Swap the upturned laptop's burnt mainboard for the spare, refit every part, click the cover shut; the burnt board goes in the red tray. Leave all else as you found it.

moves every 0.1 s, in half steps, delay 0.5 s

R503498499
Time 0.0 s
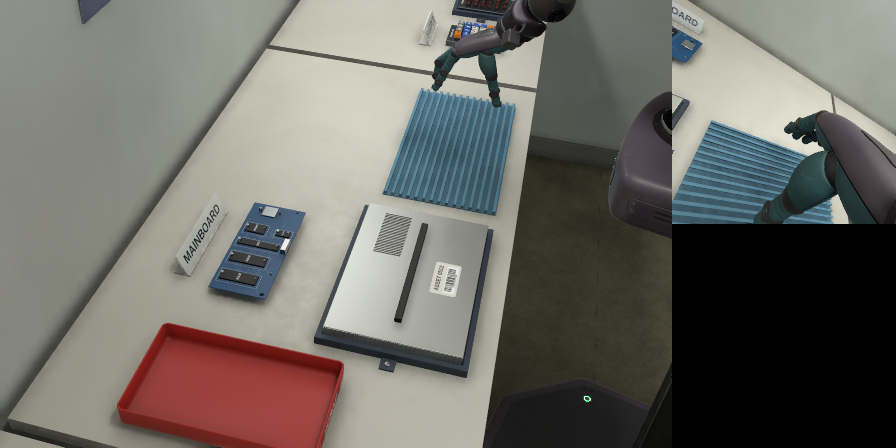C541 R574695570500600500413500549096t515488623i521606624m504606625r487607622l472604602e613563525

hold
Ri501500500r500489501l500498501
Ri502500500m501500500r500458494l502476507
Ri502500500m502500500r502437467l506446496
Rm502500500r503450448l507439468
Rr502478457l505462455
Rl501489465
Rl500500486
Rt500501500i500499500m500499500r500501495l500502494
R502498501t500512501i500485501m500488500
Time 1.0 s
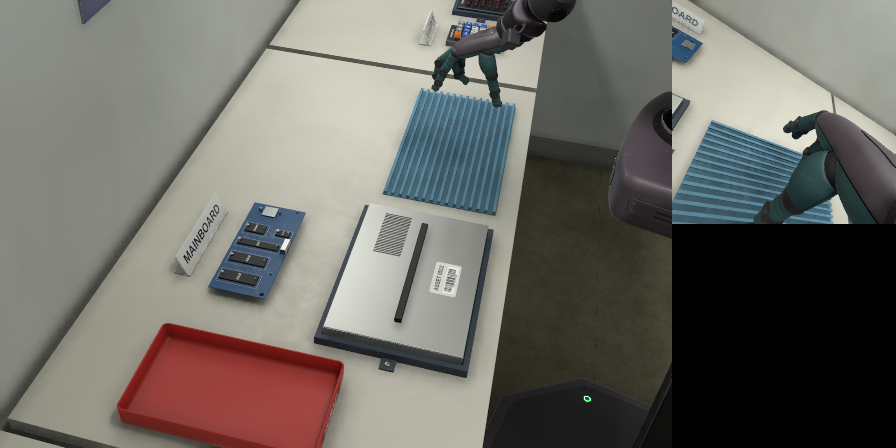C541 R574695570500600500413500549096t515488623i523605624m505606625r488549602l476562605e613563525

R502494501
R502492501t500514501i501487500m500488500
Rt500512500i501489500m500488500
Rt500513500i500488500m500488500
Rt500512500i500488500m500488500
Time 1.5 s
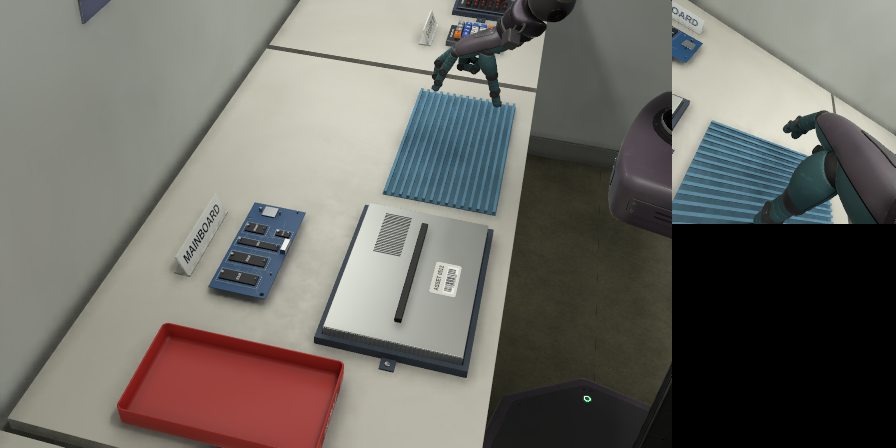C541 R574695570500600500413500549096t515489623i523604625m506605625r490540568l478539561e613563525

Rt500511500i500488500m500488500
Rt500510500i500488500m500488500
Rt500509500i500495500m500488500
Rt500509500i500495500m500495500
Rt500503500m500496500
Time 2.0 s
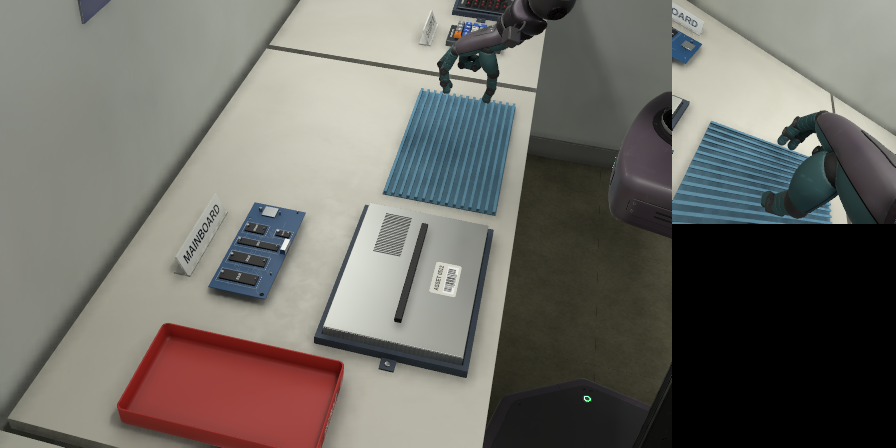C541 R574694570500600500413500549061t515509624i524582625m506586625r490541566l478539560e614563525

R504498497i500499500m500499500
Rt501508498i499495499m500494498r500500499l501500499
Rt500502500i500499500m500499500r500499500l501500500
R503498499t500509498i499495499m500496499r500500499l500500499
Rt499498501i500502501m500502501r500500501l500499500
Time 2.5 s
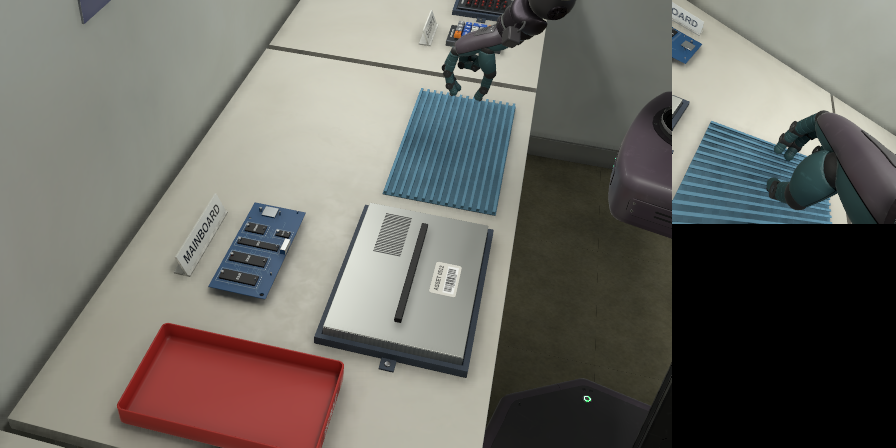C541 R574694570500600500413500549028t515525625i524568626m506569626r490541566l478539560e614563525

Ri500502500
hold
Rt500498500 B500500502
B498502512
B496506530
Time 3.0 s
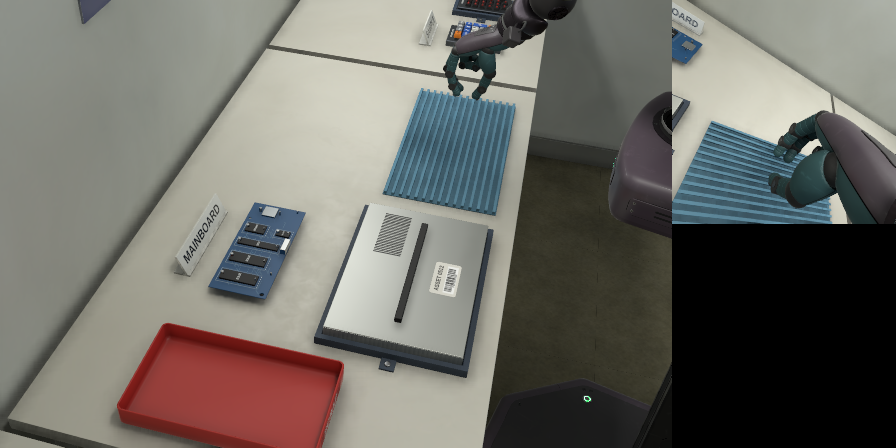C541 R574694570500600500413500549020t515530624i523564625m506565625r490540566l479539559e614563525

B493510548
B492511558
B492511557
B494509547
B496506530
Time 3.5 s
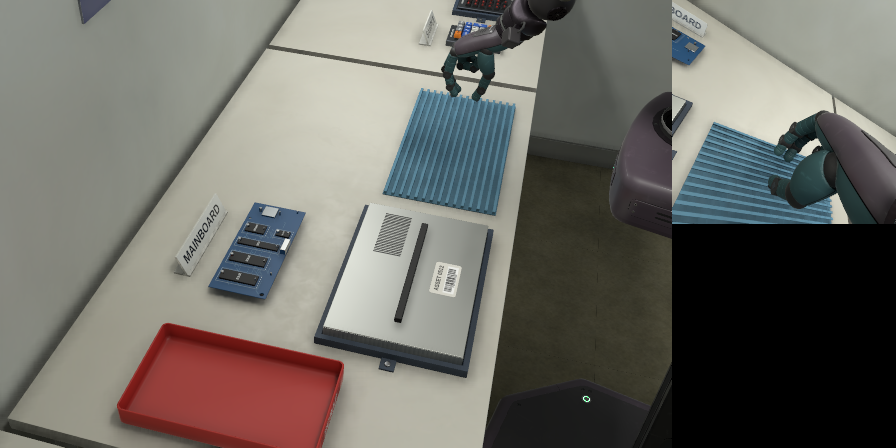C541 R573694568500600500412500547024t515527624i523566625m506566625r490540566l479539560e614563524

hold
hold
hold
hold
hold
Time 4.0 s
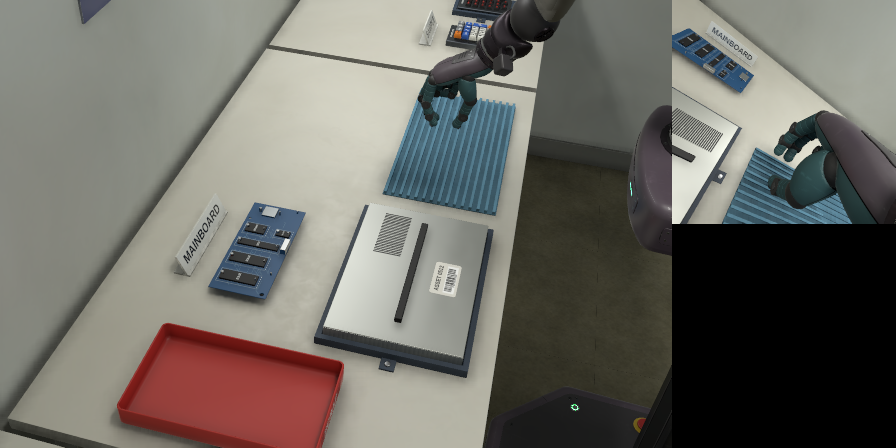C541 R561694543500600500405500530024t515527624i523566625m506566625r490540566l479539560e610563508

hold
hold
R501498498
R500498496
R497496492500498500500e494500486
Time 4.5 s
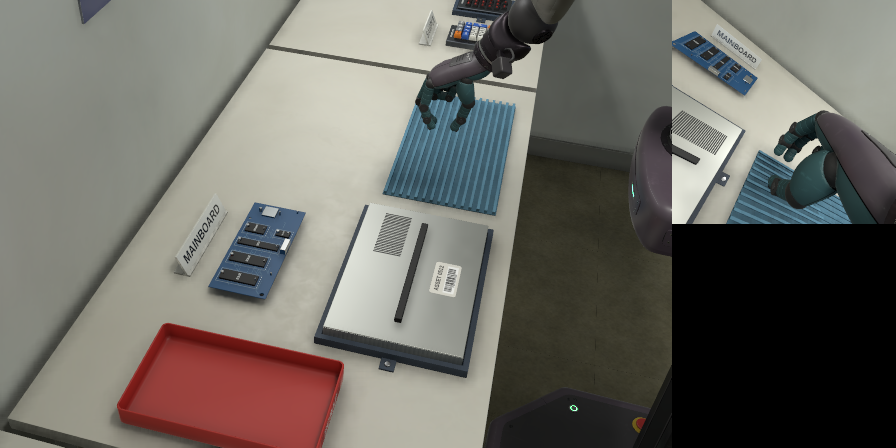C541 R561694543500600500404500529024t515527624i523566625m506566625r490540566l479539560e609563507

R496496489499498497500e491500478
R494494486499496497500e487500472
R491492482499496497500e487500467
R491490478499496497500e488500461
R488488474499496497500e487500454
R487486472499494497500e487500449
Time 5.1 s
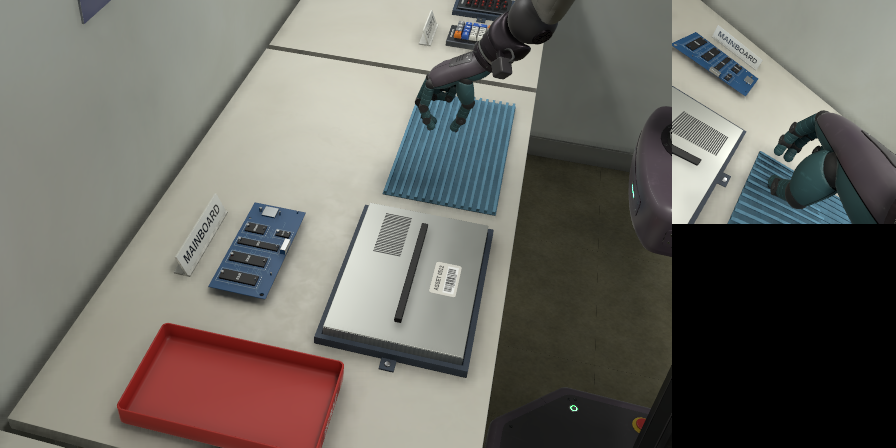C541 R560694542500600500404500529024t515527624i523566625m506566625r490540566l479539560e609562506

R486484469500494496500e487500443
R485480466500494496500e492498438
R483478461500494496500e494498433
R482474458500494496500e499498428
R481470456500494496500e502500426
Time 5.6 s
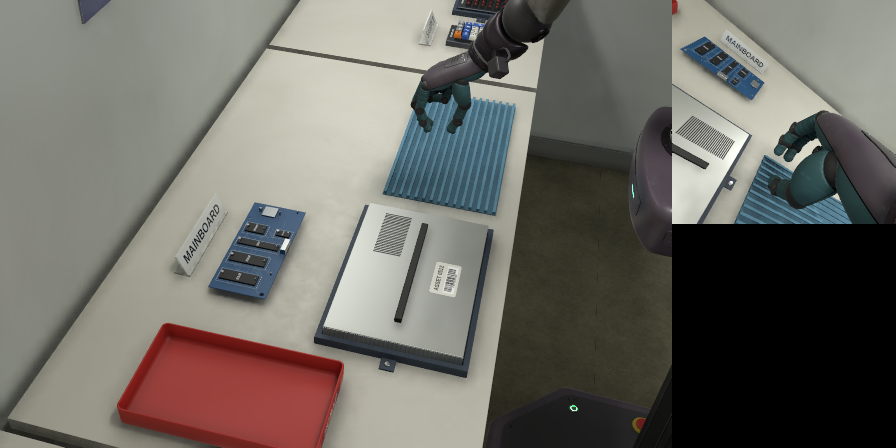C541 R558692538502600499404502526024t515527624i523566625m506566625r490540566l479539560e607562500

R481466456e509500422
R482462454502496496500e514500420
R483458452502496496500e521500419
R482454449e527498420
R482450449501496498500e533500423
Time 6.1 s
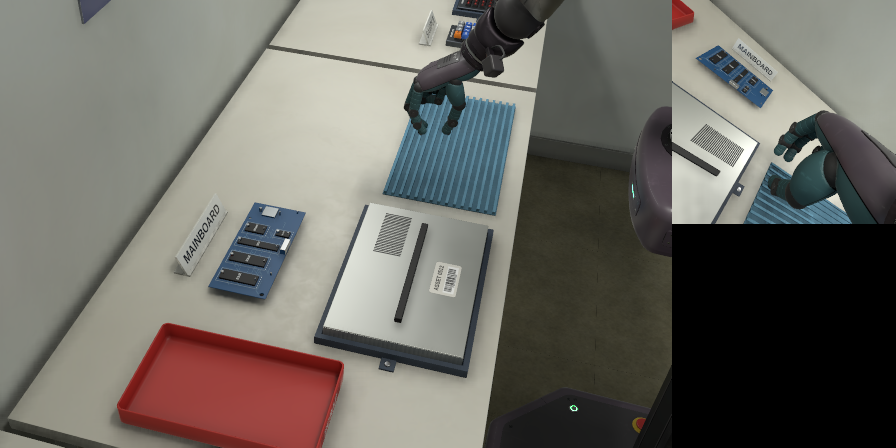C541 R555688531505600499403505522024t515527624i523566625m506566625r490540566l479539560e605562488

R485448448e538500425
R487446449502498501500e545500429
R489444448502500501500e550500433
R490444446e554498437
R492442447502502501500e559498442
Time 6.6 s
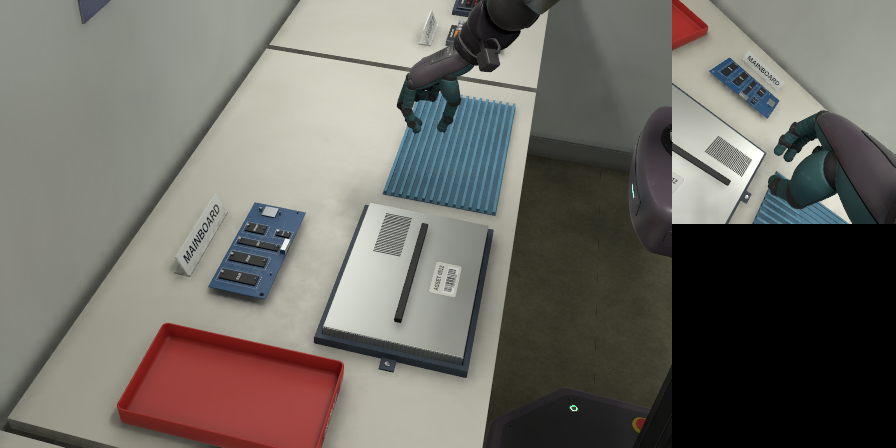C541 R551681522508600500402508520024t515527624i523566625m506567625r490540566l479539560e608562473

R496442449501502503500e560498449
R497442450500502504500e562500454
R500444453500504504500e561500461
R501446456500504504500e560500467
R502448459500504504500e559500473
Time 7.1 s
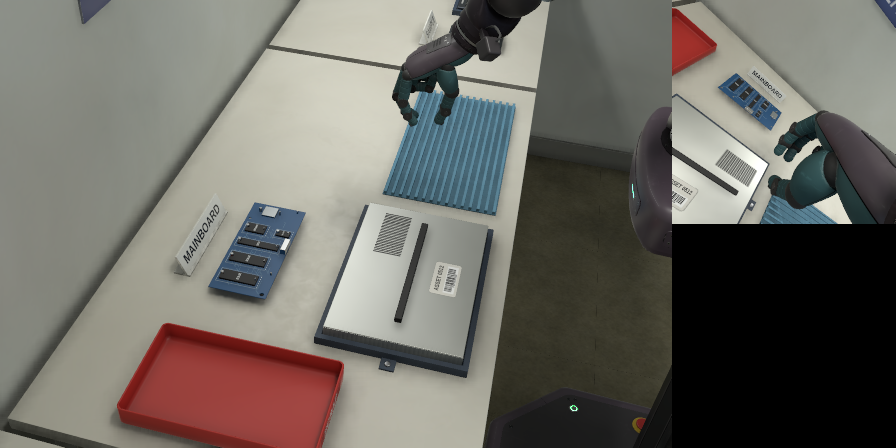C541 R548670511508600501402507519024t515527624i523566625m506567625r490540566l479539560e617562459

R503450461499504506500e555500478
R505454467497504505500e553500481
R506458469497504505500e547500485
R506462474498504504500e543500489
R506468478498504504500e539500492
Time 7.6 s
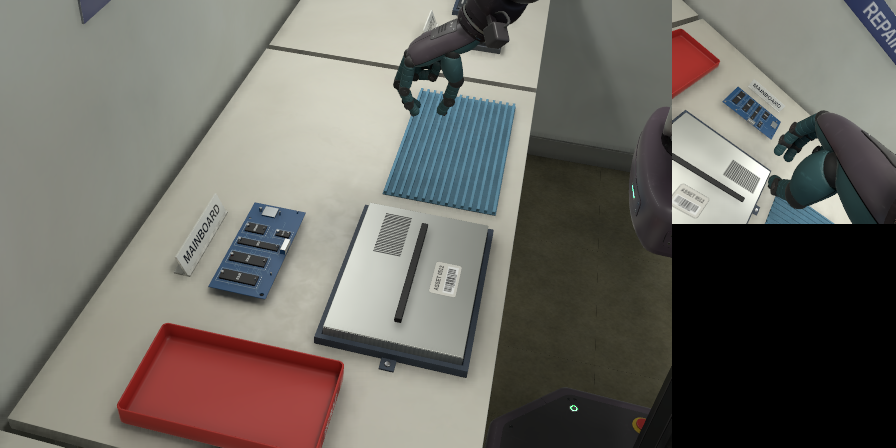C541 R547660502505600502402505521024t515527624i523566625m506567625r490540566l479539560e628562450

R506472483e533500496
R505478485498502504500e526500497
R505482489e521500497
R503488493e514500498
Re507500499
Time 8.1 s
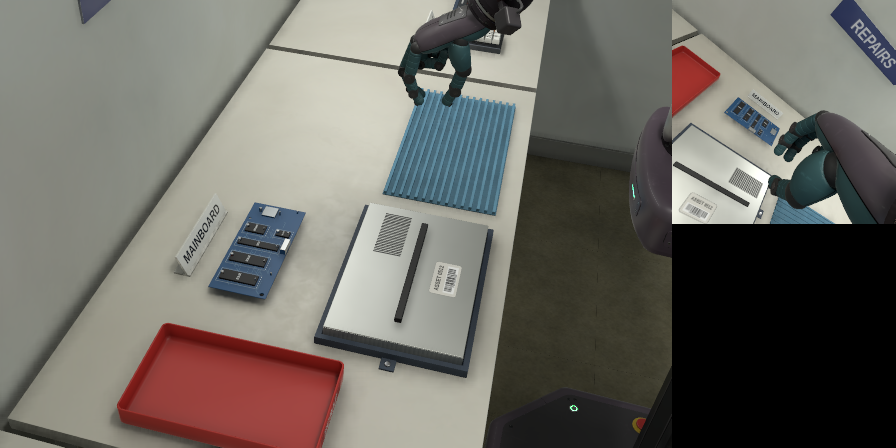C541 R547651495502600501403502524024t515527624i523566625m506567625r490540566l479539560e639561446

hold
hold
hold
hold
hold
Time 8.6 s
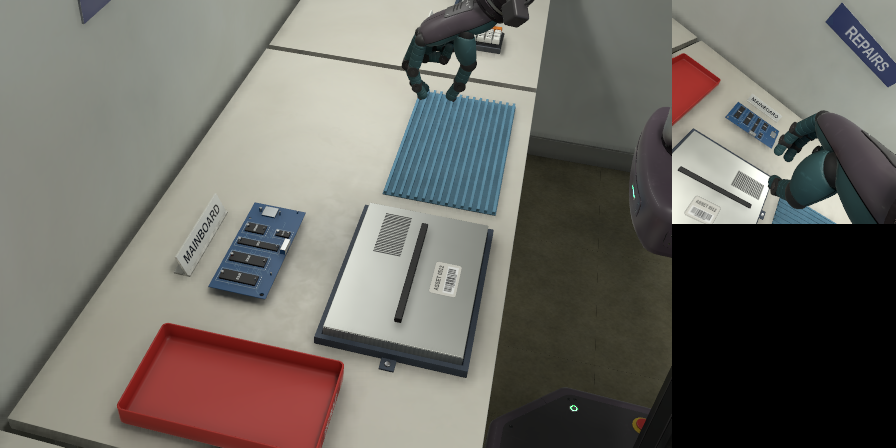C541 R548648493500600500403500525024t515527624i523566625m506567625r490540566l479539560e644561446

R503498504
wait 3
R501500503
R501506503
R501514503e500514500
R503526504e500526500
R504538502e501542498
R502548501e501550498
R502560501e499554502
R502568501e497556505
R501568503e497556505
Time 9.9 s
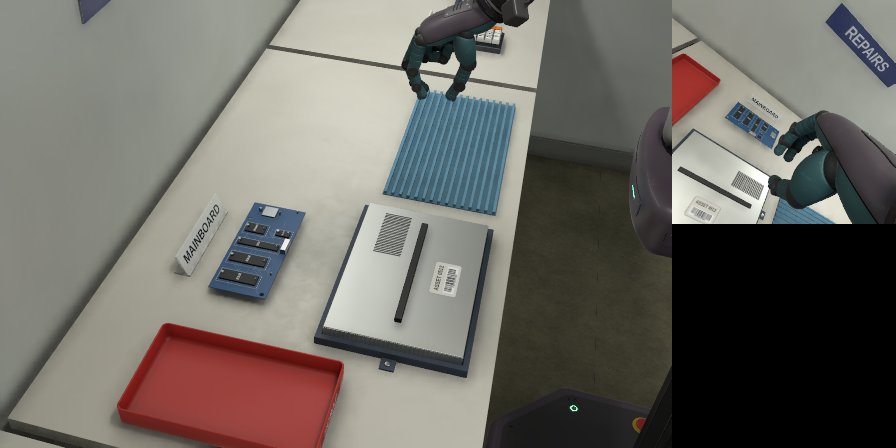C541 R548648493500600500403500525024t515527624i523566625m506567625r490540566l479539560e644561446

R501562503e499558502
R501558503e500560500
R502558501e501560498
R502560501e501560498
R502560501e500560500
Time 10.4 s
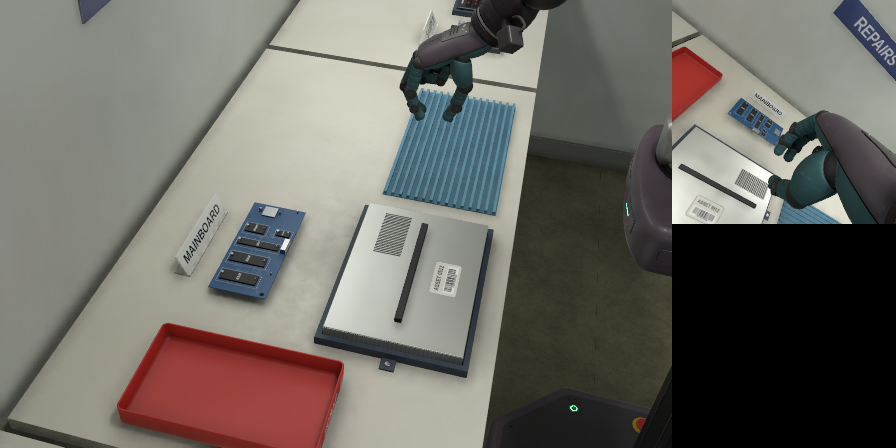C541 R548656493500600500403500525024t515527624i523566625m506567625r490540566l479539560e644570447

R503558504e501560498
R503558504e500560500
R503556504e501560498
R502558501e500560500
R502556501e501560498
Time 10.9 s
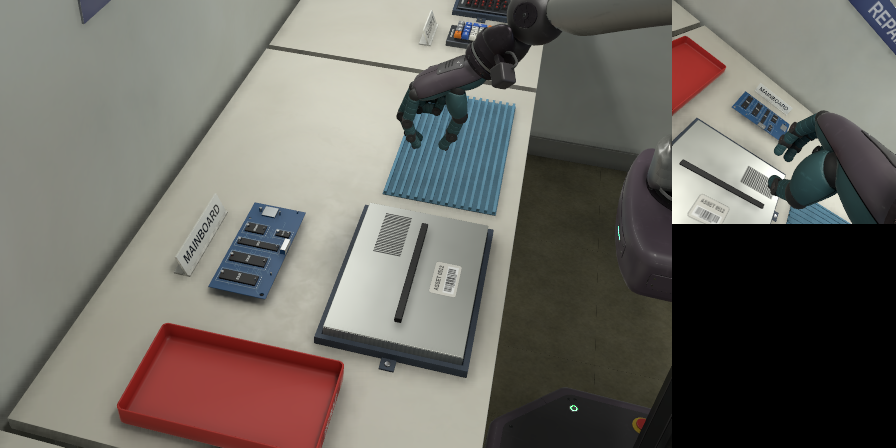C541 R548669493500600500403500525024t515527624i523566625m506567625r490540566l479539560e644581447

R502558501e501560498
R502558501e501560498
R501560503e500560500
R501558503e501562498
R501560503e501562498
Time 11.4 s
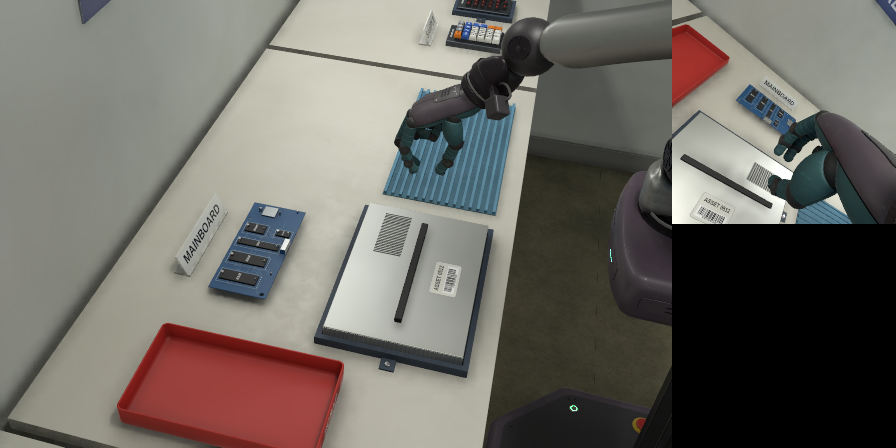C541 R548681493500600500403500525024t515527624i523566625m506567625r490540566l479539560e644593447

R502558501e501562498
R502560501e500560500
R502560501e500560500
R502560501e500560500
R502556501e501560498
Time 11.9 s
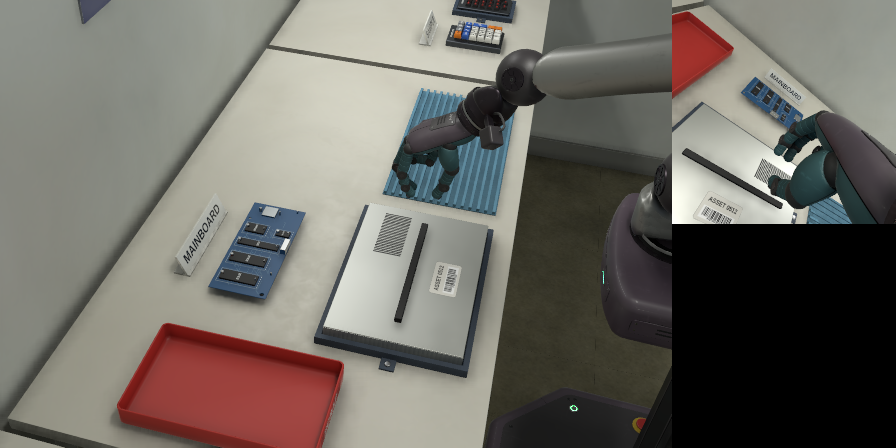C541 R548693493500600500403500525024t515527624i523566625m506567625r490540566l479539560e644604447

R502550501e503562495
R501538503e504556491
R501526503e503542493
Re502524496
hold
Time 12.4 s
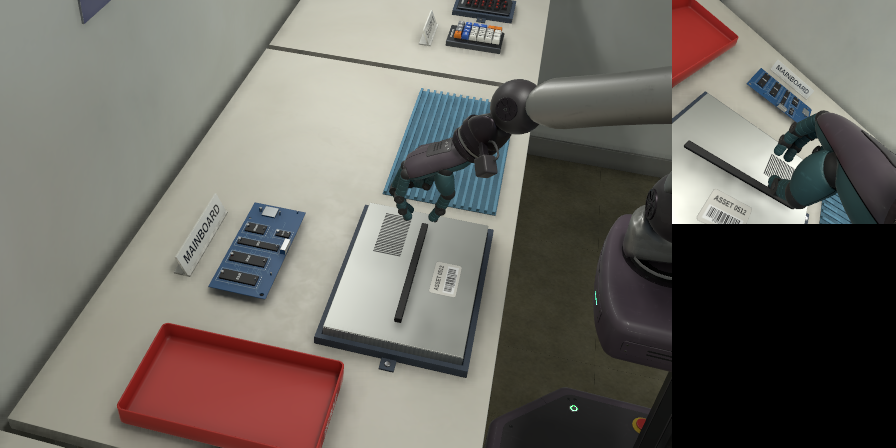C541 R548703493500600500403500525024t515527624i523566625m506567625r490540566l479539560e644616447

hold
hold
R502516501
R501532503500502500500
R501554503
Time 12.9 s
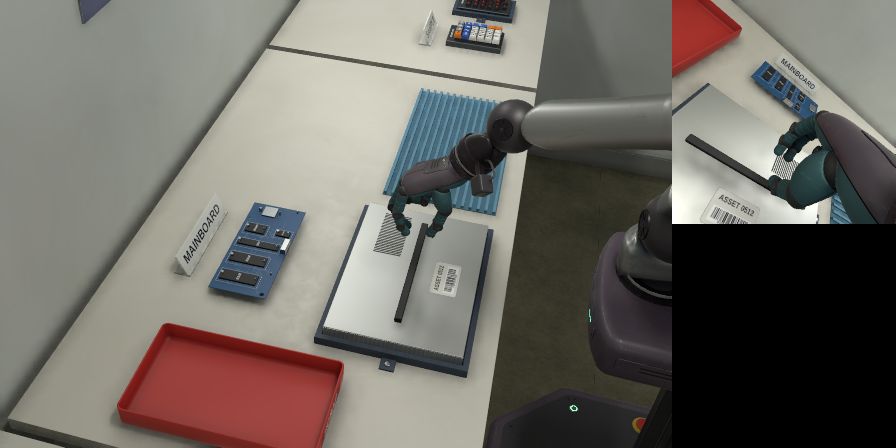C541 R548712493500600500403500525024t515527624i523566625m506567625r490540566l479539560e644626446

R500570504
R501570503
R503560504499502502500
R501538503
hold
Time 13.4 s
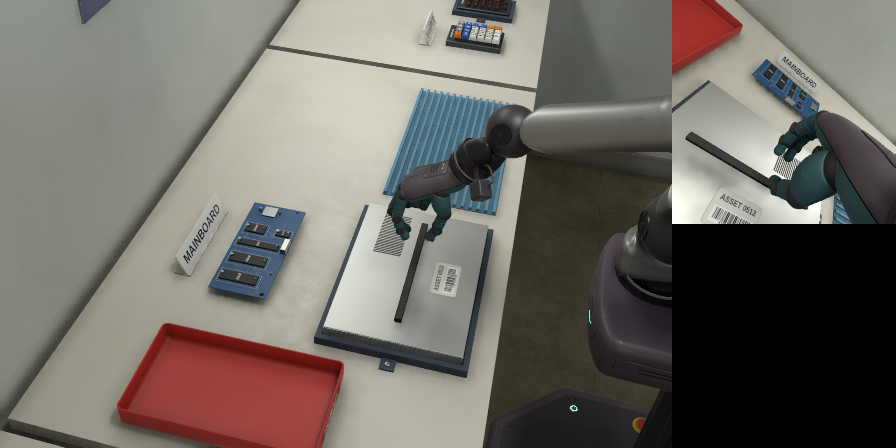C541 R548714493500600500403500525024t515527624i523566625m506567625r490540566l479539560e643626447

R502508501
hold
hold
hold
R501508503
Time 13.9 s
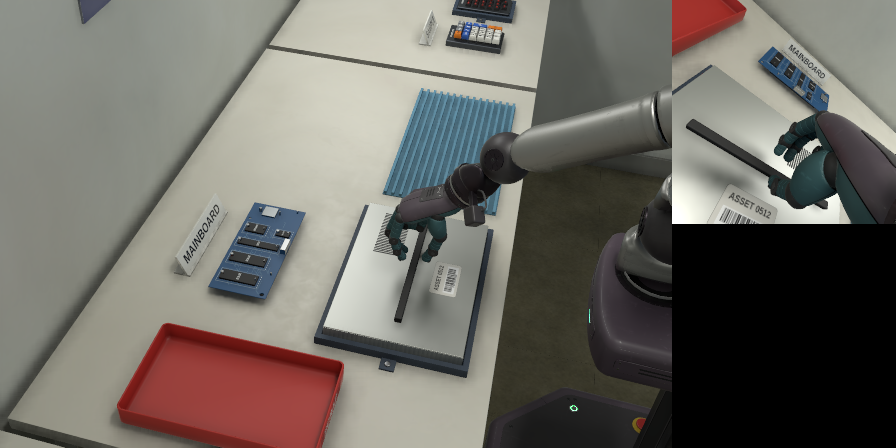C541 R548726493500600500404500526024t515527624i523566625m506567625r490540566l479539560e638623454

R500518500500498500500
R500526500
R502530501
R502526501
R502522501
R502518501
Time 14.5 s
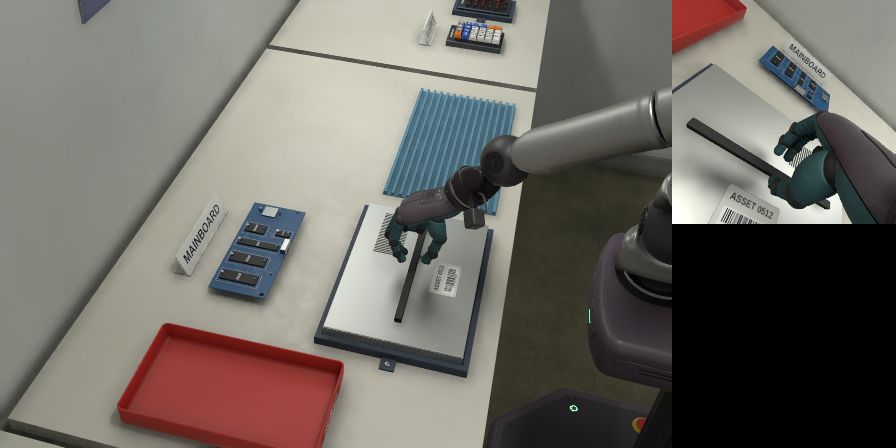C541 R548727493500600500404500526024t515527624i523566625m506567625r490540566l479539560e637622455

R502516501
hold
hold
hold
hold
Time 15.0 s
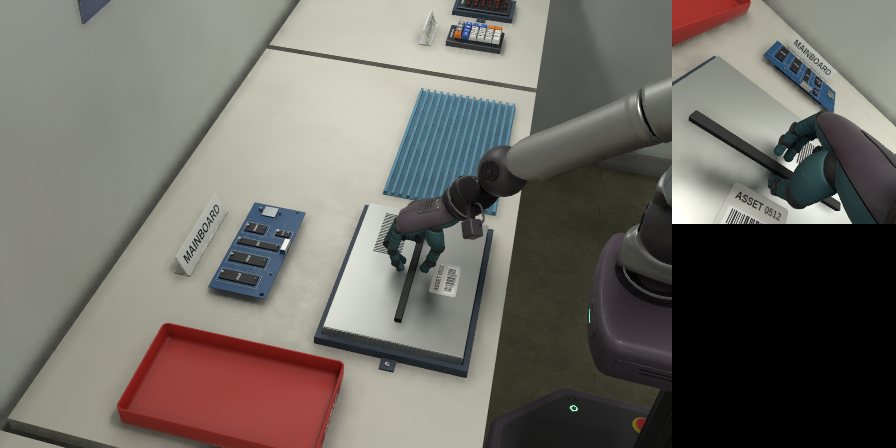C541 R547732493500600500403500526024t515527624i523566625m506567625r490540566l479539560e634621460

hold
R504506502m501500500
R504502502t500505500i500496500m500496500
Rt500504500
R503502499i500496500m500495500
Rt499505500i500496500m500495500
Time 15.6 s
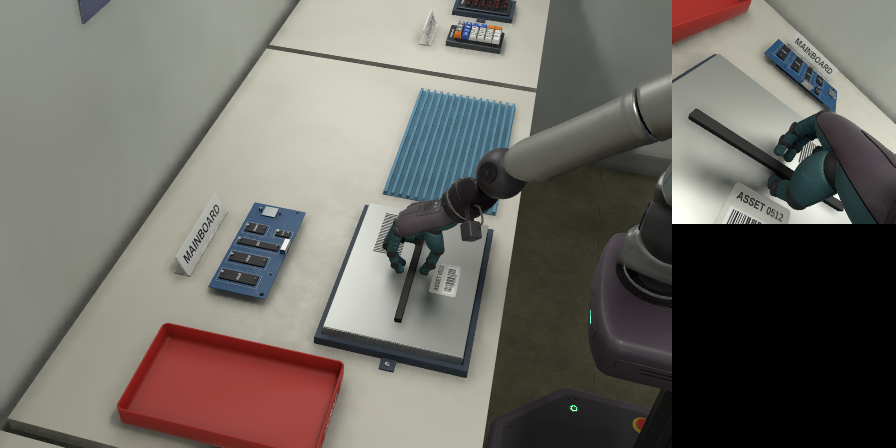C541 R547733493500600500403500526024t515527624i523566625m506566625r490540566l479539560e632621461

Ri500496500m500495500
Rt500505500i500496500m500495500
Rt500507500i500495500m500500499
Rt500508499i500501500m500501499
Rt500510499i500501500
Rt500511498
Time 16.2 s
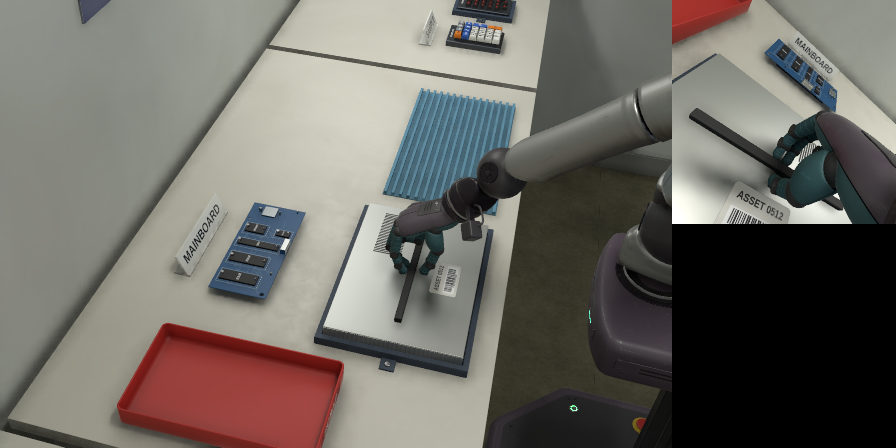C541 R547733493500600500403500526017t515528625i524561625m506560625r490540566l479539560e633621461

Rt500511499
Rt500511498
Rt500512498
Rt500513498
hold
Rt500513497i499496499m500498500r500500499
Rt501520493i499492497m500495498r500500497l500501498
Rt502528490i498489496m499491496l501500497
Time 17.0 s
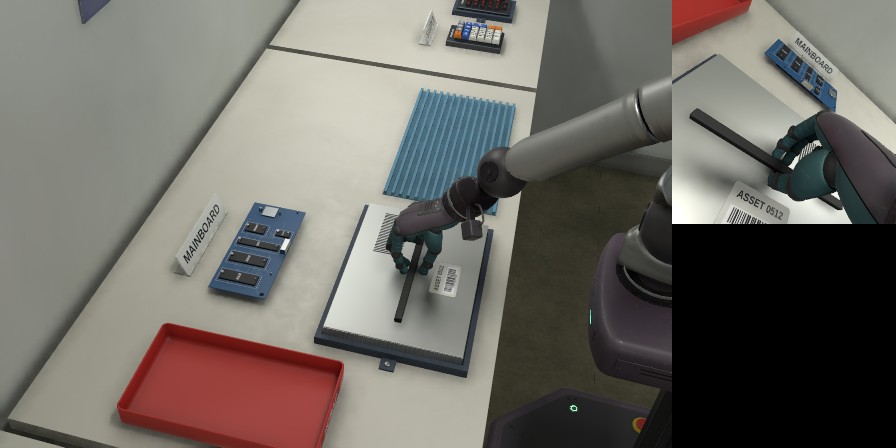C541 R548732493500600500403500526016t515530626i524560626m506560625r490540566l479539560e633621460

Rt502524490r500500497l501501497
R502502501t502523491i498490496r500500497l501501497
R501500503r500500497
R501498503t502522492r500500497l500500498
R501496503r500500497l500500498
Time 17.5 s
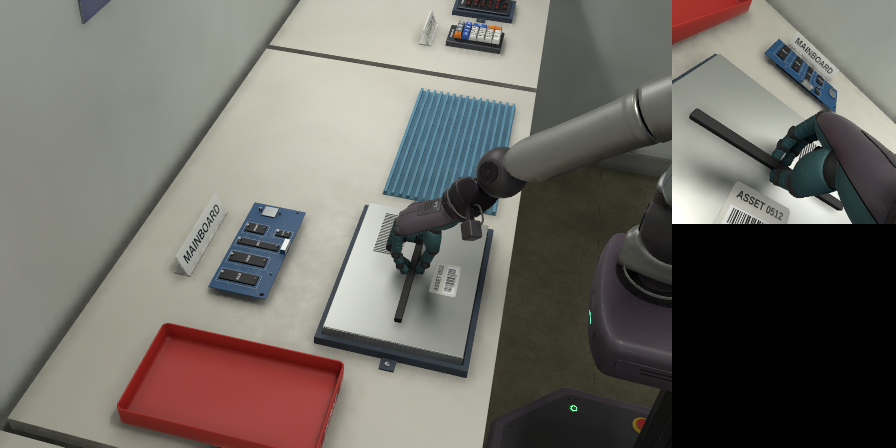C541 R548733493500600500403501526008t515536625i524559625m506559625r490540565l478539558e633621460

R501494503
Rr500501497l500501498
R499490502
R499488502
R499480502m500492496r500501499l500501499
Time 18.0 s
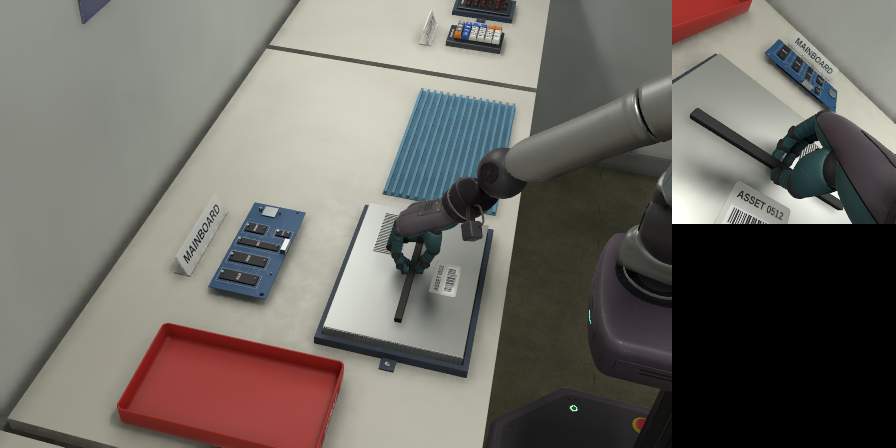C541 R548733493500600500403500526007t515537625i523559625m506559625r490540560l479540554e633621461

R501476503
R502480501
Rr499501499
hold
hold
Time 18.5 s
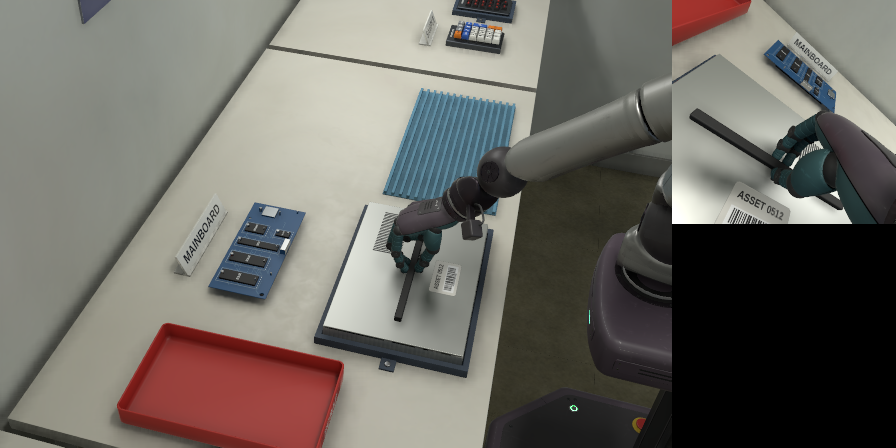C541 R547732493500600500403500526007t515537625i523559625m506559625r490541557l478541552e634621460

hold
R499498515
R494498531
R488498558e467494531
R482498580e451496541
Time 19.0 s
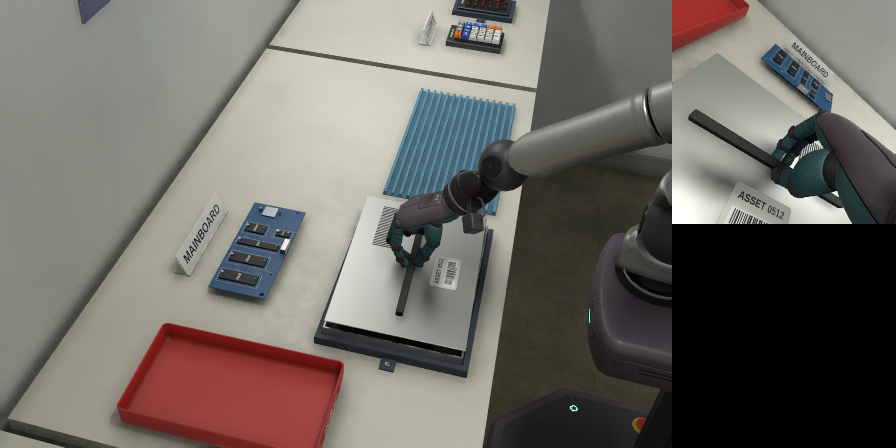C541 R547729493500600500403500526007t514537625i523559625m506559625r490542556l478542551e636622458

R474498605500502500500e435500547
R470498623e423506550
R466498637e411516546
R465498643
R464498645
R464498645
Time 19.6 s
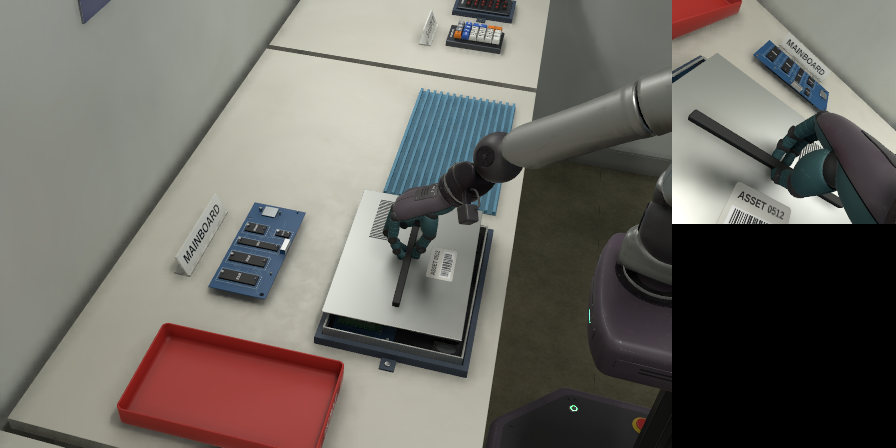C541 R546729500500600500403500526007t514537625i523559625m506559625r490542556l478542551e632621462

R466498645e398542555
R466498645500502500500
R467498644
R465498643
R467498644e420560584
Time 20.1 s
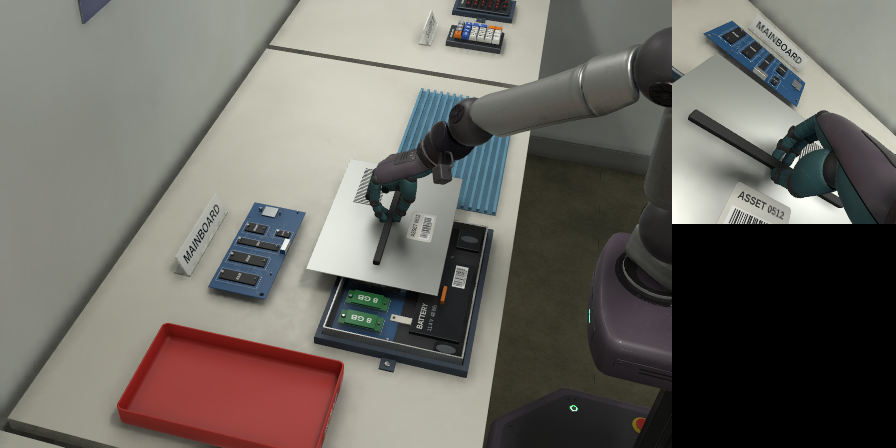C541 R539729524500600500404500526007t514537625i523559625m506559625r490542556l478542551e615624470

R467498644
R465498643
R465498643499502502500
R465498643e450574605
R466500639
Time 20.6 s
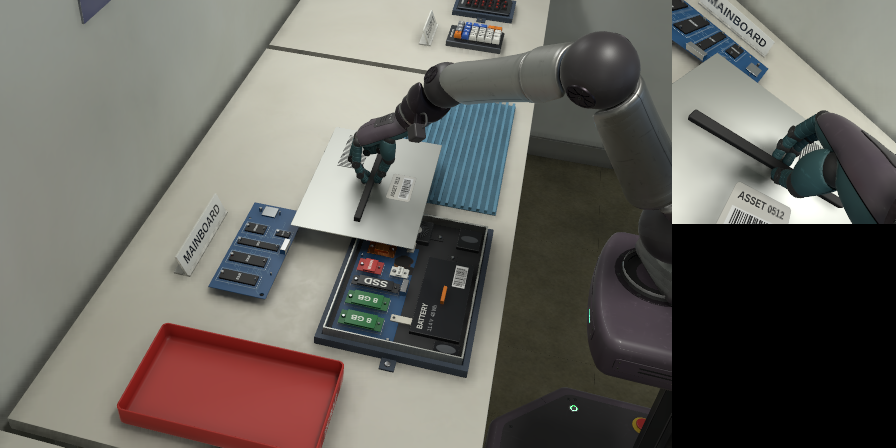C541 R532729552501600500404501527007t514537625i523559625m506559625r490542556l478542551e597632482

R470502628t503521491i498489496r500501500
R473508611
R480520584
R487534556
R492544530
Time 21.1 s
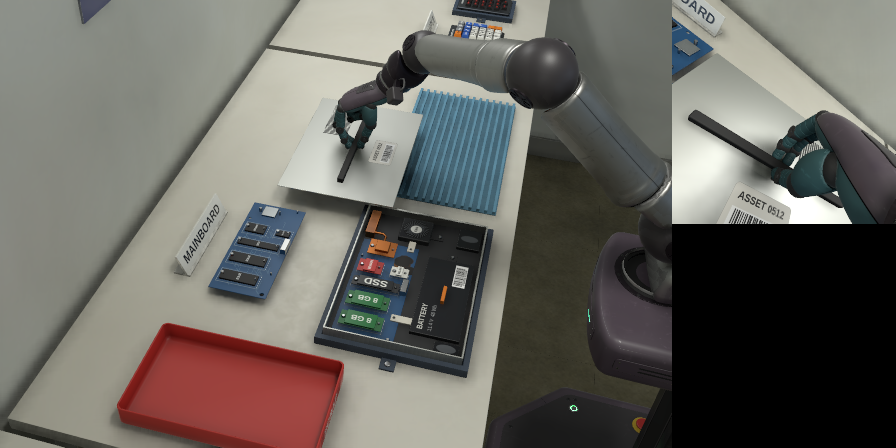C541 R524729580501600499404501527007t514537625i523559625m506559625r490542556l478542551e584645501

R498546514
R500538504
R502528501
R502518501
R503514499t502516494i499492497m500494497e492514498
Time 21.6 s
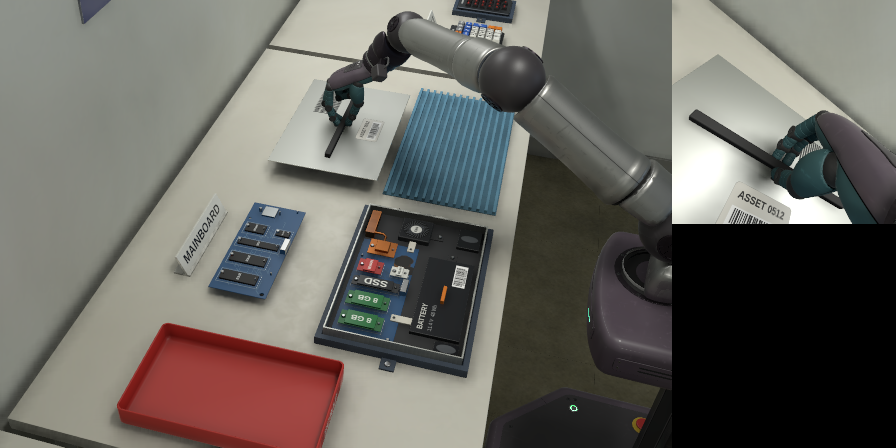C541 R519732600501600499404501528007t515537625i523559625m506559624r490543556l478542551e580658518

Rt501505498i500497499m500498499e493512497
R501504498501500498500t500499500i500501500m500501500
Rt500497500i500503500m500503500
Rt500495500i499505500m500505500
Rt500490500i500508500m500508501r500498503l501498502
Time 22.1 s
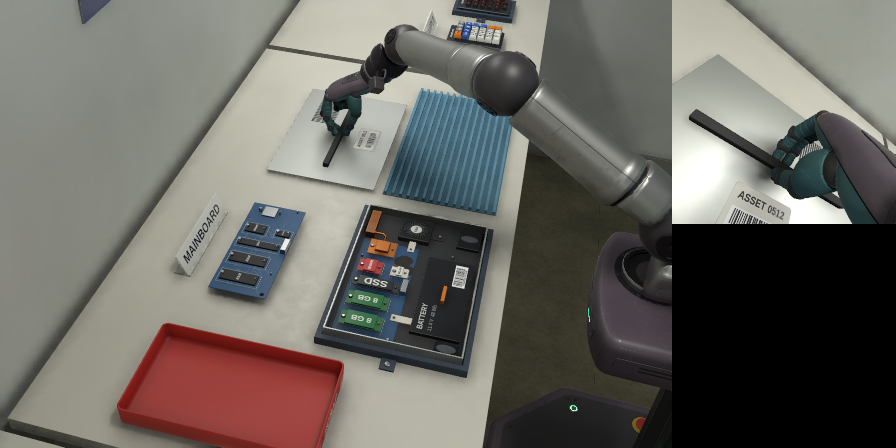C541 R519739602500600499404501528007t515537625i523559625m506559624r490543556l478542551e579661521

Rt501489500i500504500m500504501r500497504l500499503
R504504497t501490500i501503500r500498506l501498506
R504502497t501492500i501502500
R503496499t500496500i501503501l500500503
R503486499t500501500r500500504l500500503
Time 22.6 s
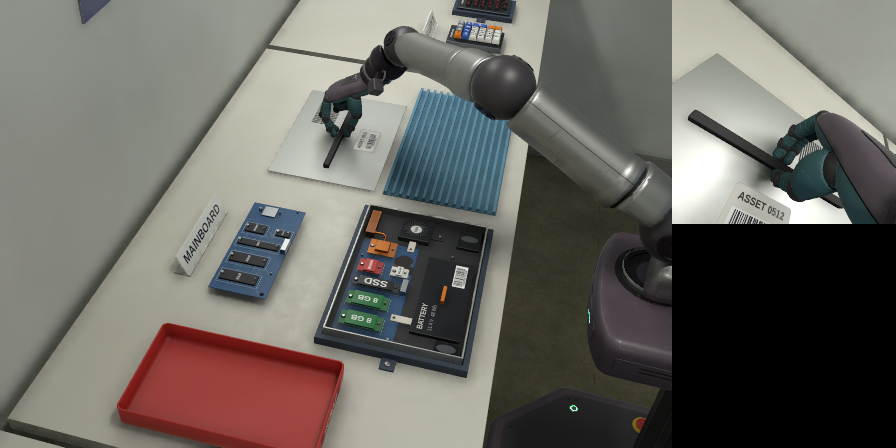C541 R519740602501600500404501528012t514534624i523562625m507562624r490543556l478542551e578662520

R503472499t500511499i499497500m500496499r500500502l500500501
R503460499t501519496i499492498m499492497r500501498l501500498
R503450499t502520494i499490497m499491496r500500497
R503446499t499495501i500503500m500504501r500500502l500500501
R503458499t499488504i501506502r500499503l500500502
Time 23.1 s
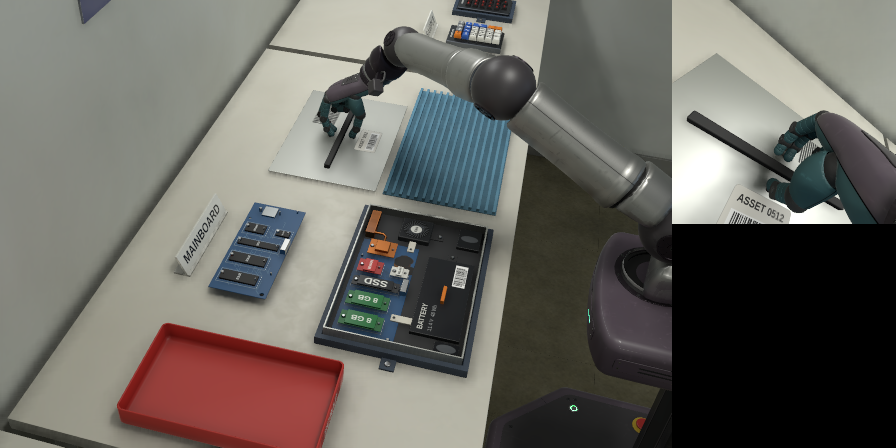C541 R518740602501600500404501528029t515523624i524566625m506566625r490540563l479539557e578662520

Rr500500502
Rr500500501l501500501
hold
hold
hold
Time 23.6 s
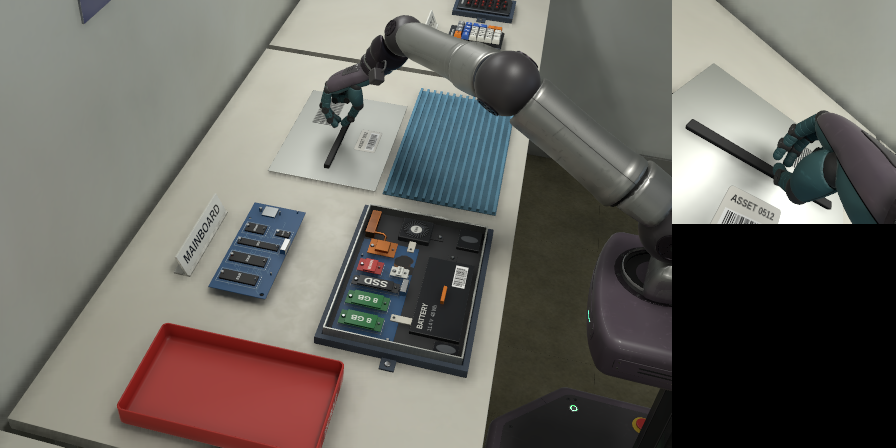C541 R519733602501600500404501528004t516540620i523560623m506559622r490540563l479539557e580660519

hold
R501498498
hold
R500496496
hold
hold
R503498499
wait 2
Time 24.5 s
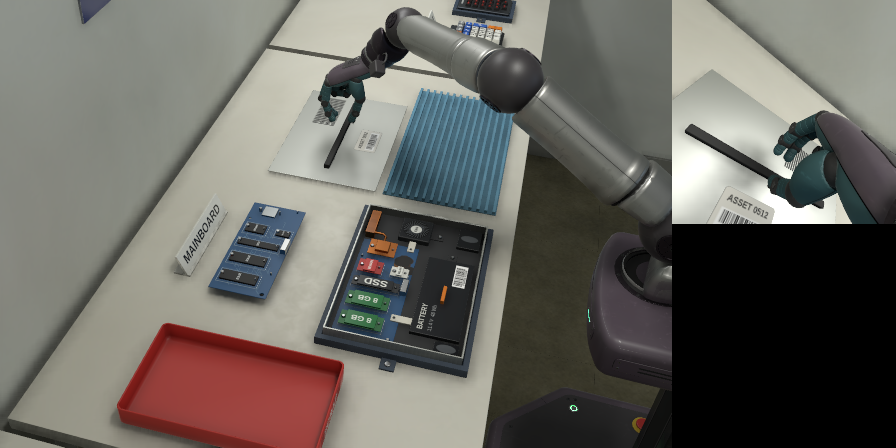C541 R519730602501600500404501528024t515527625i524566626m506566625r490540566l479539559e580659519

Rt500499500i500502500
Rt500491501i499512502m499493496
Rt500478502i498526502m499482478
Rt500467499i494531499m500479462
Rt500473498i495525496m499486462
Rt500481496i496514496m501496475
Rt500491498i496507498m501500487
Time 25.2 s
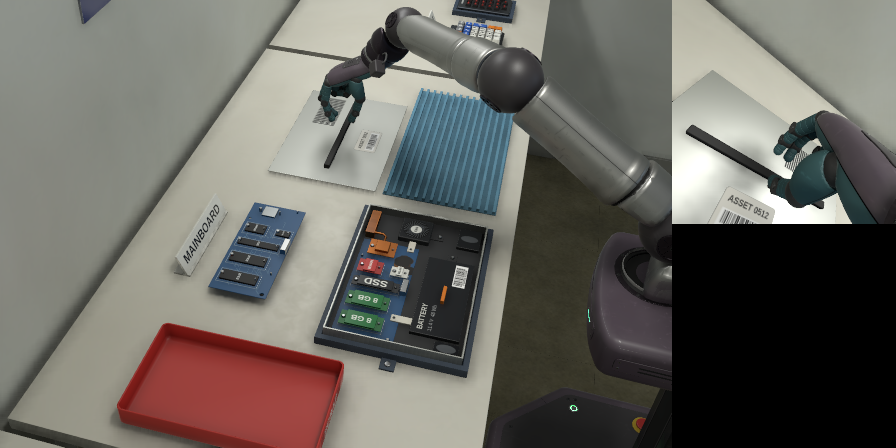C541 R519730602501600500404501528024t515527625i524566626m506566625r490540566l479539559e580658519

hold
hold
R505500489500496500500t500508502i499492502m500500499
R509500476500492500500t500512501i500482499
R515498454499484502500t500514501i500484498
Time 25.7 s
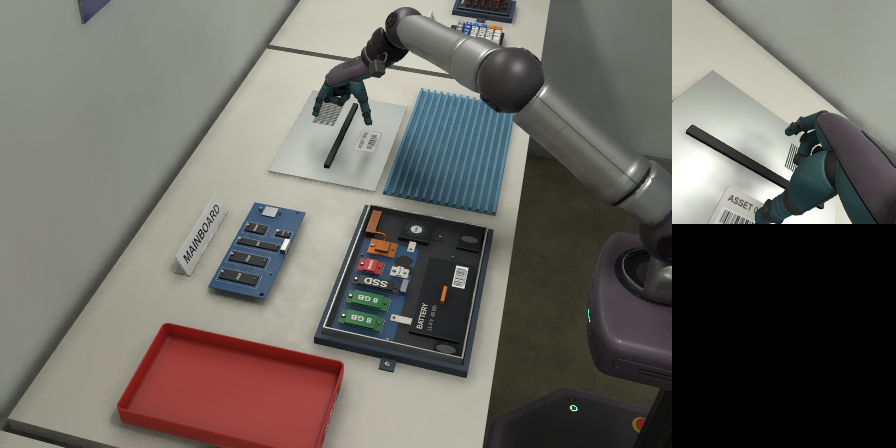C541 R519730602501600500404501528068t515490624i518604624m506543578r490540566l479539559e580658519

R522498435499476502500t500510497i500488490
R531498413499466502500t500509492i501488484e516454457
R538500394500460500500t501512484i501489487
R543500379500454500500t500510485i500497492
R547500370500450500500t500508490i500497498
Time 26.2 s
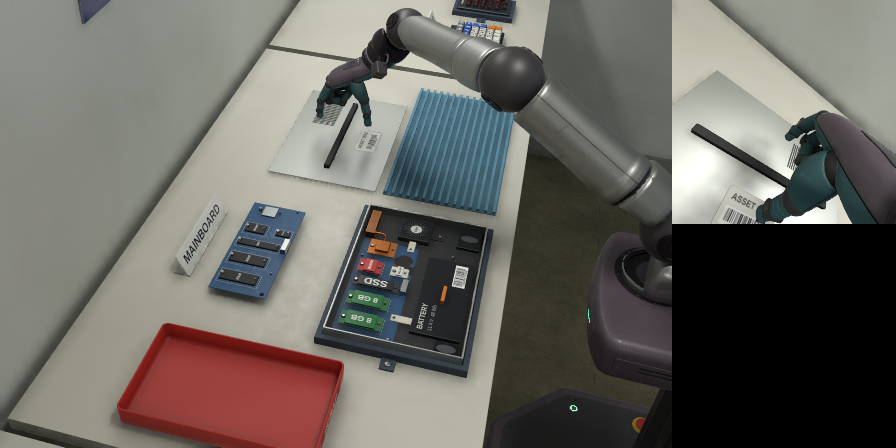C541 R519730601501600500404501526060t515495625i515596625m506544574r490540566l479539559e580658518

R550498364500448500500t500504496
R549498361499446502500t500502499i500500501e541444447
R550498360499446502500t500503499i500496499m500500499
R550500360498446499500t500501500i500499500m501500500
R550500360498446499500t500502499i500497499m500500499
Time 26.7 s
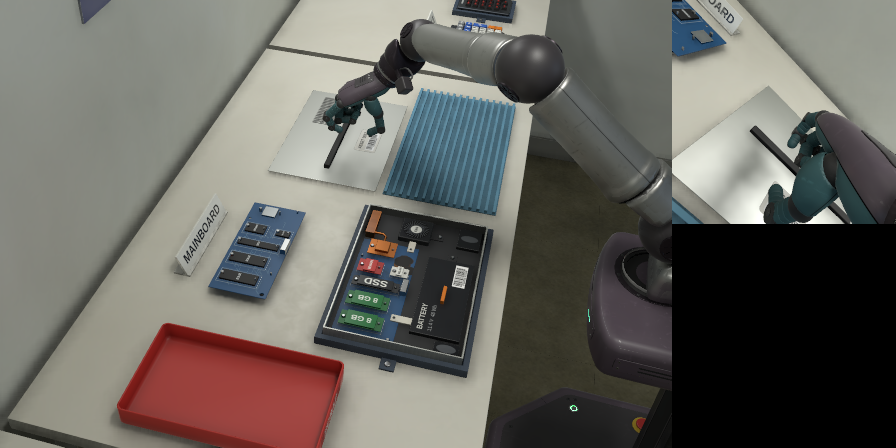C541 R525730582500600500400500502030t516515609i516577607m506544574r490540566l479539559e584648510

R550500360498446499500t501500500i500501500m500500501
R551500362499446502500e548460454
R551500362499446502500
R551500362497448501500
R551500362498448499500
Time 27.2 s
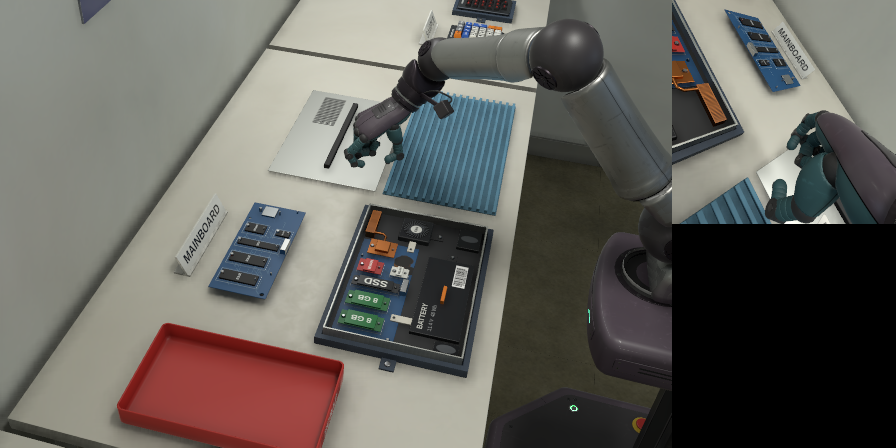C541 R533730558499600500404500471024t516519606i517573607m506544574r490540566l479539559e593637500

R550500364498448499500
R551498362500446500500
R551498362498446499500e552476465
R551498362498446499500e550478466
R549500366498448499500
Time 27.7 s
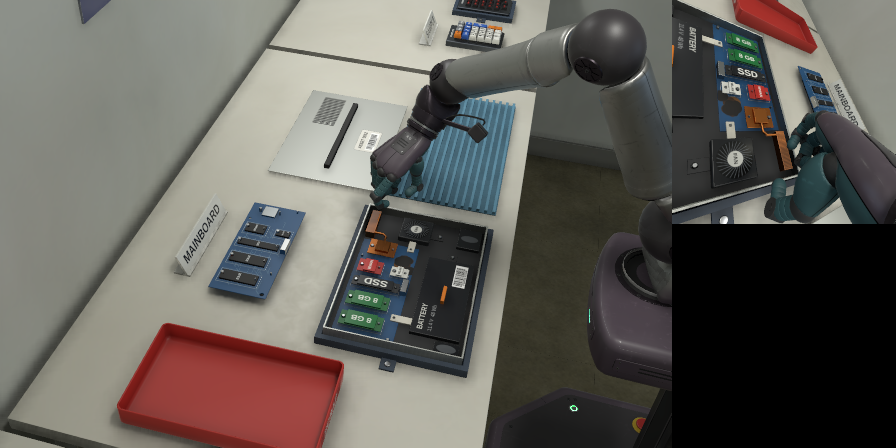C541 R543730529499600500423499437024t517520606i517574607m506544575r490540566l479539559e602629491

R547502374497452501500
R539508390497458501500
R534518410499464502500
R525530439500476500500
R516536463500486500500
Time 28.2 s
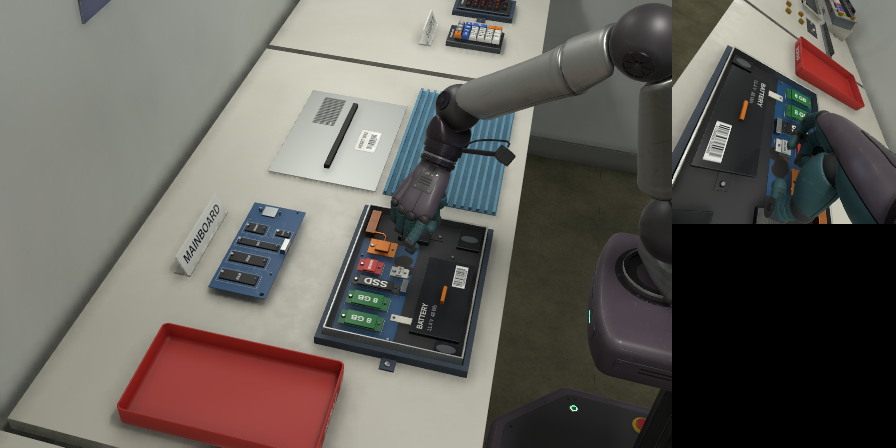C541 R552730505499600499446499416024t517520606i517574607m506544575r490540566l479539559e613623484

R508530484
hold
hold
hold
hold
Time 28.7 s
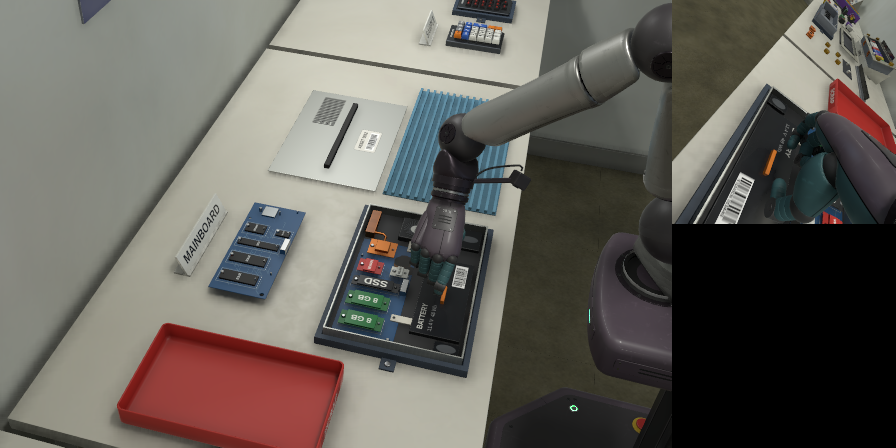C541 R559733483499600499472499404024t517520606i517574607m506544575r490540566l479539559e619621481

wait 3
R503498504
hold
hold
R503506504
R503514504
R503520504
R503520504
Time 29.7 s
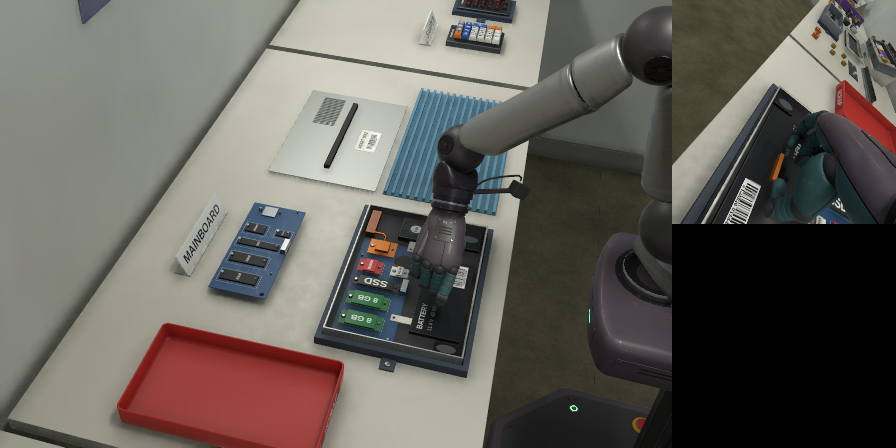C541 R559737482499600498474498403024t517520606i517574607m506544575r490540566l479539559e616622481

R504518502
R504514502
hold
R502506501500498500500
hold
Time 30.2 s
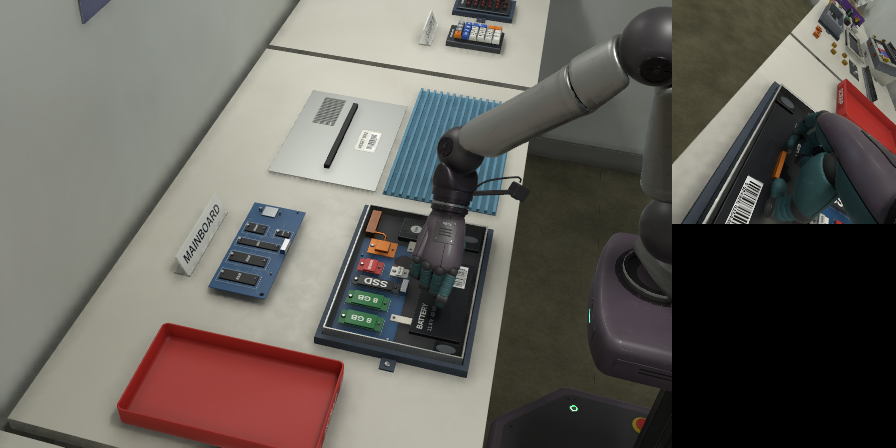C541 R560738482499600498474498403024t517520606i517574607m506544575r490540566l479539559e615623481

Ri500500501
hold
hold
R502502501i500501501
Rt500504501i500496501
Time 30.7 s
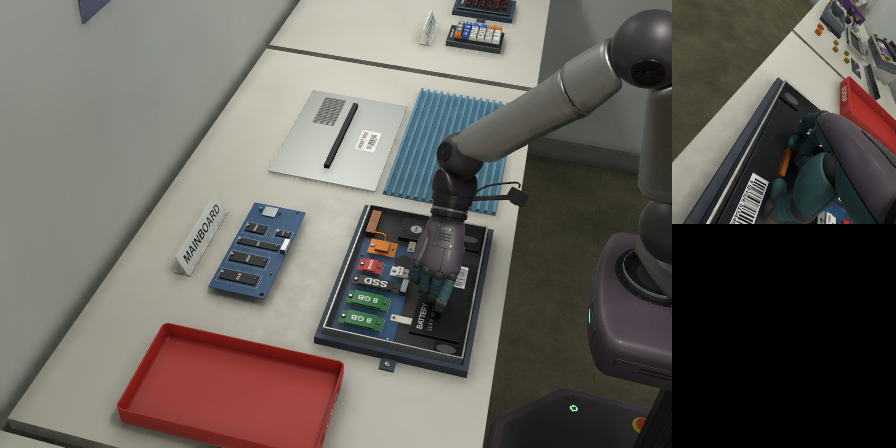C541 R560741483499600498474498403024t517520606i517574607m506544575r490540566l479539559e613623481

hold
Ri501495500
Rt500502500i500501500
Rt500503500
R504502502t500503500
Rt500503500
hold
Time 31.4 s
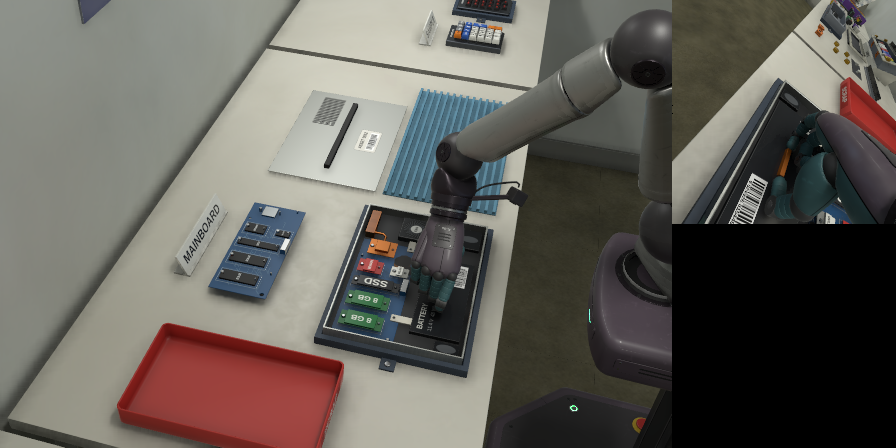C541 R559740482499600498474498403021t517522607i517572608m506544575r490540566l479539559e613623481

Rt500499500i500499500m500500499
Rt500503499i500495499m500500497r500500498l500500499
Rt500507498i501491497r500500497l500500497
Rt501509497i502490497m500500497
Rt501509497m500500497r500500497l501500497
R502498501m500500497r500500497
R502494501m500500497l501501498
R502490501m500500497r500500497l500500498
R502488501
R502482501t501509497i501491497m500500497r500501497l500500498e512496494
R504476502e516494494
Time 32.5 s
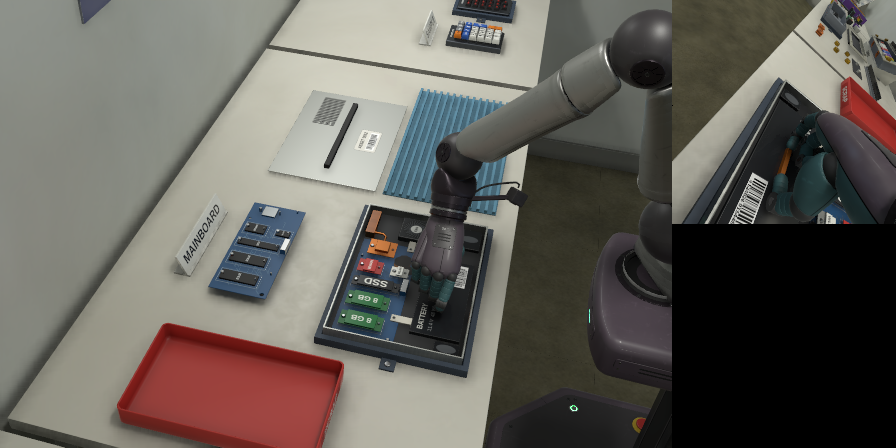C541 R560741482500600499474498403018t517525606i517572607m506544570r490540562l479539556e613623481

R502472501m500500497
R502468501m500501498r500501499l500501499
R502468501
R504470502
Rr499501499l500501499
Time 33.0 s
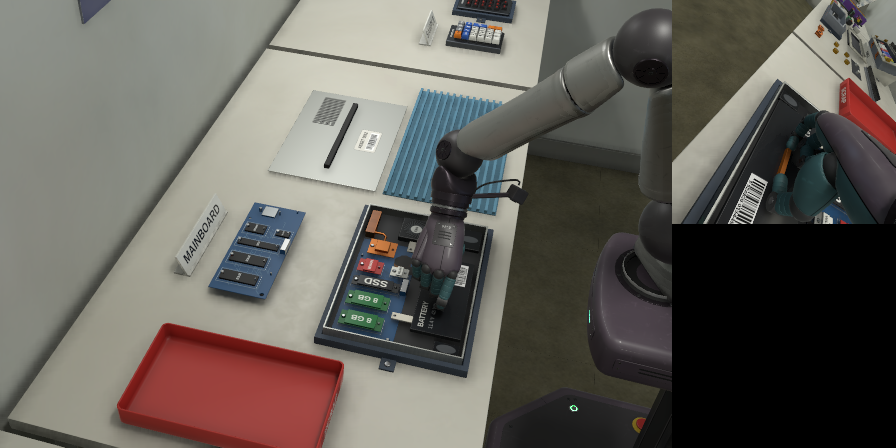C541 R560739482500600499475498403018t517525606i517571607m506544566r490540558l479540553e614623481

hold
R502494501
hold
hold
hold
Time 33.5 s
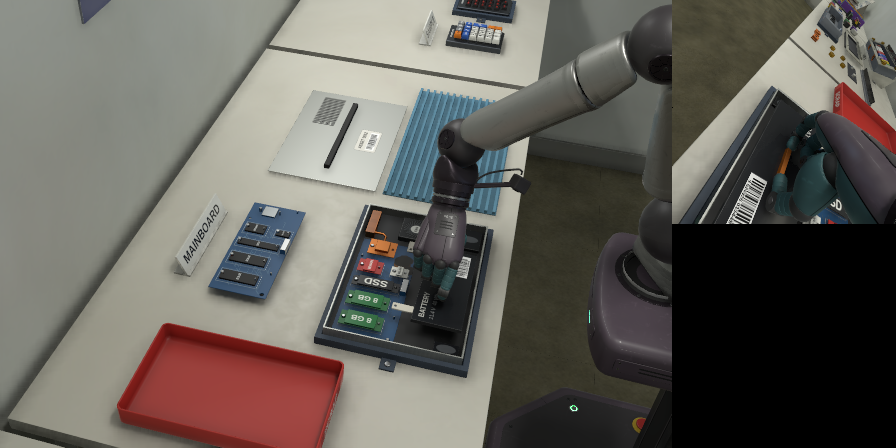C541 R560734482499600498475498403018t517525606i517571607m506545563r490541557l478541551e618621480

R504498511500504500500
R507498523500510500500
R508498544500518500500
R510498562500524500500
R513496584500534500500
R516498601500540500500
R518498615500546500500e492502521
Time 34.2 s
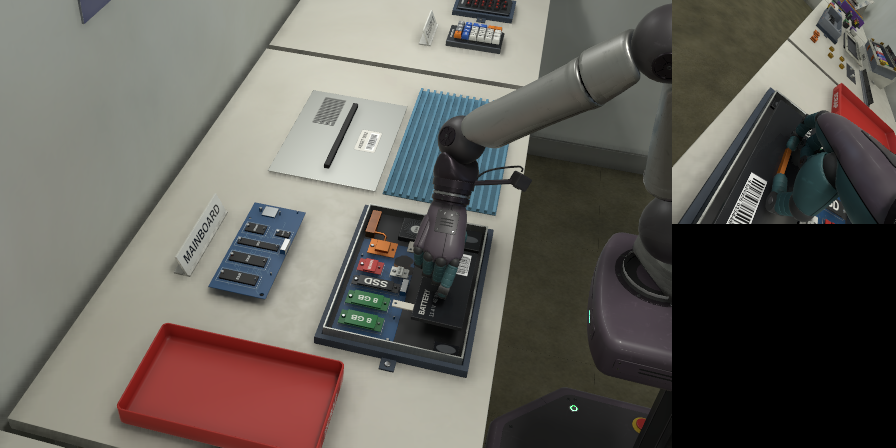C541 R560733483500600498474498403018t517525606i517571607m506545563r490542556l478542551e619621481

R519498622500550500500
R520498625500552500500
R519498627500552500500
R519498627499552497500
R520498629499552497500e468514529
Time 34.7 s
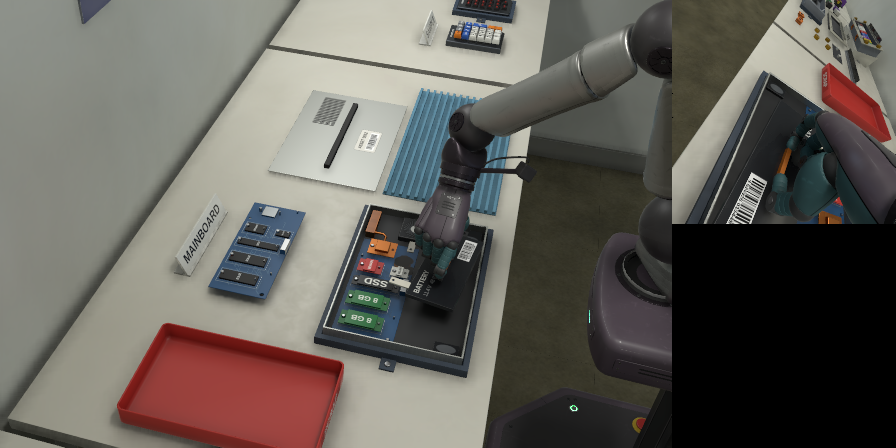C541 R561733495500600499458498409018t517525606i517571607m506545563r490542556l478542551e619621483

R519498627501552498500
R521498628500552500500
R519498627500552500500
R521498628500552500500
R518498629501552498500e462524542
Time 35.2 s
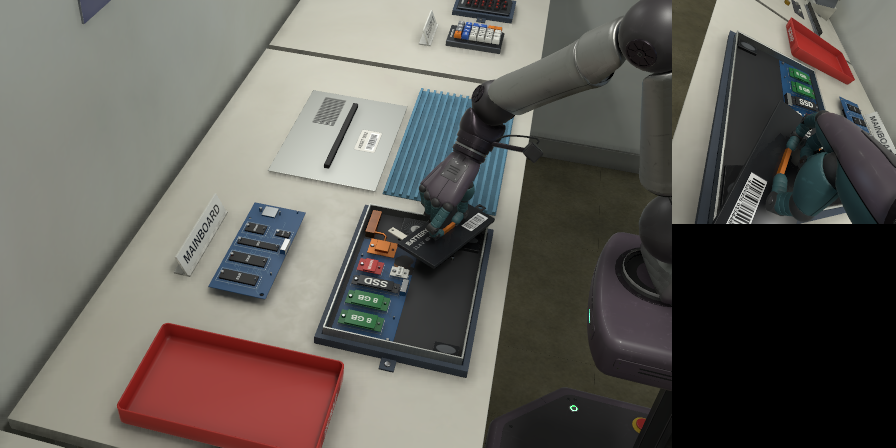C541 R564733518499600498431498428018t517525606i517571607m506545563r490542556l478542551e616622489

R521498628501552498500e461526544
R519498627501550498500e461528544
R519498627500552500500e466530548
R519498627500552500500
R519498627500552500500
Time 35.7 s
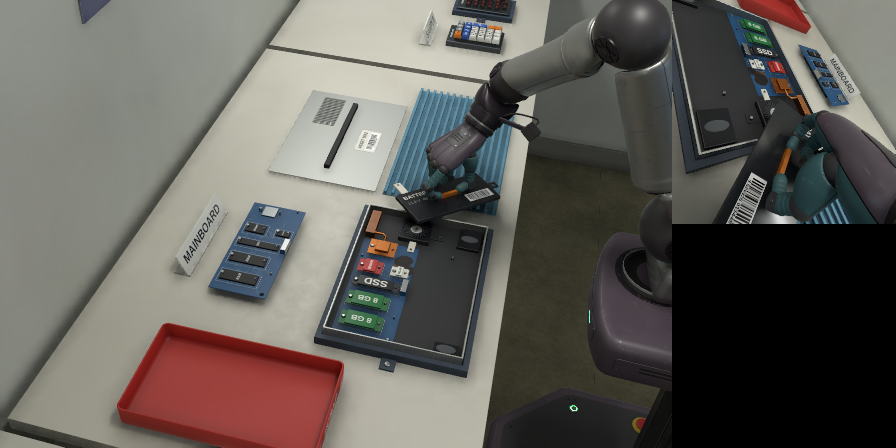C541 R567733540500600498412498453018t517525606i517571607m506545563r490542556l478542551e610625496

R519498622500550500500
R517500612500546500500
R514506595500540500500e476532542
R512516577502532501500e476532537
R509530551502522501500
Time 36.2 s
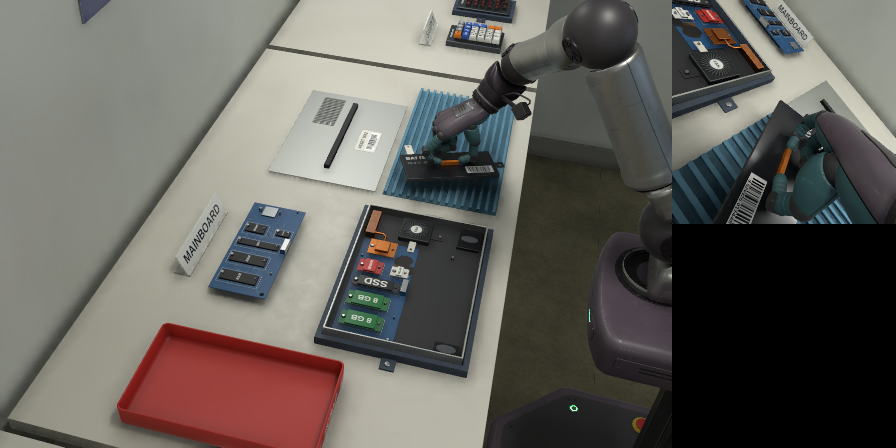C541 R571733567500600497401499489018t517525606i517571607m506545563r490542556l478542551e603630504

R506538529
R505536513
R504528506
R502518501
R503516499t500507497i501493498r500501500
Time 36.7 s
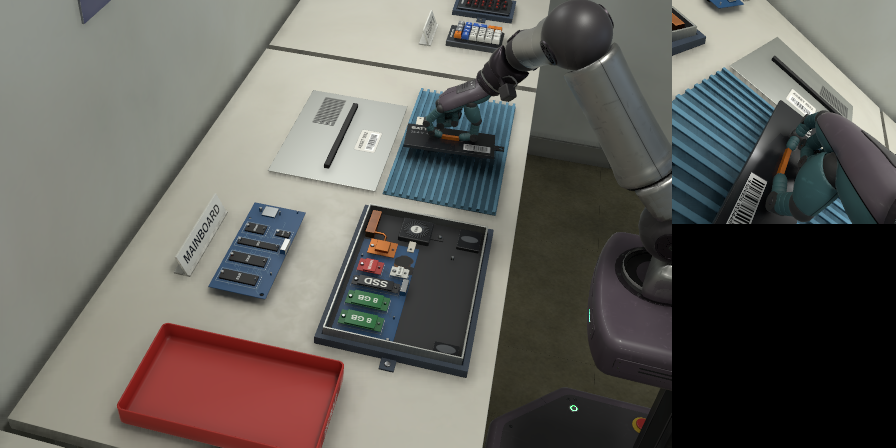C541 R574734588499600497402500519018t517525606i517571607m506545563r490542556l478542551e598636514

R501510498t500503499i500498499
Rt500499500i500501500r500499500
Rt500497501i500503500r500499500
hold
hold
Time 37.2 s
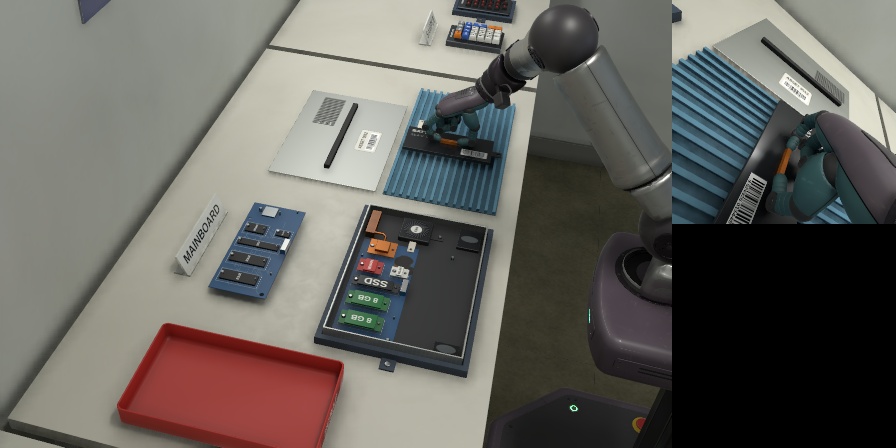C541 R574740592499600497403499524018t517525606i517571607m506545563r490542556l478542551e596640518

hold
Rt500498501
Rt500497501
hold
Ri499501501
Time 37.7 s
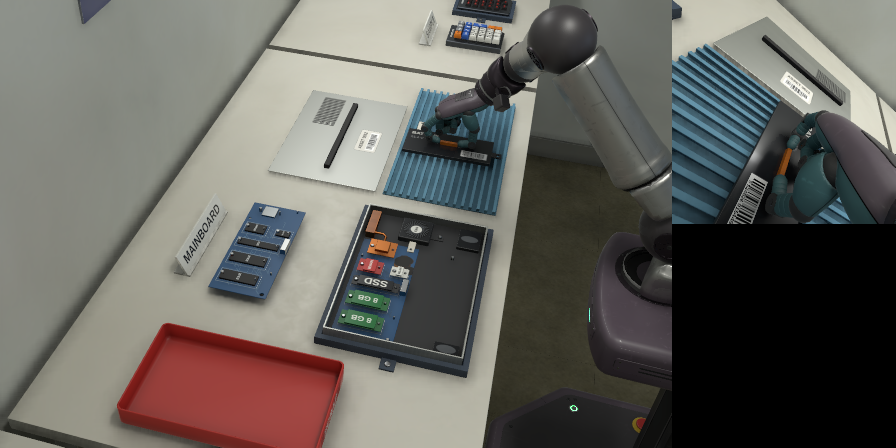C541 R574741592499600498403499524021t517523606i517574607m506545563r490542556l478542551e596641518

Rt500498501i499502501
hold
R503500499t500498501
R504490497
R503476495t499493503i499507504m500500502r500500501l500499501
R498464481t498489506i499511509m500499505r500498503
R490458462t498493505i499506506m500500506r500499506l500499504
R477468431t499496504i500501502m500500506l501499503e513464431
R469480403501502498500m500500505r500500503l501499506e517460415
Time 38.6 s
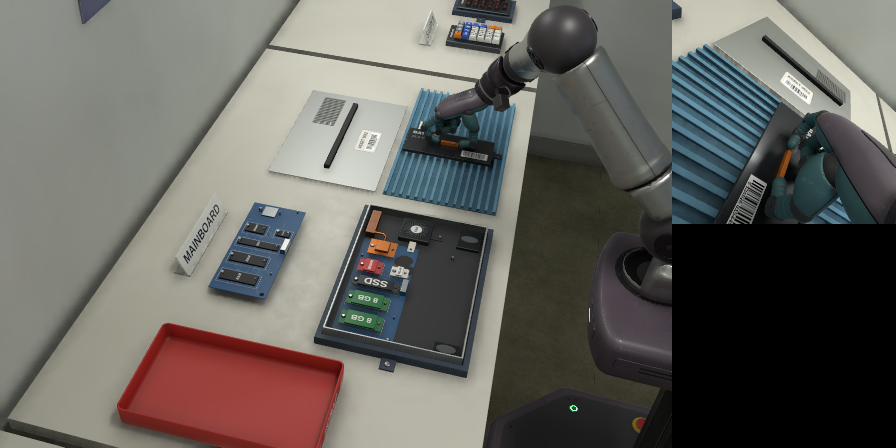C541 R574741592499600498403499524023t517521606i516575607m506545563r490542556l478542551e596641518

R462492380m500499504r500500502e524456403
R459496367m500499503r500500502l501499504e535454399
R458500362r500500502l500500502e545454402
R457500359r500500502l500500501e553458408
R457500358503500499500r500500502e561460414
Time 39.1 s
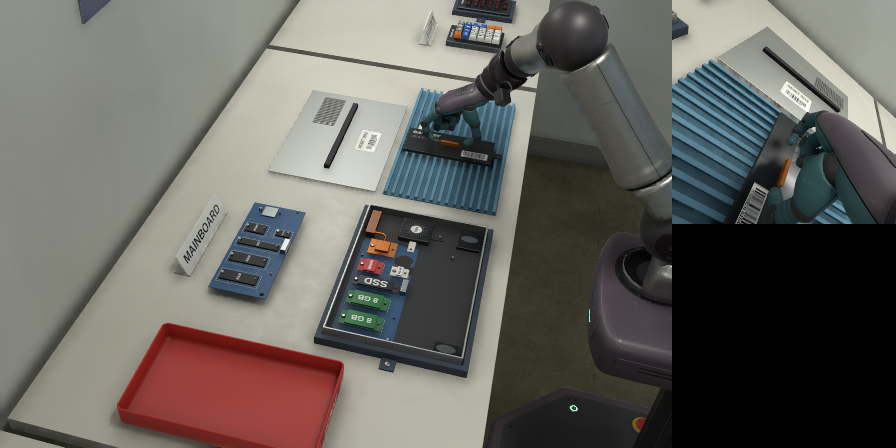C541 R573736588499600498403499524038t515511613i515584615m506544570r490540561l478540554e598636513

R457500358
R457500359
R458502362500502500500
R461500373
R466500386
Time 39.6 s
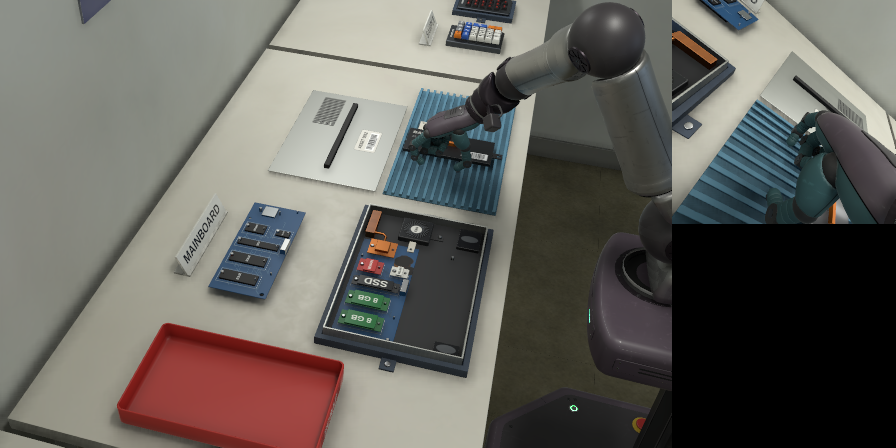C541 R565735564499600498403500525037t515511614i515583614m506543574r490540565l478539559e604628494

R473500409500500500500e536490471
R479500432e524494478
R489500459e512498484
hold
R499498493
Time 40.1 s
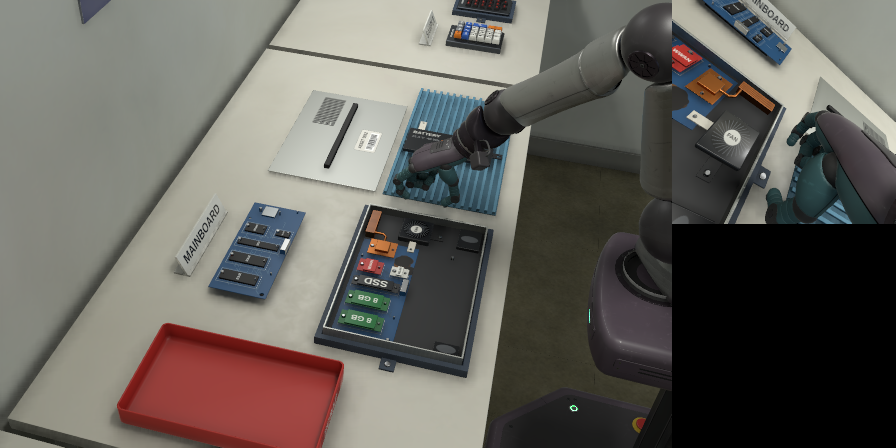C541 R557735539500600499403500525037t515511614i515583614m506543574r490540566l478539559e617621482

hold
hold
hold
R503508499
R504518497
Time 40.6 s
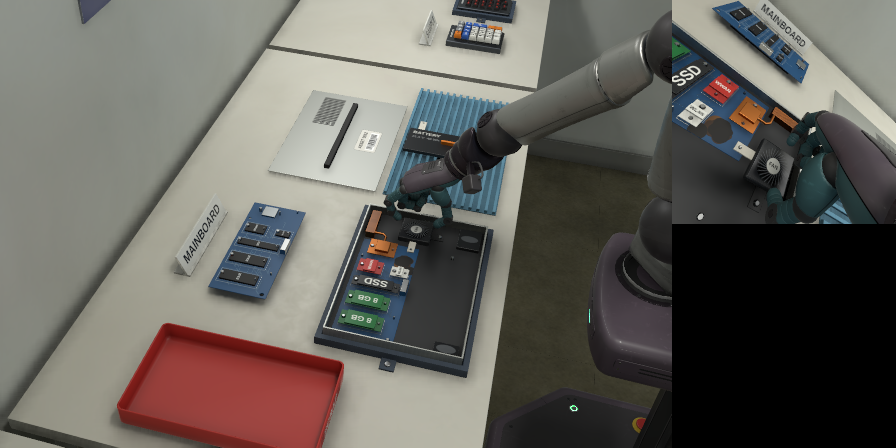C541 R552735524500600500403500526037t515511614i515583614m506543574r490540566l478539559e622620477

R504524497
R503522499
R502518501
R500512500
R502508501
R502504501
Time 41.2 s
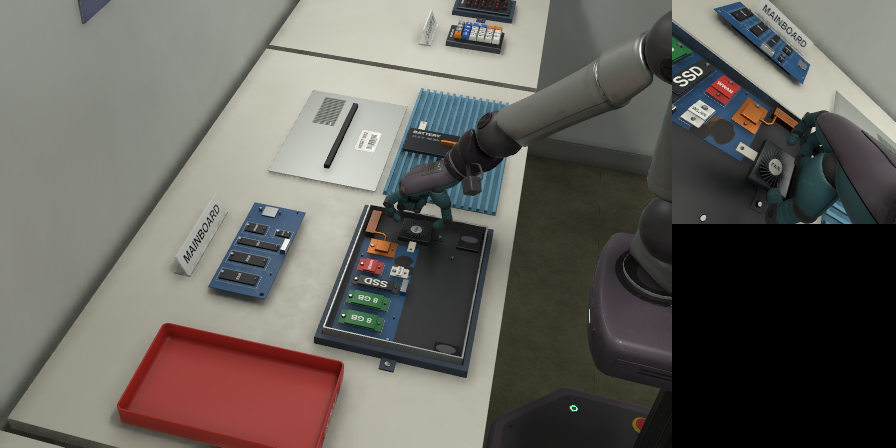C541 R552736523500600499403500525037t515511614i515583614m506543574r490540566l478539559e622620477

hold
Rt501504495i501495493
Rt501505494
Rt501504496i499500500
Rt499502502i499498503
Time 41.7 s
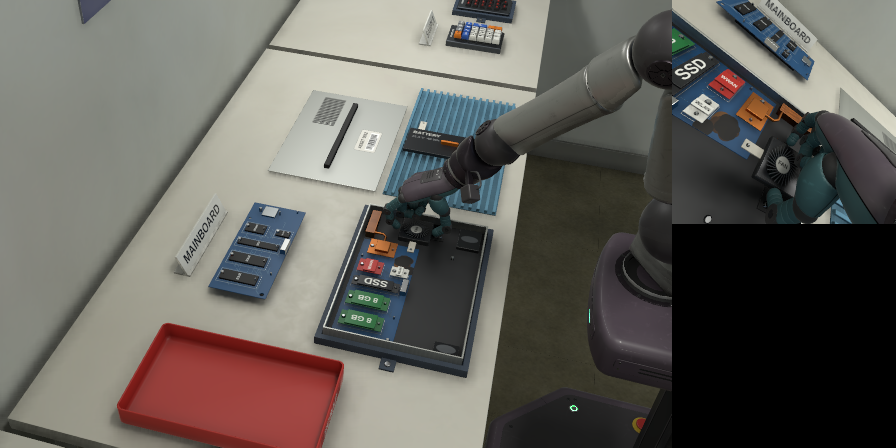C541 R552740523500600499403500525037t515511613i515583614m506543574r490540566l478539559e618622477

Rt499504503i500493502m500500497r500500497l501500498
Rt500507502i502490499
Rm500500497r500500497l501500497
R502494501t501508499i501492498m500500497r500500497
R502490501m500500497l501500498
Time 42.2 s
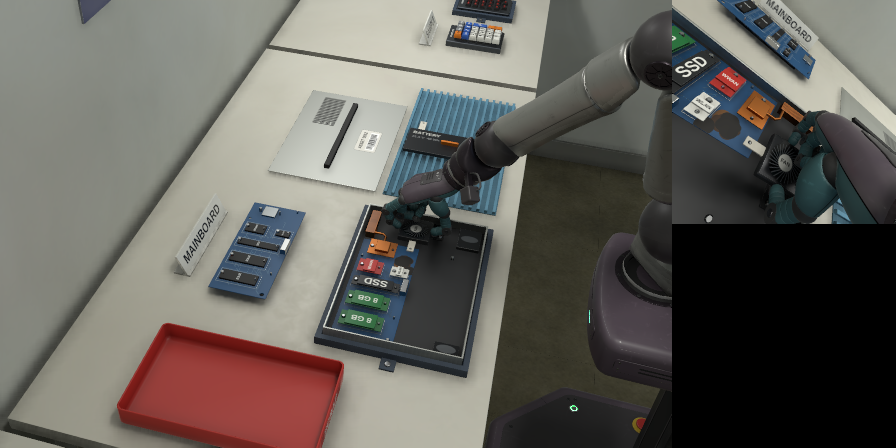C541 R552740523500600499403500525033t516514609i516581609m506543574r490540566l478539559e618622477

R502488501m500500497r500500497l500500498
R502486501m500500497l500500498
R502484501m500500497r500501497l500500498
R502480501
R502478501m500500497r500501498l500501498
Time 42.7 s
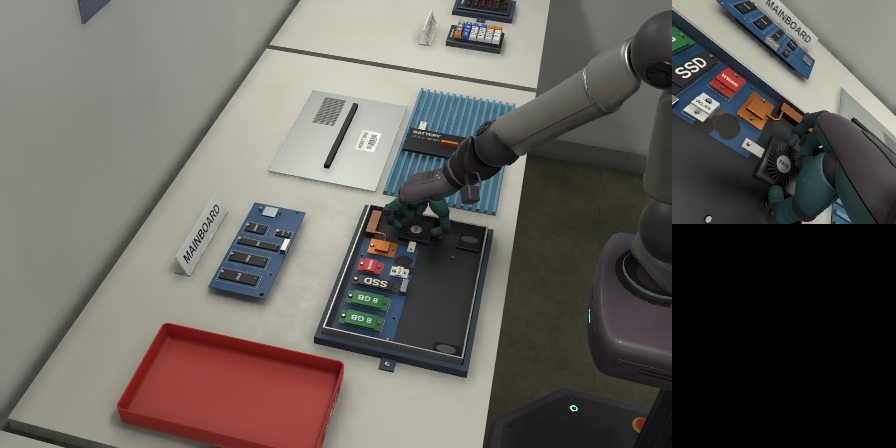C541 R552740523500600499403500525033t515513612i516579612m506543570r490540562l479539556e618622477

R502476501
R502476501
R502476501t500508499m500501499r500501499l500501499
hold
hold
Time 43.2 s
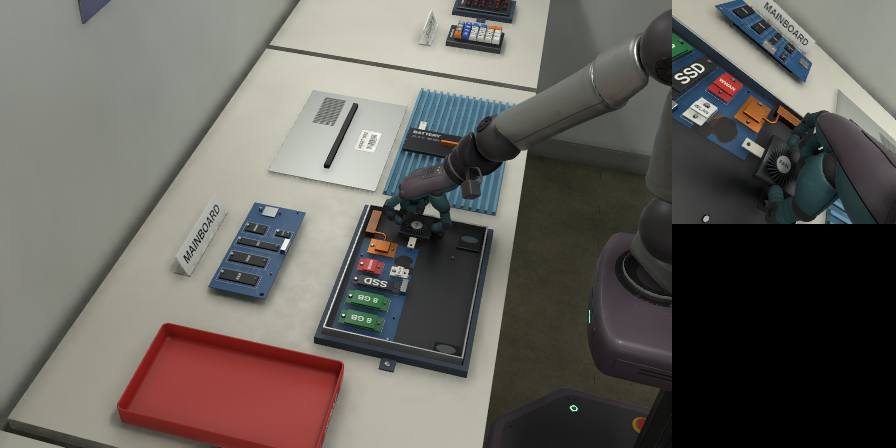C541 R552737523500600499403500525033t515513612i515579612m506543565r490541558l479540553e621621478

R504496502m500501500r499501499l500501499
hold
hold
hold
R509498513
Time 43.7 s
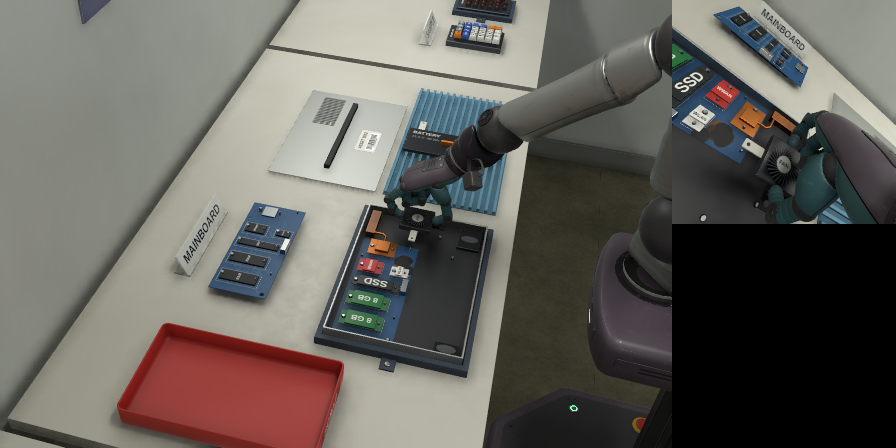C541 R552733523500600499403500525033t515513612i515579612m506544563r490542557l478541551e625619478

R519498529
R533498556
R547498578
R560500602
R570500618498500499500e457512535
R575500629e443516541
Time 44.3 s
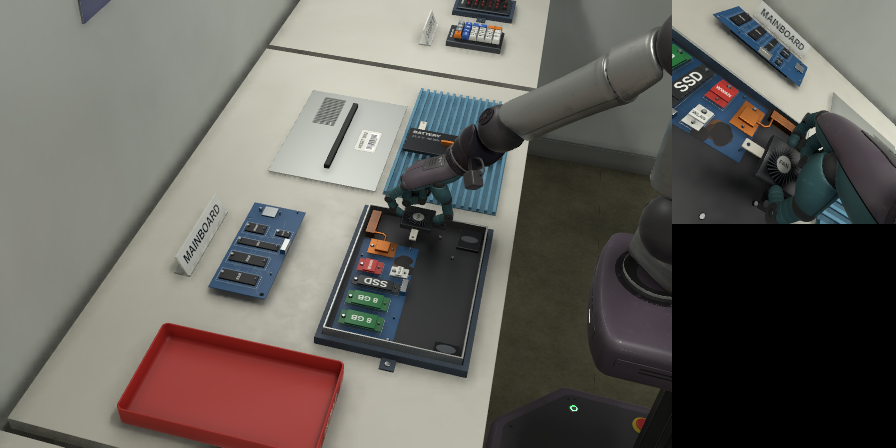C541 R552733524500600499403500525034t515513612i515579612m506545563r490542556l478542551e626619478

R577500630e435522548
R571502621
R563510604
R546524575
R530536548
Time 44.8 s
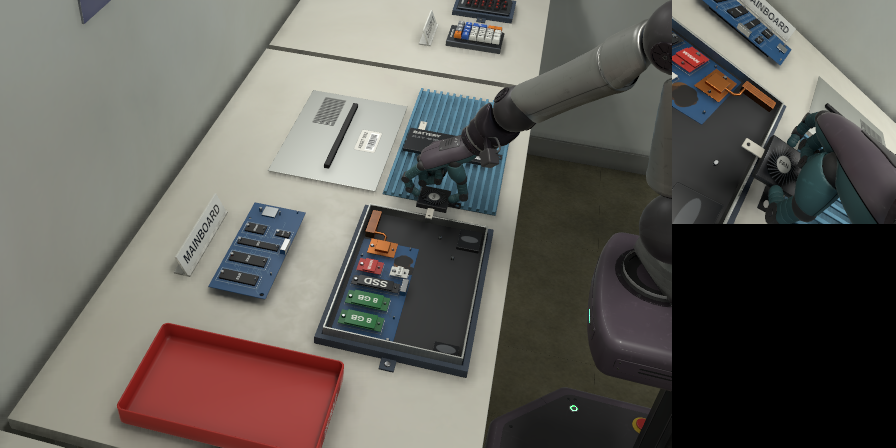C541 R562733541500600499403500525034t515513612i515579612m506545563r490542556l478542551e623620483

R517538524
R508534511
R505524504
R502518501500500500500t500506499i501494499
Rt500502500i500498500
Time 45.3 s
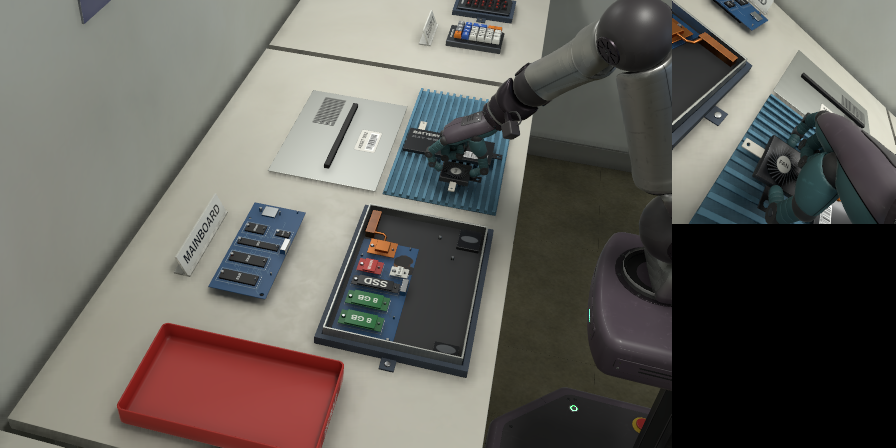C541 R574735561500600498403501525034t515513612i515579612m506545563r490542556l478542551e611624493

Rt500499502i500501502
Rt500497504i500502504
Rt500498504
Ri500501502
hold
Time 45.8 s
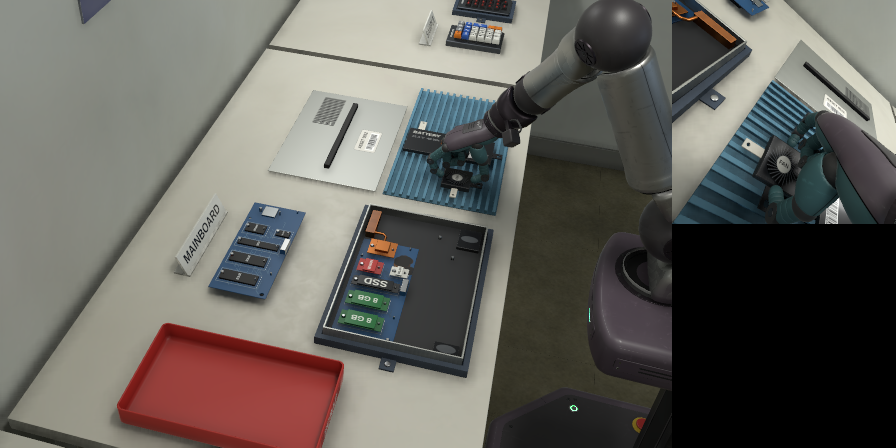C541 R575741563500600498403501525034t515513612i515579612m506545563r490542556l478542551e606627498

Rt500498503
hold
Rt500497502
Rt500497502
hold
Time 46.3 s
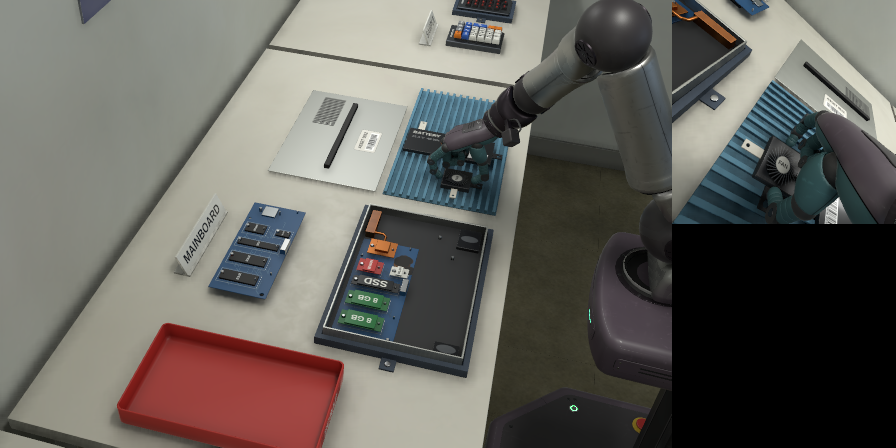C541 R575740563501600498403501525036t515512614i515582616m506545563r490542556l478542551e606627498

Rt501498502
R503506499499500502500
R503496499
R504482497t501502497i501497492m500498511r500498510l501497509
R499466493t502510491i502490492
R491450482t501511490i501490493e536478466
R473456460t501508494i501491498m500501503
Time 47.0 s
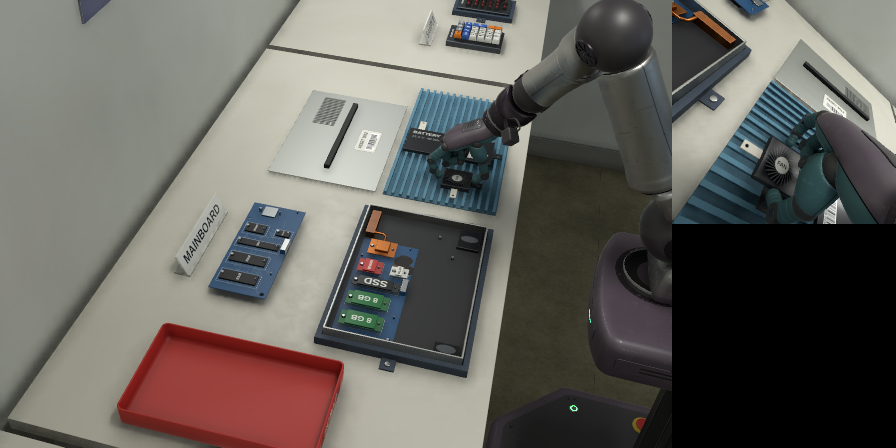C541 R575740563501600498403502526038t515511616i515582616m506545563r490542556l478542551e606627497

R454472438t500505498
R437488414t500503499i500499499
R426494400502500501500t500504499i500499499m500500498r500500498l500500498
R421498391t501500500i500500501m500499500r501500500l501500500e535488446
R418498390t500499500i500497500m500500499
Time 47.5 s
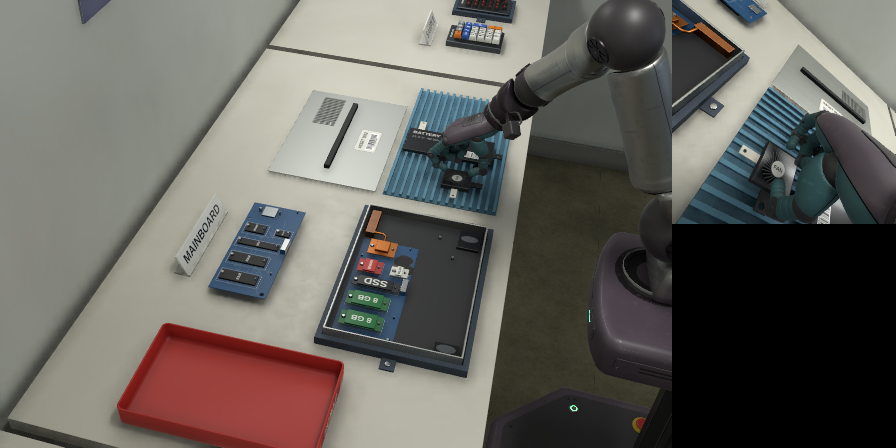C541 R574736562501600498403501525024t516519609i517574608m506543573r490540565l479539559e609625495

R417498387t501500500i500500501m500500501r500500501l500500501
R417498387t500501500
R418498390502500501500i500501500
R419498390e497508450
R426500400e489512448
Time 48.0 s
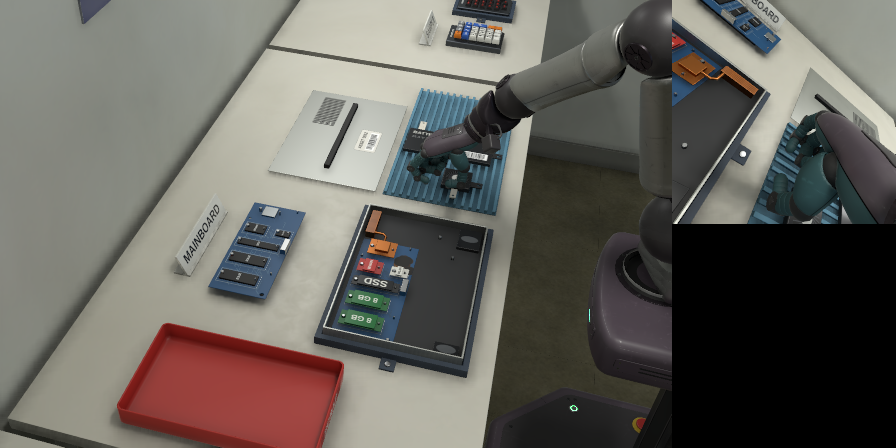C541 R561733545501600499403501526016t517525606i517569608m506543574r490540565l479539559e616622485

R435502413501500503500e484514450
R452510437e481514466
R471520459e479512483
R485518480e483508494
Re489504499
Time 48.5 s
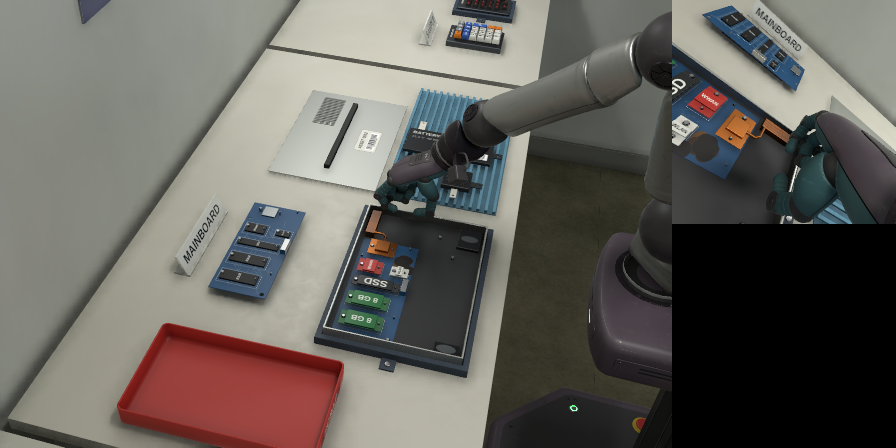C541 R545733524501600500403501526015t517525606i517569608m506543574r490540566l478539560e619621476

hold
hold
hold
R504510502
R504518502
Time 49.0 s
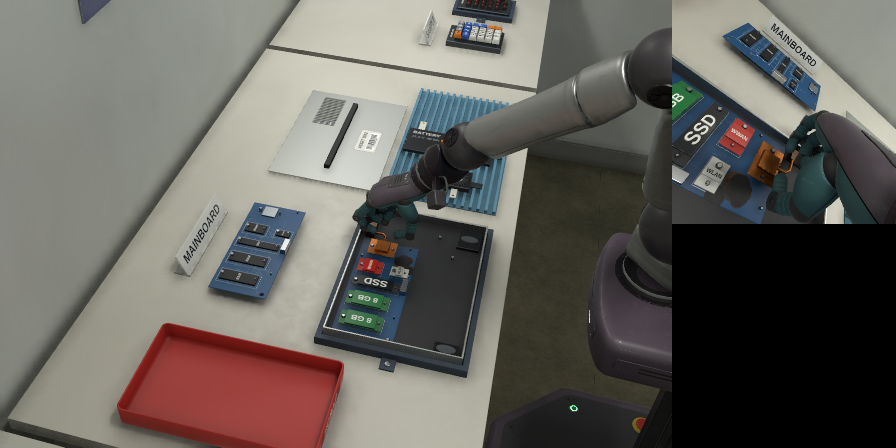C541 R537736514500600500403500526015t517526606i517569608m506543574r490540566l478539560e616624470

R504524502
R501522503
R502518501
R502512501
hold
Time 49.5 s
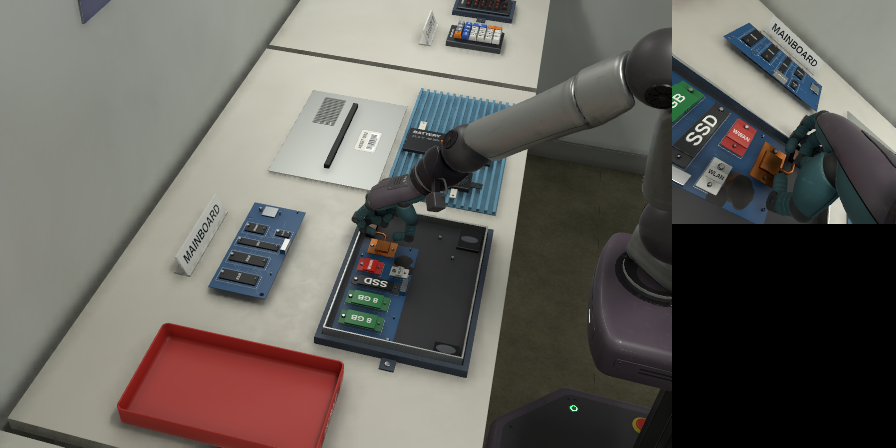C541 R537736513500600500403500526015t517526606i517569608m506543574r490540566l478539560e615624470

R502502501500500500500
hold
Rt500505500i500496501
hold
Ri500496501
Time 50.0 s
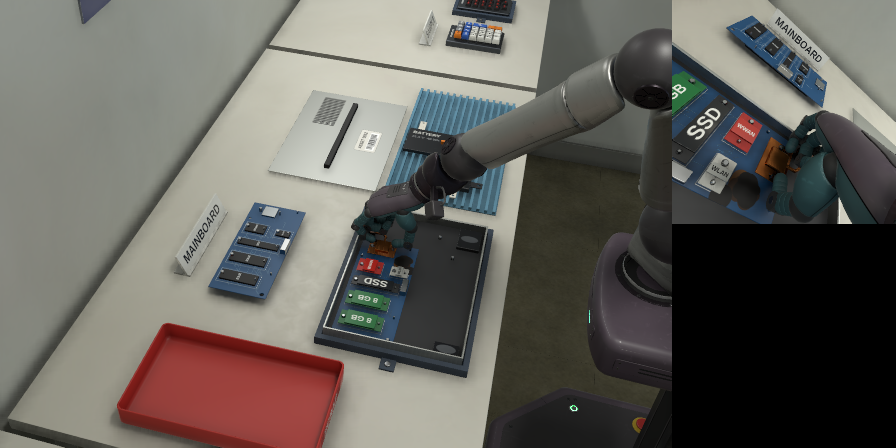C541 R537740514500600500403500526015t517526606i517569607m506543574r490540566l478539560e612625471

Rt500498500i500495500
hold
Rt500501499i500498499
Rt501507498i501496498m500500497r500500498l501501498
Rt501512496i501492496r500500497
Ri502491496m500500497l501500497
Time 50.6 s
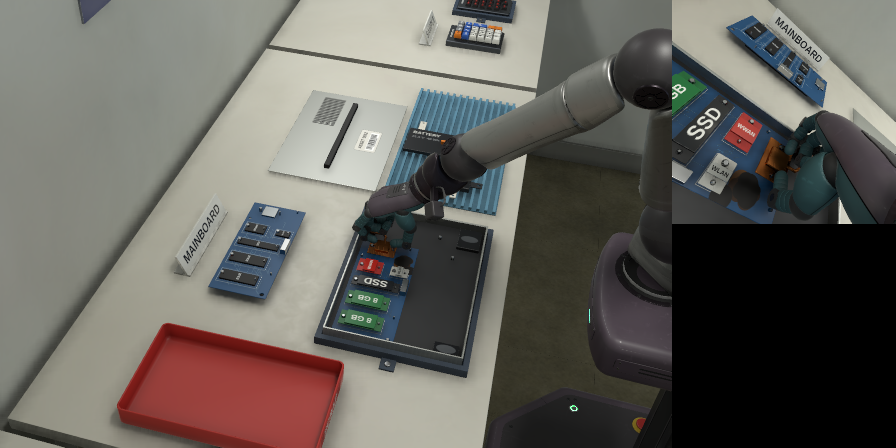C541 R537740514500600500403500526011t517528607i517565608m506543574r490540566l478539560e612625471

R504496502t501512495i502489495m500500497r500500497l501500498
R504492502m500500497r500500497l500500498
R502490501m500500497l500500498
R502488501m500500497r500500497l500500498
R502484501
R502480501m500500497r500501497l500501498
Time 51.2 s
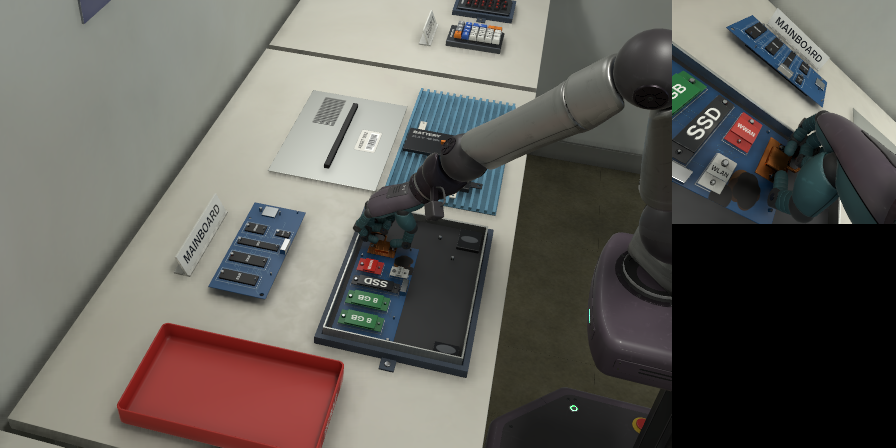C541 R537740514500600500403500526010t517528606i518563607m506543571r490541564l479540558e612625471

R502476501
R502476501
R502476501m500501498r500501498l500501498
R502476501
hold
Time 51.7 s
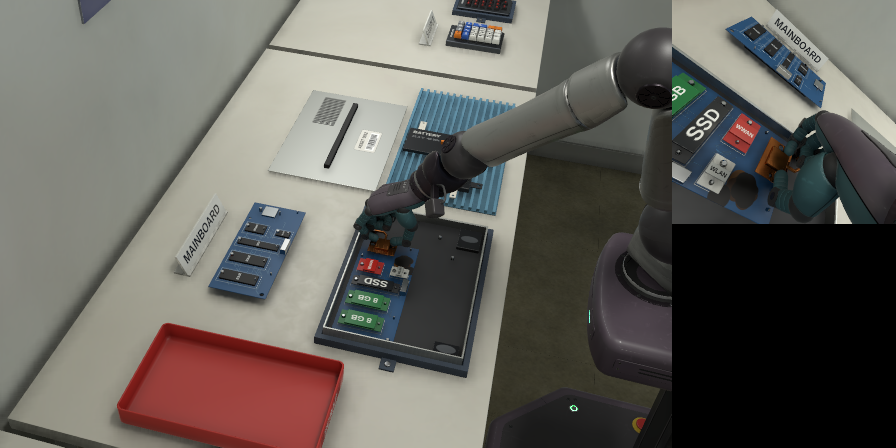C541 R537739514500600500403500526010t517529607i518564608m506544567r490540559l479540554e613625471

R504488502
hold
hold
hold
R491498509
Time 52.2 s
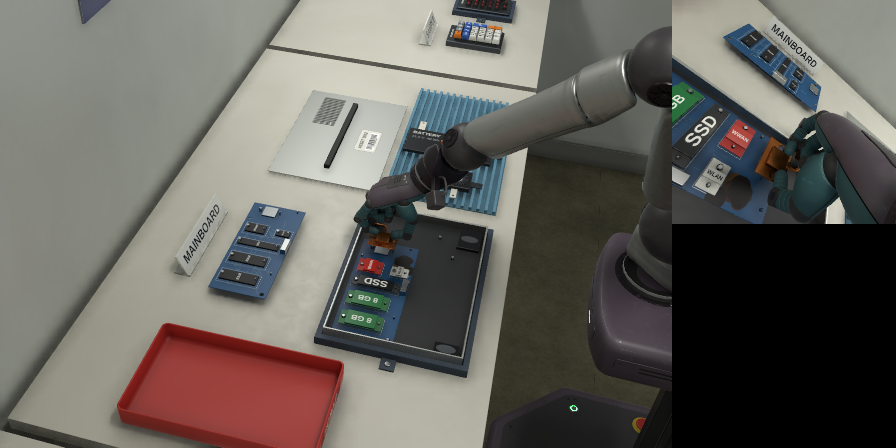C541 R537735514500600500403500526010t517529607i518564608m506544564r490542557l478541552e616624470

R480498519501500503500
R459500536502498505500
R443500550502498510500
R423498567503498512500
R409498578504498515500e419540530
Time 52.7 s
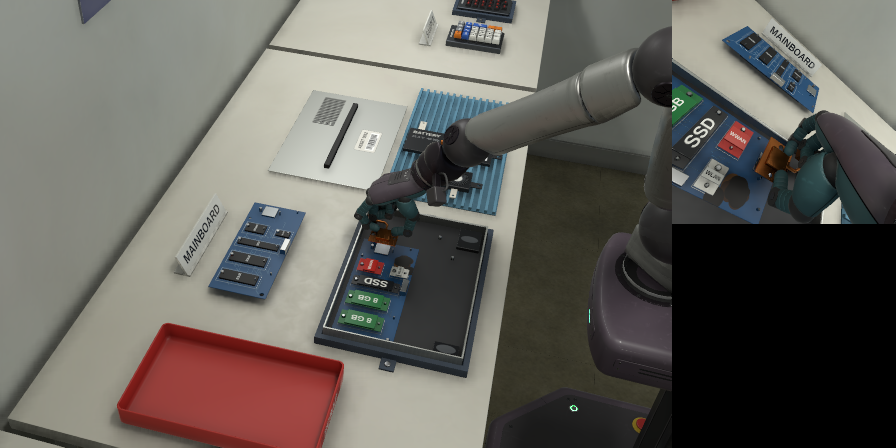C541 R537733514500600500403500526010t517529607i518564608m506545563r490542556l478542551e617623470

R408500580504498515500
R413504576503500512500
R433516561502500510500
R451528543503500508500
R473542525
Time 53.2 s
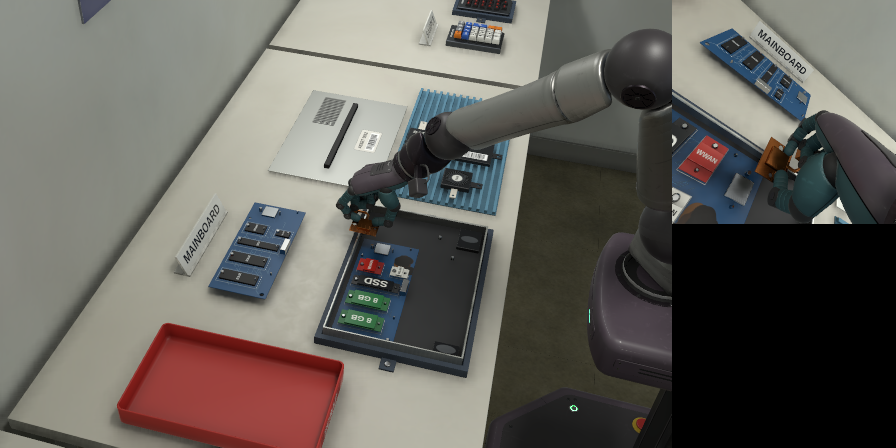C541 R527734522496600501403495525010t517529607i518564608m506545563r490542556l478542551e609626473

R487546514
R497542507501500503500
R499532502
R502522501499500502500
R503514499t501509496i502491496r500501500
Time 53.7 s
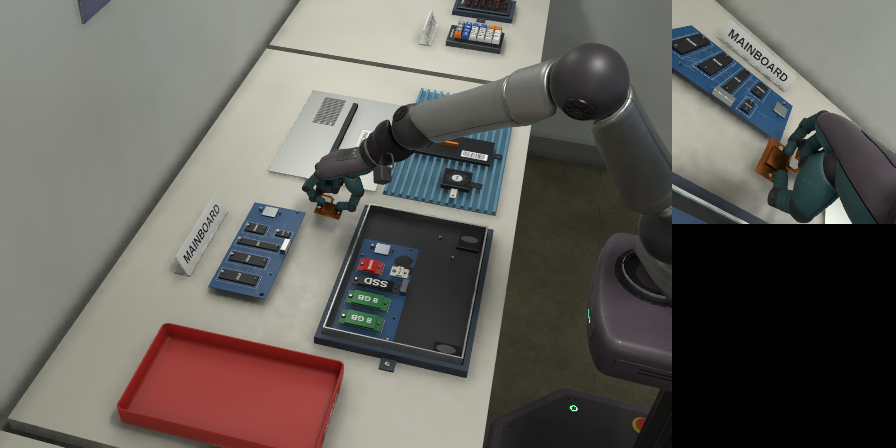C541 R512736534489599503404489524010t517529607i518564608m506545563r490542556l478542551e595634478

R502510501t500503499i500497499
Rt500499500i500501500r500499500
R502502501t499496500i499503500r500499500
Ri499504500
Rt500497500
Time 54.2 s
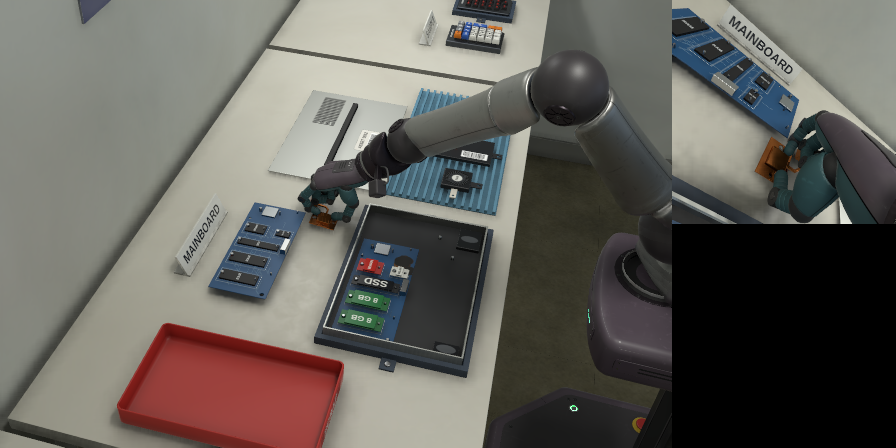C541 R511743535488599503404487524010t517529607i518564608m506545563r490542556l478542551e590638481

Rt500498500
Ri500502501
Ri500502501
Rt500499501
Ri499503501
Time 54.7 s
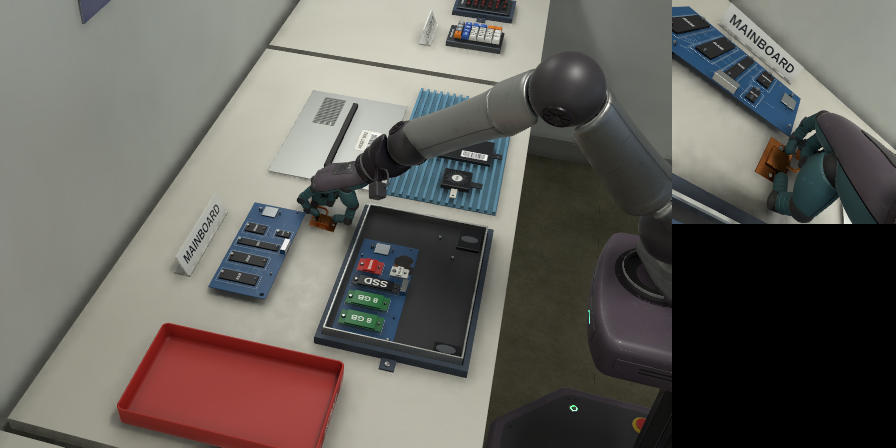C541 R511744535487599503404487524014t517526606i517566607m506545563r490541556l478542551e589639481

Rt500499501
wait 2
R502486501
R502470501t500497500i499504501m500499503r500499502l500499501
R503450499500498500500t500498500m500500506r500499504l501497503
R506438496500492500500t500499500i500501500m500500506r500499507l501498505
R511448486500480500500t500501500i500499500m500500506e528476498
R517466475501468498500m500499505r500499503l500500502
R520484467499458497500m500499504r500500502l500500502
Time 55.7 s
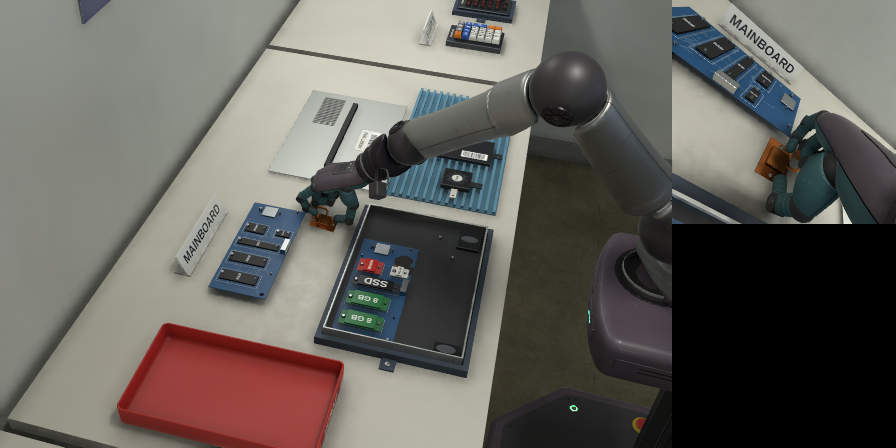C541 R511744535487599503404487524018t517524607i517570608m506545563r490541556l478541551e589639481

R523494462499452497500r500500502
R524498463499448497500l500500502
R525498461499448497500r499500502l500500502
R525498461499448497500
R524498458499448497500
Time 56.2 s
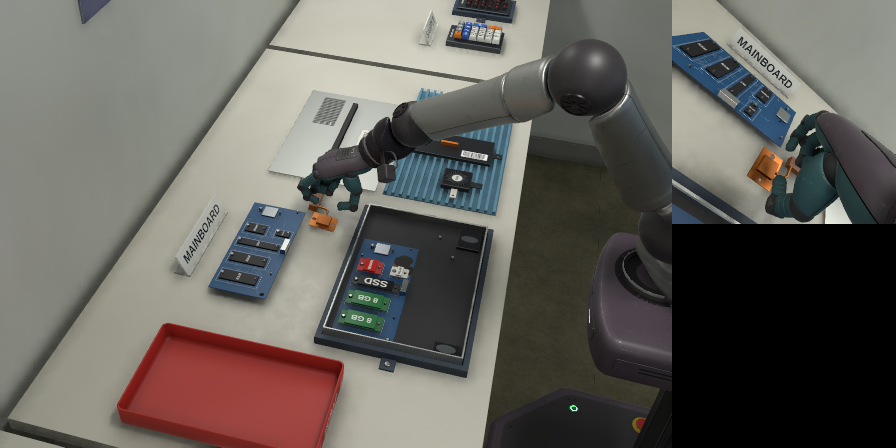C541 R512735532488599502402487513019t517523607i517571608m506543572r491540563l479539556e595634481

R524498460501448498500
R524498460501448498500e493504510
R524498460501448498500e492506507
R524500460501448498500
R524500458499448497500
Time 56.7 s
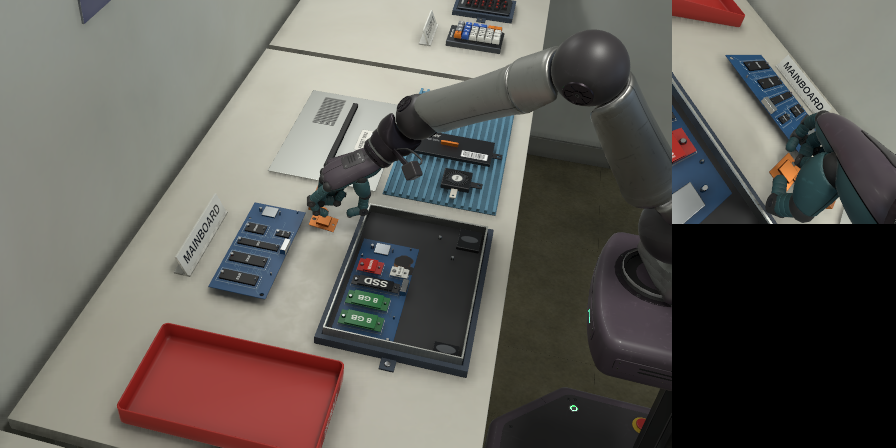C541 R516735526489599498402489483018t517524607i517571608m506543574r490540566l478539559e596633484

R524500458499448497500
R524498460501448498500
R524498460501448498500
R524498460501448498500
R524498458501448498500e488510497
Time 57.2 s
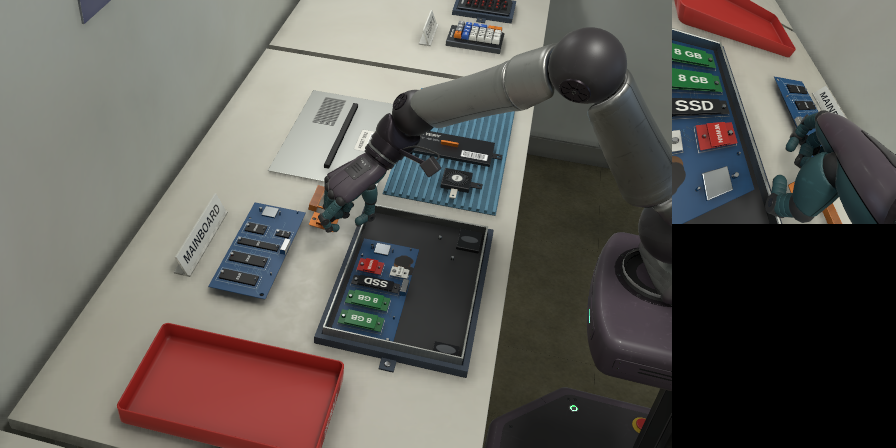C541 R520735518492600496413491451018t517524607i517571608m506543574r490540566l478539559e596633486

R524500458501448498500
R524498460503448499500
R523498462503450499500
R521500466503456499500
R516506472501464498500
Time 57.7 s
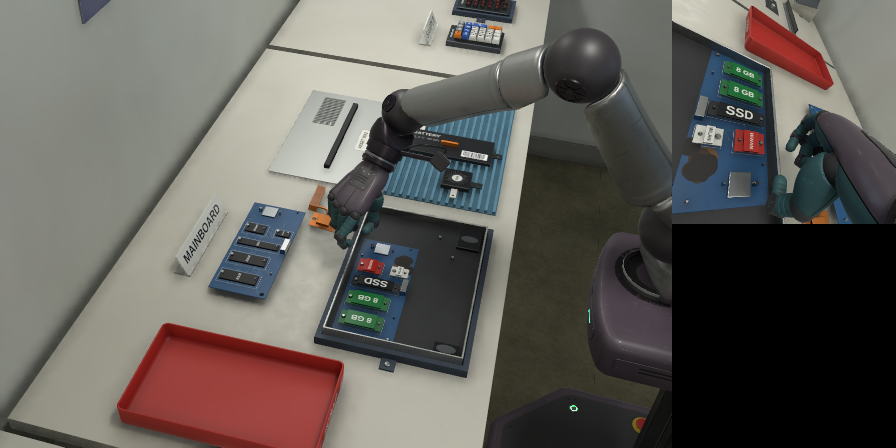C541 R525735509495600494438492422018t517524607i517571608m506543574r490540566l478539559e595634488

R512510479501474498500
R508510488
hold
hold
hold
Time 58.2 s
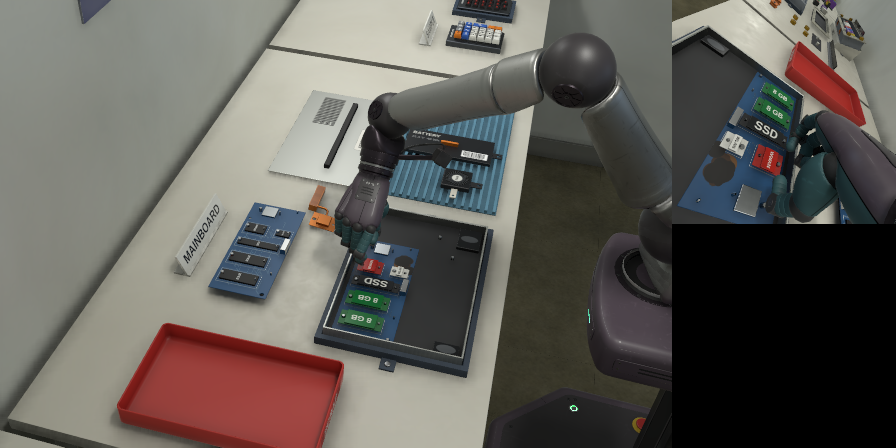C541 R529735501498600495466494406018t517524607i517571608m506543574r490540566l478539559e593635487

hold
R504508502
R503518504
R503524504
R503522504
hold
R502506501
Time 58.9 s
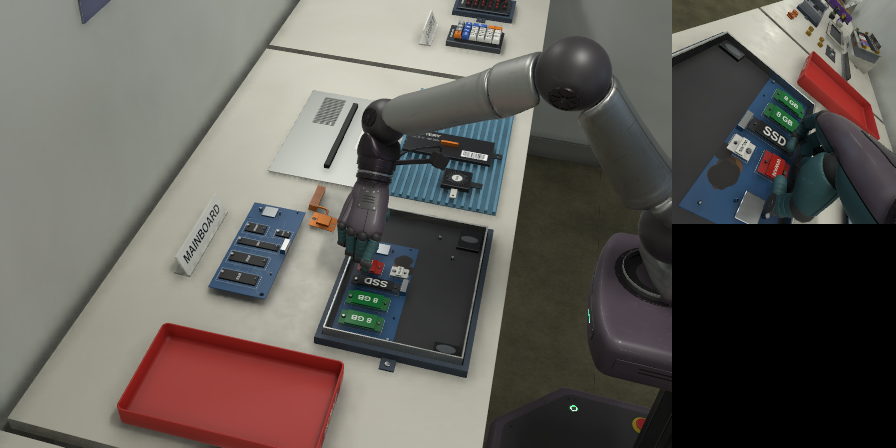C541 R530736499499600495475495403018t517524607i517571608m506543574r490540566l478539559e592636487

R502502501
hold
Rt501505500i501495500
hold
Rt500504500i500495500
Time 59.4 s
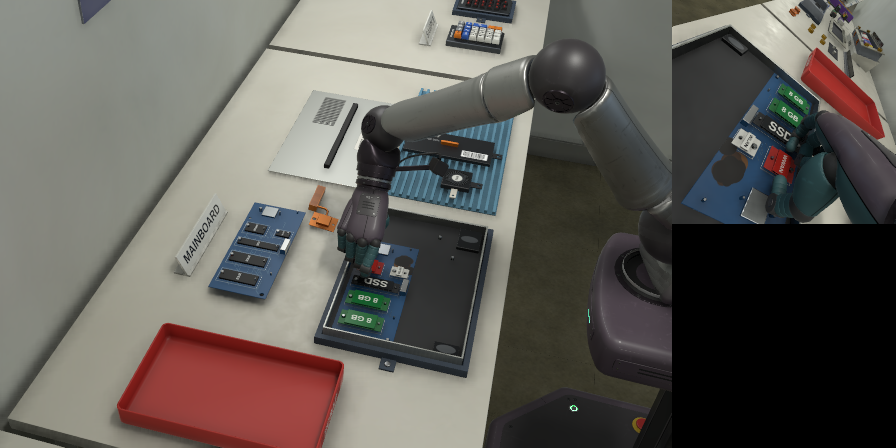C541 R530740499499600495475495403018t517524607i517571608m506543574r490540566l478539559e590638487

Rt499498499i500499499
Rt500501498i501497498m500501499r500501499
Rt500502498i501496498m500500497r500500497l501500497
Rt500503499m500500497
R502496501i500496499m500500497r500500497
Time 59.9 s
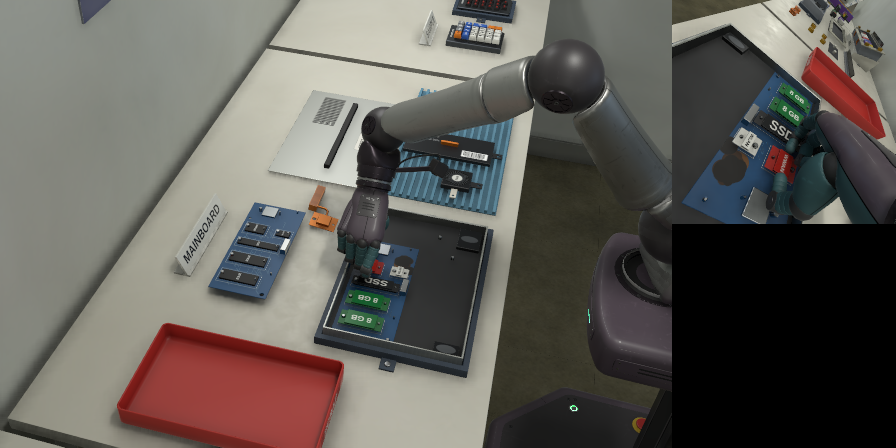C541 R530740499499600495475495403015t517526607i517568608m506543574r490540566l478539559e590638487

R502494501t500503499m500500497r500500497l501501498
R502490501m500500497l501501498
R502486501m500500497r500500497l500501498
R502482501e503496493
R502478501i501495498m500501497r500501498l500501498
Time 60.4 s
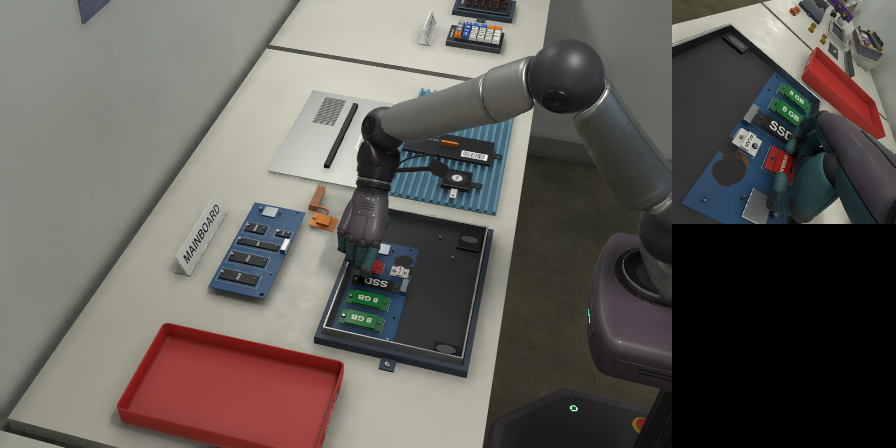C541 R530740499499600495475495403013t517526606i518566607m506543571r490540564l479539557e590638487

R502474501
R502478501
Rr500501499
hold
hold
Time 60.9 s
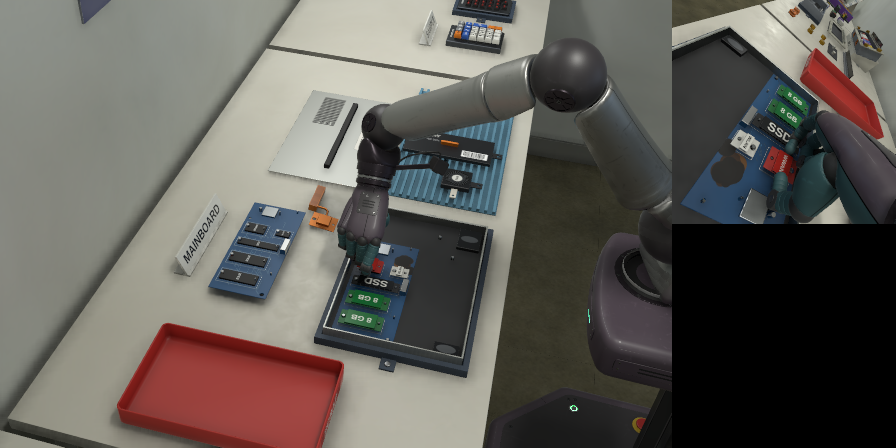C541 R530739499499600495475495403013t517527606i517566608m506543567r490540560l479540554e591637487

hold
R516498499
R533498496498498499500
R558498490499498497500
R582498486498498495500
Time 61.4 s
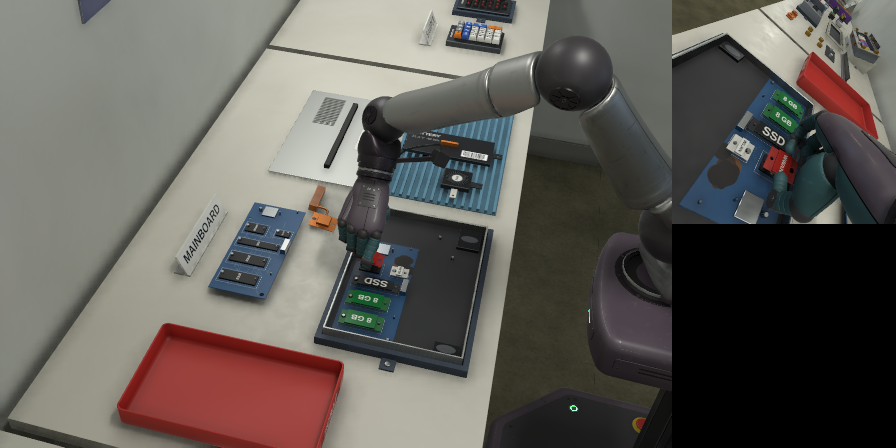C541 R530735499499600495475495403014t518527607i517566608m506544565r490542558l479541552e592636486

R605498480499498493500e553462488
R621498478498498490500e562460486
R622500477e562462487
R611506480497496492500
R585518485
R557530492498498495500
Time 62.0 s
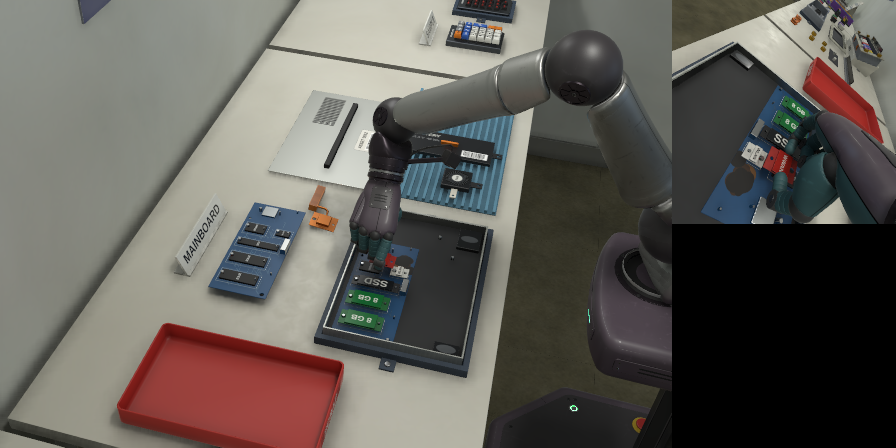C541 R537735498500600494475495403014t518527607i517566608m506544565r490542558l479541552e596633486

R531534495
R514528498
R507522499
R504516502t499502499i500496499r500501499
Rt500501500i500499500r500500499
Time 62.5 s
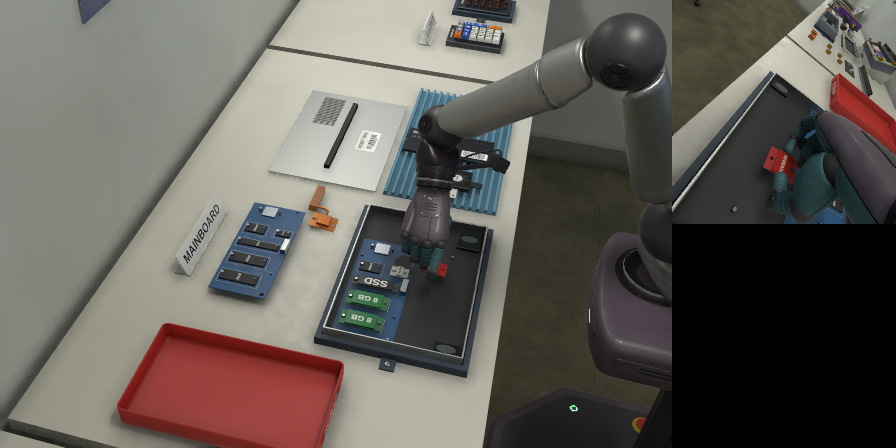C541 R558736494505600493477495403014t518527607i517566608m506544565r490542558l479541552e607626484

R502504501t500499500i500501500r500499500
Rt500496500i500503500r500500501
Ri500503500
hold
Ri500501500m500500502r500500501l500500501
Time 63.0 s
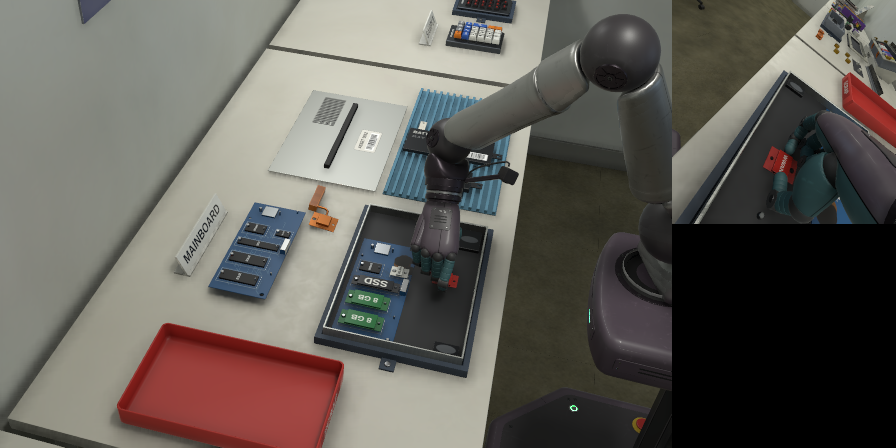C541 R562742493506600493477495403014t517527607i517566608m506544565r490542558l479541552e604627485

hold
Rm500500501
Rt500499501
hold
hold
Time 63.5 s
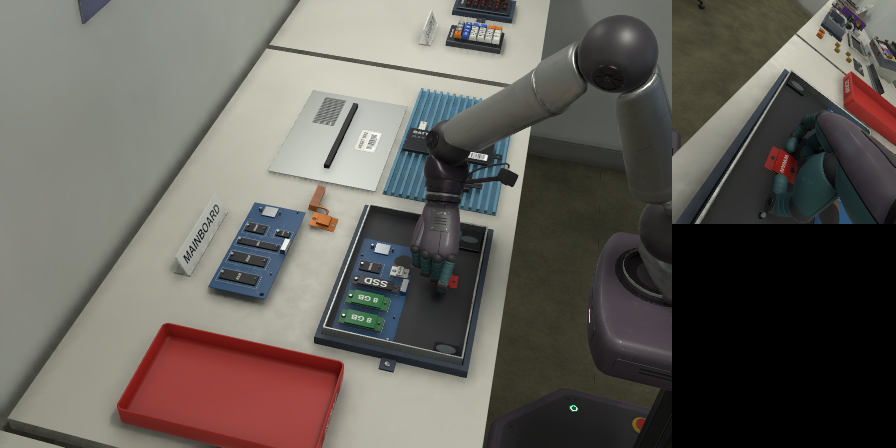C541 R562742493506600493477495403018t517524606i517570608m506544566r490542559l478541553e604628485

R502488501
R501474503t500503501i500496500m500499508r500499507l501498506
R492460503501500503500t499502500i500497499r500499506
R480454504t500504499i501496499m500500503r500500502l500499502
R453462506502502505500t500502500i500499500m500500502r500500502l500500502
R429476510501502507500t500501500i500498500m500500501r500500501l500500501e478514496
R416490513502504510500i499500500m500500502e461522497
R416498513502504510500e456526499
R432504512502502510500i500501500e463522502
R452508508501502507500e470520503
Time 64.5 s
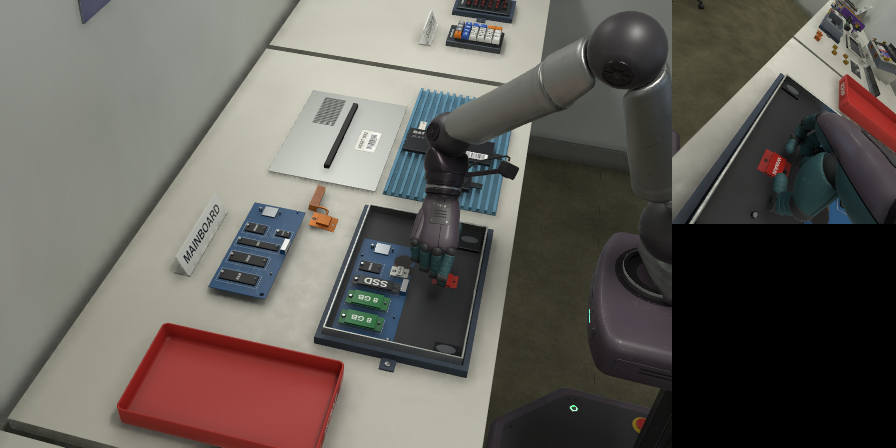C541 R561739494506600493477495403014t517526607i517567607m506543573r490541565l479539559e607626485

R473510505
hold
hold
hold
hold
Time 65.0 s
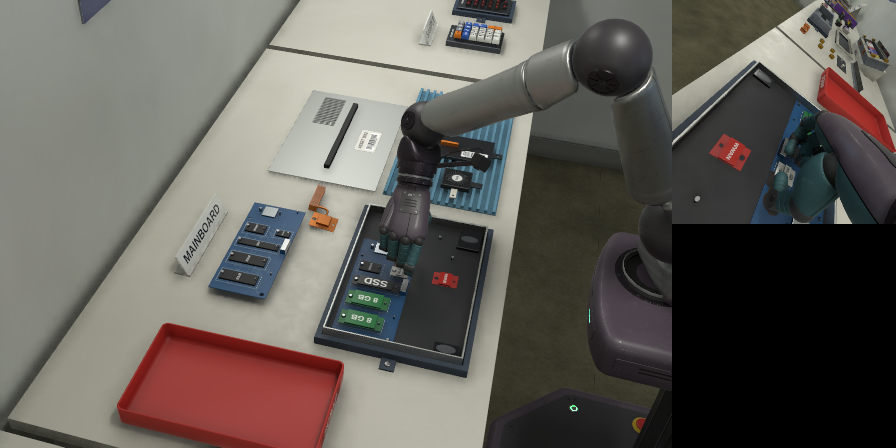C541 R546735496501600495475495403012t517527606i517566607m506543574r490541566l479539559e602629484

R502508501
R501518503
R501522503
R501522503
R502514501
R502508501
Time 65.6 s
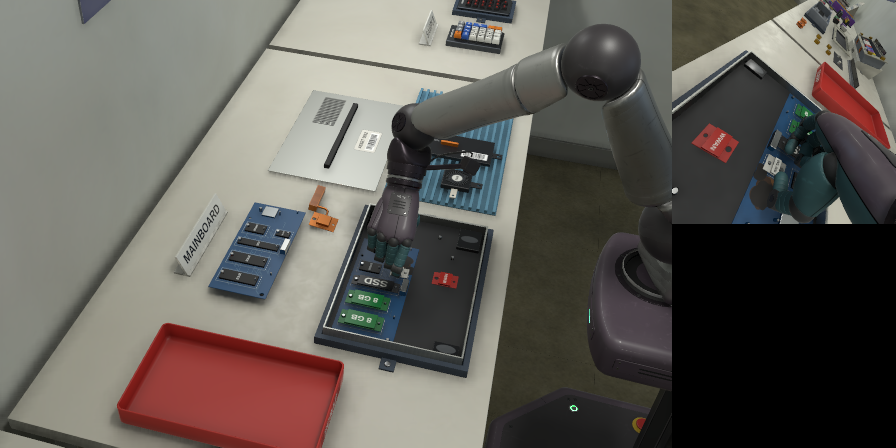C541 R542736496499600495475495403013t517527606i517566607m506543574r490541566l479539559e599631484

hold
hold
R502500501t500505500i500495500
hold
hold
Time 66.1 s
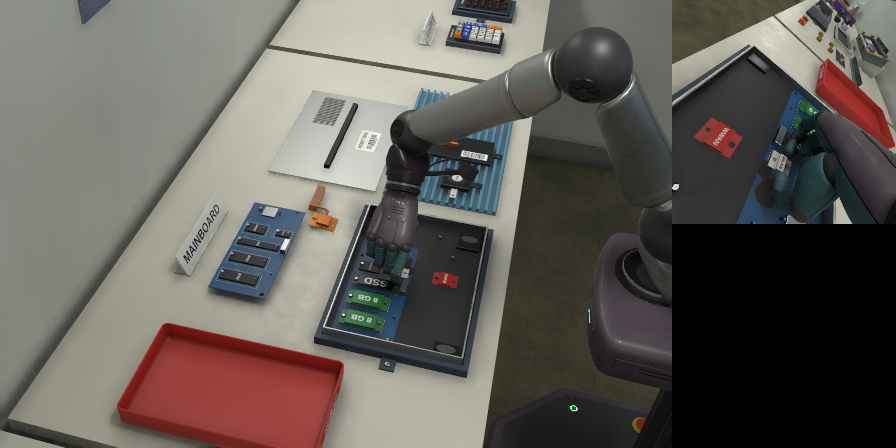C541 R542740496499600495475495403013t517527606i517566607m506543574r490541566l479539559e597632485

Rt500499500i500499500
Rt501500499i501498499m500500499r500500499l500500499
Rt501502498i501496498m500500497r500500497l500500497
Rl501500497
R502496501t500503499i500496499m500500497r500500497
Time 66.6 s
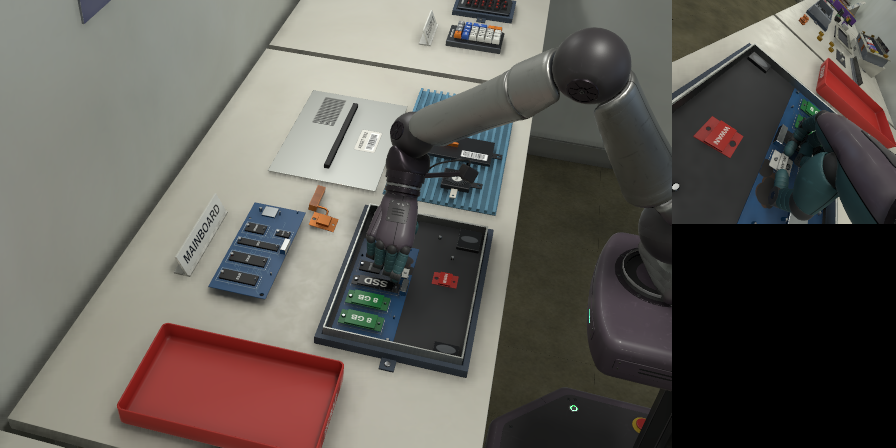C541 R542741496499600495475495403008t517530607i518563608m506543574r490541566l479539559e597632485

R502494501m500500497r500500497l501501498
R502492501m500500497l500500498
R502488501m500500497r500500497l500500498
R502484501
R502480501m500500497r499501498l500501498
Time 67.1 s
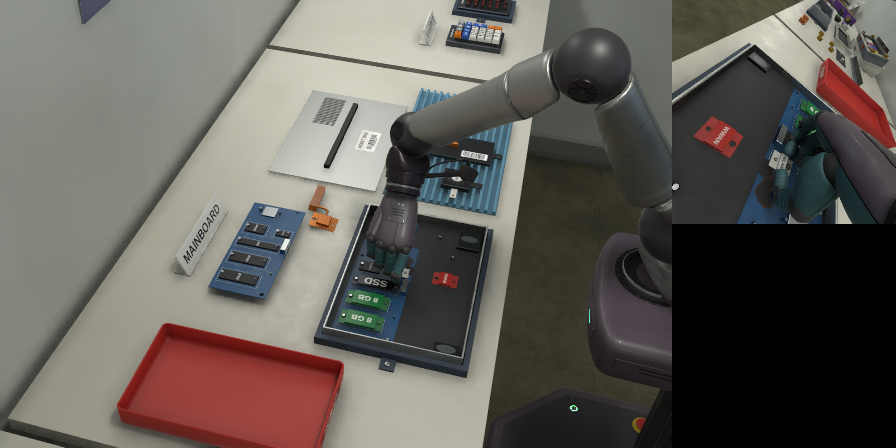C541 R542741496499600495475495403008t518530606i518563607m507544572r490541563l479539557e597632485

R502476501t500504498i501495498
R502476501
R504482502m500501499r500501499l500501499
hold
R502494501
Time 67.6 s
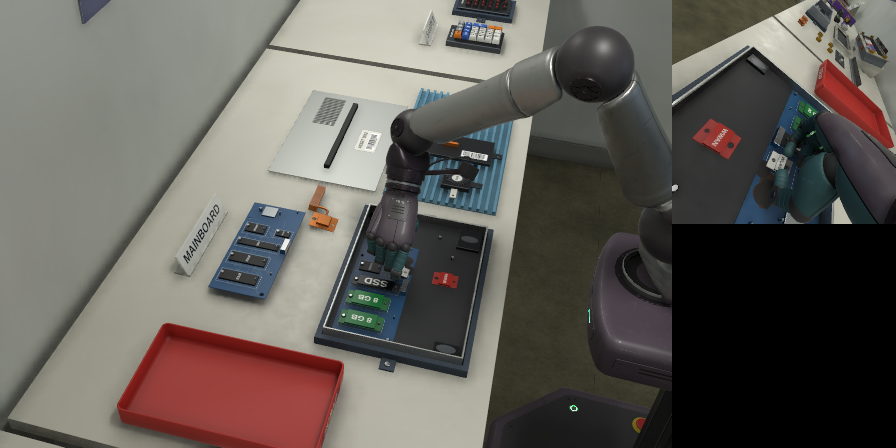C541 R542739496499600495475495403007t518530606i518562608m507544567r490541559l479539554e598632485

hold
hold
hold
R509500491499500497500
R518500482500500496500
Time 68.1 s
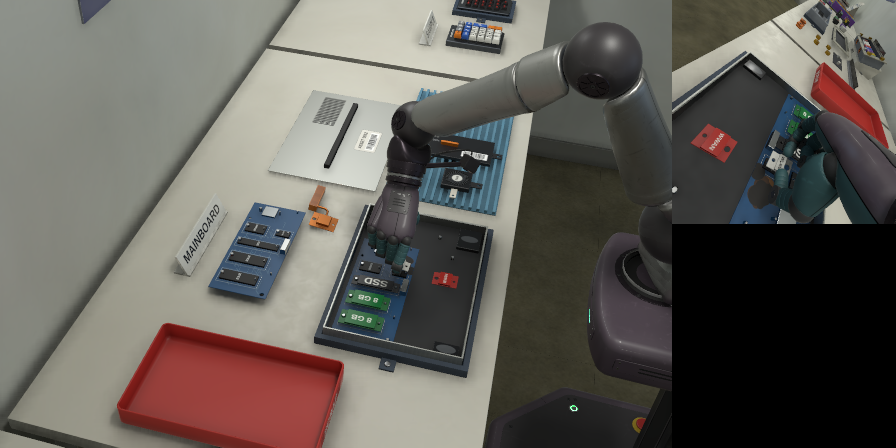C541 R542736496499600495475495403008t518531607i518562608m507544565r490542558l478541552e600630485

R530500466498498490500
R539498450497496488500
R551498436497496483500e522488473
R558500426497494479500
R557504428497496479500
R550510437498496481500
R537522456
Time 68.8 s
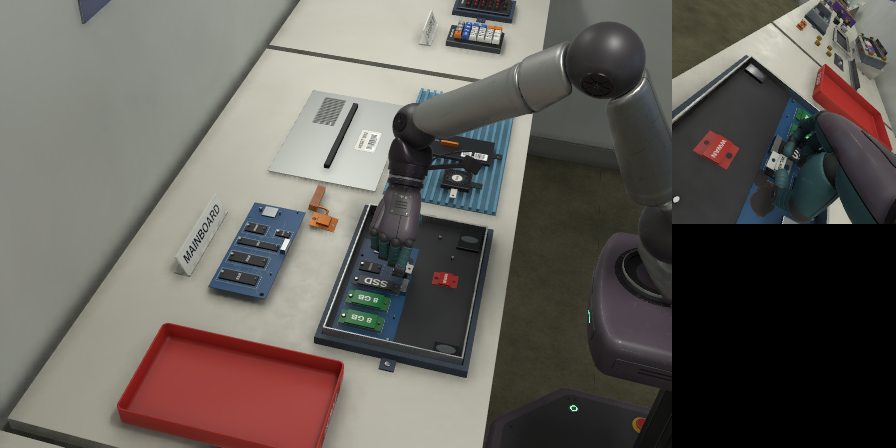C541 R544735494501600495475495403008t518531607i518562608m507545565r490542558l478541552e601630484

R524532474499498493500
R512532488
R506526496
R504518500
R504512502t500503499i501496499
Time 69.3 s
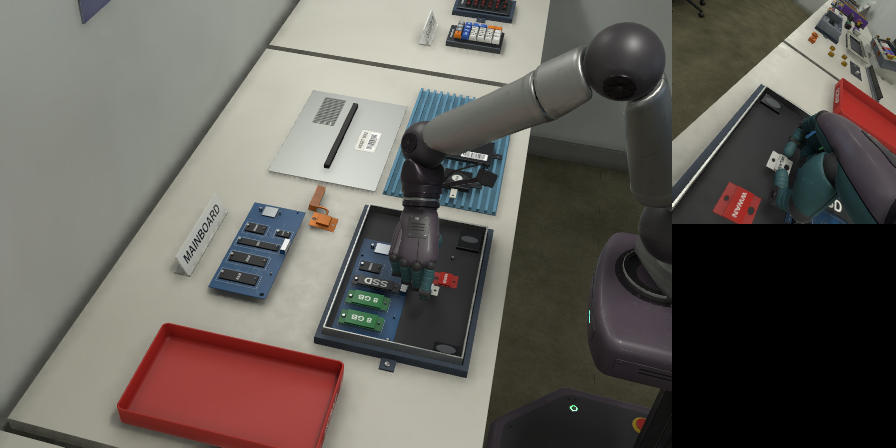C541 R554736481513599493477496403008t518531607i518562608m507545565r490542558l478541552e605627479

R502508501t500501500i500499500
Rt500499500i500501500
Rt500496501i499503500
Rt500496501i500504500
Rt500496501i500503500
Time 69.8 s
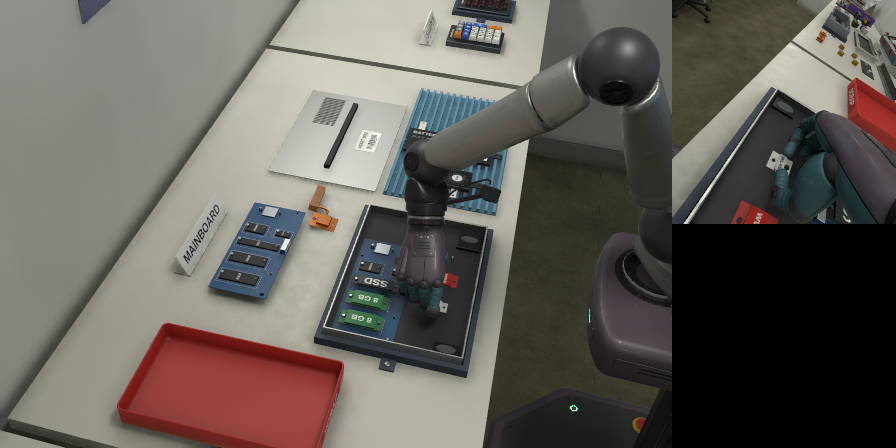C541 R557741478517598493478497402008t518531607i518562608m507545565r490542558l478541552e603629479

Rt499497501i500501500
Rt499497501
Rm500500501r500500501l500500501
Ri500501500
hold
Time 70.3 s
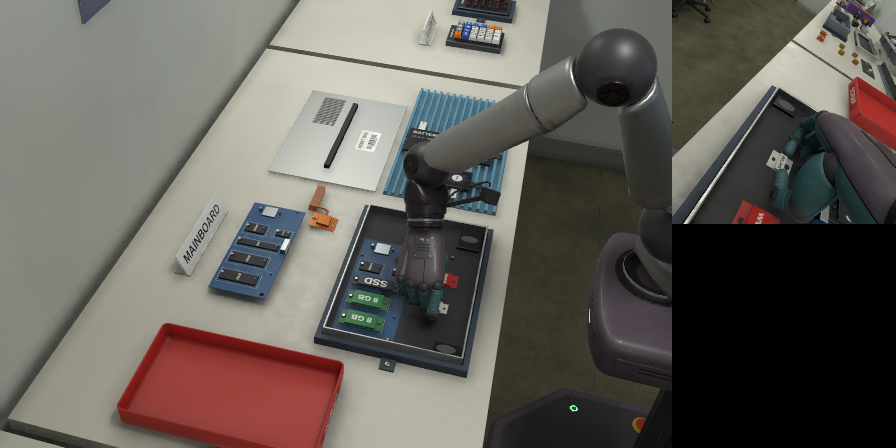C541 R557742477517598493478496403010t518530606i518565608m507545565r490542558l478541552e602629479

Rt500498502
hold
R503498504t499498502
R503488504
R503476504
R495462506499500502500
R484454510500500504500t500501499m500499504r500500502l500500502e519488498
R459462520500502509500i500499500m500500506r500501503e503498499
R437476530502504514500m500500506r500501504l501498503
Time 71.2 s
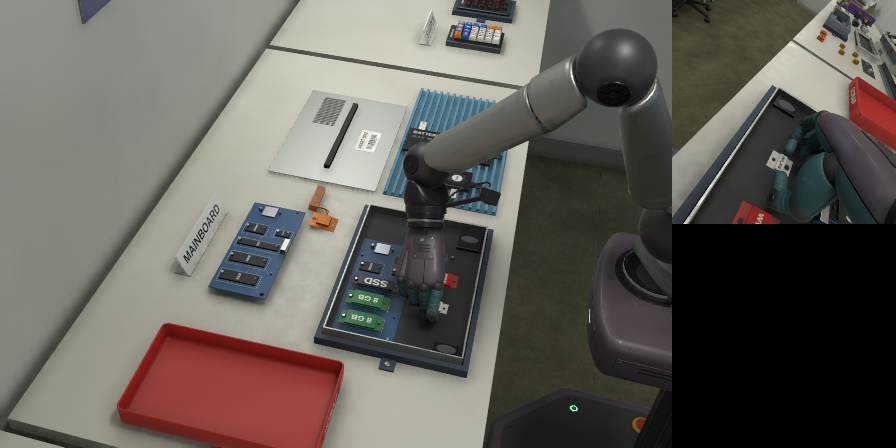C541 R557742477517598493478497402013t518528606i518567608m507545565r490542558l478541553e602629479

R417488540502504519500m500500505r500500502l501498504
R407494546503504521500r500500502l500499502
R410496544502504519500l500500502
R421500540503504517500r500500502l500500502
R441506530502504514500r500499501e468522507
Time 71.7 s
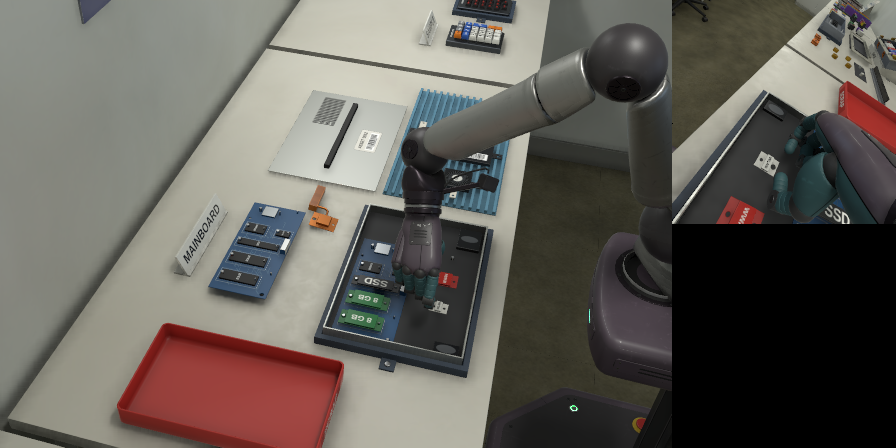C541 R554736479515599493478496403014t517527607i518567608m507544569r490542560l478541554e605627479

R459510520r500499501
R479510512
Rr500499501
R498502504
Rr500499501l501500500
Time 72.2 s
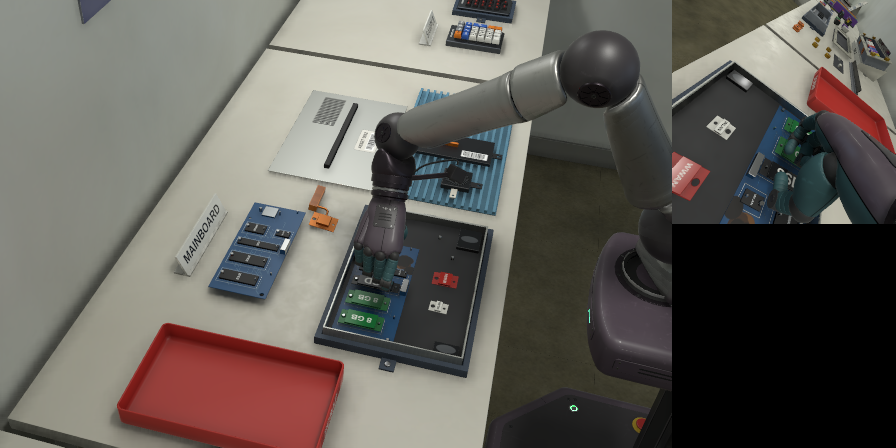C541 R536735487502600494476495403013t517527606i518566608m507544574r490542564l478539559e598631481

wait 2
R502506501
R504514502
R504520502
R504520502
R502514501
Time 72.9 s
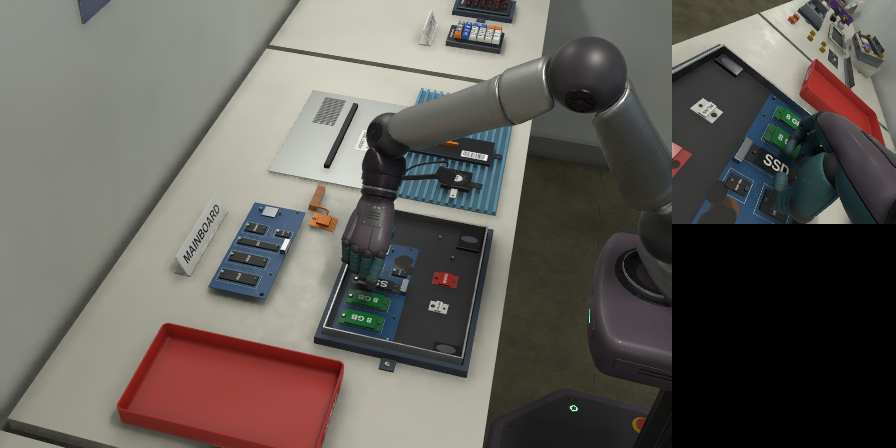C541 R532737489499600495475495403013t517527606i518566608m507544574r490541566l479539559e595634482

R502508501
hold
hold
Rt500505500i500495500
R502500501
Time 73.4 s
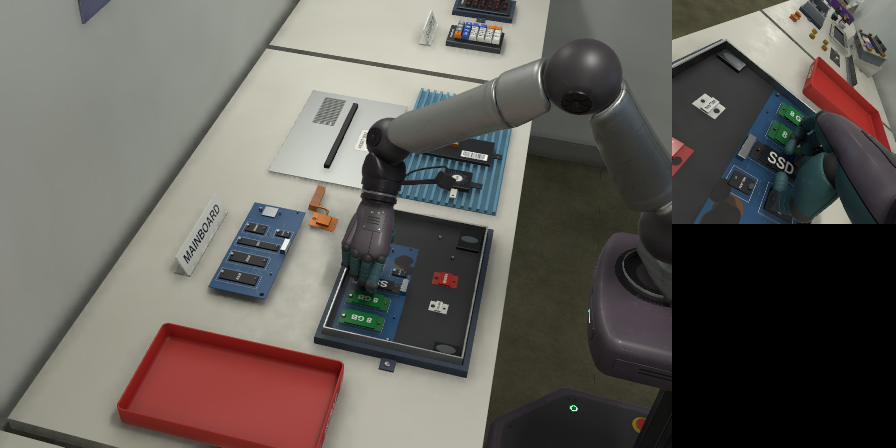C541 R532739489499600495475495403013t517527606i518566608m507544574r490541566l479539559e594635482

Rt501504500i501495500
Rt501503500i500500499
Rt500499499i500498499
Rt500501498i500496498m500500498r500500498l500500498
Ri501495498m500500497r500500497
R504498502t501503499m500500497r500500497l501500497
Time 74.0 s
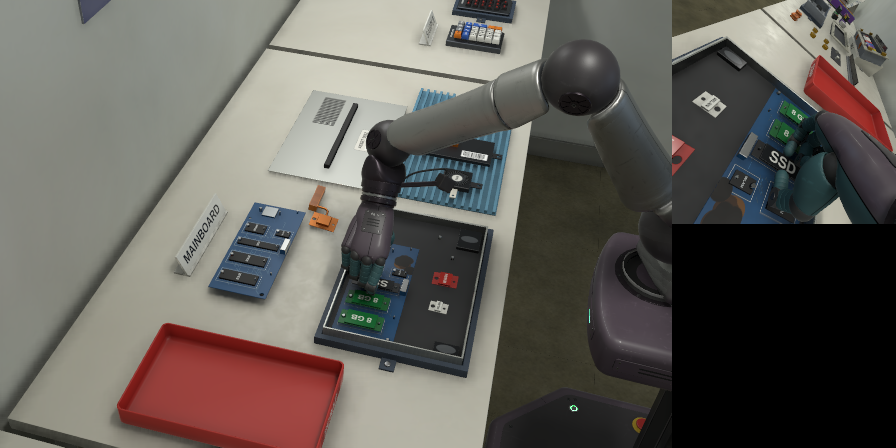C541 R532740489499600495475495403009t517529607i518564608m507544574r490541566l479539559e593635482

R504494502i501495498m500500497r500500497
R504492502m500500497r500500497l501500498
R504488502m500500497r500500497l500500498
R501484503m500500497r500500497l500500498
R501480503
R502476501m500500497r500501498l500501498
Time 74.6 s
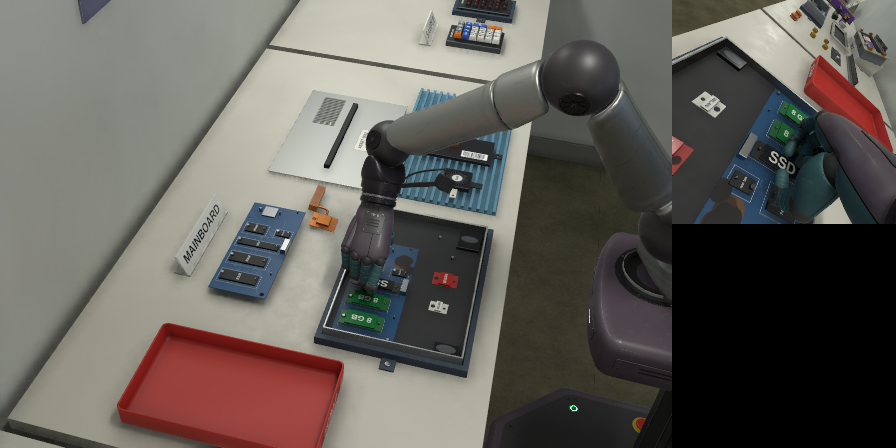C541 R532740489499600495475495403008t517531606i518562608m507544571r490540563l479539557e593635482

R502476501
R502480501
Rt499503498m500501499r499501499l500501499
hold
hold
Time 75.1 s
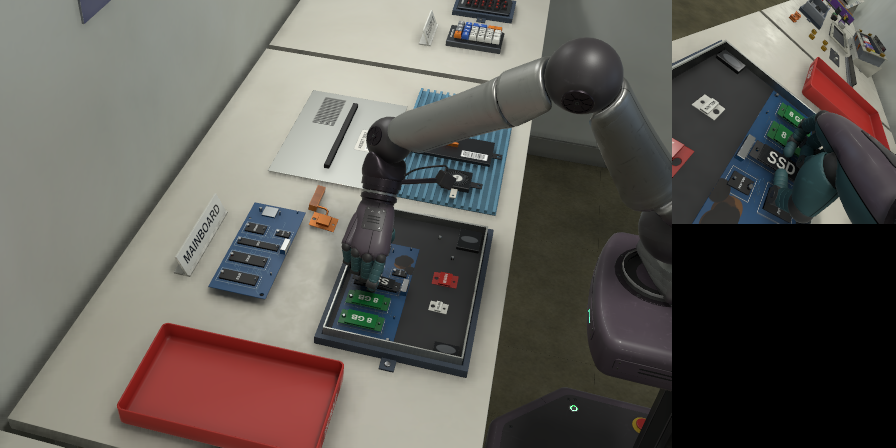C541 R532738489499600495475495403007t518530607i518562608m507544567r490540559l479539554e594634482

hold
R492498507
R479498516
R458500528499498497500
R439500539e446546516
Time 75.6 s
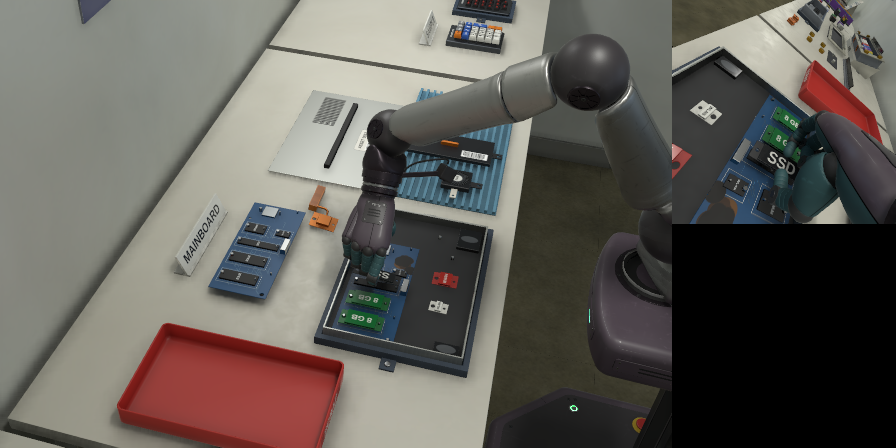C541 R532735489499600495475495403008t518530607i518562608m507545564r490542557l478541552e596633482

R420500550498496495500
R407498560499498493500
R404500561499498493500
R411506557499498493500
R429518546
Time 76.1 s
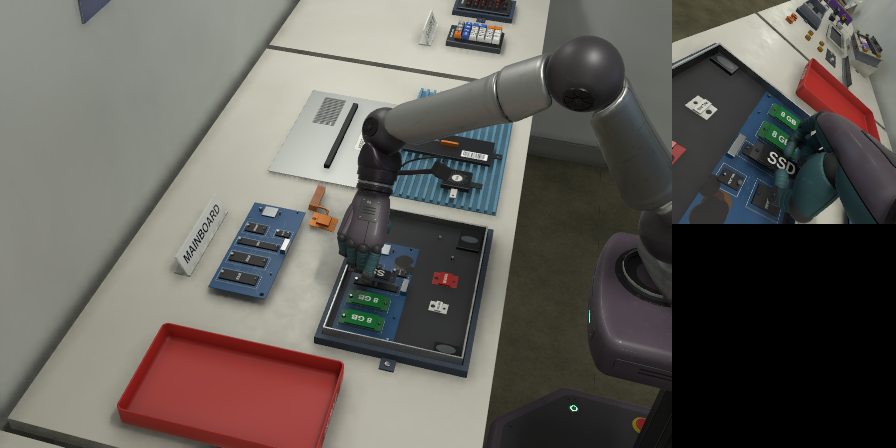C541 R529735491499600495475495403008t518530607i518562608m507545564r490542557l478541552e594635483

R450530534499498497500
R471540519e466552519
R487544509e474540508
R496538505
R499528502
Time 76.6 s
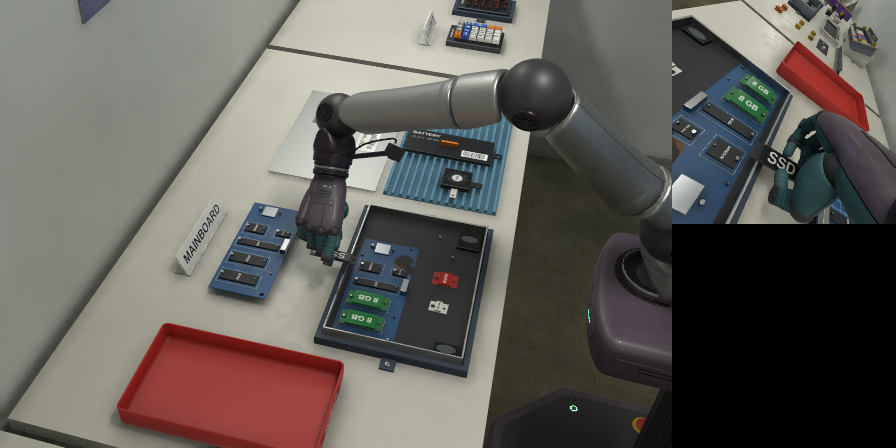C541 R512735501504600494476495403008t518531607i518562608m507545564r490542557l478541552e580648490

R502518501
R502512501500500500500t500502498i501497499
Rt500501500i500499500
Rt500499500i500501500
R504502502t500496501i500503500
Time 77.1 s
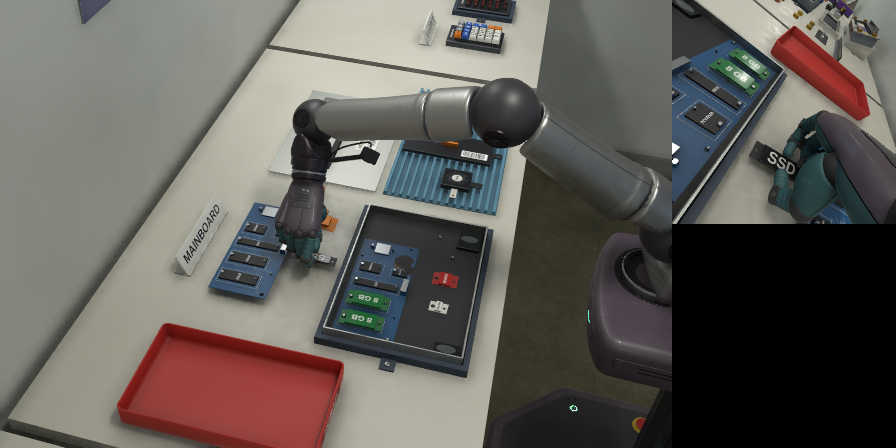C541 R505742505506600494477495403008t518531607i518562608m507545564r490542557l478541552e574658494

Ri500503500
Rt500498500i500503500m500500502r500500501l500500501
Ri499502500m500499504r500500502
Rl500500502
Rr500500502
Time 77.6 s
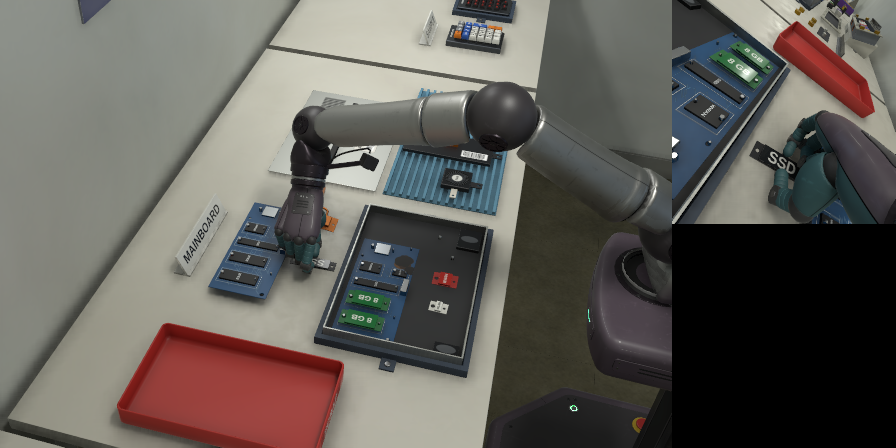C541 R505745505506600494477495403008t518530607i518562608m507545564r490542557l478541552e573659494

hold
Rr500499501l501499501
hold
hold
R502486501t499499500
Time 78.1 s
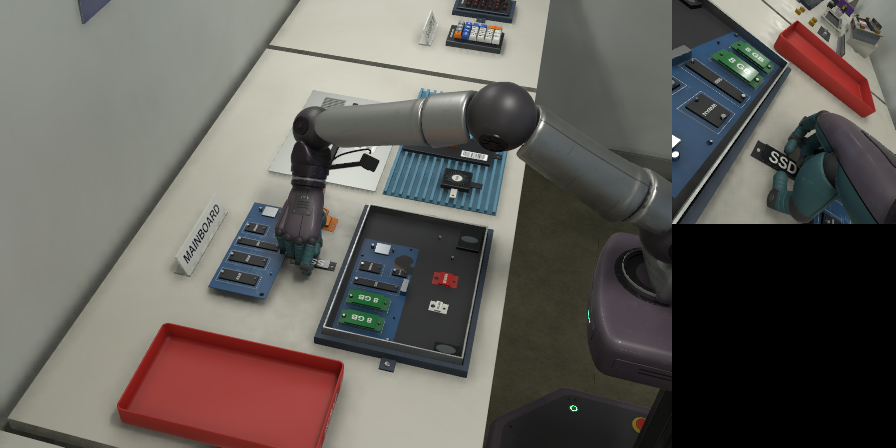C541 R505745505506600494477495403013t518528607i517567608m507544567r490542559l478541553e573659494

R502472501
R502454501m500500502r500500501l500500501
R506444496t500496500i500504500m500500504r500500502l500500502
R519446483499500502500t500497500m500500505r500501503
R534458465501502503500r500500503l500500502
R554472444500502504500m500500502
R569486425502502505500r500500502l500500502e555428440
R582494413501502507500m500500501r500500502e566426436
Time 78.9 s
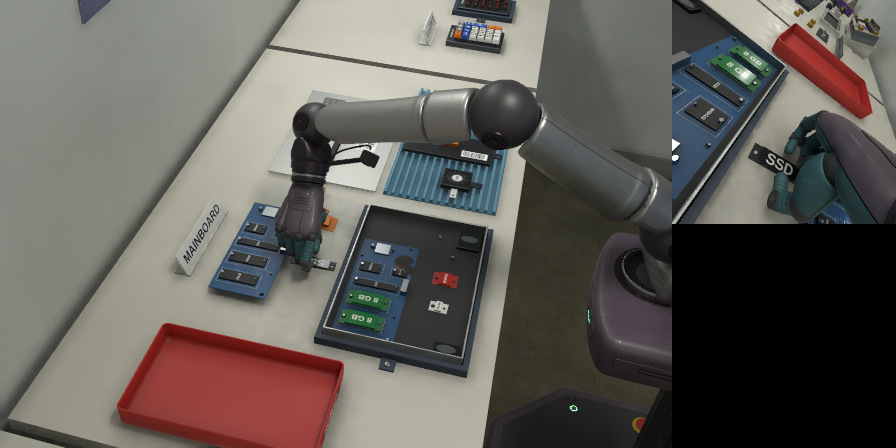C541 R505743505506600494477495403013t517527607i517567608m507544568r490541560l478540555e574658494

R586496408501504507500l501500501e571428439
R582498413501504507500r500499501e571436450
R572498424l501499501
R556506443500502504500
R539510461
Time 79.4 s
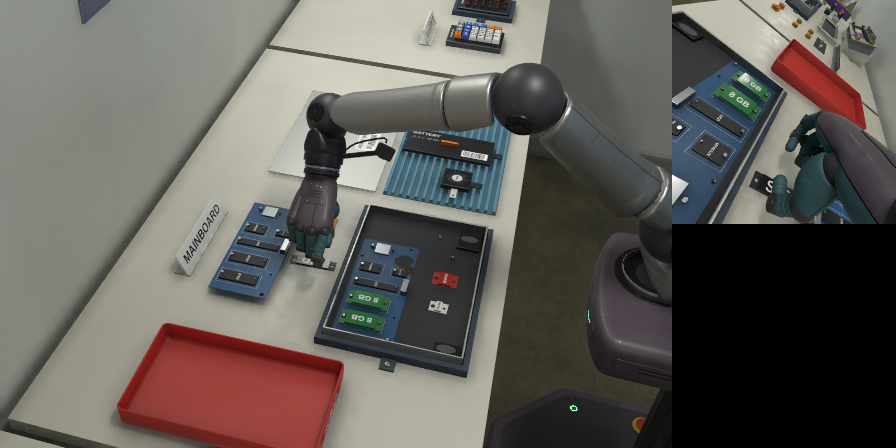C541 R510735500504600494476495403018t517524607i517571608m507544573r490541564l478540558e581647489

R523510480
hold
hold
hold
hold
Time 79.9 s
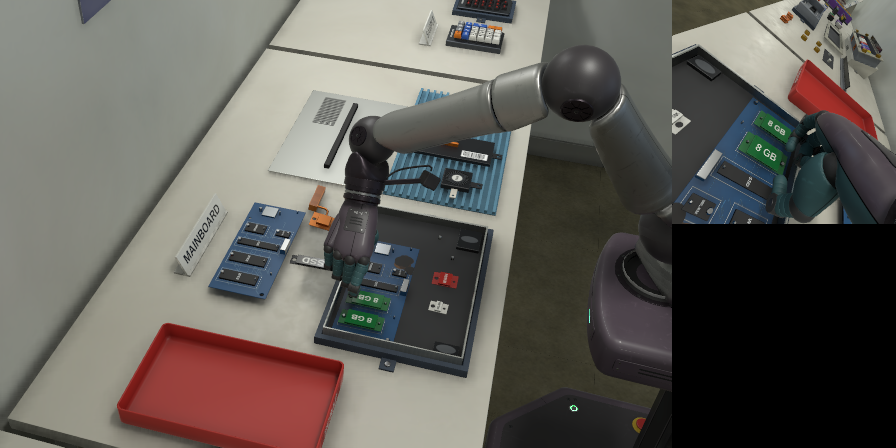C541 R526735482499600495475495403018t517524607i517571608m507544574r490540566l479539560e594635479

R503508499
R504518500
R504522500
R502520501
R502514501
hold
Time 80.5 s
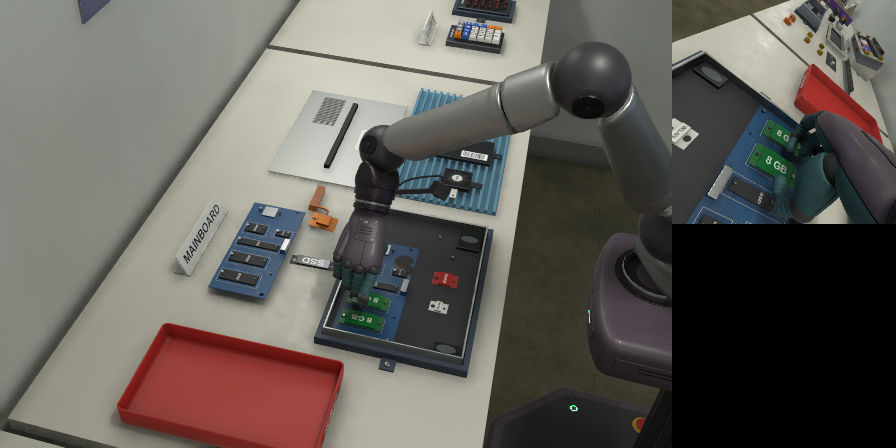C541 R528736480499600495474495404018t517524607i517571608m507544574r490540566l479539560e595634478

R502504501
hold
Rt500505500i500495500
hold
Rt501504500i501495500
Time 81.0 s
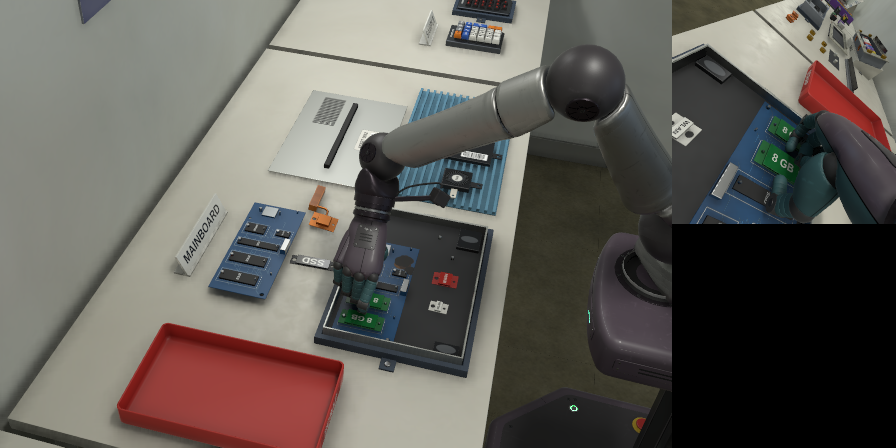C541 R528740479499600495474495404018t517524607i517571608m507544574r490540566l479539560e594635479

Rt500498499i500499499
Rt500501499i500497498m500500499r500500498l500500499
Rt500502498i500496498m500500497r500500497l500500497
Rr500500497l501500497
R504496502t501503499i501495499m500500497r500500497
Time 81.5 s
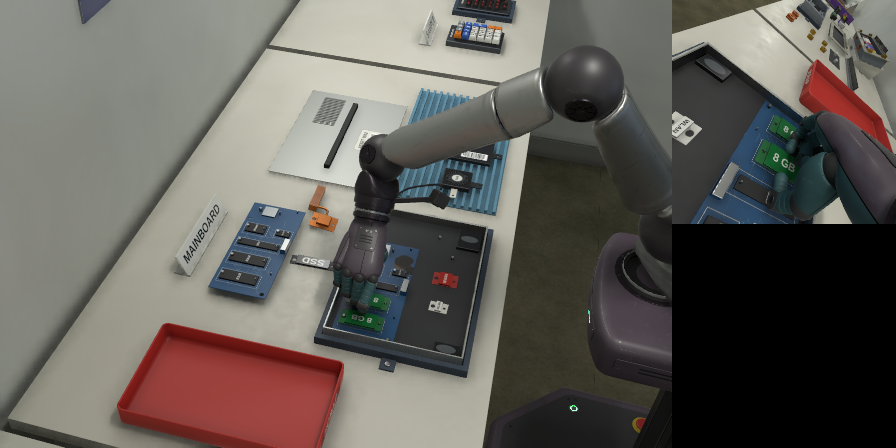C541 R528741479499600495474495404014t517527607i517567608m507544574r490540566l479539560e594635479

R502494501t500503499m500500497r500500497l501501498
R502490501m500500497r500500497l500500498
R502488501m500500497r500500497l500500498
R502484501m500500497l500500498
R504480502
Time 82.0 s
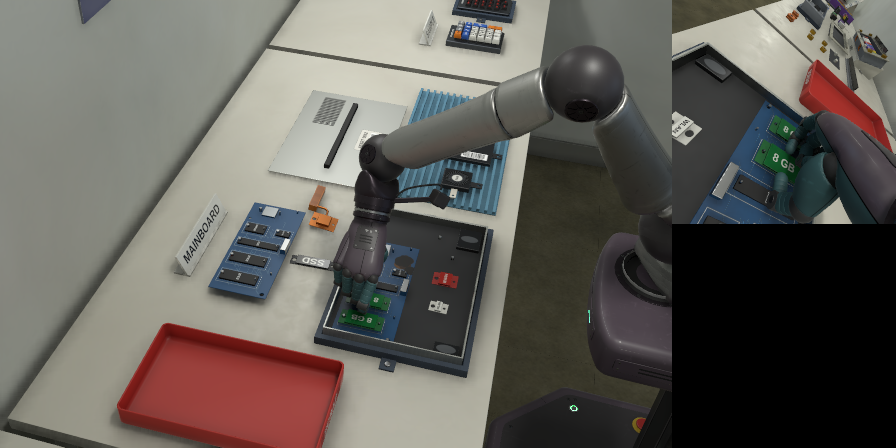C541 R528740479499600495474495404014t517526606i517567608m507544571r490540563l479539557e594635479

R504476502t500504499m500501498r500501498l500501499
R502476501
R502480501
Rt500504498m500500499r500502499l500501499
hold
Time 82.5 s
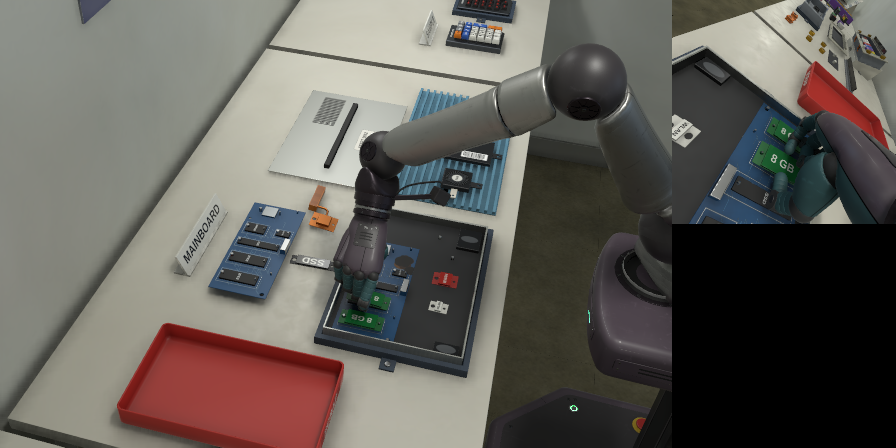C541 R528739479499600495474495404013t517526607i518566608m507544566r490540560l479540554e594635479

hold
hold
R488498506
R471498510499500497500e472522498
R443500521501498494500
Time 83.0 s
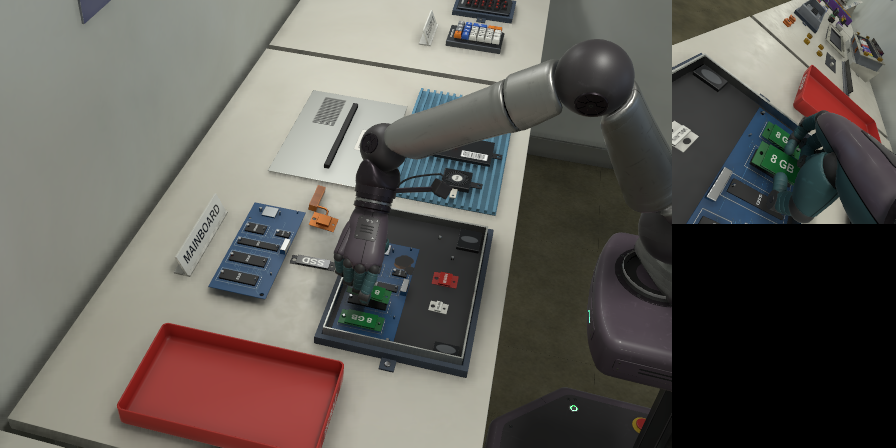C541 R528735479499600495474495404014t517527607i518566608m507545565r490542558l478541552e596633479

R419500530500498491500
R398500537501500489500
R390500540500500487500
R398510537499500488500e418592532
R416522531500500491500
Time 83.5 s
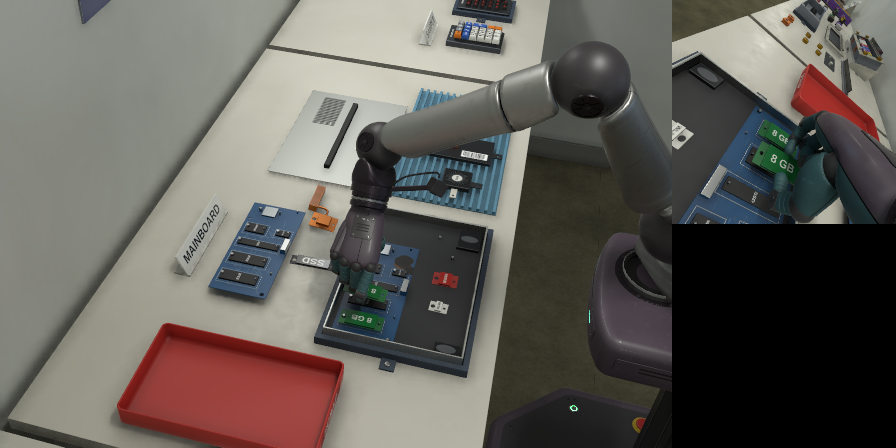C541 R526735480499600495474495404014t517527607i518566608m507545564r490542557l478541552e595634479

R446536521501500494500
R470546512
R488544506
R496536503
R499524502
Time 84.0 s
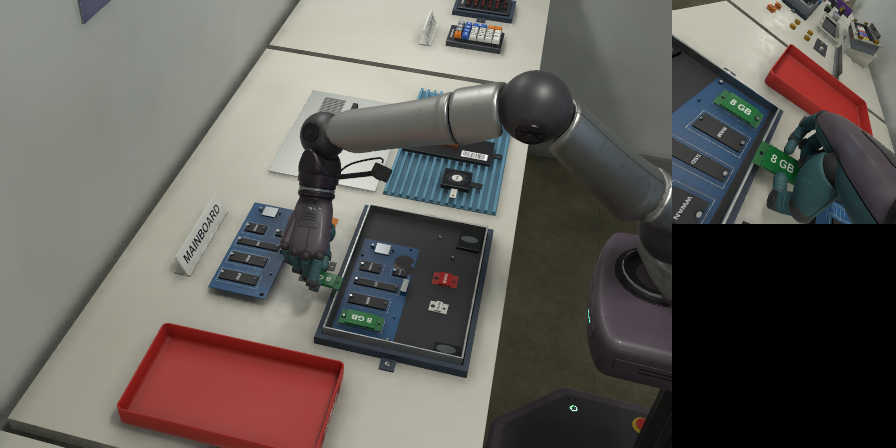C541 R507736487507600495475497403014t517527607i518566608m507545564r490542557l478541552e581647483

R502516501t500503499
Rt500501500i500499500
Rt500499500i500501500
Rt500496500i500503500
R502502501i500504500
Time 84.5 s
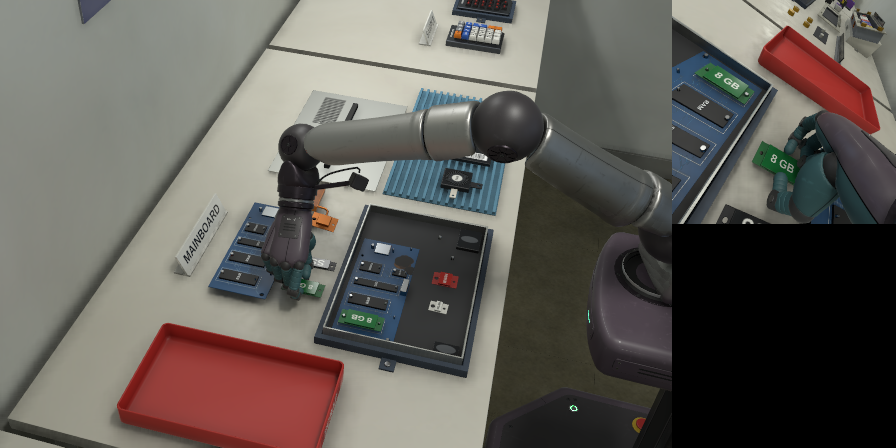C541 R501744489510599495475498403014t517527607i518566608m507545564r490542557l478541552e574658486

hold
R502498501i499502500m500499503r500500502l500499502
R504492502
R504482502t499500500
R504470502m500500502r500499502l500500501
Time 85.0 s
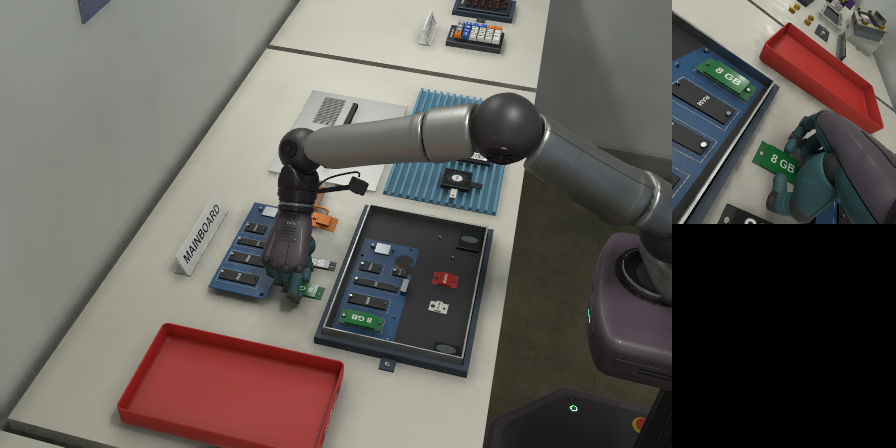C541 R501745489510599495475498403017t517524607i518568608m507545564r490542557l478541552e573658486

R502458501m500500504r500500502l501499502
R502450501m500500505r500500502l501498503
R502448501m500500505r500500502l501499503
R502458501
Rr499500502l500500502
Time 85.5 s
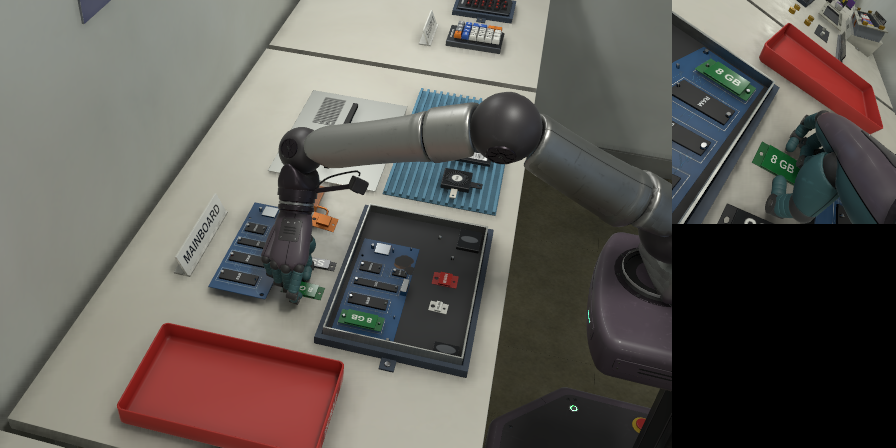C541 R501744489510599495475498403019t517523607i517571608m507544567r490542559l478540554e573658486

Rr499500502
Rl500500502
Rr500500501
Rr500499501
hold
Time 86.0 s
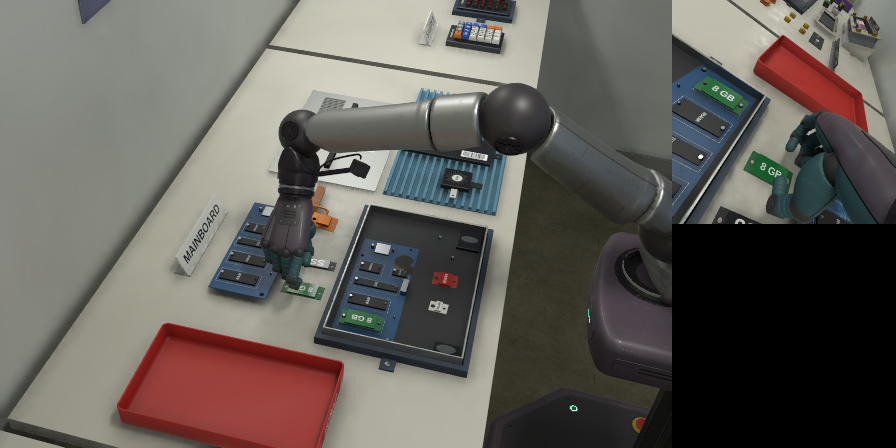C541 R501736489509599495475498403019t516523607i517571608m507544573r490542562l479539557e575655486

Rt501498504i499503505
Rt501490513i498514514
Rt500477517i498527516r500500501
Rt499470511i500529508
hold
Rt499488499
Rt499495499
Ri500501500
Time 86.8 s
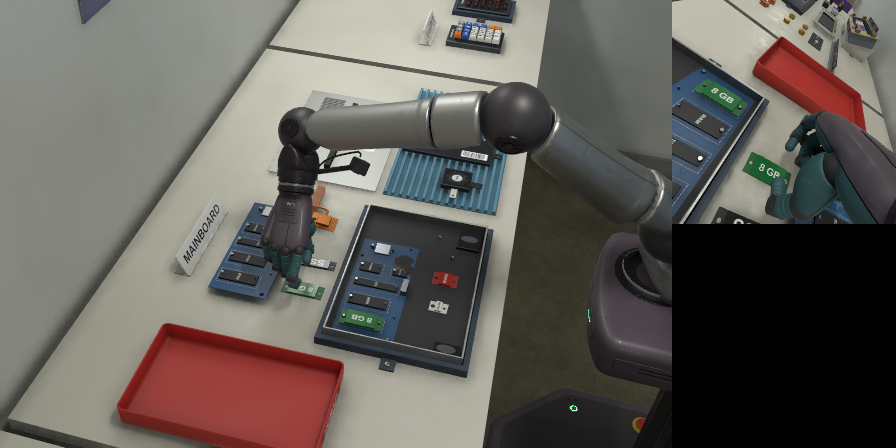C541 R501735489509599495475498403022t517522609i516573612m507544574r490541565l479539560e576654486

hold
R504492502e498502495
R504480502e503498495
R512472493499500502500t500517502i500489502e512484488
R527468480501500503500e526466479
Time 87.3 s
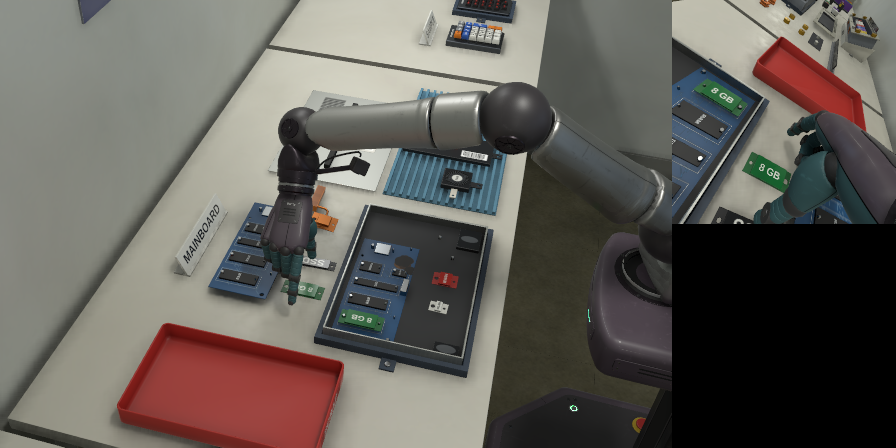C541 R501735489509599495475498403069t516490623i515605624m507544574r490541566l479539560e576654486

R548474461502500505500i500486501e543446465
R569484444503500508500t500509500i500489500e560432453
R584490432505500509500t500510499i500490499
R595496426506500510500t500510499i500490499
R593498427506500510500t500510500i500488500
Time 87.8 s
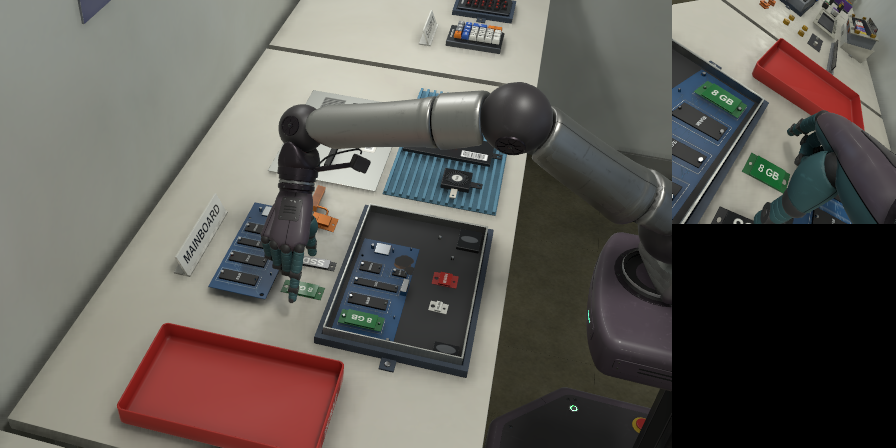C541 R502734489510599495475498403070t515489623i515605624m507544574r490541566l479539560e576653486

R585500434505500509500t500510500i500488500
R569506449t500502500i500497500l500500499
R548514465502500505500t500501500i500497500l501500500
R529518481t500498500i499500500e516492485
Rt500504499i500495499m500500499r500500499l500500499e503500488
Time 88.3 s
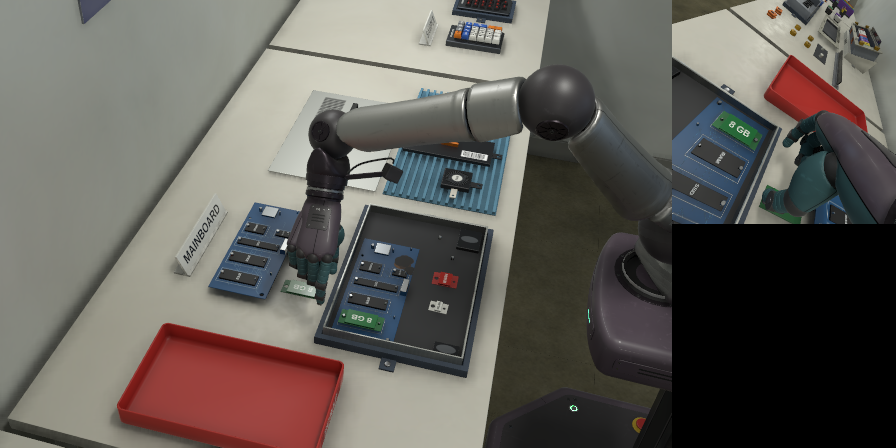C541 R513730478504600497474499403035t515513624i515583625m507544574r490541566l479539560e588641477

Rt500504500i500498500m500500501r500499500l500501500
R504500500i501497500m499500500
Ri500500501m500500501l500500501
Rt500503500i500497500m500500499l500500499
Rt499500500i499500500m500500501l500499500
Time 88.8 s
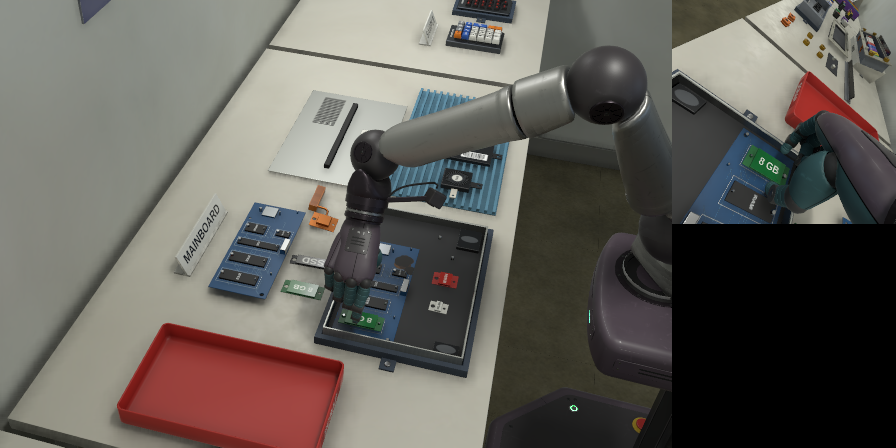C541 R525732469500600500474500403024t515519625i515573625m507544574r490541566l479539560e599632473

R502504501
R500512500t500499500m500500501
R500520500
R502522501
R502518501
R502512501500500500500
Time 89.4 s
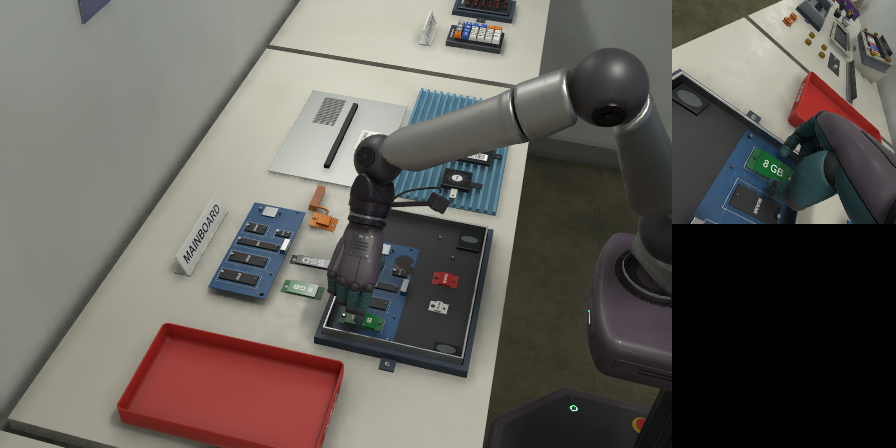C541 R526733468500600500474500403017t515524624i515569625m506543574r490540566l478539559e599633472

R502508501
hold
hold
Rt500505500i500495500
hold
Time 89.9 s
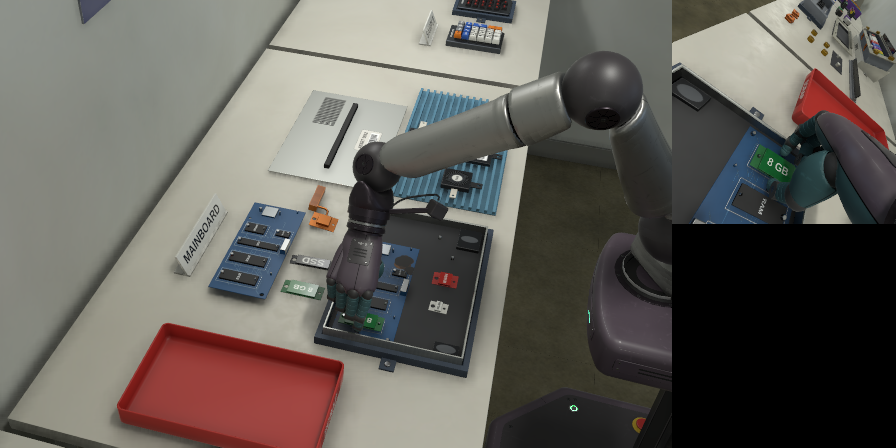C541 R526736468500600500475500403019t515523624i515571625m506543574r490540566l478539560e597634472

Rt500505500i500495500
Rt500502500
Rt500505499i501495499m500500499
Rt501509498i502491498m500500497r500500497l501501498
Rl501501497
R504498502t500510498i501491498m500500497r500500497
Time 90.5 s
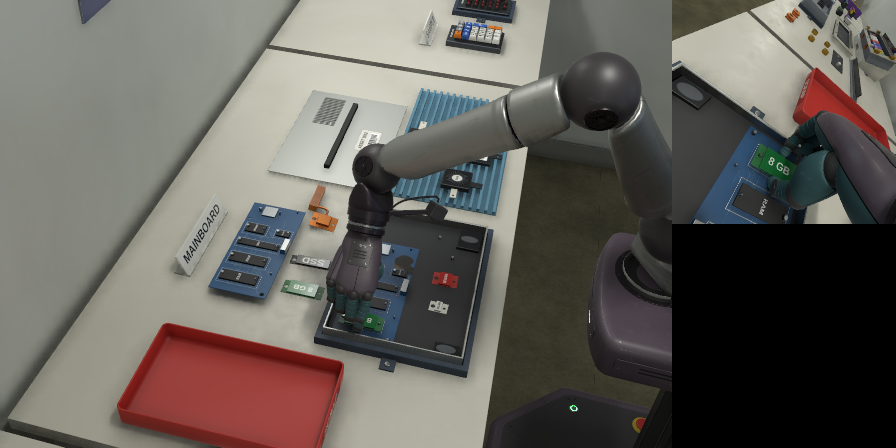C541 R526737468500600500475500403015t515526625i515568626m507543574r490540566l478539560e597634472

R504494502m500500497r500500497l501500497
R504492502m500500497r500500497
R502488501
R502484501t501509498m500500497r500501497l500500498
R502478501
R502476501m500500497r500501497l500501498
R502474501
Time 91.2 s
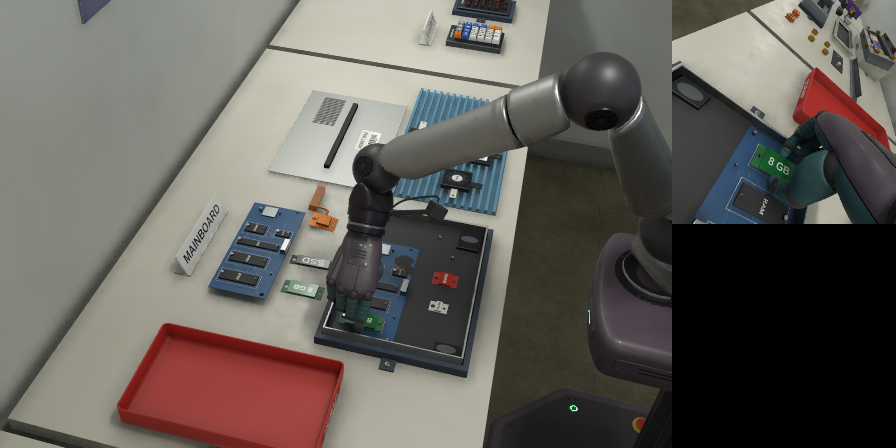C541 R526737468500600500474500403013t515527624i515567625m507543570r490540562l479540556e597634472

Rm500500497r500501498l500501498
hold
hold
Rm500502499r500502499l500501499
hold
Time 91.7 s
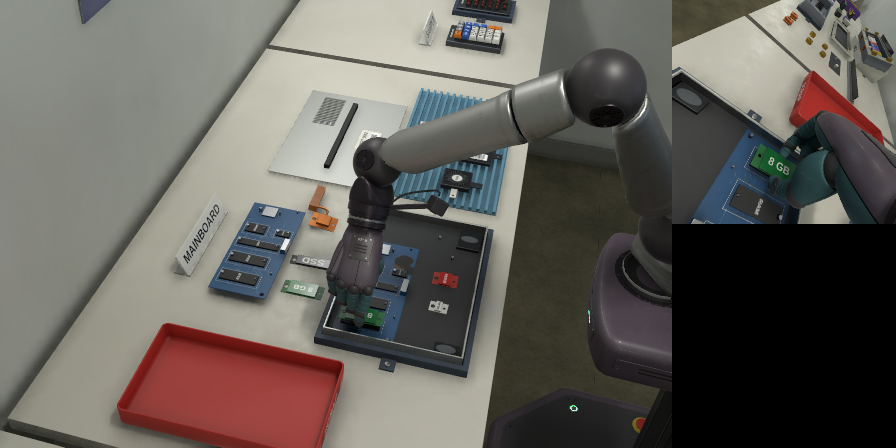C541 R526734468500600500474500403013t515527625i515567625m507544566r490540558l479540553e598633472

hold
R489498504
R475498506
R449498509
R428498512503502499500
R405498514e435556497
R391500514504502500500
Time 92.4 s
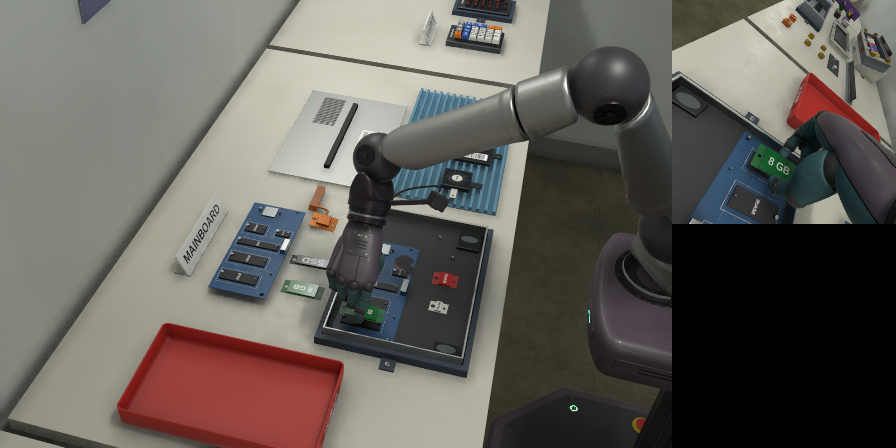C541 R526732468500600500474500403014t515527625i515567625m507545563r490543556l478542551e599632472

R393506515
R407512513502502501500
R434524508502502501500
R457536506
R479542503
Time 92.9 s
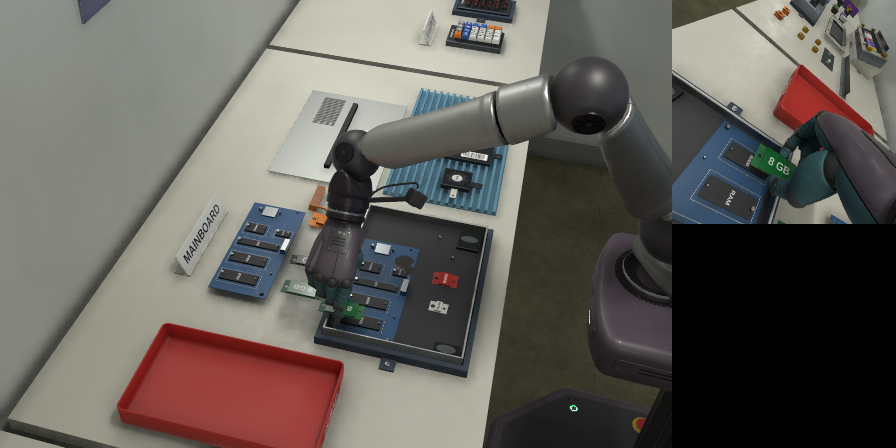C541 R516732469500600501474501403014t515527625i515567625m507545563r490543556l478542551e592637473

R490540502t502509498
R497532501
R502522501t502507498i501493498
Rt500502500i500498500
Rt499499500i500501500
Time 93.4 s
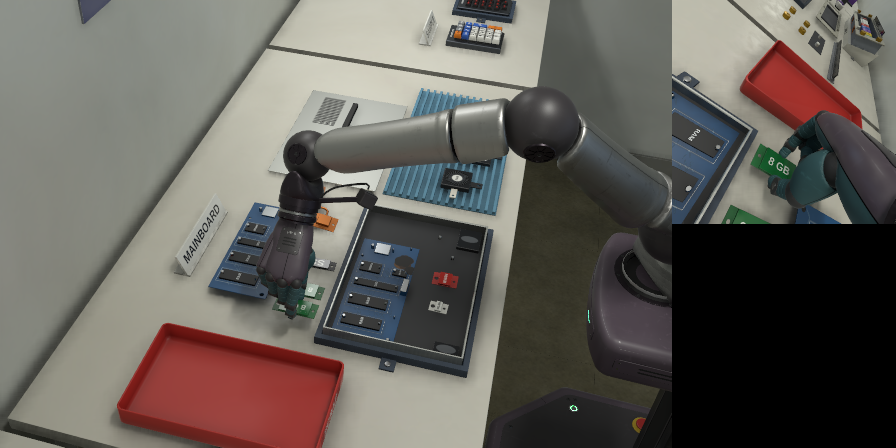C541 R499735472501600503473503404014t515527625i515567625m507545563r490543556l478542551e581649474

Rt499497500i500504500
Rt499497500i500505500
hold
hold
Ri500505501
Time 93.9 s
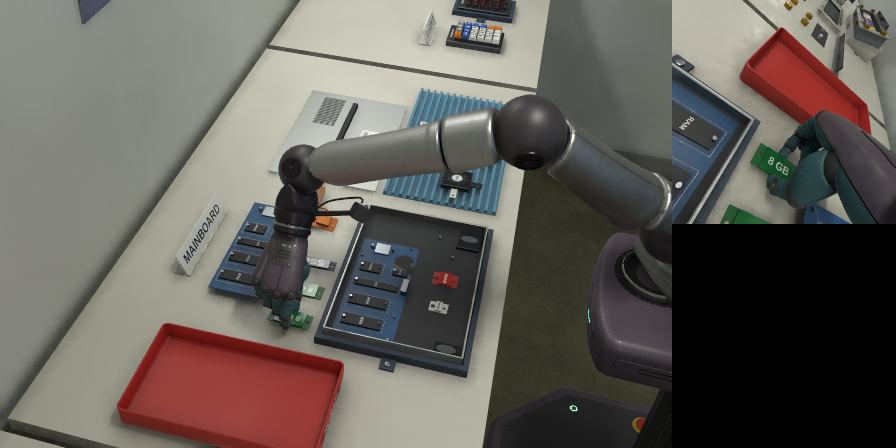C541 R497741472500600503473503404014t516527625i515567625m507545563r490543556l478542551e578652475

R502502501i500506501
R502498501
R502490501i500507501
R504478500i499506501e503496493
R504464500
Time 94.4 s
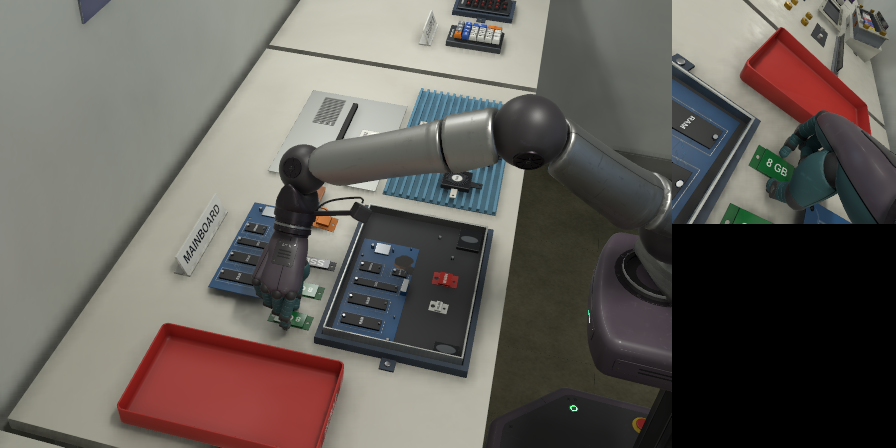C541 R497741472500600502473502404019t515523625i515568625m507545563r490543556l478542551e578652475

R504450502i500498500m500499505r500499502l500499501
R502446501i500496500m500499506r500498506l501498505
R501458503m500500506r500499505l500499504
Rm499500506r500499503l500499503
Rm500500502r500500502l501498503
Rm500500502l501498503
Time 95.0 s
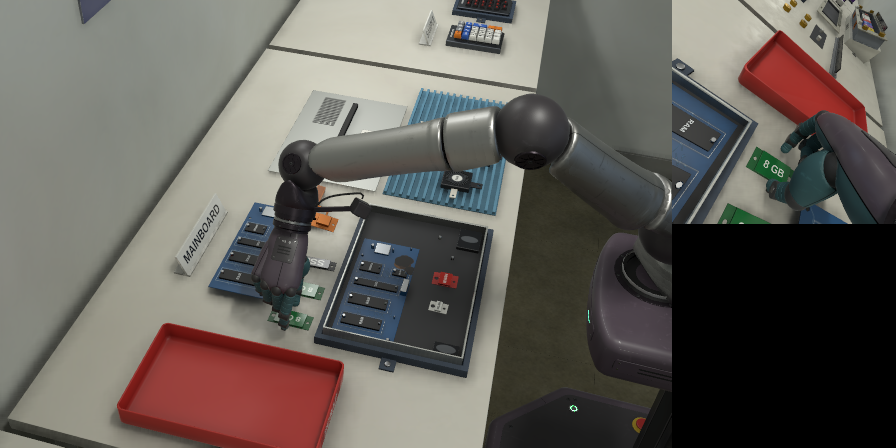C541 R497739472500600503473503404023t515523625i515575626m507545563r490543556l478542551e579652475

Rm500500502r500500502
Rr500500502l500500502
hold
Rt500497500i500504500m500500501r500499502
Rt500486501i500516501
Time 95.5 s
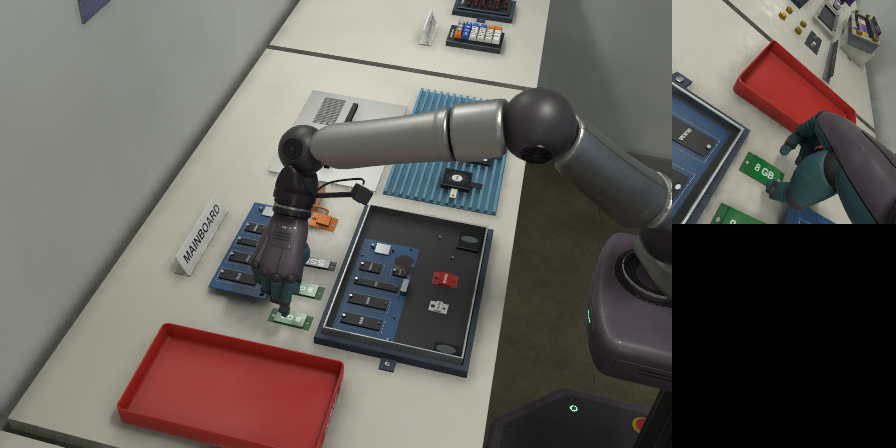C541 R497732472500600503473503404020t515523625i515572626m507544571r490541562l479538557e581649475

Rt500474500i500527499m500499501
Rt500471498i500528497l500501500
Rt500479497r499500501l500501501
hold
hold
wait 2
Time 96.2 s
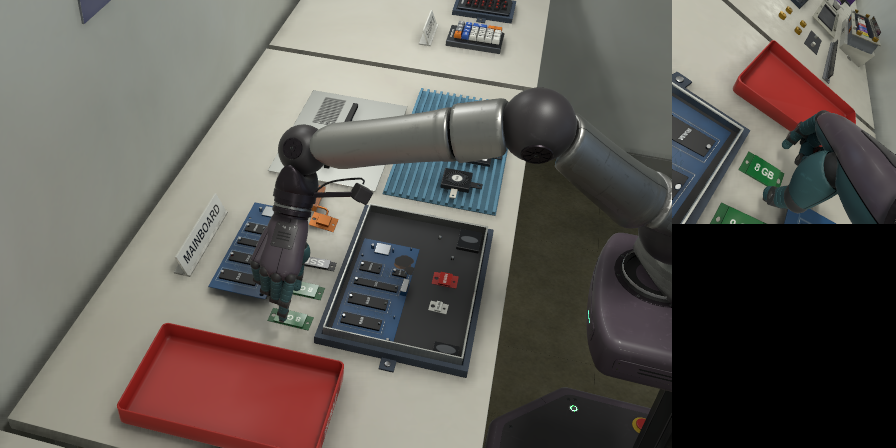C541 R497732472500600503473503404042t515509626i515588627m506544574r491540565l479538559e581649475

R510492503t500515501i500484501
R521488508499500502500t500516500i500482498
R541486517498500504500t500514497i500485494
R559490526497500507500t500510491i501487483
R571494532498500508500t501511484i501489486
R578498535497500510500t501510486i501490491e548450505
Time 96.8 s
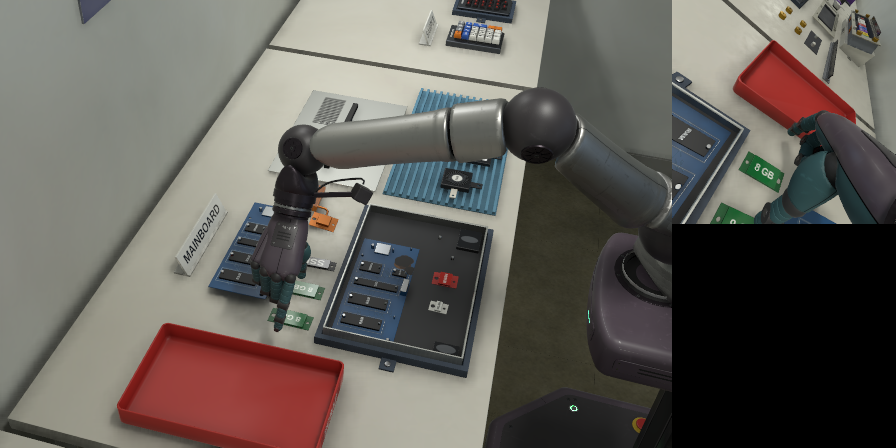C541 R497732472500600503473503404071t515488623i515605624m506543574r490540566l478539560e581649475

R580498536497500510500t501511491i501490498
R580498536497500510500t501510497i502488500
R580498536498500508500t501512499i501495500
R580498536498500508500i501495500
R580500536498500508500t501506500
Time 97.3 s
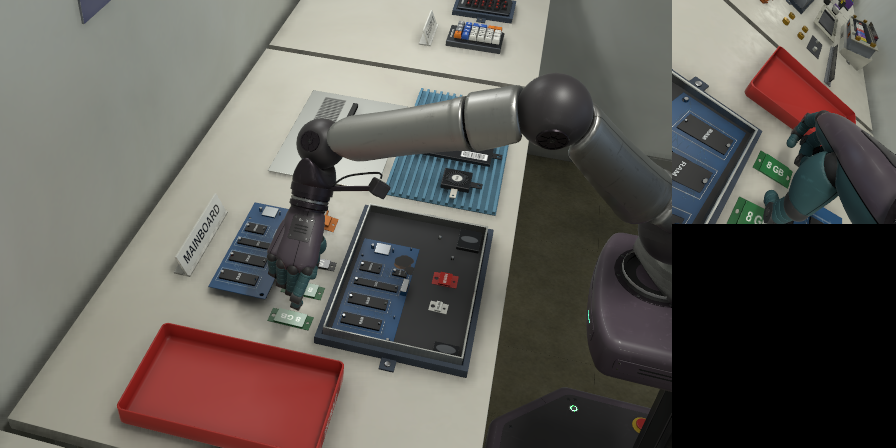C541 R504730475497600502472501404034t516511615i516578610m506543574r490540566l478539560e586643476

R581502534497500510500t499494500i500496499r500500499l501500499
R577512533t500497499i501495498m500500497r500500497l501500497
R568524530497500507500t500501500i499500500m500501500r501500500l501500500e523484513
R551536522t501503500i500502501m500500501r500500501l500500501
R531540515498500504500t500502500m500500502
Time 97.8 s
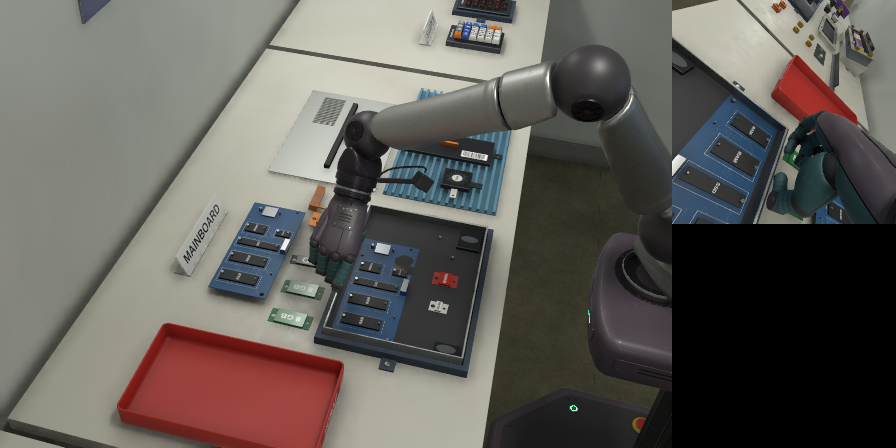C541 R517730481492600500472498404013t517526607i518566608m506543574r490540566l478539560e596634478

R516532508t500502500i500501500
hold
hold
hold
hold
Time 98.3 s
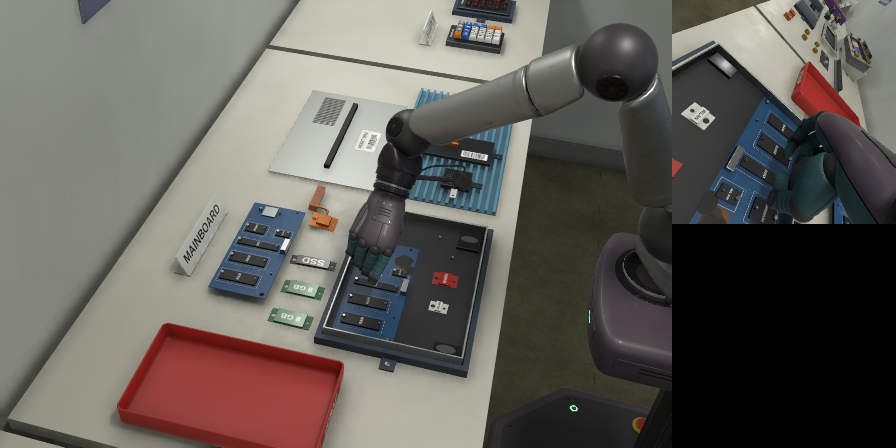C541 R532732487486599499472495404010t517528606i518562607m506544573r490540565l479539559e603628481

R502508501
R502516501
R502522501
R502522501
R502518501
R502516501
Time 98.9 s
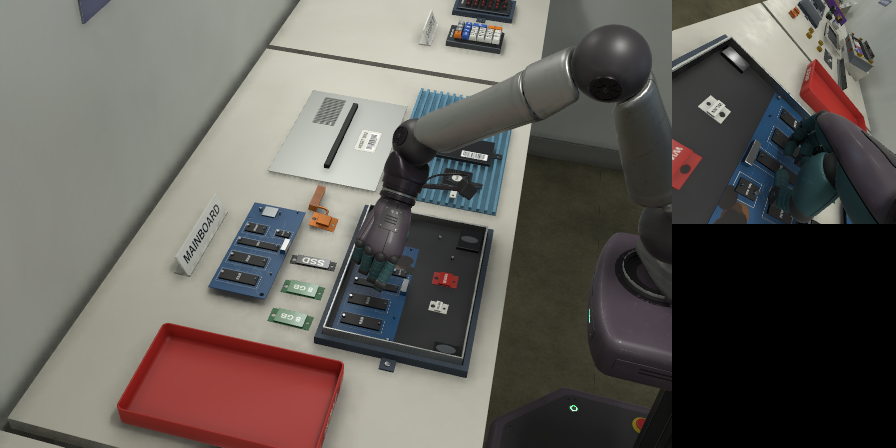C541 R534737488485599498472494404008t517530607i518564608m506543574r490540566l479539560e602629482

hold
hold
hold
hold
R502502501t500504501i500495500
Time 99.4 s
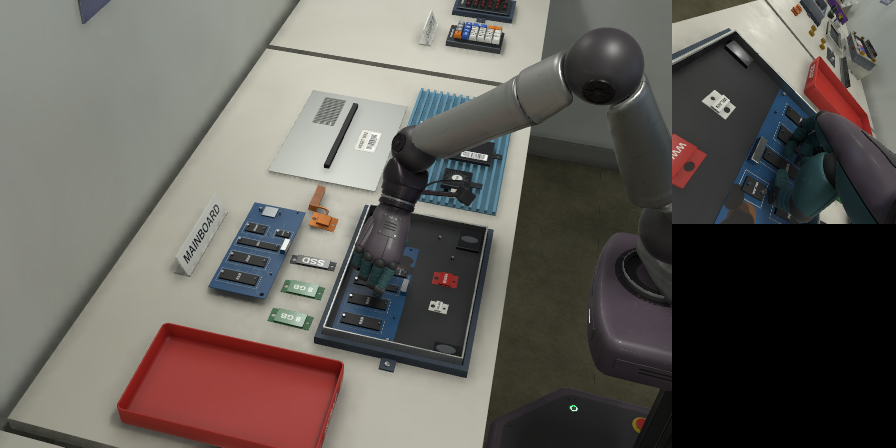C541 R534741488485599498473494404008t517530607i518564608m506543574r490540566l479539560e599631482

hold
hold
Rt500502500i500501500
Ri500501500
Rt500498500i500499500
Rt501500499i501495499m500500499r500500499l500500499
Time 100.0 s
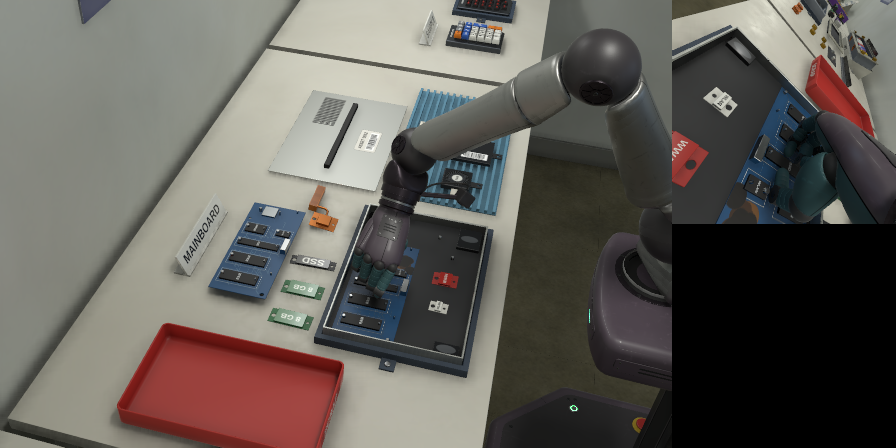C541 R534742488485599499472494404005t517532606i518561608m506543574r490540566l479539560e599631482

Rm500500497r500500497l501500497
R504500502t501502499
R504496502t500503499i500496499m500500497r500500497l501500497
R504494502t500504499i500495498m500500497r500500497
R504490502t500505498i501494497m500500497l500500498
R504488502t500506498i501493497m500500497r500501497l500501498
R504482502t501506497i502492496m500500497l500501498
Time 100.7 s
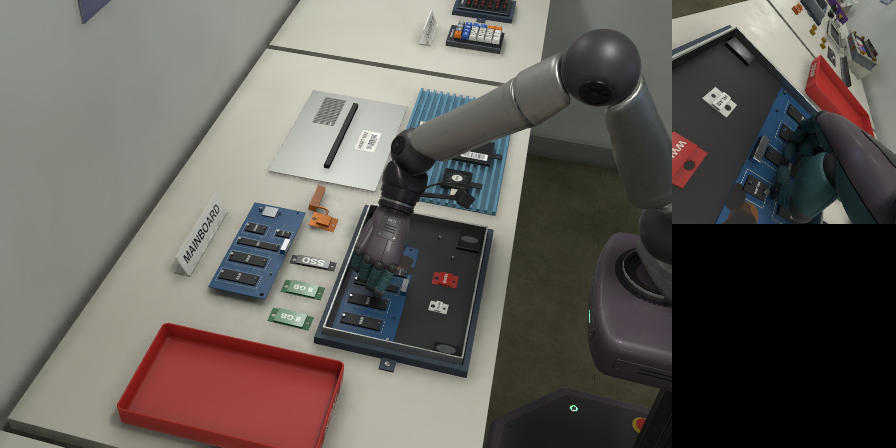C541 R534742488485599498473494404002t518534605i519559607m506543573r490540565l478539558e599631482

R504476502t501507497m500500497r500501498l501501498
R504472502m500500497r500501498l500501498
R502470501t500505498i501494497r500501498
R502470501t500502499i500495498m500501498
R501470503t500503499i500494497m500501499r500501499
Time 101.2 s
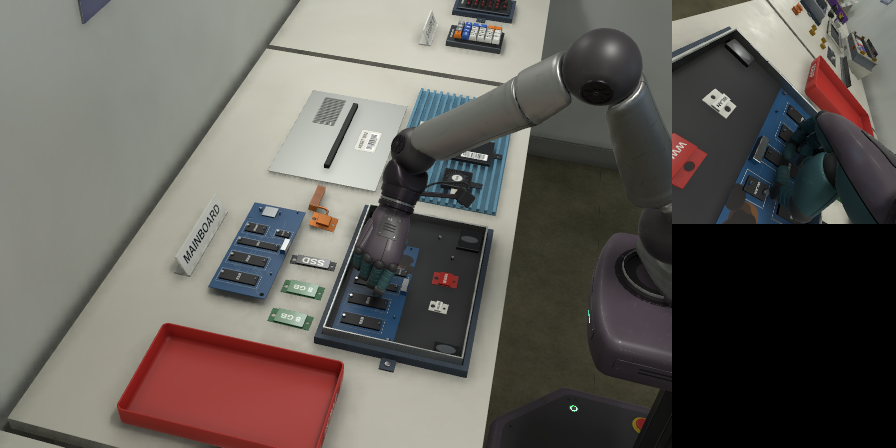C541 R534741488485599498472494404002t517534606i518559608m507543568r490540560l479540555e599631482

R501478503t500504498
R502486501t500506497i501494496r500501499
Ri501493496l500501499
Rt500508496m500501499
Ri502492495
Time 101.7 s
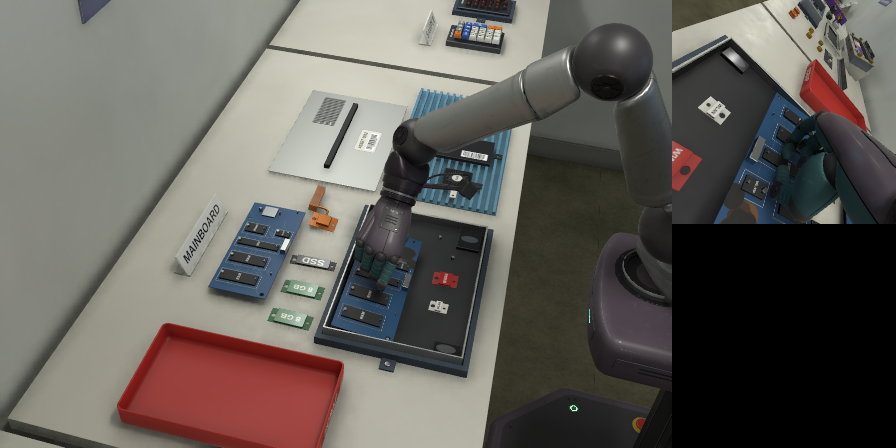C541 R534736488485599498472494404002t518535606i519559609m507544564r490541557l478541552e602629482

Rr499501499
hold
R495498496500504500500
R488498488500510500500e498502486
R478498476500518500500
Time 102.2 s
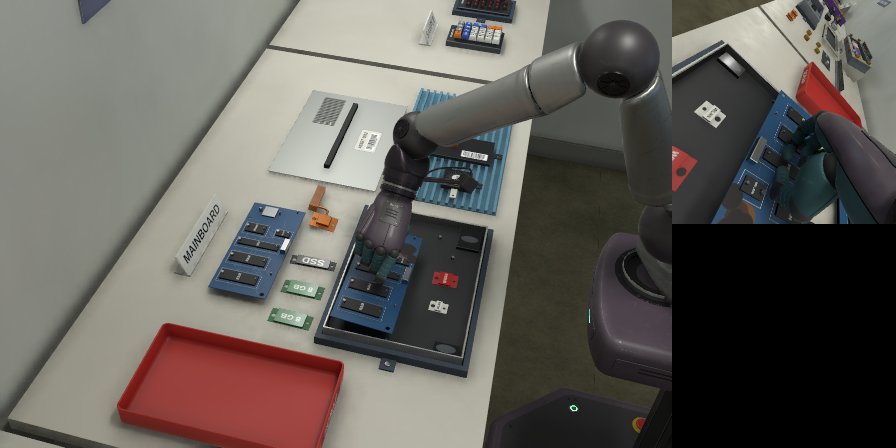C541 R534734488485599498472494404003t518534607i518558608m507545563r490542556l478542551e604628482

R468498465500526500500
R459498451498534499500
R449496444498542499500
R442496437498546499500
R439496433498550499500
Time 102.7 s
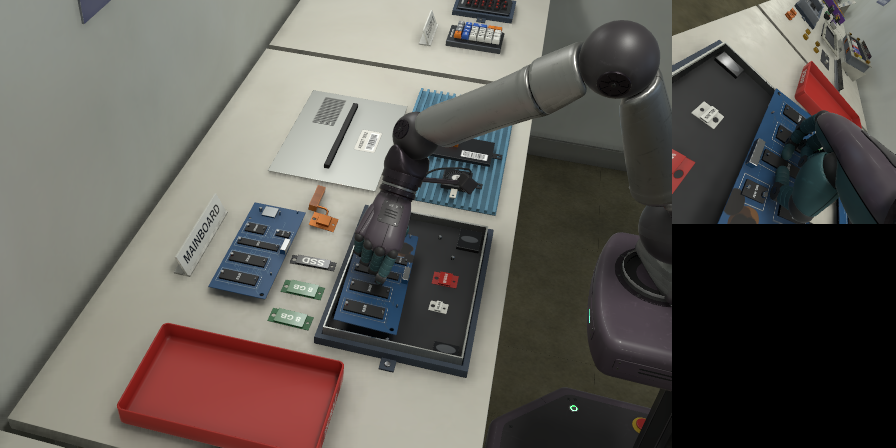C541 R533734488485599499471494404003t517534607i519558608m507545563r489543556l478542551e604628481

R437496432498550499500
R437496432500550500500e503510448
R437496432500550500500e498514444
R435496431499550502500e496518438
R436496429497552501500e496522434
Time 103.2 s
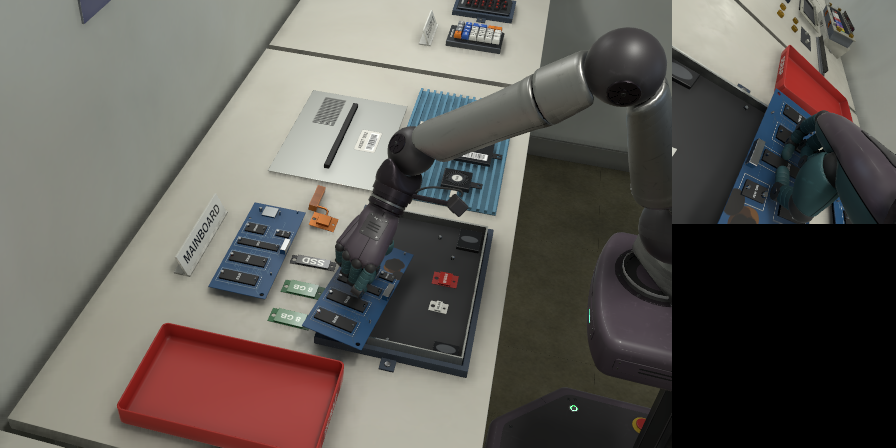C541 R526734480486599501453494412003t517534607i519558608m507545563r489543556l478542551e605628476

R437496432497552501500e493530426
R437496432497550501500e495540413
R437496432497550501500e495550400
R435496431497550501500
R435494431497550501500
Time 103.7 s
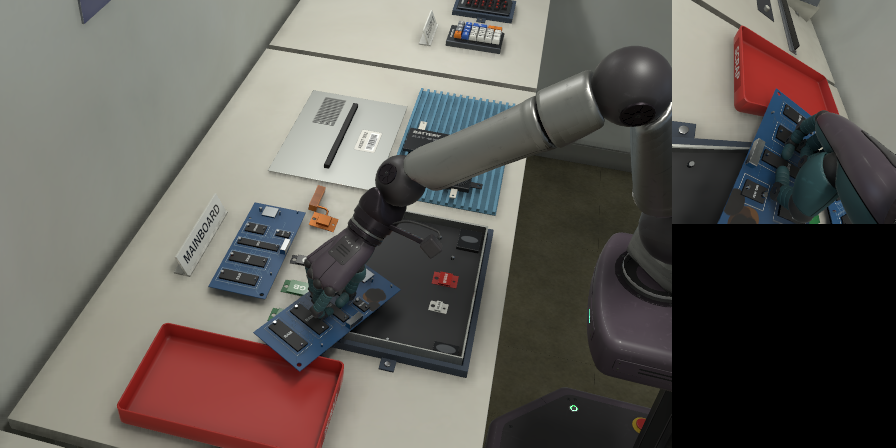C541 R512734466489599505425495434003t517534607i519558608m507545563r489543556l478542551e605630467

R435494431499552502500
R436494429499552502500
R438494430499550502500
R440494431499550502500
R445494438497546501500
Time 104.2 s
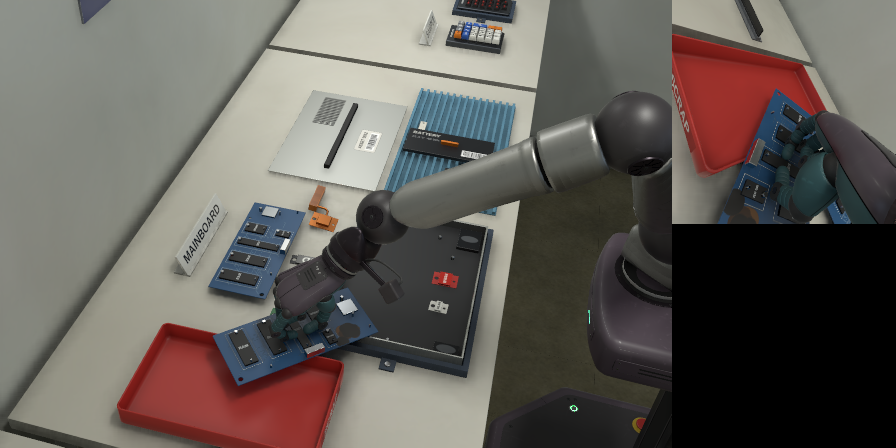C541 R500734453491599507407495463003t517534607i519558608m507545563r489543556l478542551e603638450

R453496446497540501500
R463498458499532502500
R473498469499524502500
hold
R493498492499508502500
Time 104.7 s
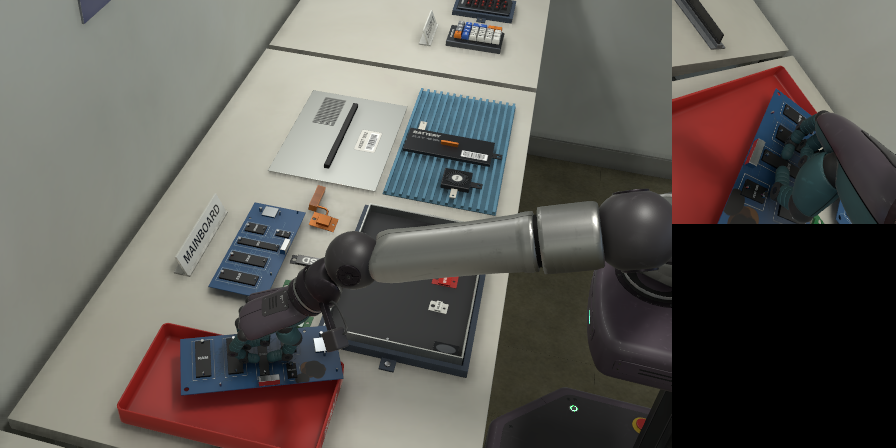C541 R487733440494599509400495495003t517534607i519558608m507545563r489543556l478542551e602658428

hold
hold
hold
R504496502
R504498502e500510496
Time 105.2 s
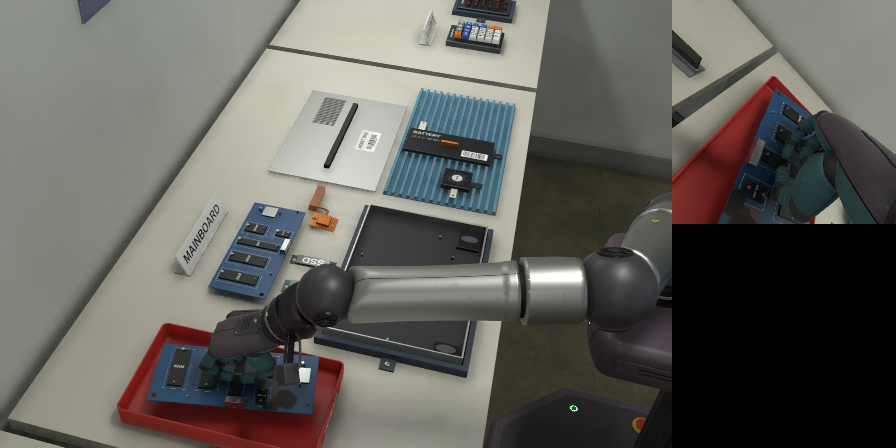C541 R480733432496599509401494515003t517534607i519558608m507545563r489543556l478542551e598673422

R502506501497502501500
R501518503497504501500t502508496i501493496
R499532502495508502500
R499540502495508502500
R499540502495508502500
R499536502495508502500
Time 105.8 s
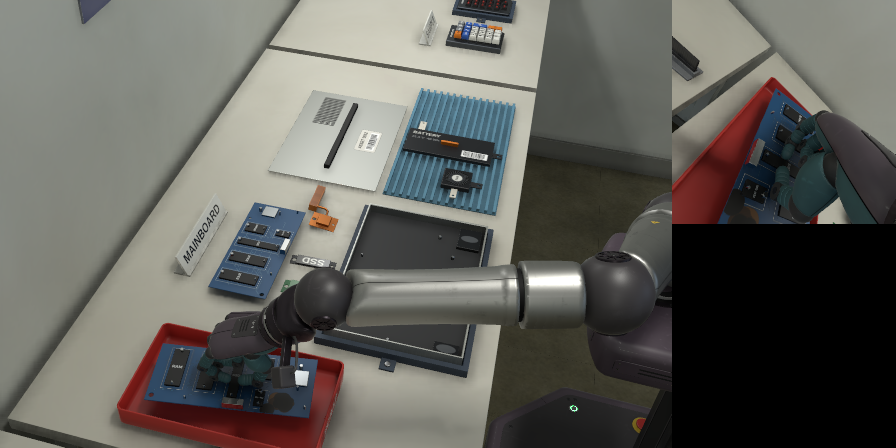C541 R479733431495599509402494518003t517534607i519558608m507545563r489543556l478542551e598674422

R501528503
R501520503497504501500
R501512503
R502510501t500506497i500494497
R502506501t500502499i500498499
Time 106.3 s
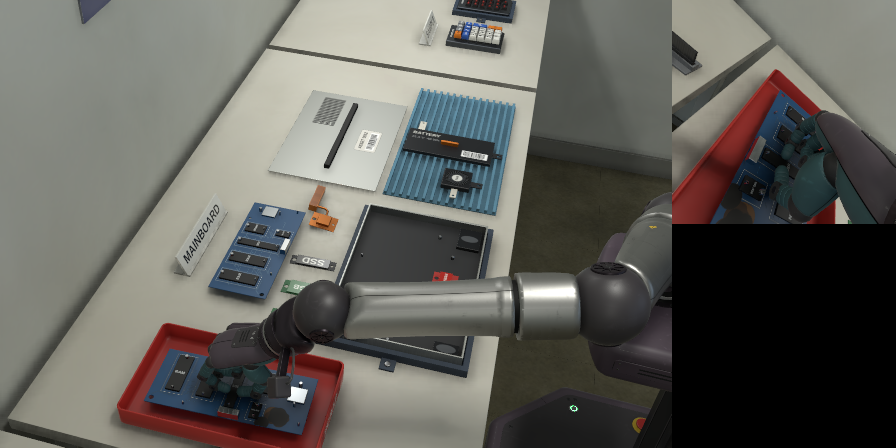C541 R479740431495600506403493522003t518534607i519558608m507545563r489543556l478542551e597678421

Rt500499500i500501500
Rt501496501i501503500
Rt500495500i500505500
hold
hold
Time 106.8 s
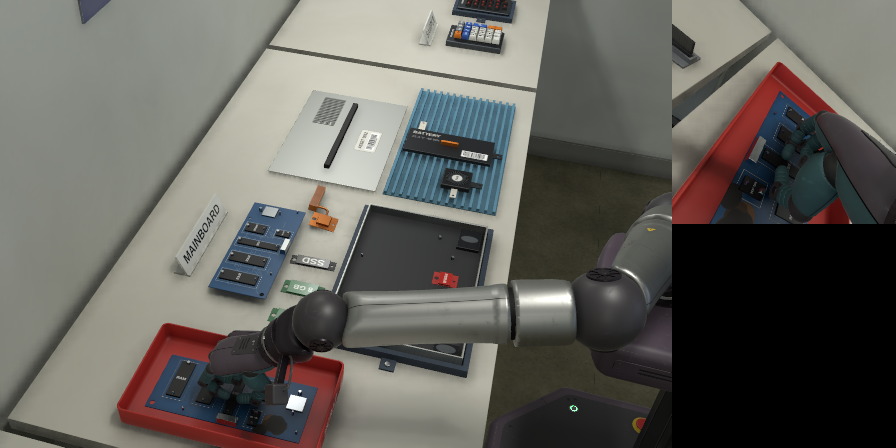C541 R478743431495600505403493525003t518534607i519558608m507545563r489543556l478542551e596680420

Rt500498501
hold
hold
R504486502t500498502
R504470502t500497502
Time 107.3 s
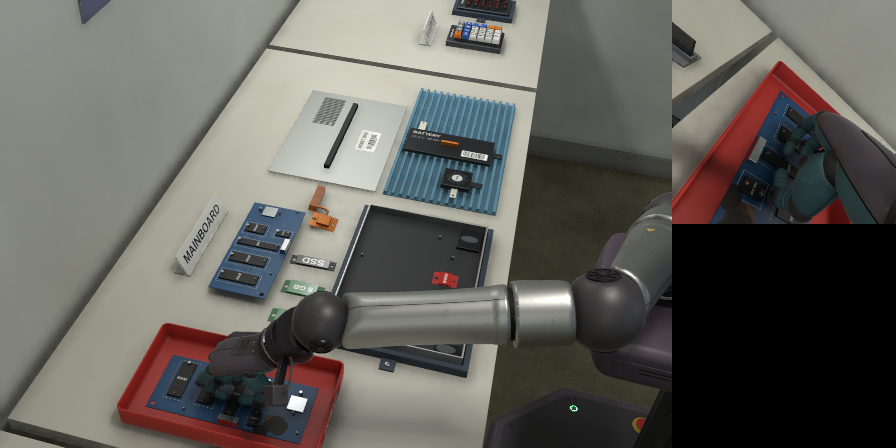C541 R478744431495600505403493525009t518530606i519563608m507545563r489543556l478542551e596680420

R504450502
R502436505500498500500t500501500m500499504r500498504l501498502
R502438519500490500500t499503499i499500500m500498507r500499504l500499503
R504452538500480500500m500498507r500498507l501498505e499452521
R505470560502470501500m500500506r500500504e494438535
R507484574503460499500m500500505r500500503l500500502e487424554
R508492586504454500500r500500502l500500502e481414573
R508496590503450499500r500500502e475412590
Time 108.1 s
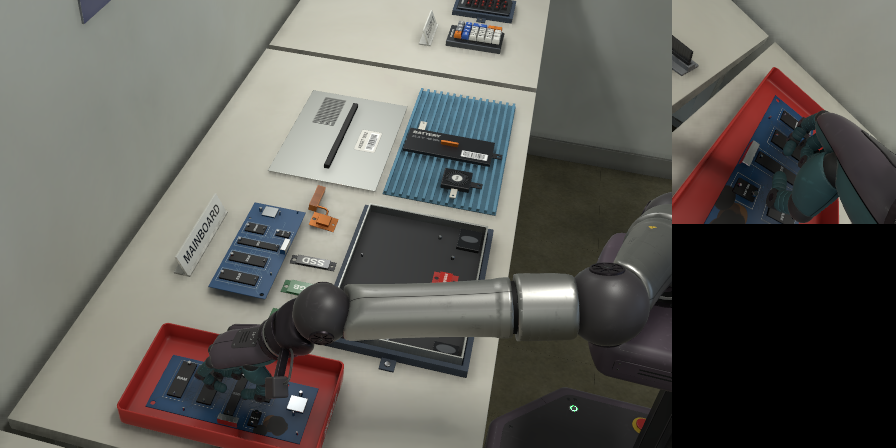C541 R479739431495600505403494524012t518528608i519563608m507545563r490542556l478542551e597677421

R510498591504450502500r500500502
R510498591504448502500l501500501
R510496591504448502500r500499501l501500501
R507496592504448502500
R507496592504448502500r500499501l500499501
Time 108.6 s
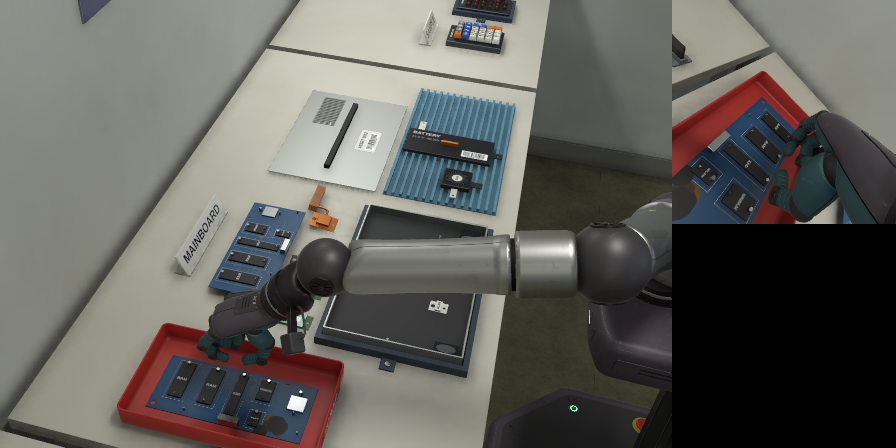C541 R479733442494600505400494505008t517531607i518563608m507543573r490541563l478540557e596665429

R507496592504448502500e467478602
R507496592503448504500e467490593
R507496592503448504500
R509496593503450504500
R508498595502450501500
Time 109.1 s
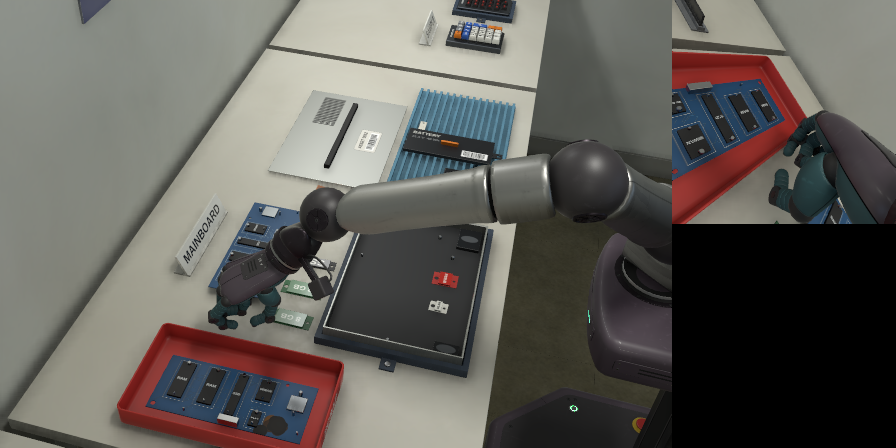C541 R480733457493600505403494475008t517531607i518563608m507543574r490541565l479540559e590650449

R508498595502450501500
R508500595501448503500
R509500593501448503500
R509498593501450503500e464544580
R509498593501450503500e465552578
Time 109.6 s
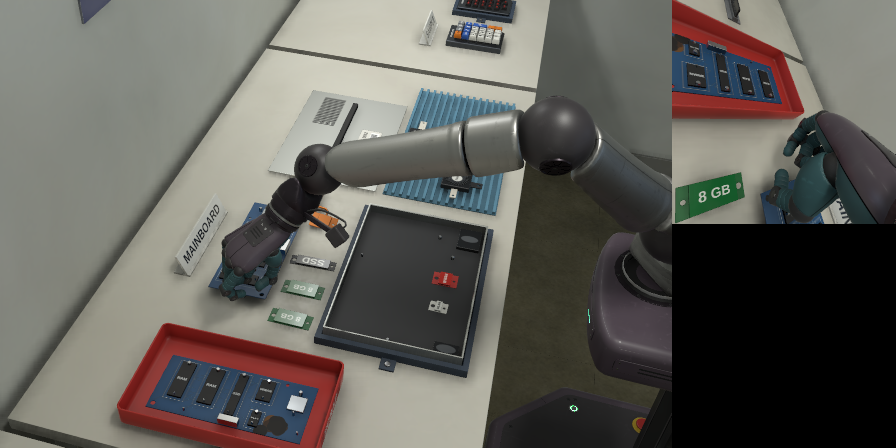C541 R481733476489599505419494441008t517531607i518563608m507543574r490540566l478539559e584647468

R510498591503452504500
R509502584501454503500
R507508572501460503500
R506520552499472502500
R504528533500484500500
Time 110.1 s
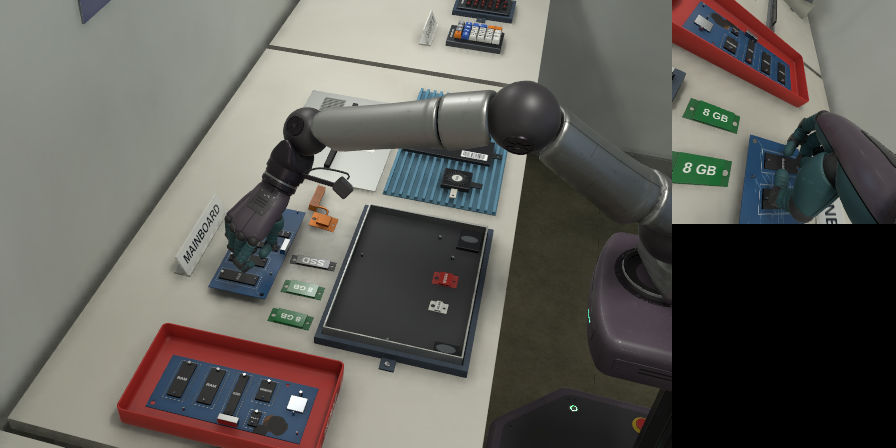C541 R482733492487599502441494420008t517531607i518563608m507543574r490540566l478539559e577652484

R503524517500492500500
R504514506
hold
hold
hold
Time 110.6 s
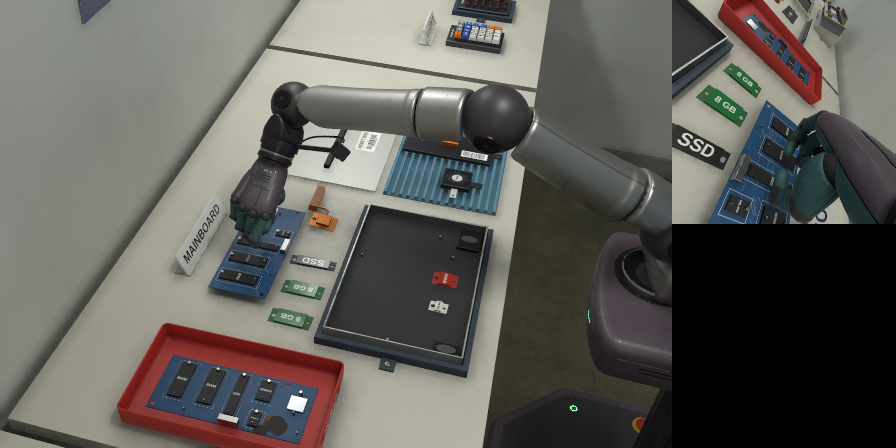C541 R483733508485599499468494405008t517531607i518563608m507543574r490540566l478539559e572663498

R501508503
R503516504
R503522504
R503520504
R504518502
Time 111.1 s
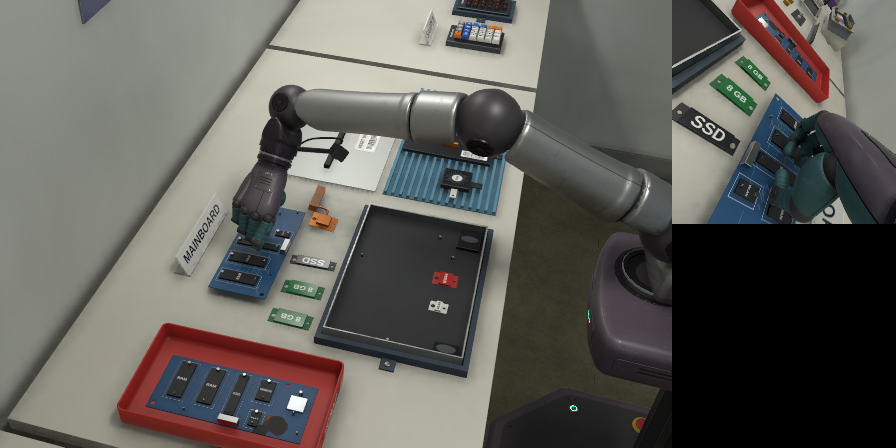C541 R483737511485599498473494404008t517531607i518563608m507543574r490540566l478539559e570665500

R502516501
hold
hold
hold
hold
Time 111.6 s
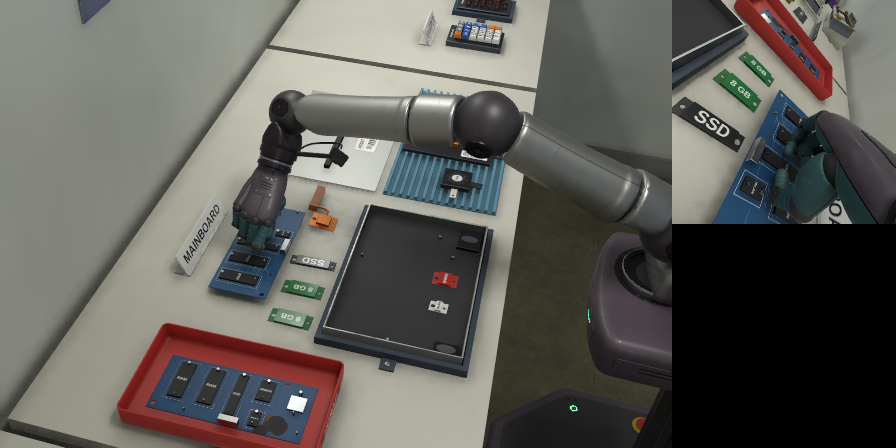C541 R483740511485599498473494404008t517531607i518563608m507543574r490540566l478539559e570666501

R502502501t500505500i500495500
hold
Ri501495500
Rt501500500i500500501
Rt501500499i501498499r500500499
R504502502t501501498i501496498m500500498r500500497l501501498
Rt500501499m500500497
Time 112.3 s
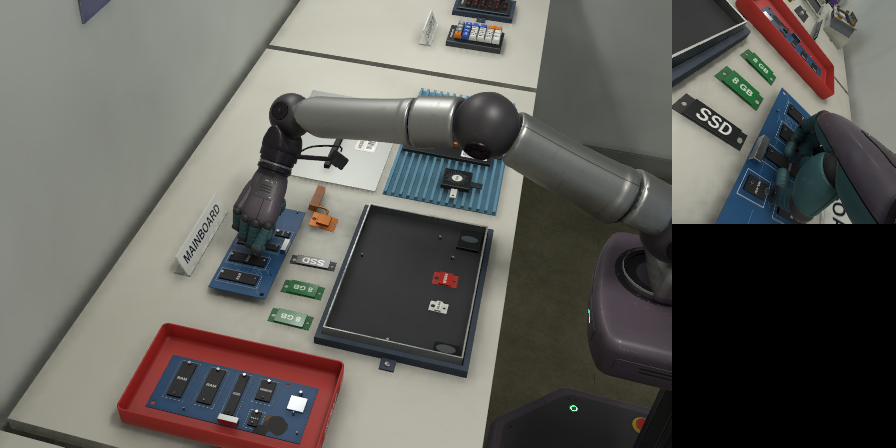C541 R483741511485599498473494404004t517533606i518561608m507543574r490540566l478539559e570667501

R504496502t500503500i500496499m500500497r500500497l501500497
R504492502t500503499i500495498m500500497r500500497l500500498
R504490502t500504499m500500497l500500498
R504488502t500506497i501494497m500500497r500501497l500501498
R502482501i501493497m500500497l501501498
R502476501t501507497m500500497r500501498l501501498
R502472501t501508496i502492496m500500497r500501498l500501498
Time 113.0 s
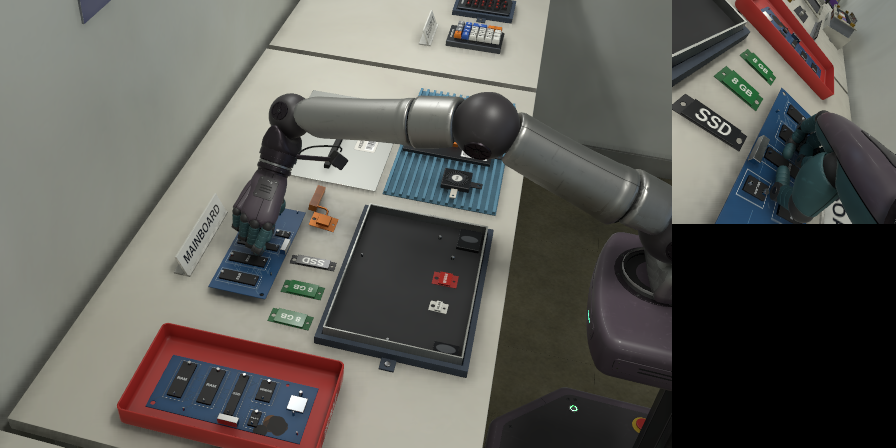C541 R483741511485599498473494404002t517534606i518559608m507543571r490540563l479539557e570667501

R503470499
R503470499m500501498r500501498l500501498
R503472499
R502478501
Rm500501499r500501499
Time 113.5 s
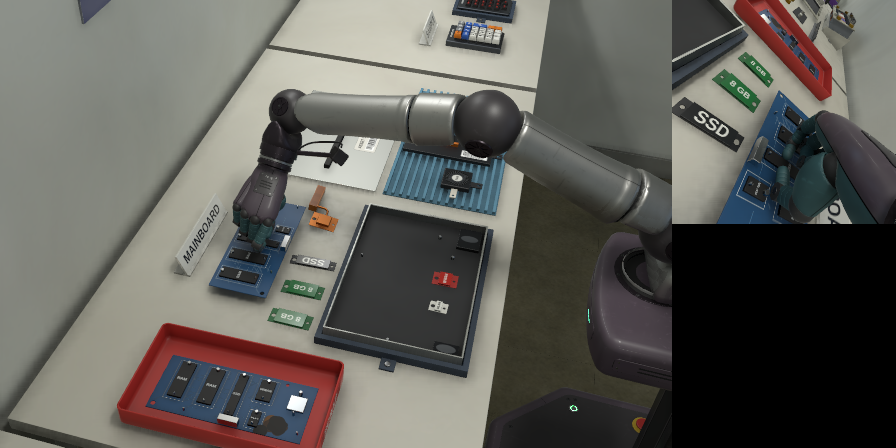C541 R483739511485599498473494404002t517534606i518559608m507543566r490541559l479541554e570666501

hold
hold
hold
R516498494
R530498488e511472477
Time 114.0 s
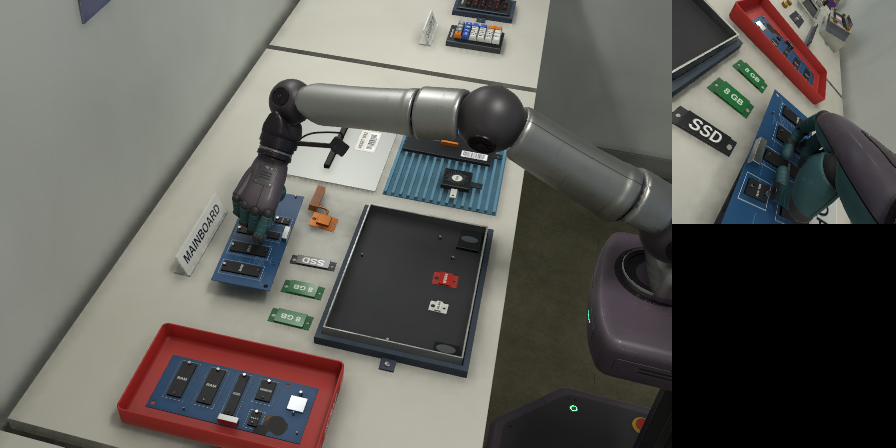C541 R483734511485599498473494404002t517534606i519558608m507544563r490542557l478542551e571664501

R552498474497502501500e524448463
R573496464e537430456
R597498455496504500500e552414452
R615496446494504499500e564408451
R626498441493504501500e573408455
R630498436493504501500e577412459
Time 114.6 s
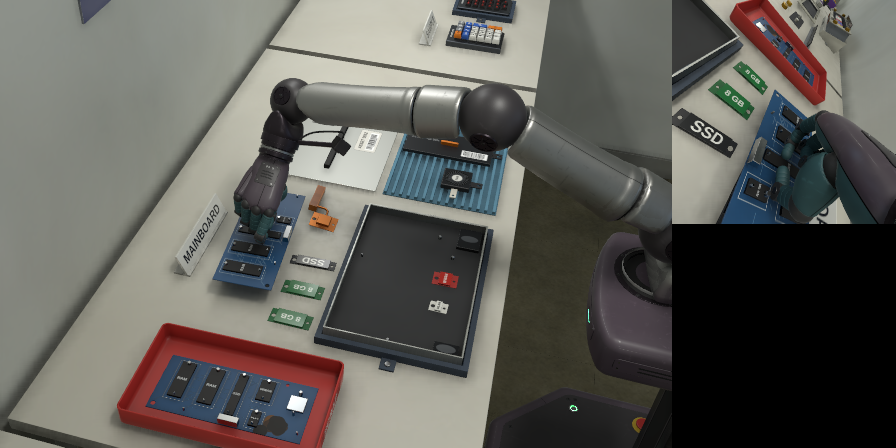C541 R485734511485599498473494404003t517534606i519558608m507545563r490543556l478542551e572662500

R632498437494504499500e581418466
R631500439494502499500e581426470
R623502446494502499500
R612504456
R590506470
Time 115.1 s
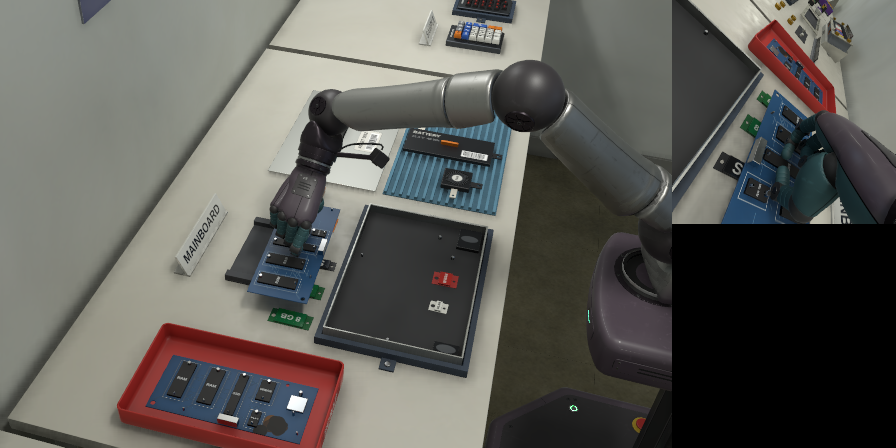C541 R499734503485599496471492405003t517534606i519558608m507545563r490543556l478542551e582646491

R568506479
R543504489
hold
hold
hold
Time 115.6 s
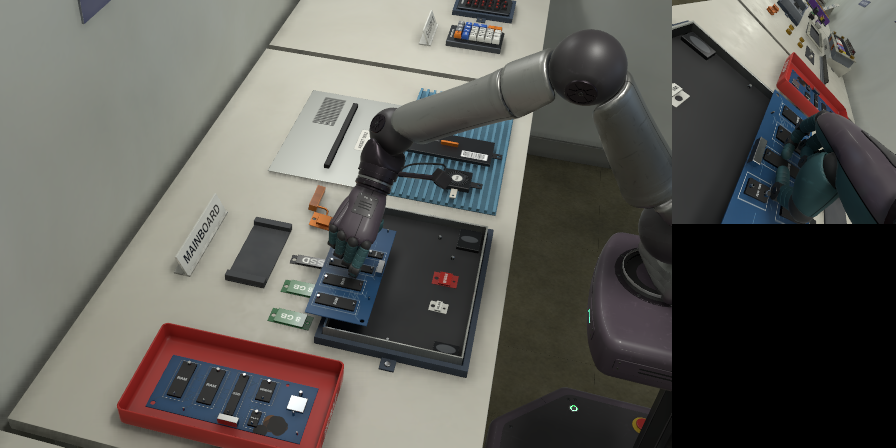C541 R525734491484598492469487406003t517534606i519558608m507545563r490543556l478542551e597632485

hold
R502508501
R501516503499500497500
R501522503
R499522502t502508497i501491495
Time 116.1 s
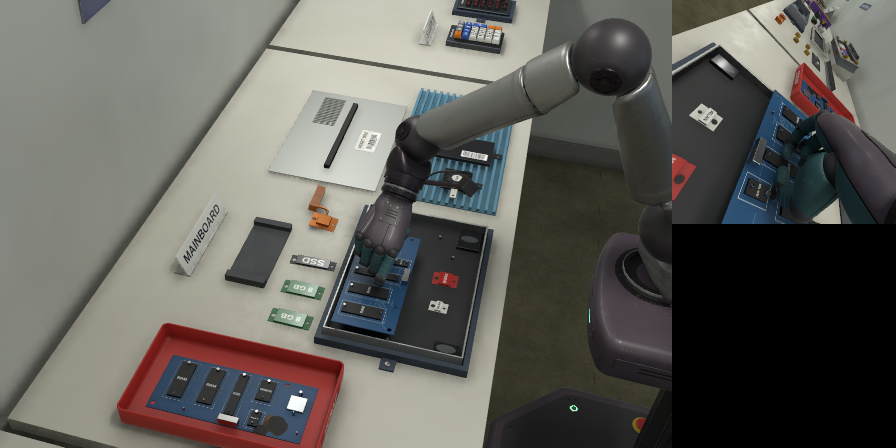C541 R534735488484598492469487406003t517534606i519558608m507545563r490543556l478542551e602629485

R502520501
R502516501
R502512501
R502508501
R502508501
hold
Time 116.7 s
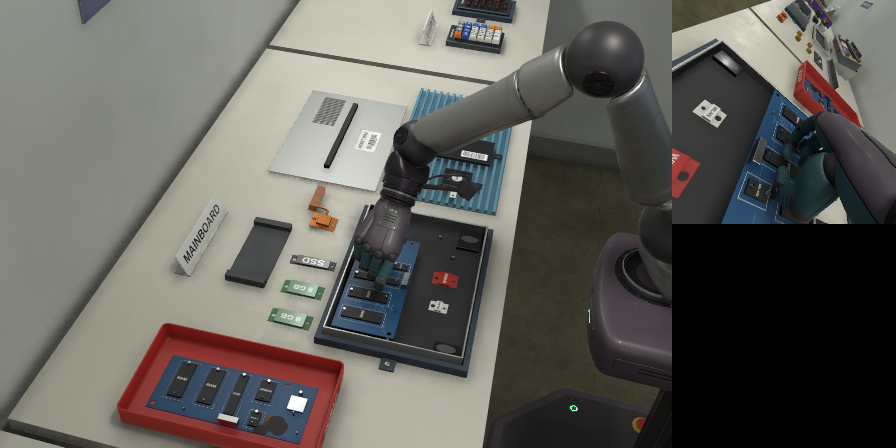C541 R534738488485599491468487406003t518534606i519558608m507545563r490543556l478542551e600630485

hold
R502502501
R502496501
R502490501500494500500
R502486501499490502500e498502495
R502486501499490502500
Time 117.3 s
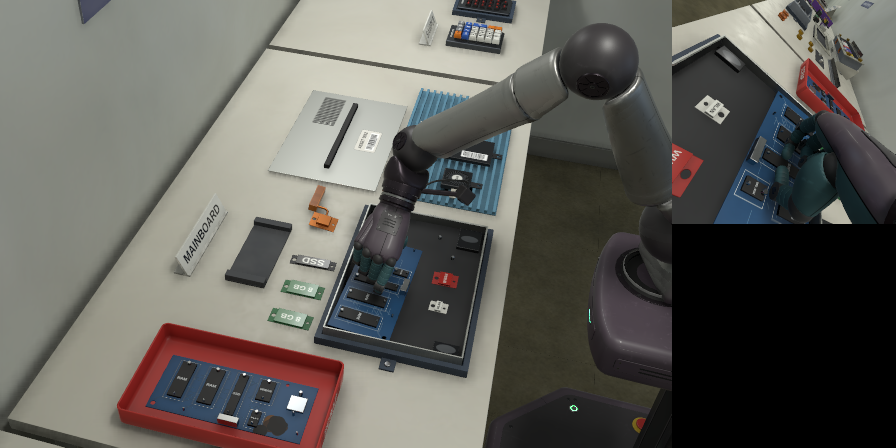C541 R534740488485599491469487406003t518534606i519558608m507545563r490543556l478542551e599631485

hold
R503494499500496500500
hold
R502498501
hold
hold
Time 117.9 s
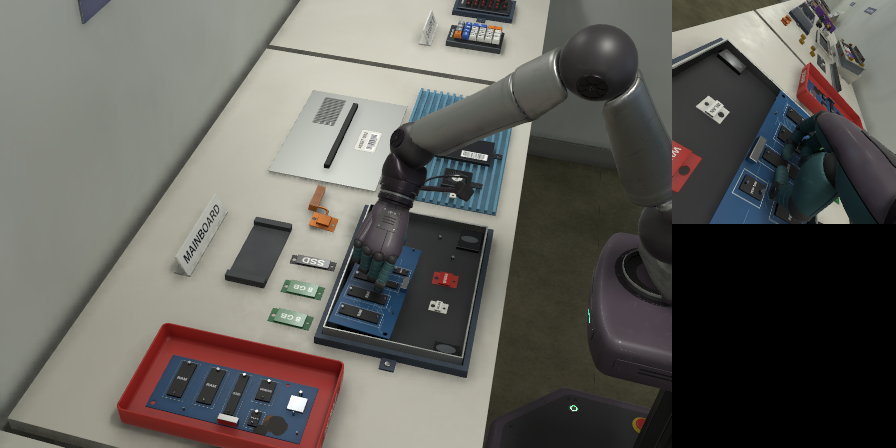C541 R534739488485598491472487405003t519534607i519558608m507545563r490543556l478542551e599631485

R500500500507496495500
R500500500512494488500
R501502498512494488500
R500502500
R502506501
R502508501
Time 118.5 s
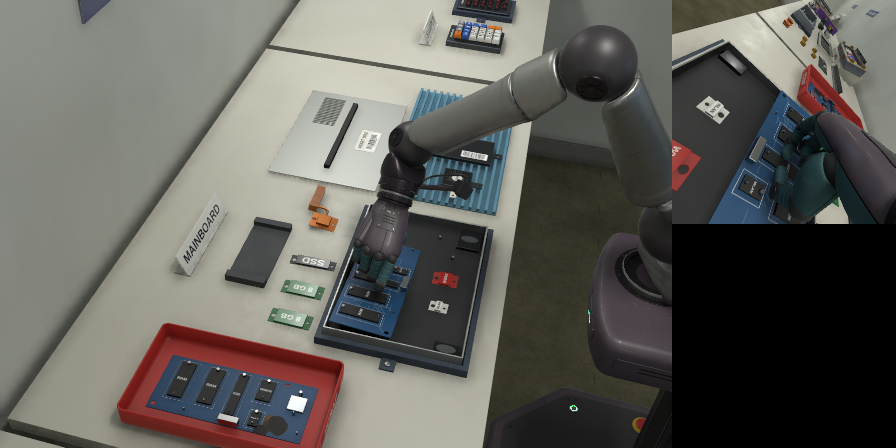C541 R534738488486599491474487404003t519534607i519558608m507545563r490543556l478542551e599631485

R502510501
R502508501
R502504501500500500500
hold
hold
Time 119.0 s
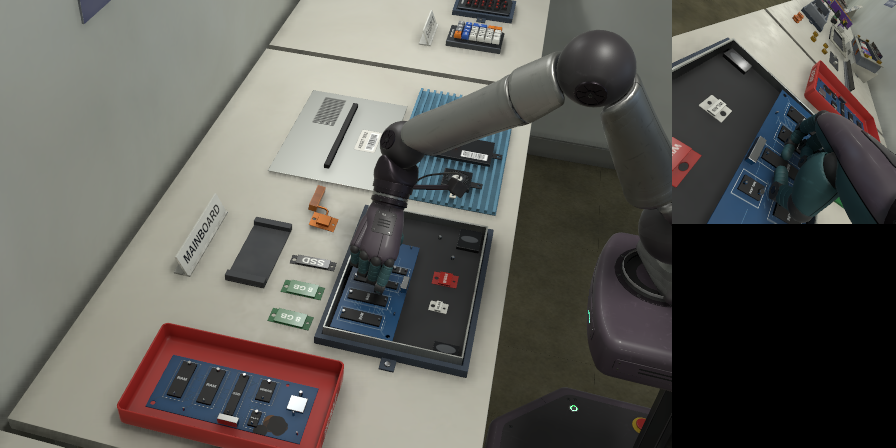C541 R534739488492600496476494403003t519533607i519558608m507545563r490543556l478542551e598632483

hold
R502500501t500504498i500496498
Rt499500500i500499500
Rt500498500i500502500
Rt500495500i500505500
Ri500506500m500500501
Rt500498500i499504500m500499505r500499504l500500503
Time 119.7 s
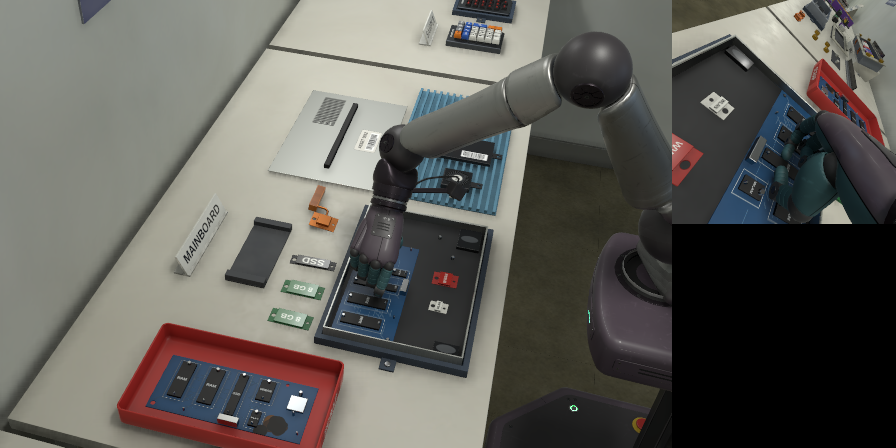C541 R534741488492600496476494403003t519533607i519558608m507545563r490543556l478542551e597633483

Ri499502499m500499506l501498505
Rt499501499m500500506r500497504l500499503
Rm500500506r500499505l500498505
Rm500499505r500499505l500499504
Rr500501503l501499503
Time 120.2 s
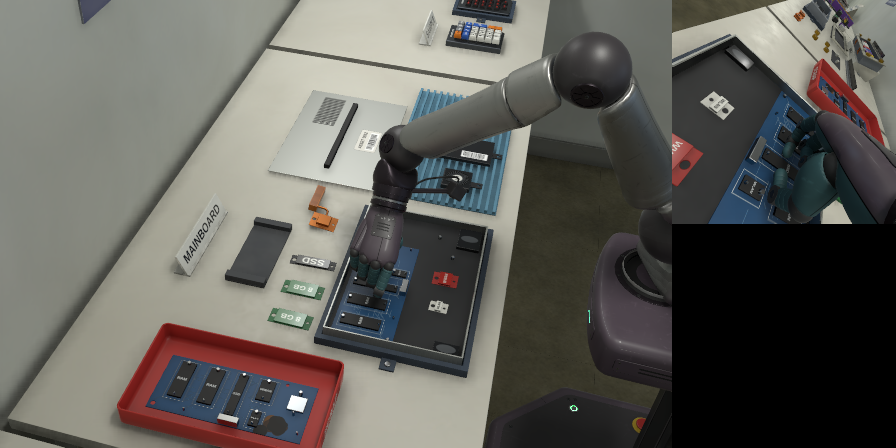C541 R534741488492600496476494403009t518529607i519562609m507545563r490543556l478542551e597633483

Rr500500502
Rl500500501
Rm500500501
hold
R502492501
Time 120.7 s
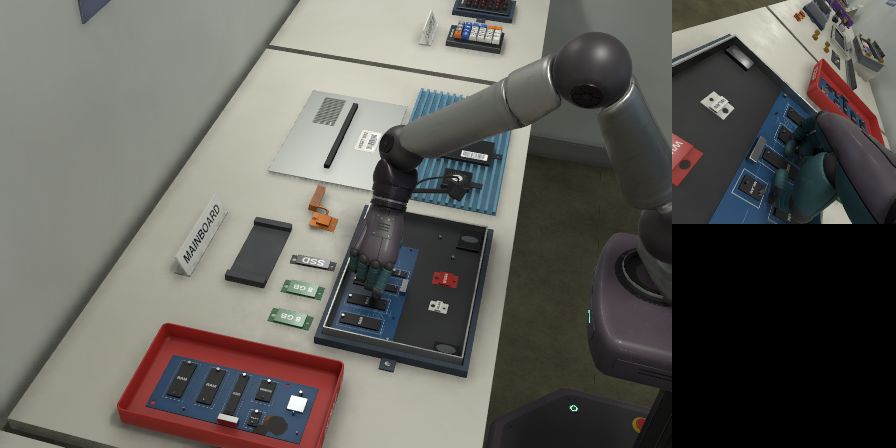C541 R534741488492600496476494403009t518530606i518564608m507544572r490540564l478539558e597633483

R502480501
R495468497t499493501i499506500
R480460490
R456464481499500497500t499495500
R430476471498500495500
R406488459
R390496452498502495500e436554480
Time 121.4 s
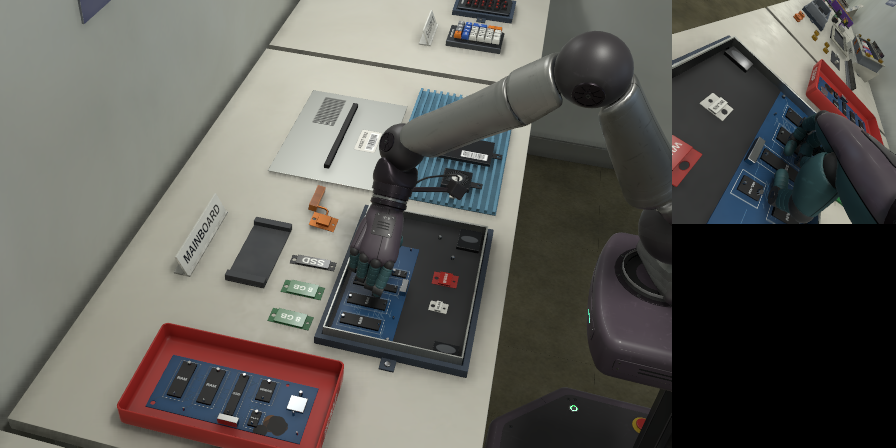C541 R534740488492600496476494403008t518530606i518564608m507543574r490540566l478539560e597632483

R383498448498502495500e430564480
R381498447498502495500
R390506452500500496500
R407518458500500496500
R431530469
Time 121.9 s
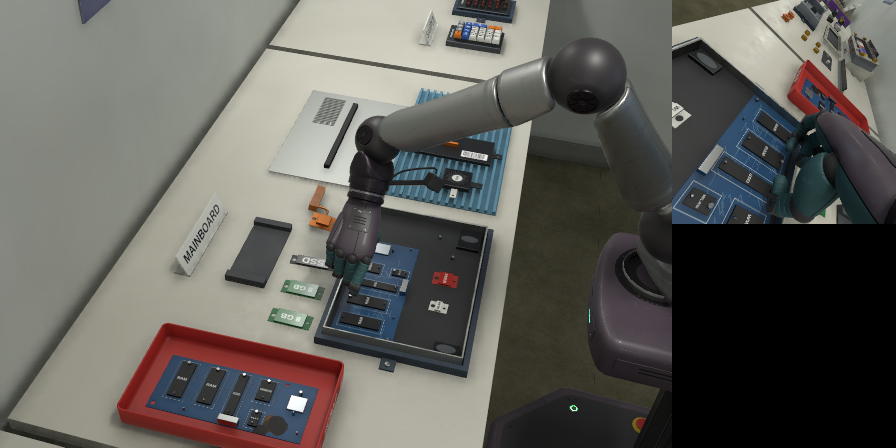C541 R522735483494600496476494403018t516524606i517570608m507543574r490540566l478539560e595634482

R458536482498502499500
R479530492
R493520497
hold
hold
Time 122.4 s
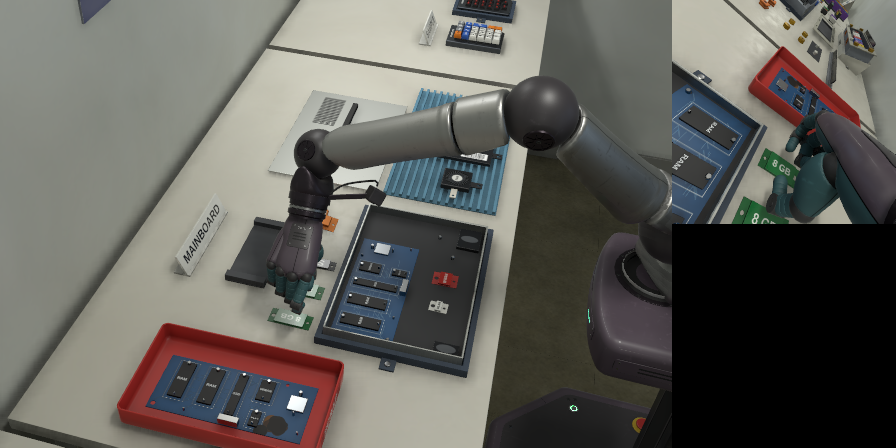C541 R501736474498600495475495403018t516524606i517570608m507543574r490540566l478539560e582647479

hold
hold
R503508504
R504518506500502500500
R504524506
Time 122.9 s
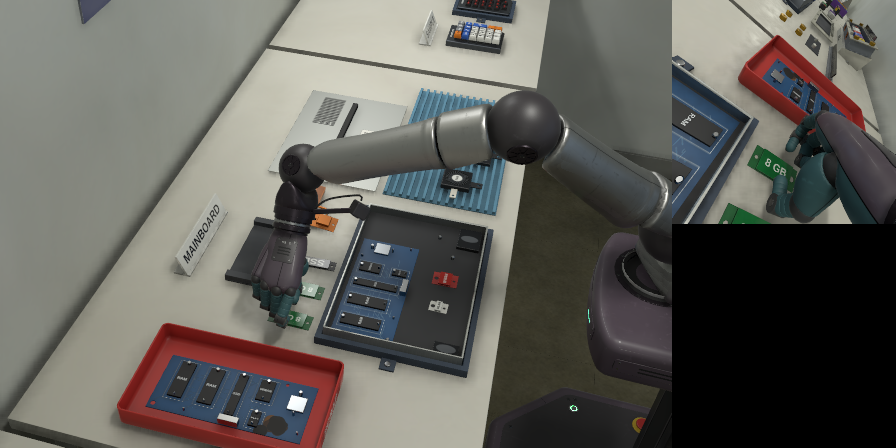C541 R497741472499600495474495404018t516524606i517570608m507543574r490540566l478539560e577653479

R503522504
R503514504500502500500
R502508501
hold
hold
Rt501500500
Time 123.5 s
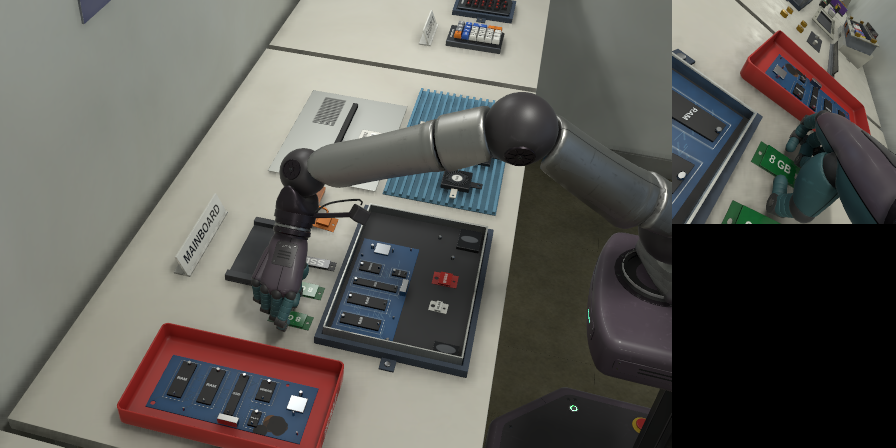C541 R497744472499600495473495404018t516524606i517570608m507543574r490540566l478539560e576654479

Rt501505500i500495500
hold
R504500502i501495500
Rt500499500i500499499
Rt500502499i500497498m500500498r500500498l500500498
Rm500500497r500500497l501500497
R502498501t501503499i501496499m500500497
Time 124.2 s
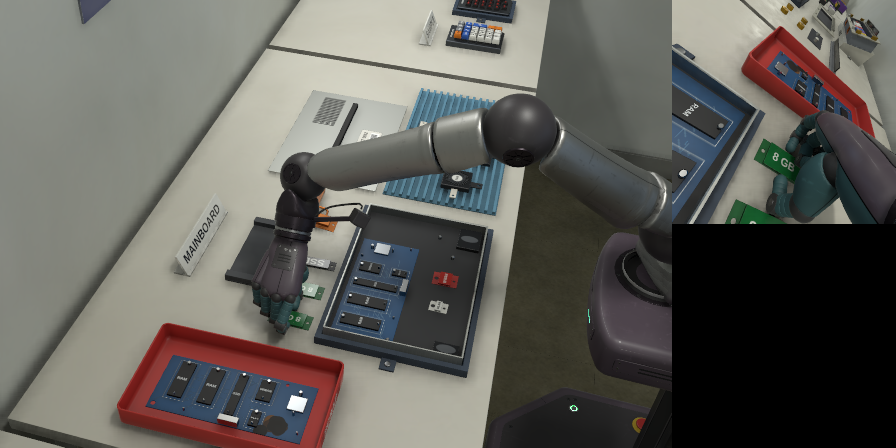C541 R497745472499600495473495404016t517525606i517569608m507543574r490540566l478539560e576654479

R502496501m500500497r500500497l501501497
R502494501m500500497r500500497
R502490501t500503499m500500497l500500498
R502486501m500500497r500500497l500500498e503498495
R502478501e503496493
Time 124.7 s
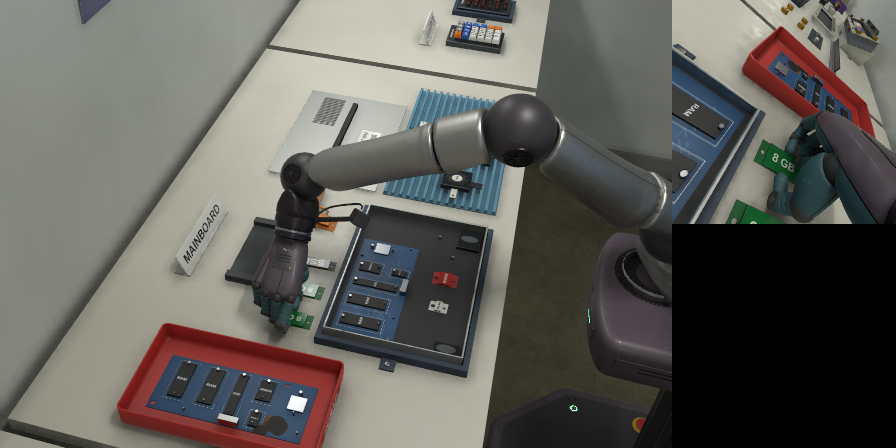C541 R497745472499600495473495404014t517526606i517567607m507543573r490540564l479539558e576654479

R502474501m500500497r499501498l500501498
R502470501
R502470501
R504470502m500501499r500502499
R502470501
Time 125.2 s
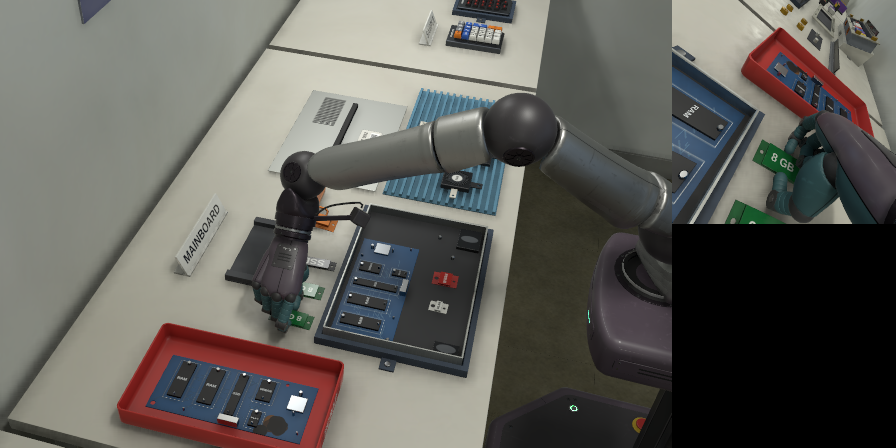C541 R497745472499600495473495404014t517526606i518567608m507543568r491540560l479540554e576654479

R502470501
R502474501
hold
hold
hold
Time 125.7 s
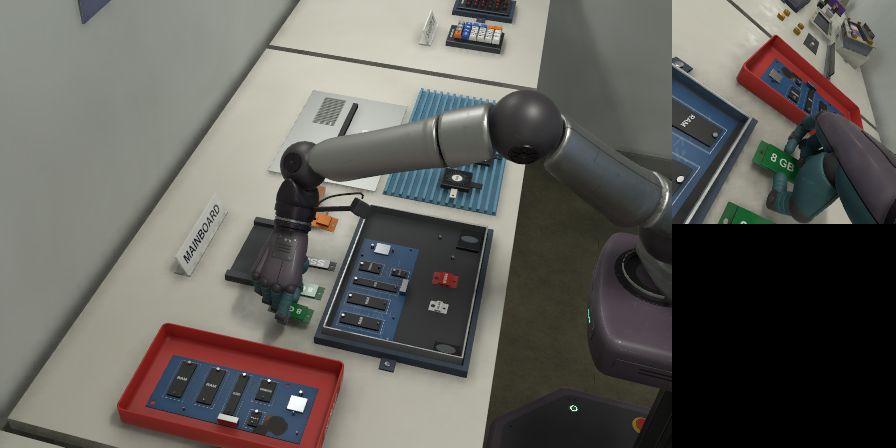C541 R497740472499600495473495404014t517526607i518567608m507544565r490541558l478541553e578652479

hold
R515498501498500499500
R532498498496500498500
R558496495493500497500
R580496490489498495500e536458495
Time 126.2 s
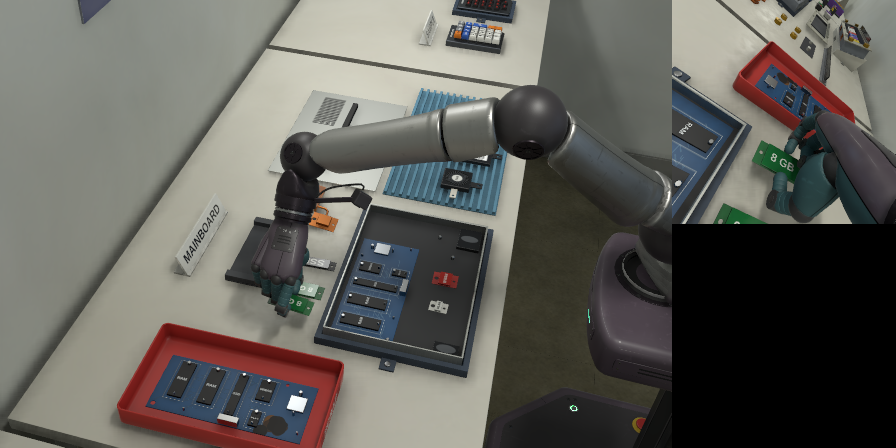C541 R497736472499600495473495404014t517526607i518567608m507544564r490542557l479541552e579651479

R602496487487498494500e546450496
R614496484486498491500e551448496
R611498487486498491500e548452501
R596502489488498492500e539462501
R568512493
R540520495
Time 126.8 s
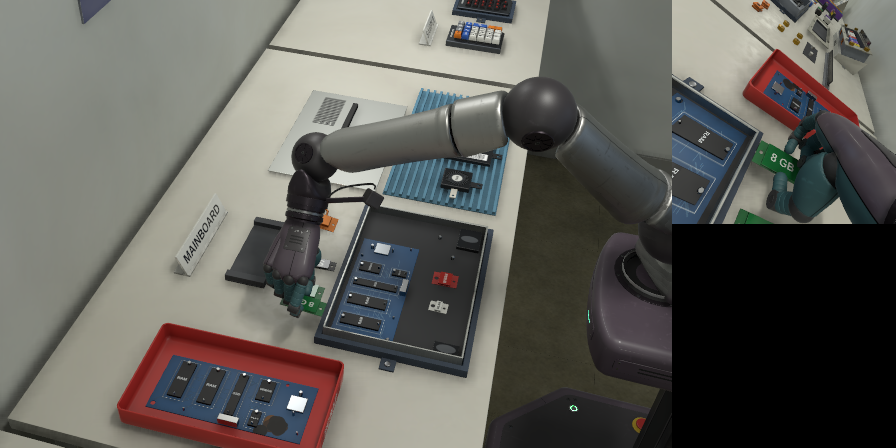C541 R503735471500600492473492404014t517526607i518567608m507544564r490542557l479541552e582646479

R521518499
R509512500498500499500
hold
hold
hold
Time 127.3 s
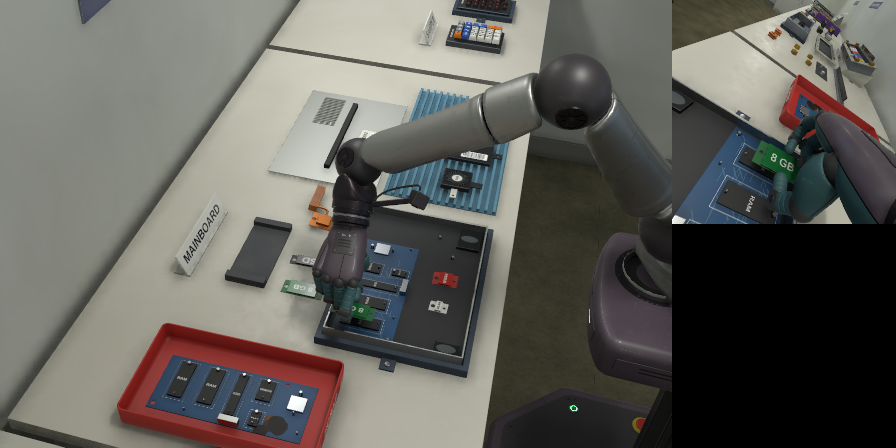C541 R523736469505599484473486405014t517526607i518567608m507544564r490542557l479541552e591638478

hold
hold
R500502500503500499500
hold
R500504500
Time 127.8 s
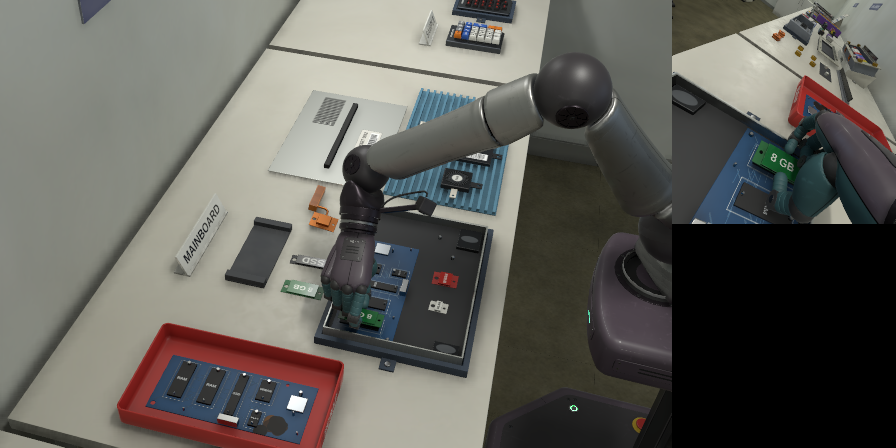C541 R525738468505598483473485405014t517526607i518567608m507544564r490542557l479541552e590638479

R502504501
R502506501
hold
hold
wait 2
R503502504
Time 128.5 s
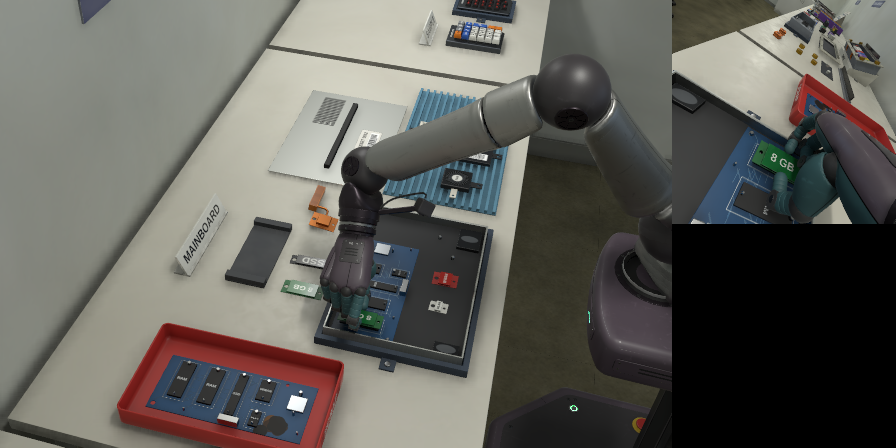C541 R525739468506599484473486405014t517526607i518567608m507544564r490542557l479541552e590638478

Ri500497499
Rt500501500i500499500
R502500501t500499500i500501500
Rt500496500i500503500
hold
hold
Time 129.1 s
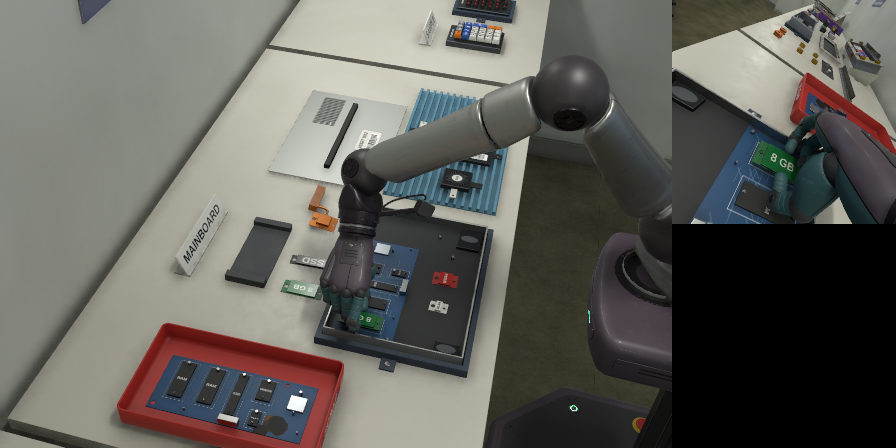C541 R525740468506599484473486405014t517526607i518567608m507544564r490542557l479541552e590639478

hold
hold
R502488501
R500476504t499499501
R486466515501500503500
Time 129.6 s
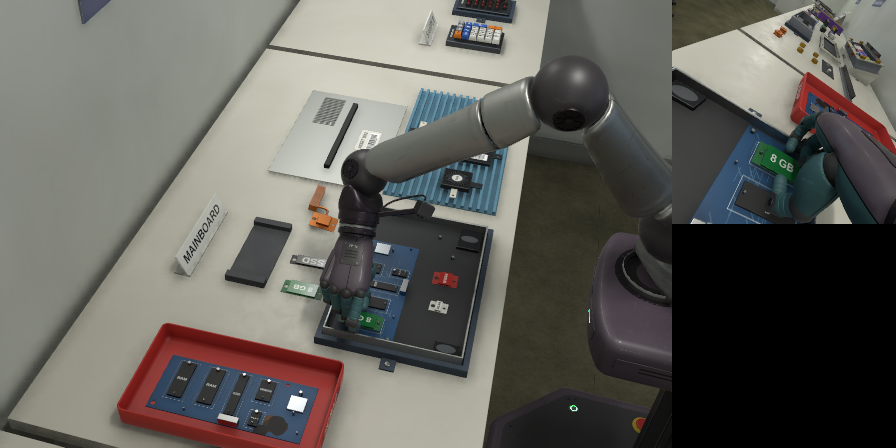C541 R525740468506599484473486405018t517524606i517569608m507544564r490542557l479541552e589639478

R470466530503500504500t499500500m500499504r500500502l500499502
R447474550506500505500m500500506r500500504l500499503
R429486566510500507500t500501499m500499507r500499504e464534516
R416494577512500508500m500500505r500500504e452546521
R411500579514500509500m499500504r500500502l500500502e447554523
R421510573512500508500r500500502e449556527
R435522562510500507500m500500501r500500502
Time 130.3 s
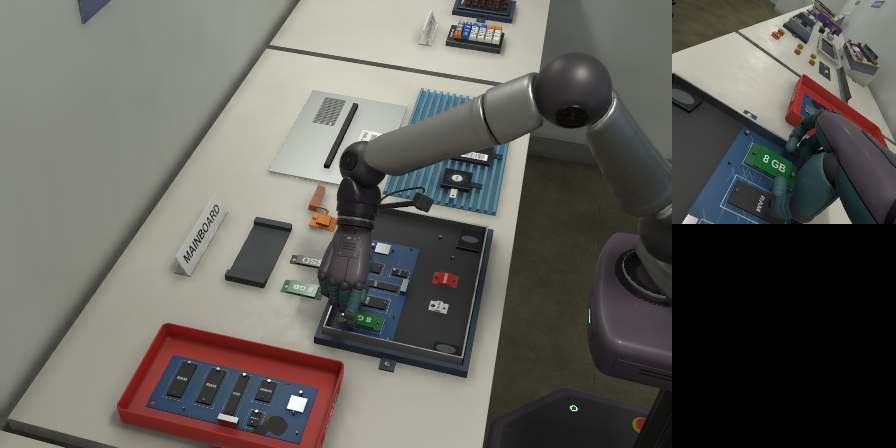C541 R523736470505599485473487405019t517523607i517570608m507544565r490542558l478541553e590638479

R458532542l500500502
R475536524r500499501
R489526513r500499501
R497516505l501500501
Rr500499501
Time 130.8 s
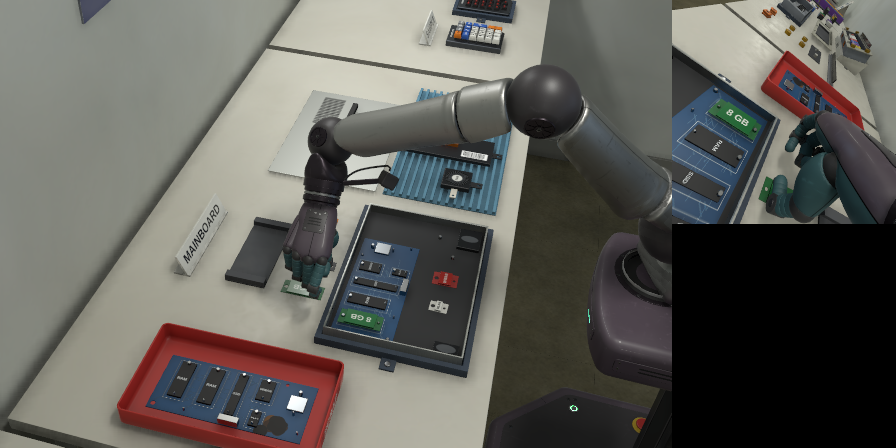C541 R507735483501600492474492404018t517524606i517570608m506543574r490542563l478540557e582646483

hold
Rl500499501
hold
R502500501
R501508503
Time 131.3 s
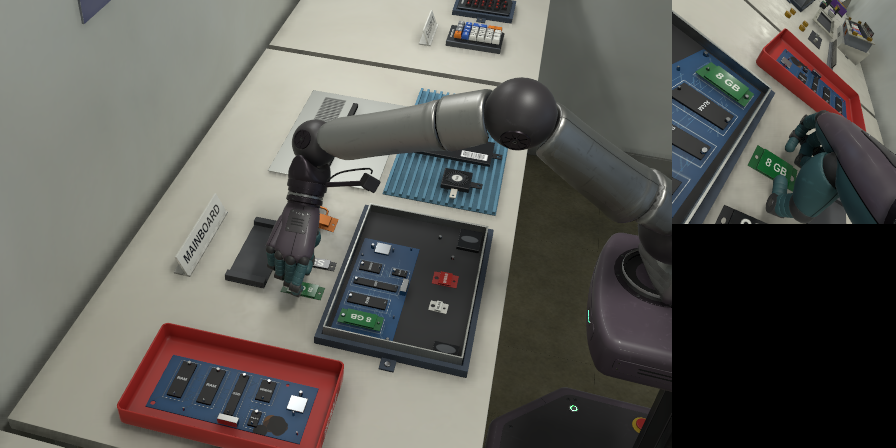C541 R501741489499600494474494404018t517524606i517570608m506543574r490541565l478540559e577652486

R503516504502498501500
R503520504
R503520504
R502514501
R502510501
hold
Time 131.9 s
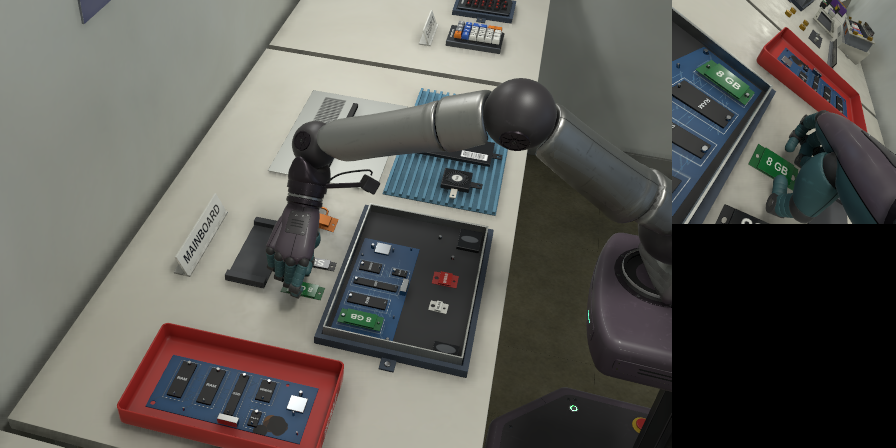C541 R501742489499600495474494404018t517524606i517570608m506543574r490540566l478539560e577653486

hold
hold
Rt501504501i500495500
hold
Ri500495500
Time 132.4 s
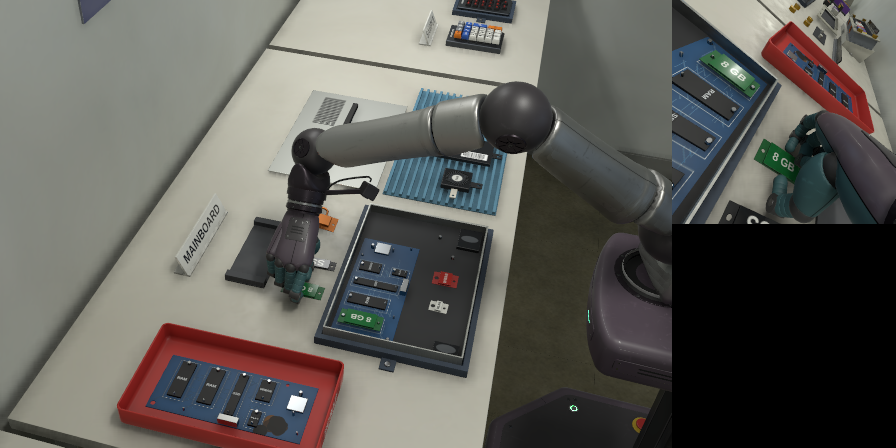C541 R501745489499600495475495403018t517524606i517570608m506543574r490540566l478539560e576654487

Rt500499500i500499499
Rt500502499i501497498m500500499r500500499l501501498
Ri501496498m500500497r500500497
R502498501t501504499l501500497
R502496501i500495499m500500497r500500497l500500497
R502494501t500503499m500500497r500500497
R504490502m500500497r500500497l500500498
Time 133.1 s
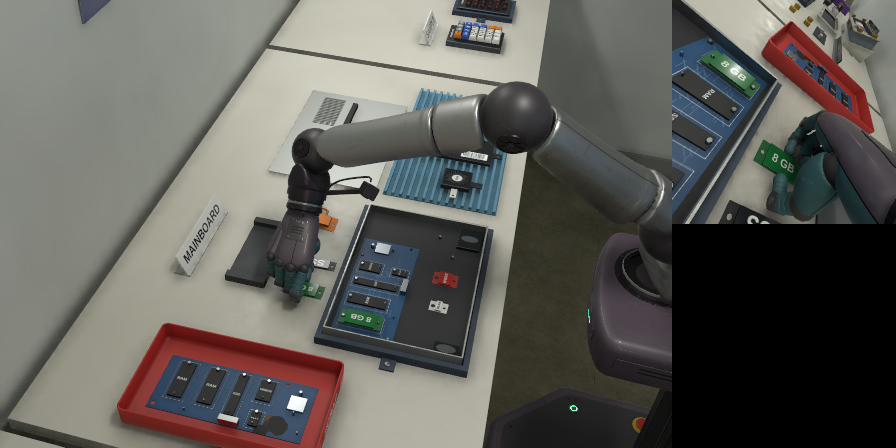C541 R501745489499600496475495403014t517525607i517566608m506543574r490540566l478539560e576654487

R504486502m500500497r500500497l500501498
R504478502
R502474501m500500497r500501498l500501498
R502472501
R502470501
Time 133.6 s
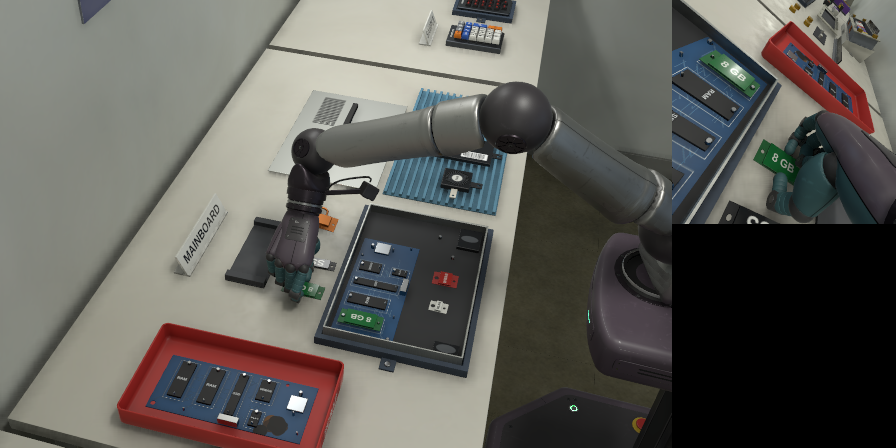C541 R501745489499600495475495403014t517526607i517566608m506544570r490540562l479540556e576654487

R502470501m500501499r499501499
R502468501e504492495
R502470501e504494495
R502474501e503496495
hold
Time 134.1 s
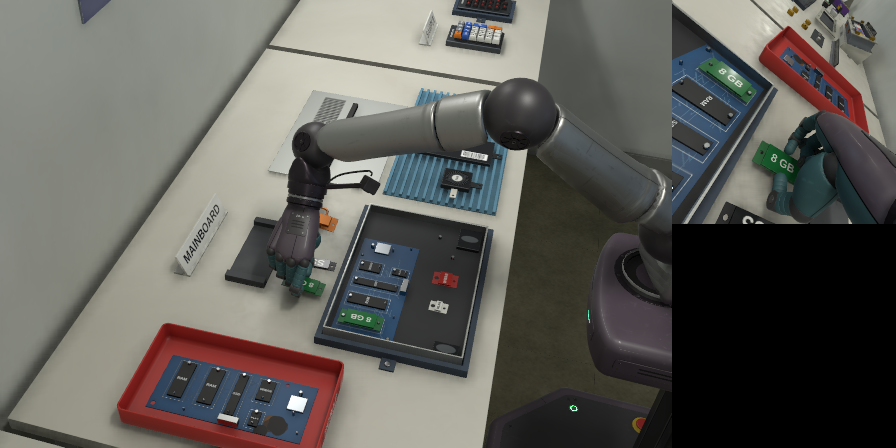C541 R501742489499600495475495403014t517526607i517566608m507544565r490541558l478541553e577652487

hold
hold
hold
R502490501
R502484501
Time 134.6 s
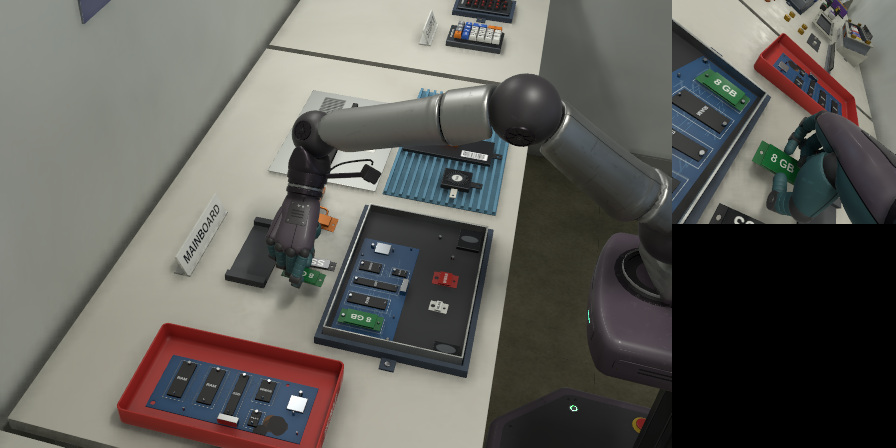C541 R501736489499600495475495403014t517526607i517566608m506545564r490541558l478541553e579650486

hold
hold
hold
hold
R514498498499500497500
R526498492498500495500
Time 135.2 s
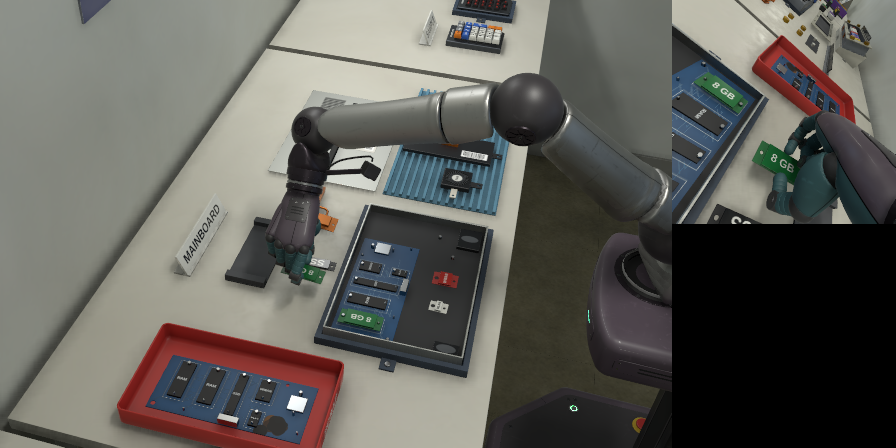C541 R501735489499600495475495403014t517526607i517566608m506545564r490541558l478541553e579650486

R547498485498500490500
R564498477498500486500
R585498470498500481500
R599498465497498479500e535462473
R601498464497498479500e535464473
R593500469497498479500e532470475
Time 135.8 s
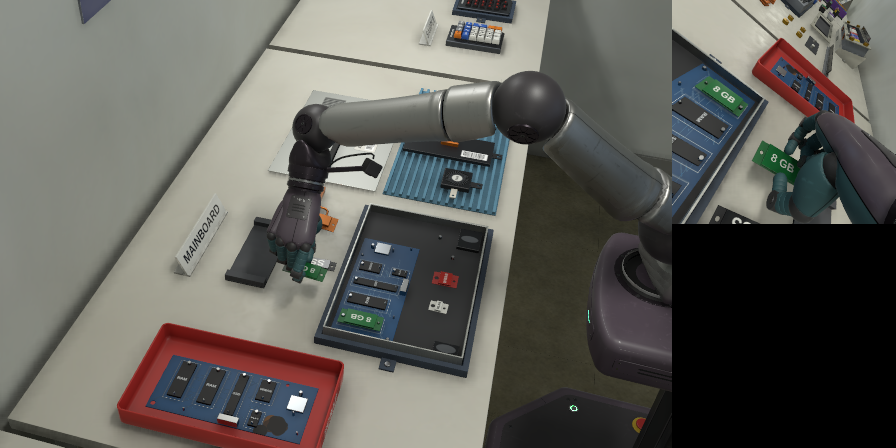C541 R503734489500600495475495403014t517526607i517566608m506545564r490541558l478541553e580649485

R571506476497500483500
R550514484497500488500
R531524491
R517528497
R507522499
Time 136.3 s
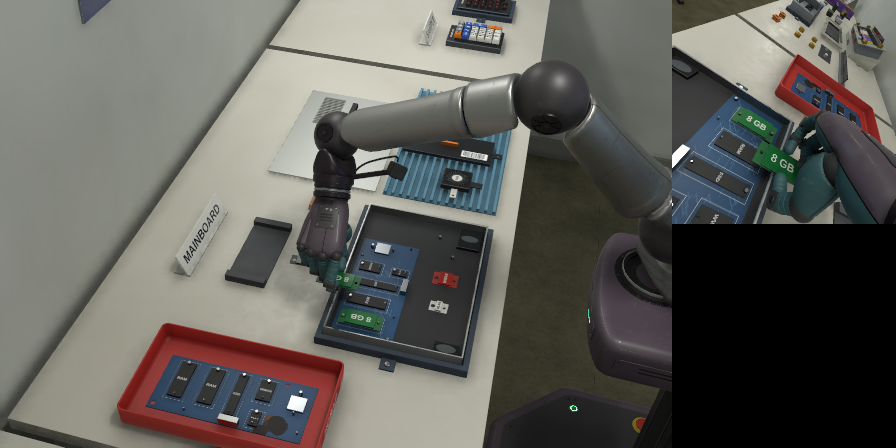C541 R518734483511599494475496403014t517526607i517566608m506545564r490541558l478541553e586642481

R504514502
Rt499504497r500501499
hold
hold
hold
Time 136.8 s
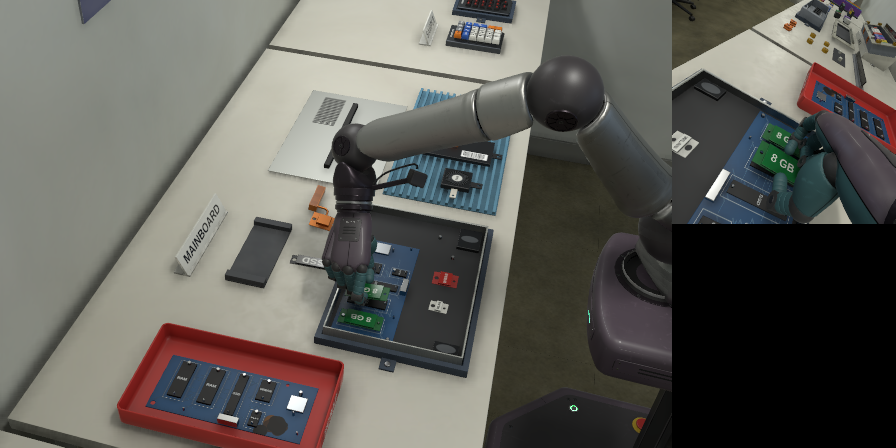C541 R528737479519598492475497403014t517526607i517566608m506545564r490541558l478541553e588640480

R502498501501500503500
R502498501499500506500
R504496500498500513500
R504496500498502517500
R504496500498502517500
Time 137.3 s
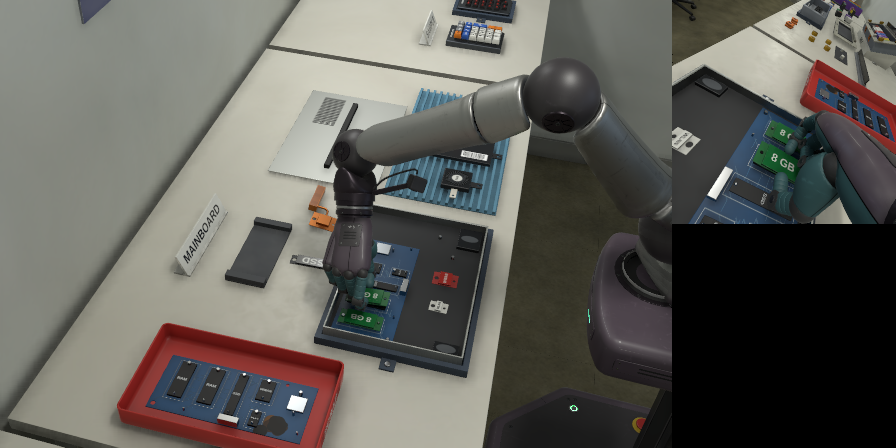C541 R528738479519598492475497403014t517527606i517567609m506545564r490542557l478541553e588641480

R504496502499502515500
R504498502499500511500
hold
hold
hold
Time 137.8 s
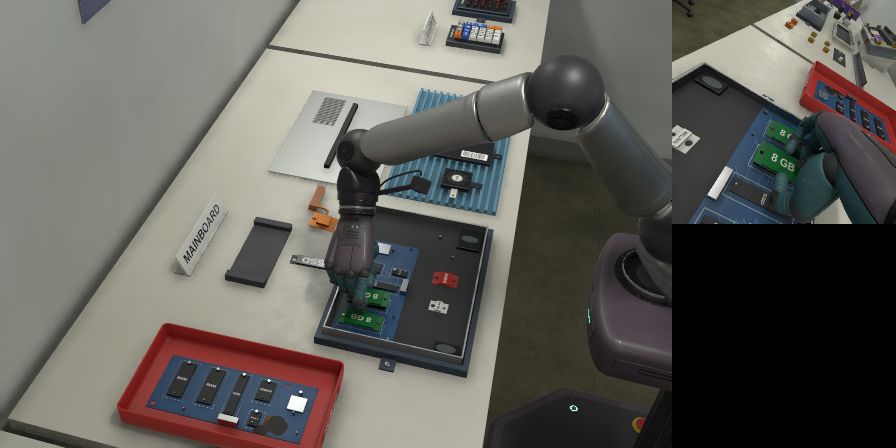C541 R528738479514599492475496403014t517527606i517567609m506545564r490542557l478541553e589639480

Rt500502499i501494497
hold
hold
R502500501494502499500
R501502503489502499500
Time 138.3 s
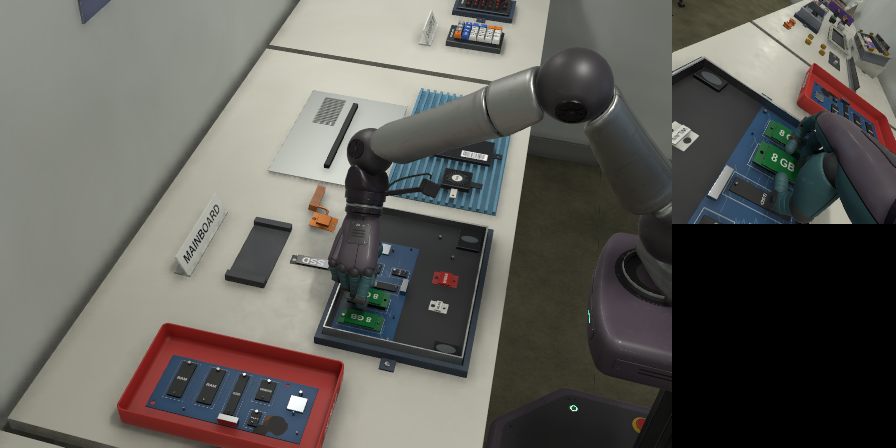C541 R528738479508599491475493404014t517527606i517567609m506545564r490542557l478541553e591637481

hold
R501504503
R502504501
R504506500
R504506502
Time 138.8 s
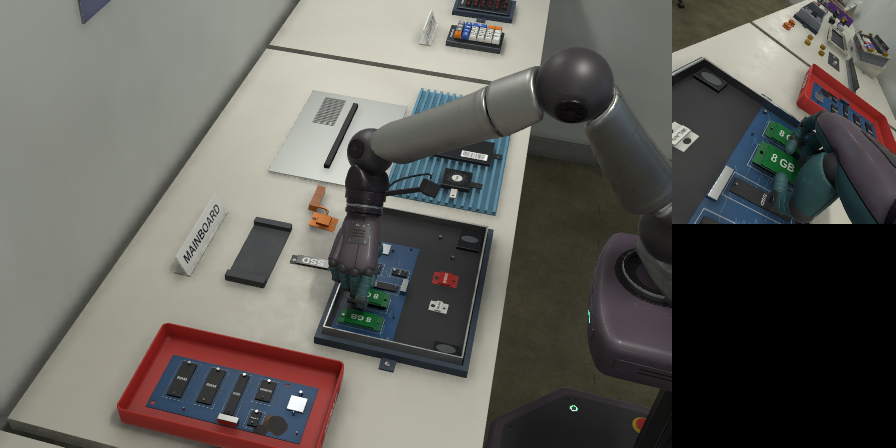C541 R528738479508599490474492404014t517526607i517566608m506545564r490542557l478541553e591637481

hold
hold
hold
R502498501
hold
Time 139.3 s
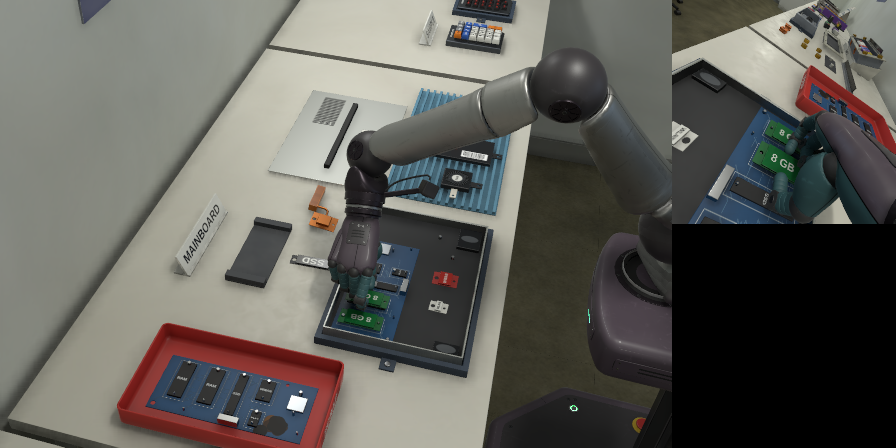C541 R528739479508599487474489404014t517526607i517566608m506545564r490542557l478541553e590638482

hold
R502500501503500495500
R500500500504500491500
R500502500504500491500
R500502500i501496499
Rt500501500i500499500
Rt500499500i500501500
Rt499496500i499503500
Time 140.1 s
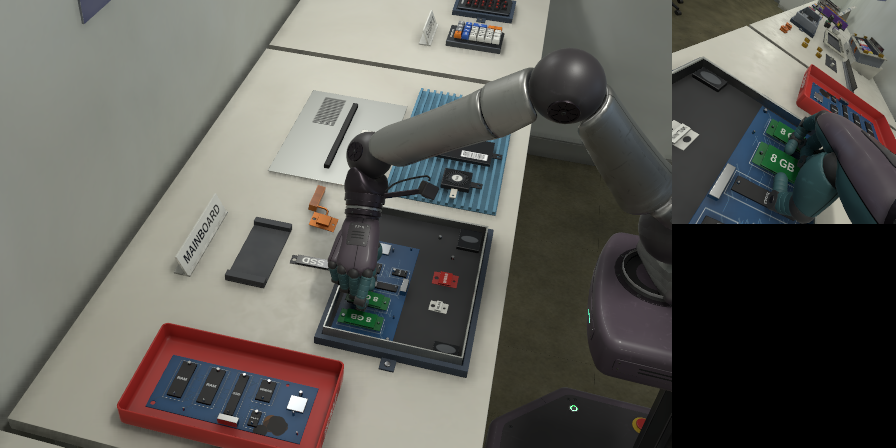C541 R528740479508599487474489404014t517526607i517566608m506545564r490542557l478541553e590638482

Ri500504500
Rt500498500i500504500m500500502r500499501l500500501
Ri500502499m500499505r500500502l500499504
Ri500500499m500500506r500499506
Rm500500506l500500503
Rm500500505r500500504l501500502
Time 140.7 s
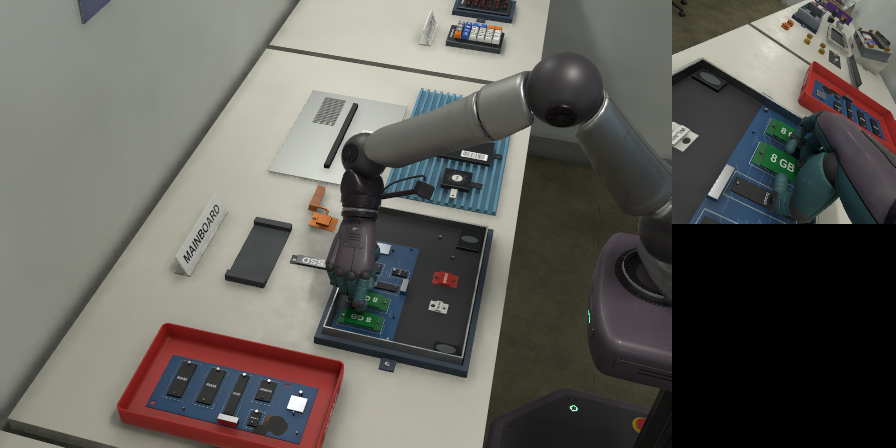C541 R528740479512599489473492404016t517525607i517568609m506545564r490542557l478541553e588640482

Rr500500502
Rr500500502l500500502
hold
R502496501l500500501
R502484501r500499501l501499501e503498493
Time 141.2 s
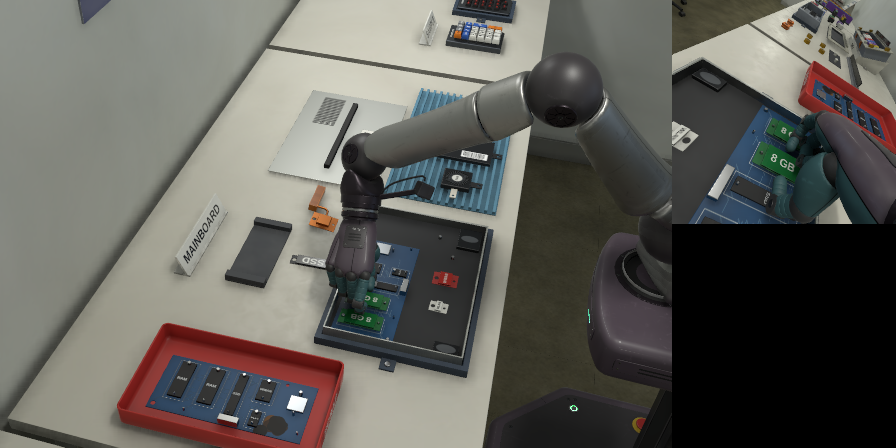C541 R528740479512599489473492404019t516523607i517571608m506544570r490541561l478540556e588640482

R500472504t501505500i500496500m500500501
R487466518501500503500t500503499i500498499m499500500l501499500
R471466537504498506500t500504500i500497500
R450476563505498509500t500500499
R433486583506500512500t500501500
R421494595506500514500i500498499m501500500e453546542
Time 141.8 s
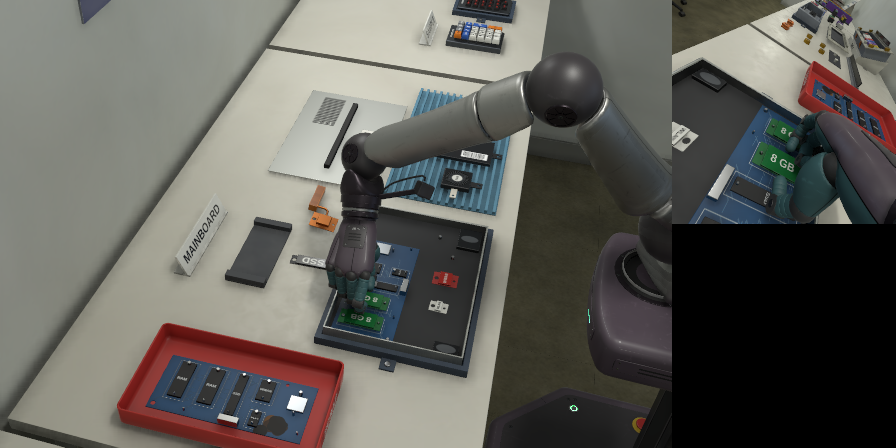C541 R528740479512599489473492404019t517523607i517570608m506544574r490541565l478540559e589639481

R418500601506500516500i500499500m501500501e451552547
R425510592506500516500t500501499i500497499m501500500e452556546
R436522578505500513500t501500500i500500501m500500501
R456532554
R475536533502500505500
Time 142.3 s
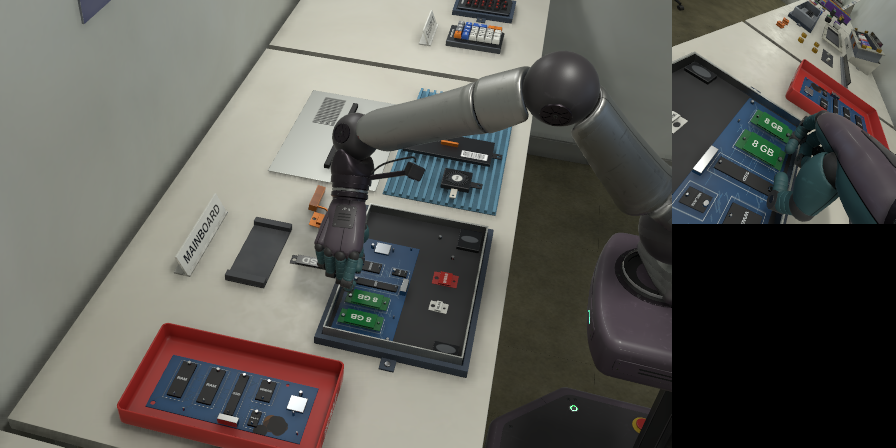C541 R523735485509599490474493404014t517527606i517567608m506544574r490540566l479539559e587641484

R490528515
hold
R501506503
hold
hold
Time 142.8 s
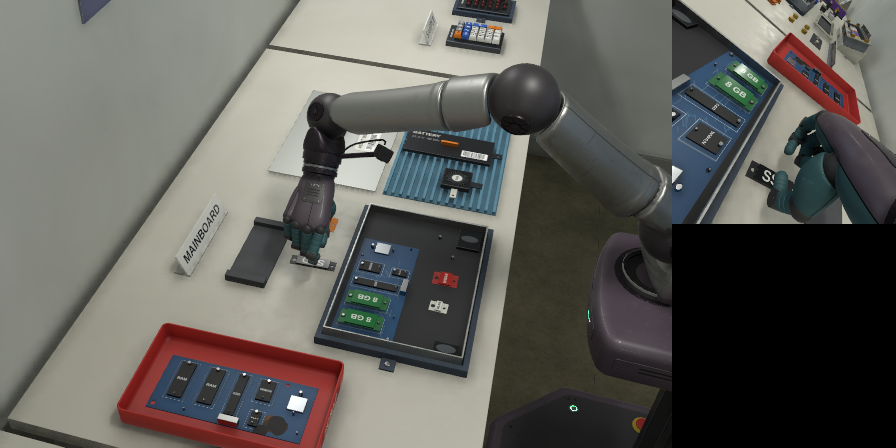C541 R507737503500600494475494403012t518528606i517566608m507543574r490540566l479539559e578651492

hold
R501508503500496500500
R500518504500494500500
R500524504
R501522503
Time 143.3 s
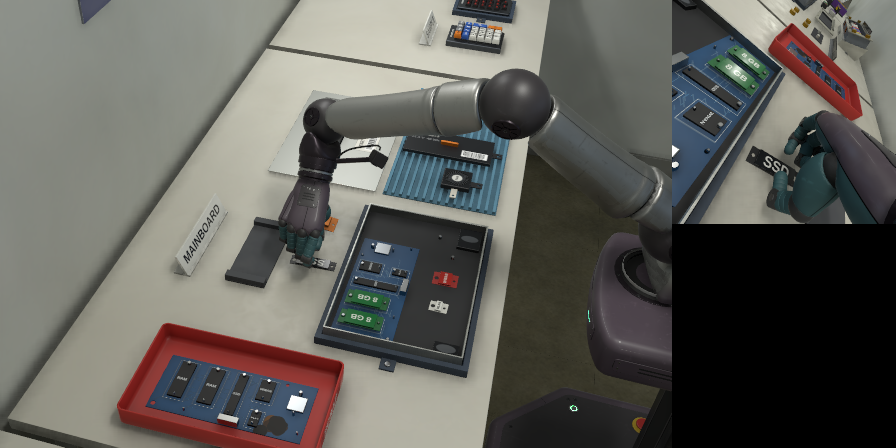C541 R505741505499600494475494403012t518528606i517566608m506544575r490540566l479539559e577653494

R502514501
R503508499
R502504501
hold
R502500501
Rt500505500i501495499
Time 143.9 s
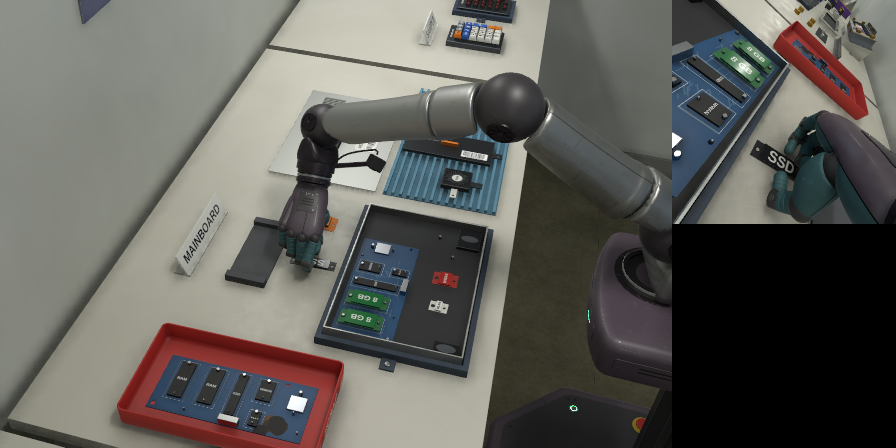C541 R505744506499600494477494403012t518528606i517566608m506544575r490540566l479539559e575655495

hold
Ri501495500
Rt500499500i500499500
Rt500501498i500497498m500500498r500500498l500501499
Rt500502498i500497498m500500497r500500497l500500497
R502498501t500504499i500496499m500500497r500500497
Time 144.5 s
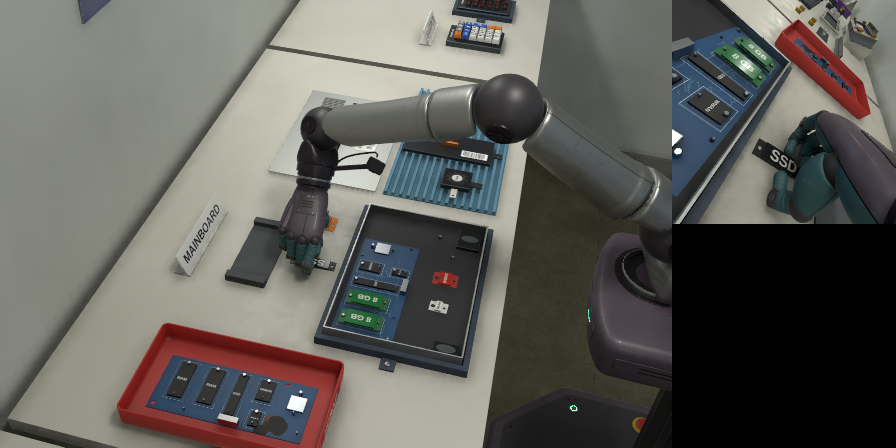C541 R505745506499600495477494403011t518529606i518565608m506544575r490540566l479539559e575656495

R502494501m500500497r500500497l501500497
R502492501m500500497r500500497
R502490501i501496498m500500497r500500497l501501498
R502486501m500500497r500501497l500501498
R502480501
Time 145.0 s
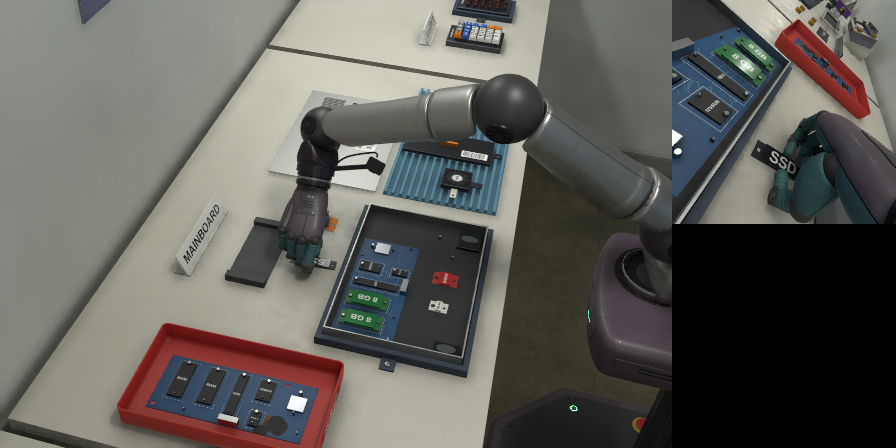C541 R505745506499600495477494403008t518530606i518563607m506544573r490540564l479539558e575656495

R502474501m500500497l500501498
R502472501
R502470501t500504498m500501498r500501499
R503470499
R503468499
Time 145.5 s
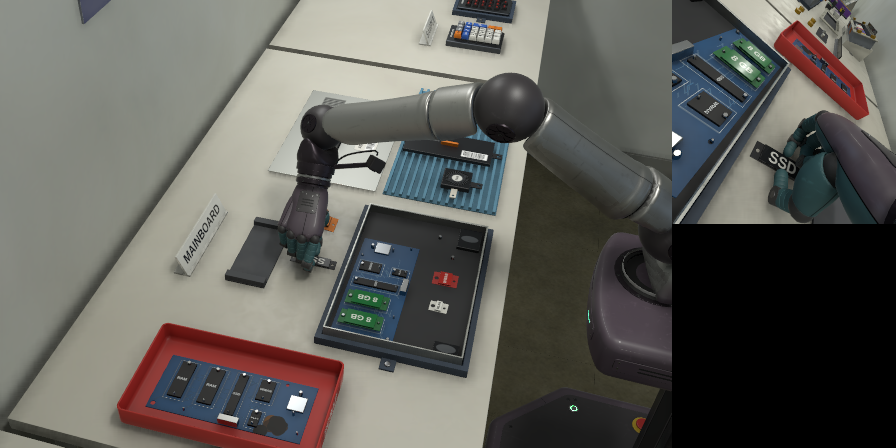C541 R505744506499600494477494403008t518530607i518562608m507544568r490540560l479540554e575655495

R503468499
R502474501e503494493
hold
hold
R504496502
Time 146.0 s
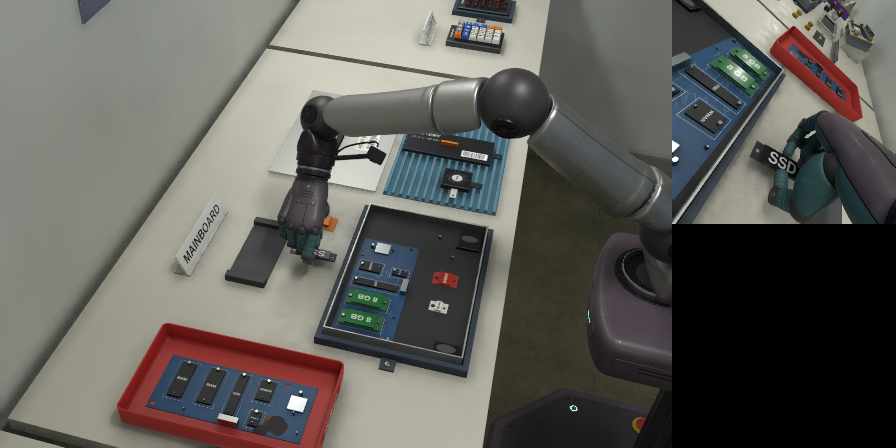C541 R505739506499600495477494403008t518530607i518562608m507544565r490541558l479541552e577653495

hold
hold
hold
R512498494
R524498487
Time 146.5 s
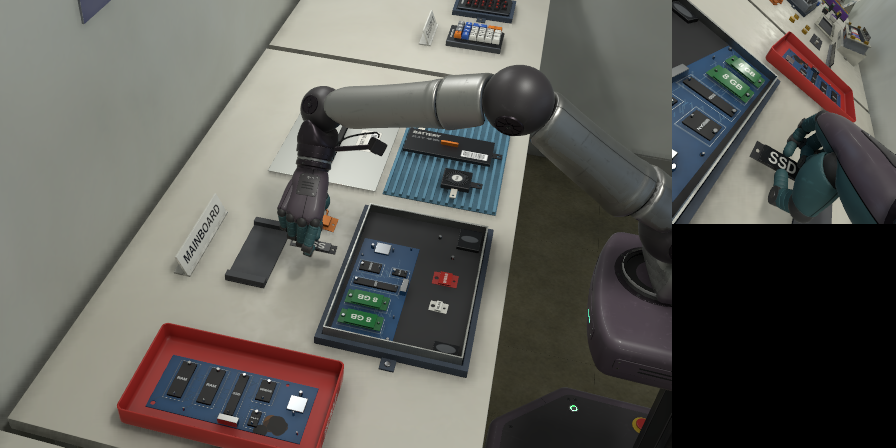C541 R505735506499600495477494403008t518530607i518562608m507545565r490542558l479541552e578652494

R541498475501502498500
R556498467502504496500
R573498455502506496500
R588498447501508494500e555442455
R594498443501508494500e559440455
R591498444501508494500e557446459
R579500451e550456469
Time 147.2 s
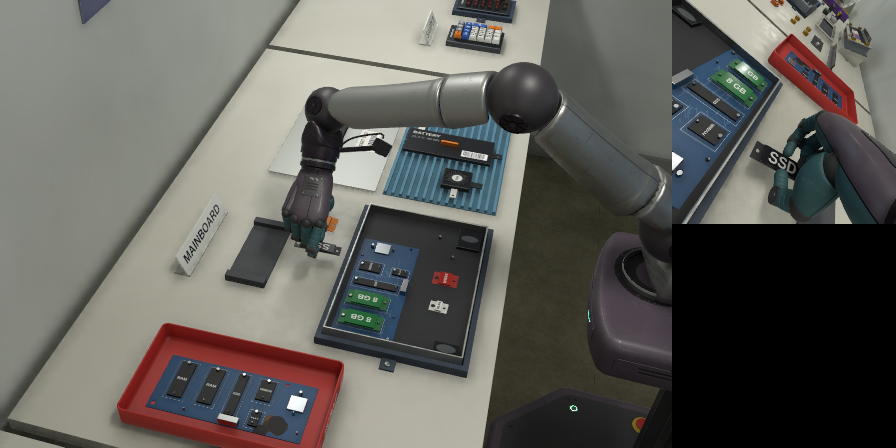C541 R508735504499600495477495403008t518530607i518562608m507545565r490542558l479541552e579649493

R565504462500504496500
R543512474
R526518488
R513516495
hold
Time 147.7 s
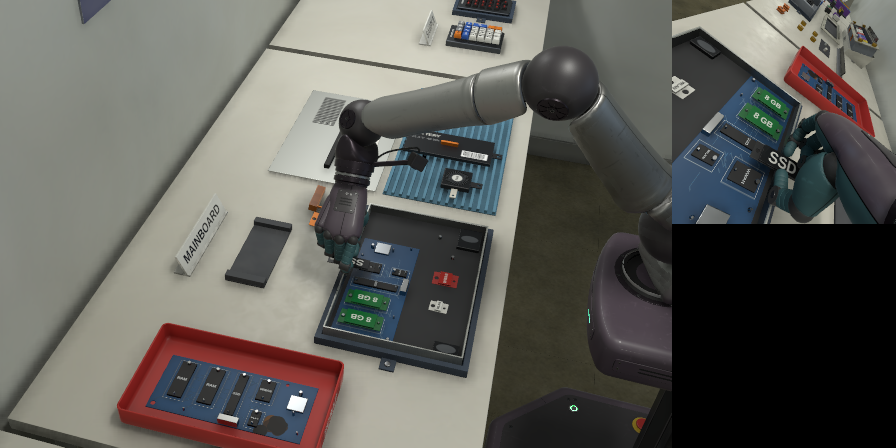C541 R523735494502600495472496404008t518530607i518562608m507545565r490542558l479541552e589638485

R504504502
hold
R502500501
hold
hold
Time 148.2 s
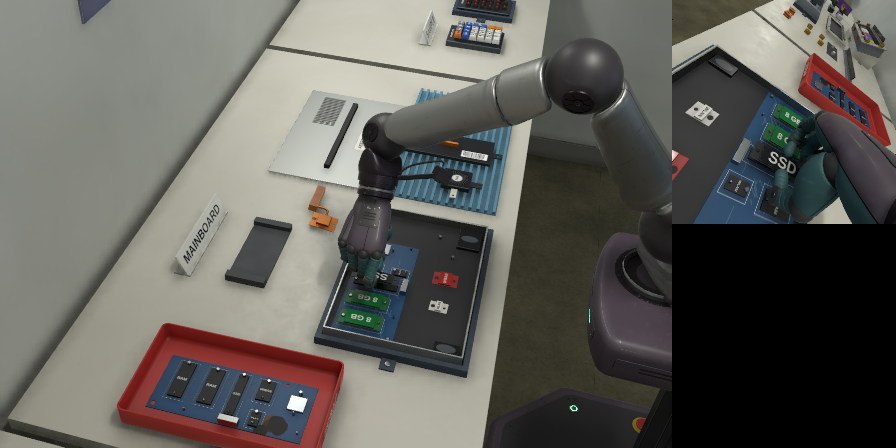C541 R531737489504600495470497405008t518530607i518562608m507545565r490542558l479541552e594635482

R502500501
R503502499
R503504499
R502506501499500502500
R502506501
R502506501
R502504501
hold
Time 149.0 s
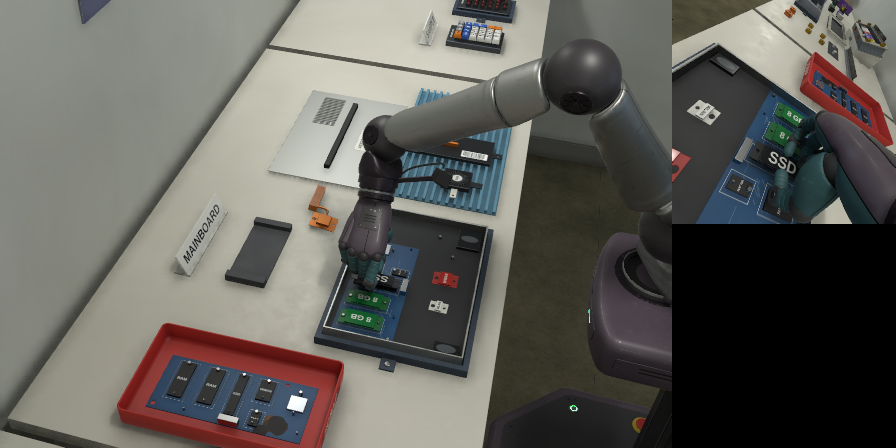C541 R531738489504600495470497405008t518530607i518562608m507545565r490542558l479541552e594635482

hold
hold
R502500501
R502502501
R502504501
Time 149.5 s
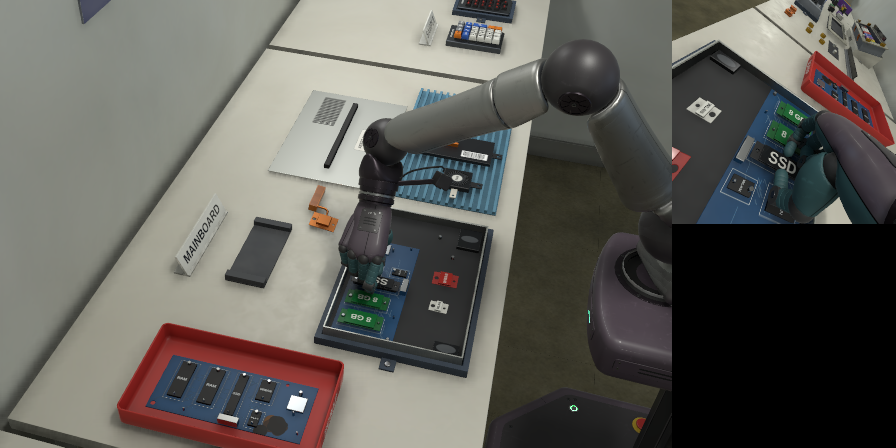C541 R531739489504600495470496405008t518530607i518562608m507545565r490542558l479541552e593635482

Rt501503498i500498499
Rt500501500i500499500
Rt500499500i500501500
Rt500496501i500503500
hold
Rt500498500
Rt500499499i500502500
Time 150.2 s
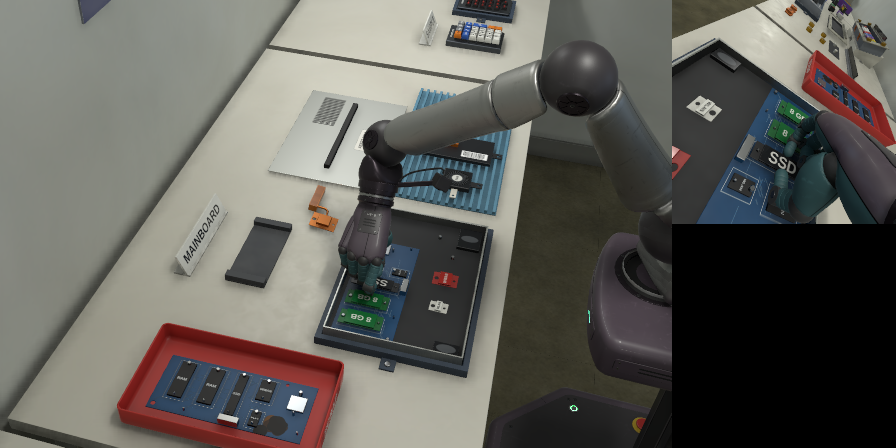C541 R531740489504600495470496405008t518530607i518563608m507545565r490542558l479541552e593636483

hold
Rt499499500
hold
hold
R504486502i499501501
R507472499
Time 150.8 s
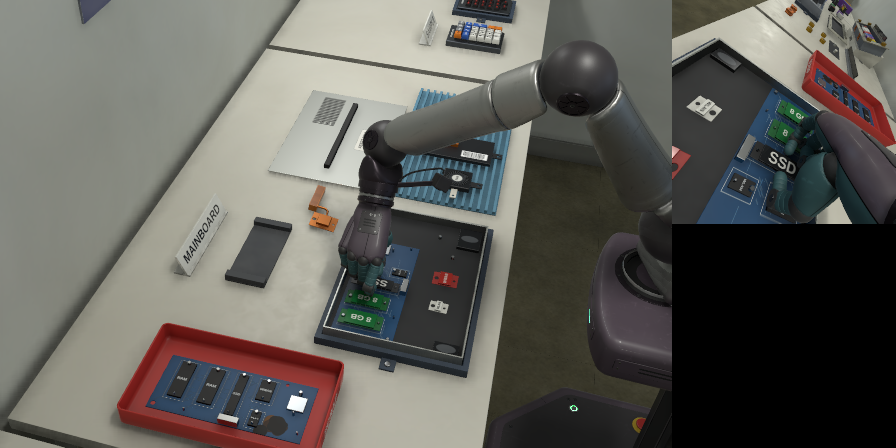C541 R531740489504600495470496405013t518527606i518566607m507545565r490542558l479541552e593636483

R527464491501500503500m500500501r500500501l500500501
R552466479500498504500t500501500m500499505r500500502l500499504
R584476465500496504500i500500499m500500506l500499503e571452485
R607486454499496506500m500500506r500497504e585450485
R615496449499494506500m500500505r500497504l500500502e588452487
R609502453
R584512465498496504500r500500502
R555522478l500500502
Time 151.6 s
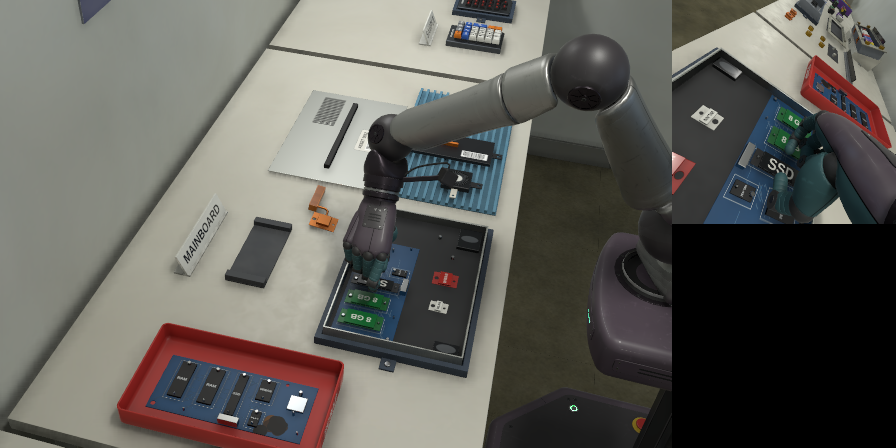C541 R534736488503600495471496404014t517527607i517567608m507544566r490541559l479541554e597632482

R530520488r500501501
Rr500501501
R507504499r500501502l501499501
Rl501499501
hold
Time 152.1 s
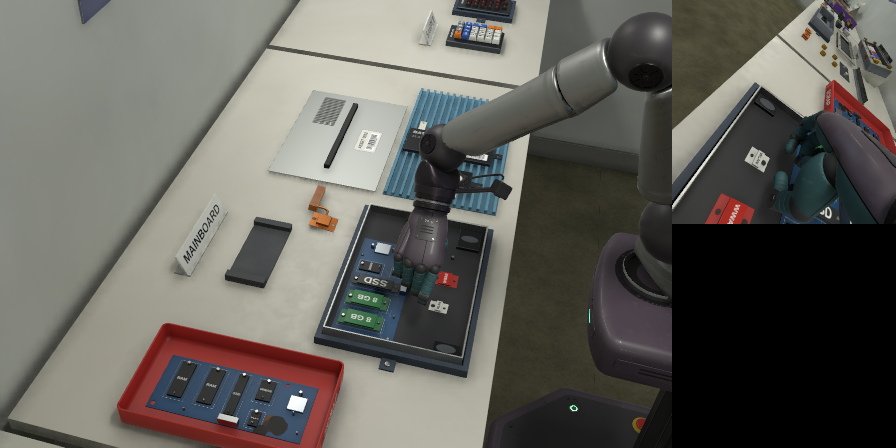C541 R553735479499600495474495404013t517527607i517567607m507544574r490539564l478540557e613624480

hold
R503508504500502500500
R504518506500506500500
R504522506
R505520504
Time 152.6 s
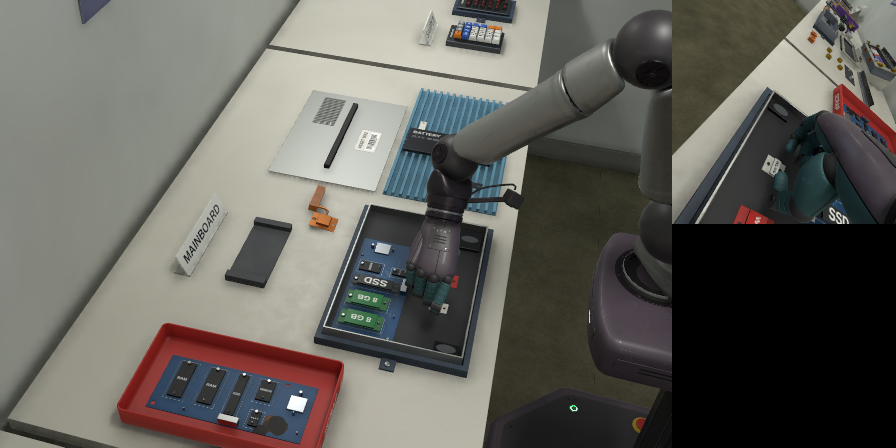C541 R557738477499600495474494404013t517528607i517567607m507544574r491540566l479539559e613623480

R504514502
R502510501
hold
R502502501
hold
Rt500505500i500495500
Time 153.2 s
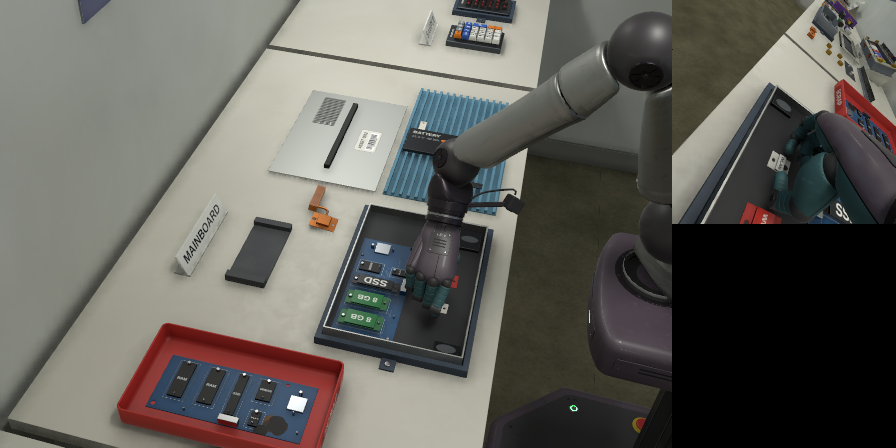C541 R557741478499600495472495404013t517528607i517567607m507544574r491540566l479539559e611624480

hold
Ri501495500
Rt500498500i500499500
Rt501500499i501497499m500500499r500500499l500500499
Rt501502498i501496498m500500497r500500497l500500497
R502498501t501504499
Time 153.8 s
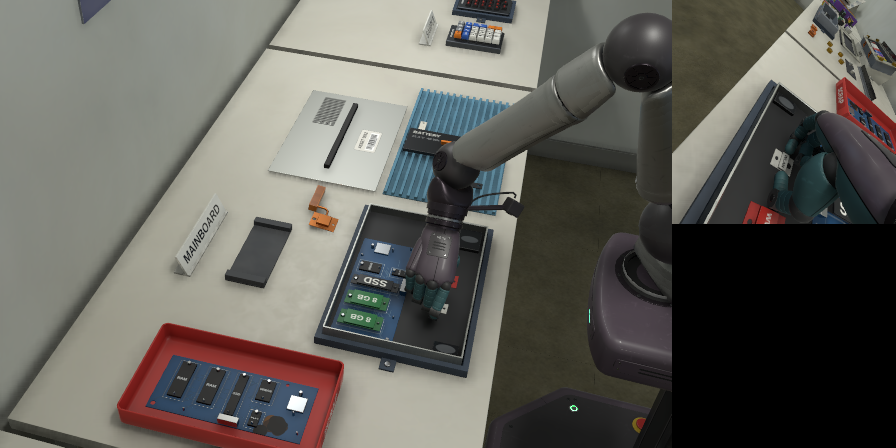C541 R557742478499600495472495404011t517529606i517566608m507544574r491540566l479539559e610625480

R502496501i500496499m500500497r500500497l501500497
R502492501m500500497r500500497l501501498
R502490501m500500497l500501498
R502486501t500504498m500500497r499500497l500500498
R502482501
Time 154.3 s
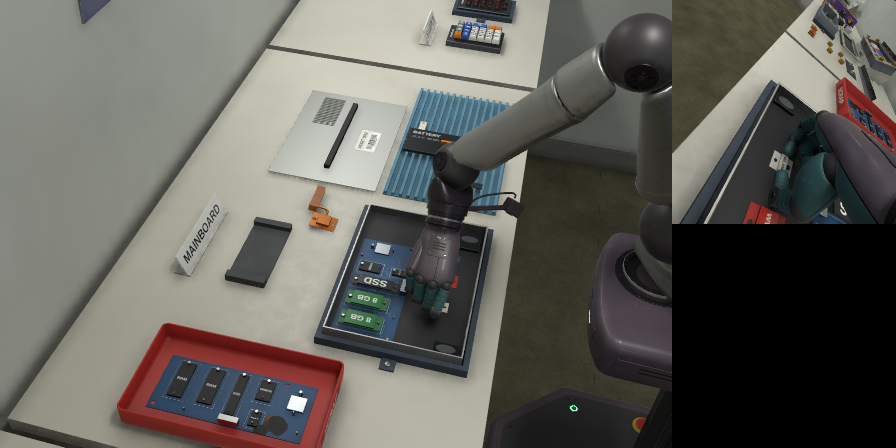C541 R557742478499600495472495404008t517530606i518563608m507544573r491540565l479539558e610625480

R502478501t500505498i501496498m500500497r500501498l500501498
R502476501
R502476501m500501498r500501499
R504476502r499501499
R504478502
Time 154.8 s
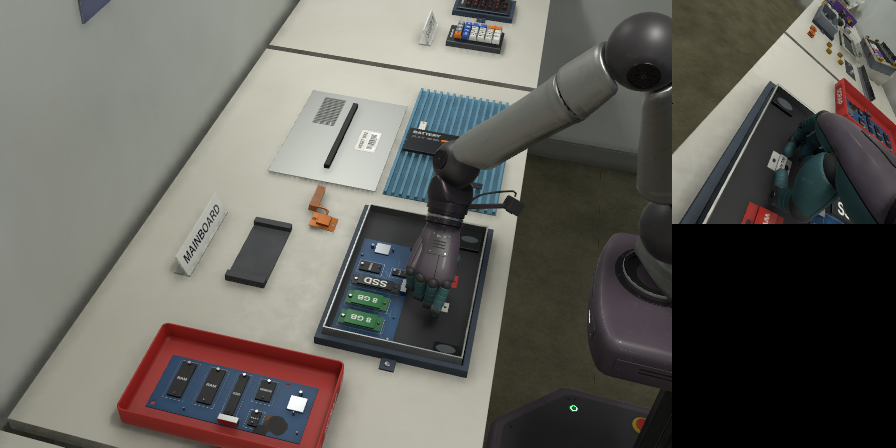C541 R557741478499600495472495404008t518530607i518562608m507544568r490540561l479540554e611624481

hold
hold
hold
hold
R493498510
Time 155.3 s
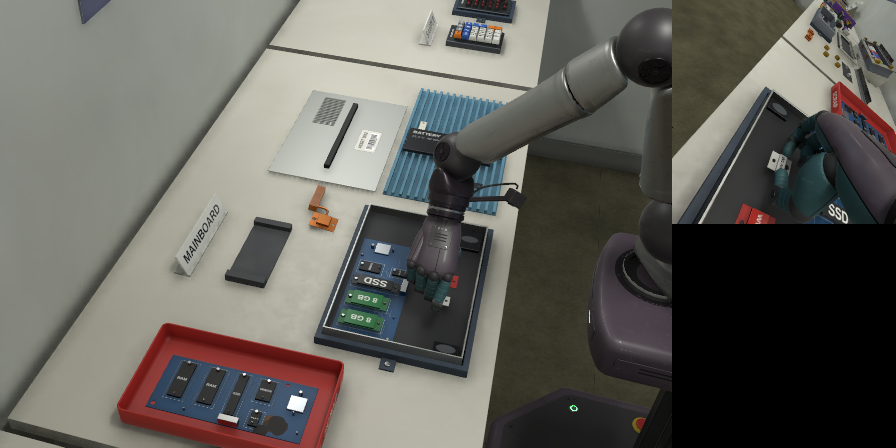C541 R557738478499600495472495404008t518531607i518562608m507544565r490541558l479541553e615623481

R485498522
R469498541
R457500557e447524504
R444500571498500499500
R439500577499498497500
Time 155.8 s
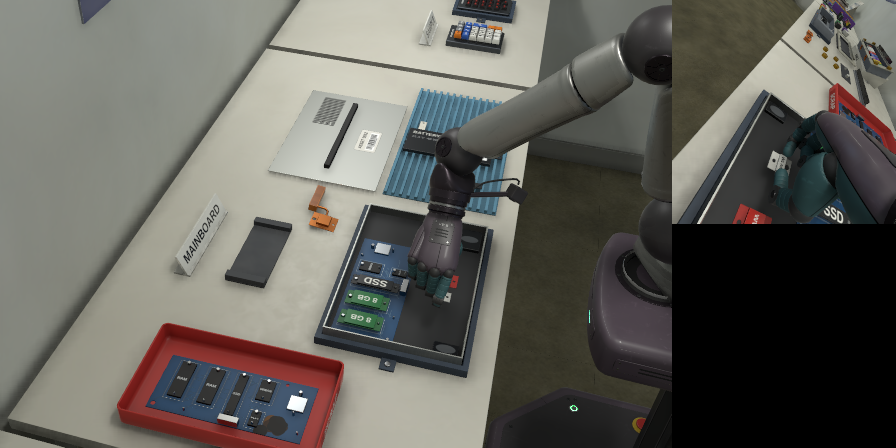C541 R557735478499600495472495404008t518531607i518562608m507545564r490541558l478541552e616622481

R443502572
R452504563
R468512543
R482520524
hold
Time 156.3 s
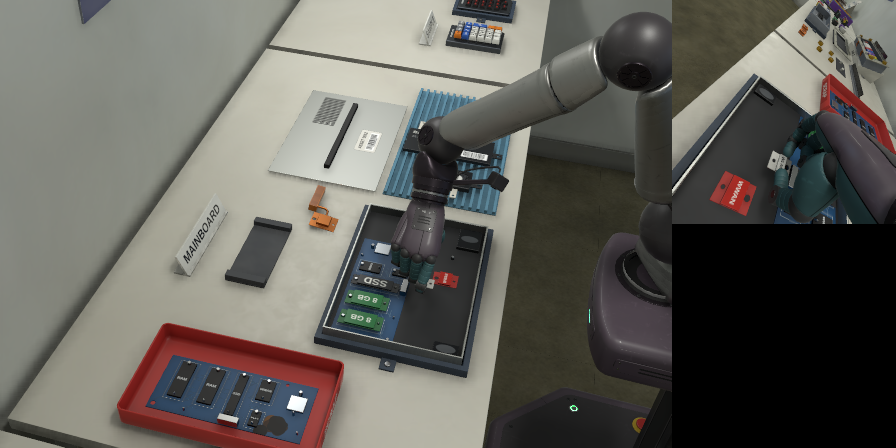C541 R550735487499600494472494404008t518531607i518562608m507545564r490541558l478541552e610625482

hold
R501504503
hold
hold
hold
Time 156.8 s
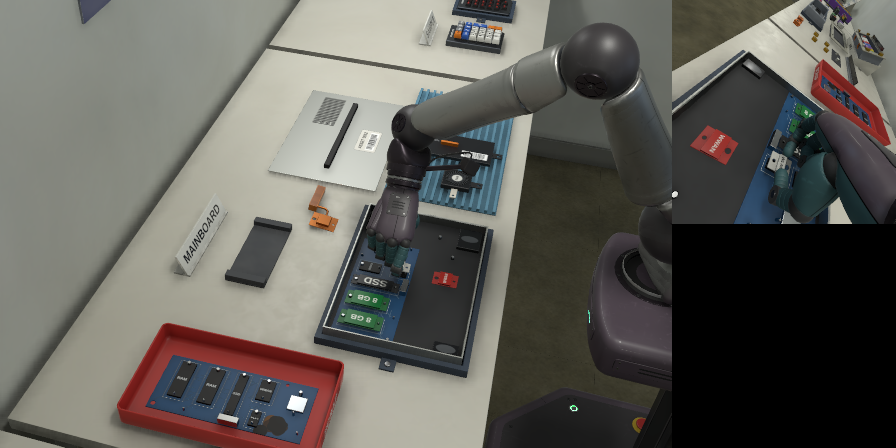C541 R542737496500600494472494404008t518531607i518562608m507545564r490541558l478541552e599631485

R503500499498500499500
R503502499
hold
R503504499
R502504501
R502506501
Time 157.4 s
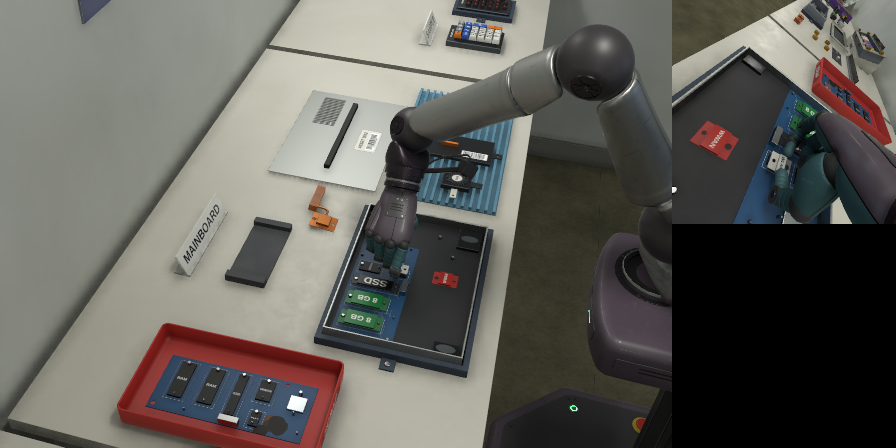C541 R542738497500600494472494404008t518531607i518562608m507545564r490541558l478541552e598632486

R502506501
hold
hold
hold
R504502497509506509500
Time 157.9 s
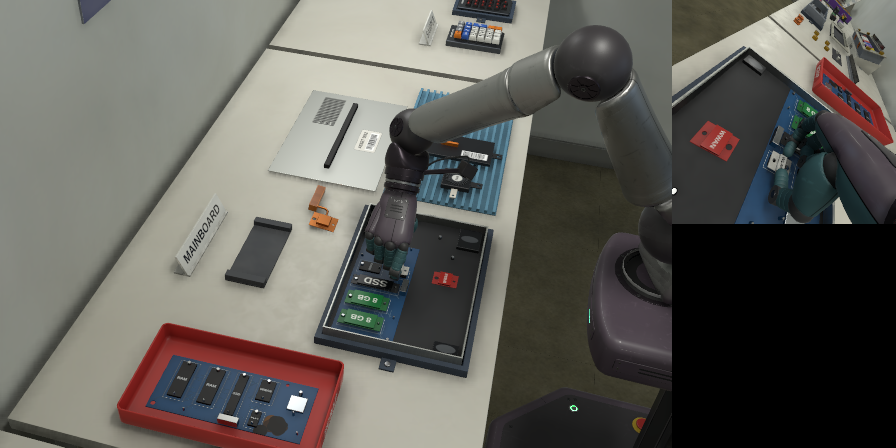C541 R542739496500600493472494404008t517531607i518562608m507545564r490541558l478541552e597632486

R505502498516510517500
R506502496516510517500
R505502498t500503499i500496499r500501499
Rt500501500i500499500
R502502501t500499500i500501500r500499500
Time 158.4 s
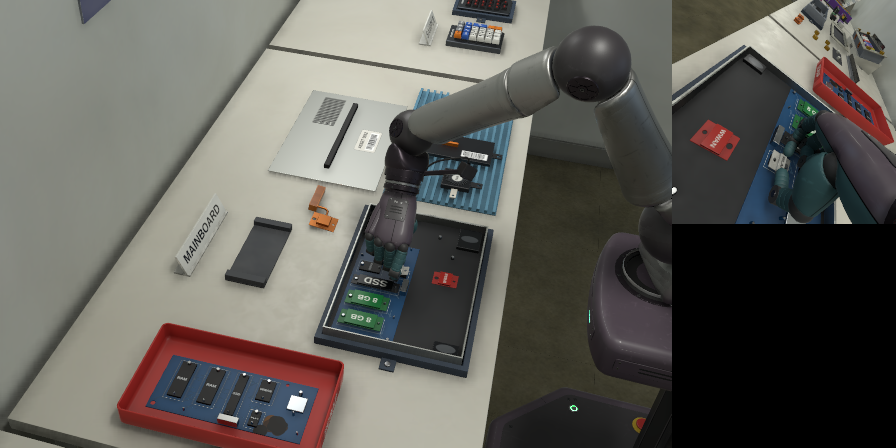C541 R542740496500600494472494404008t517531606i518563608m507545564r490541558l478541552e597632486

Rt500496501i500504500r500499500
hold
Rt500498500
Rt500500499
hold
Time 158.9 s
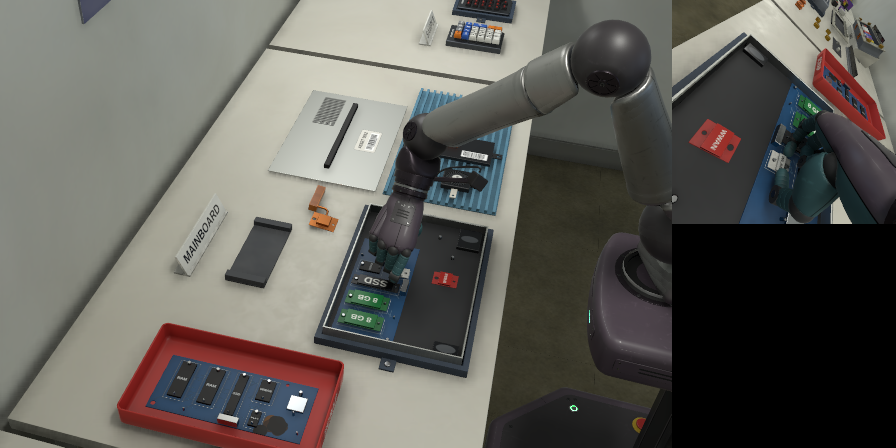C541 R542740496493600501468499405008t517531606i518563608m507545564r490542558l478541552e602629484

hold
R502488501
R504476500t500496500i499506501m500500502r500500501l500500501
R519466498498498499500i499506500m500499505r500500503e526484492
R539464497496496498500i499503500m500500506l501497503e534480494
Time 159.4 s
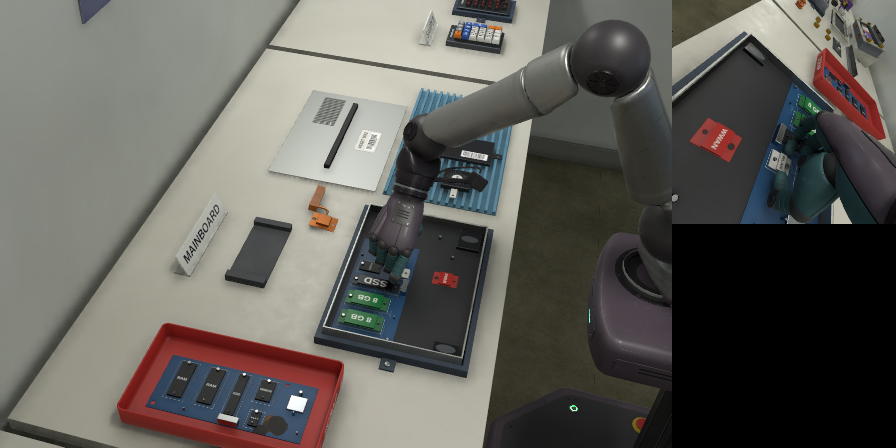C541 R542740496493600501468499405012t517528606i518565607m507545564r490541558l478541552e602629484

R565474494494494495500m500500506l501497503
R583484489492492494500m500499505r500500502l501498503
R590496488493490492500r500500502
R585502490493490492500r500500502l500500502
R564512491r500500502
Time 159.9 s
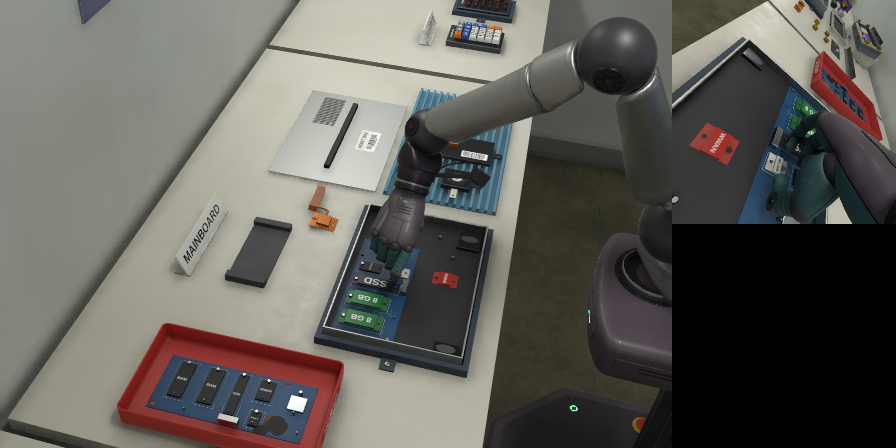C541 R543737496493600501468499405018t517524606i517571608m507544568r490541560l478541553e604628484

R542520496495496496500r500500502
R523520498r500500502l500501501
Rr500500502
Rl500501501
hold
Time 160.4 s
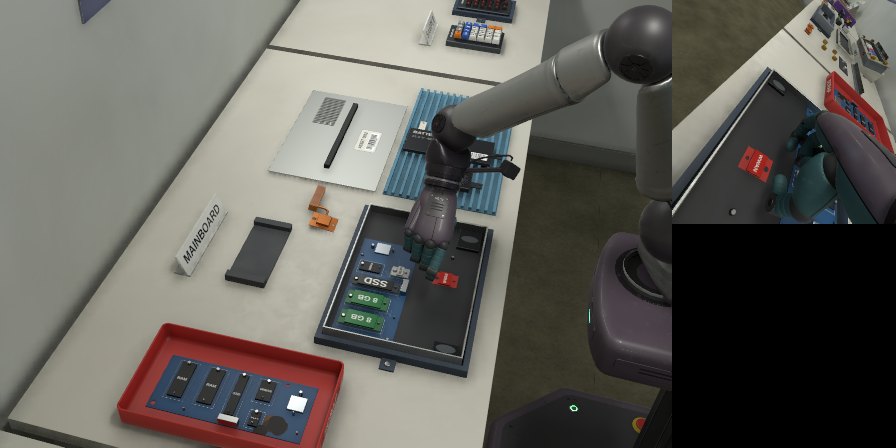C541 R558735494497600496473496404018t517524606i517570608m507543574r490541563l479538557e612624484

hold
R503508504
R504516506
R504522506
R503520504
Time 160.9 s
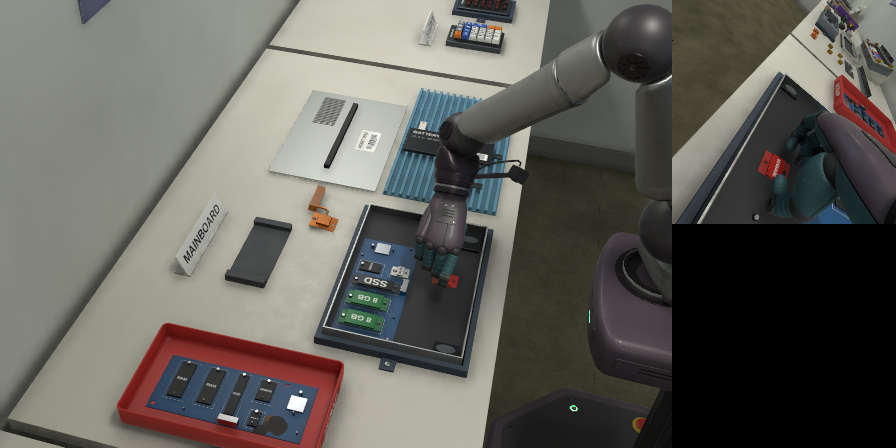C541 R562738493498600495474495403018t517524606i517570608m507543574r490541566l478539559e611624485

R502516501
hold
R502504501
hold
hold
Rt500505500i501495500
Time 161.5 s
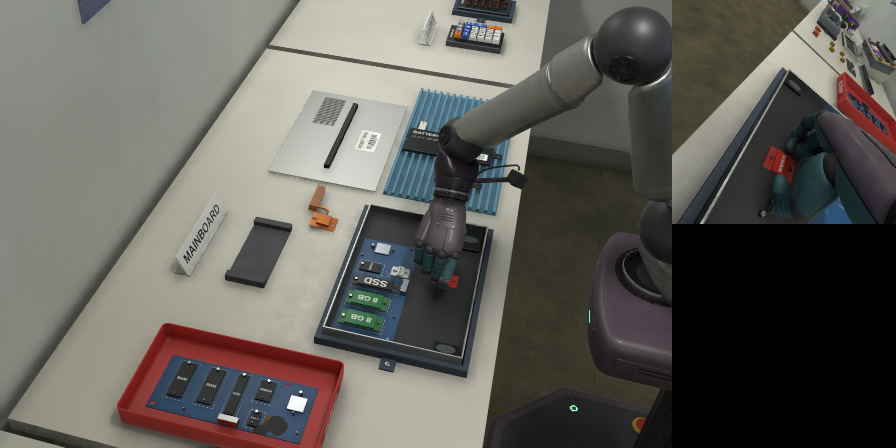C541 R562741494499600495474495403018t517524606i517570608m507543574r490541566l478539559e609625486

hold
Ri500495500
Rt500499500i500499499
Rt500501499i500497498m500500499r500500499l501500499
Rt500502499i501496498m500500497r500500497l501500497
Rt501504499
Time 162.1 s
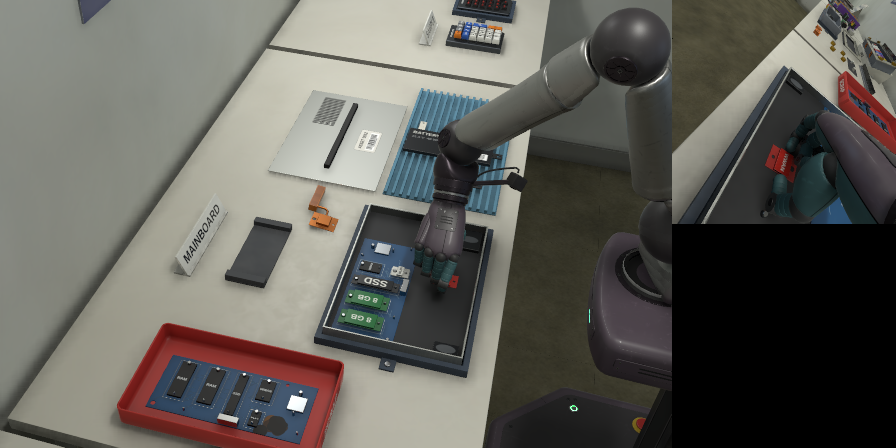C541 R562742494498600495474495403016t517525606i517569608m507543574r490541566l478539559e608625486

R503498499t500504499m500500497r500500497l501500497
R503496499i500496499m500500497r500500497l500500498
R503492499m500500497l500500498
R502490501m500500497r500500497l500501498
R504484502e508496493
R502480501m500501497r500501498l500501499
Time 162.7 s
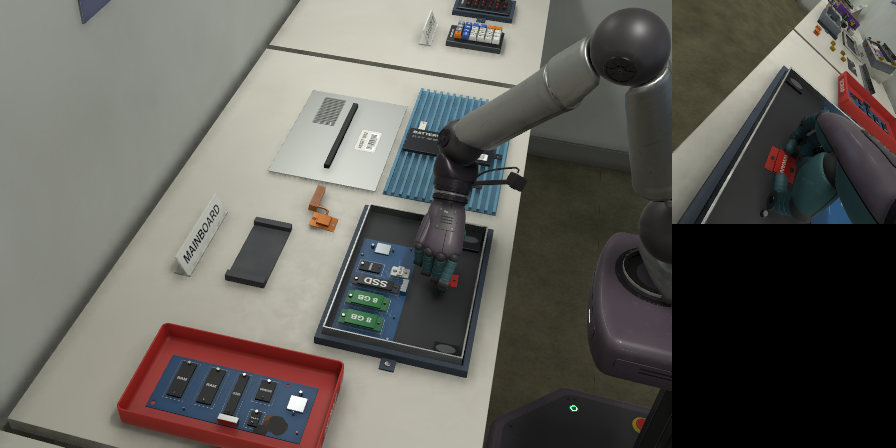C541 R562742494498600495474495403014t517526607i517566607m507543572r490541564l479539557e608625486

R502476501
R502476501
R502476501r500501499l500501499
R502476501
hold
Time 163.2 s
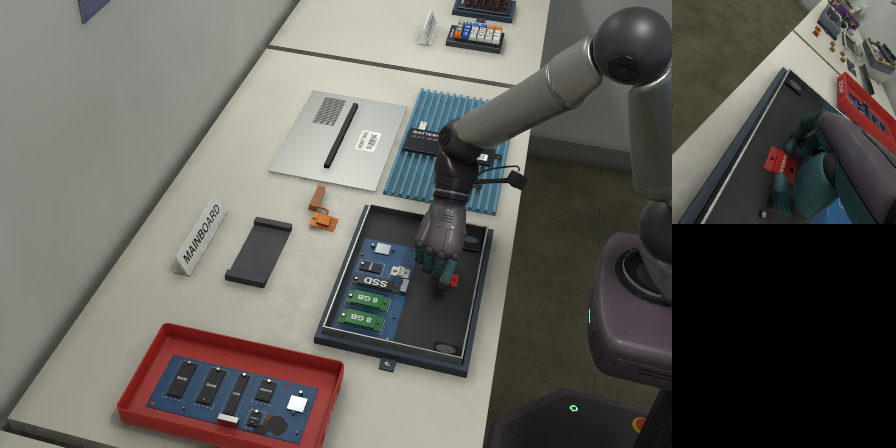C541 R562741494498600495474495403014t517526607i517566608m507543567r490540559l479540553e609625486

R502488501
hold
hold
hold
R492498503
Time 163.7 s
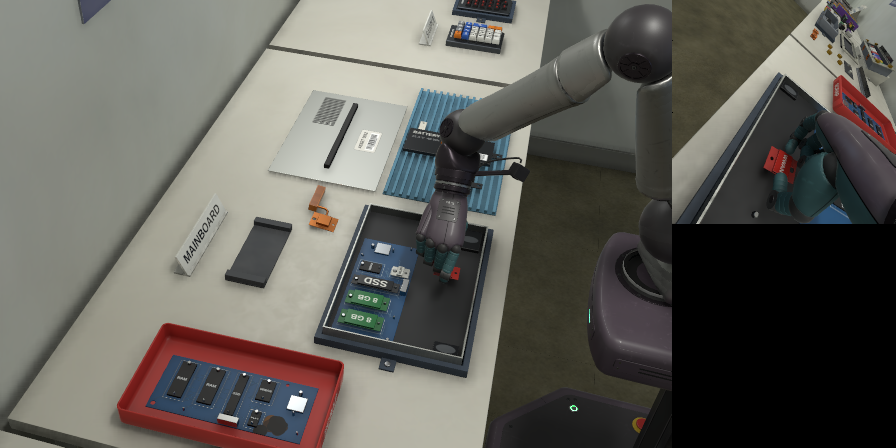C541 R562737494498600495474495403014t517526607i517566608m507544565r490542558l478541552e612623485

R478498505
R456498508499500497500
R437498512497500496500
R414498517
R397498520495502496500e422546505
R390498521e420552506
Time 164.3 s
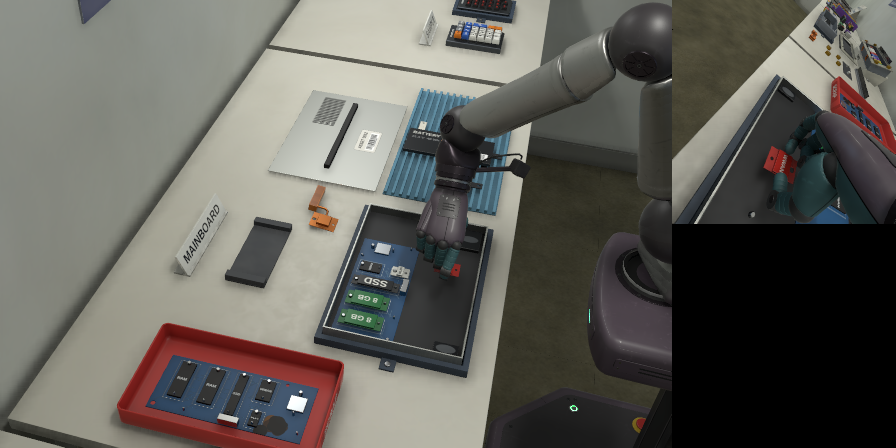C541 R561735494498600495474495403014t517526607i517566608m507544565r490542558l478541552e613623485

R394498518495502496500
R410500517
R430504513496502498500
R454514509
R475520506
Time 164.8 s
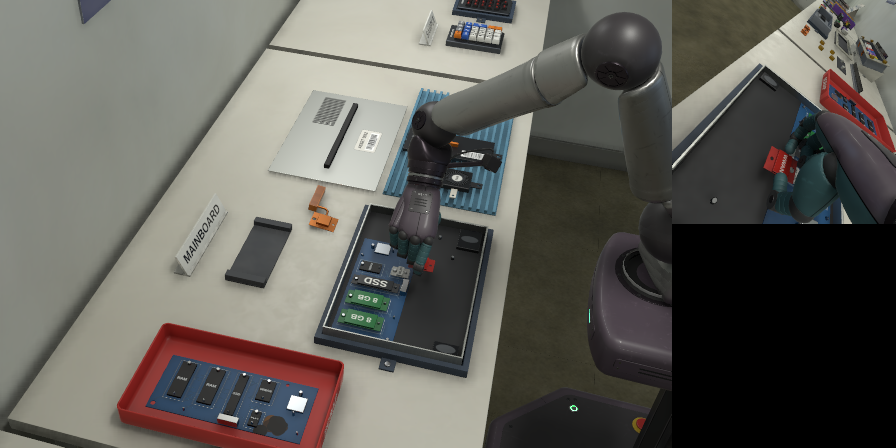C541 R549735496500600494474494404014t517526607i517566608m507544565r490542558l478541552e604628486

R489518504
hold
hold
hold
hold
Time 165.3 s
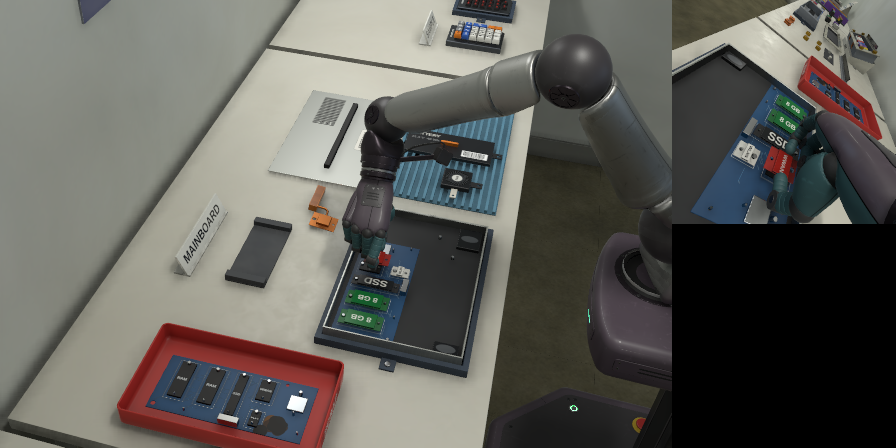C541 R532736499503600491473492404014t517526607i517566608m507544565r490542558l478541552e592636488

R502502501503500499500
R500504500505502498500
R500506500
hold
R502506501
R502506501
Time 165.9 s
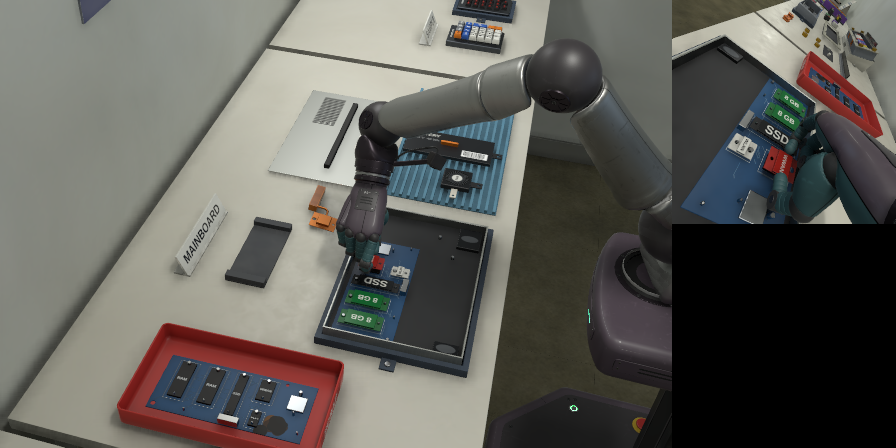C541 R530738499503600491473492404014t517526607i517566608m507544565r490542558l478541552e590638488

hold
hold
hold
R504500502
hold
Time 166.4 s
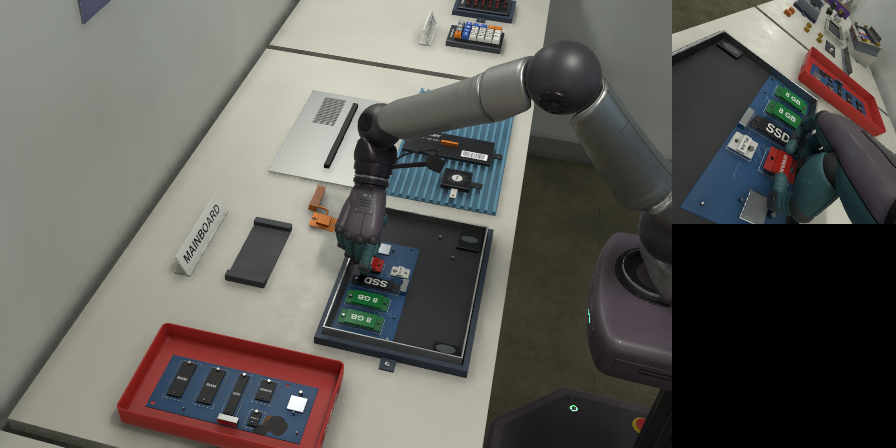C541 R530739499504600493472495404014t517526607i517566608m507544565r490542558l478541552e589638487

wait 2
R502500501
R502502501t500504497
Rt500503498i500497499
R502502501t500501500i500499500
Rt500498501i500501500
Rt500496501i500503500
hold
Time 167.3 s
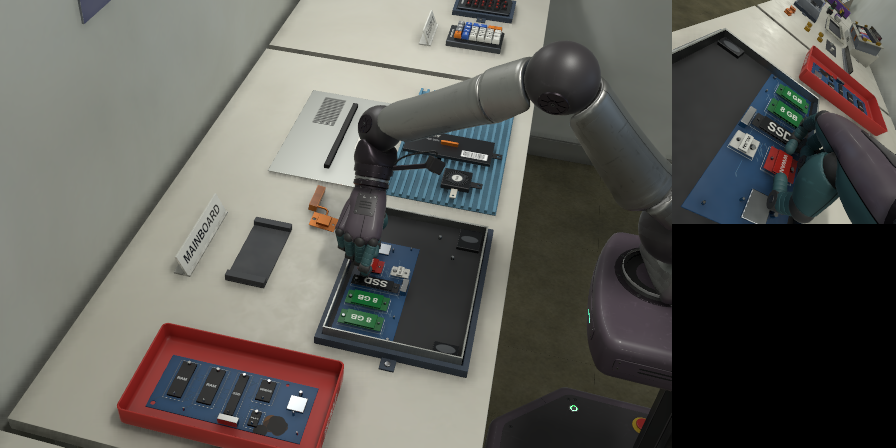C541 R530740499504600493472495404014t517526607i517566608m507544565r490542558l478541552e589639488

Rt500498500
hold
hold
R502486501
R502472501500502500500t500501499i500499499m500499510r500498508l501498507
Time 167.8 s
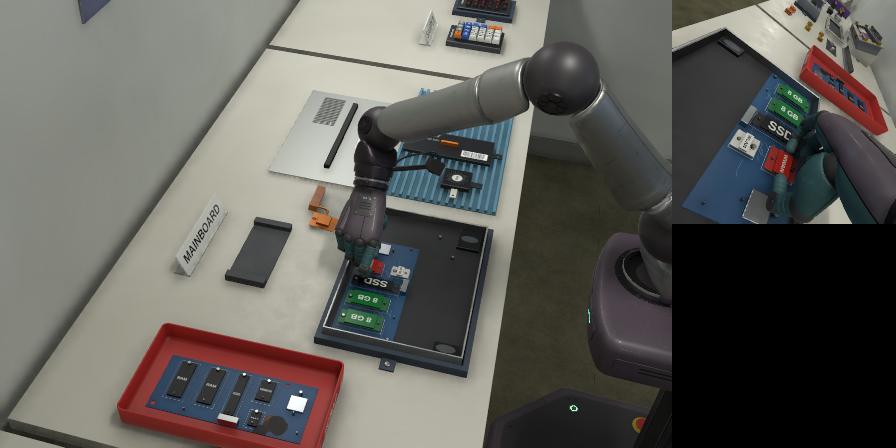C541 R530740499504600493472495404016t517525607i517568608m507544565r490542558l478541552e589639488

R498464508500510500500t500504499i500497499m500499508r500498507
R494464517499520502500t500505498i500496498m500500503r500500502l500499502e515486496
R489476528499532502500t500501500i500499500m499501502r500500502l500500502e512490499
R485486535499542502500i500501501e511492501
R483494541499548502500m500500503l500500502e509494504
R482496542498550504500l500500501e509492504
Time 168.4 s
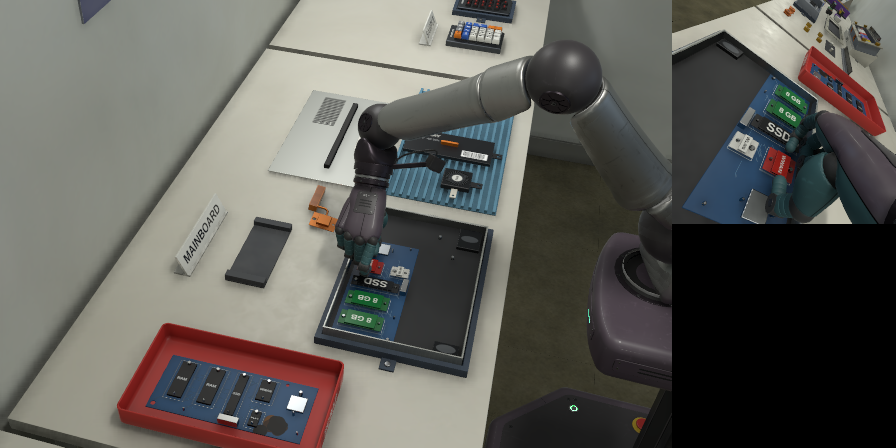C541 R530739500504600493472495404018t517523607i517570608m507543567r490541560l479540554e589638488

R482496542498550504500
R482498542498550504500
R482498542500550504500
R480500541500550504500
R482500542500550504500
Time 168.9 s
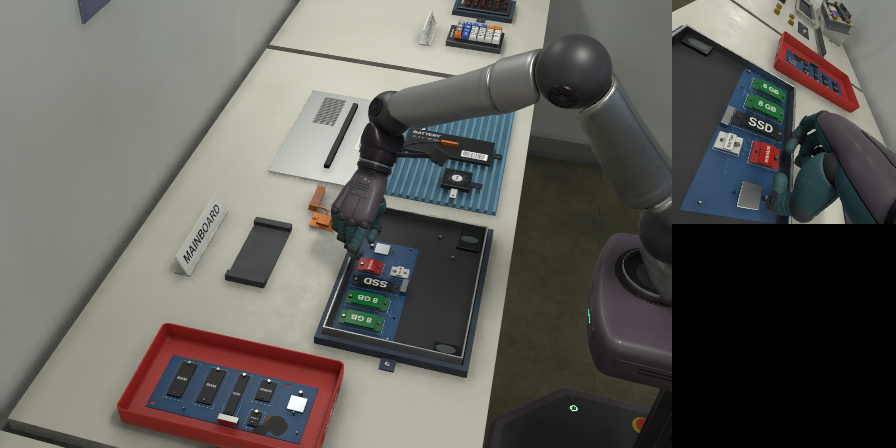C541 R528735504502600492453494412015t517526606i517568608m506544574r490540566l479539559e592636488

R483498541500550504500
R483498541501550503500e506496487
R481498540501550503500
R481500540501550503500
R480498541500552504500
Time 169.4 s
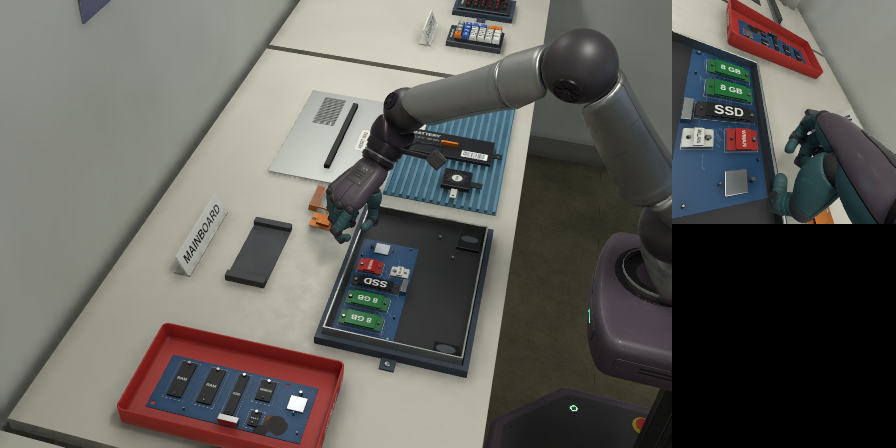C541 R523735513496600492425492435015t517525606i517568608m506543574r490540566l479539560e594634488

R481498540500552504500
R481498540501550503500
R481498540503550504500
R481498540503550504500
R481498540503550504500e494506475
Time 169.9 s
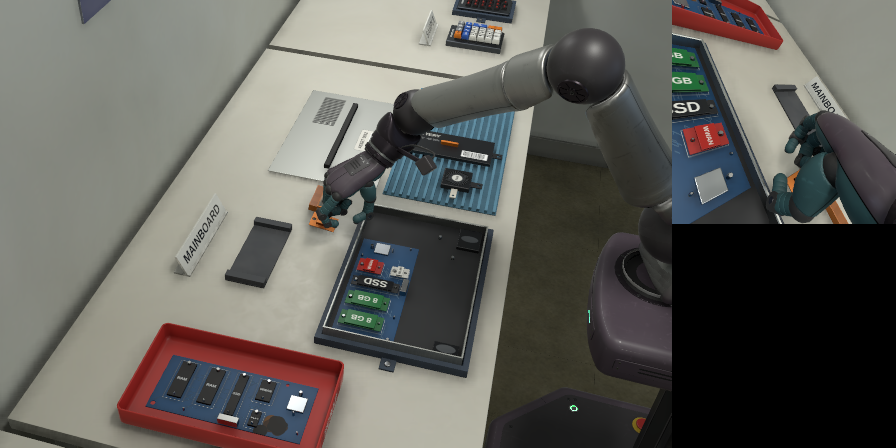C541 R519735521492600494408490463015t517525606i517568608m506543574r490540566l479539560e595633487

R481500540503550504500
R483506536504546502500
R484514532502542501500
R489524523502530501500
R493530514
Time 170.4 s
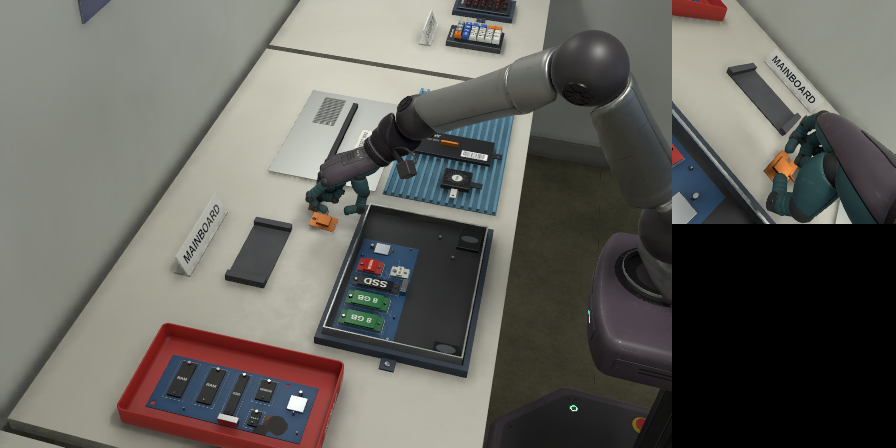C541 R515735528488599498401488496015t517525606i517568608m506543574r490540566l479539560e596633484

R498526508502508501500
hold
hold
hold
hold
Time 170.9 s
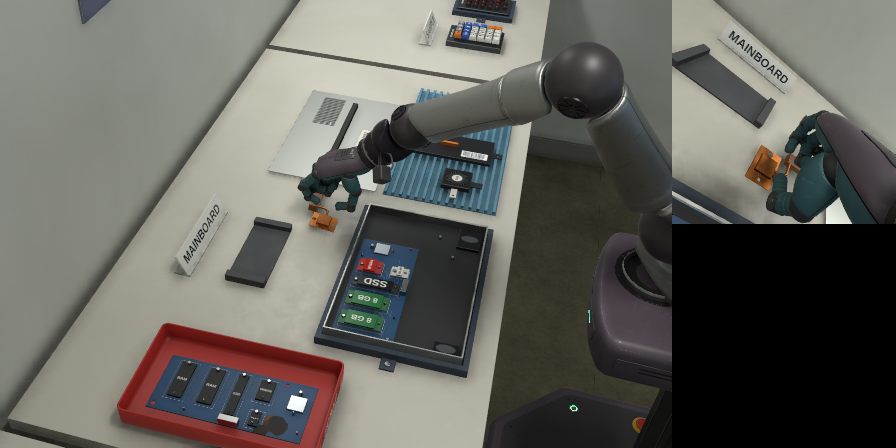C541 R511737535488599503403488523015t517525606i517568608m506543574r490540566l479539560e594635480

R501510498
R501518498
R501524498
R503522499
R503516499
R503512499
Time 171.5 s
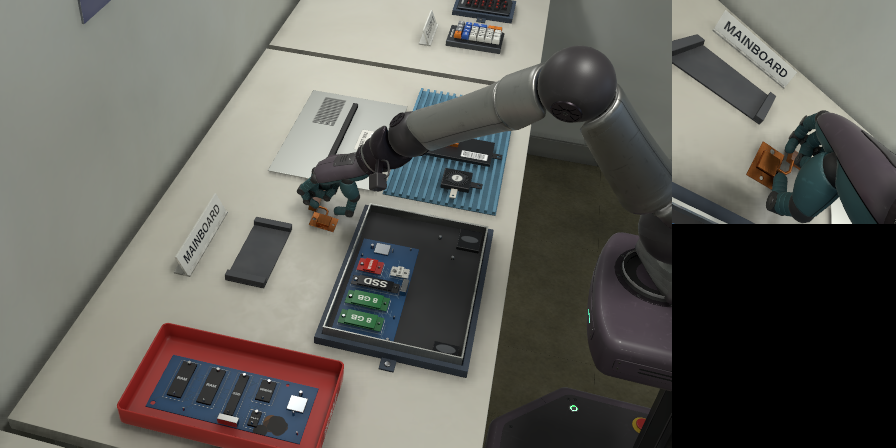C541 R511740535488599504404487525015t517525606i517568608m506543574r490540566l479539560e592637480

hold
hold
Ri500501500
Rt500505500i500495500
hold
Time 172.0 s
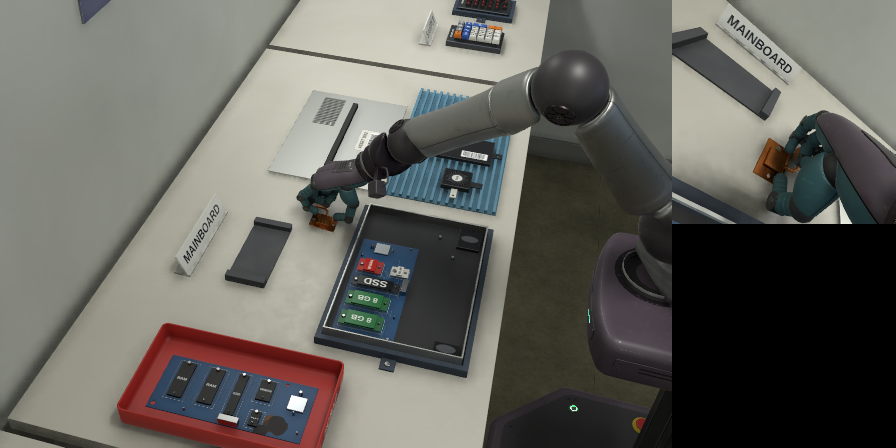C541 R511744535488599503404487525015t517525606i517568608m506543574r490540566l479539560e590638481

hold
Rt500499500i500500501
Rt501502498i501496498m500500499r500500499l500500499
Rt501507497i502492496m500500497r500500497l500500497
R502500501t501510496i502489495l501500497
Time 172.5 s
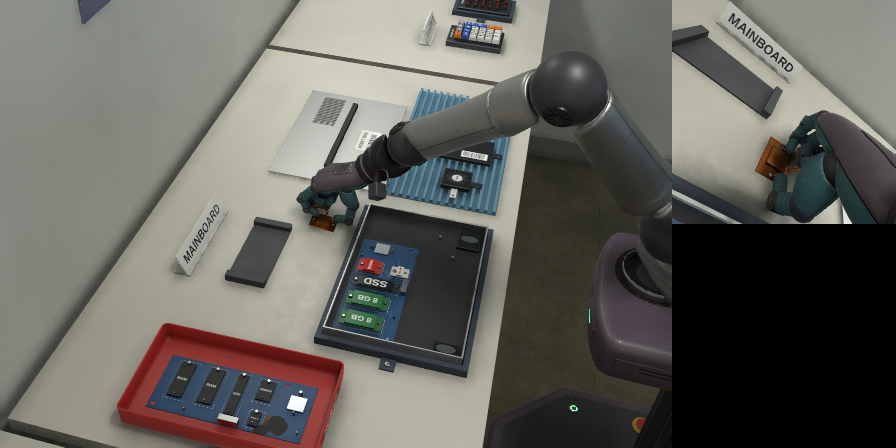C541 R511744535488599504404487525014t517526606i517567607m506543574r490540566l479539560e589639481

R502496501m500500497r500500497
R502492501t501511496i502488496m500500497r500500497l501501498
R502490501i502488495m500500497l501500498
R502486501m500500497r500500497l500500498
R502482501m500500497l500500498
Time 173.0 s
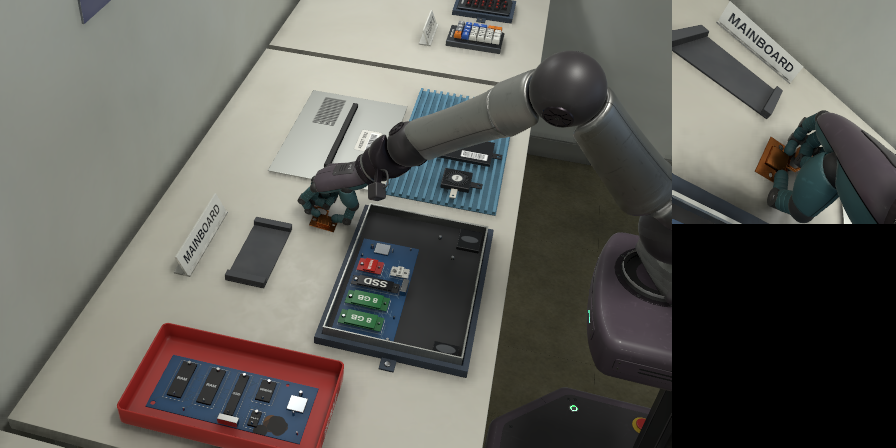C541 R511744535488599504404487525010t517529606i518564607m506543574r490540565l479539559e589639481

R502476501m500500497r499500497l500500498
R502472501
R502468501t500512494m500500497r500501498l500501498
R502468501
R502468501
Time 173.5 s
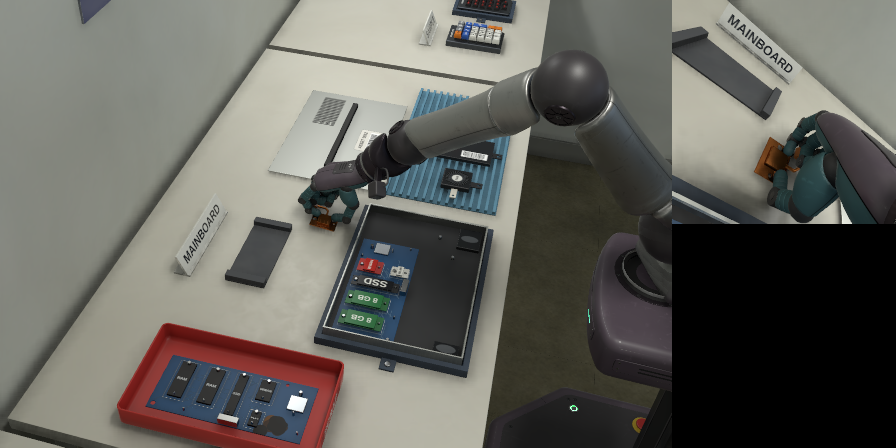C541 R511744535488599503404487525009t518529607i518563608m506544569r491540561l479540555e590638481

R502468501m500501499r499502499l500501499
R502470501
R504478502
R502486501
R502492501
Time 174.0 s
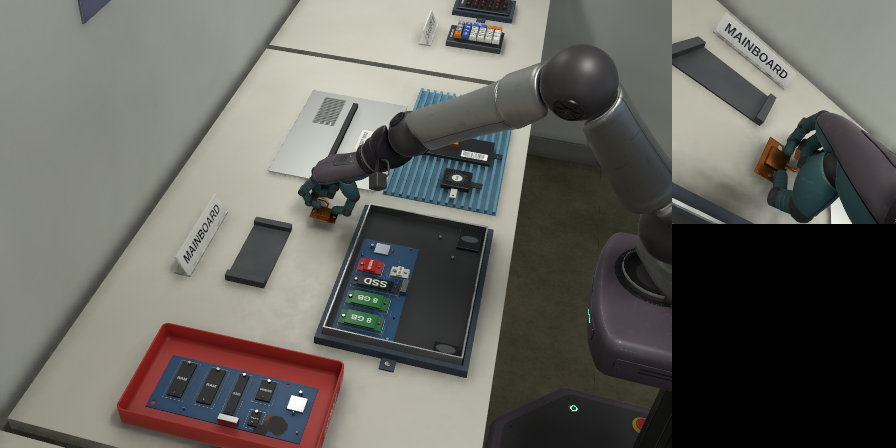C541 R511739535488599503404487525009t518529607i518563608m507544564r490540557l479540552e593636480

hold
hold
hold
R512498493501500498500
R524498483499502497500
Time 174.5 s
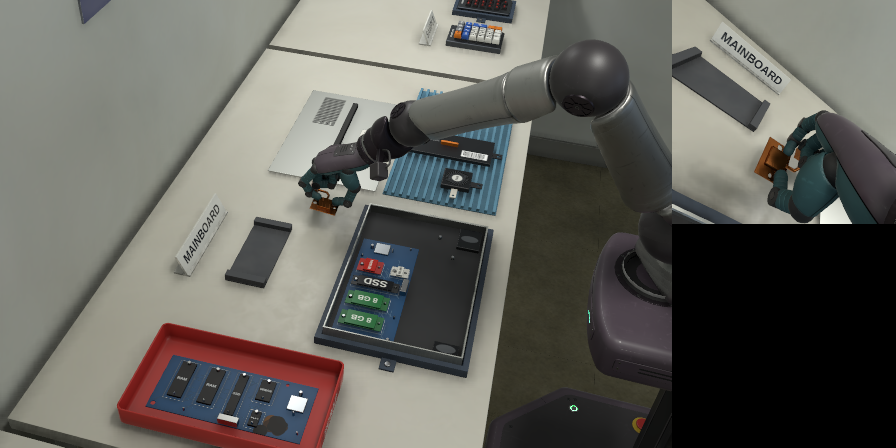C541 R511734535488599504404487525010t518529607i518563608m506545563r490542556l478541551e595634480

R545498466498502495500
R563500452497502492500e544474472
R581498437496502489500e560466467
R594500425495502487500e573462464
R596498424495502487500e578462467
R591500431495502487500
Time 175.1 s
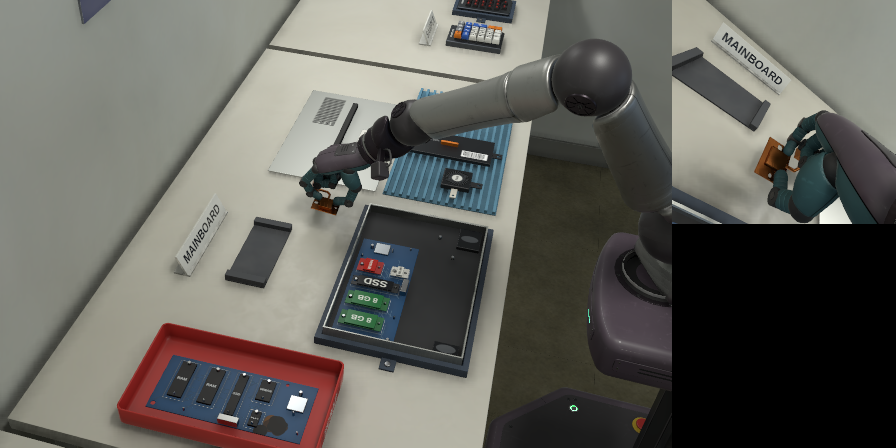C541 R512734534488599504404488525010t518529607i518563608m506545563r490542556l478541551e596633479

R572506446
R553514459497500492500
R531524477
R517528488
R508524497
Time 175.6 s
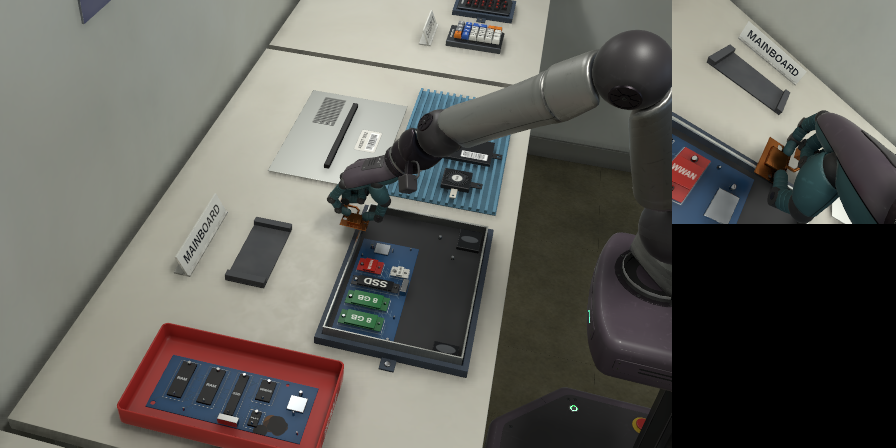C541 R526733522495600501404495527010t518529607i518564608m506545563r490542556l478541551e608627474

hold
hold
hold
hold
hold
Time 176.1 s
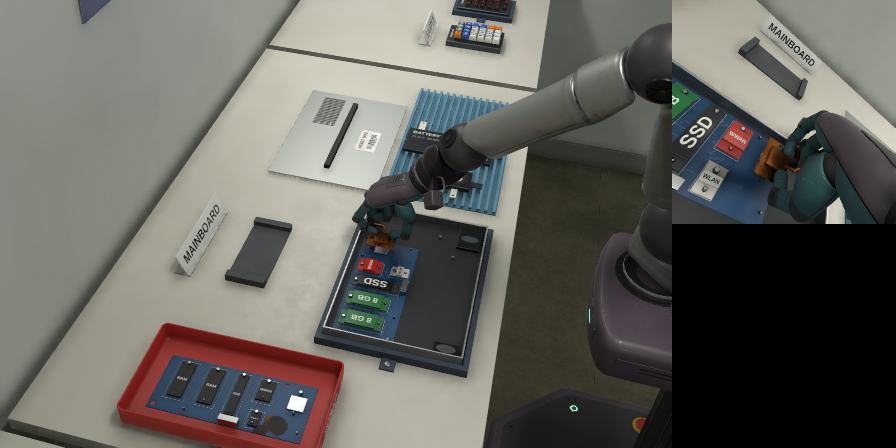C541 R536736514500600500404500527010t518529607i518564608m506545563r490542556l478541551e615624472

R503498499
R504500497501498498500
hold
R503502499
R502504501
R502506501
hold
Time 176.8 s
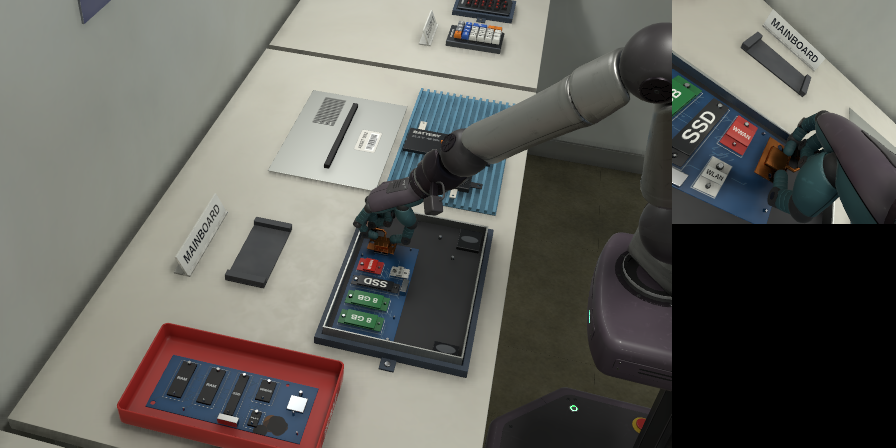C541 R537738514500600500404500527010t518529607i518564608m506545563r490542556l478541551e614624473

hold
hold
hold
R502500501502500501500
R502502501
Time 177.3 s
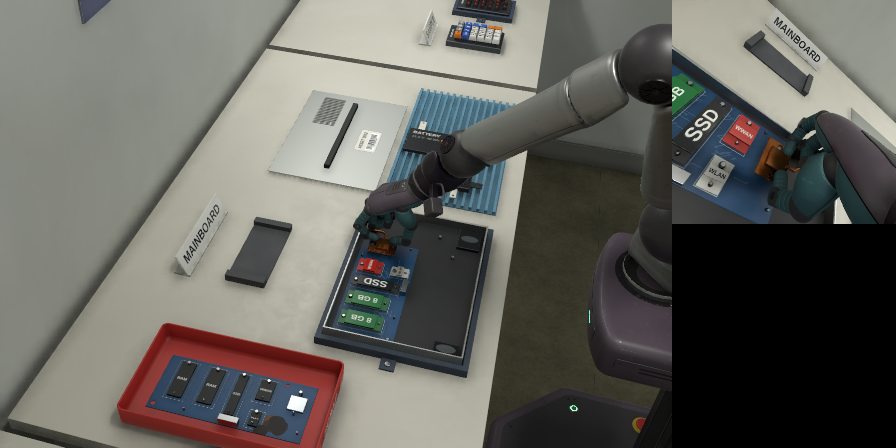C541 R537739514501600500404501526010t518529607i518564608m506545563r490542556l478541551e613624473

hold
R502504501t501509496i501491495
Rt500503499i500497499
Rt500499500i500501500
Rt500496500i500503500
Rt500495500i500504500
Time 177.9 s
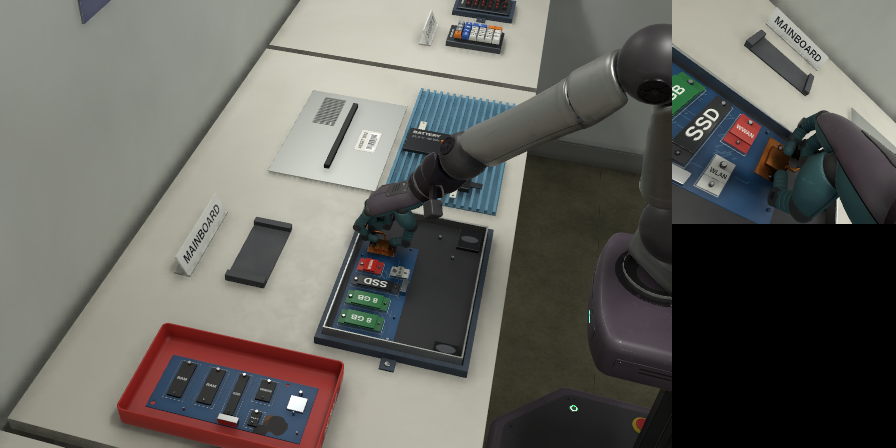C541 R537740514501600501404501526010t518529607i518564608m506545563r490542556l478541551e613624473

hold
Rt500499500i500503501
hold
Ri500502501
Ri500502501
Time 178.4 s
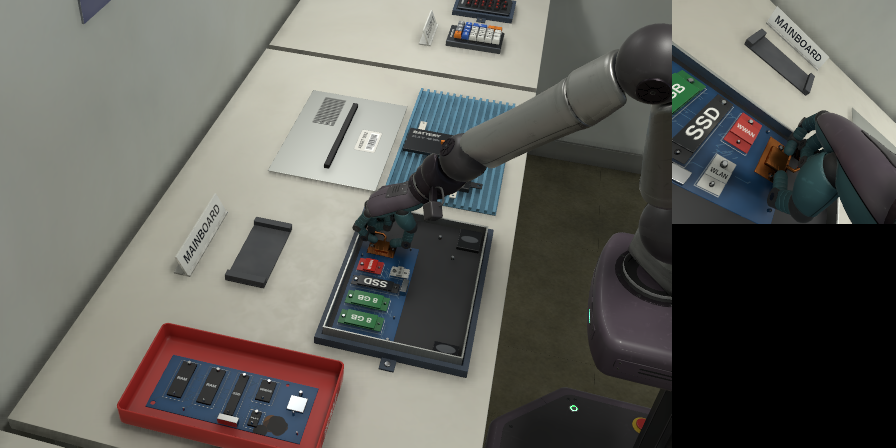C541 R537740514501600501404500526012t517528607i518565608m506545563r490542556l478541551e613624473

hold
Ri499502501
Ri499502501
hold
Ri500502501
R504498502
R504486502
R506472505t499495500i499509500m500499503r500499502l500499501
R518466522t497486506i497517506m500499506r500497503l501497503
R535466543i497512506m500500506r500499506l501498505
R555476571m500500506r500499504e529484532
R571486592i500499501m500500505r500500503l500500502e522486542
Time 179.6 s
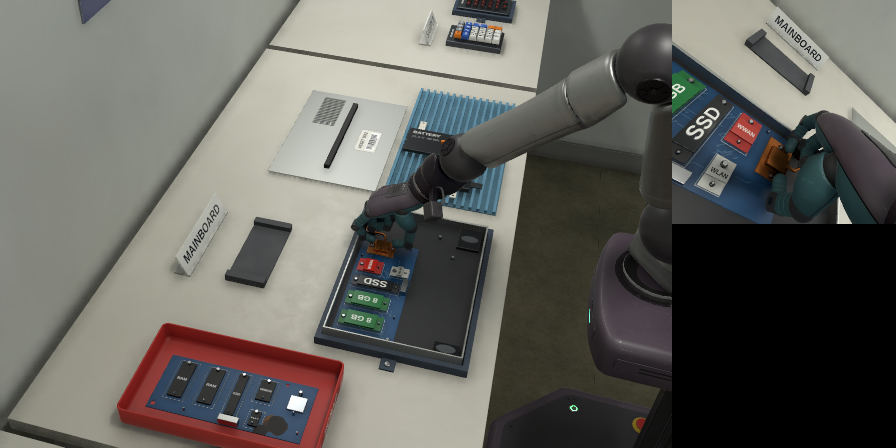C541 R537740514501600501404500526017t518525607i518569608m506545563r490542556l478541551e613624473

R584494607m500500504r500500502l500500502e515490547
R590498614499500502500r500500502e507492550
R592500617r500500502e497498547
R592500617m500500501r500500502l501500502e486502547
R592500617r500500502e479508548
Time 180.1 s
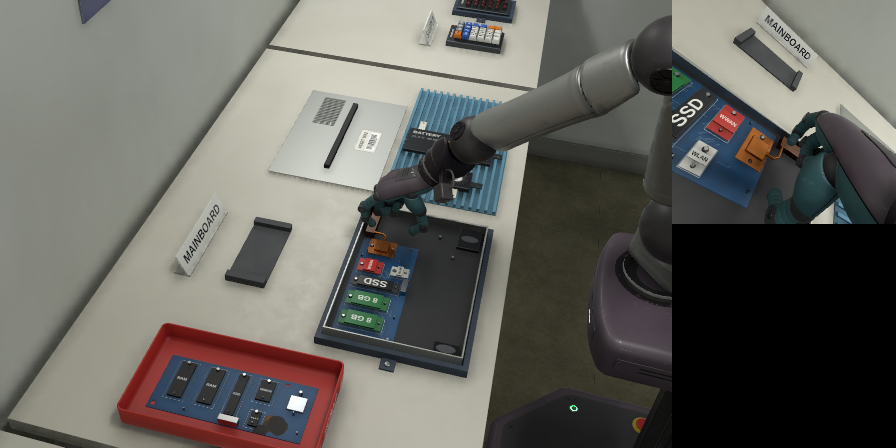C541 R542735520501600501404500526038t515511613i515584615m506544571r490540562l479539556e617622475

R591500615500498500500e471512551
R586500608r500500501l500500501e469514551
R577500594e467516551
R558506572
R542510551
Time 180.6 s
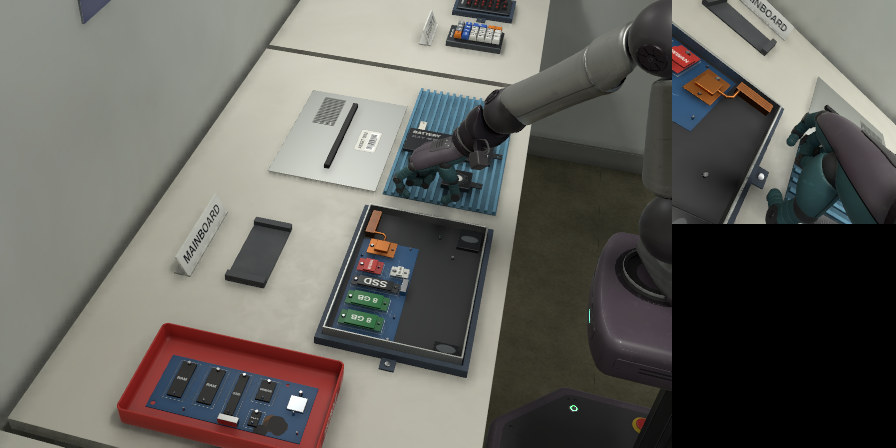C541 R558735542500600500404500526038t515510613i515583615m506544574r490540565l479539558e619621484

R526510530
hold
hold
hold
hold
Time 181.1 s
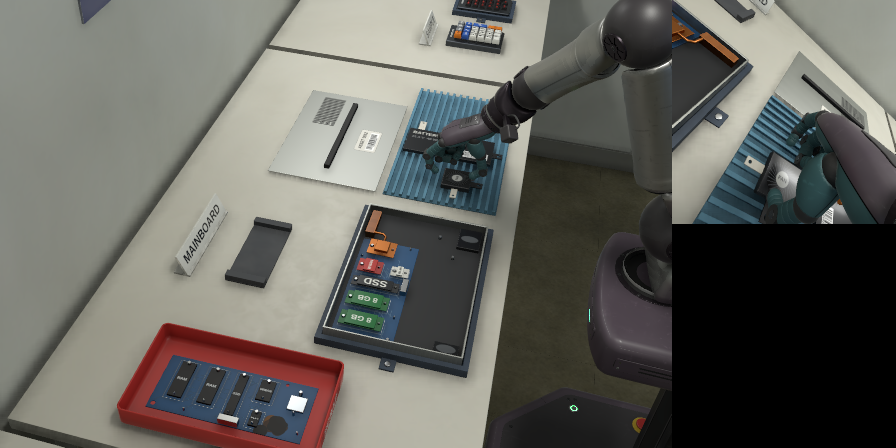C541 R573735561500600500403500525038t515510613i515583615m506544574r490540566l479539560e613623493

hold
hold
R501500498
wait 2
R501508498
R501516498
R502520501
R502520501
R502516501
R503512499
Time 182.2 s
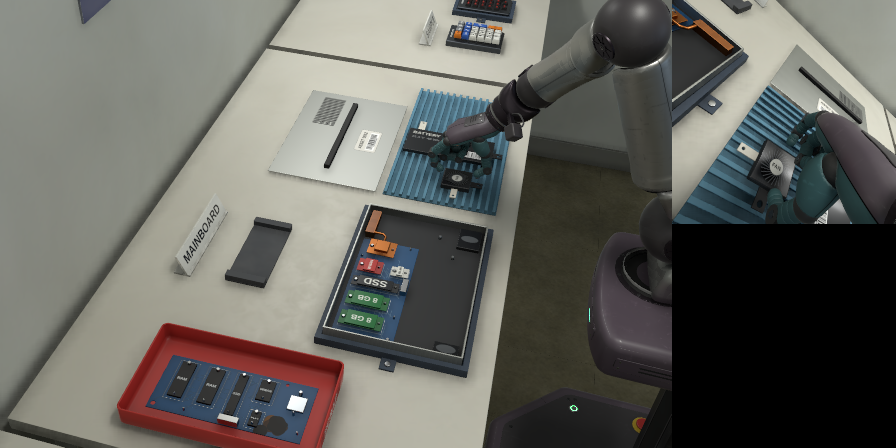C541 R575736563500600500403500525038t515510613i515583615m506544574r490540566l479539560e611624496

R501508498
hold
hold
Rt501504496i501496493
Rt502506494
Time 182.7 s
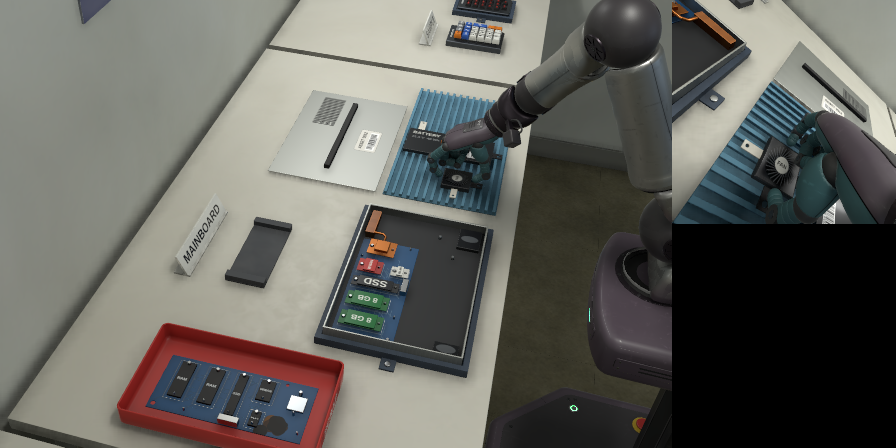C541 R575740563500600500403500525038t515510613i515583615m506544574r490540566l479539560e609626498

R502500501t501504496i500497496
Rt500501502i500498503m500500499
Rt499503503i500493503m500500497r500500497l501501498
Rt499507502i501490501
Rm500500497r500500497l501500497
R503494499t500509499i501492498m500500497r500500497l500500497
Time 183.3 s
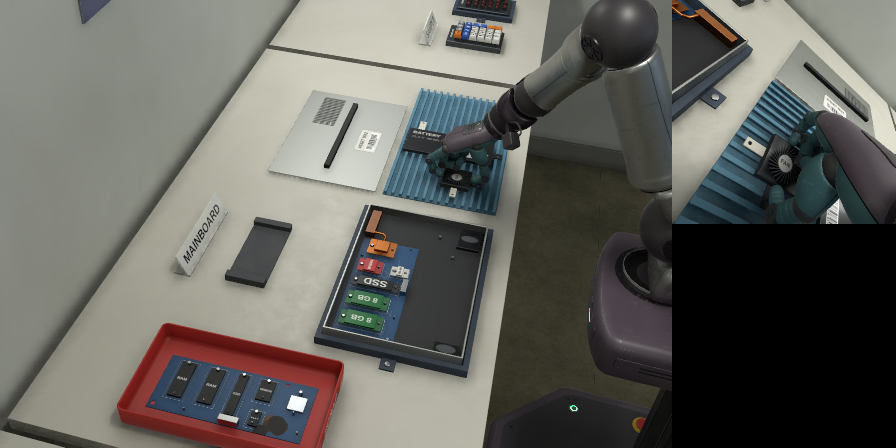C541 R575741563500600500403500525033t516514609i516581609m506544574r490540566l479539560e608626498

R503490499t501509498m500500497r500500497
R503488499m500500497r500500497l500500498
R503486499m500500497r500501497l501501498
R502484501
R502480501t500508499m500500497r500501497l500501498
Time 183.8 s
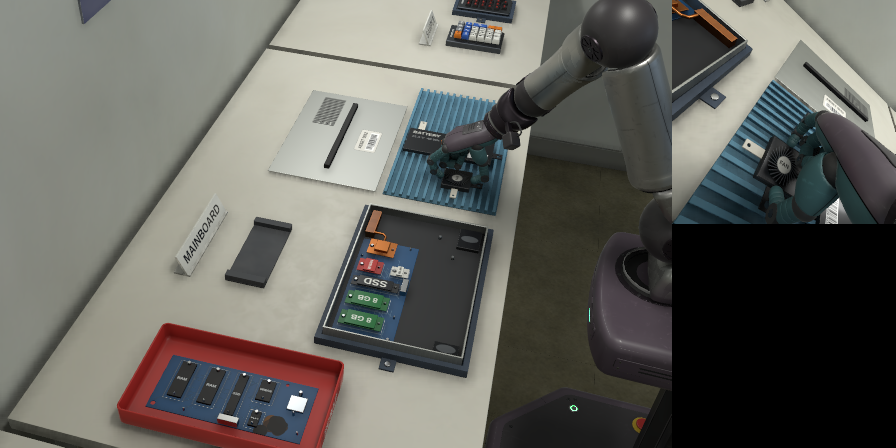C541 R575741563500600500403500525033t515513612i515579612m506544571r490540563l479539557e608626498

R502476501
R502472501
R501472498m500501498r500501499l500501499
R501474498
R501480498
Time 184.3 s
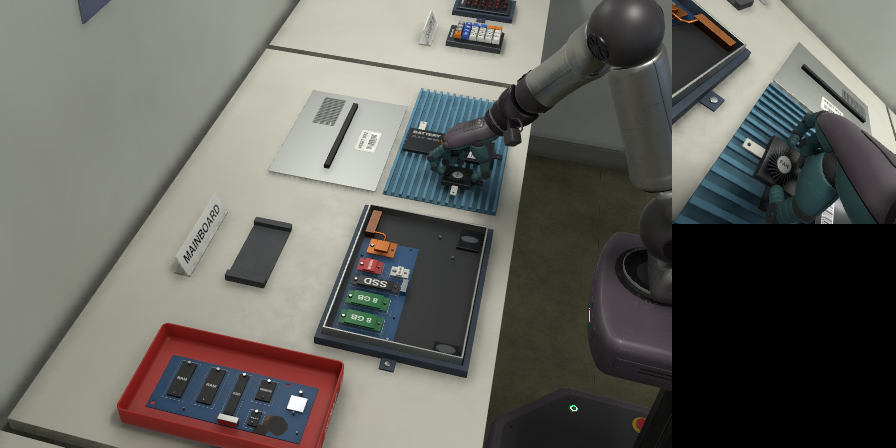C541 R575739563500600500403500525033t515514611i515580612m507544566r490541559l479540553e609625497

R502488501r499501499l500500499
hold
hold
hold
R495498487
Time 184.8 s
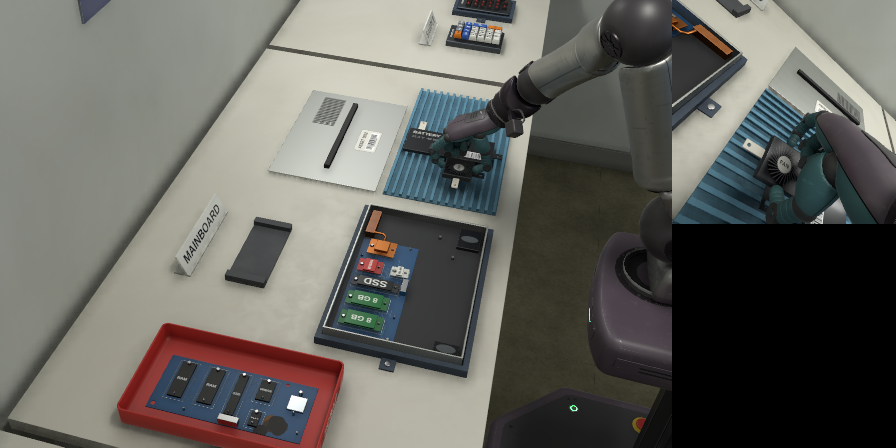C541 R575734563500600500403500525033t515514611i515580612m507545563r490542557l478542552e613623495

R487498472
R472498447
R459498427499500502500e528488460
R447500403
R436498387
R431500376497500501500
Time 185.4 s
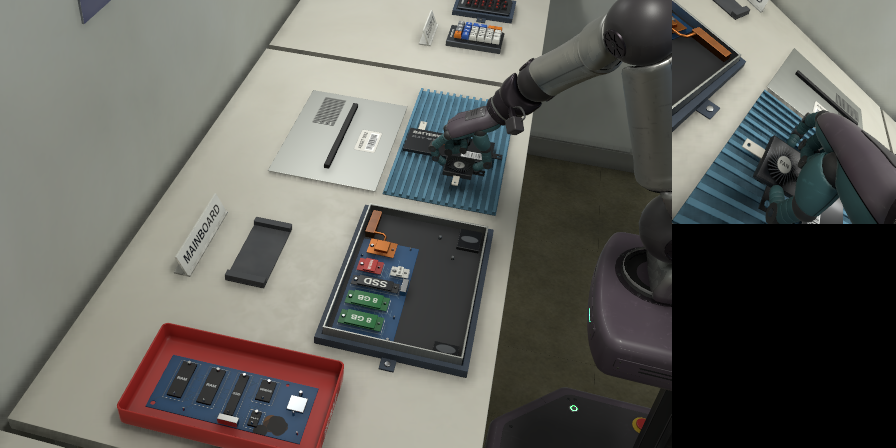C541 R575733563500600500403500525033t515514611i515580612m507545563r490542556l478542551e614623495

R430498373
R435498382
R442500394
R455506418
R468514442
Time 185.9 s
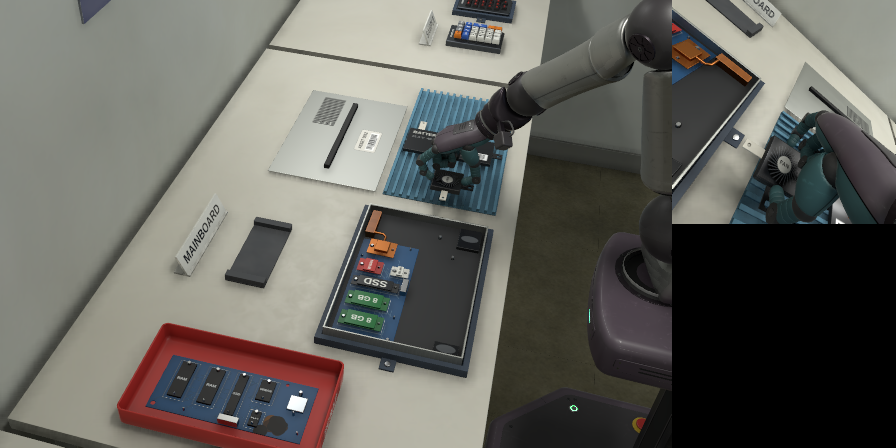C541 R567733549500600500403500526033t515514611i515580612m507545563r490542556l478542551e620620488

R482524467e477508489
R493528483
R498524495
hold
hold
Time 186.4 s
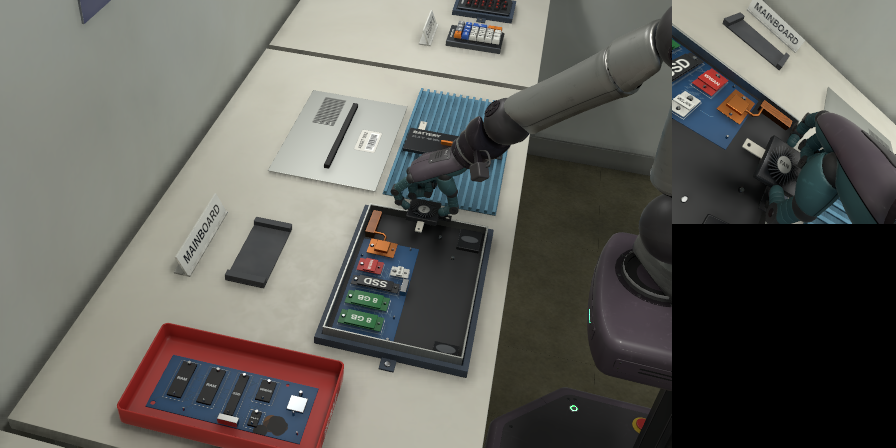C541 R554733527499600499403500526033t515514611i515580612m507545563r490542556l478542551e626619482

hold
hold
hold
R504500502
R504502502499500502500
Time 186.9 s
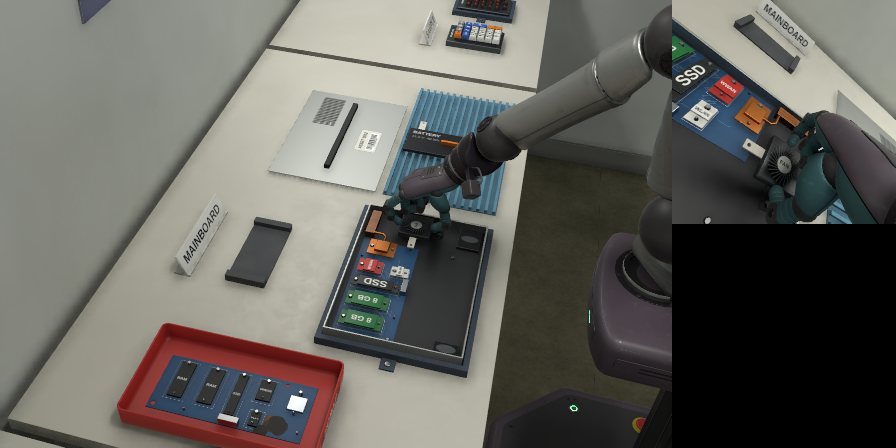C541 R551737523499600499403500526033t515514611i515580612m507545563r490542556l478542551e622620480

R504504502
R502504501
R502506501
R502508501
hold
hold
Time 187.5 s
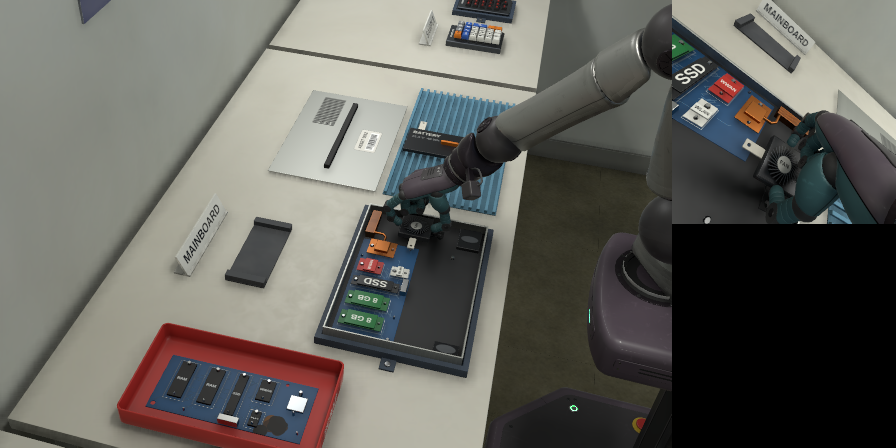C541 R552738523499600499403499525033t515514611i515580612m507545563r490542556l478542551e622620480

hold
R502500501
hold
hold
R502500501
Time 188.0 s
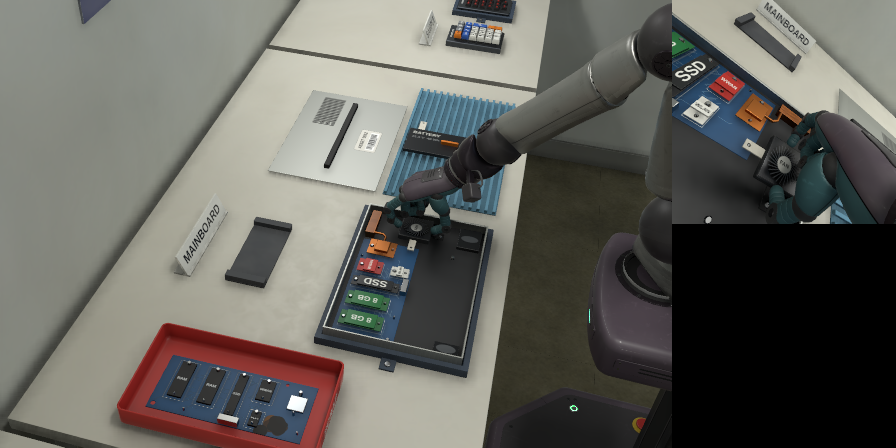C541 R552739523499600499403499525033t515514611i515580612m507545563r490542556l478542551e620621481

R502502501
R502504501
Rt500506499i501494499
R502502501t500502500i500498500
Rt500499502i500501502
Rt500498503i500502504
hold
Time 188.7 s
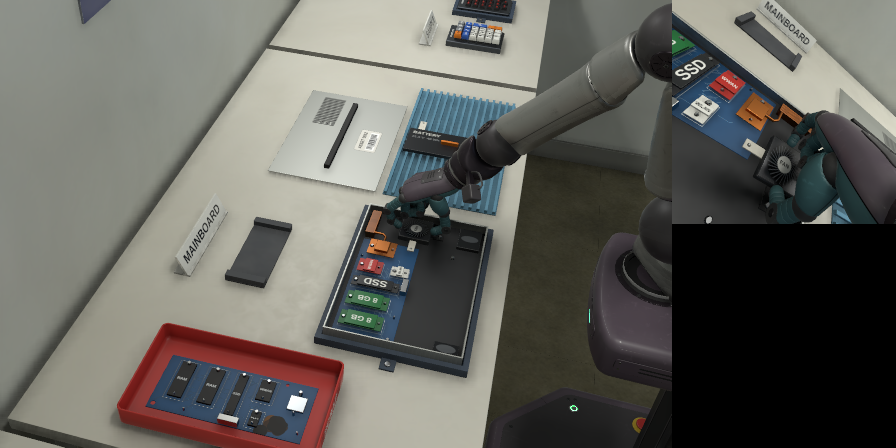C541 R552740523499600499403499525033t515514611i515579612m507545563r490542556l478542551e620621481

Rt500499503
hold
Rt500498503
Rt500497504
Rt500496504
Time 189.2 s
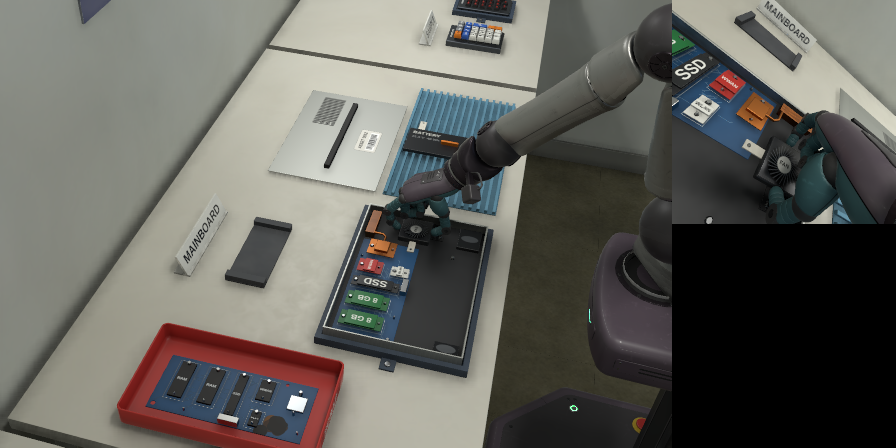C541 R552740523499600499403499526036t514513612i515582615m507545563r490542556l478542551e619621481

hold
hold
hold
R502494501t500495502
R503478504t501496500i500497493m500499512r500498510l501497509
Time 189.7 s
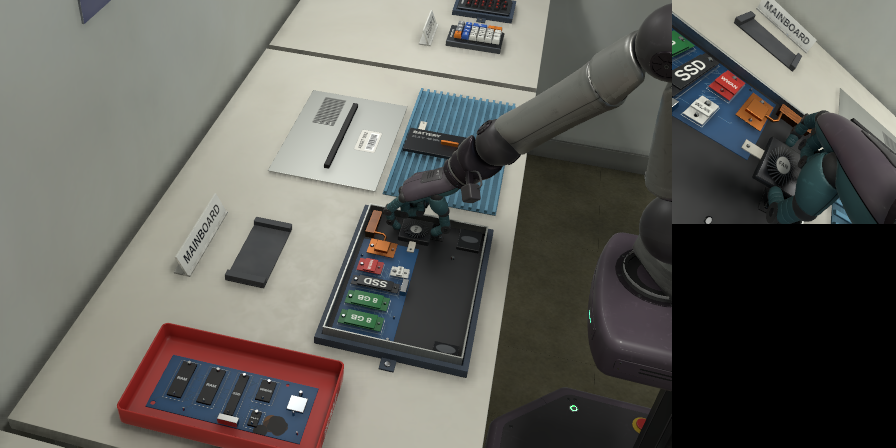C541 R552739523499600499403499526035t514513614i515582616m507545563r490542556l478542551e620621481

R506464516t501498499
R512454535i501497493
R523460567i501497497
R535476599i500500499
R543490623t500505498i500498499m500500499l500501499
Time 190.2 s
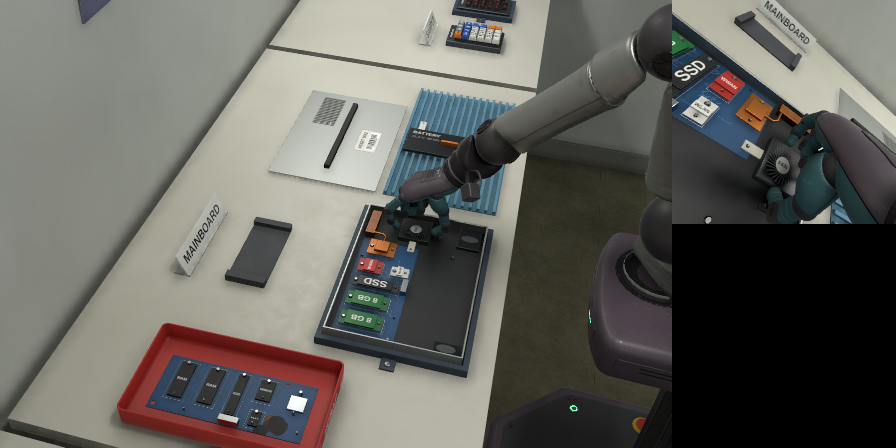C541 R552739523499600499403500526036t514512615i515582616m507545563r490542556l478542551e620621481

R547496638t500504495i500497500m499500500l500501500
R549498643502500501500t501505493e429524546
R550500646
R550500646t501503497
R550500646t500501500i500499499m501500500
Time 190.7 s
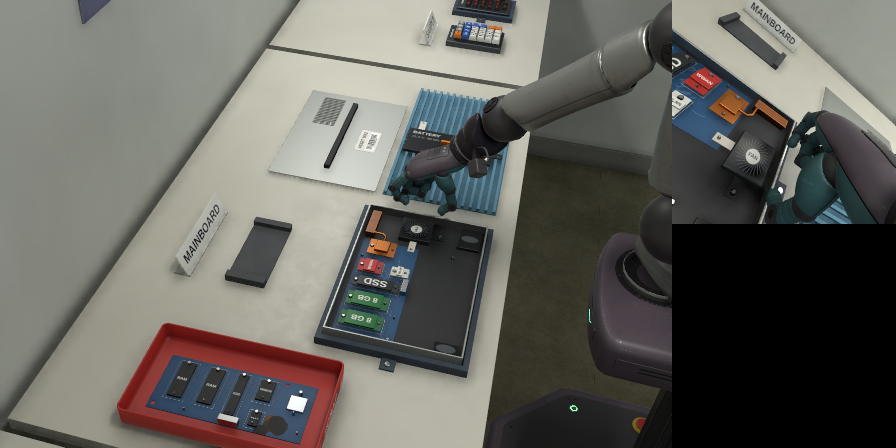C541 R554733531499600499403499525035t515510614i516577608m507544575r490540566l479539560e624619483

R550500646502500501500t500504500i501496499m501500498r500500499l501500499
R551500644t500502500i500501500m501500500r500500501l501500500e447548592
R547502633e455548589
R543506618m500500501r500500501e464546585
R532518586
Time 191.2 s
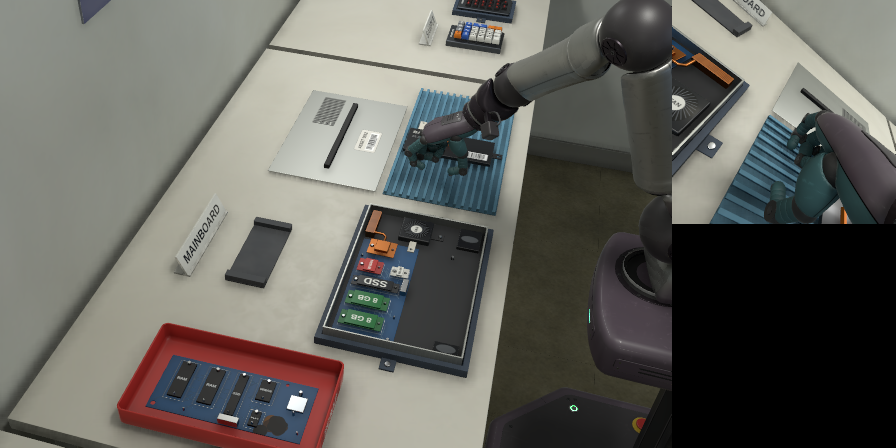C541 R563733558498600499403499525027t516517607i516574608m506544574r490540566l478540560e612624492

R521526554
R511524528
hold
R503506504
hold
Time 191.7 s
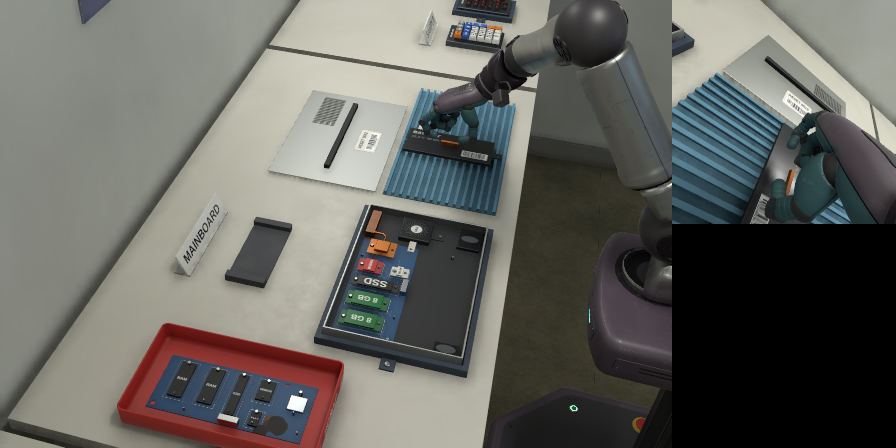C541 R572733587498600500403498525025t516520607i516575607m507544574r490540566l479539560e602632509

hold
hold
R502508501500502500500
R504518502
R504522502
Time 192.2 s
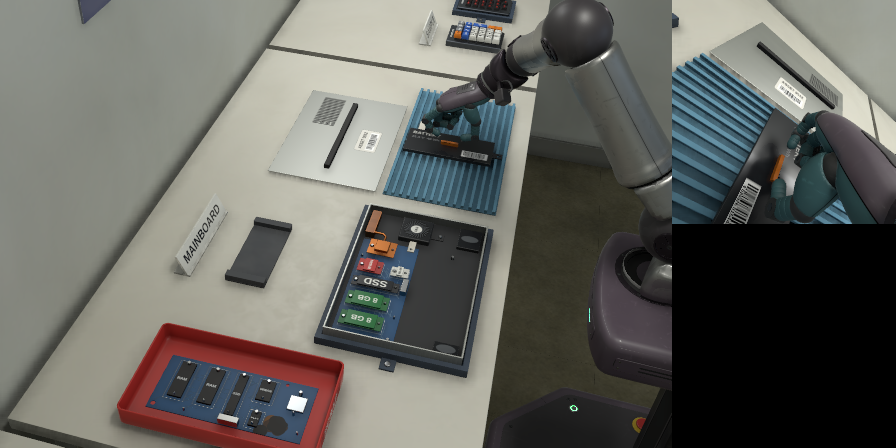C541 R574737592498600500403498525025t516519607i516575607m507544574r490540566l479539560e600636516

R504522502
R502516501502502501500
R502510501
R503506499
R503502499500500500500
hold
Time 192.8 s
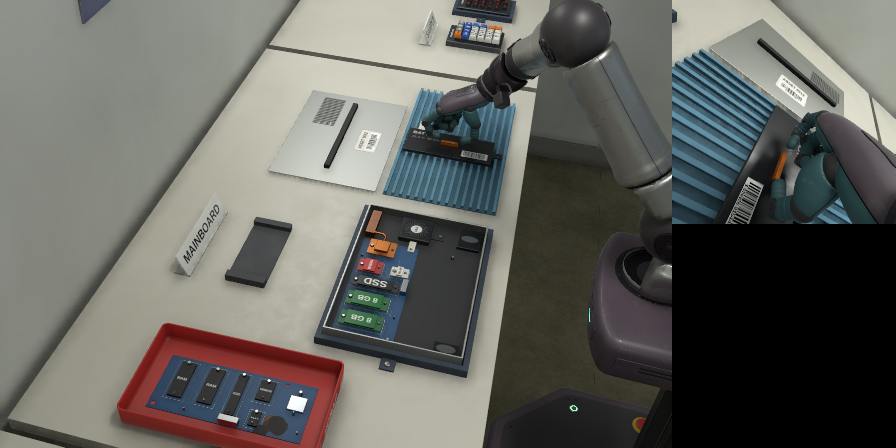C541 R574738592498600500403498526025t516519607i516575607m507544574r490540566l479539560e599637517

Rt500504500i500495500
hold
Ri501495500
Rt501502500i500501500
Rt500500499i500498499r500500499
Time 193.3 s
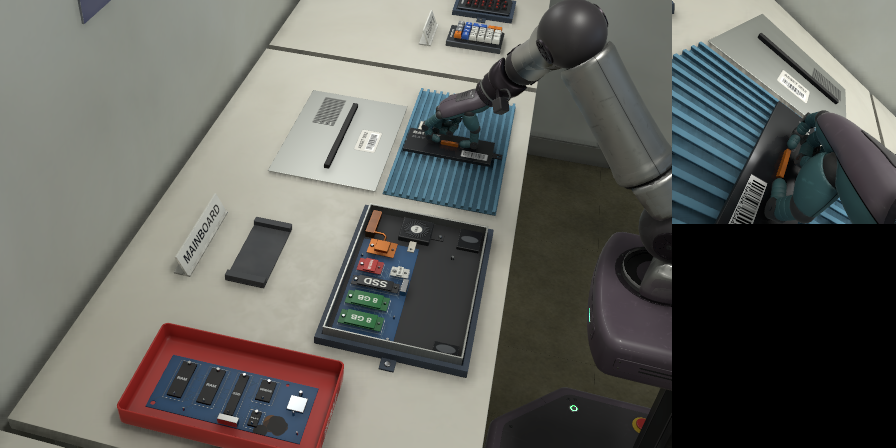C541 R575741593498600500404498527024t516520606i516575607m507544574r490540566l479539560e599638518

Rt501504499i501494498m500500497r500500497l500500498
Rt501508498i502490497
Ri502490497m500500497r500500497l500500497
Rt501510498i502490497m500500497r500500497
R501496498m500500497l501501498
R501494498m500500497r500500497l501501498
R501490498i501489496m500500497l501501498
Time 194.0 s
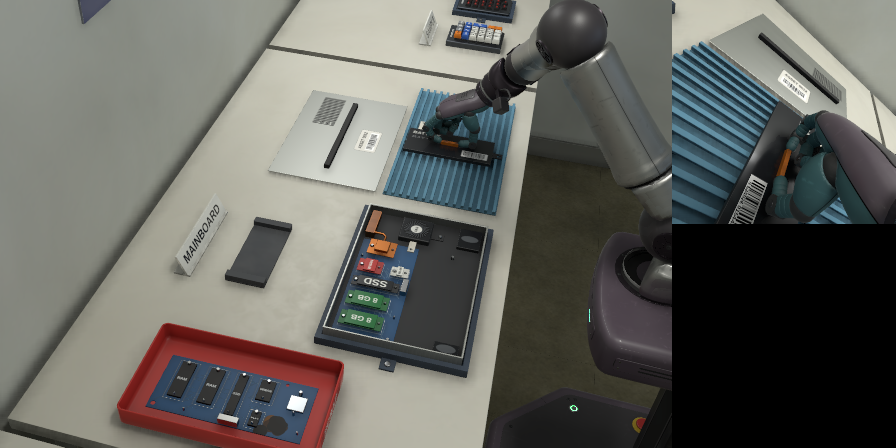C541 R574741593498600500404498527019t517523606i517570607m507544573r490540565l479540558e599638518

R501488498m500500497r500501497l500500498
R500480500
R500474500t501510496m500500497r500501497l500500498
R502468501
R503466499
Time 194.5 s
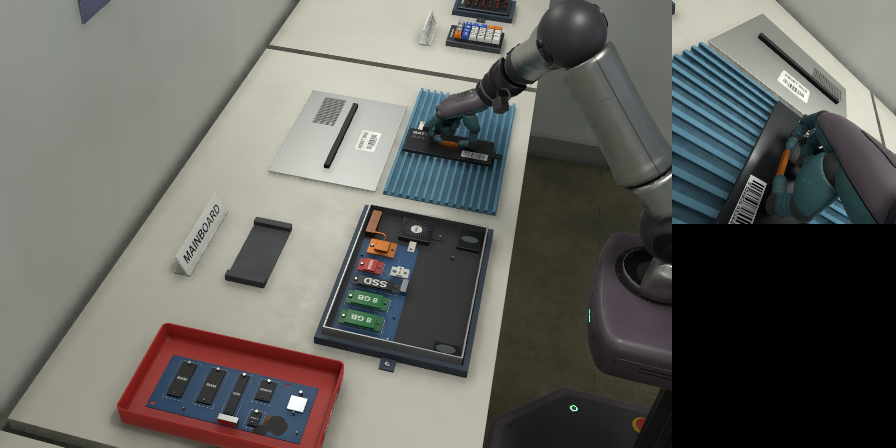C541 R574741592498600500404498527018t517524607i518570608m507544568r490540561l479540555e599638518

R503464499i502490496m500501499r500501499l500501499
R501466498
R500474500e502496487
hold
hold
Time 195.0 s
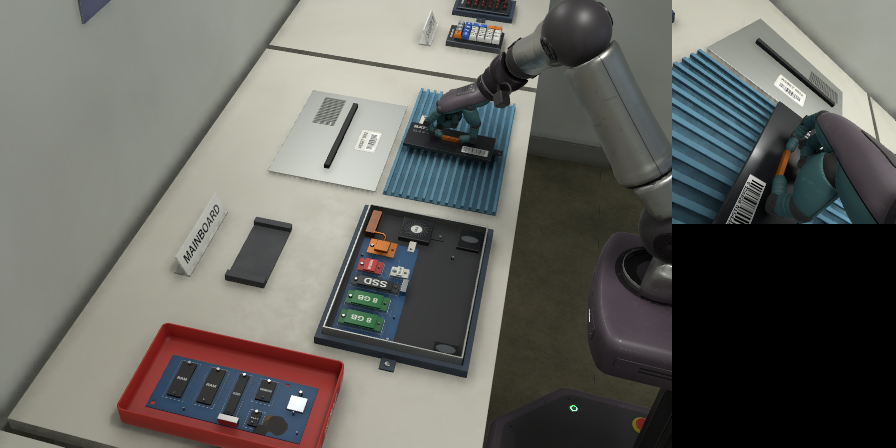C541 R574737593498600500404498527018t517523607i517569608m507544564r490541557l479541552e600636517

hold
hold
R502498487500496500500
R499498475500490500500
R497498456500482500500
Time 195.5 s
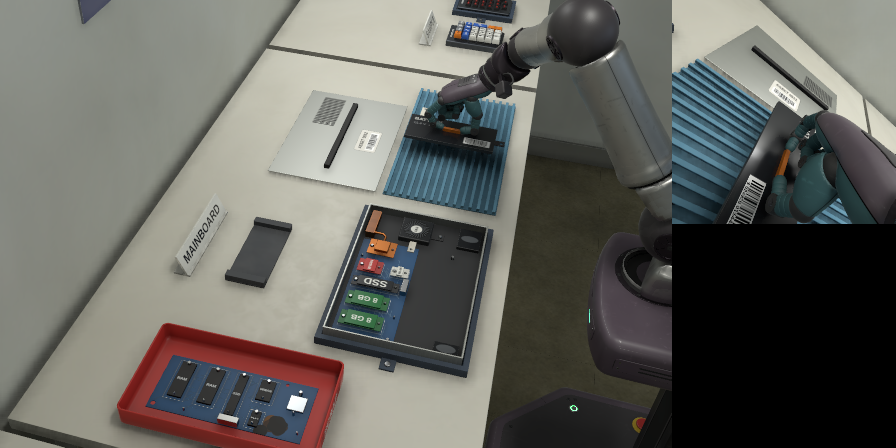C541 R574733593498600500404498527019t517523607i517570608m507545563r490542556l478542551e601635514

R492496438500474500500
R491496418499466502500
R489496399499458502500e520474463
R486498385497454501500
R485498378497450501500
R485498375497448501500
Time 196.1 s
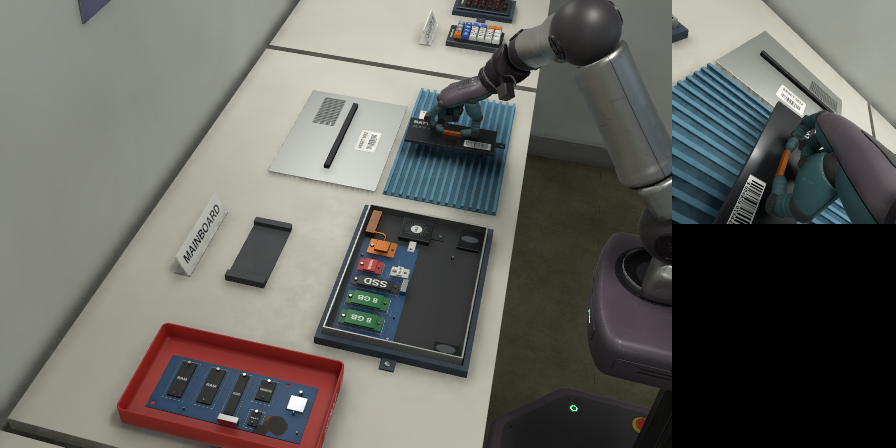C541 R574733589498600500402498521019t517523607i517570608m507545563r490542556l478542551e602634513

R485498373497448501500
R487498374498448499500e527478458
R485498373498446499500e525480457
R485496373498446499500e524482458
R485498373497446501500e525484461
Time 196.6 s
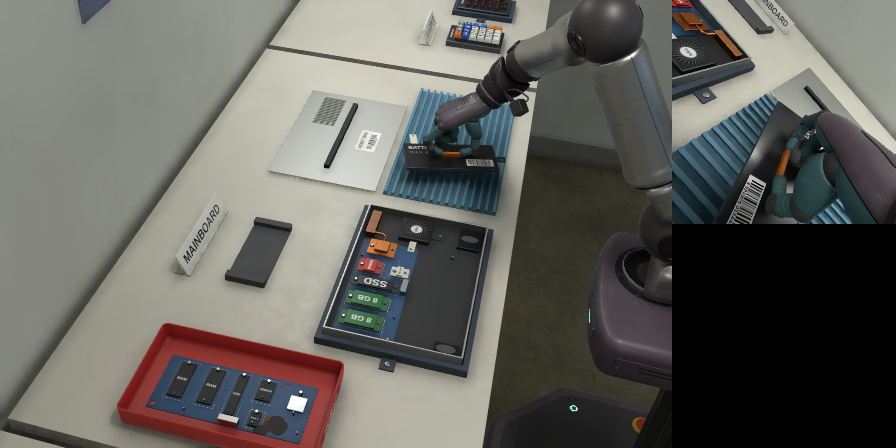C541 R571733571498600499400498497019t517523607i517570608m507545563r490542556l478542551e606629506

R485498373497448501500
R485498373497448501500
R485496373498448499500
R485496373498448499500
R487498374498448499500
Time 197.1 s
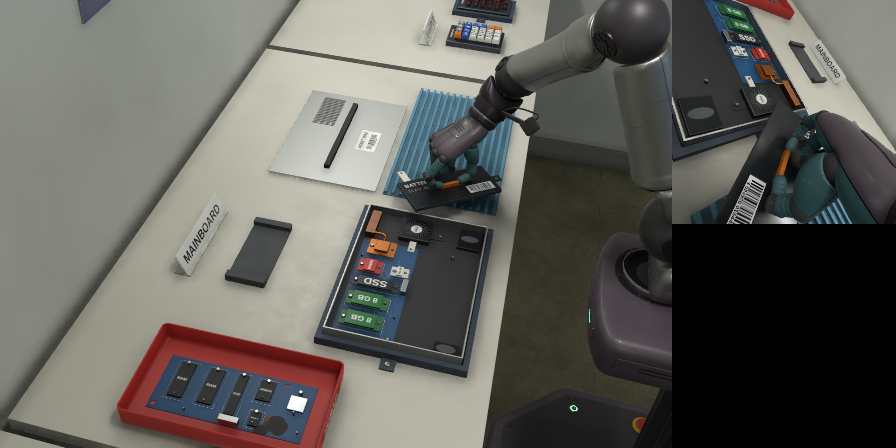C541 R568733547499600498407498462019t517523607i517570608m507545563r490542556l478542551e611625498

R486498376498448499500
R486498376498448499500e505496471
R485496375498448499500e499500469
R485496378498448499500
R487498383498452499500
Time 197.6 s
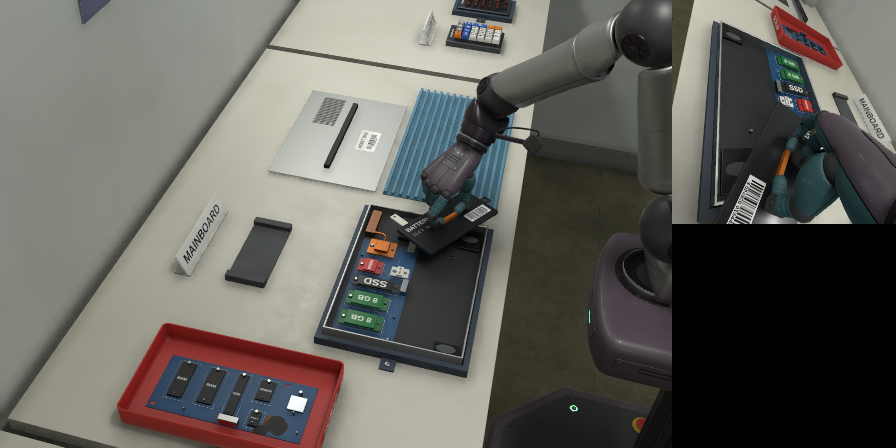C541 R565732520500600496428497430019t517523607i517570608m507545563r490542556l478542551e617622492

R490498400498458499500
R491500416498466499500
R495508442498476499500
R498516463498484499500
R500516482
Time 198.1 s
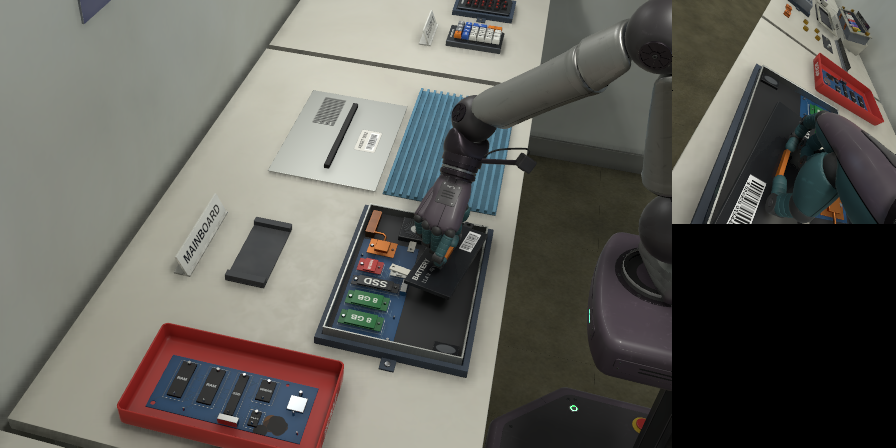C541 R562732498502600496453497412019t517523607i517570608m507545563r490542556l478542551e618621486

hold
hold
R502498501499500502500
hold
hold
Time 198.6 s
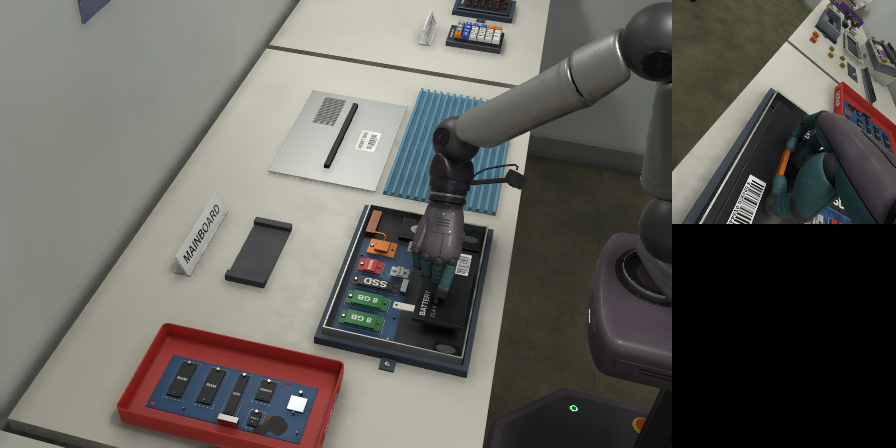C541 R560734483504600496475497403019t517523607i517570608m507545563r490542556l478542551e616622483

R502502501504502502500
R499508502505502503500
R499514502505502503500
R500516500
R502514501
R504510502
R504508502
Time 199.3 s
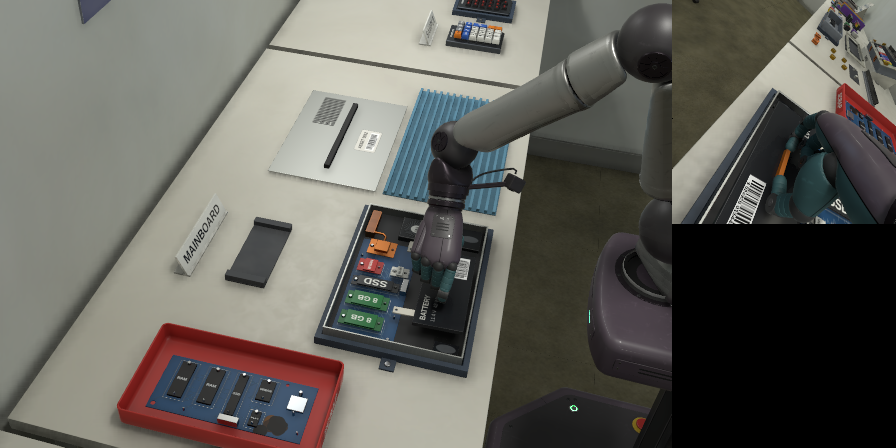C541 R560735482503600496476497403019t517523607i517570608m507545563r490542556l478542551e615622483

R502506501
R502504501
hold
hold
hold
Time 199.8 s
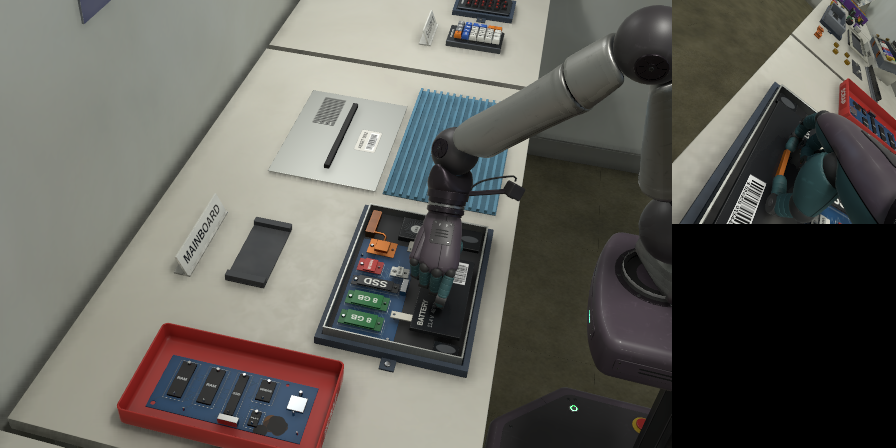C541 R559738482502600498475499403019t517523607i517570608m507545563r490542556l478542551e614623482

hold
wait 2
R504498502
hold
hold
R501500503
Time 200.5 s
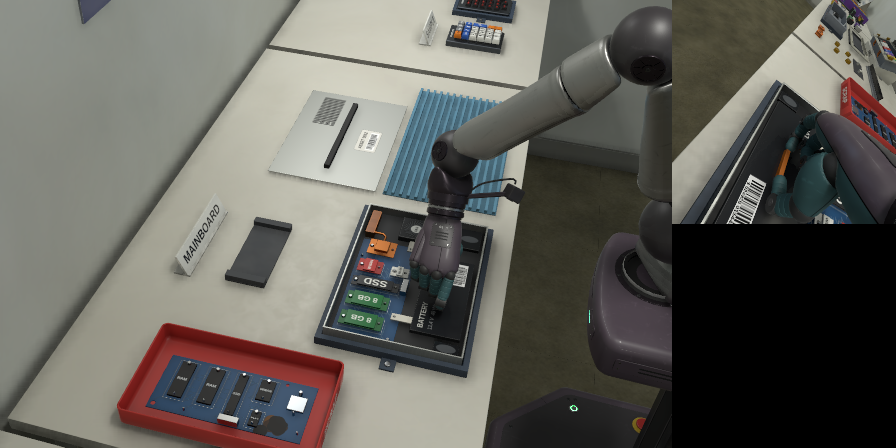C541 R559739482502600498475499403019t517523607i517570608m507545563r490542556l478542551e613623483

R502502501
R502504501
R502504501t500508497i501493498
Rt500503499i500497499
Rt500499500i500501500
Rt500496500i500503500
Rt500495500i500504500
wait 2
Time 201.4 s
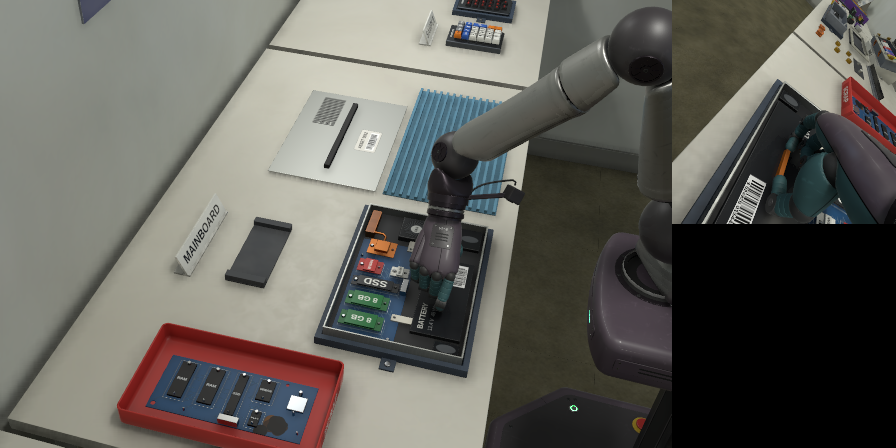C541 R559740482502600498475499403019t517523607i517570608m507545563r490542556l478542551e612623483

hold
Rt499500500
R502492501
R502484501
R502474501m500500502r500499501l500499501
R504466502t500501500m500499505r500497503l500498504
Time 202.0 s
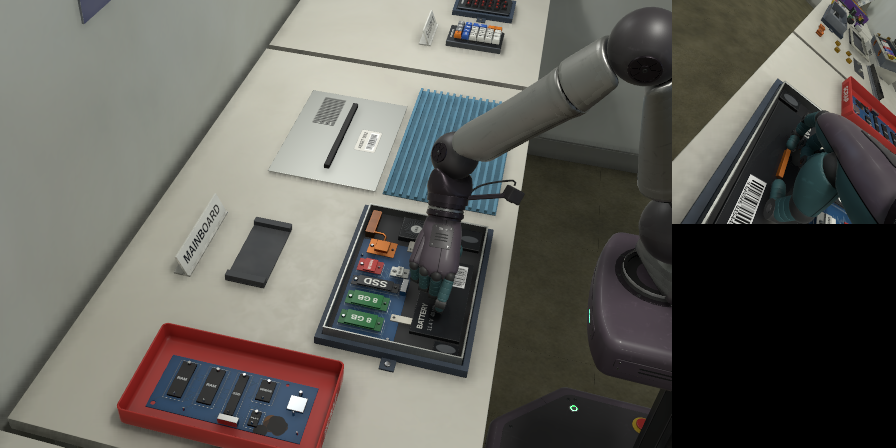C541 R559740482502600498475499403026t517518607i517574608m507545563r490542556l478542551e612624483

R504460502i499500500m500500506r500499506l500499503
R504458502m500500506r500499505l501499505
R502466501m500500505
Rm500499504r500500502l501499504
Rm500499503r500500502l500500502
Rr500500502l500500502
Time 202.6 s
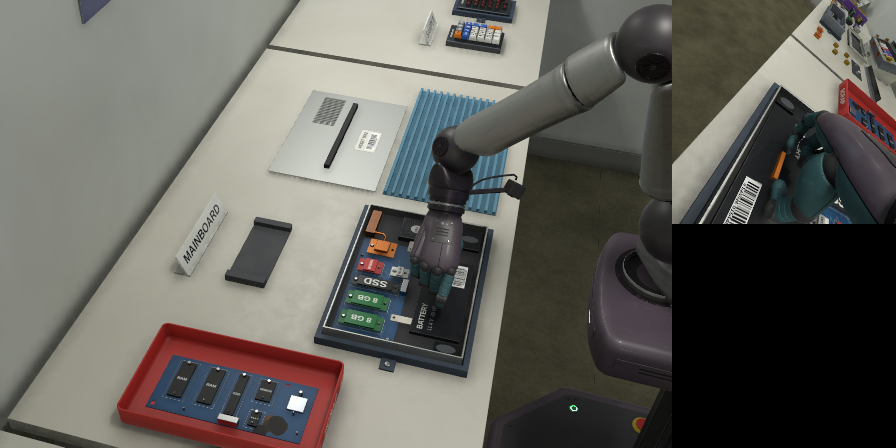C541 R559737482502600498475499403025t516519607i517574608m507544566r490540559l478540554e615622483

Rr500500502
hold
hold
Rt501498504i500504506m499500505
Rt501491512i501513514m499504522
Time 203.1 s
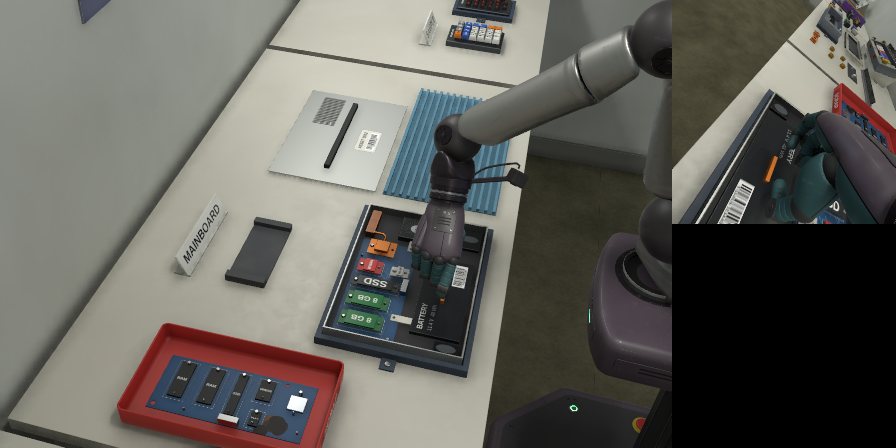C541 R559732482502600498475499403024t516519607i516574608m507544573r490540564l479539559e619621483

Rt502480517i503524516m498527543
Rt500473512i504522510m500552544
Rt499478504i506515502m499555526
Rt497489499i505507499m502537507
Rt498496499m501517499
hold
Rm501502500
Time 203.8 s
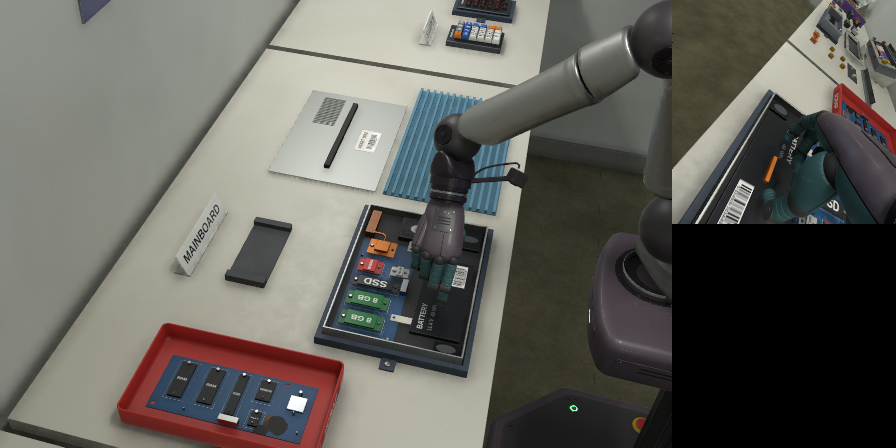C541 R559732482502600498475499403045t517510619i517590623m505549599r490540566l479539560e619621483

R502492501
R502480501
R499470511500504500500t500510501i500489501m500489500
R494468531500512500500t500512501i500488501m500488500
R484474557502522501500t500514501i500487500m500489500
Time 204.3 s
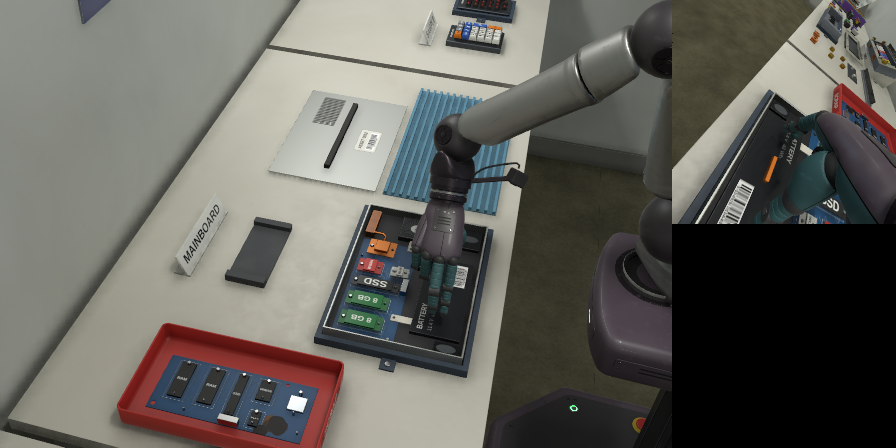C541 R559732482502600498475499403096t515488623i523606624m506606625r490540566l479539560e619621483

R474482581502530501500t500512500i500489500m500488500e486504506
R467490602502538501500t500513500i500488500m500488500e471510510
R462496617499544502500t500512500i500488500m500488500e458514513
R458498629499548502500t500511500i500488500m500488500
R457498635499550502500t500510500i500488500m500488500
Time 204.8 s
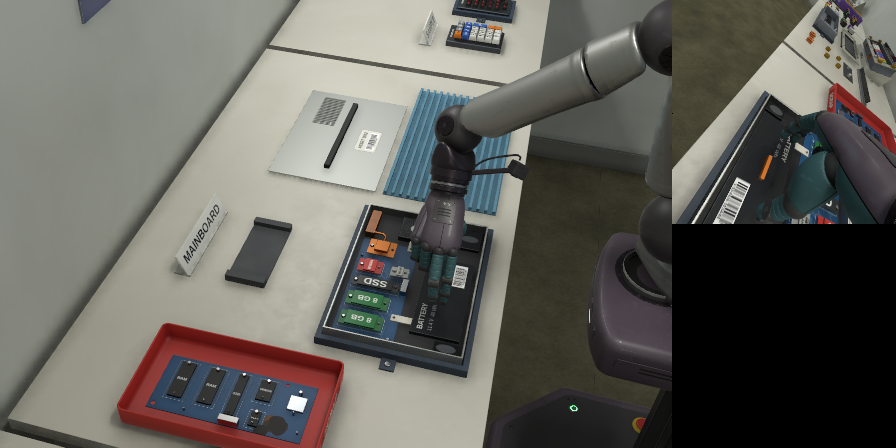C541 R559728484502600498472499404082t515498624i523595625m506596625r490540566l479539560e621620483

R457500635502550501500t500509500i500488500m500488500
R457500635502550501500t500509500i500495500m500494500
R457500635502550501500t500503500i500496500m500495500
R457498635502550501500t500504500
R457498635502550501500t500503499i500497499m500497499e448534535
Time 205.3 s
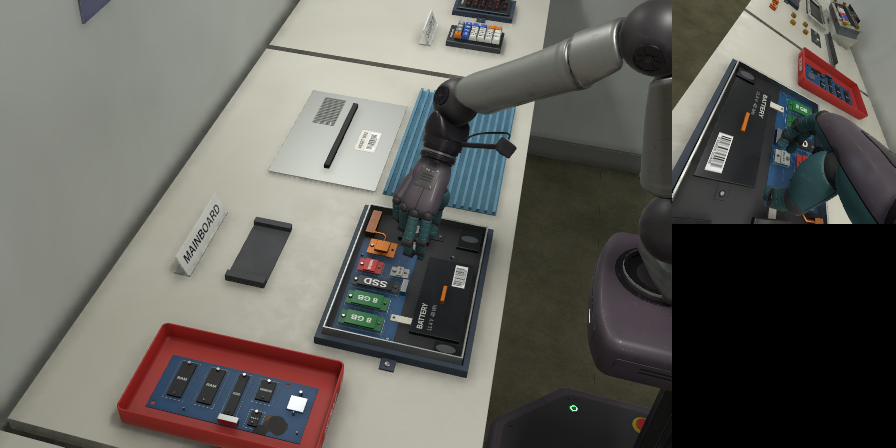C541 R552726502502600498451499413049t515515624i523578625m506580626r490540566l479539560e616622486

R457498632502550501500t500502500i500499500m500499500e448536535
R457498632502552501500t500501500e447540537
R457500632502552501500i500501500
R456500634502550501500
R456500634502550501500
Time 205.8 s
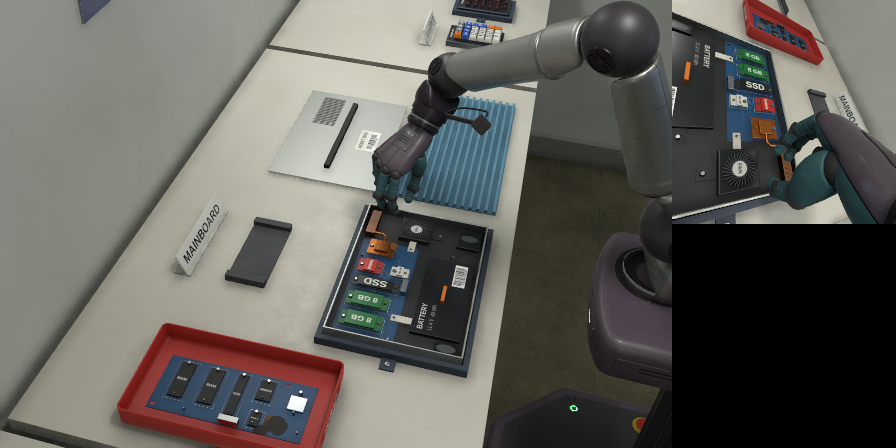C541 R543726530501600498423499437026t515526625i523566625m506567626r490540566l479539560e606626492

R456498634502550501500
R457498632502550501500e455552547
R457498632502550501500e454558549
R457500632502550501500e456562550
R456500630502550501500e460564552
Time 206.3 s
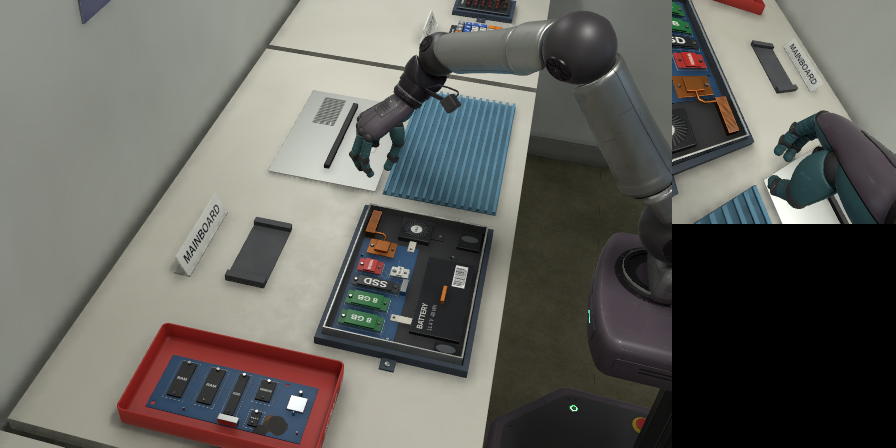C541 R534726556500600498406500466024t515527624i523566625m506567626r490540566l479539560e597634500

R458500624502548501500e463566553
R462508611502542501500
R470524590502534501500
R480540566502526501500
R488546539
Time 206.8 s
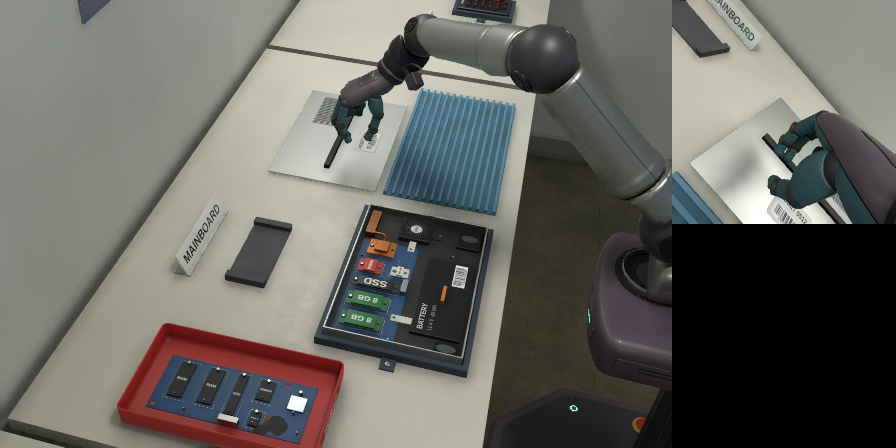C541 R526726579500600499400500495024t515527624i523566625m506567626r490540566l479539560e588644510

R494542517
hold
hold
hold
hold
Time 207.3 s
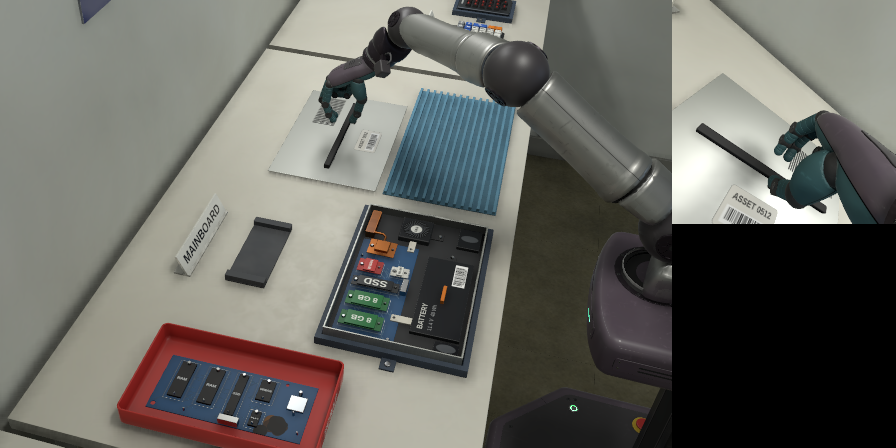C541 R519730601500600499403500523024t515527624i523566625m506567626r490540566l479539560e582656520

hold
hold
hold
hold
hold
R505510498
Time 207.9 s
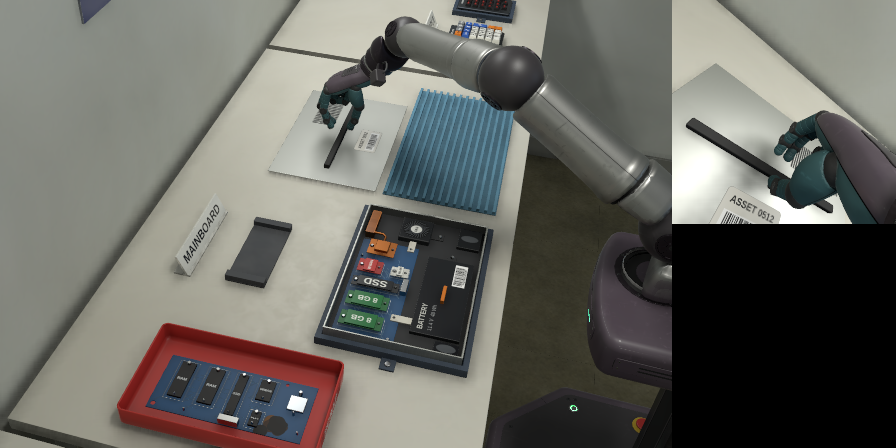C541 R518735602500600500403500525024t515527624i523566625m506567626r490540566l479539560e581659521

R508520497
R508526497
R505524498
R503516499
R501512498
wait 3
Rt500505500i500496500m500494500
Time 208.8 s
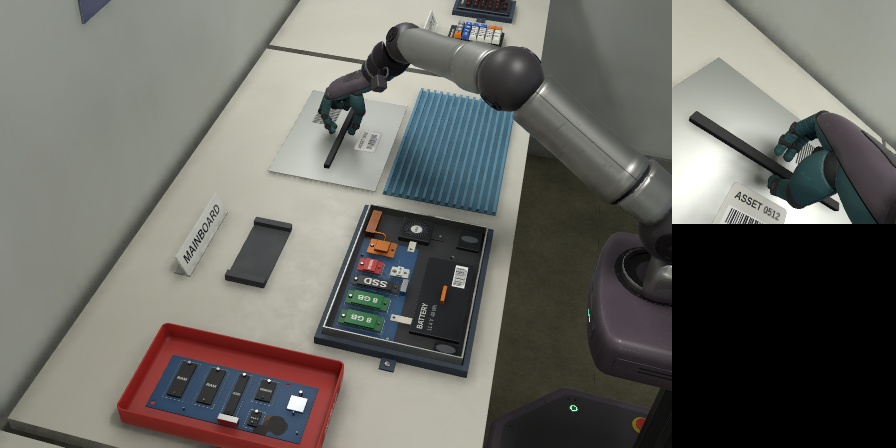C541 R519738602500600500403500525024t515527624i523566625m506567626r490540566l479539560e581659522

hold
Rt500506500m500494500
Rt500507499i500496500m500494499
Rt500507499i500496500m500494499
Rt500507499i500496500m500499499
Ri500496500
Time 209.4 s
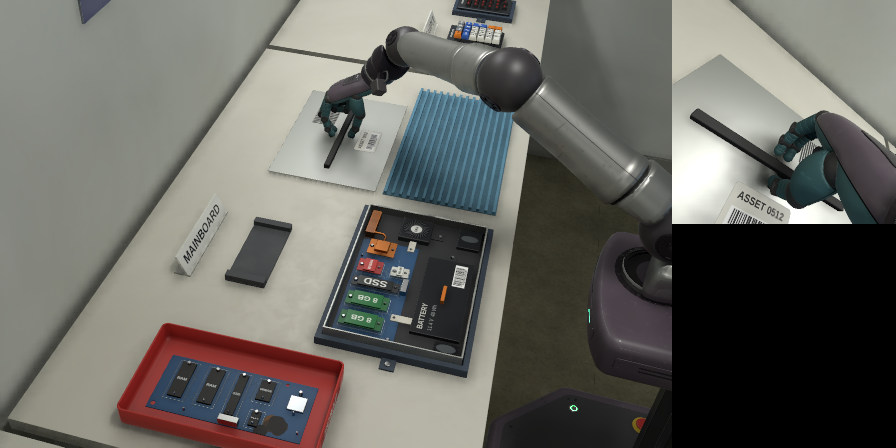C541 R519740602500600500403500525024t515527624i523566625m506566626r490540566l479539560e581660522

Rt500505500i500498500m500501500
Rt500503500i500501500
R502502501t501508498i499496499m500496499l500500499
Rt502515495i499492497m499493497r500500497l500500497
Rt502520492i498489496m499490496l501500497
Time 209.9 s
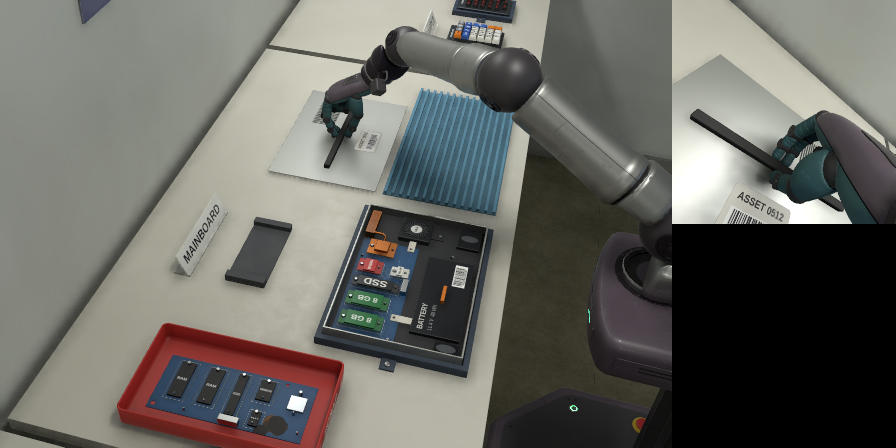C541 R519740602500600500403500525011t515533624i524559625m506558626r490540566l479539560e581660522

R502500501r500500497
R502496501t502520492i498489496m500490496r500500497l501501498
R502492501l501500498
R502490501r500500497l500500498
R503482499m499491496r500500497l500500498
R501476498
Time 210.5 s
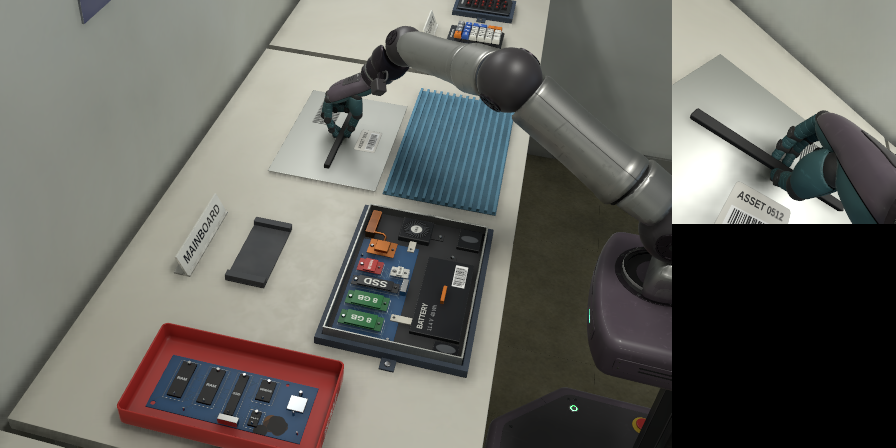C541 R519740602500600500403500525007t515536624i524558625m506558625r490540563l479539557e581660522

R501470498r500501498l500501498e498496490
R501466498e498496490
R501464498e500494491
R501464498r499501499l500501499
R501464498
R501466498
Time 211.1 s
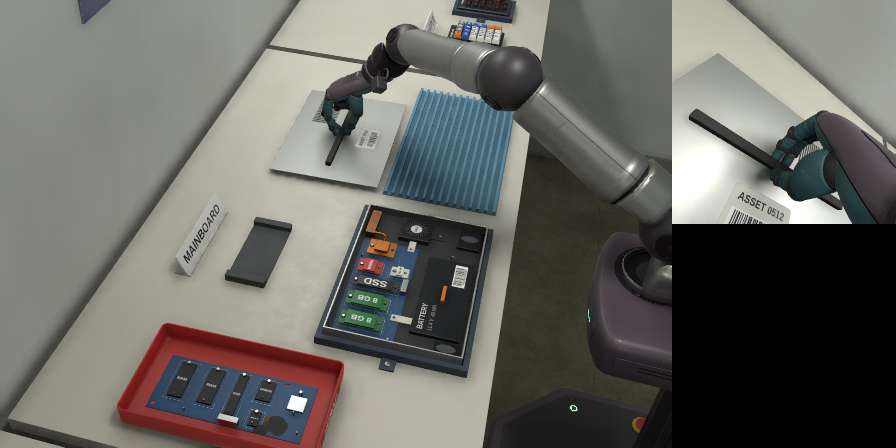C541 R519738602500600500403500525007t515536624i524558625m507558625r491540559l479540554e581659522

R503472499r500501499
R503482499
hold
hold
hold
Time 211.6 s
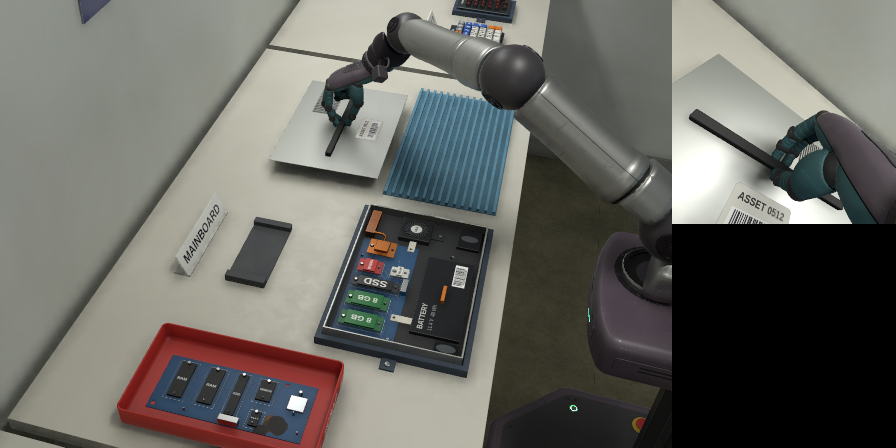C541 R519733602500600500403500525007t515536624i524558625m506558625r490541557l478541552e581658520

R505496485
R510496469
R517496442
R523496416
R530496390500502500500e519436409
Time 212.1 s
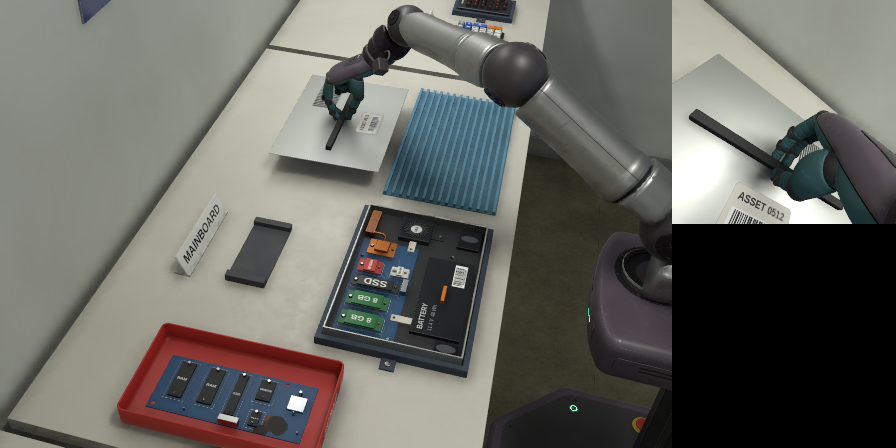C541 R519729602500600500403500525007t515536624i524558625m506558625r490542556l478541551e582657520

R535496371e530430397
R538496361e538428392
R541496355e550430395
R541498354e558432402
R541498354e567436406
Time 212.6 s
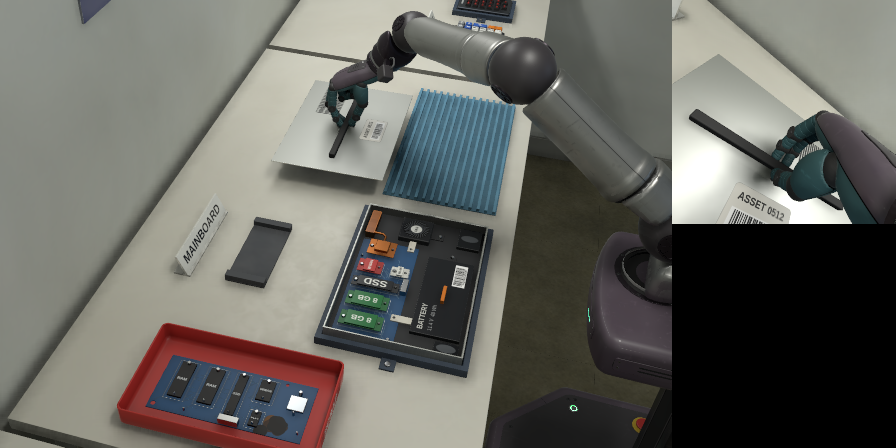C541 R521728593500600500403500526007t515536624i524558625m506558625r490542556l478541551e583652514

R543498354e575440414
R543498354e583444420
R541498354500500500500e590448428
R541498354e596452435
R541498354e599456441
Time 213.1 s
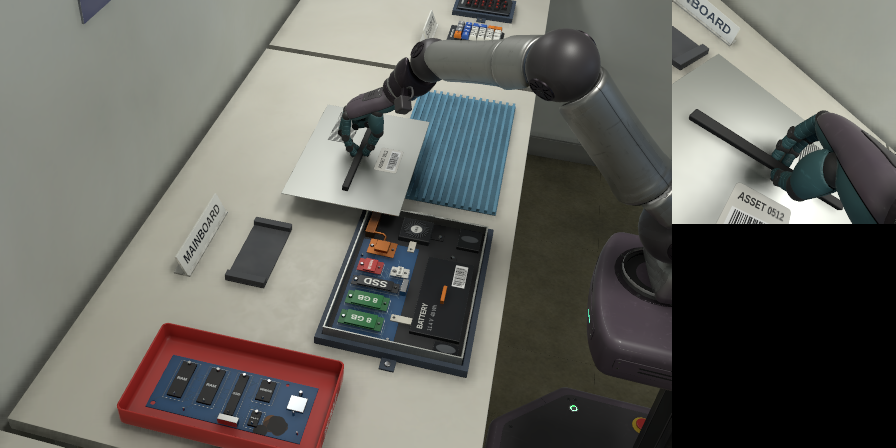C541 R528728567499600500404499526007t515536624i524558625m506558625r490542556l478541551e591638495

R541498354
R541498355
R541496355
R541496360
R540498366
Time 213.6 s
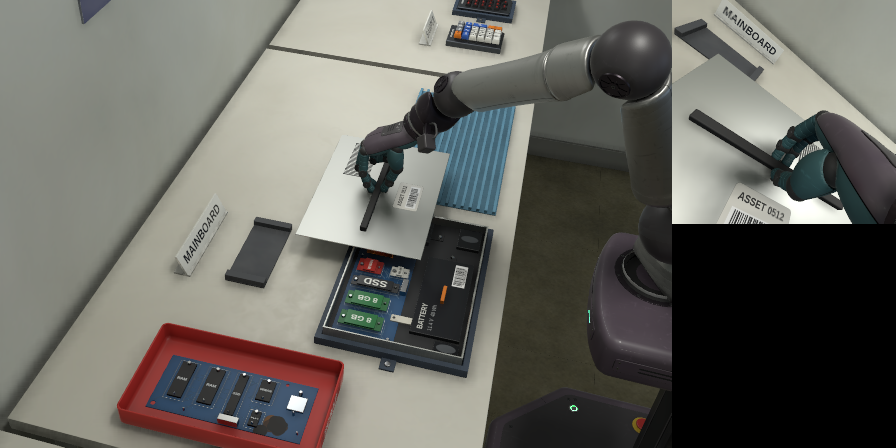C541 R535728538499600501404499527007t515536624i524558625m506558625r490542556l478541551e607627479

R535500381500500500500
R528502400
R521510428
R514516451
R509514476
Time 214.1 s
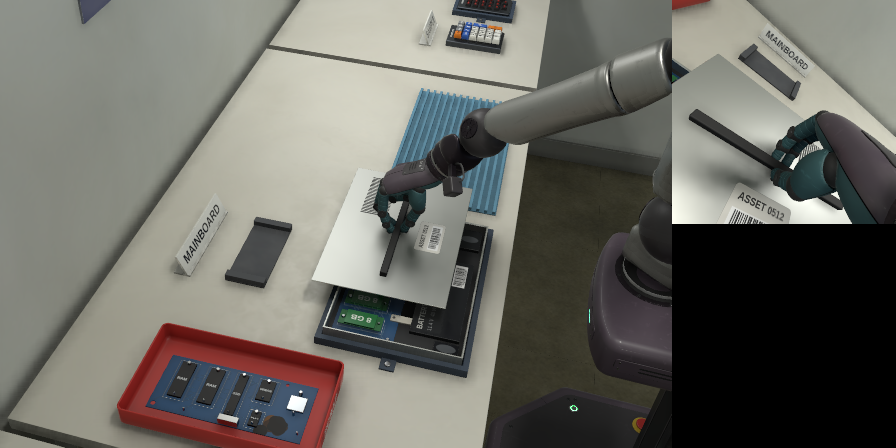C541 R543727511499600501404499527007t515536624i524558625m506558625r490542556l478541551e626620470

hold
hold
hold
hold
hold
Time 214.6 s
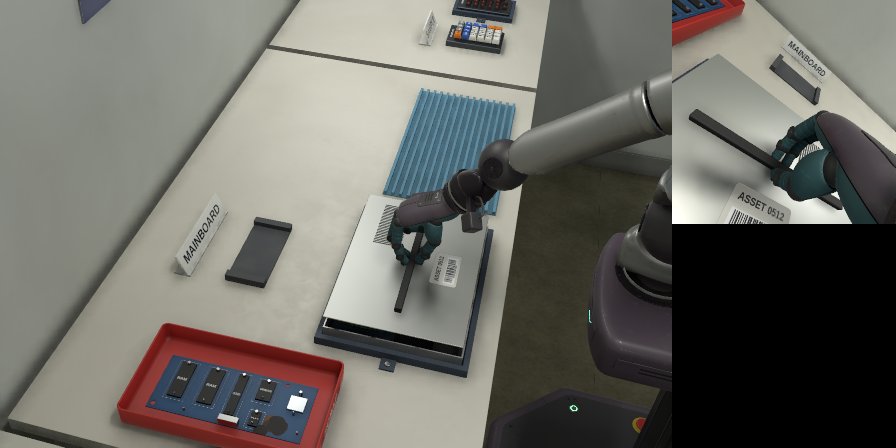C541 R547729494499600501404499527007t515536624i524558625m506558625r490542556l478541551e636620462

hold
R499500502
hold
hold
R501498503
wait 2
R504502502
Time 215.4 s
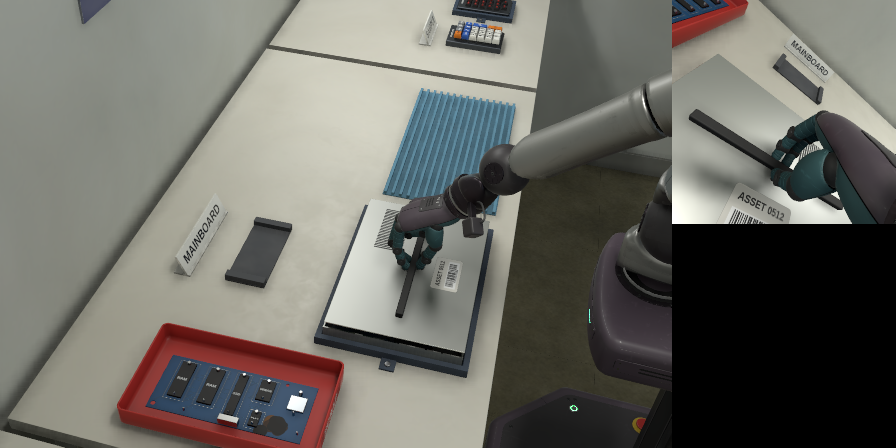C541 R548730493499600501404499527007t515536624i524558625m506558625r490542556l478541551e636620462

R504506502
R504508502
R501508503
R501508503
R501508503
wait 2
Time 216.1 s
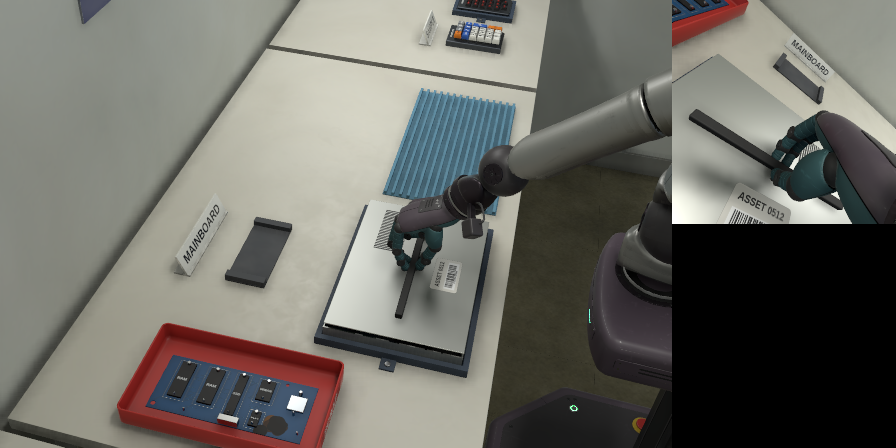C541 R548731493499600501404499527007t515536624i524558625m506558625r490542556l478541551e635620463

hold
hold
R502506501
R502510501
R502516501
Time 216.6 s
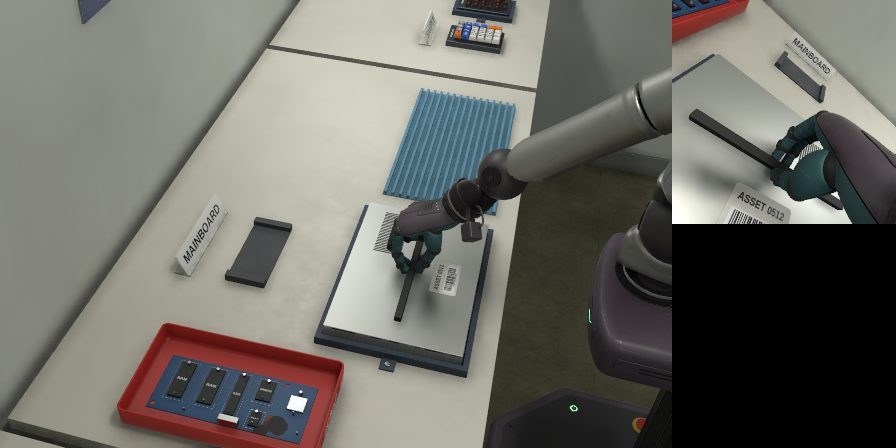C541 R547732493499600501404499527007t515536624i524558625m506558625r490542556l478541551e634620464

R502522501
R502526501
R504530502
R504530502
hold
hold
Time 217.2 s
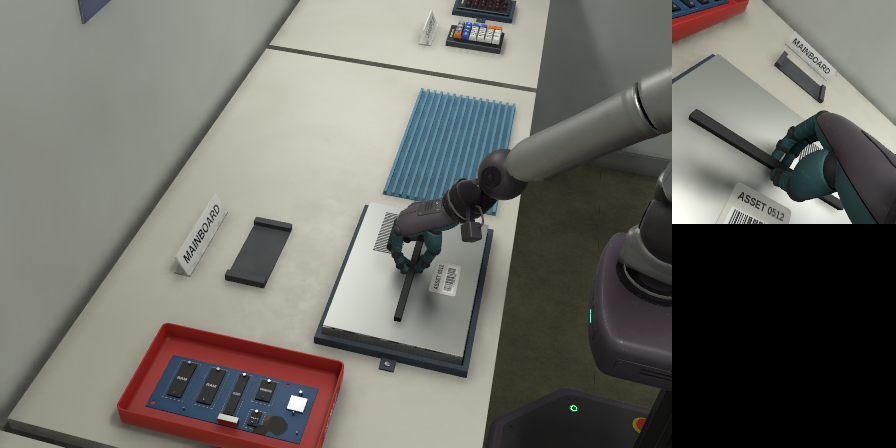C541 R547733493499600500404499527007t515536624i524557625m506558625r490542556l478541551e633620465

hold
hold
R504512500
R496502503500500500500
hold
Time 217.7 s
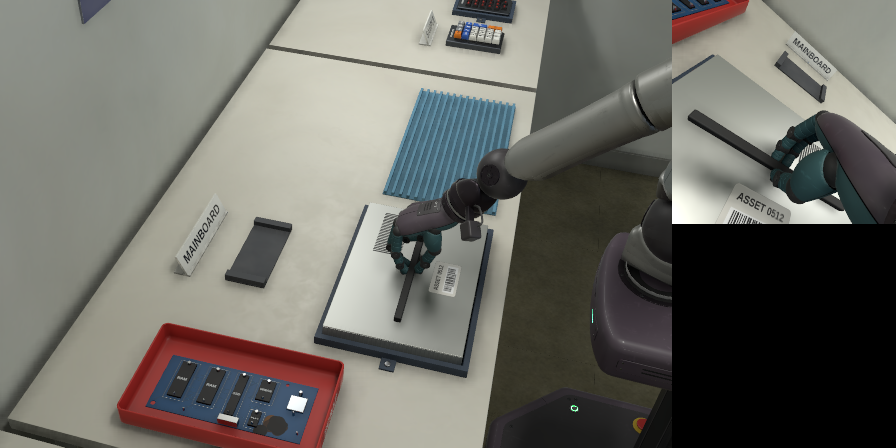C541 R547733494499600499404499527007t515535624i524557625m506557625r490542556l478541551e632619467

hold
hold
hold
R498500504
hold
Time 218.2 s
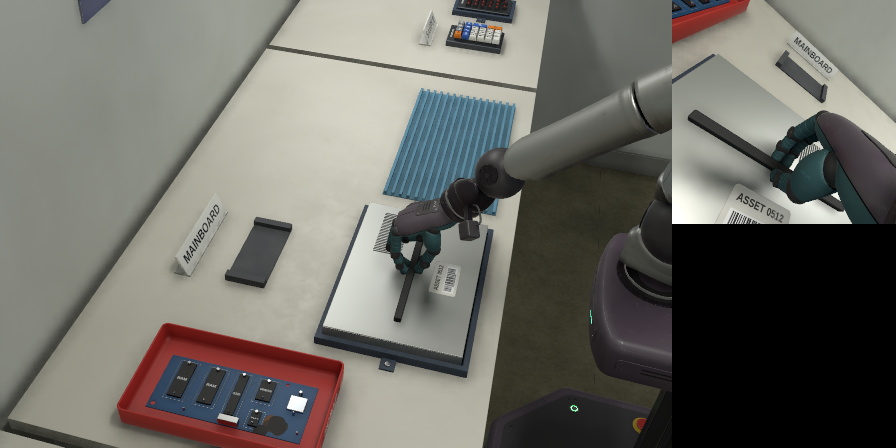C541 R547733494500600499404501526007t515534624i524556625m506556625r490542556l478541551e632620465

R498498504
R500496504
hold
hold
hold
hold
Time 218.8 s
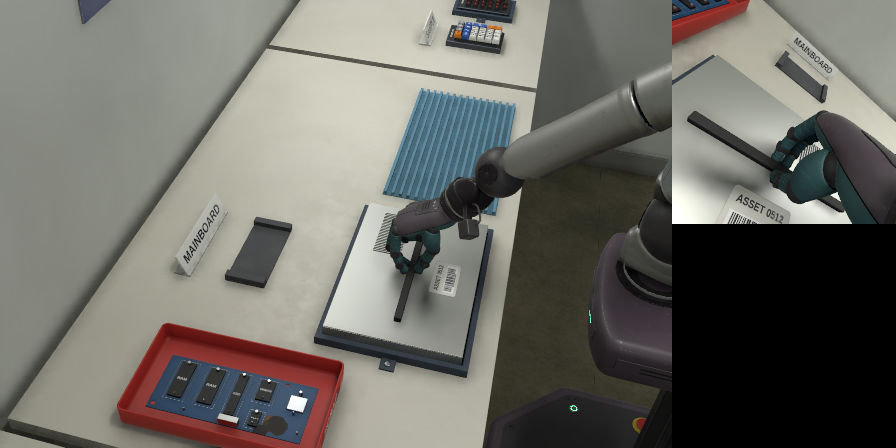C541 R547733493500600499404500526007t515534624i524555625m506556624r490542556l478541551e632620466

R498500504t502517495i499494498m499494497r500501500
R498502504t501506498i500498499m500498499
Rt500499500i500501500m500501500r500499500
Rt500497500i500503500m500503500r500499500
Rt500496500i500506500m500506500
Rt499490499i500511500m500512500r500500503l500499501
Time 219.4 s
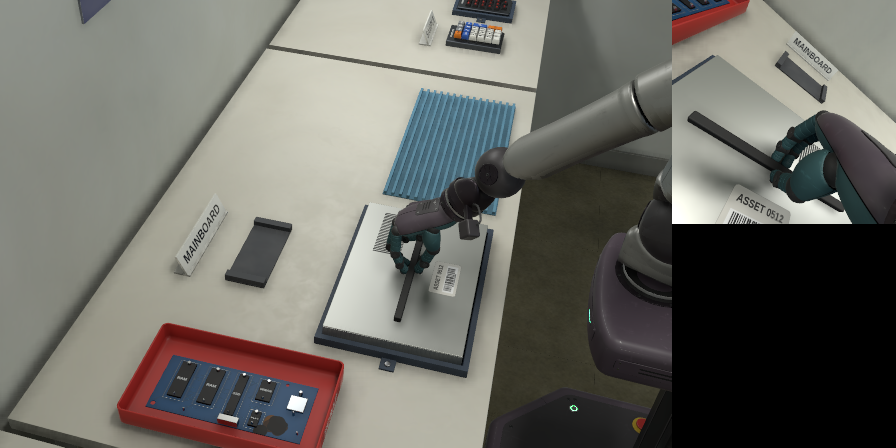C541 R547733494500600499404500526007t515534624i524556625m506556625r490542556l478541551e633620466

Rt499490500i500510501r500499504l500498506
Rt499490500r500499507
R504498502t500490500i500506501m500506501l500499502
R504486502t500486500i500511500m500508501r500500504l501500502
R502470501i500512500
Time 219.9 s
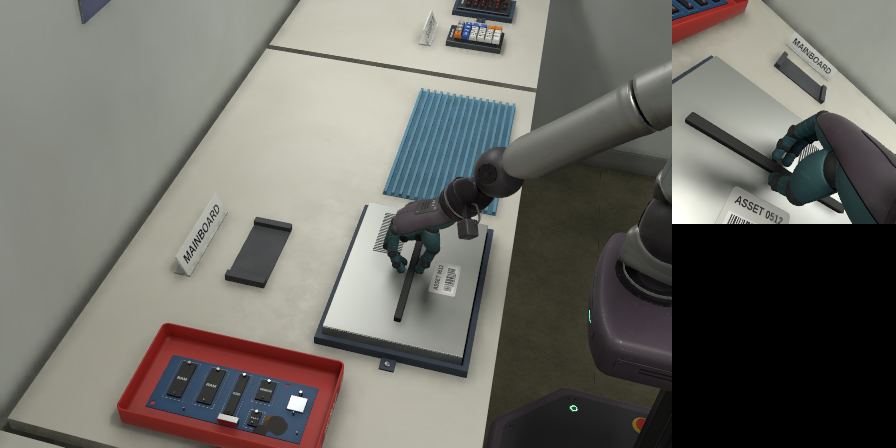C541 R546733494499600499404500527015t516530624i524560625m506561625r490541556l478541551e632620466

R499448502t500499500i500507500r500500502
R496430503t500504501i500501500l500500502
R488408506i500498500
R481390507t500503500e539512450
R477382507e531514450
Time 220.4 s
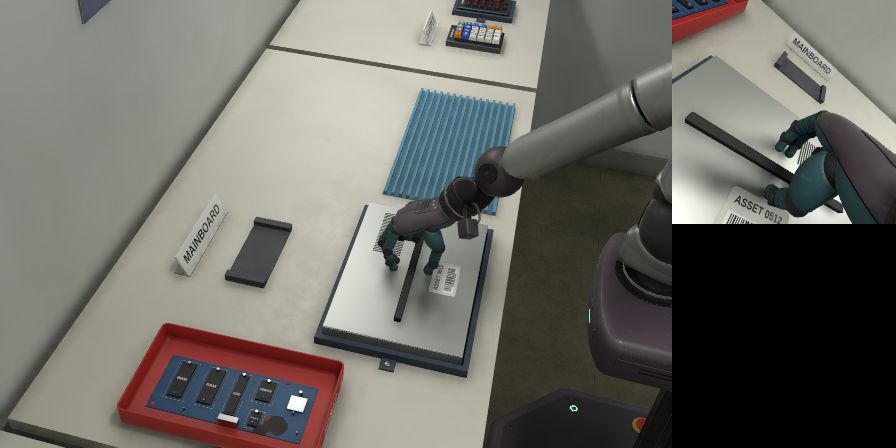C541 R546733494500600499404500527041t515516624i524572626m506573625r490540564l478539557e633620466

R477386507e521514457
R481404507
R486426506
R493454505
hold
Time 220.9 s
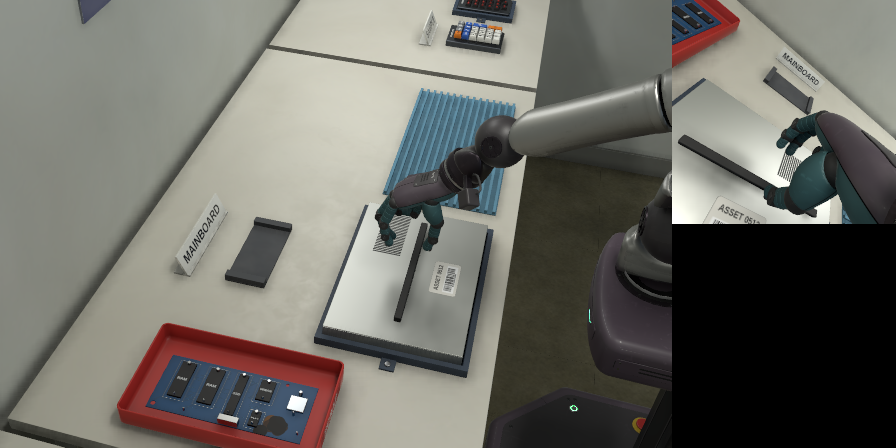C541 R544717494499600499404500526045t515516625i524577625m506576626r490540566l479539559e640620459

hold
hold
hold
hold
hold
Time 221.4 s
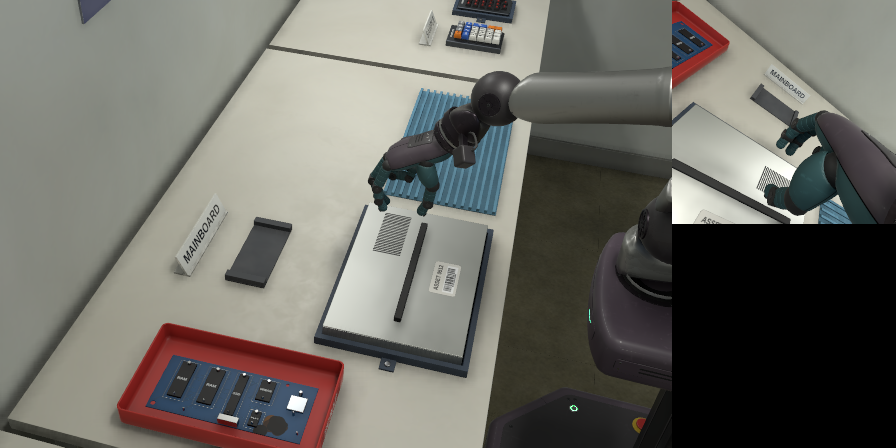C541 R541701495499600499404500527045t515517624i524577625m506576626r490540566l479539559e643622453

hold
hold
hold
hold
hold
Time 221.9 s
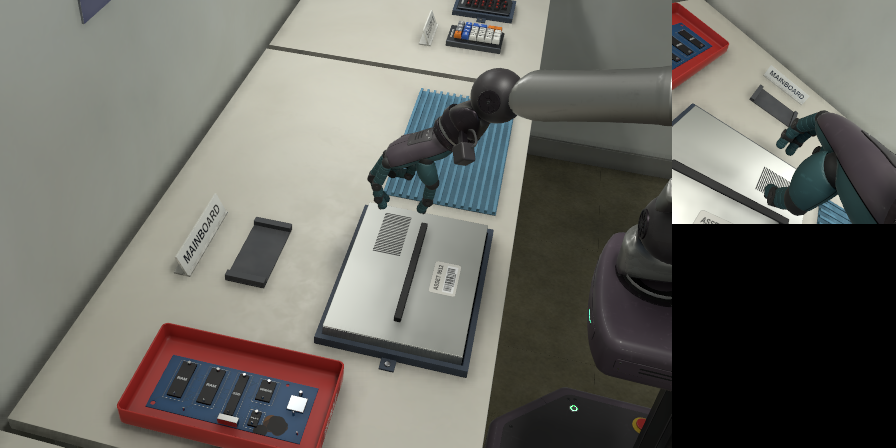C541 R541701495499600499404500527045t515517624i524577625m506576626r490540566l479539559e643622453

hold
hold
hold
hold
hold
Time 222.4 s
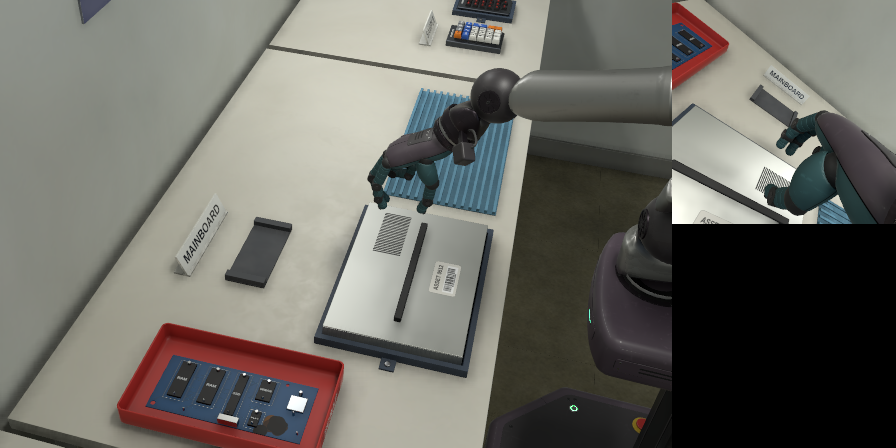C541 R541701495499600499404500527045t515517624i524577625m506576626r490540566l479539559e643622453

done
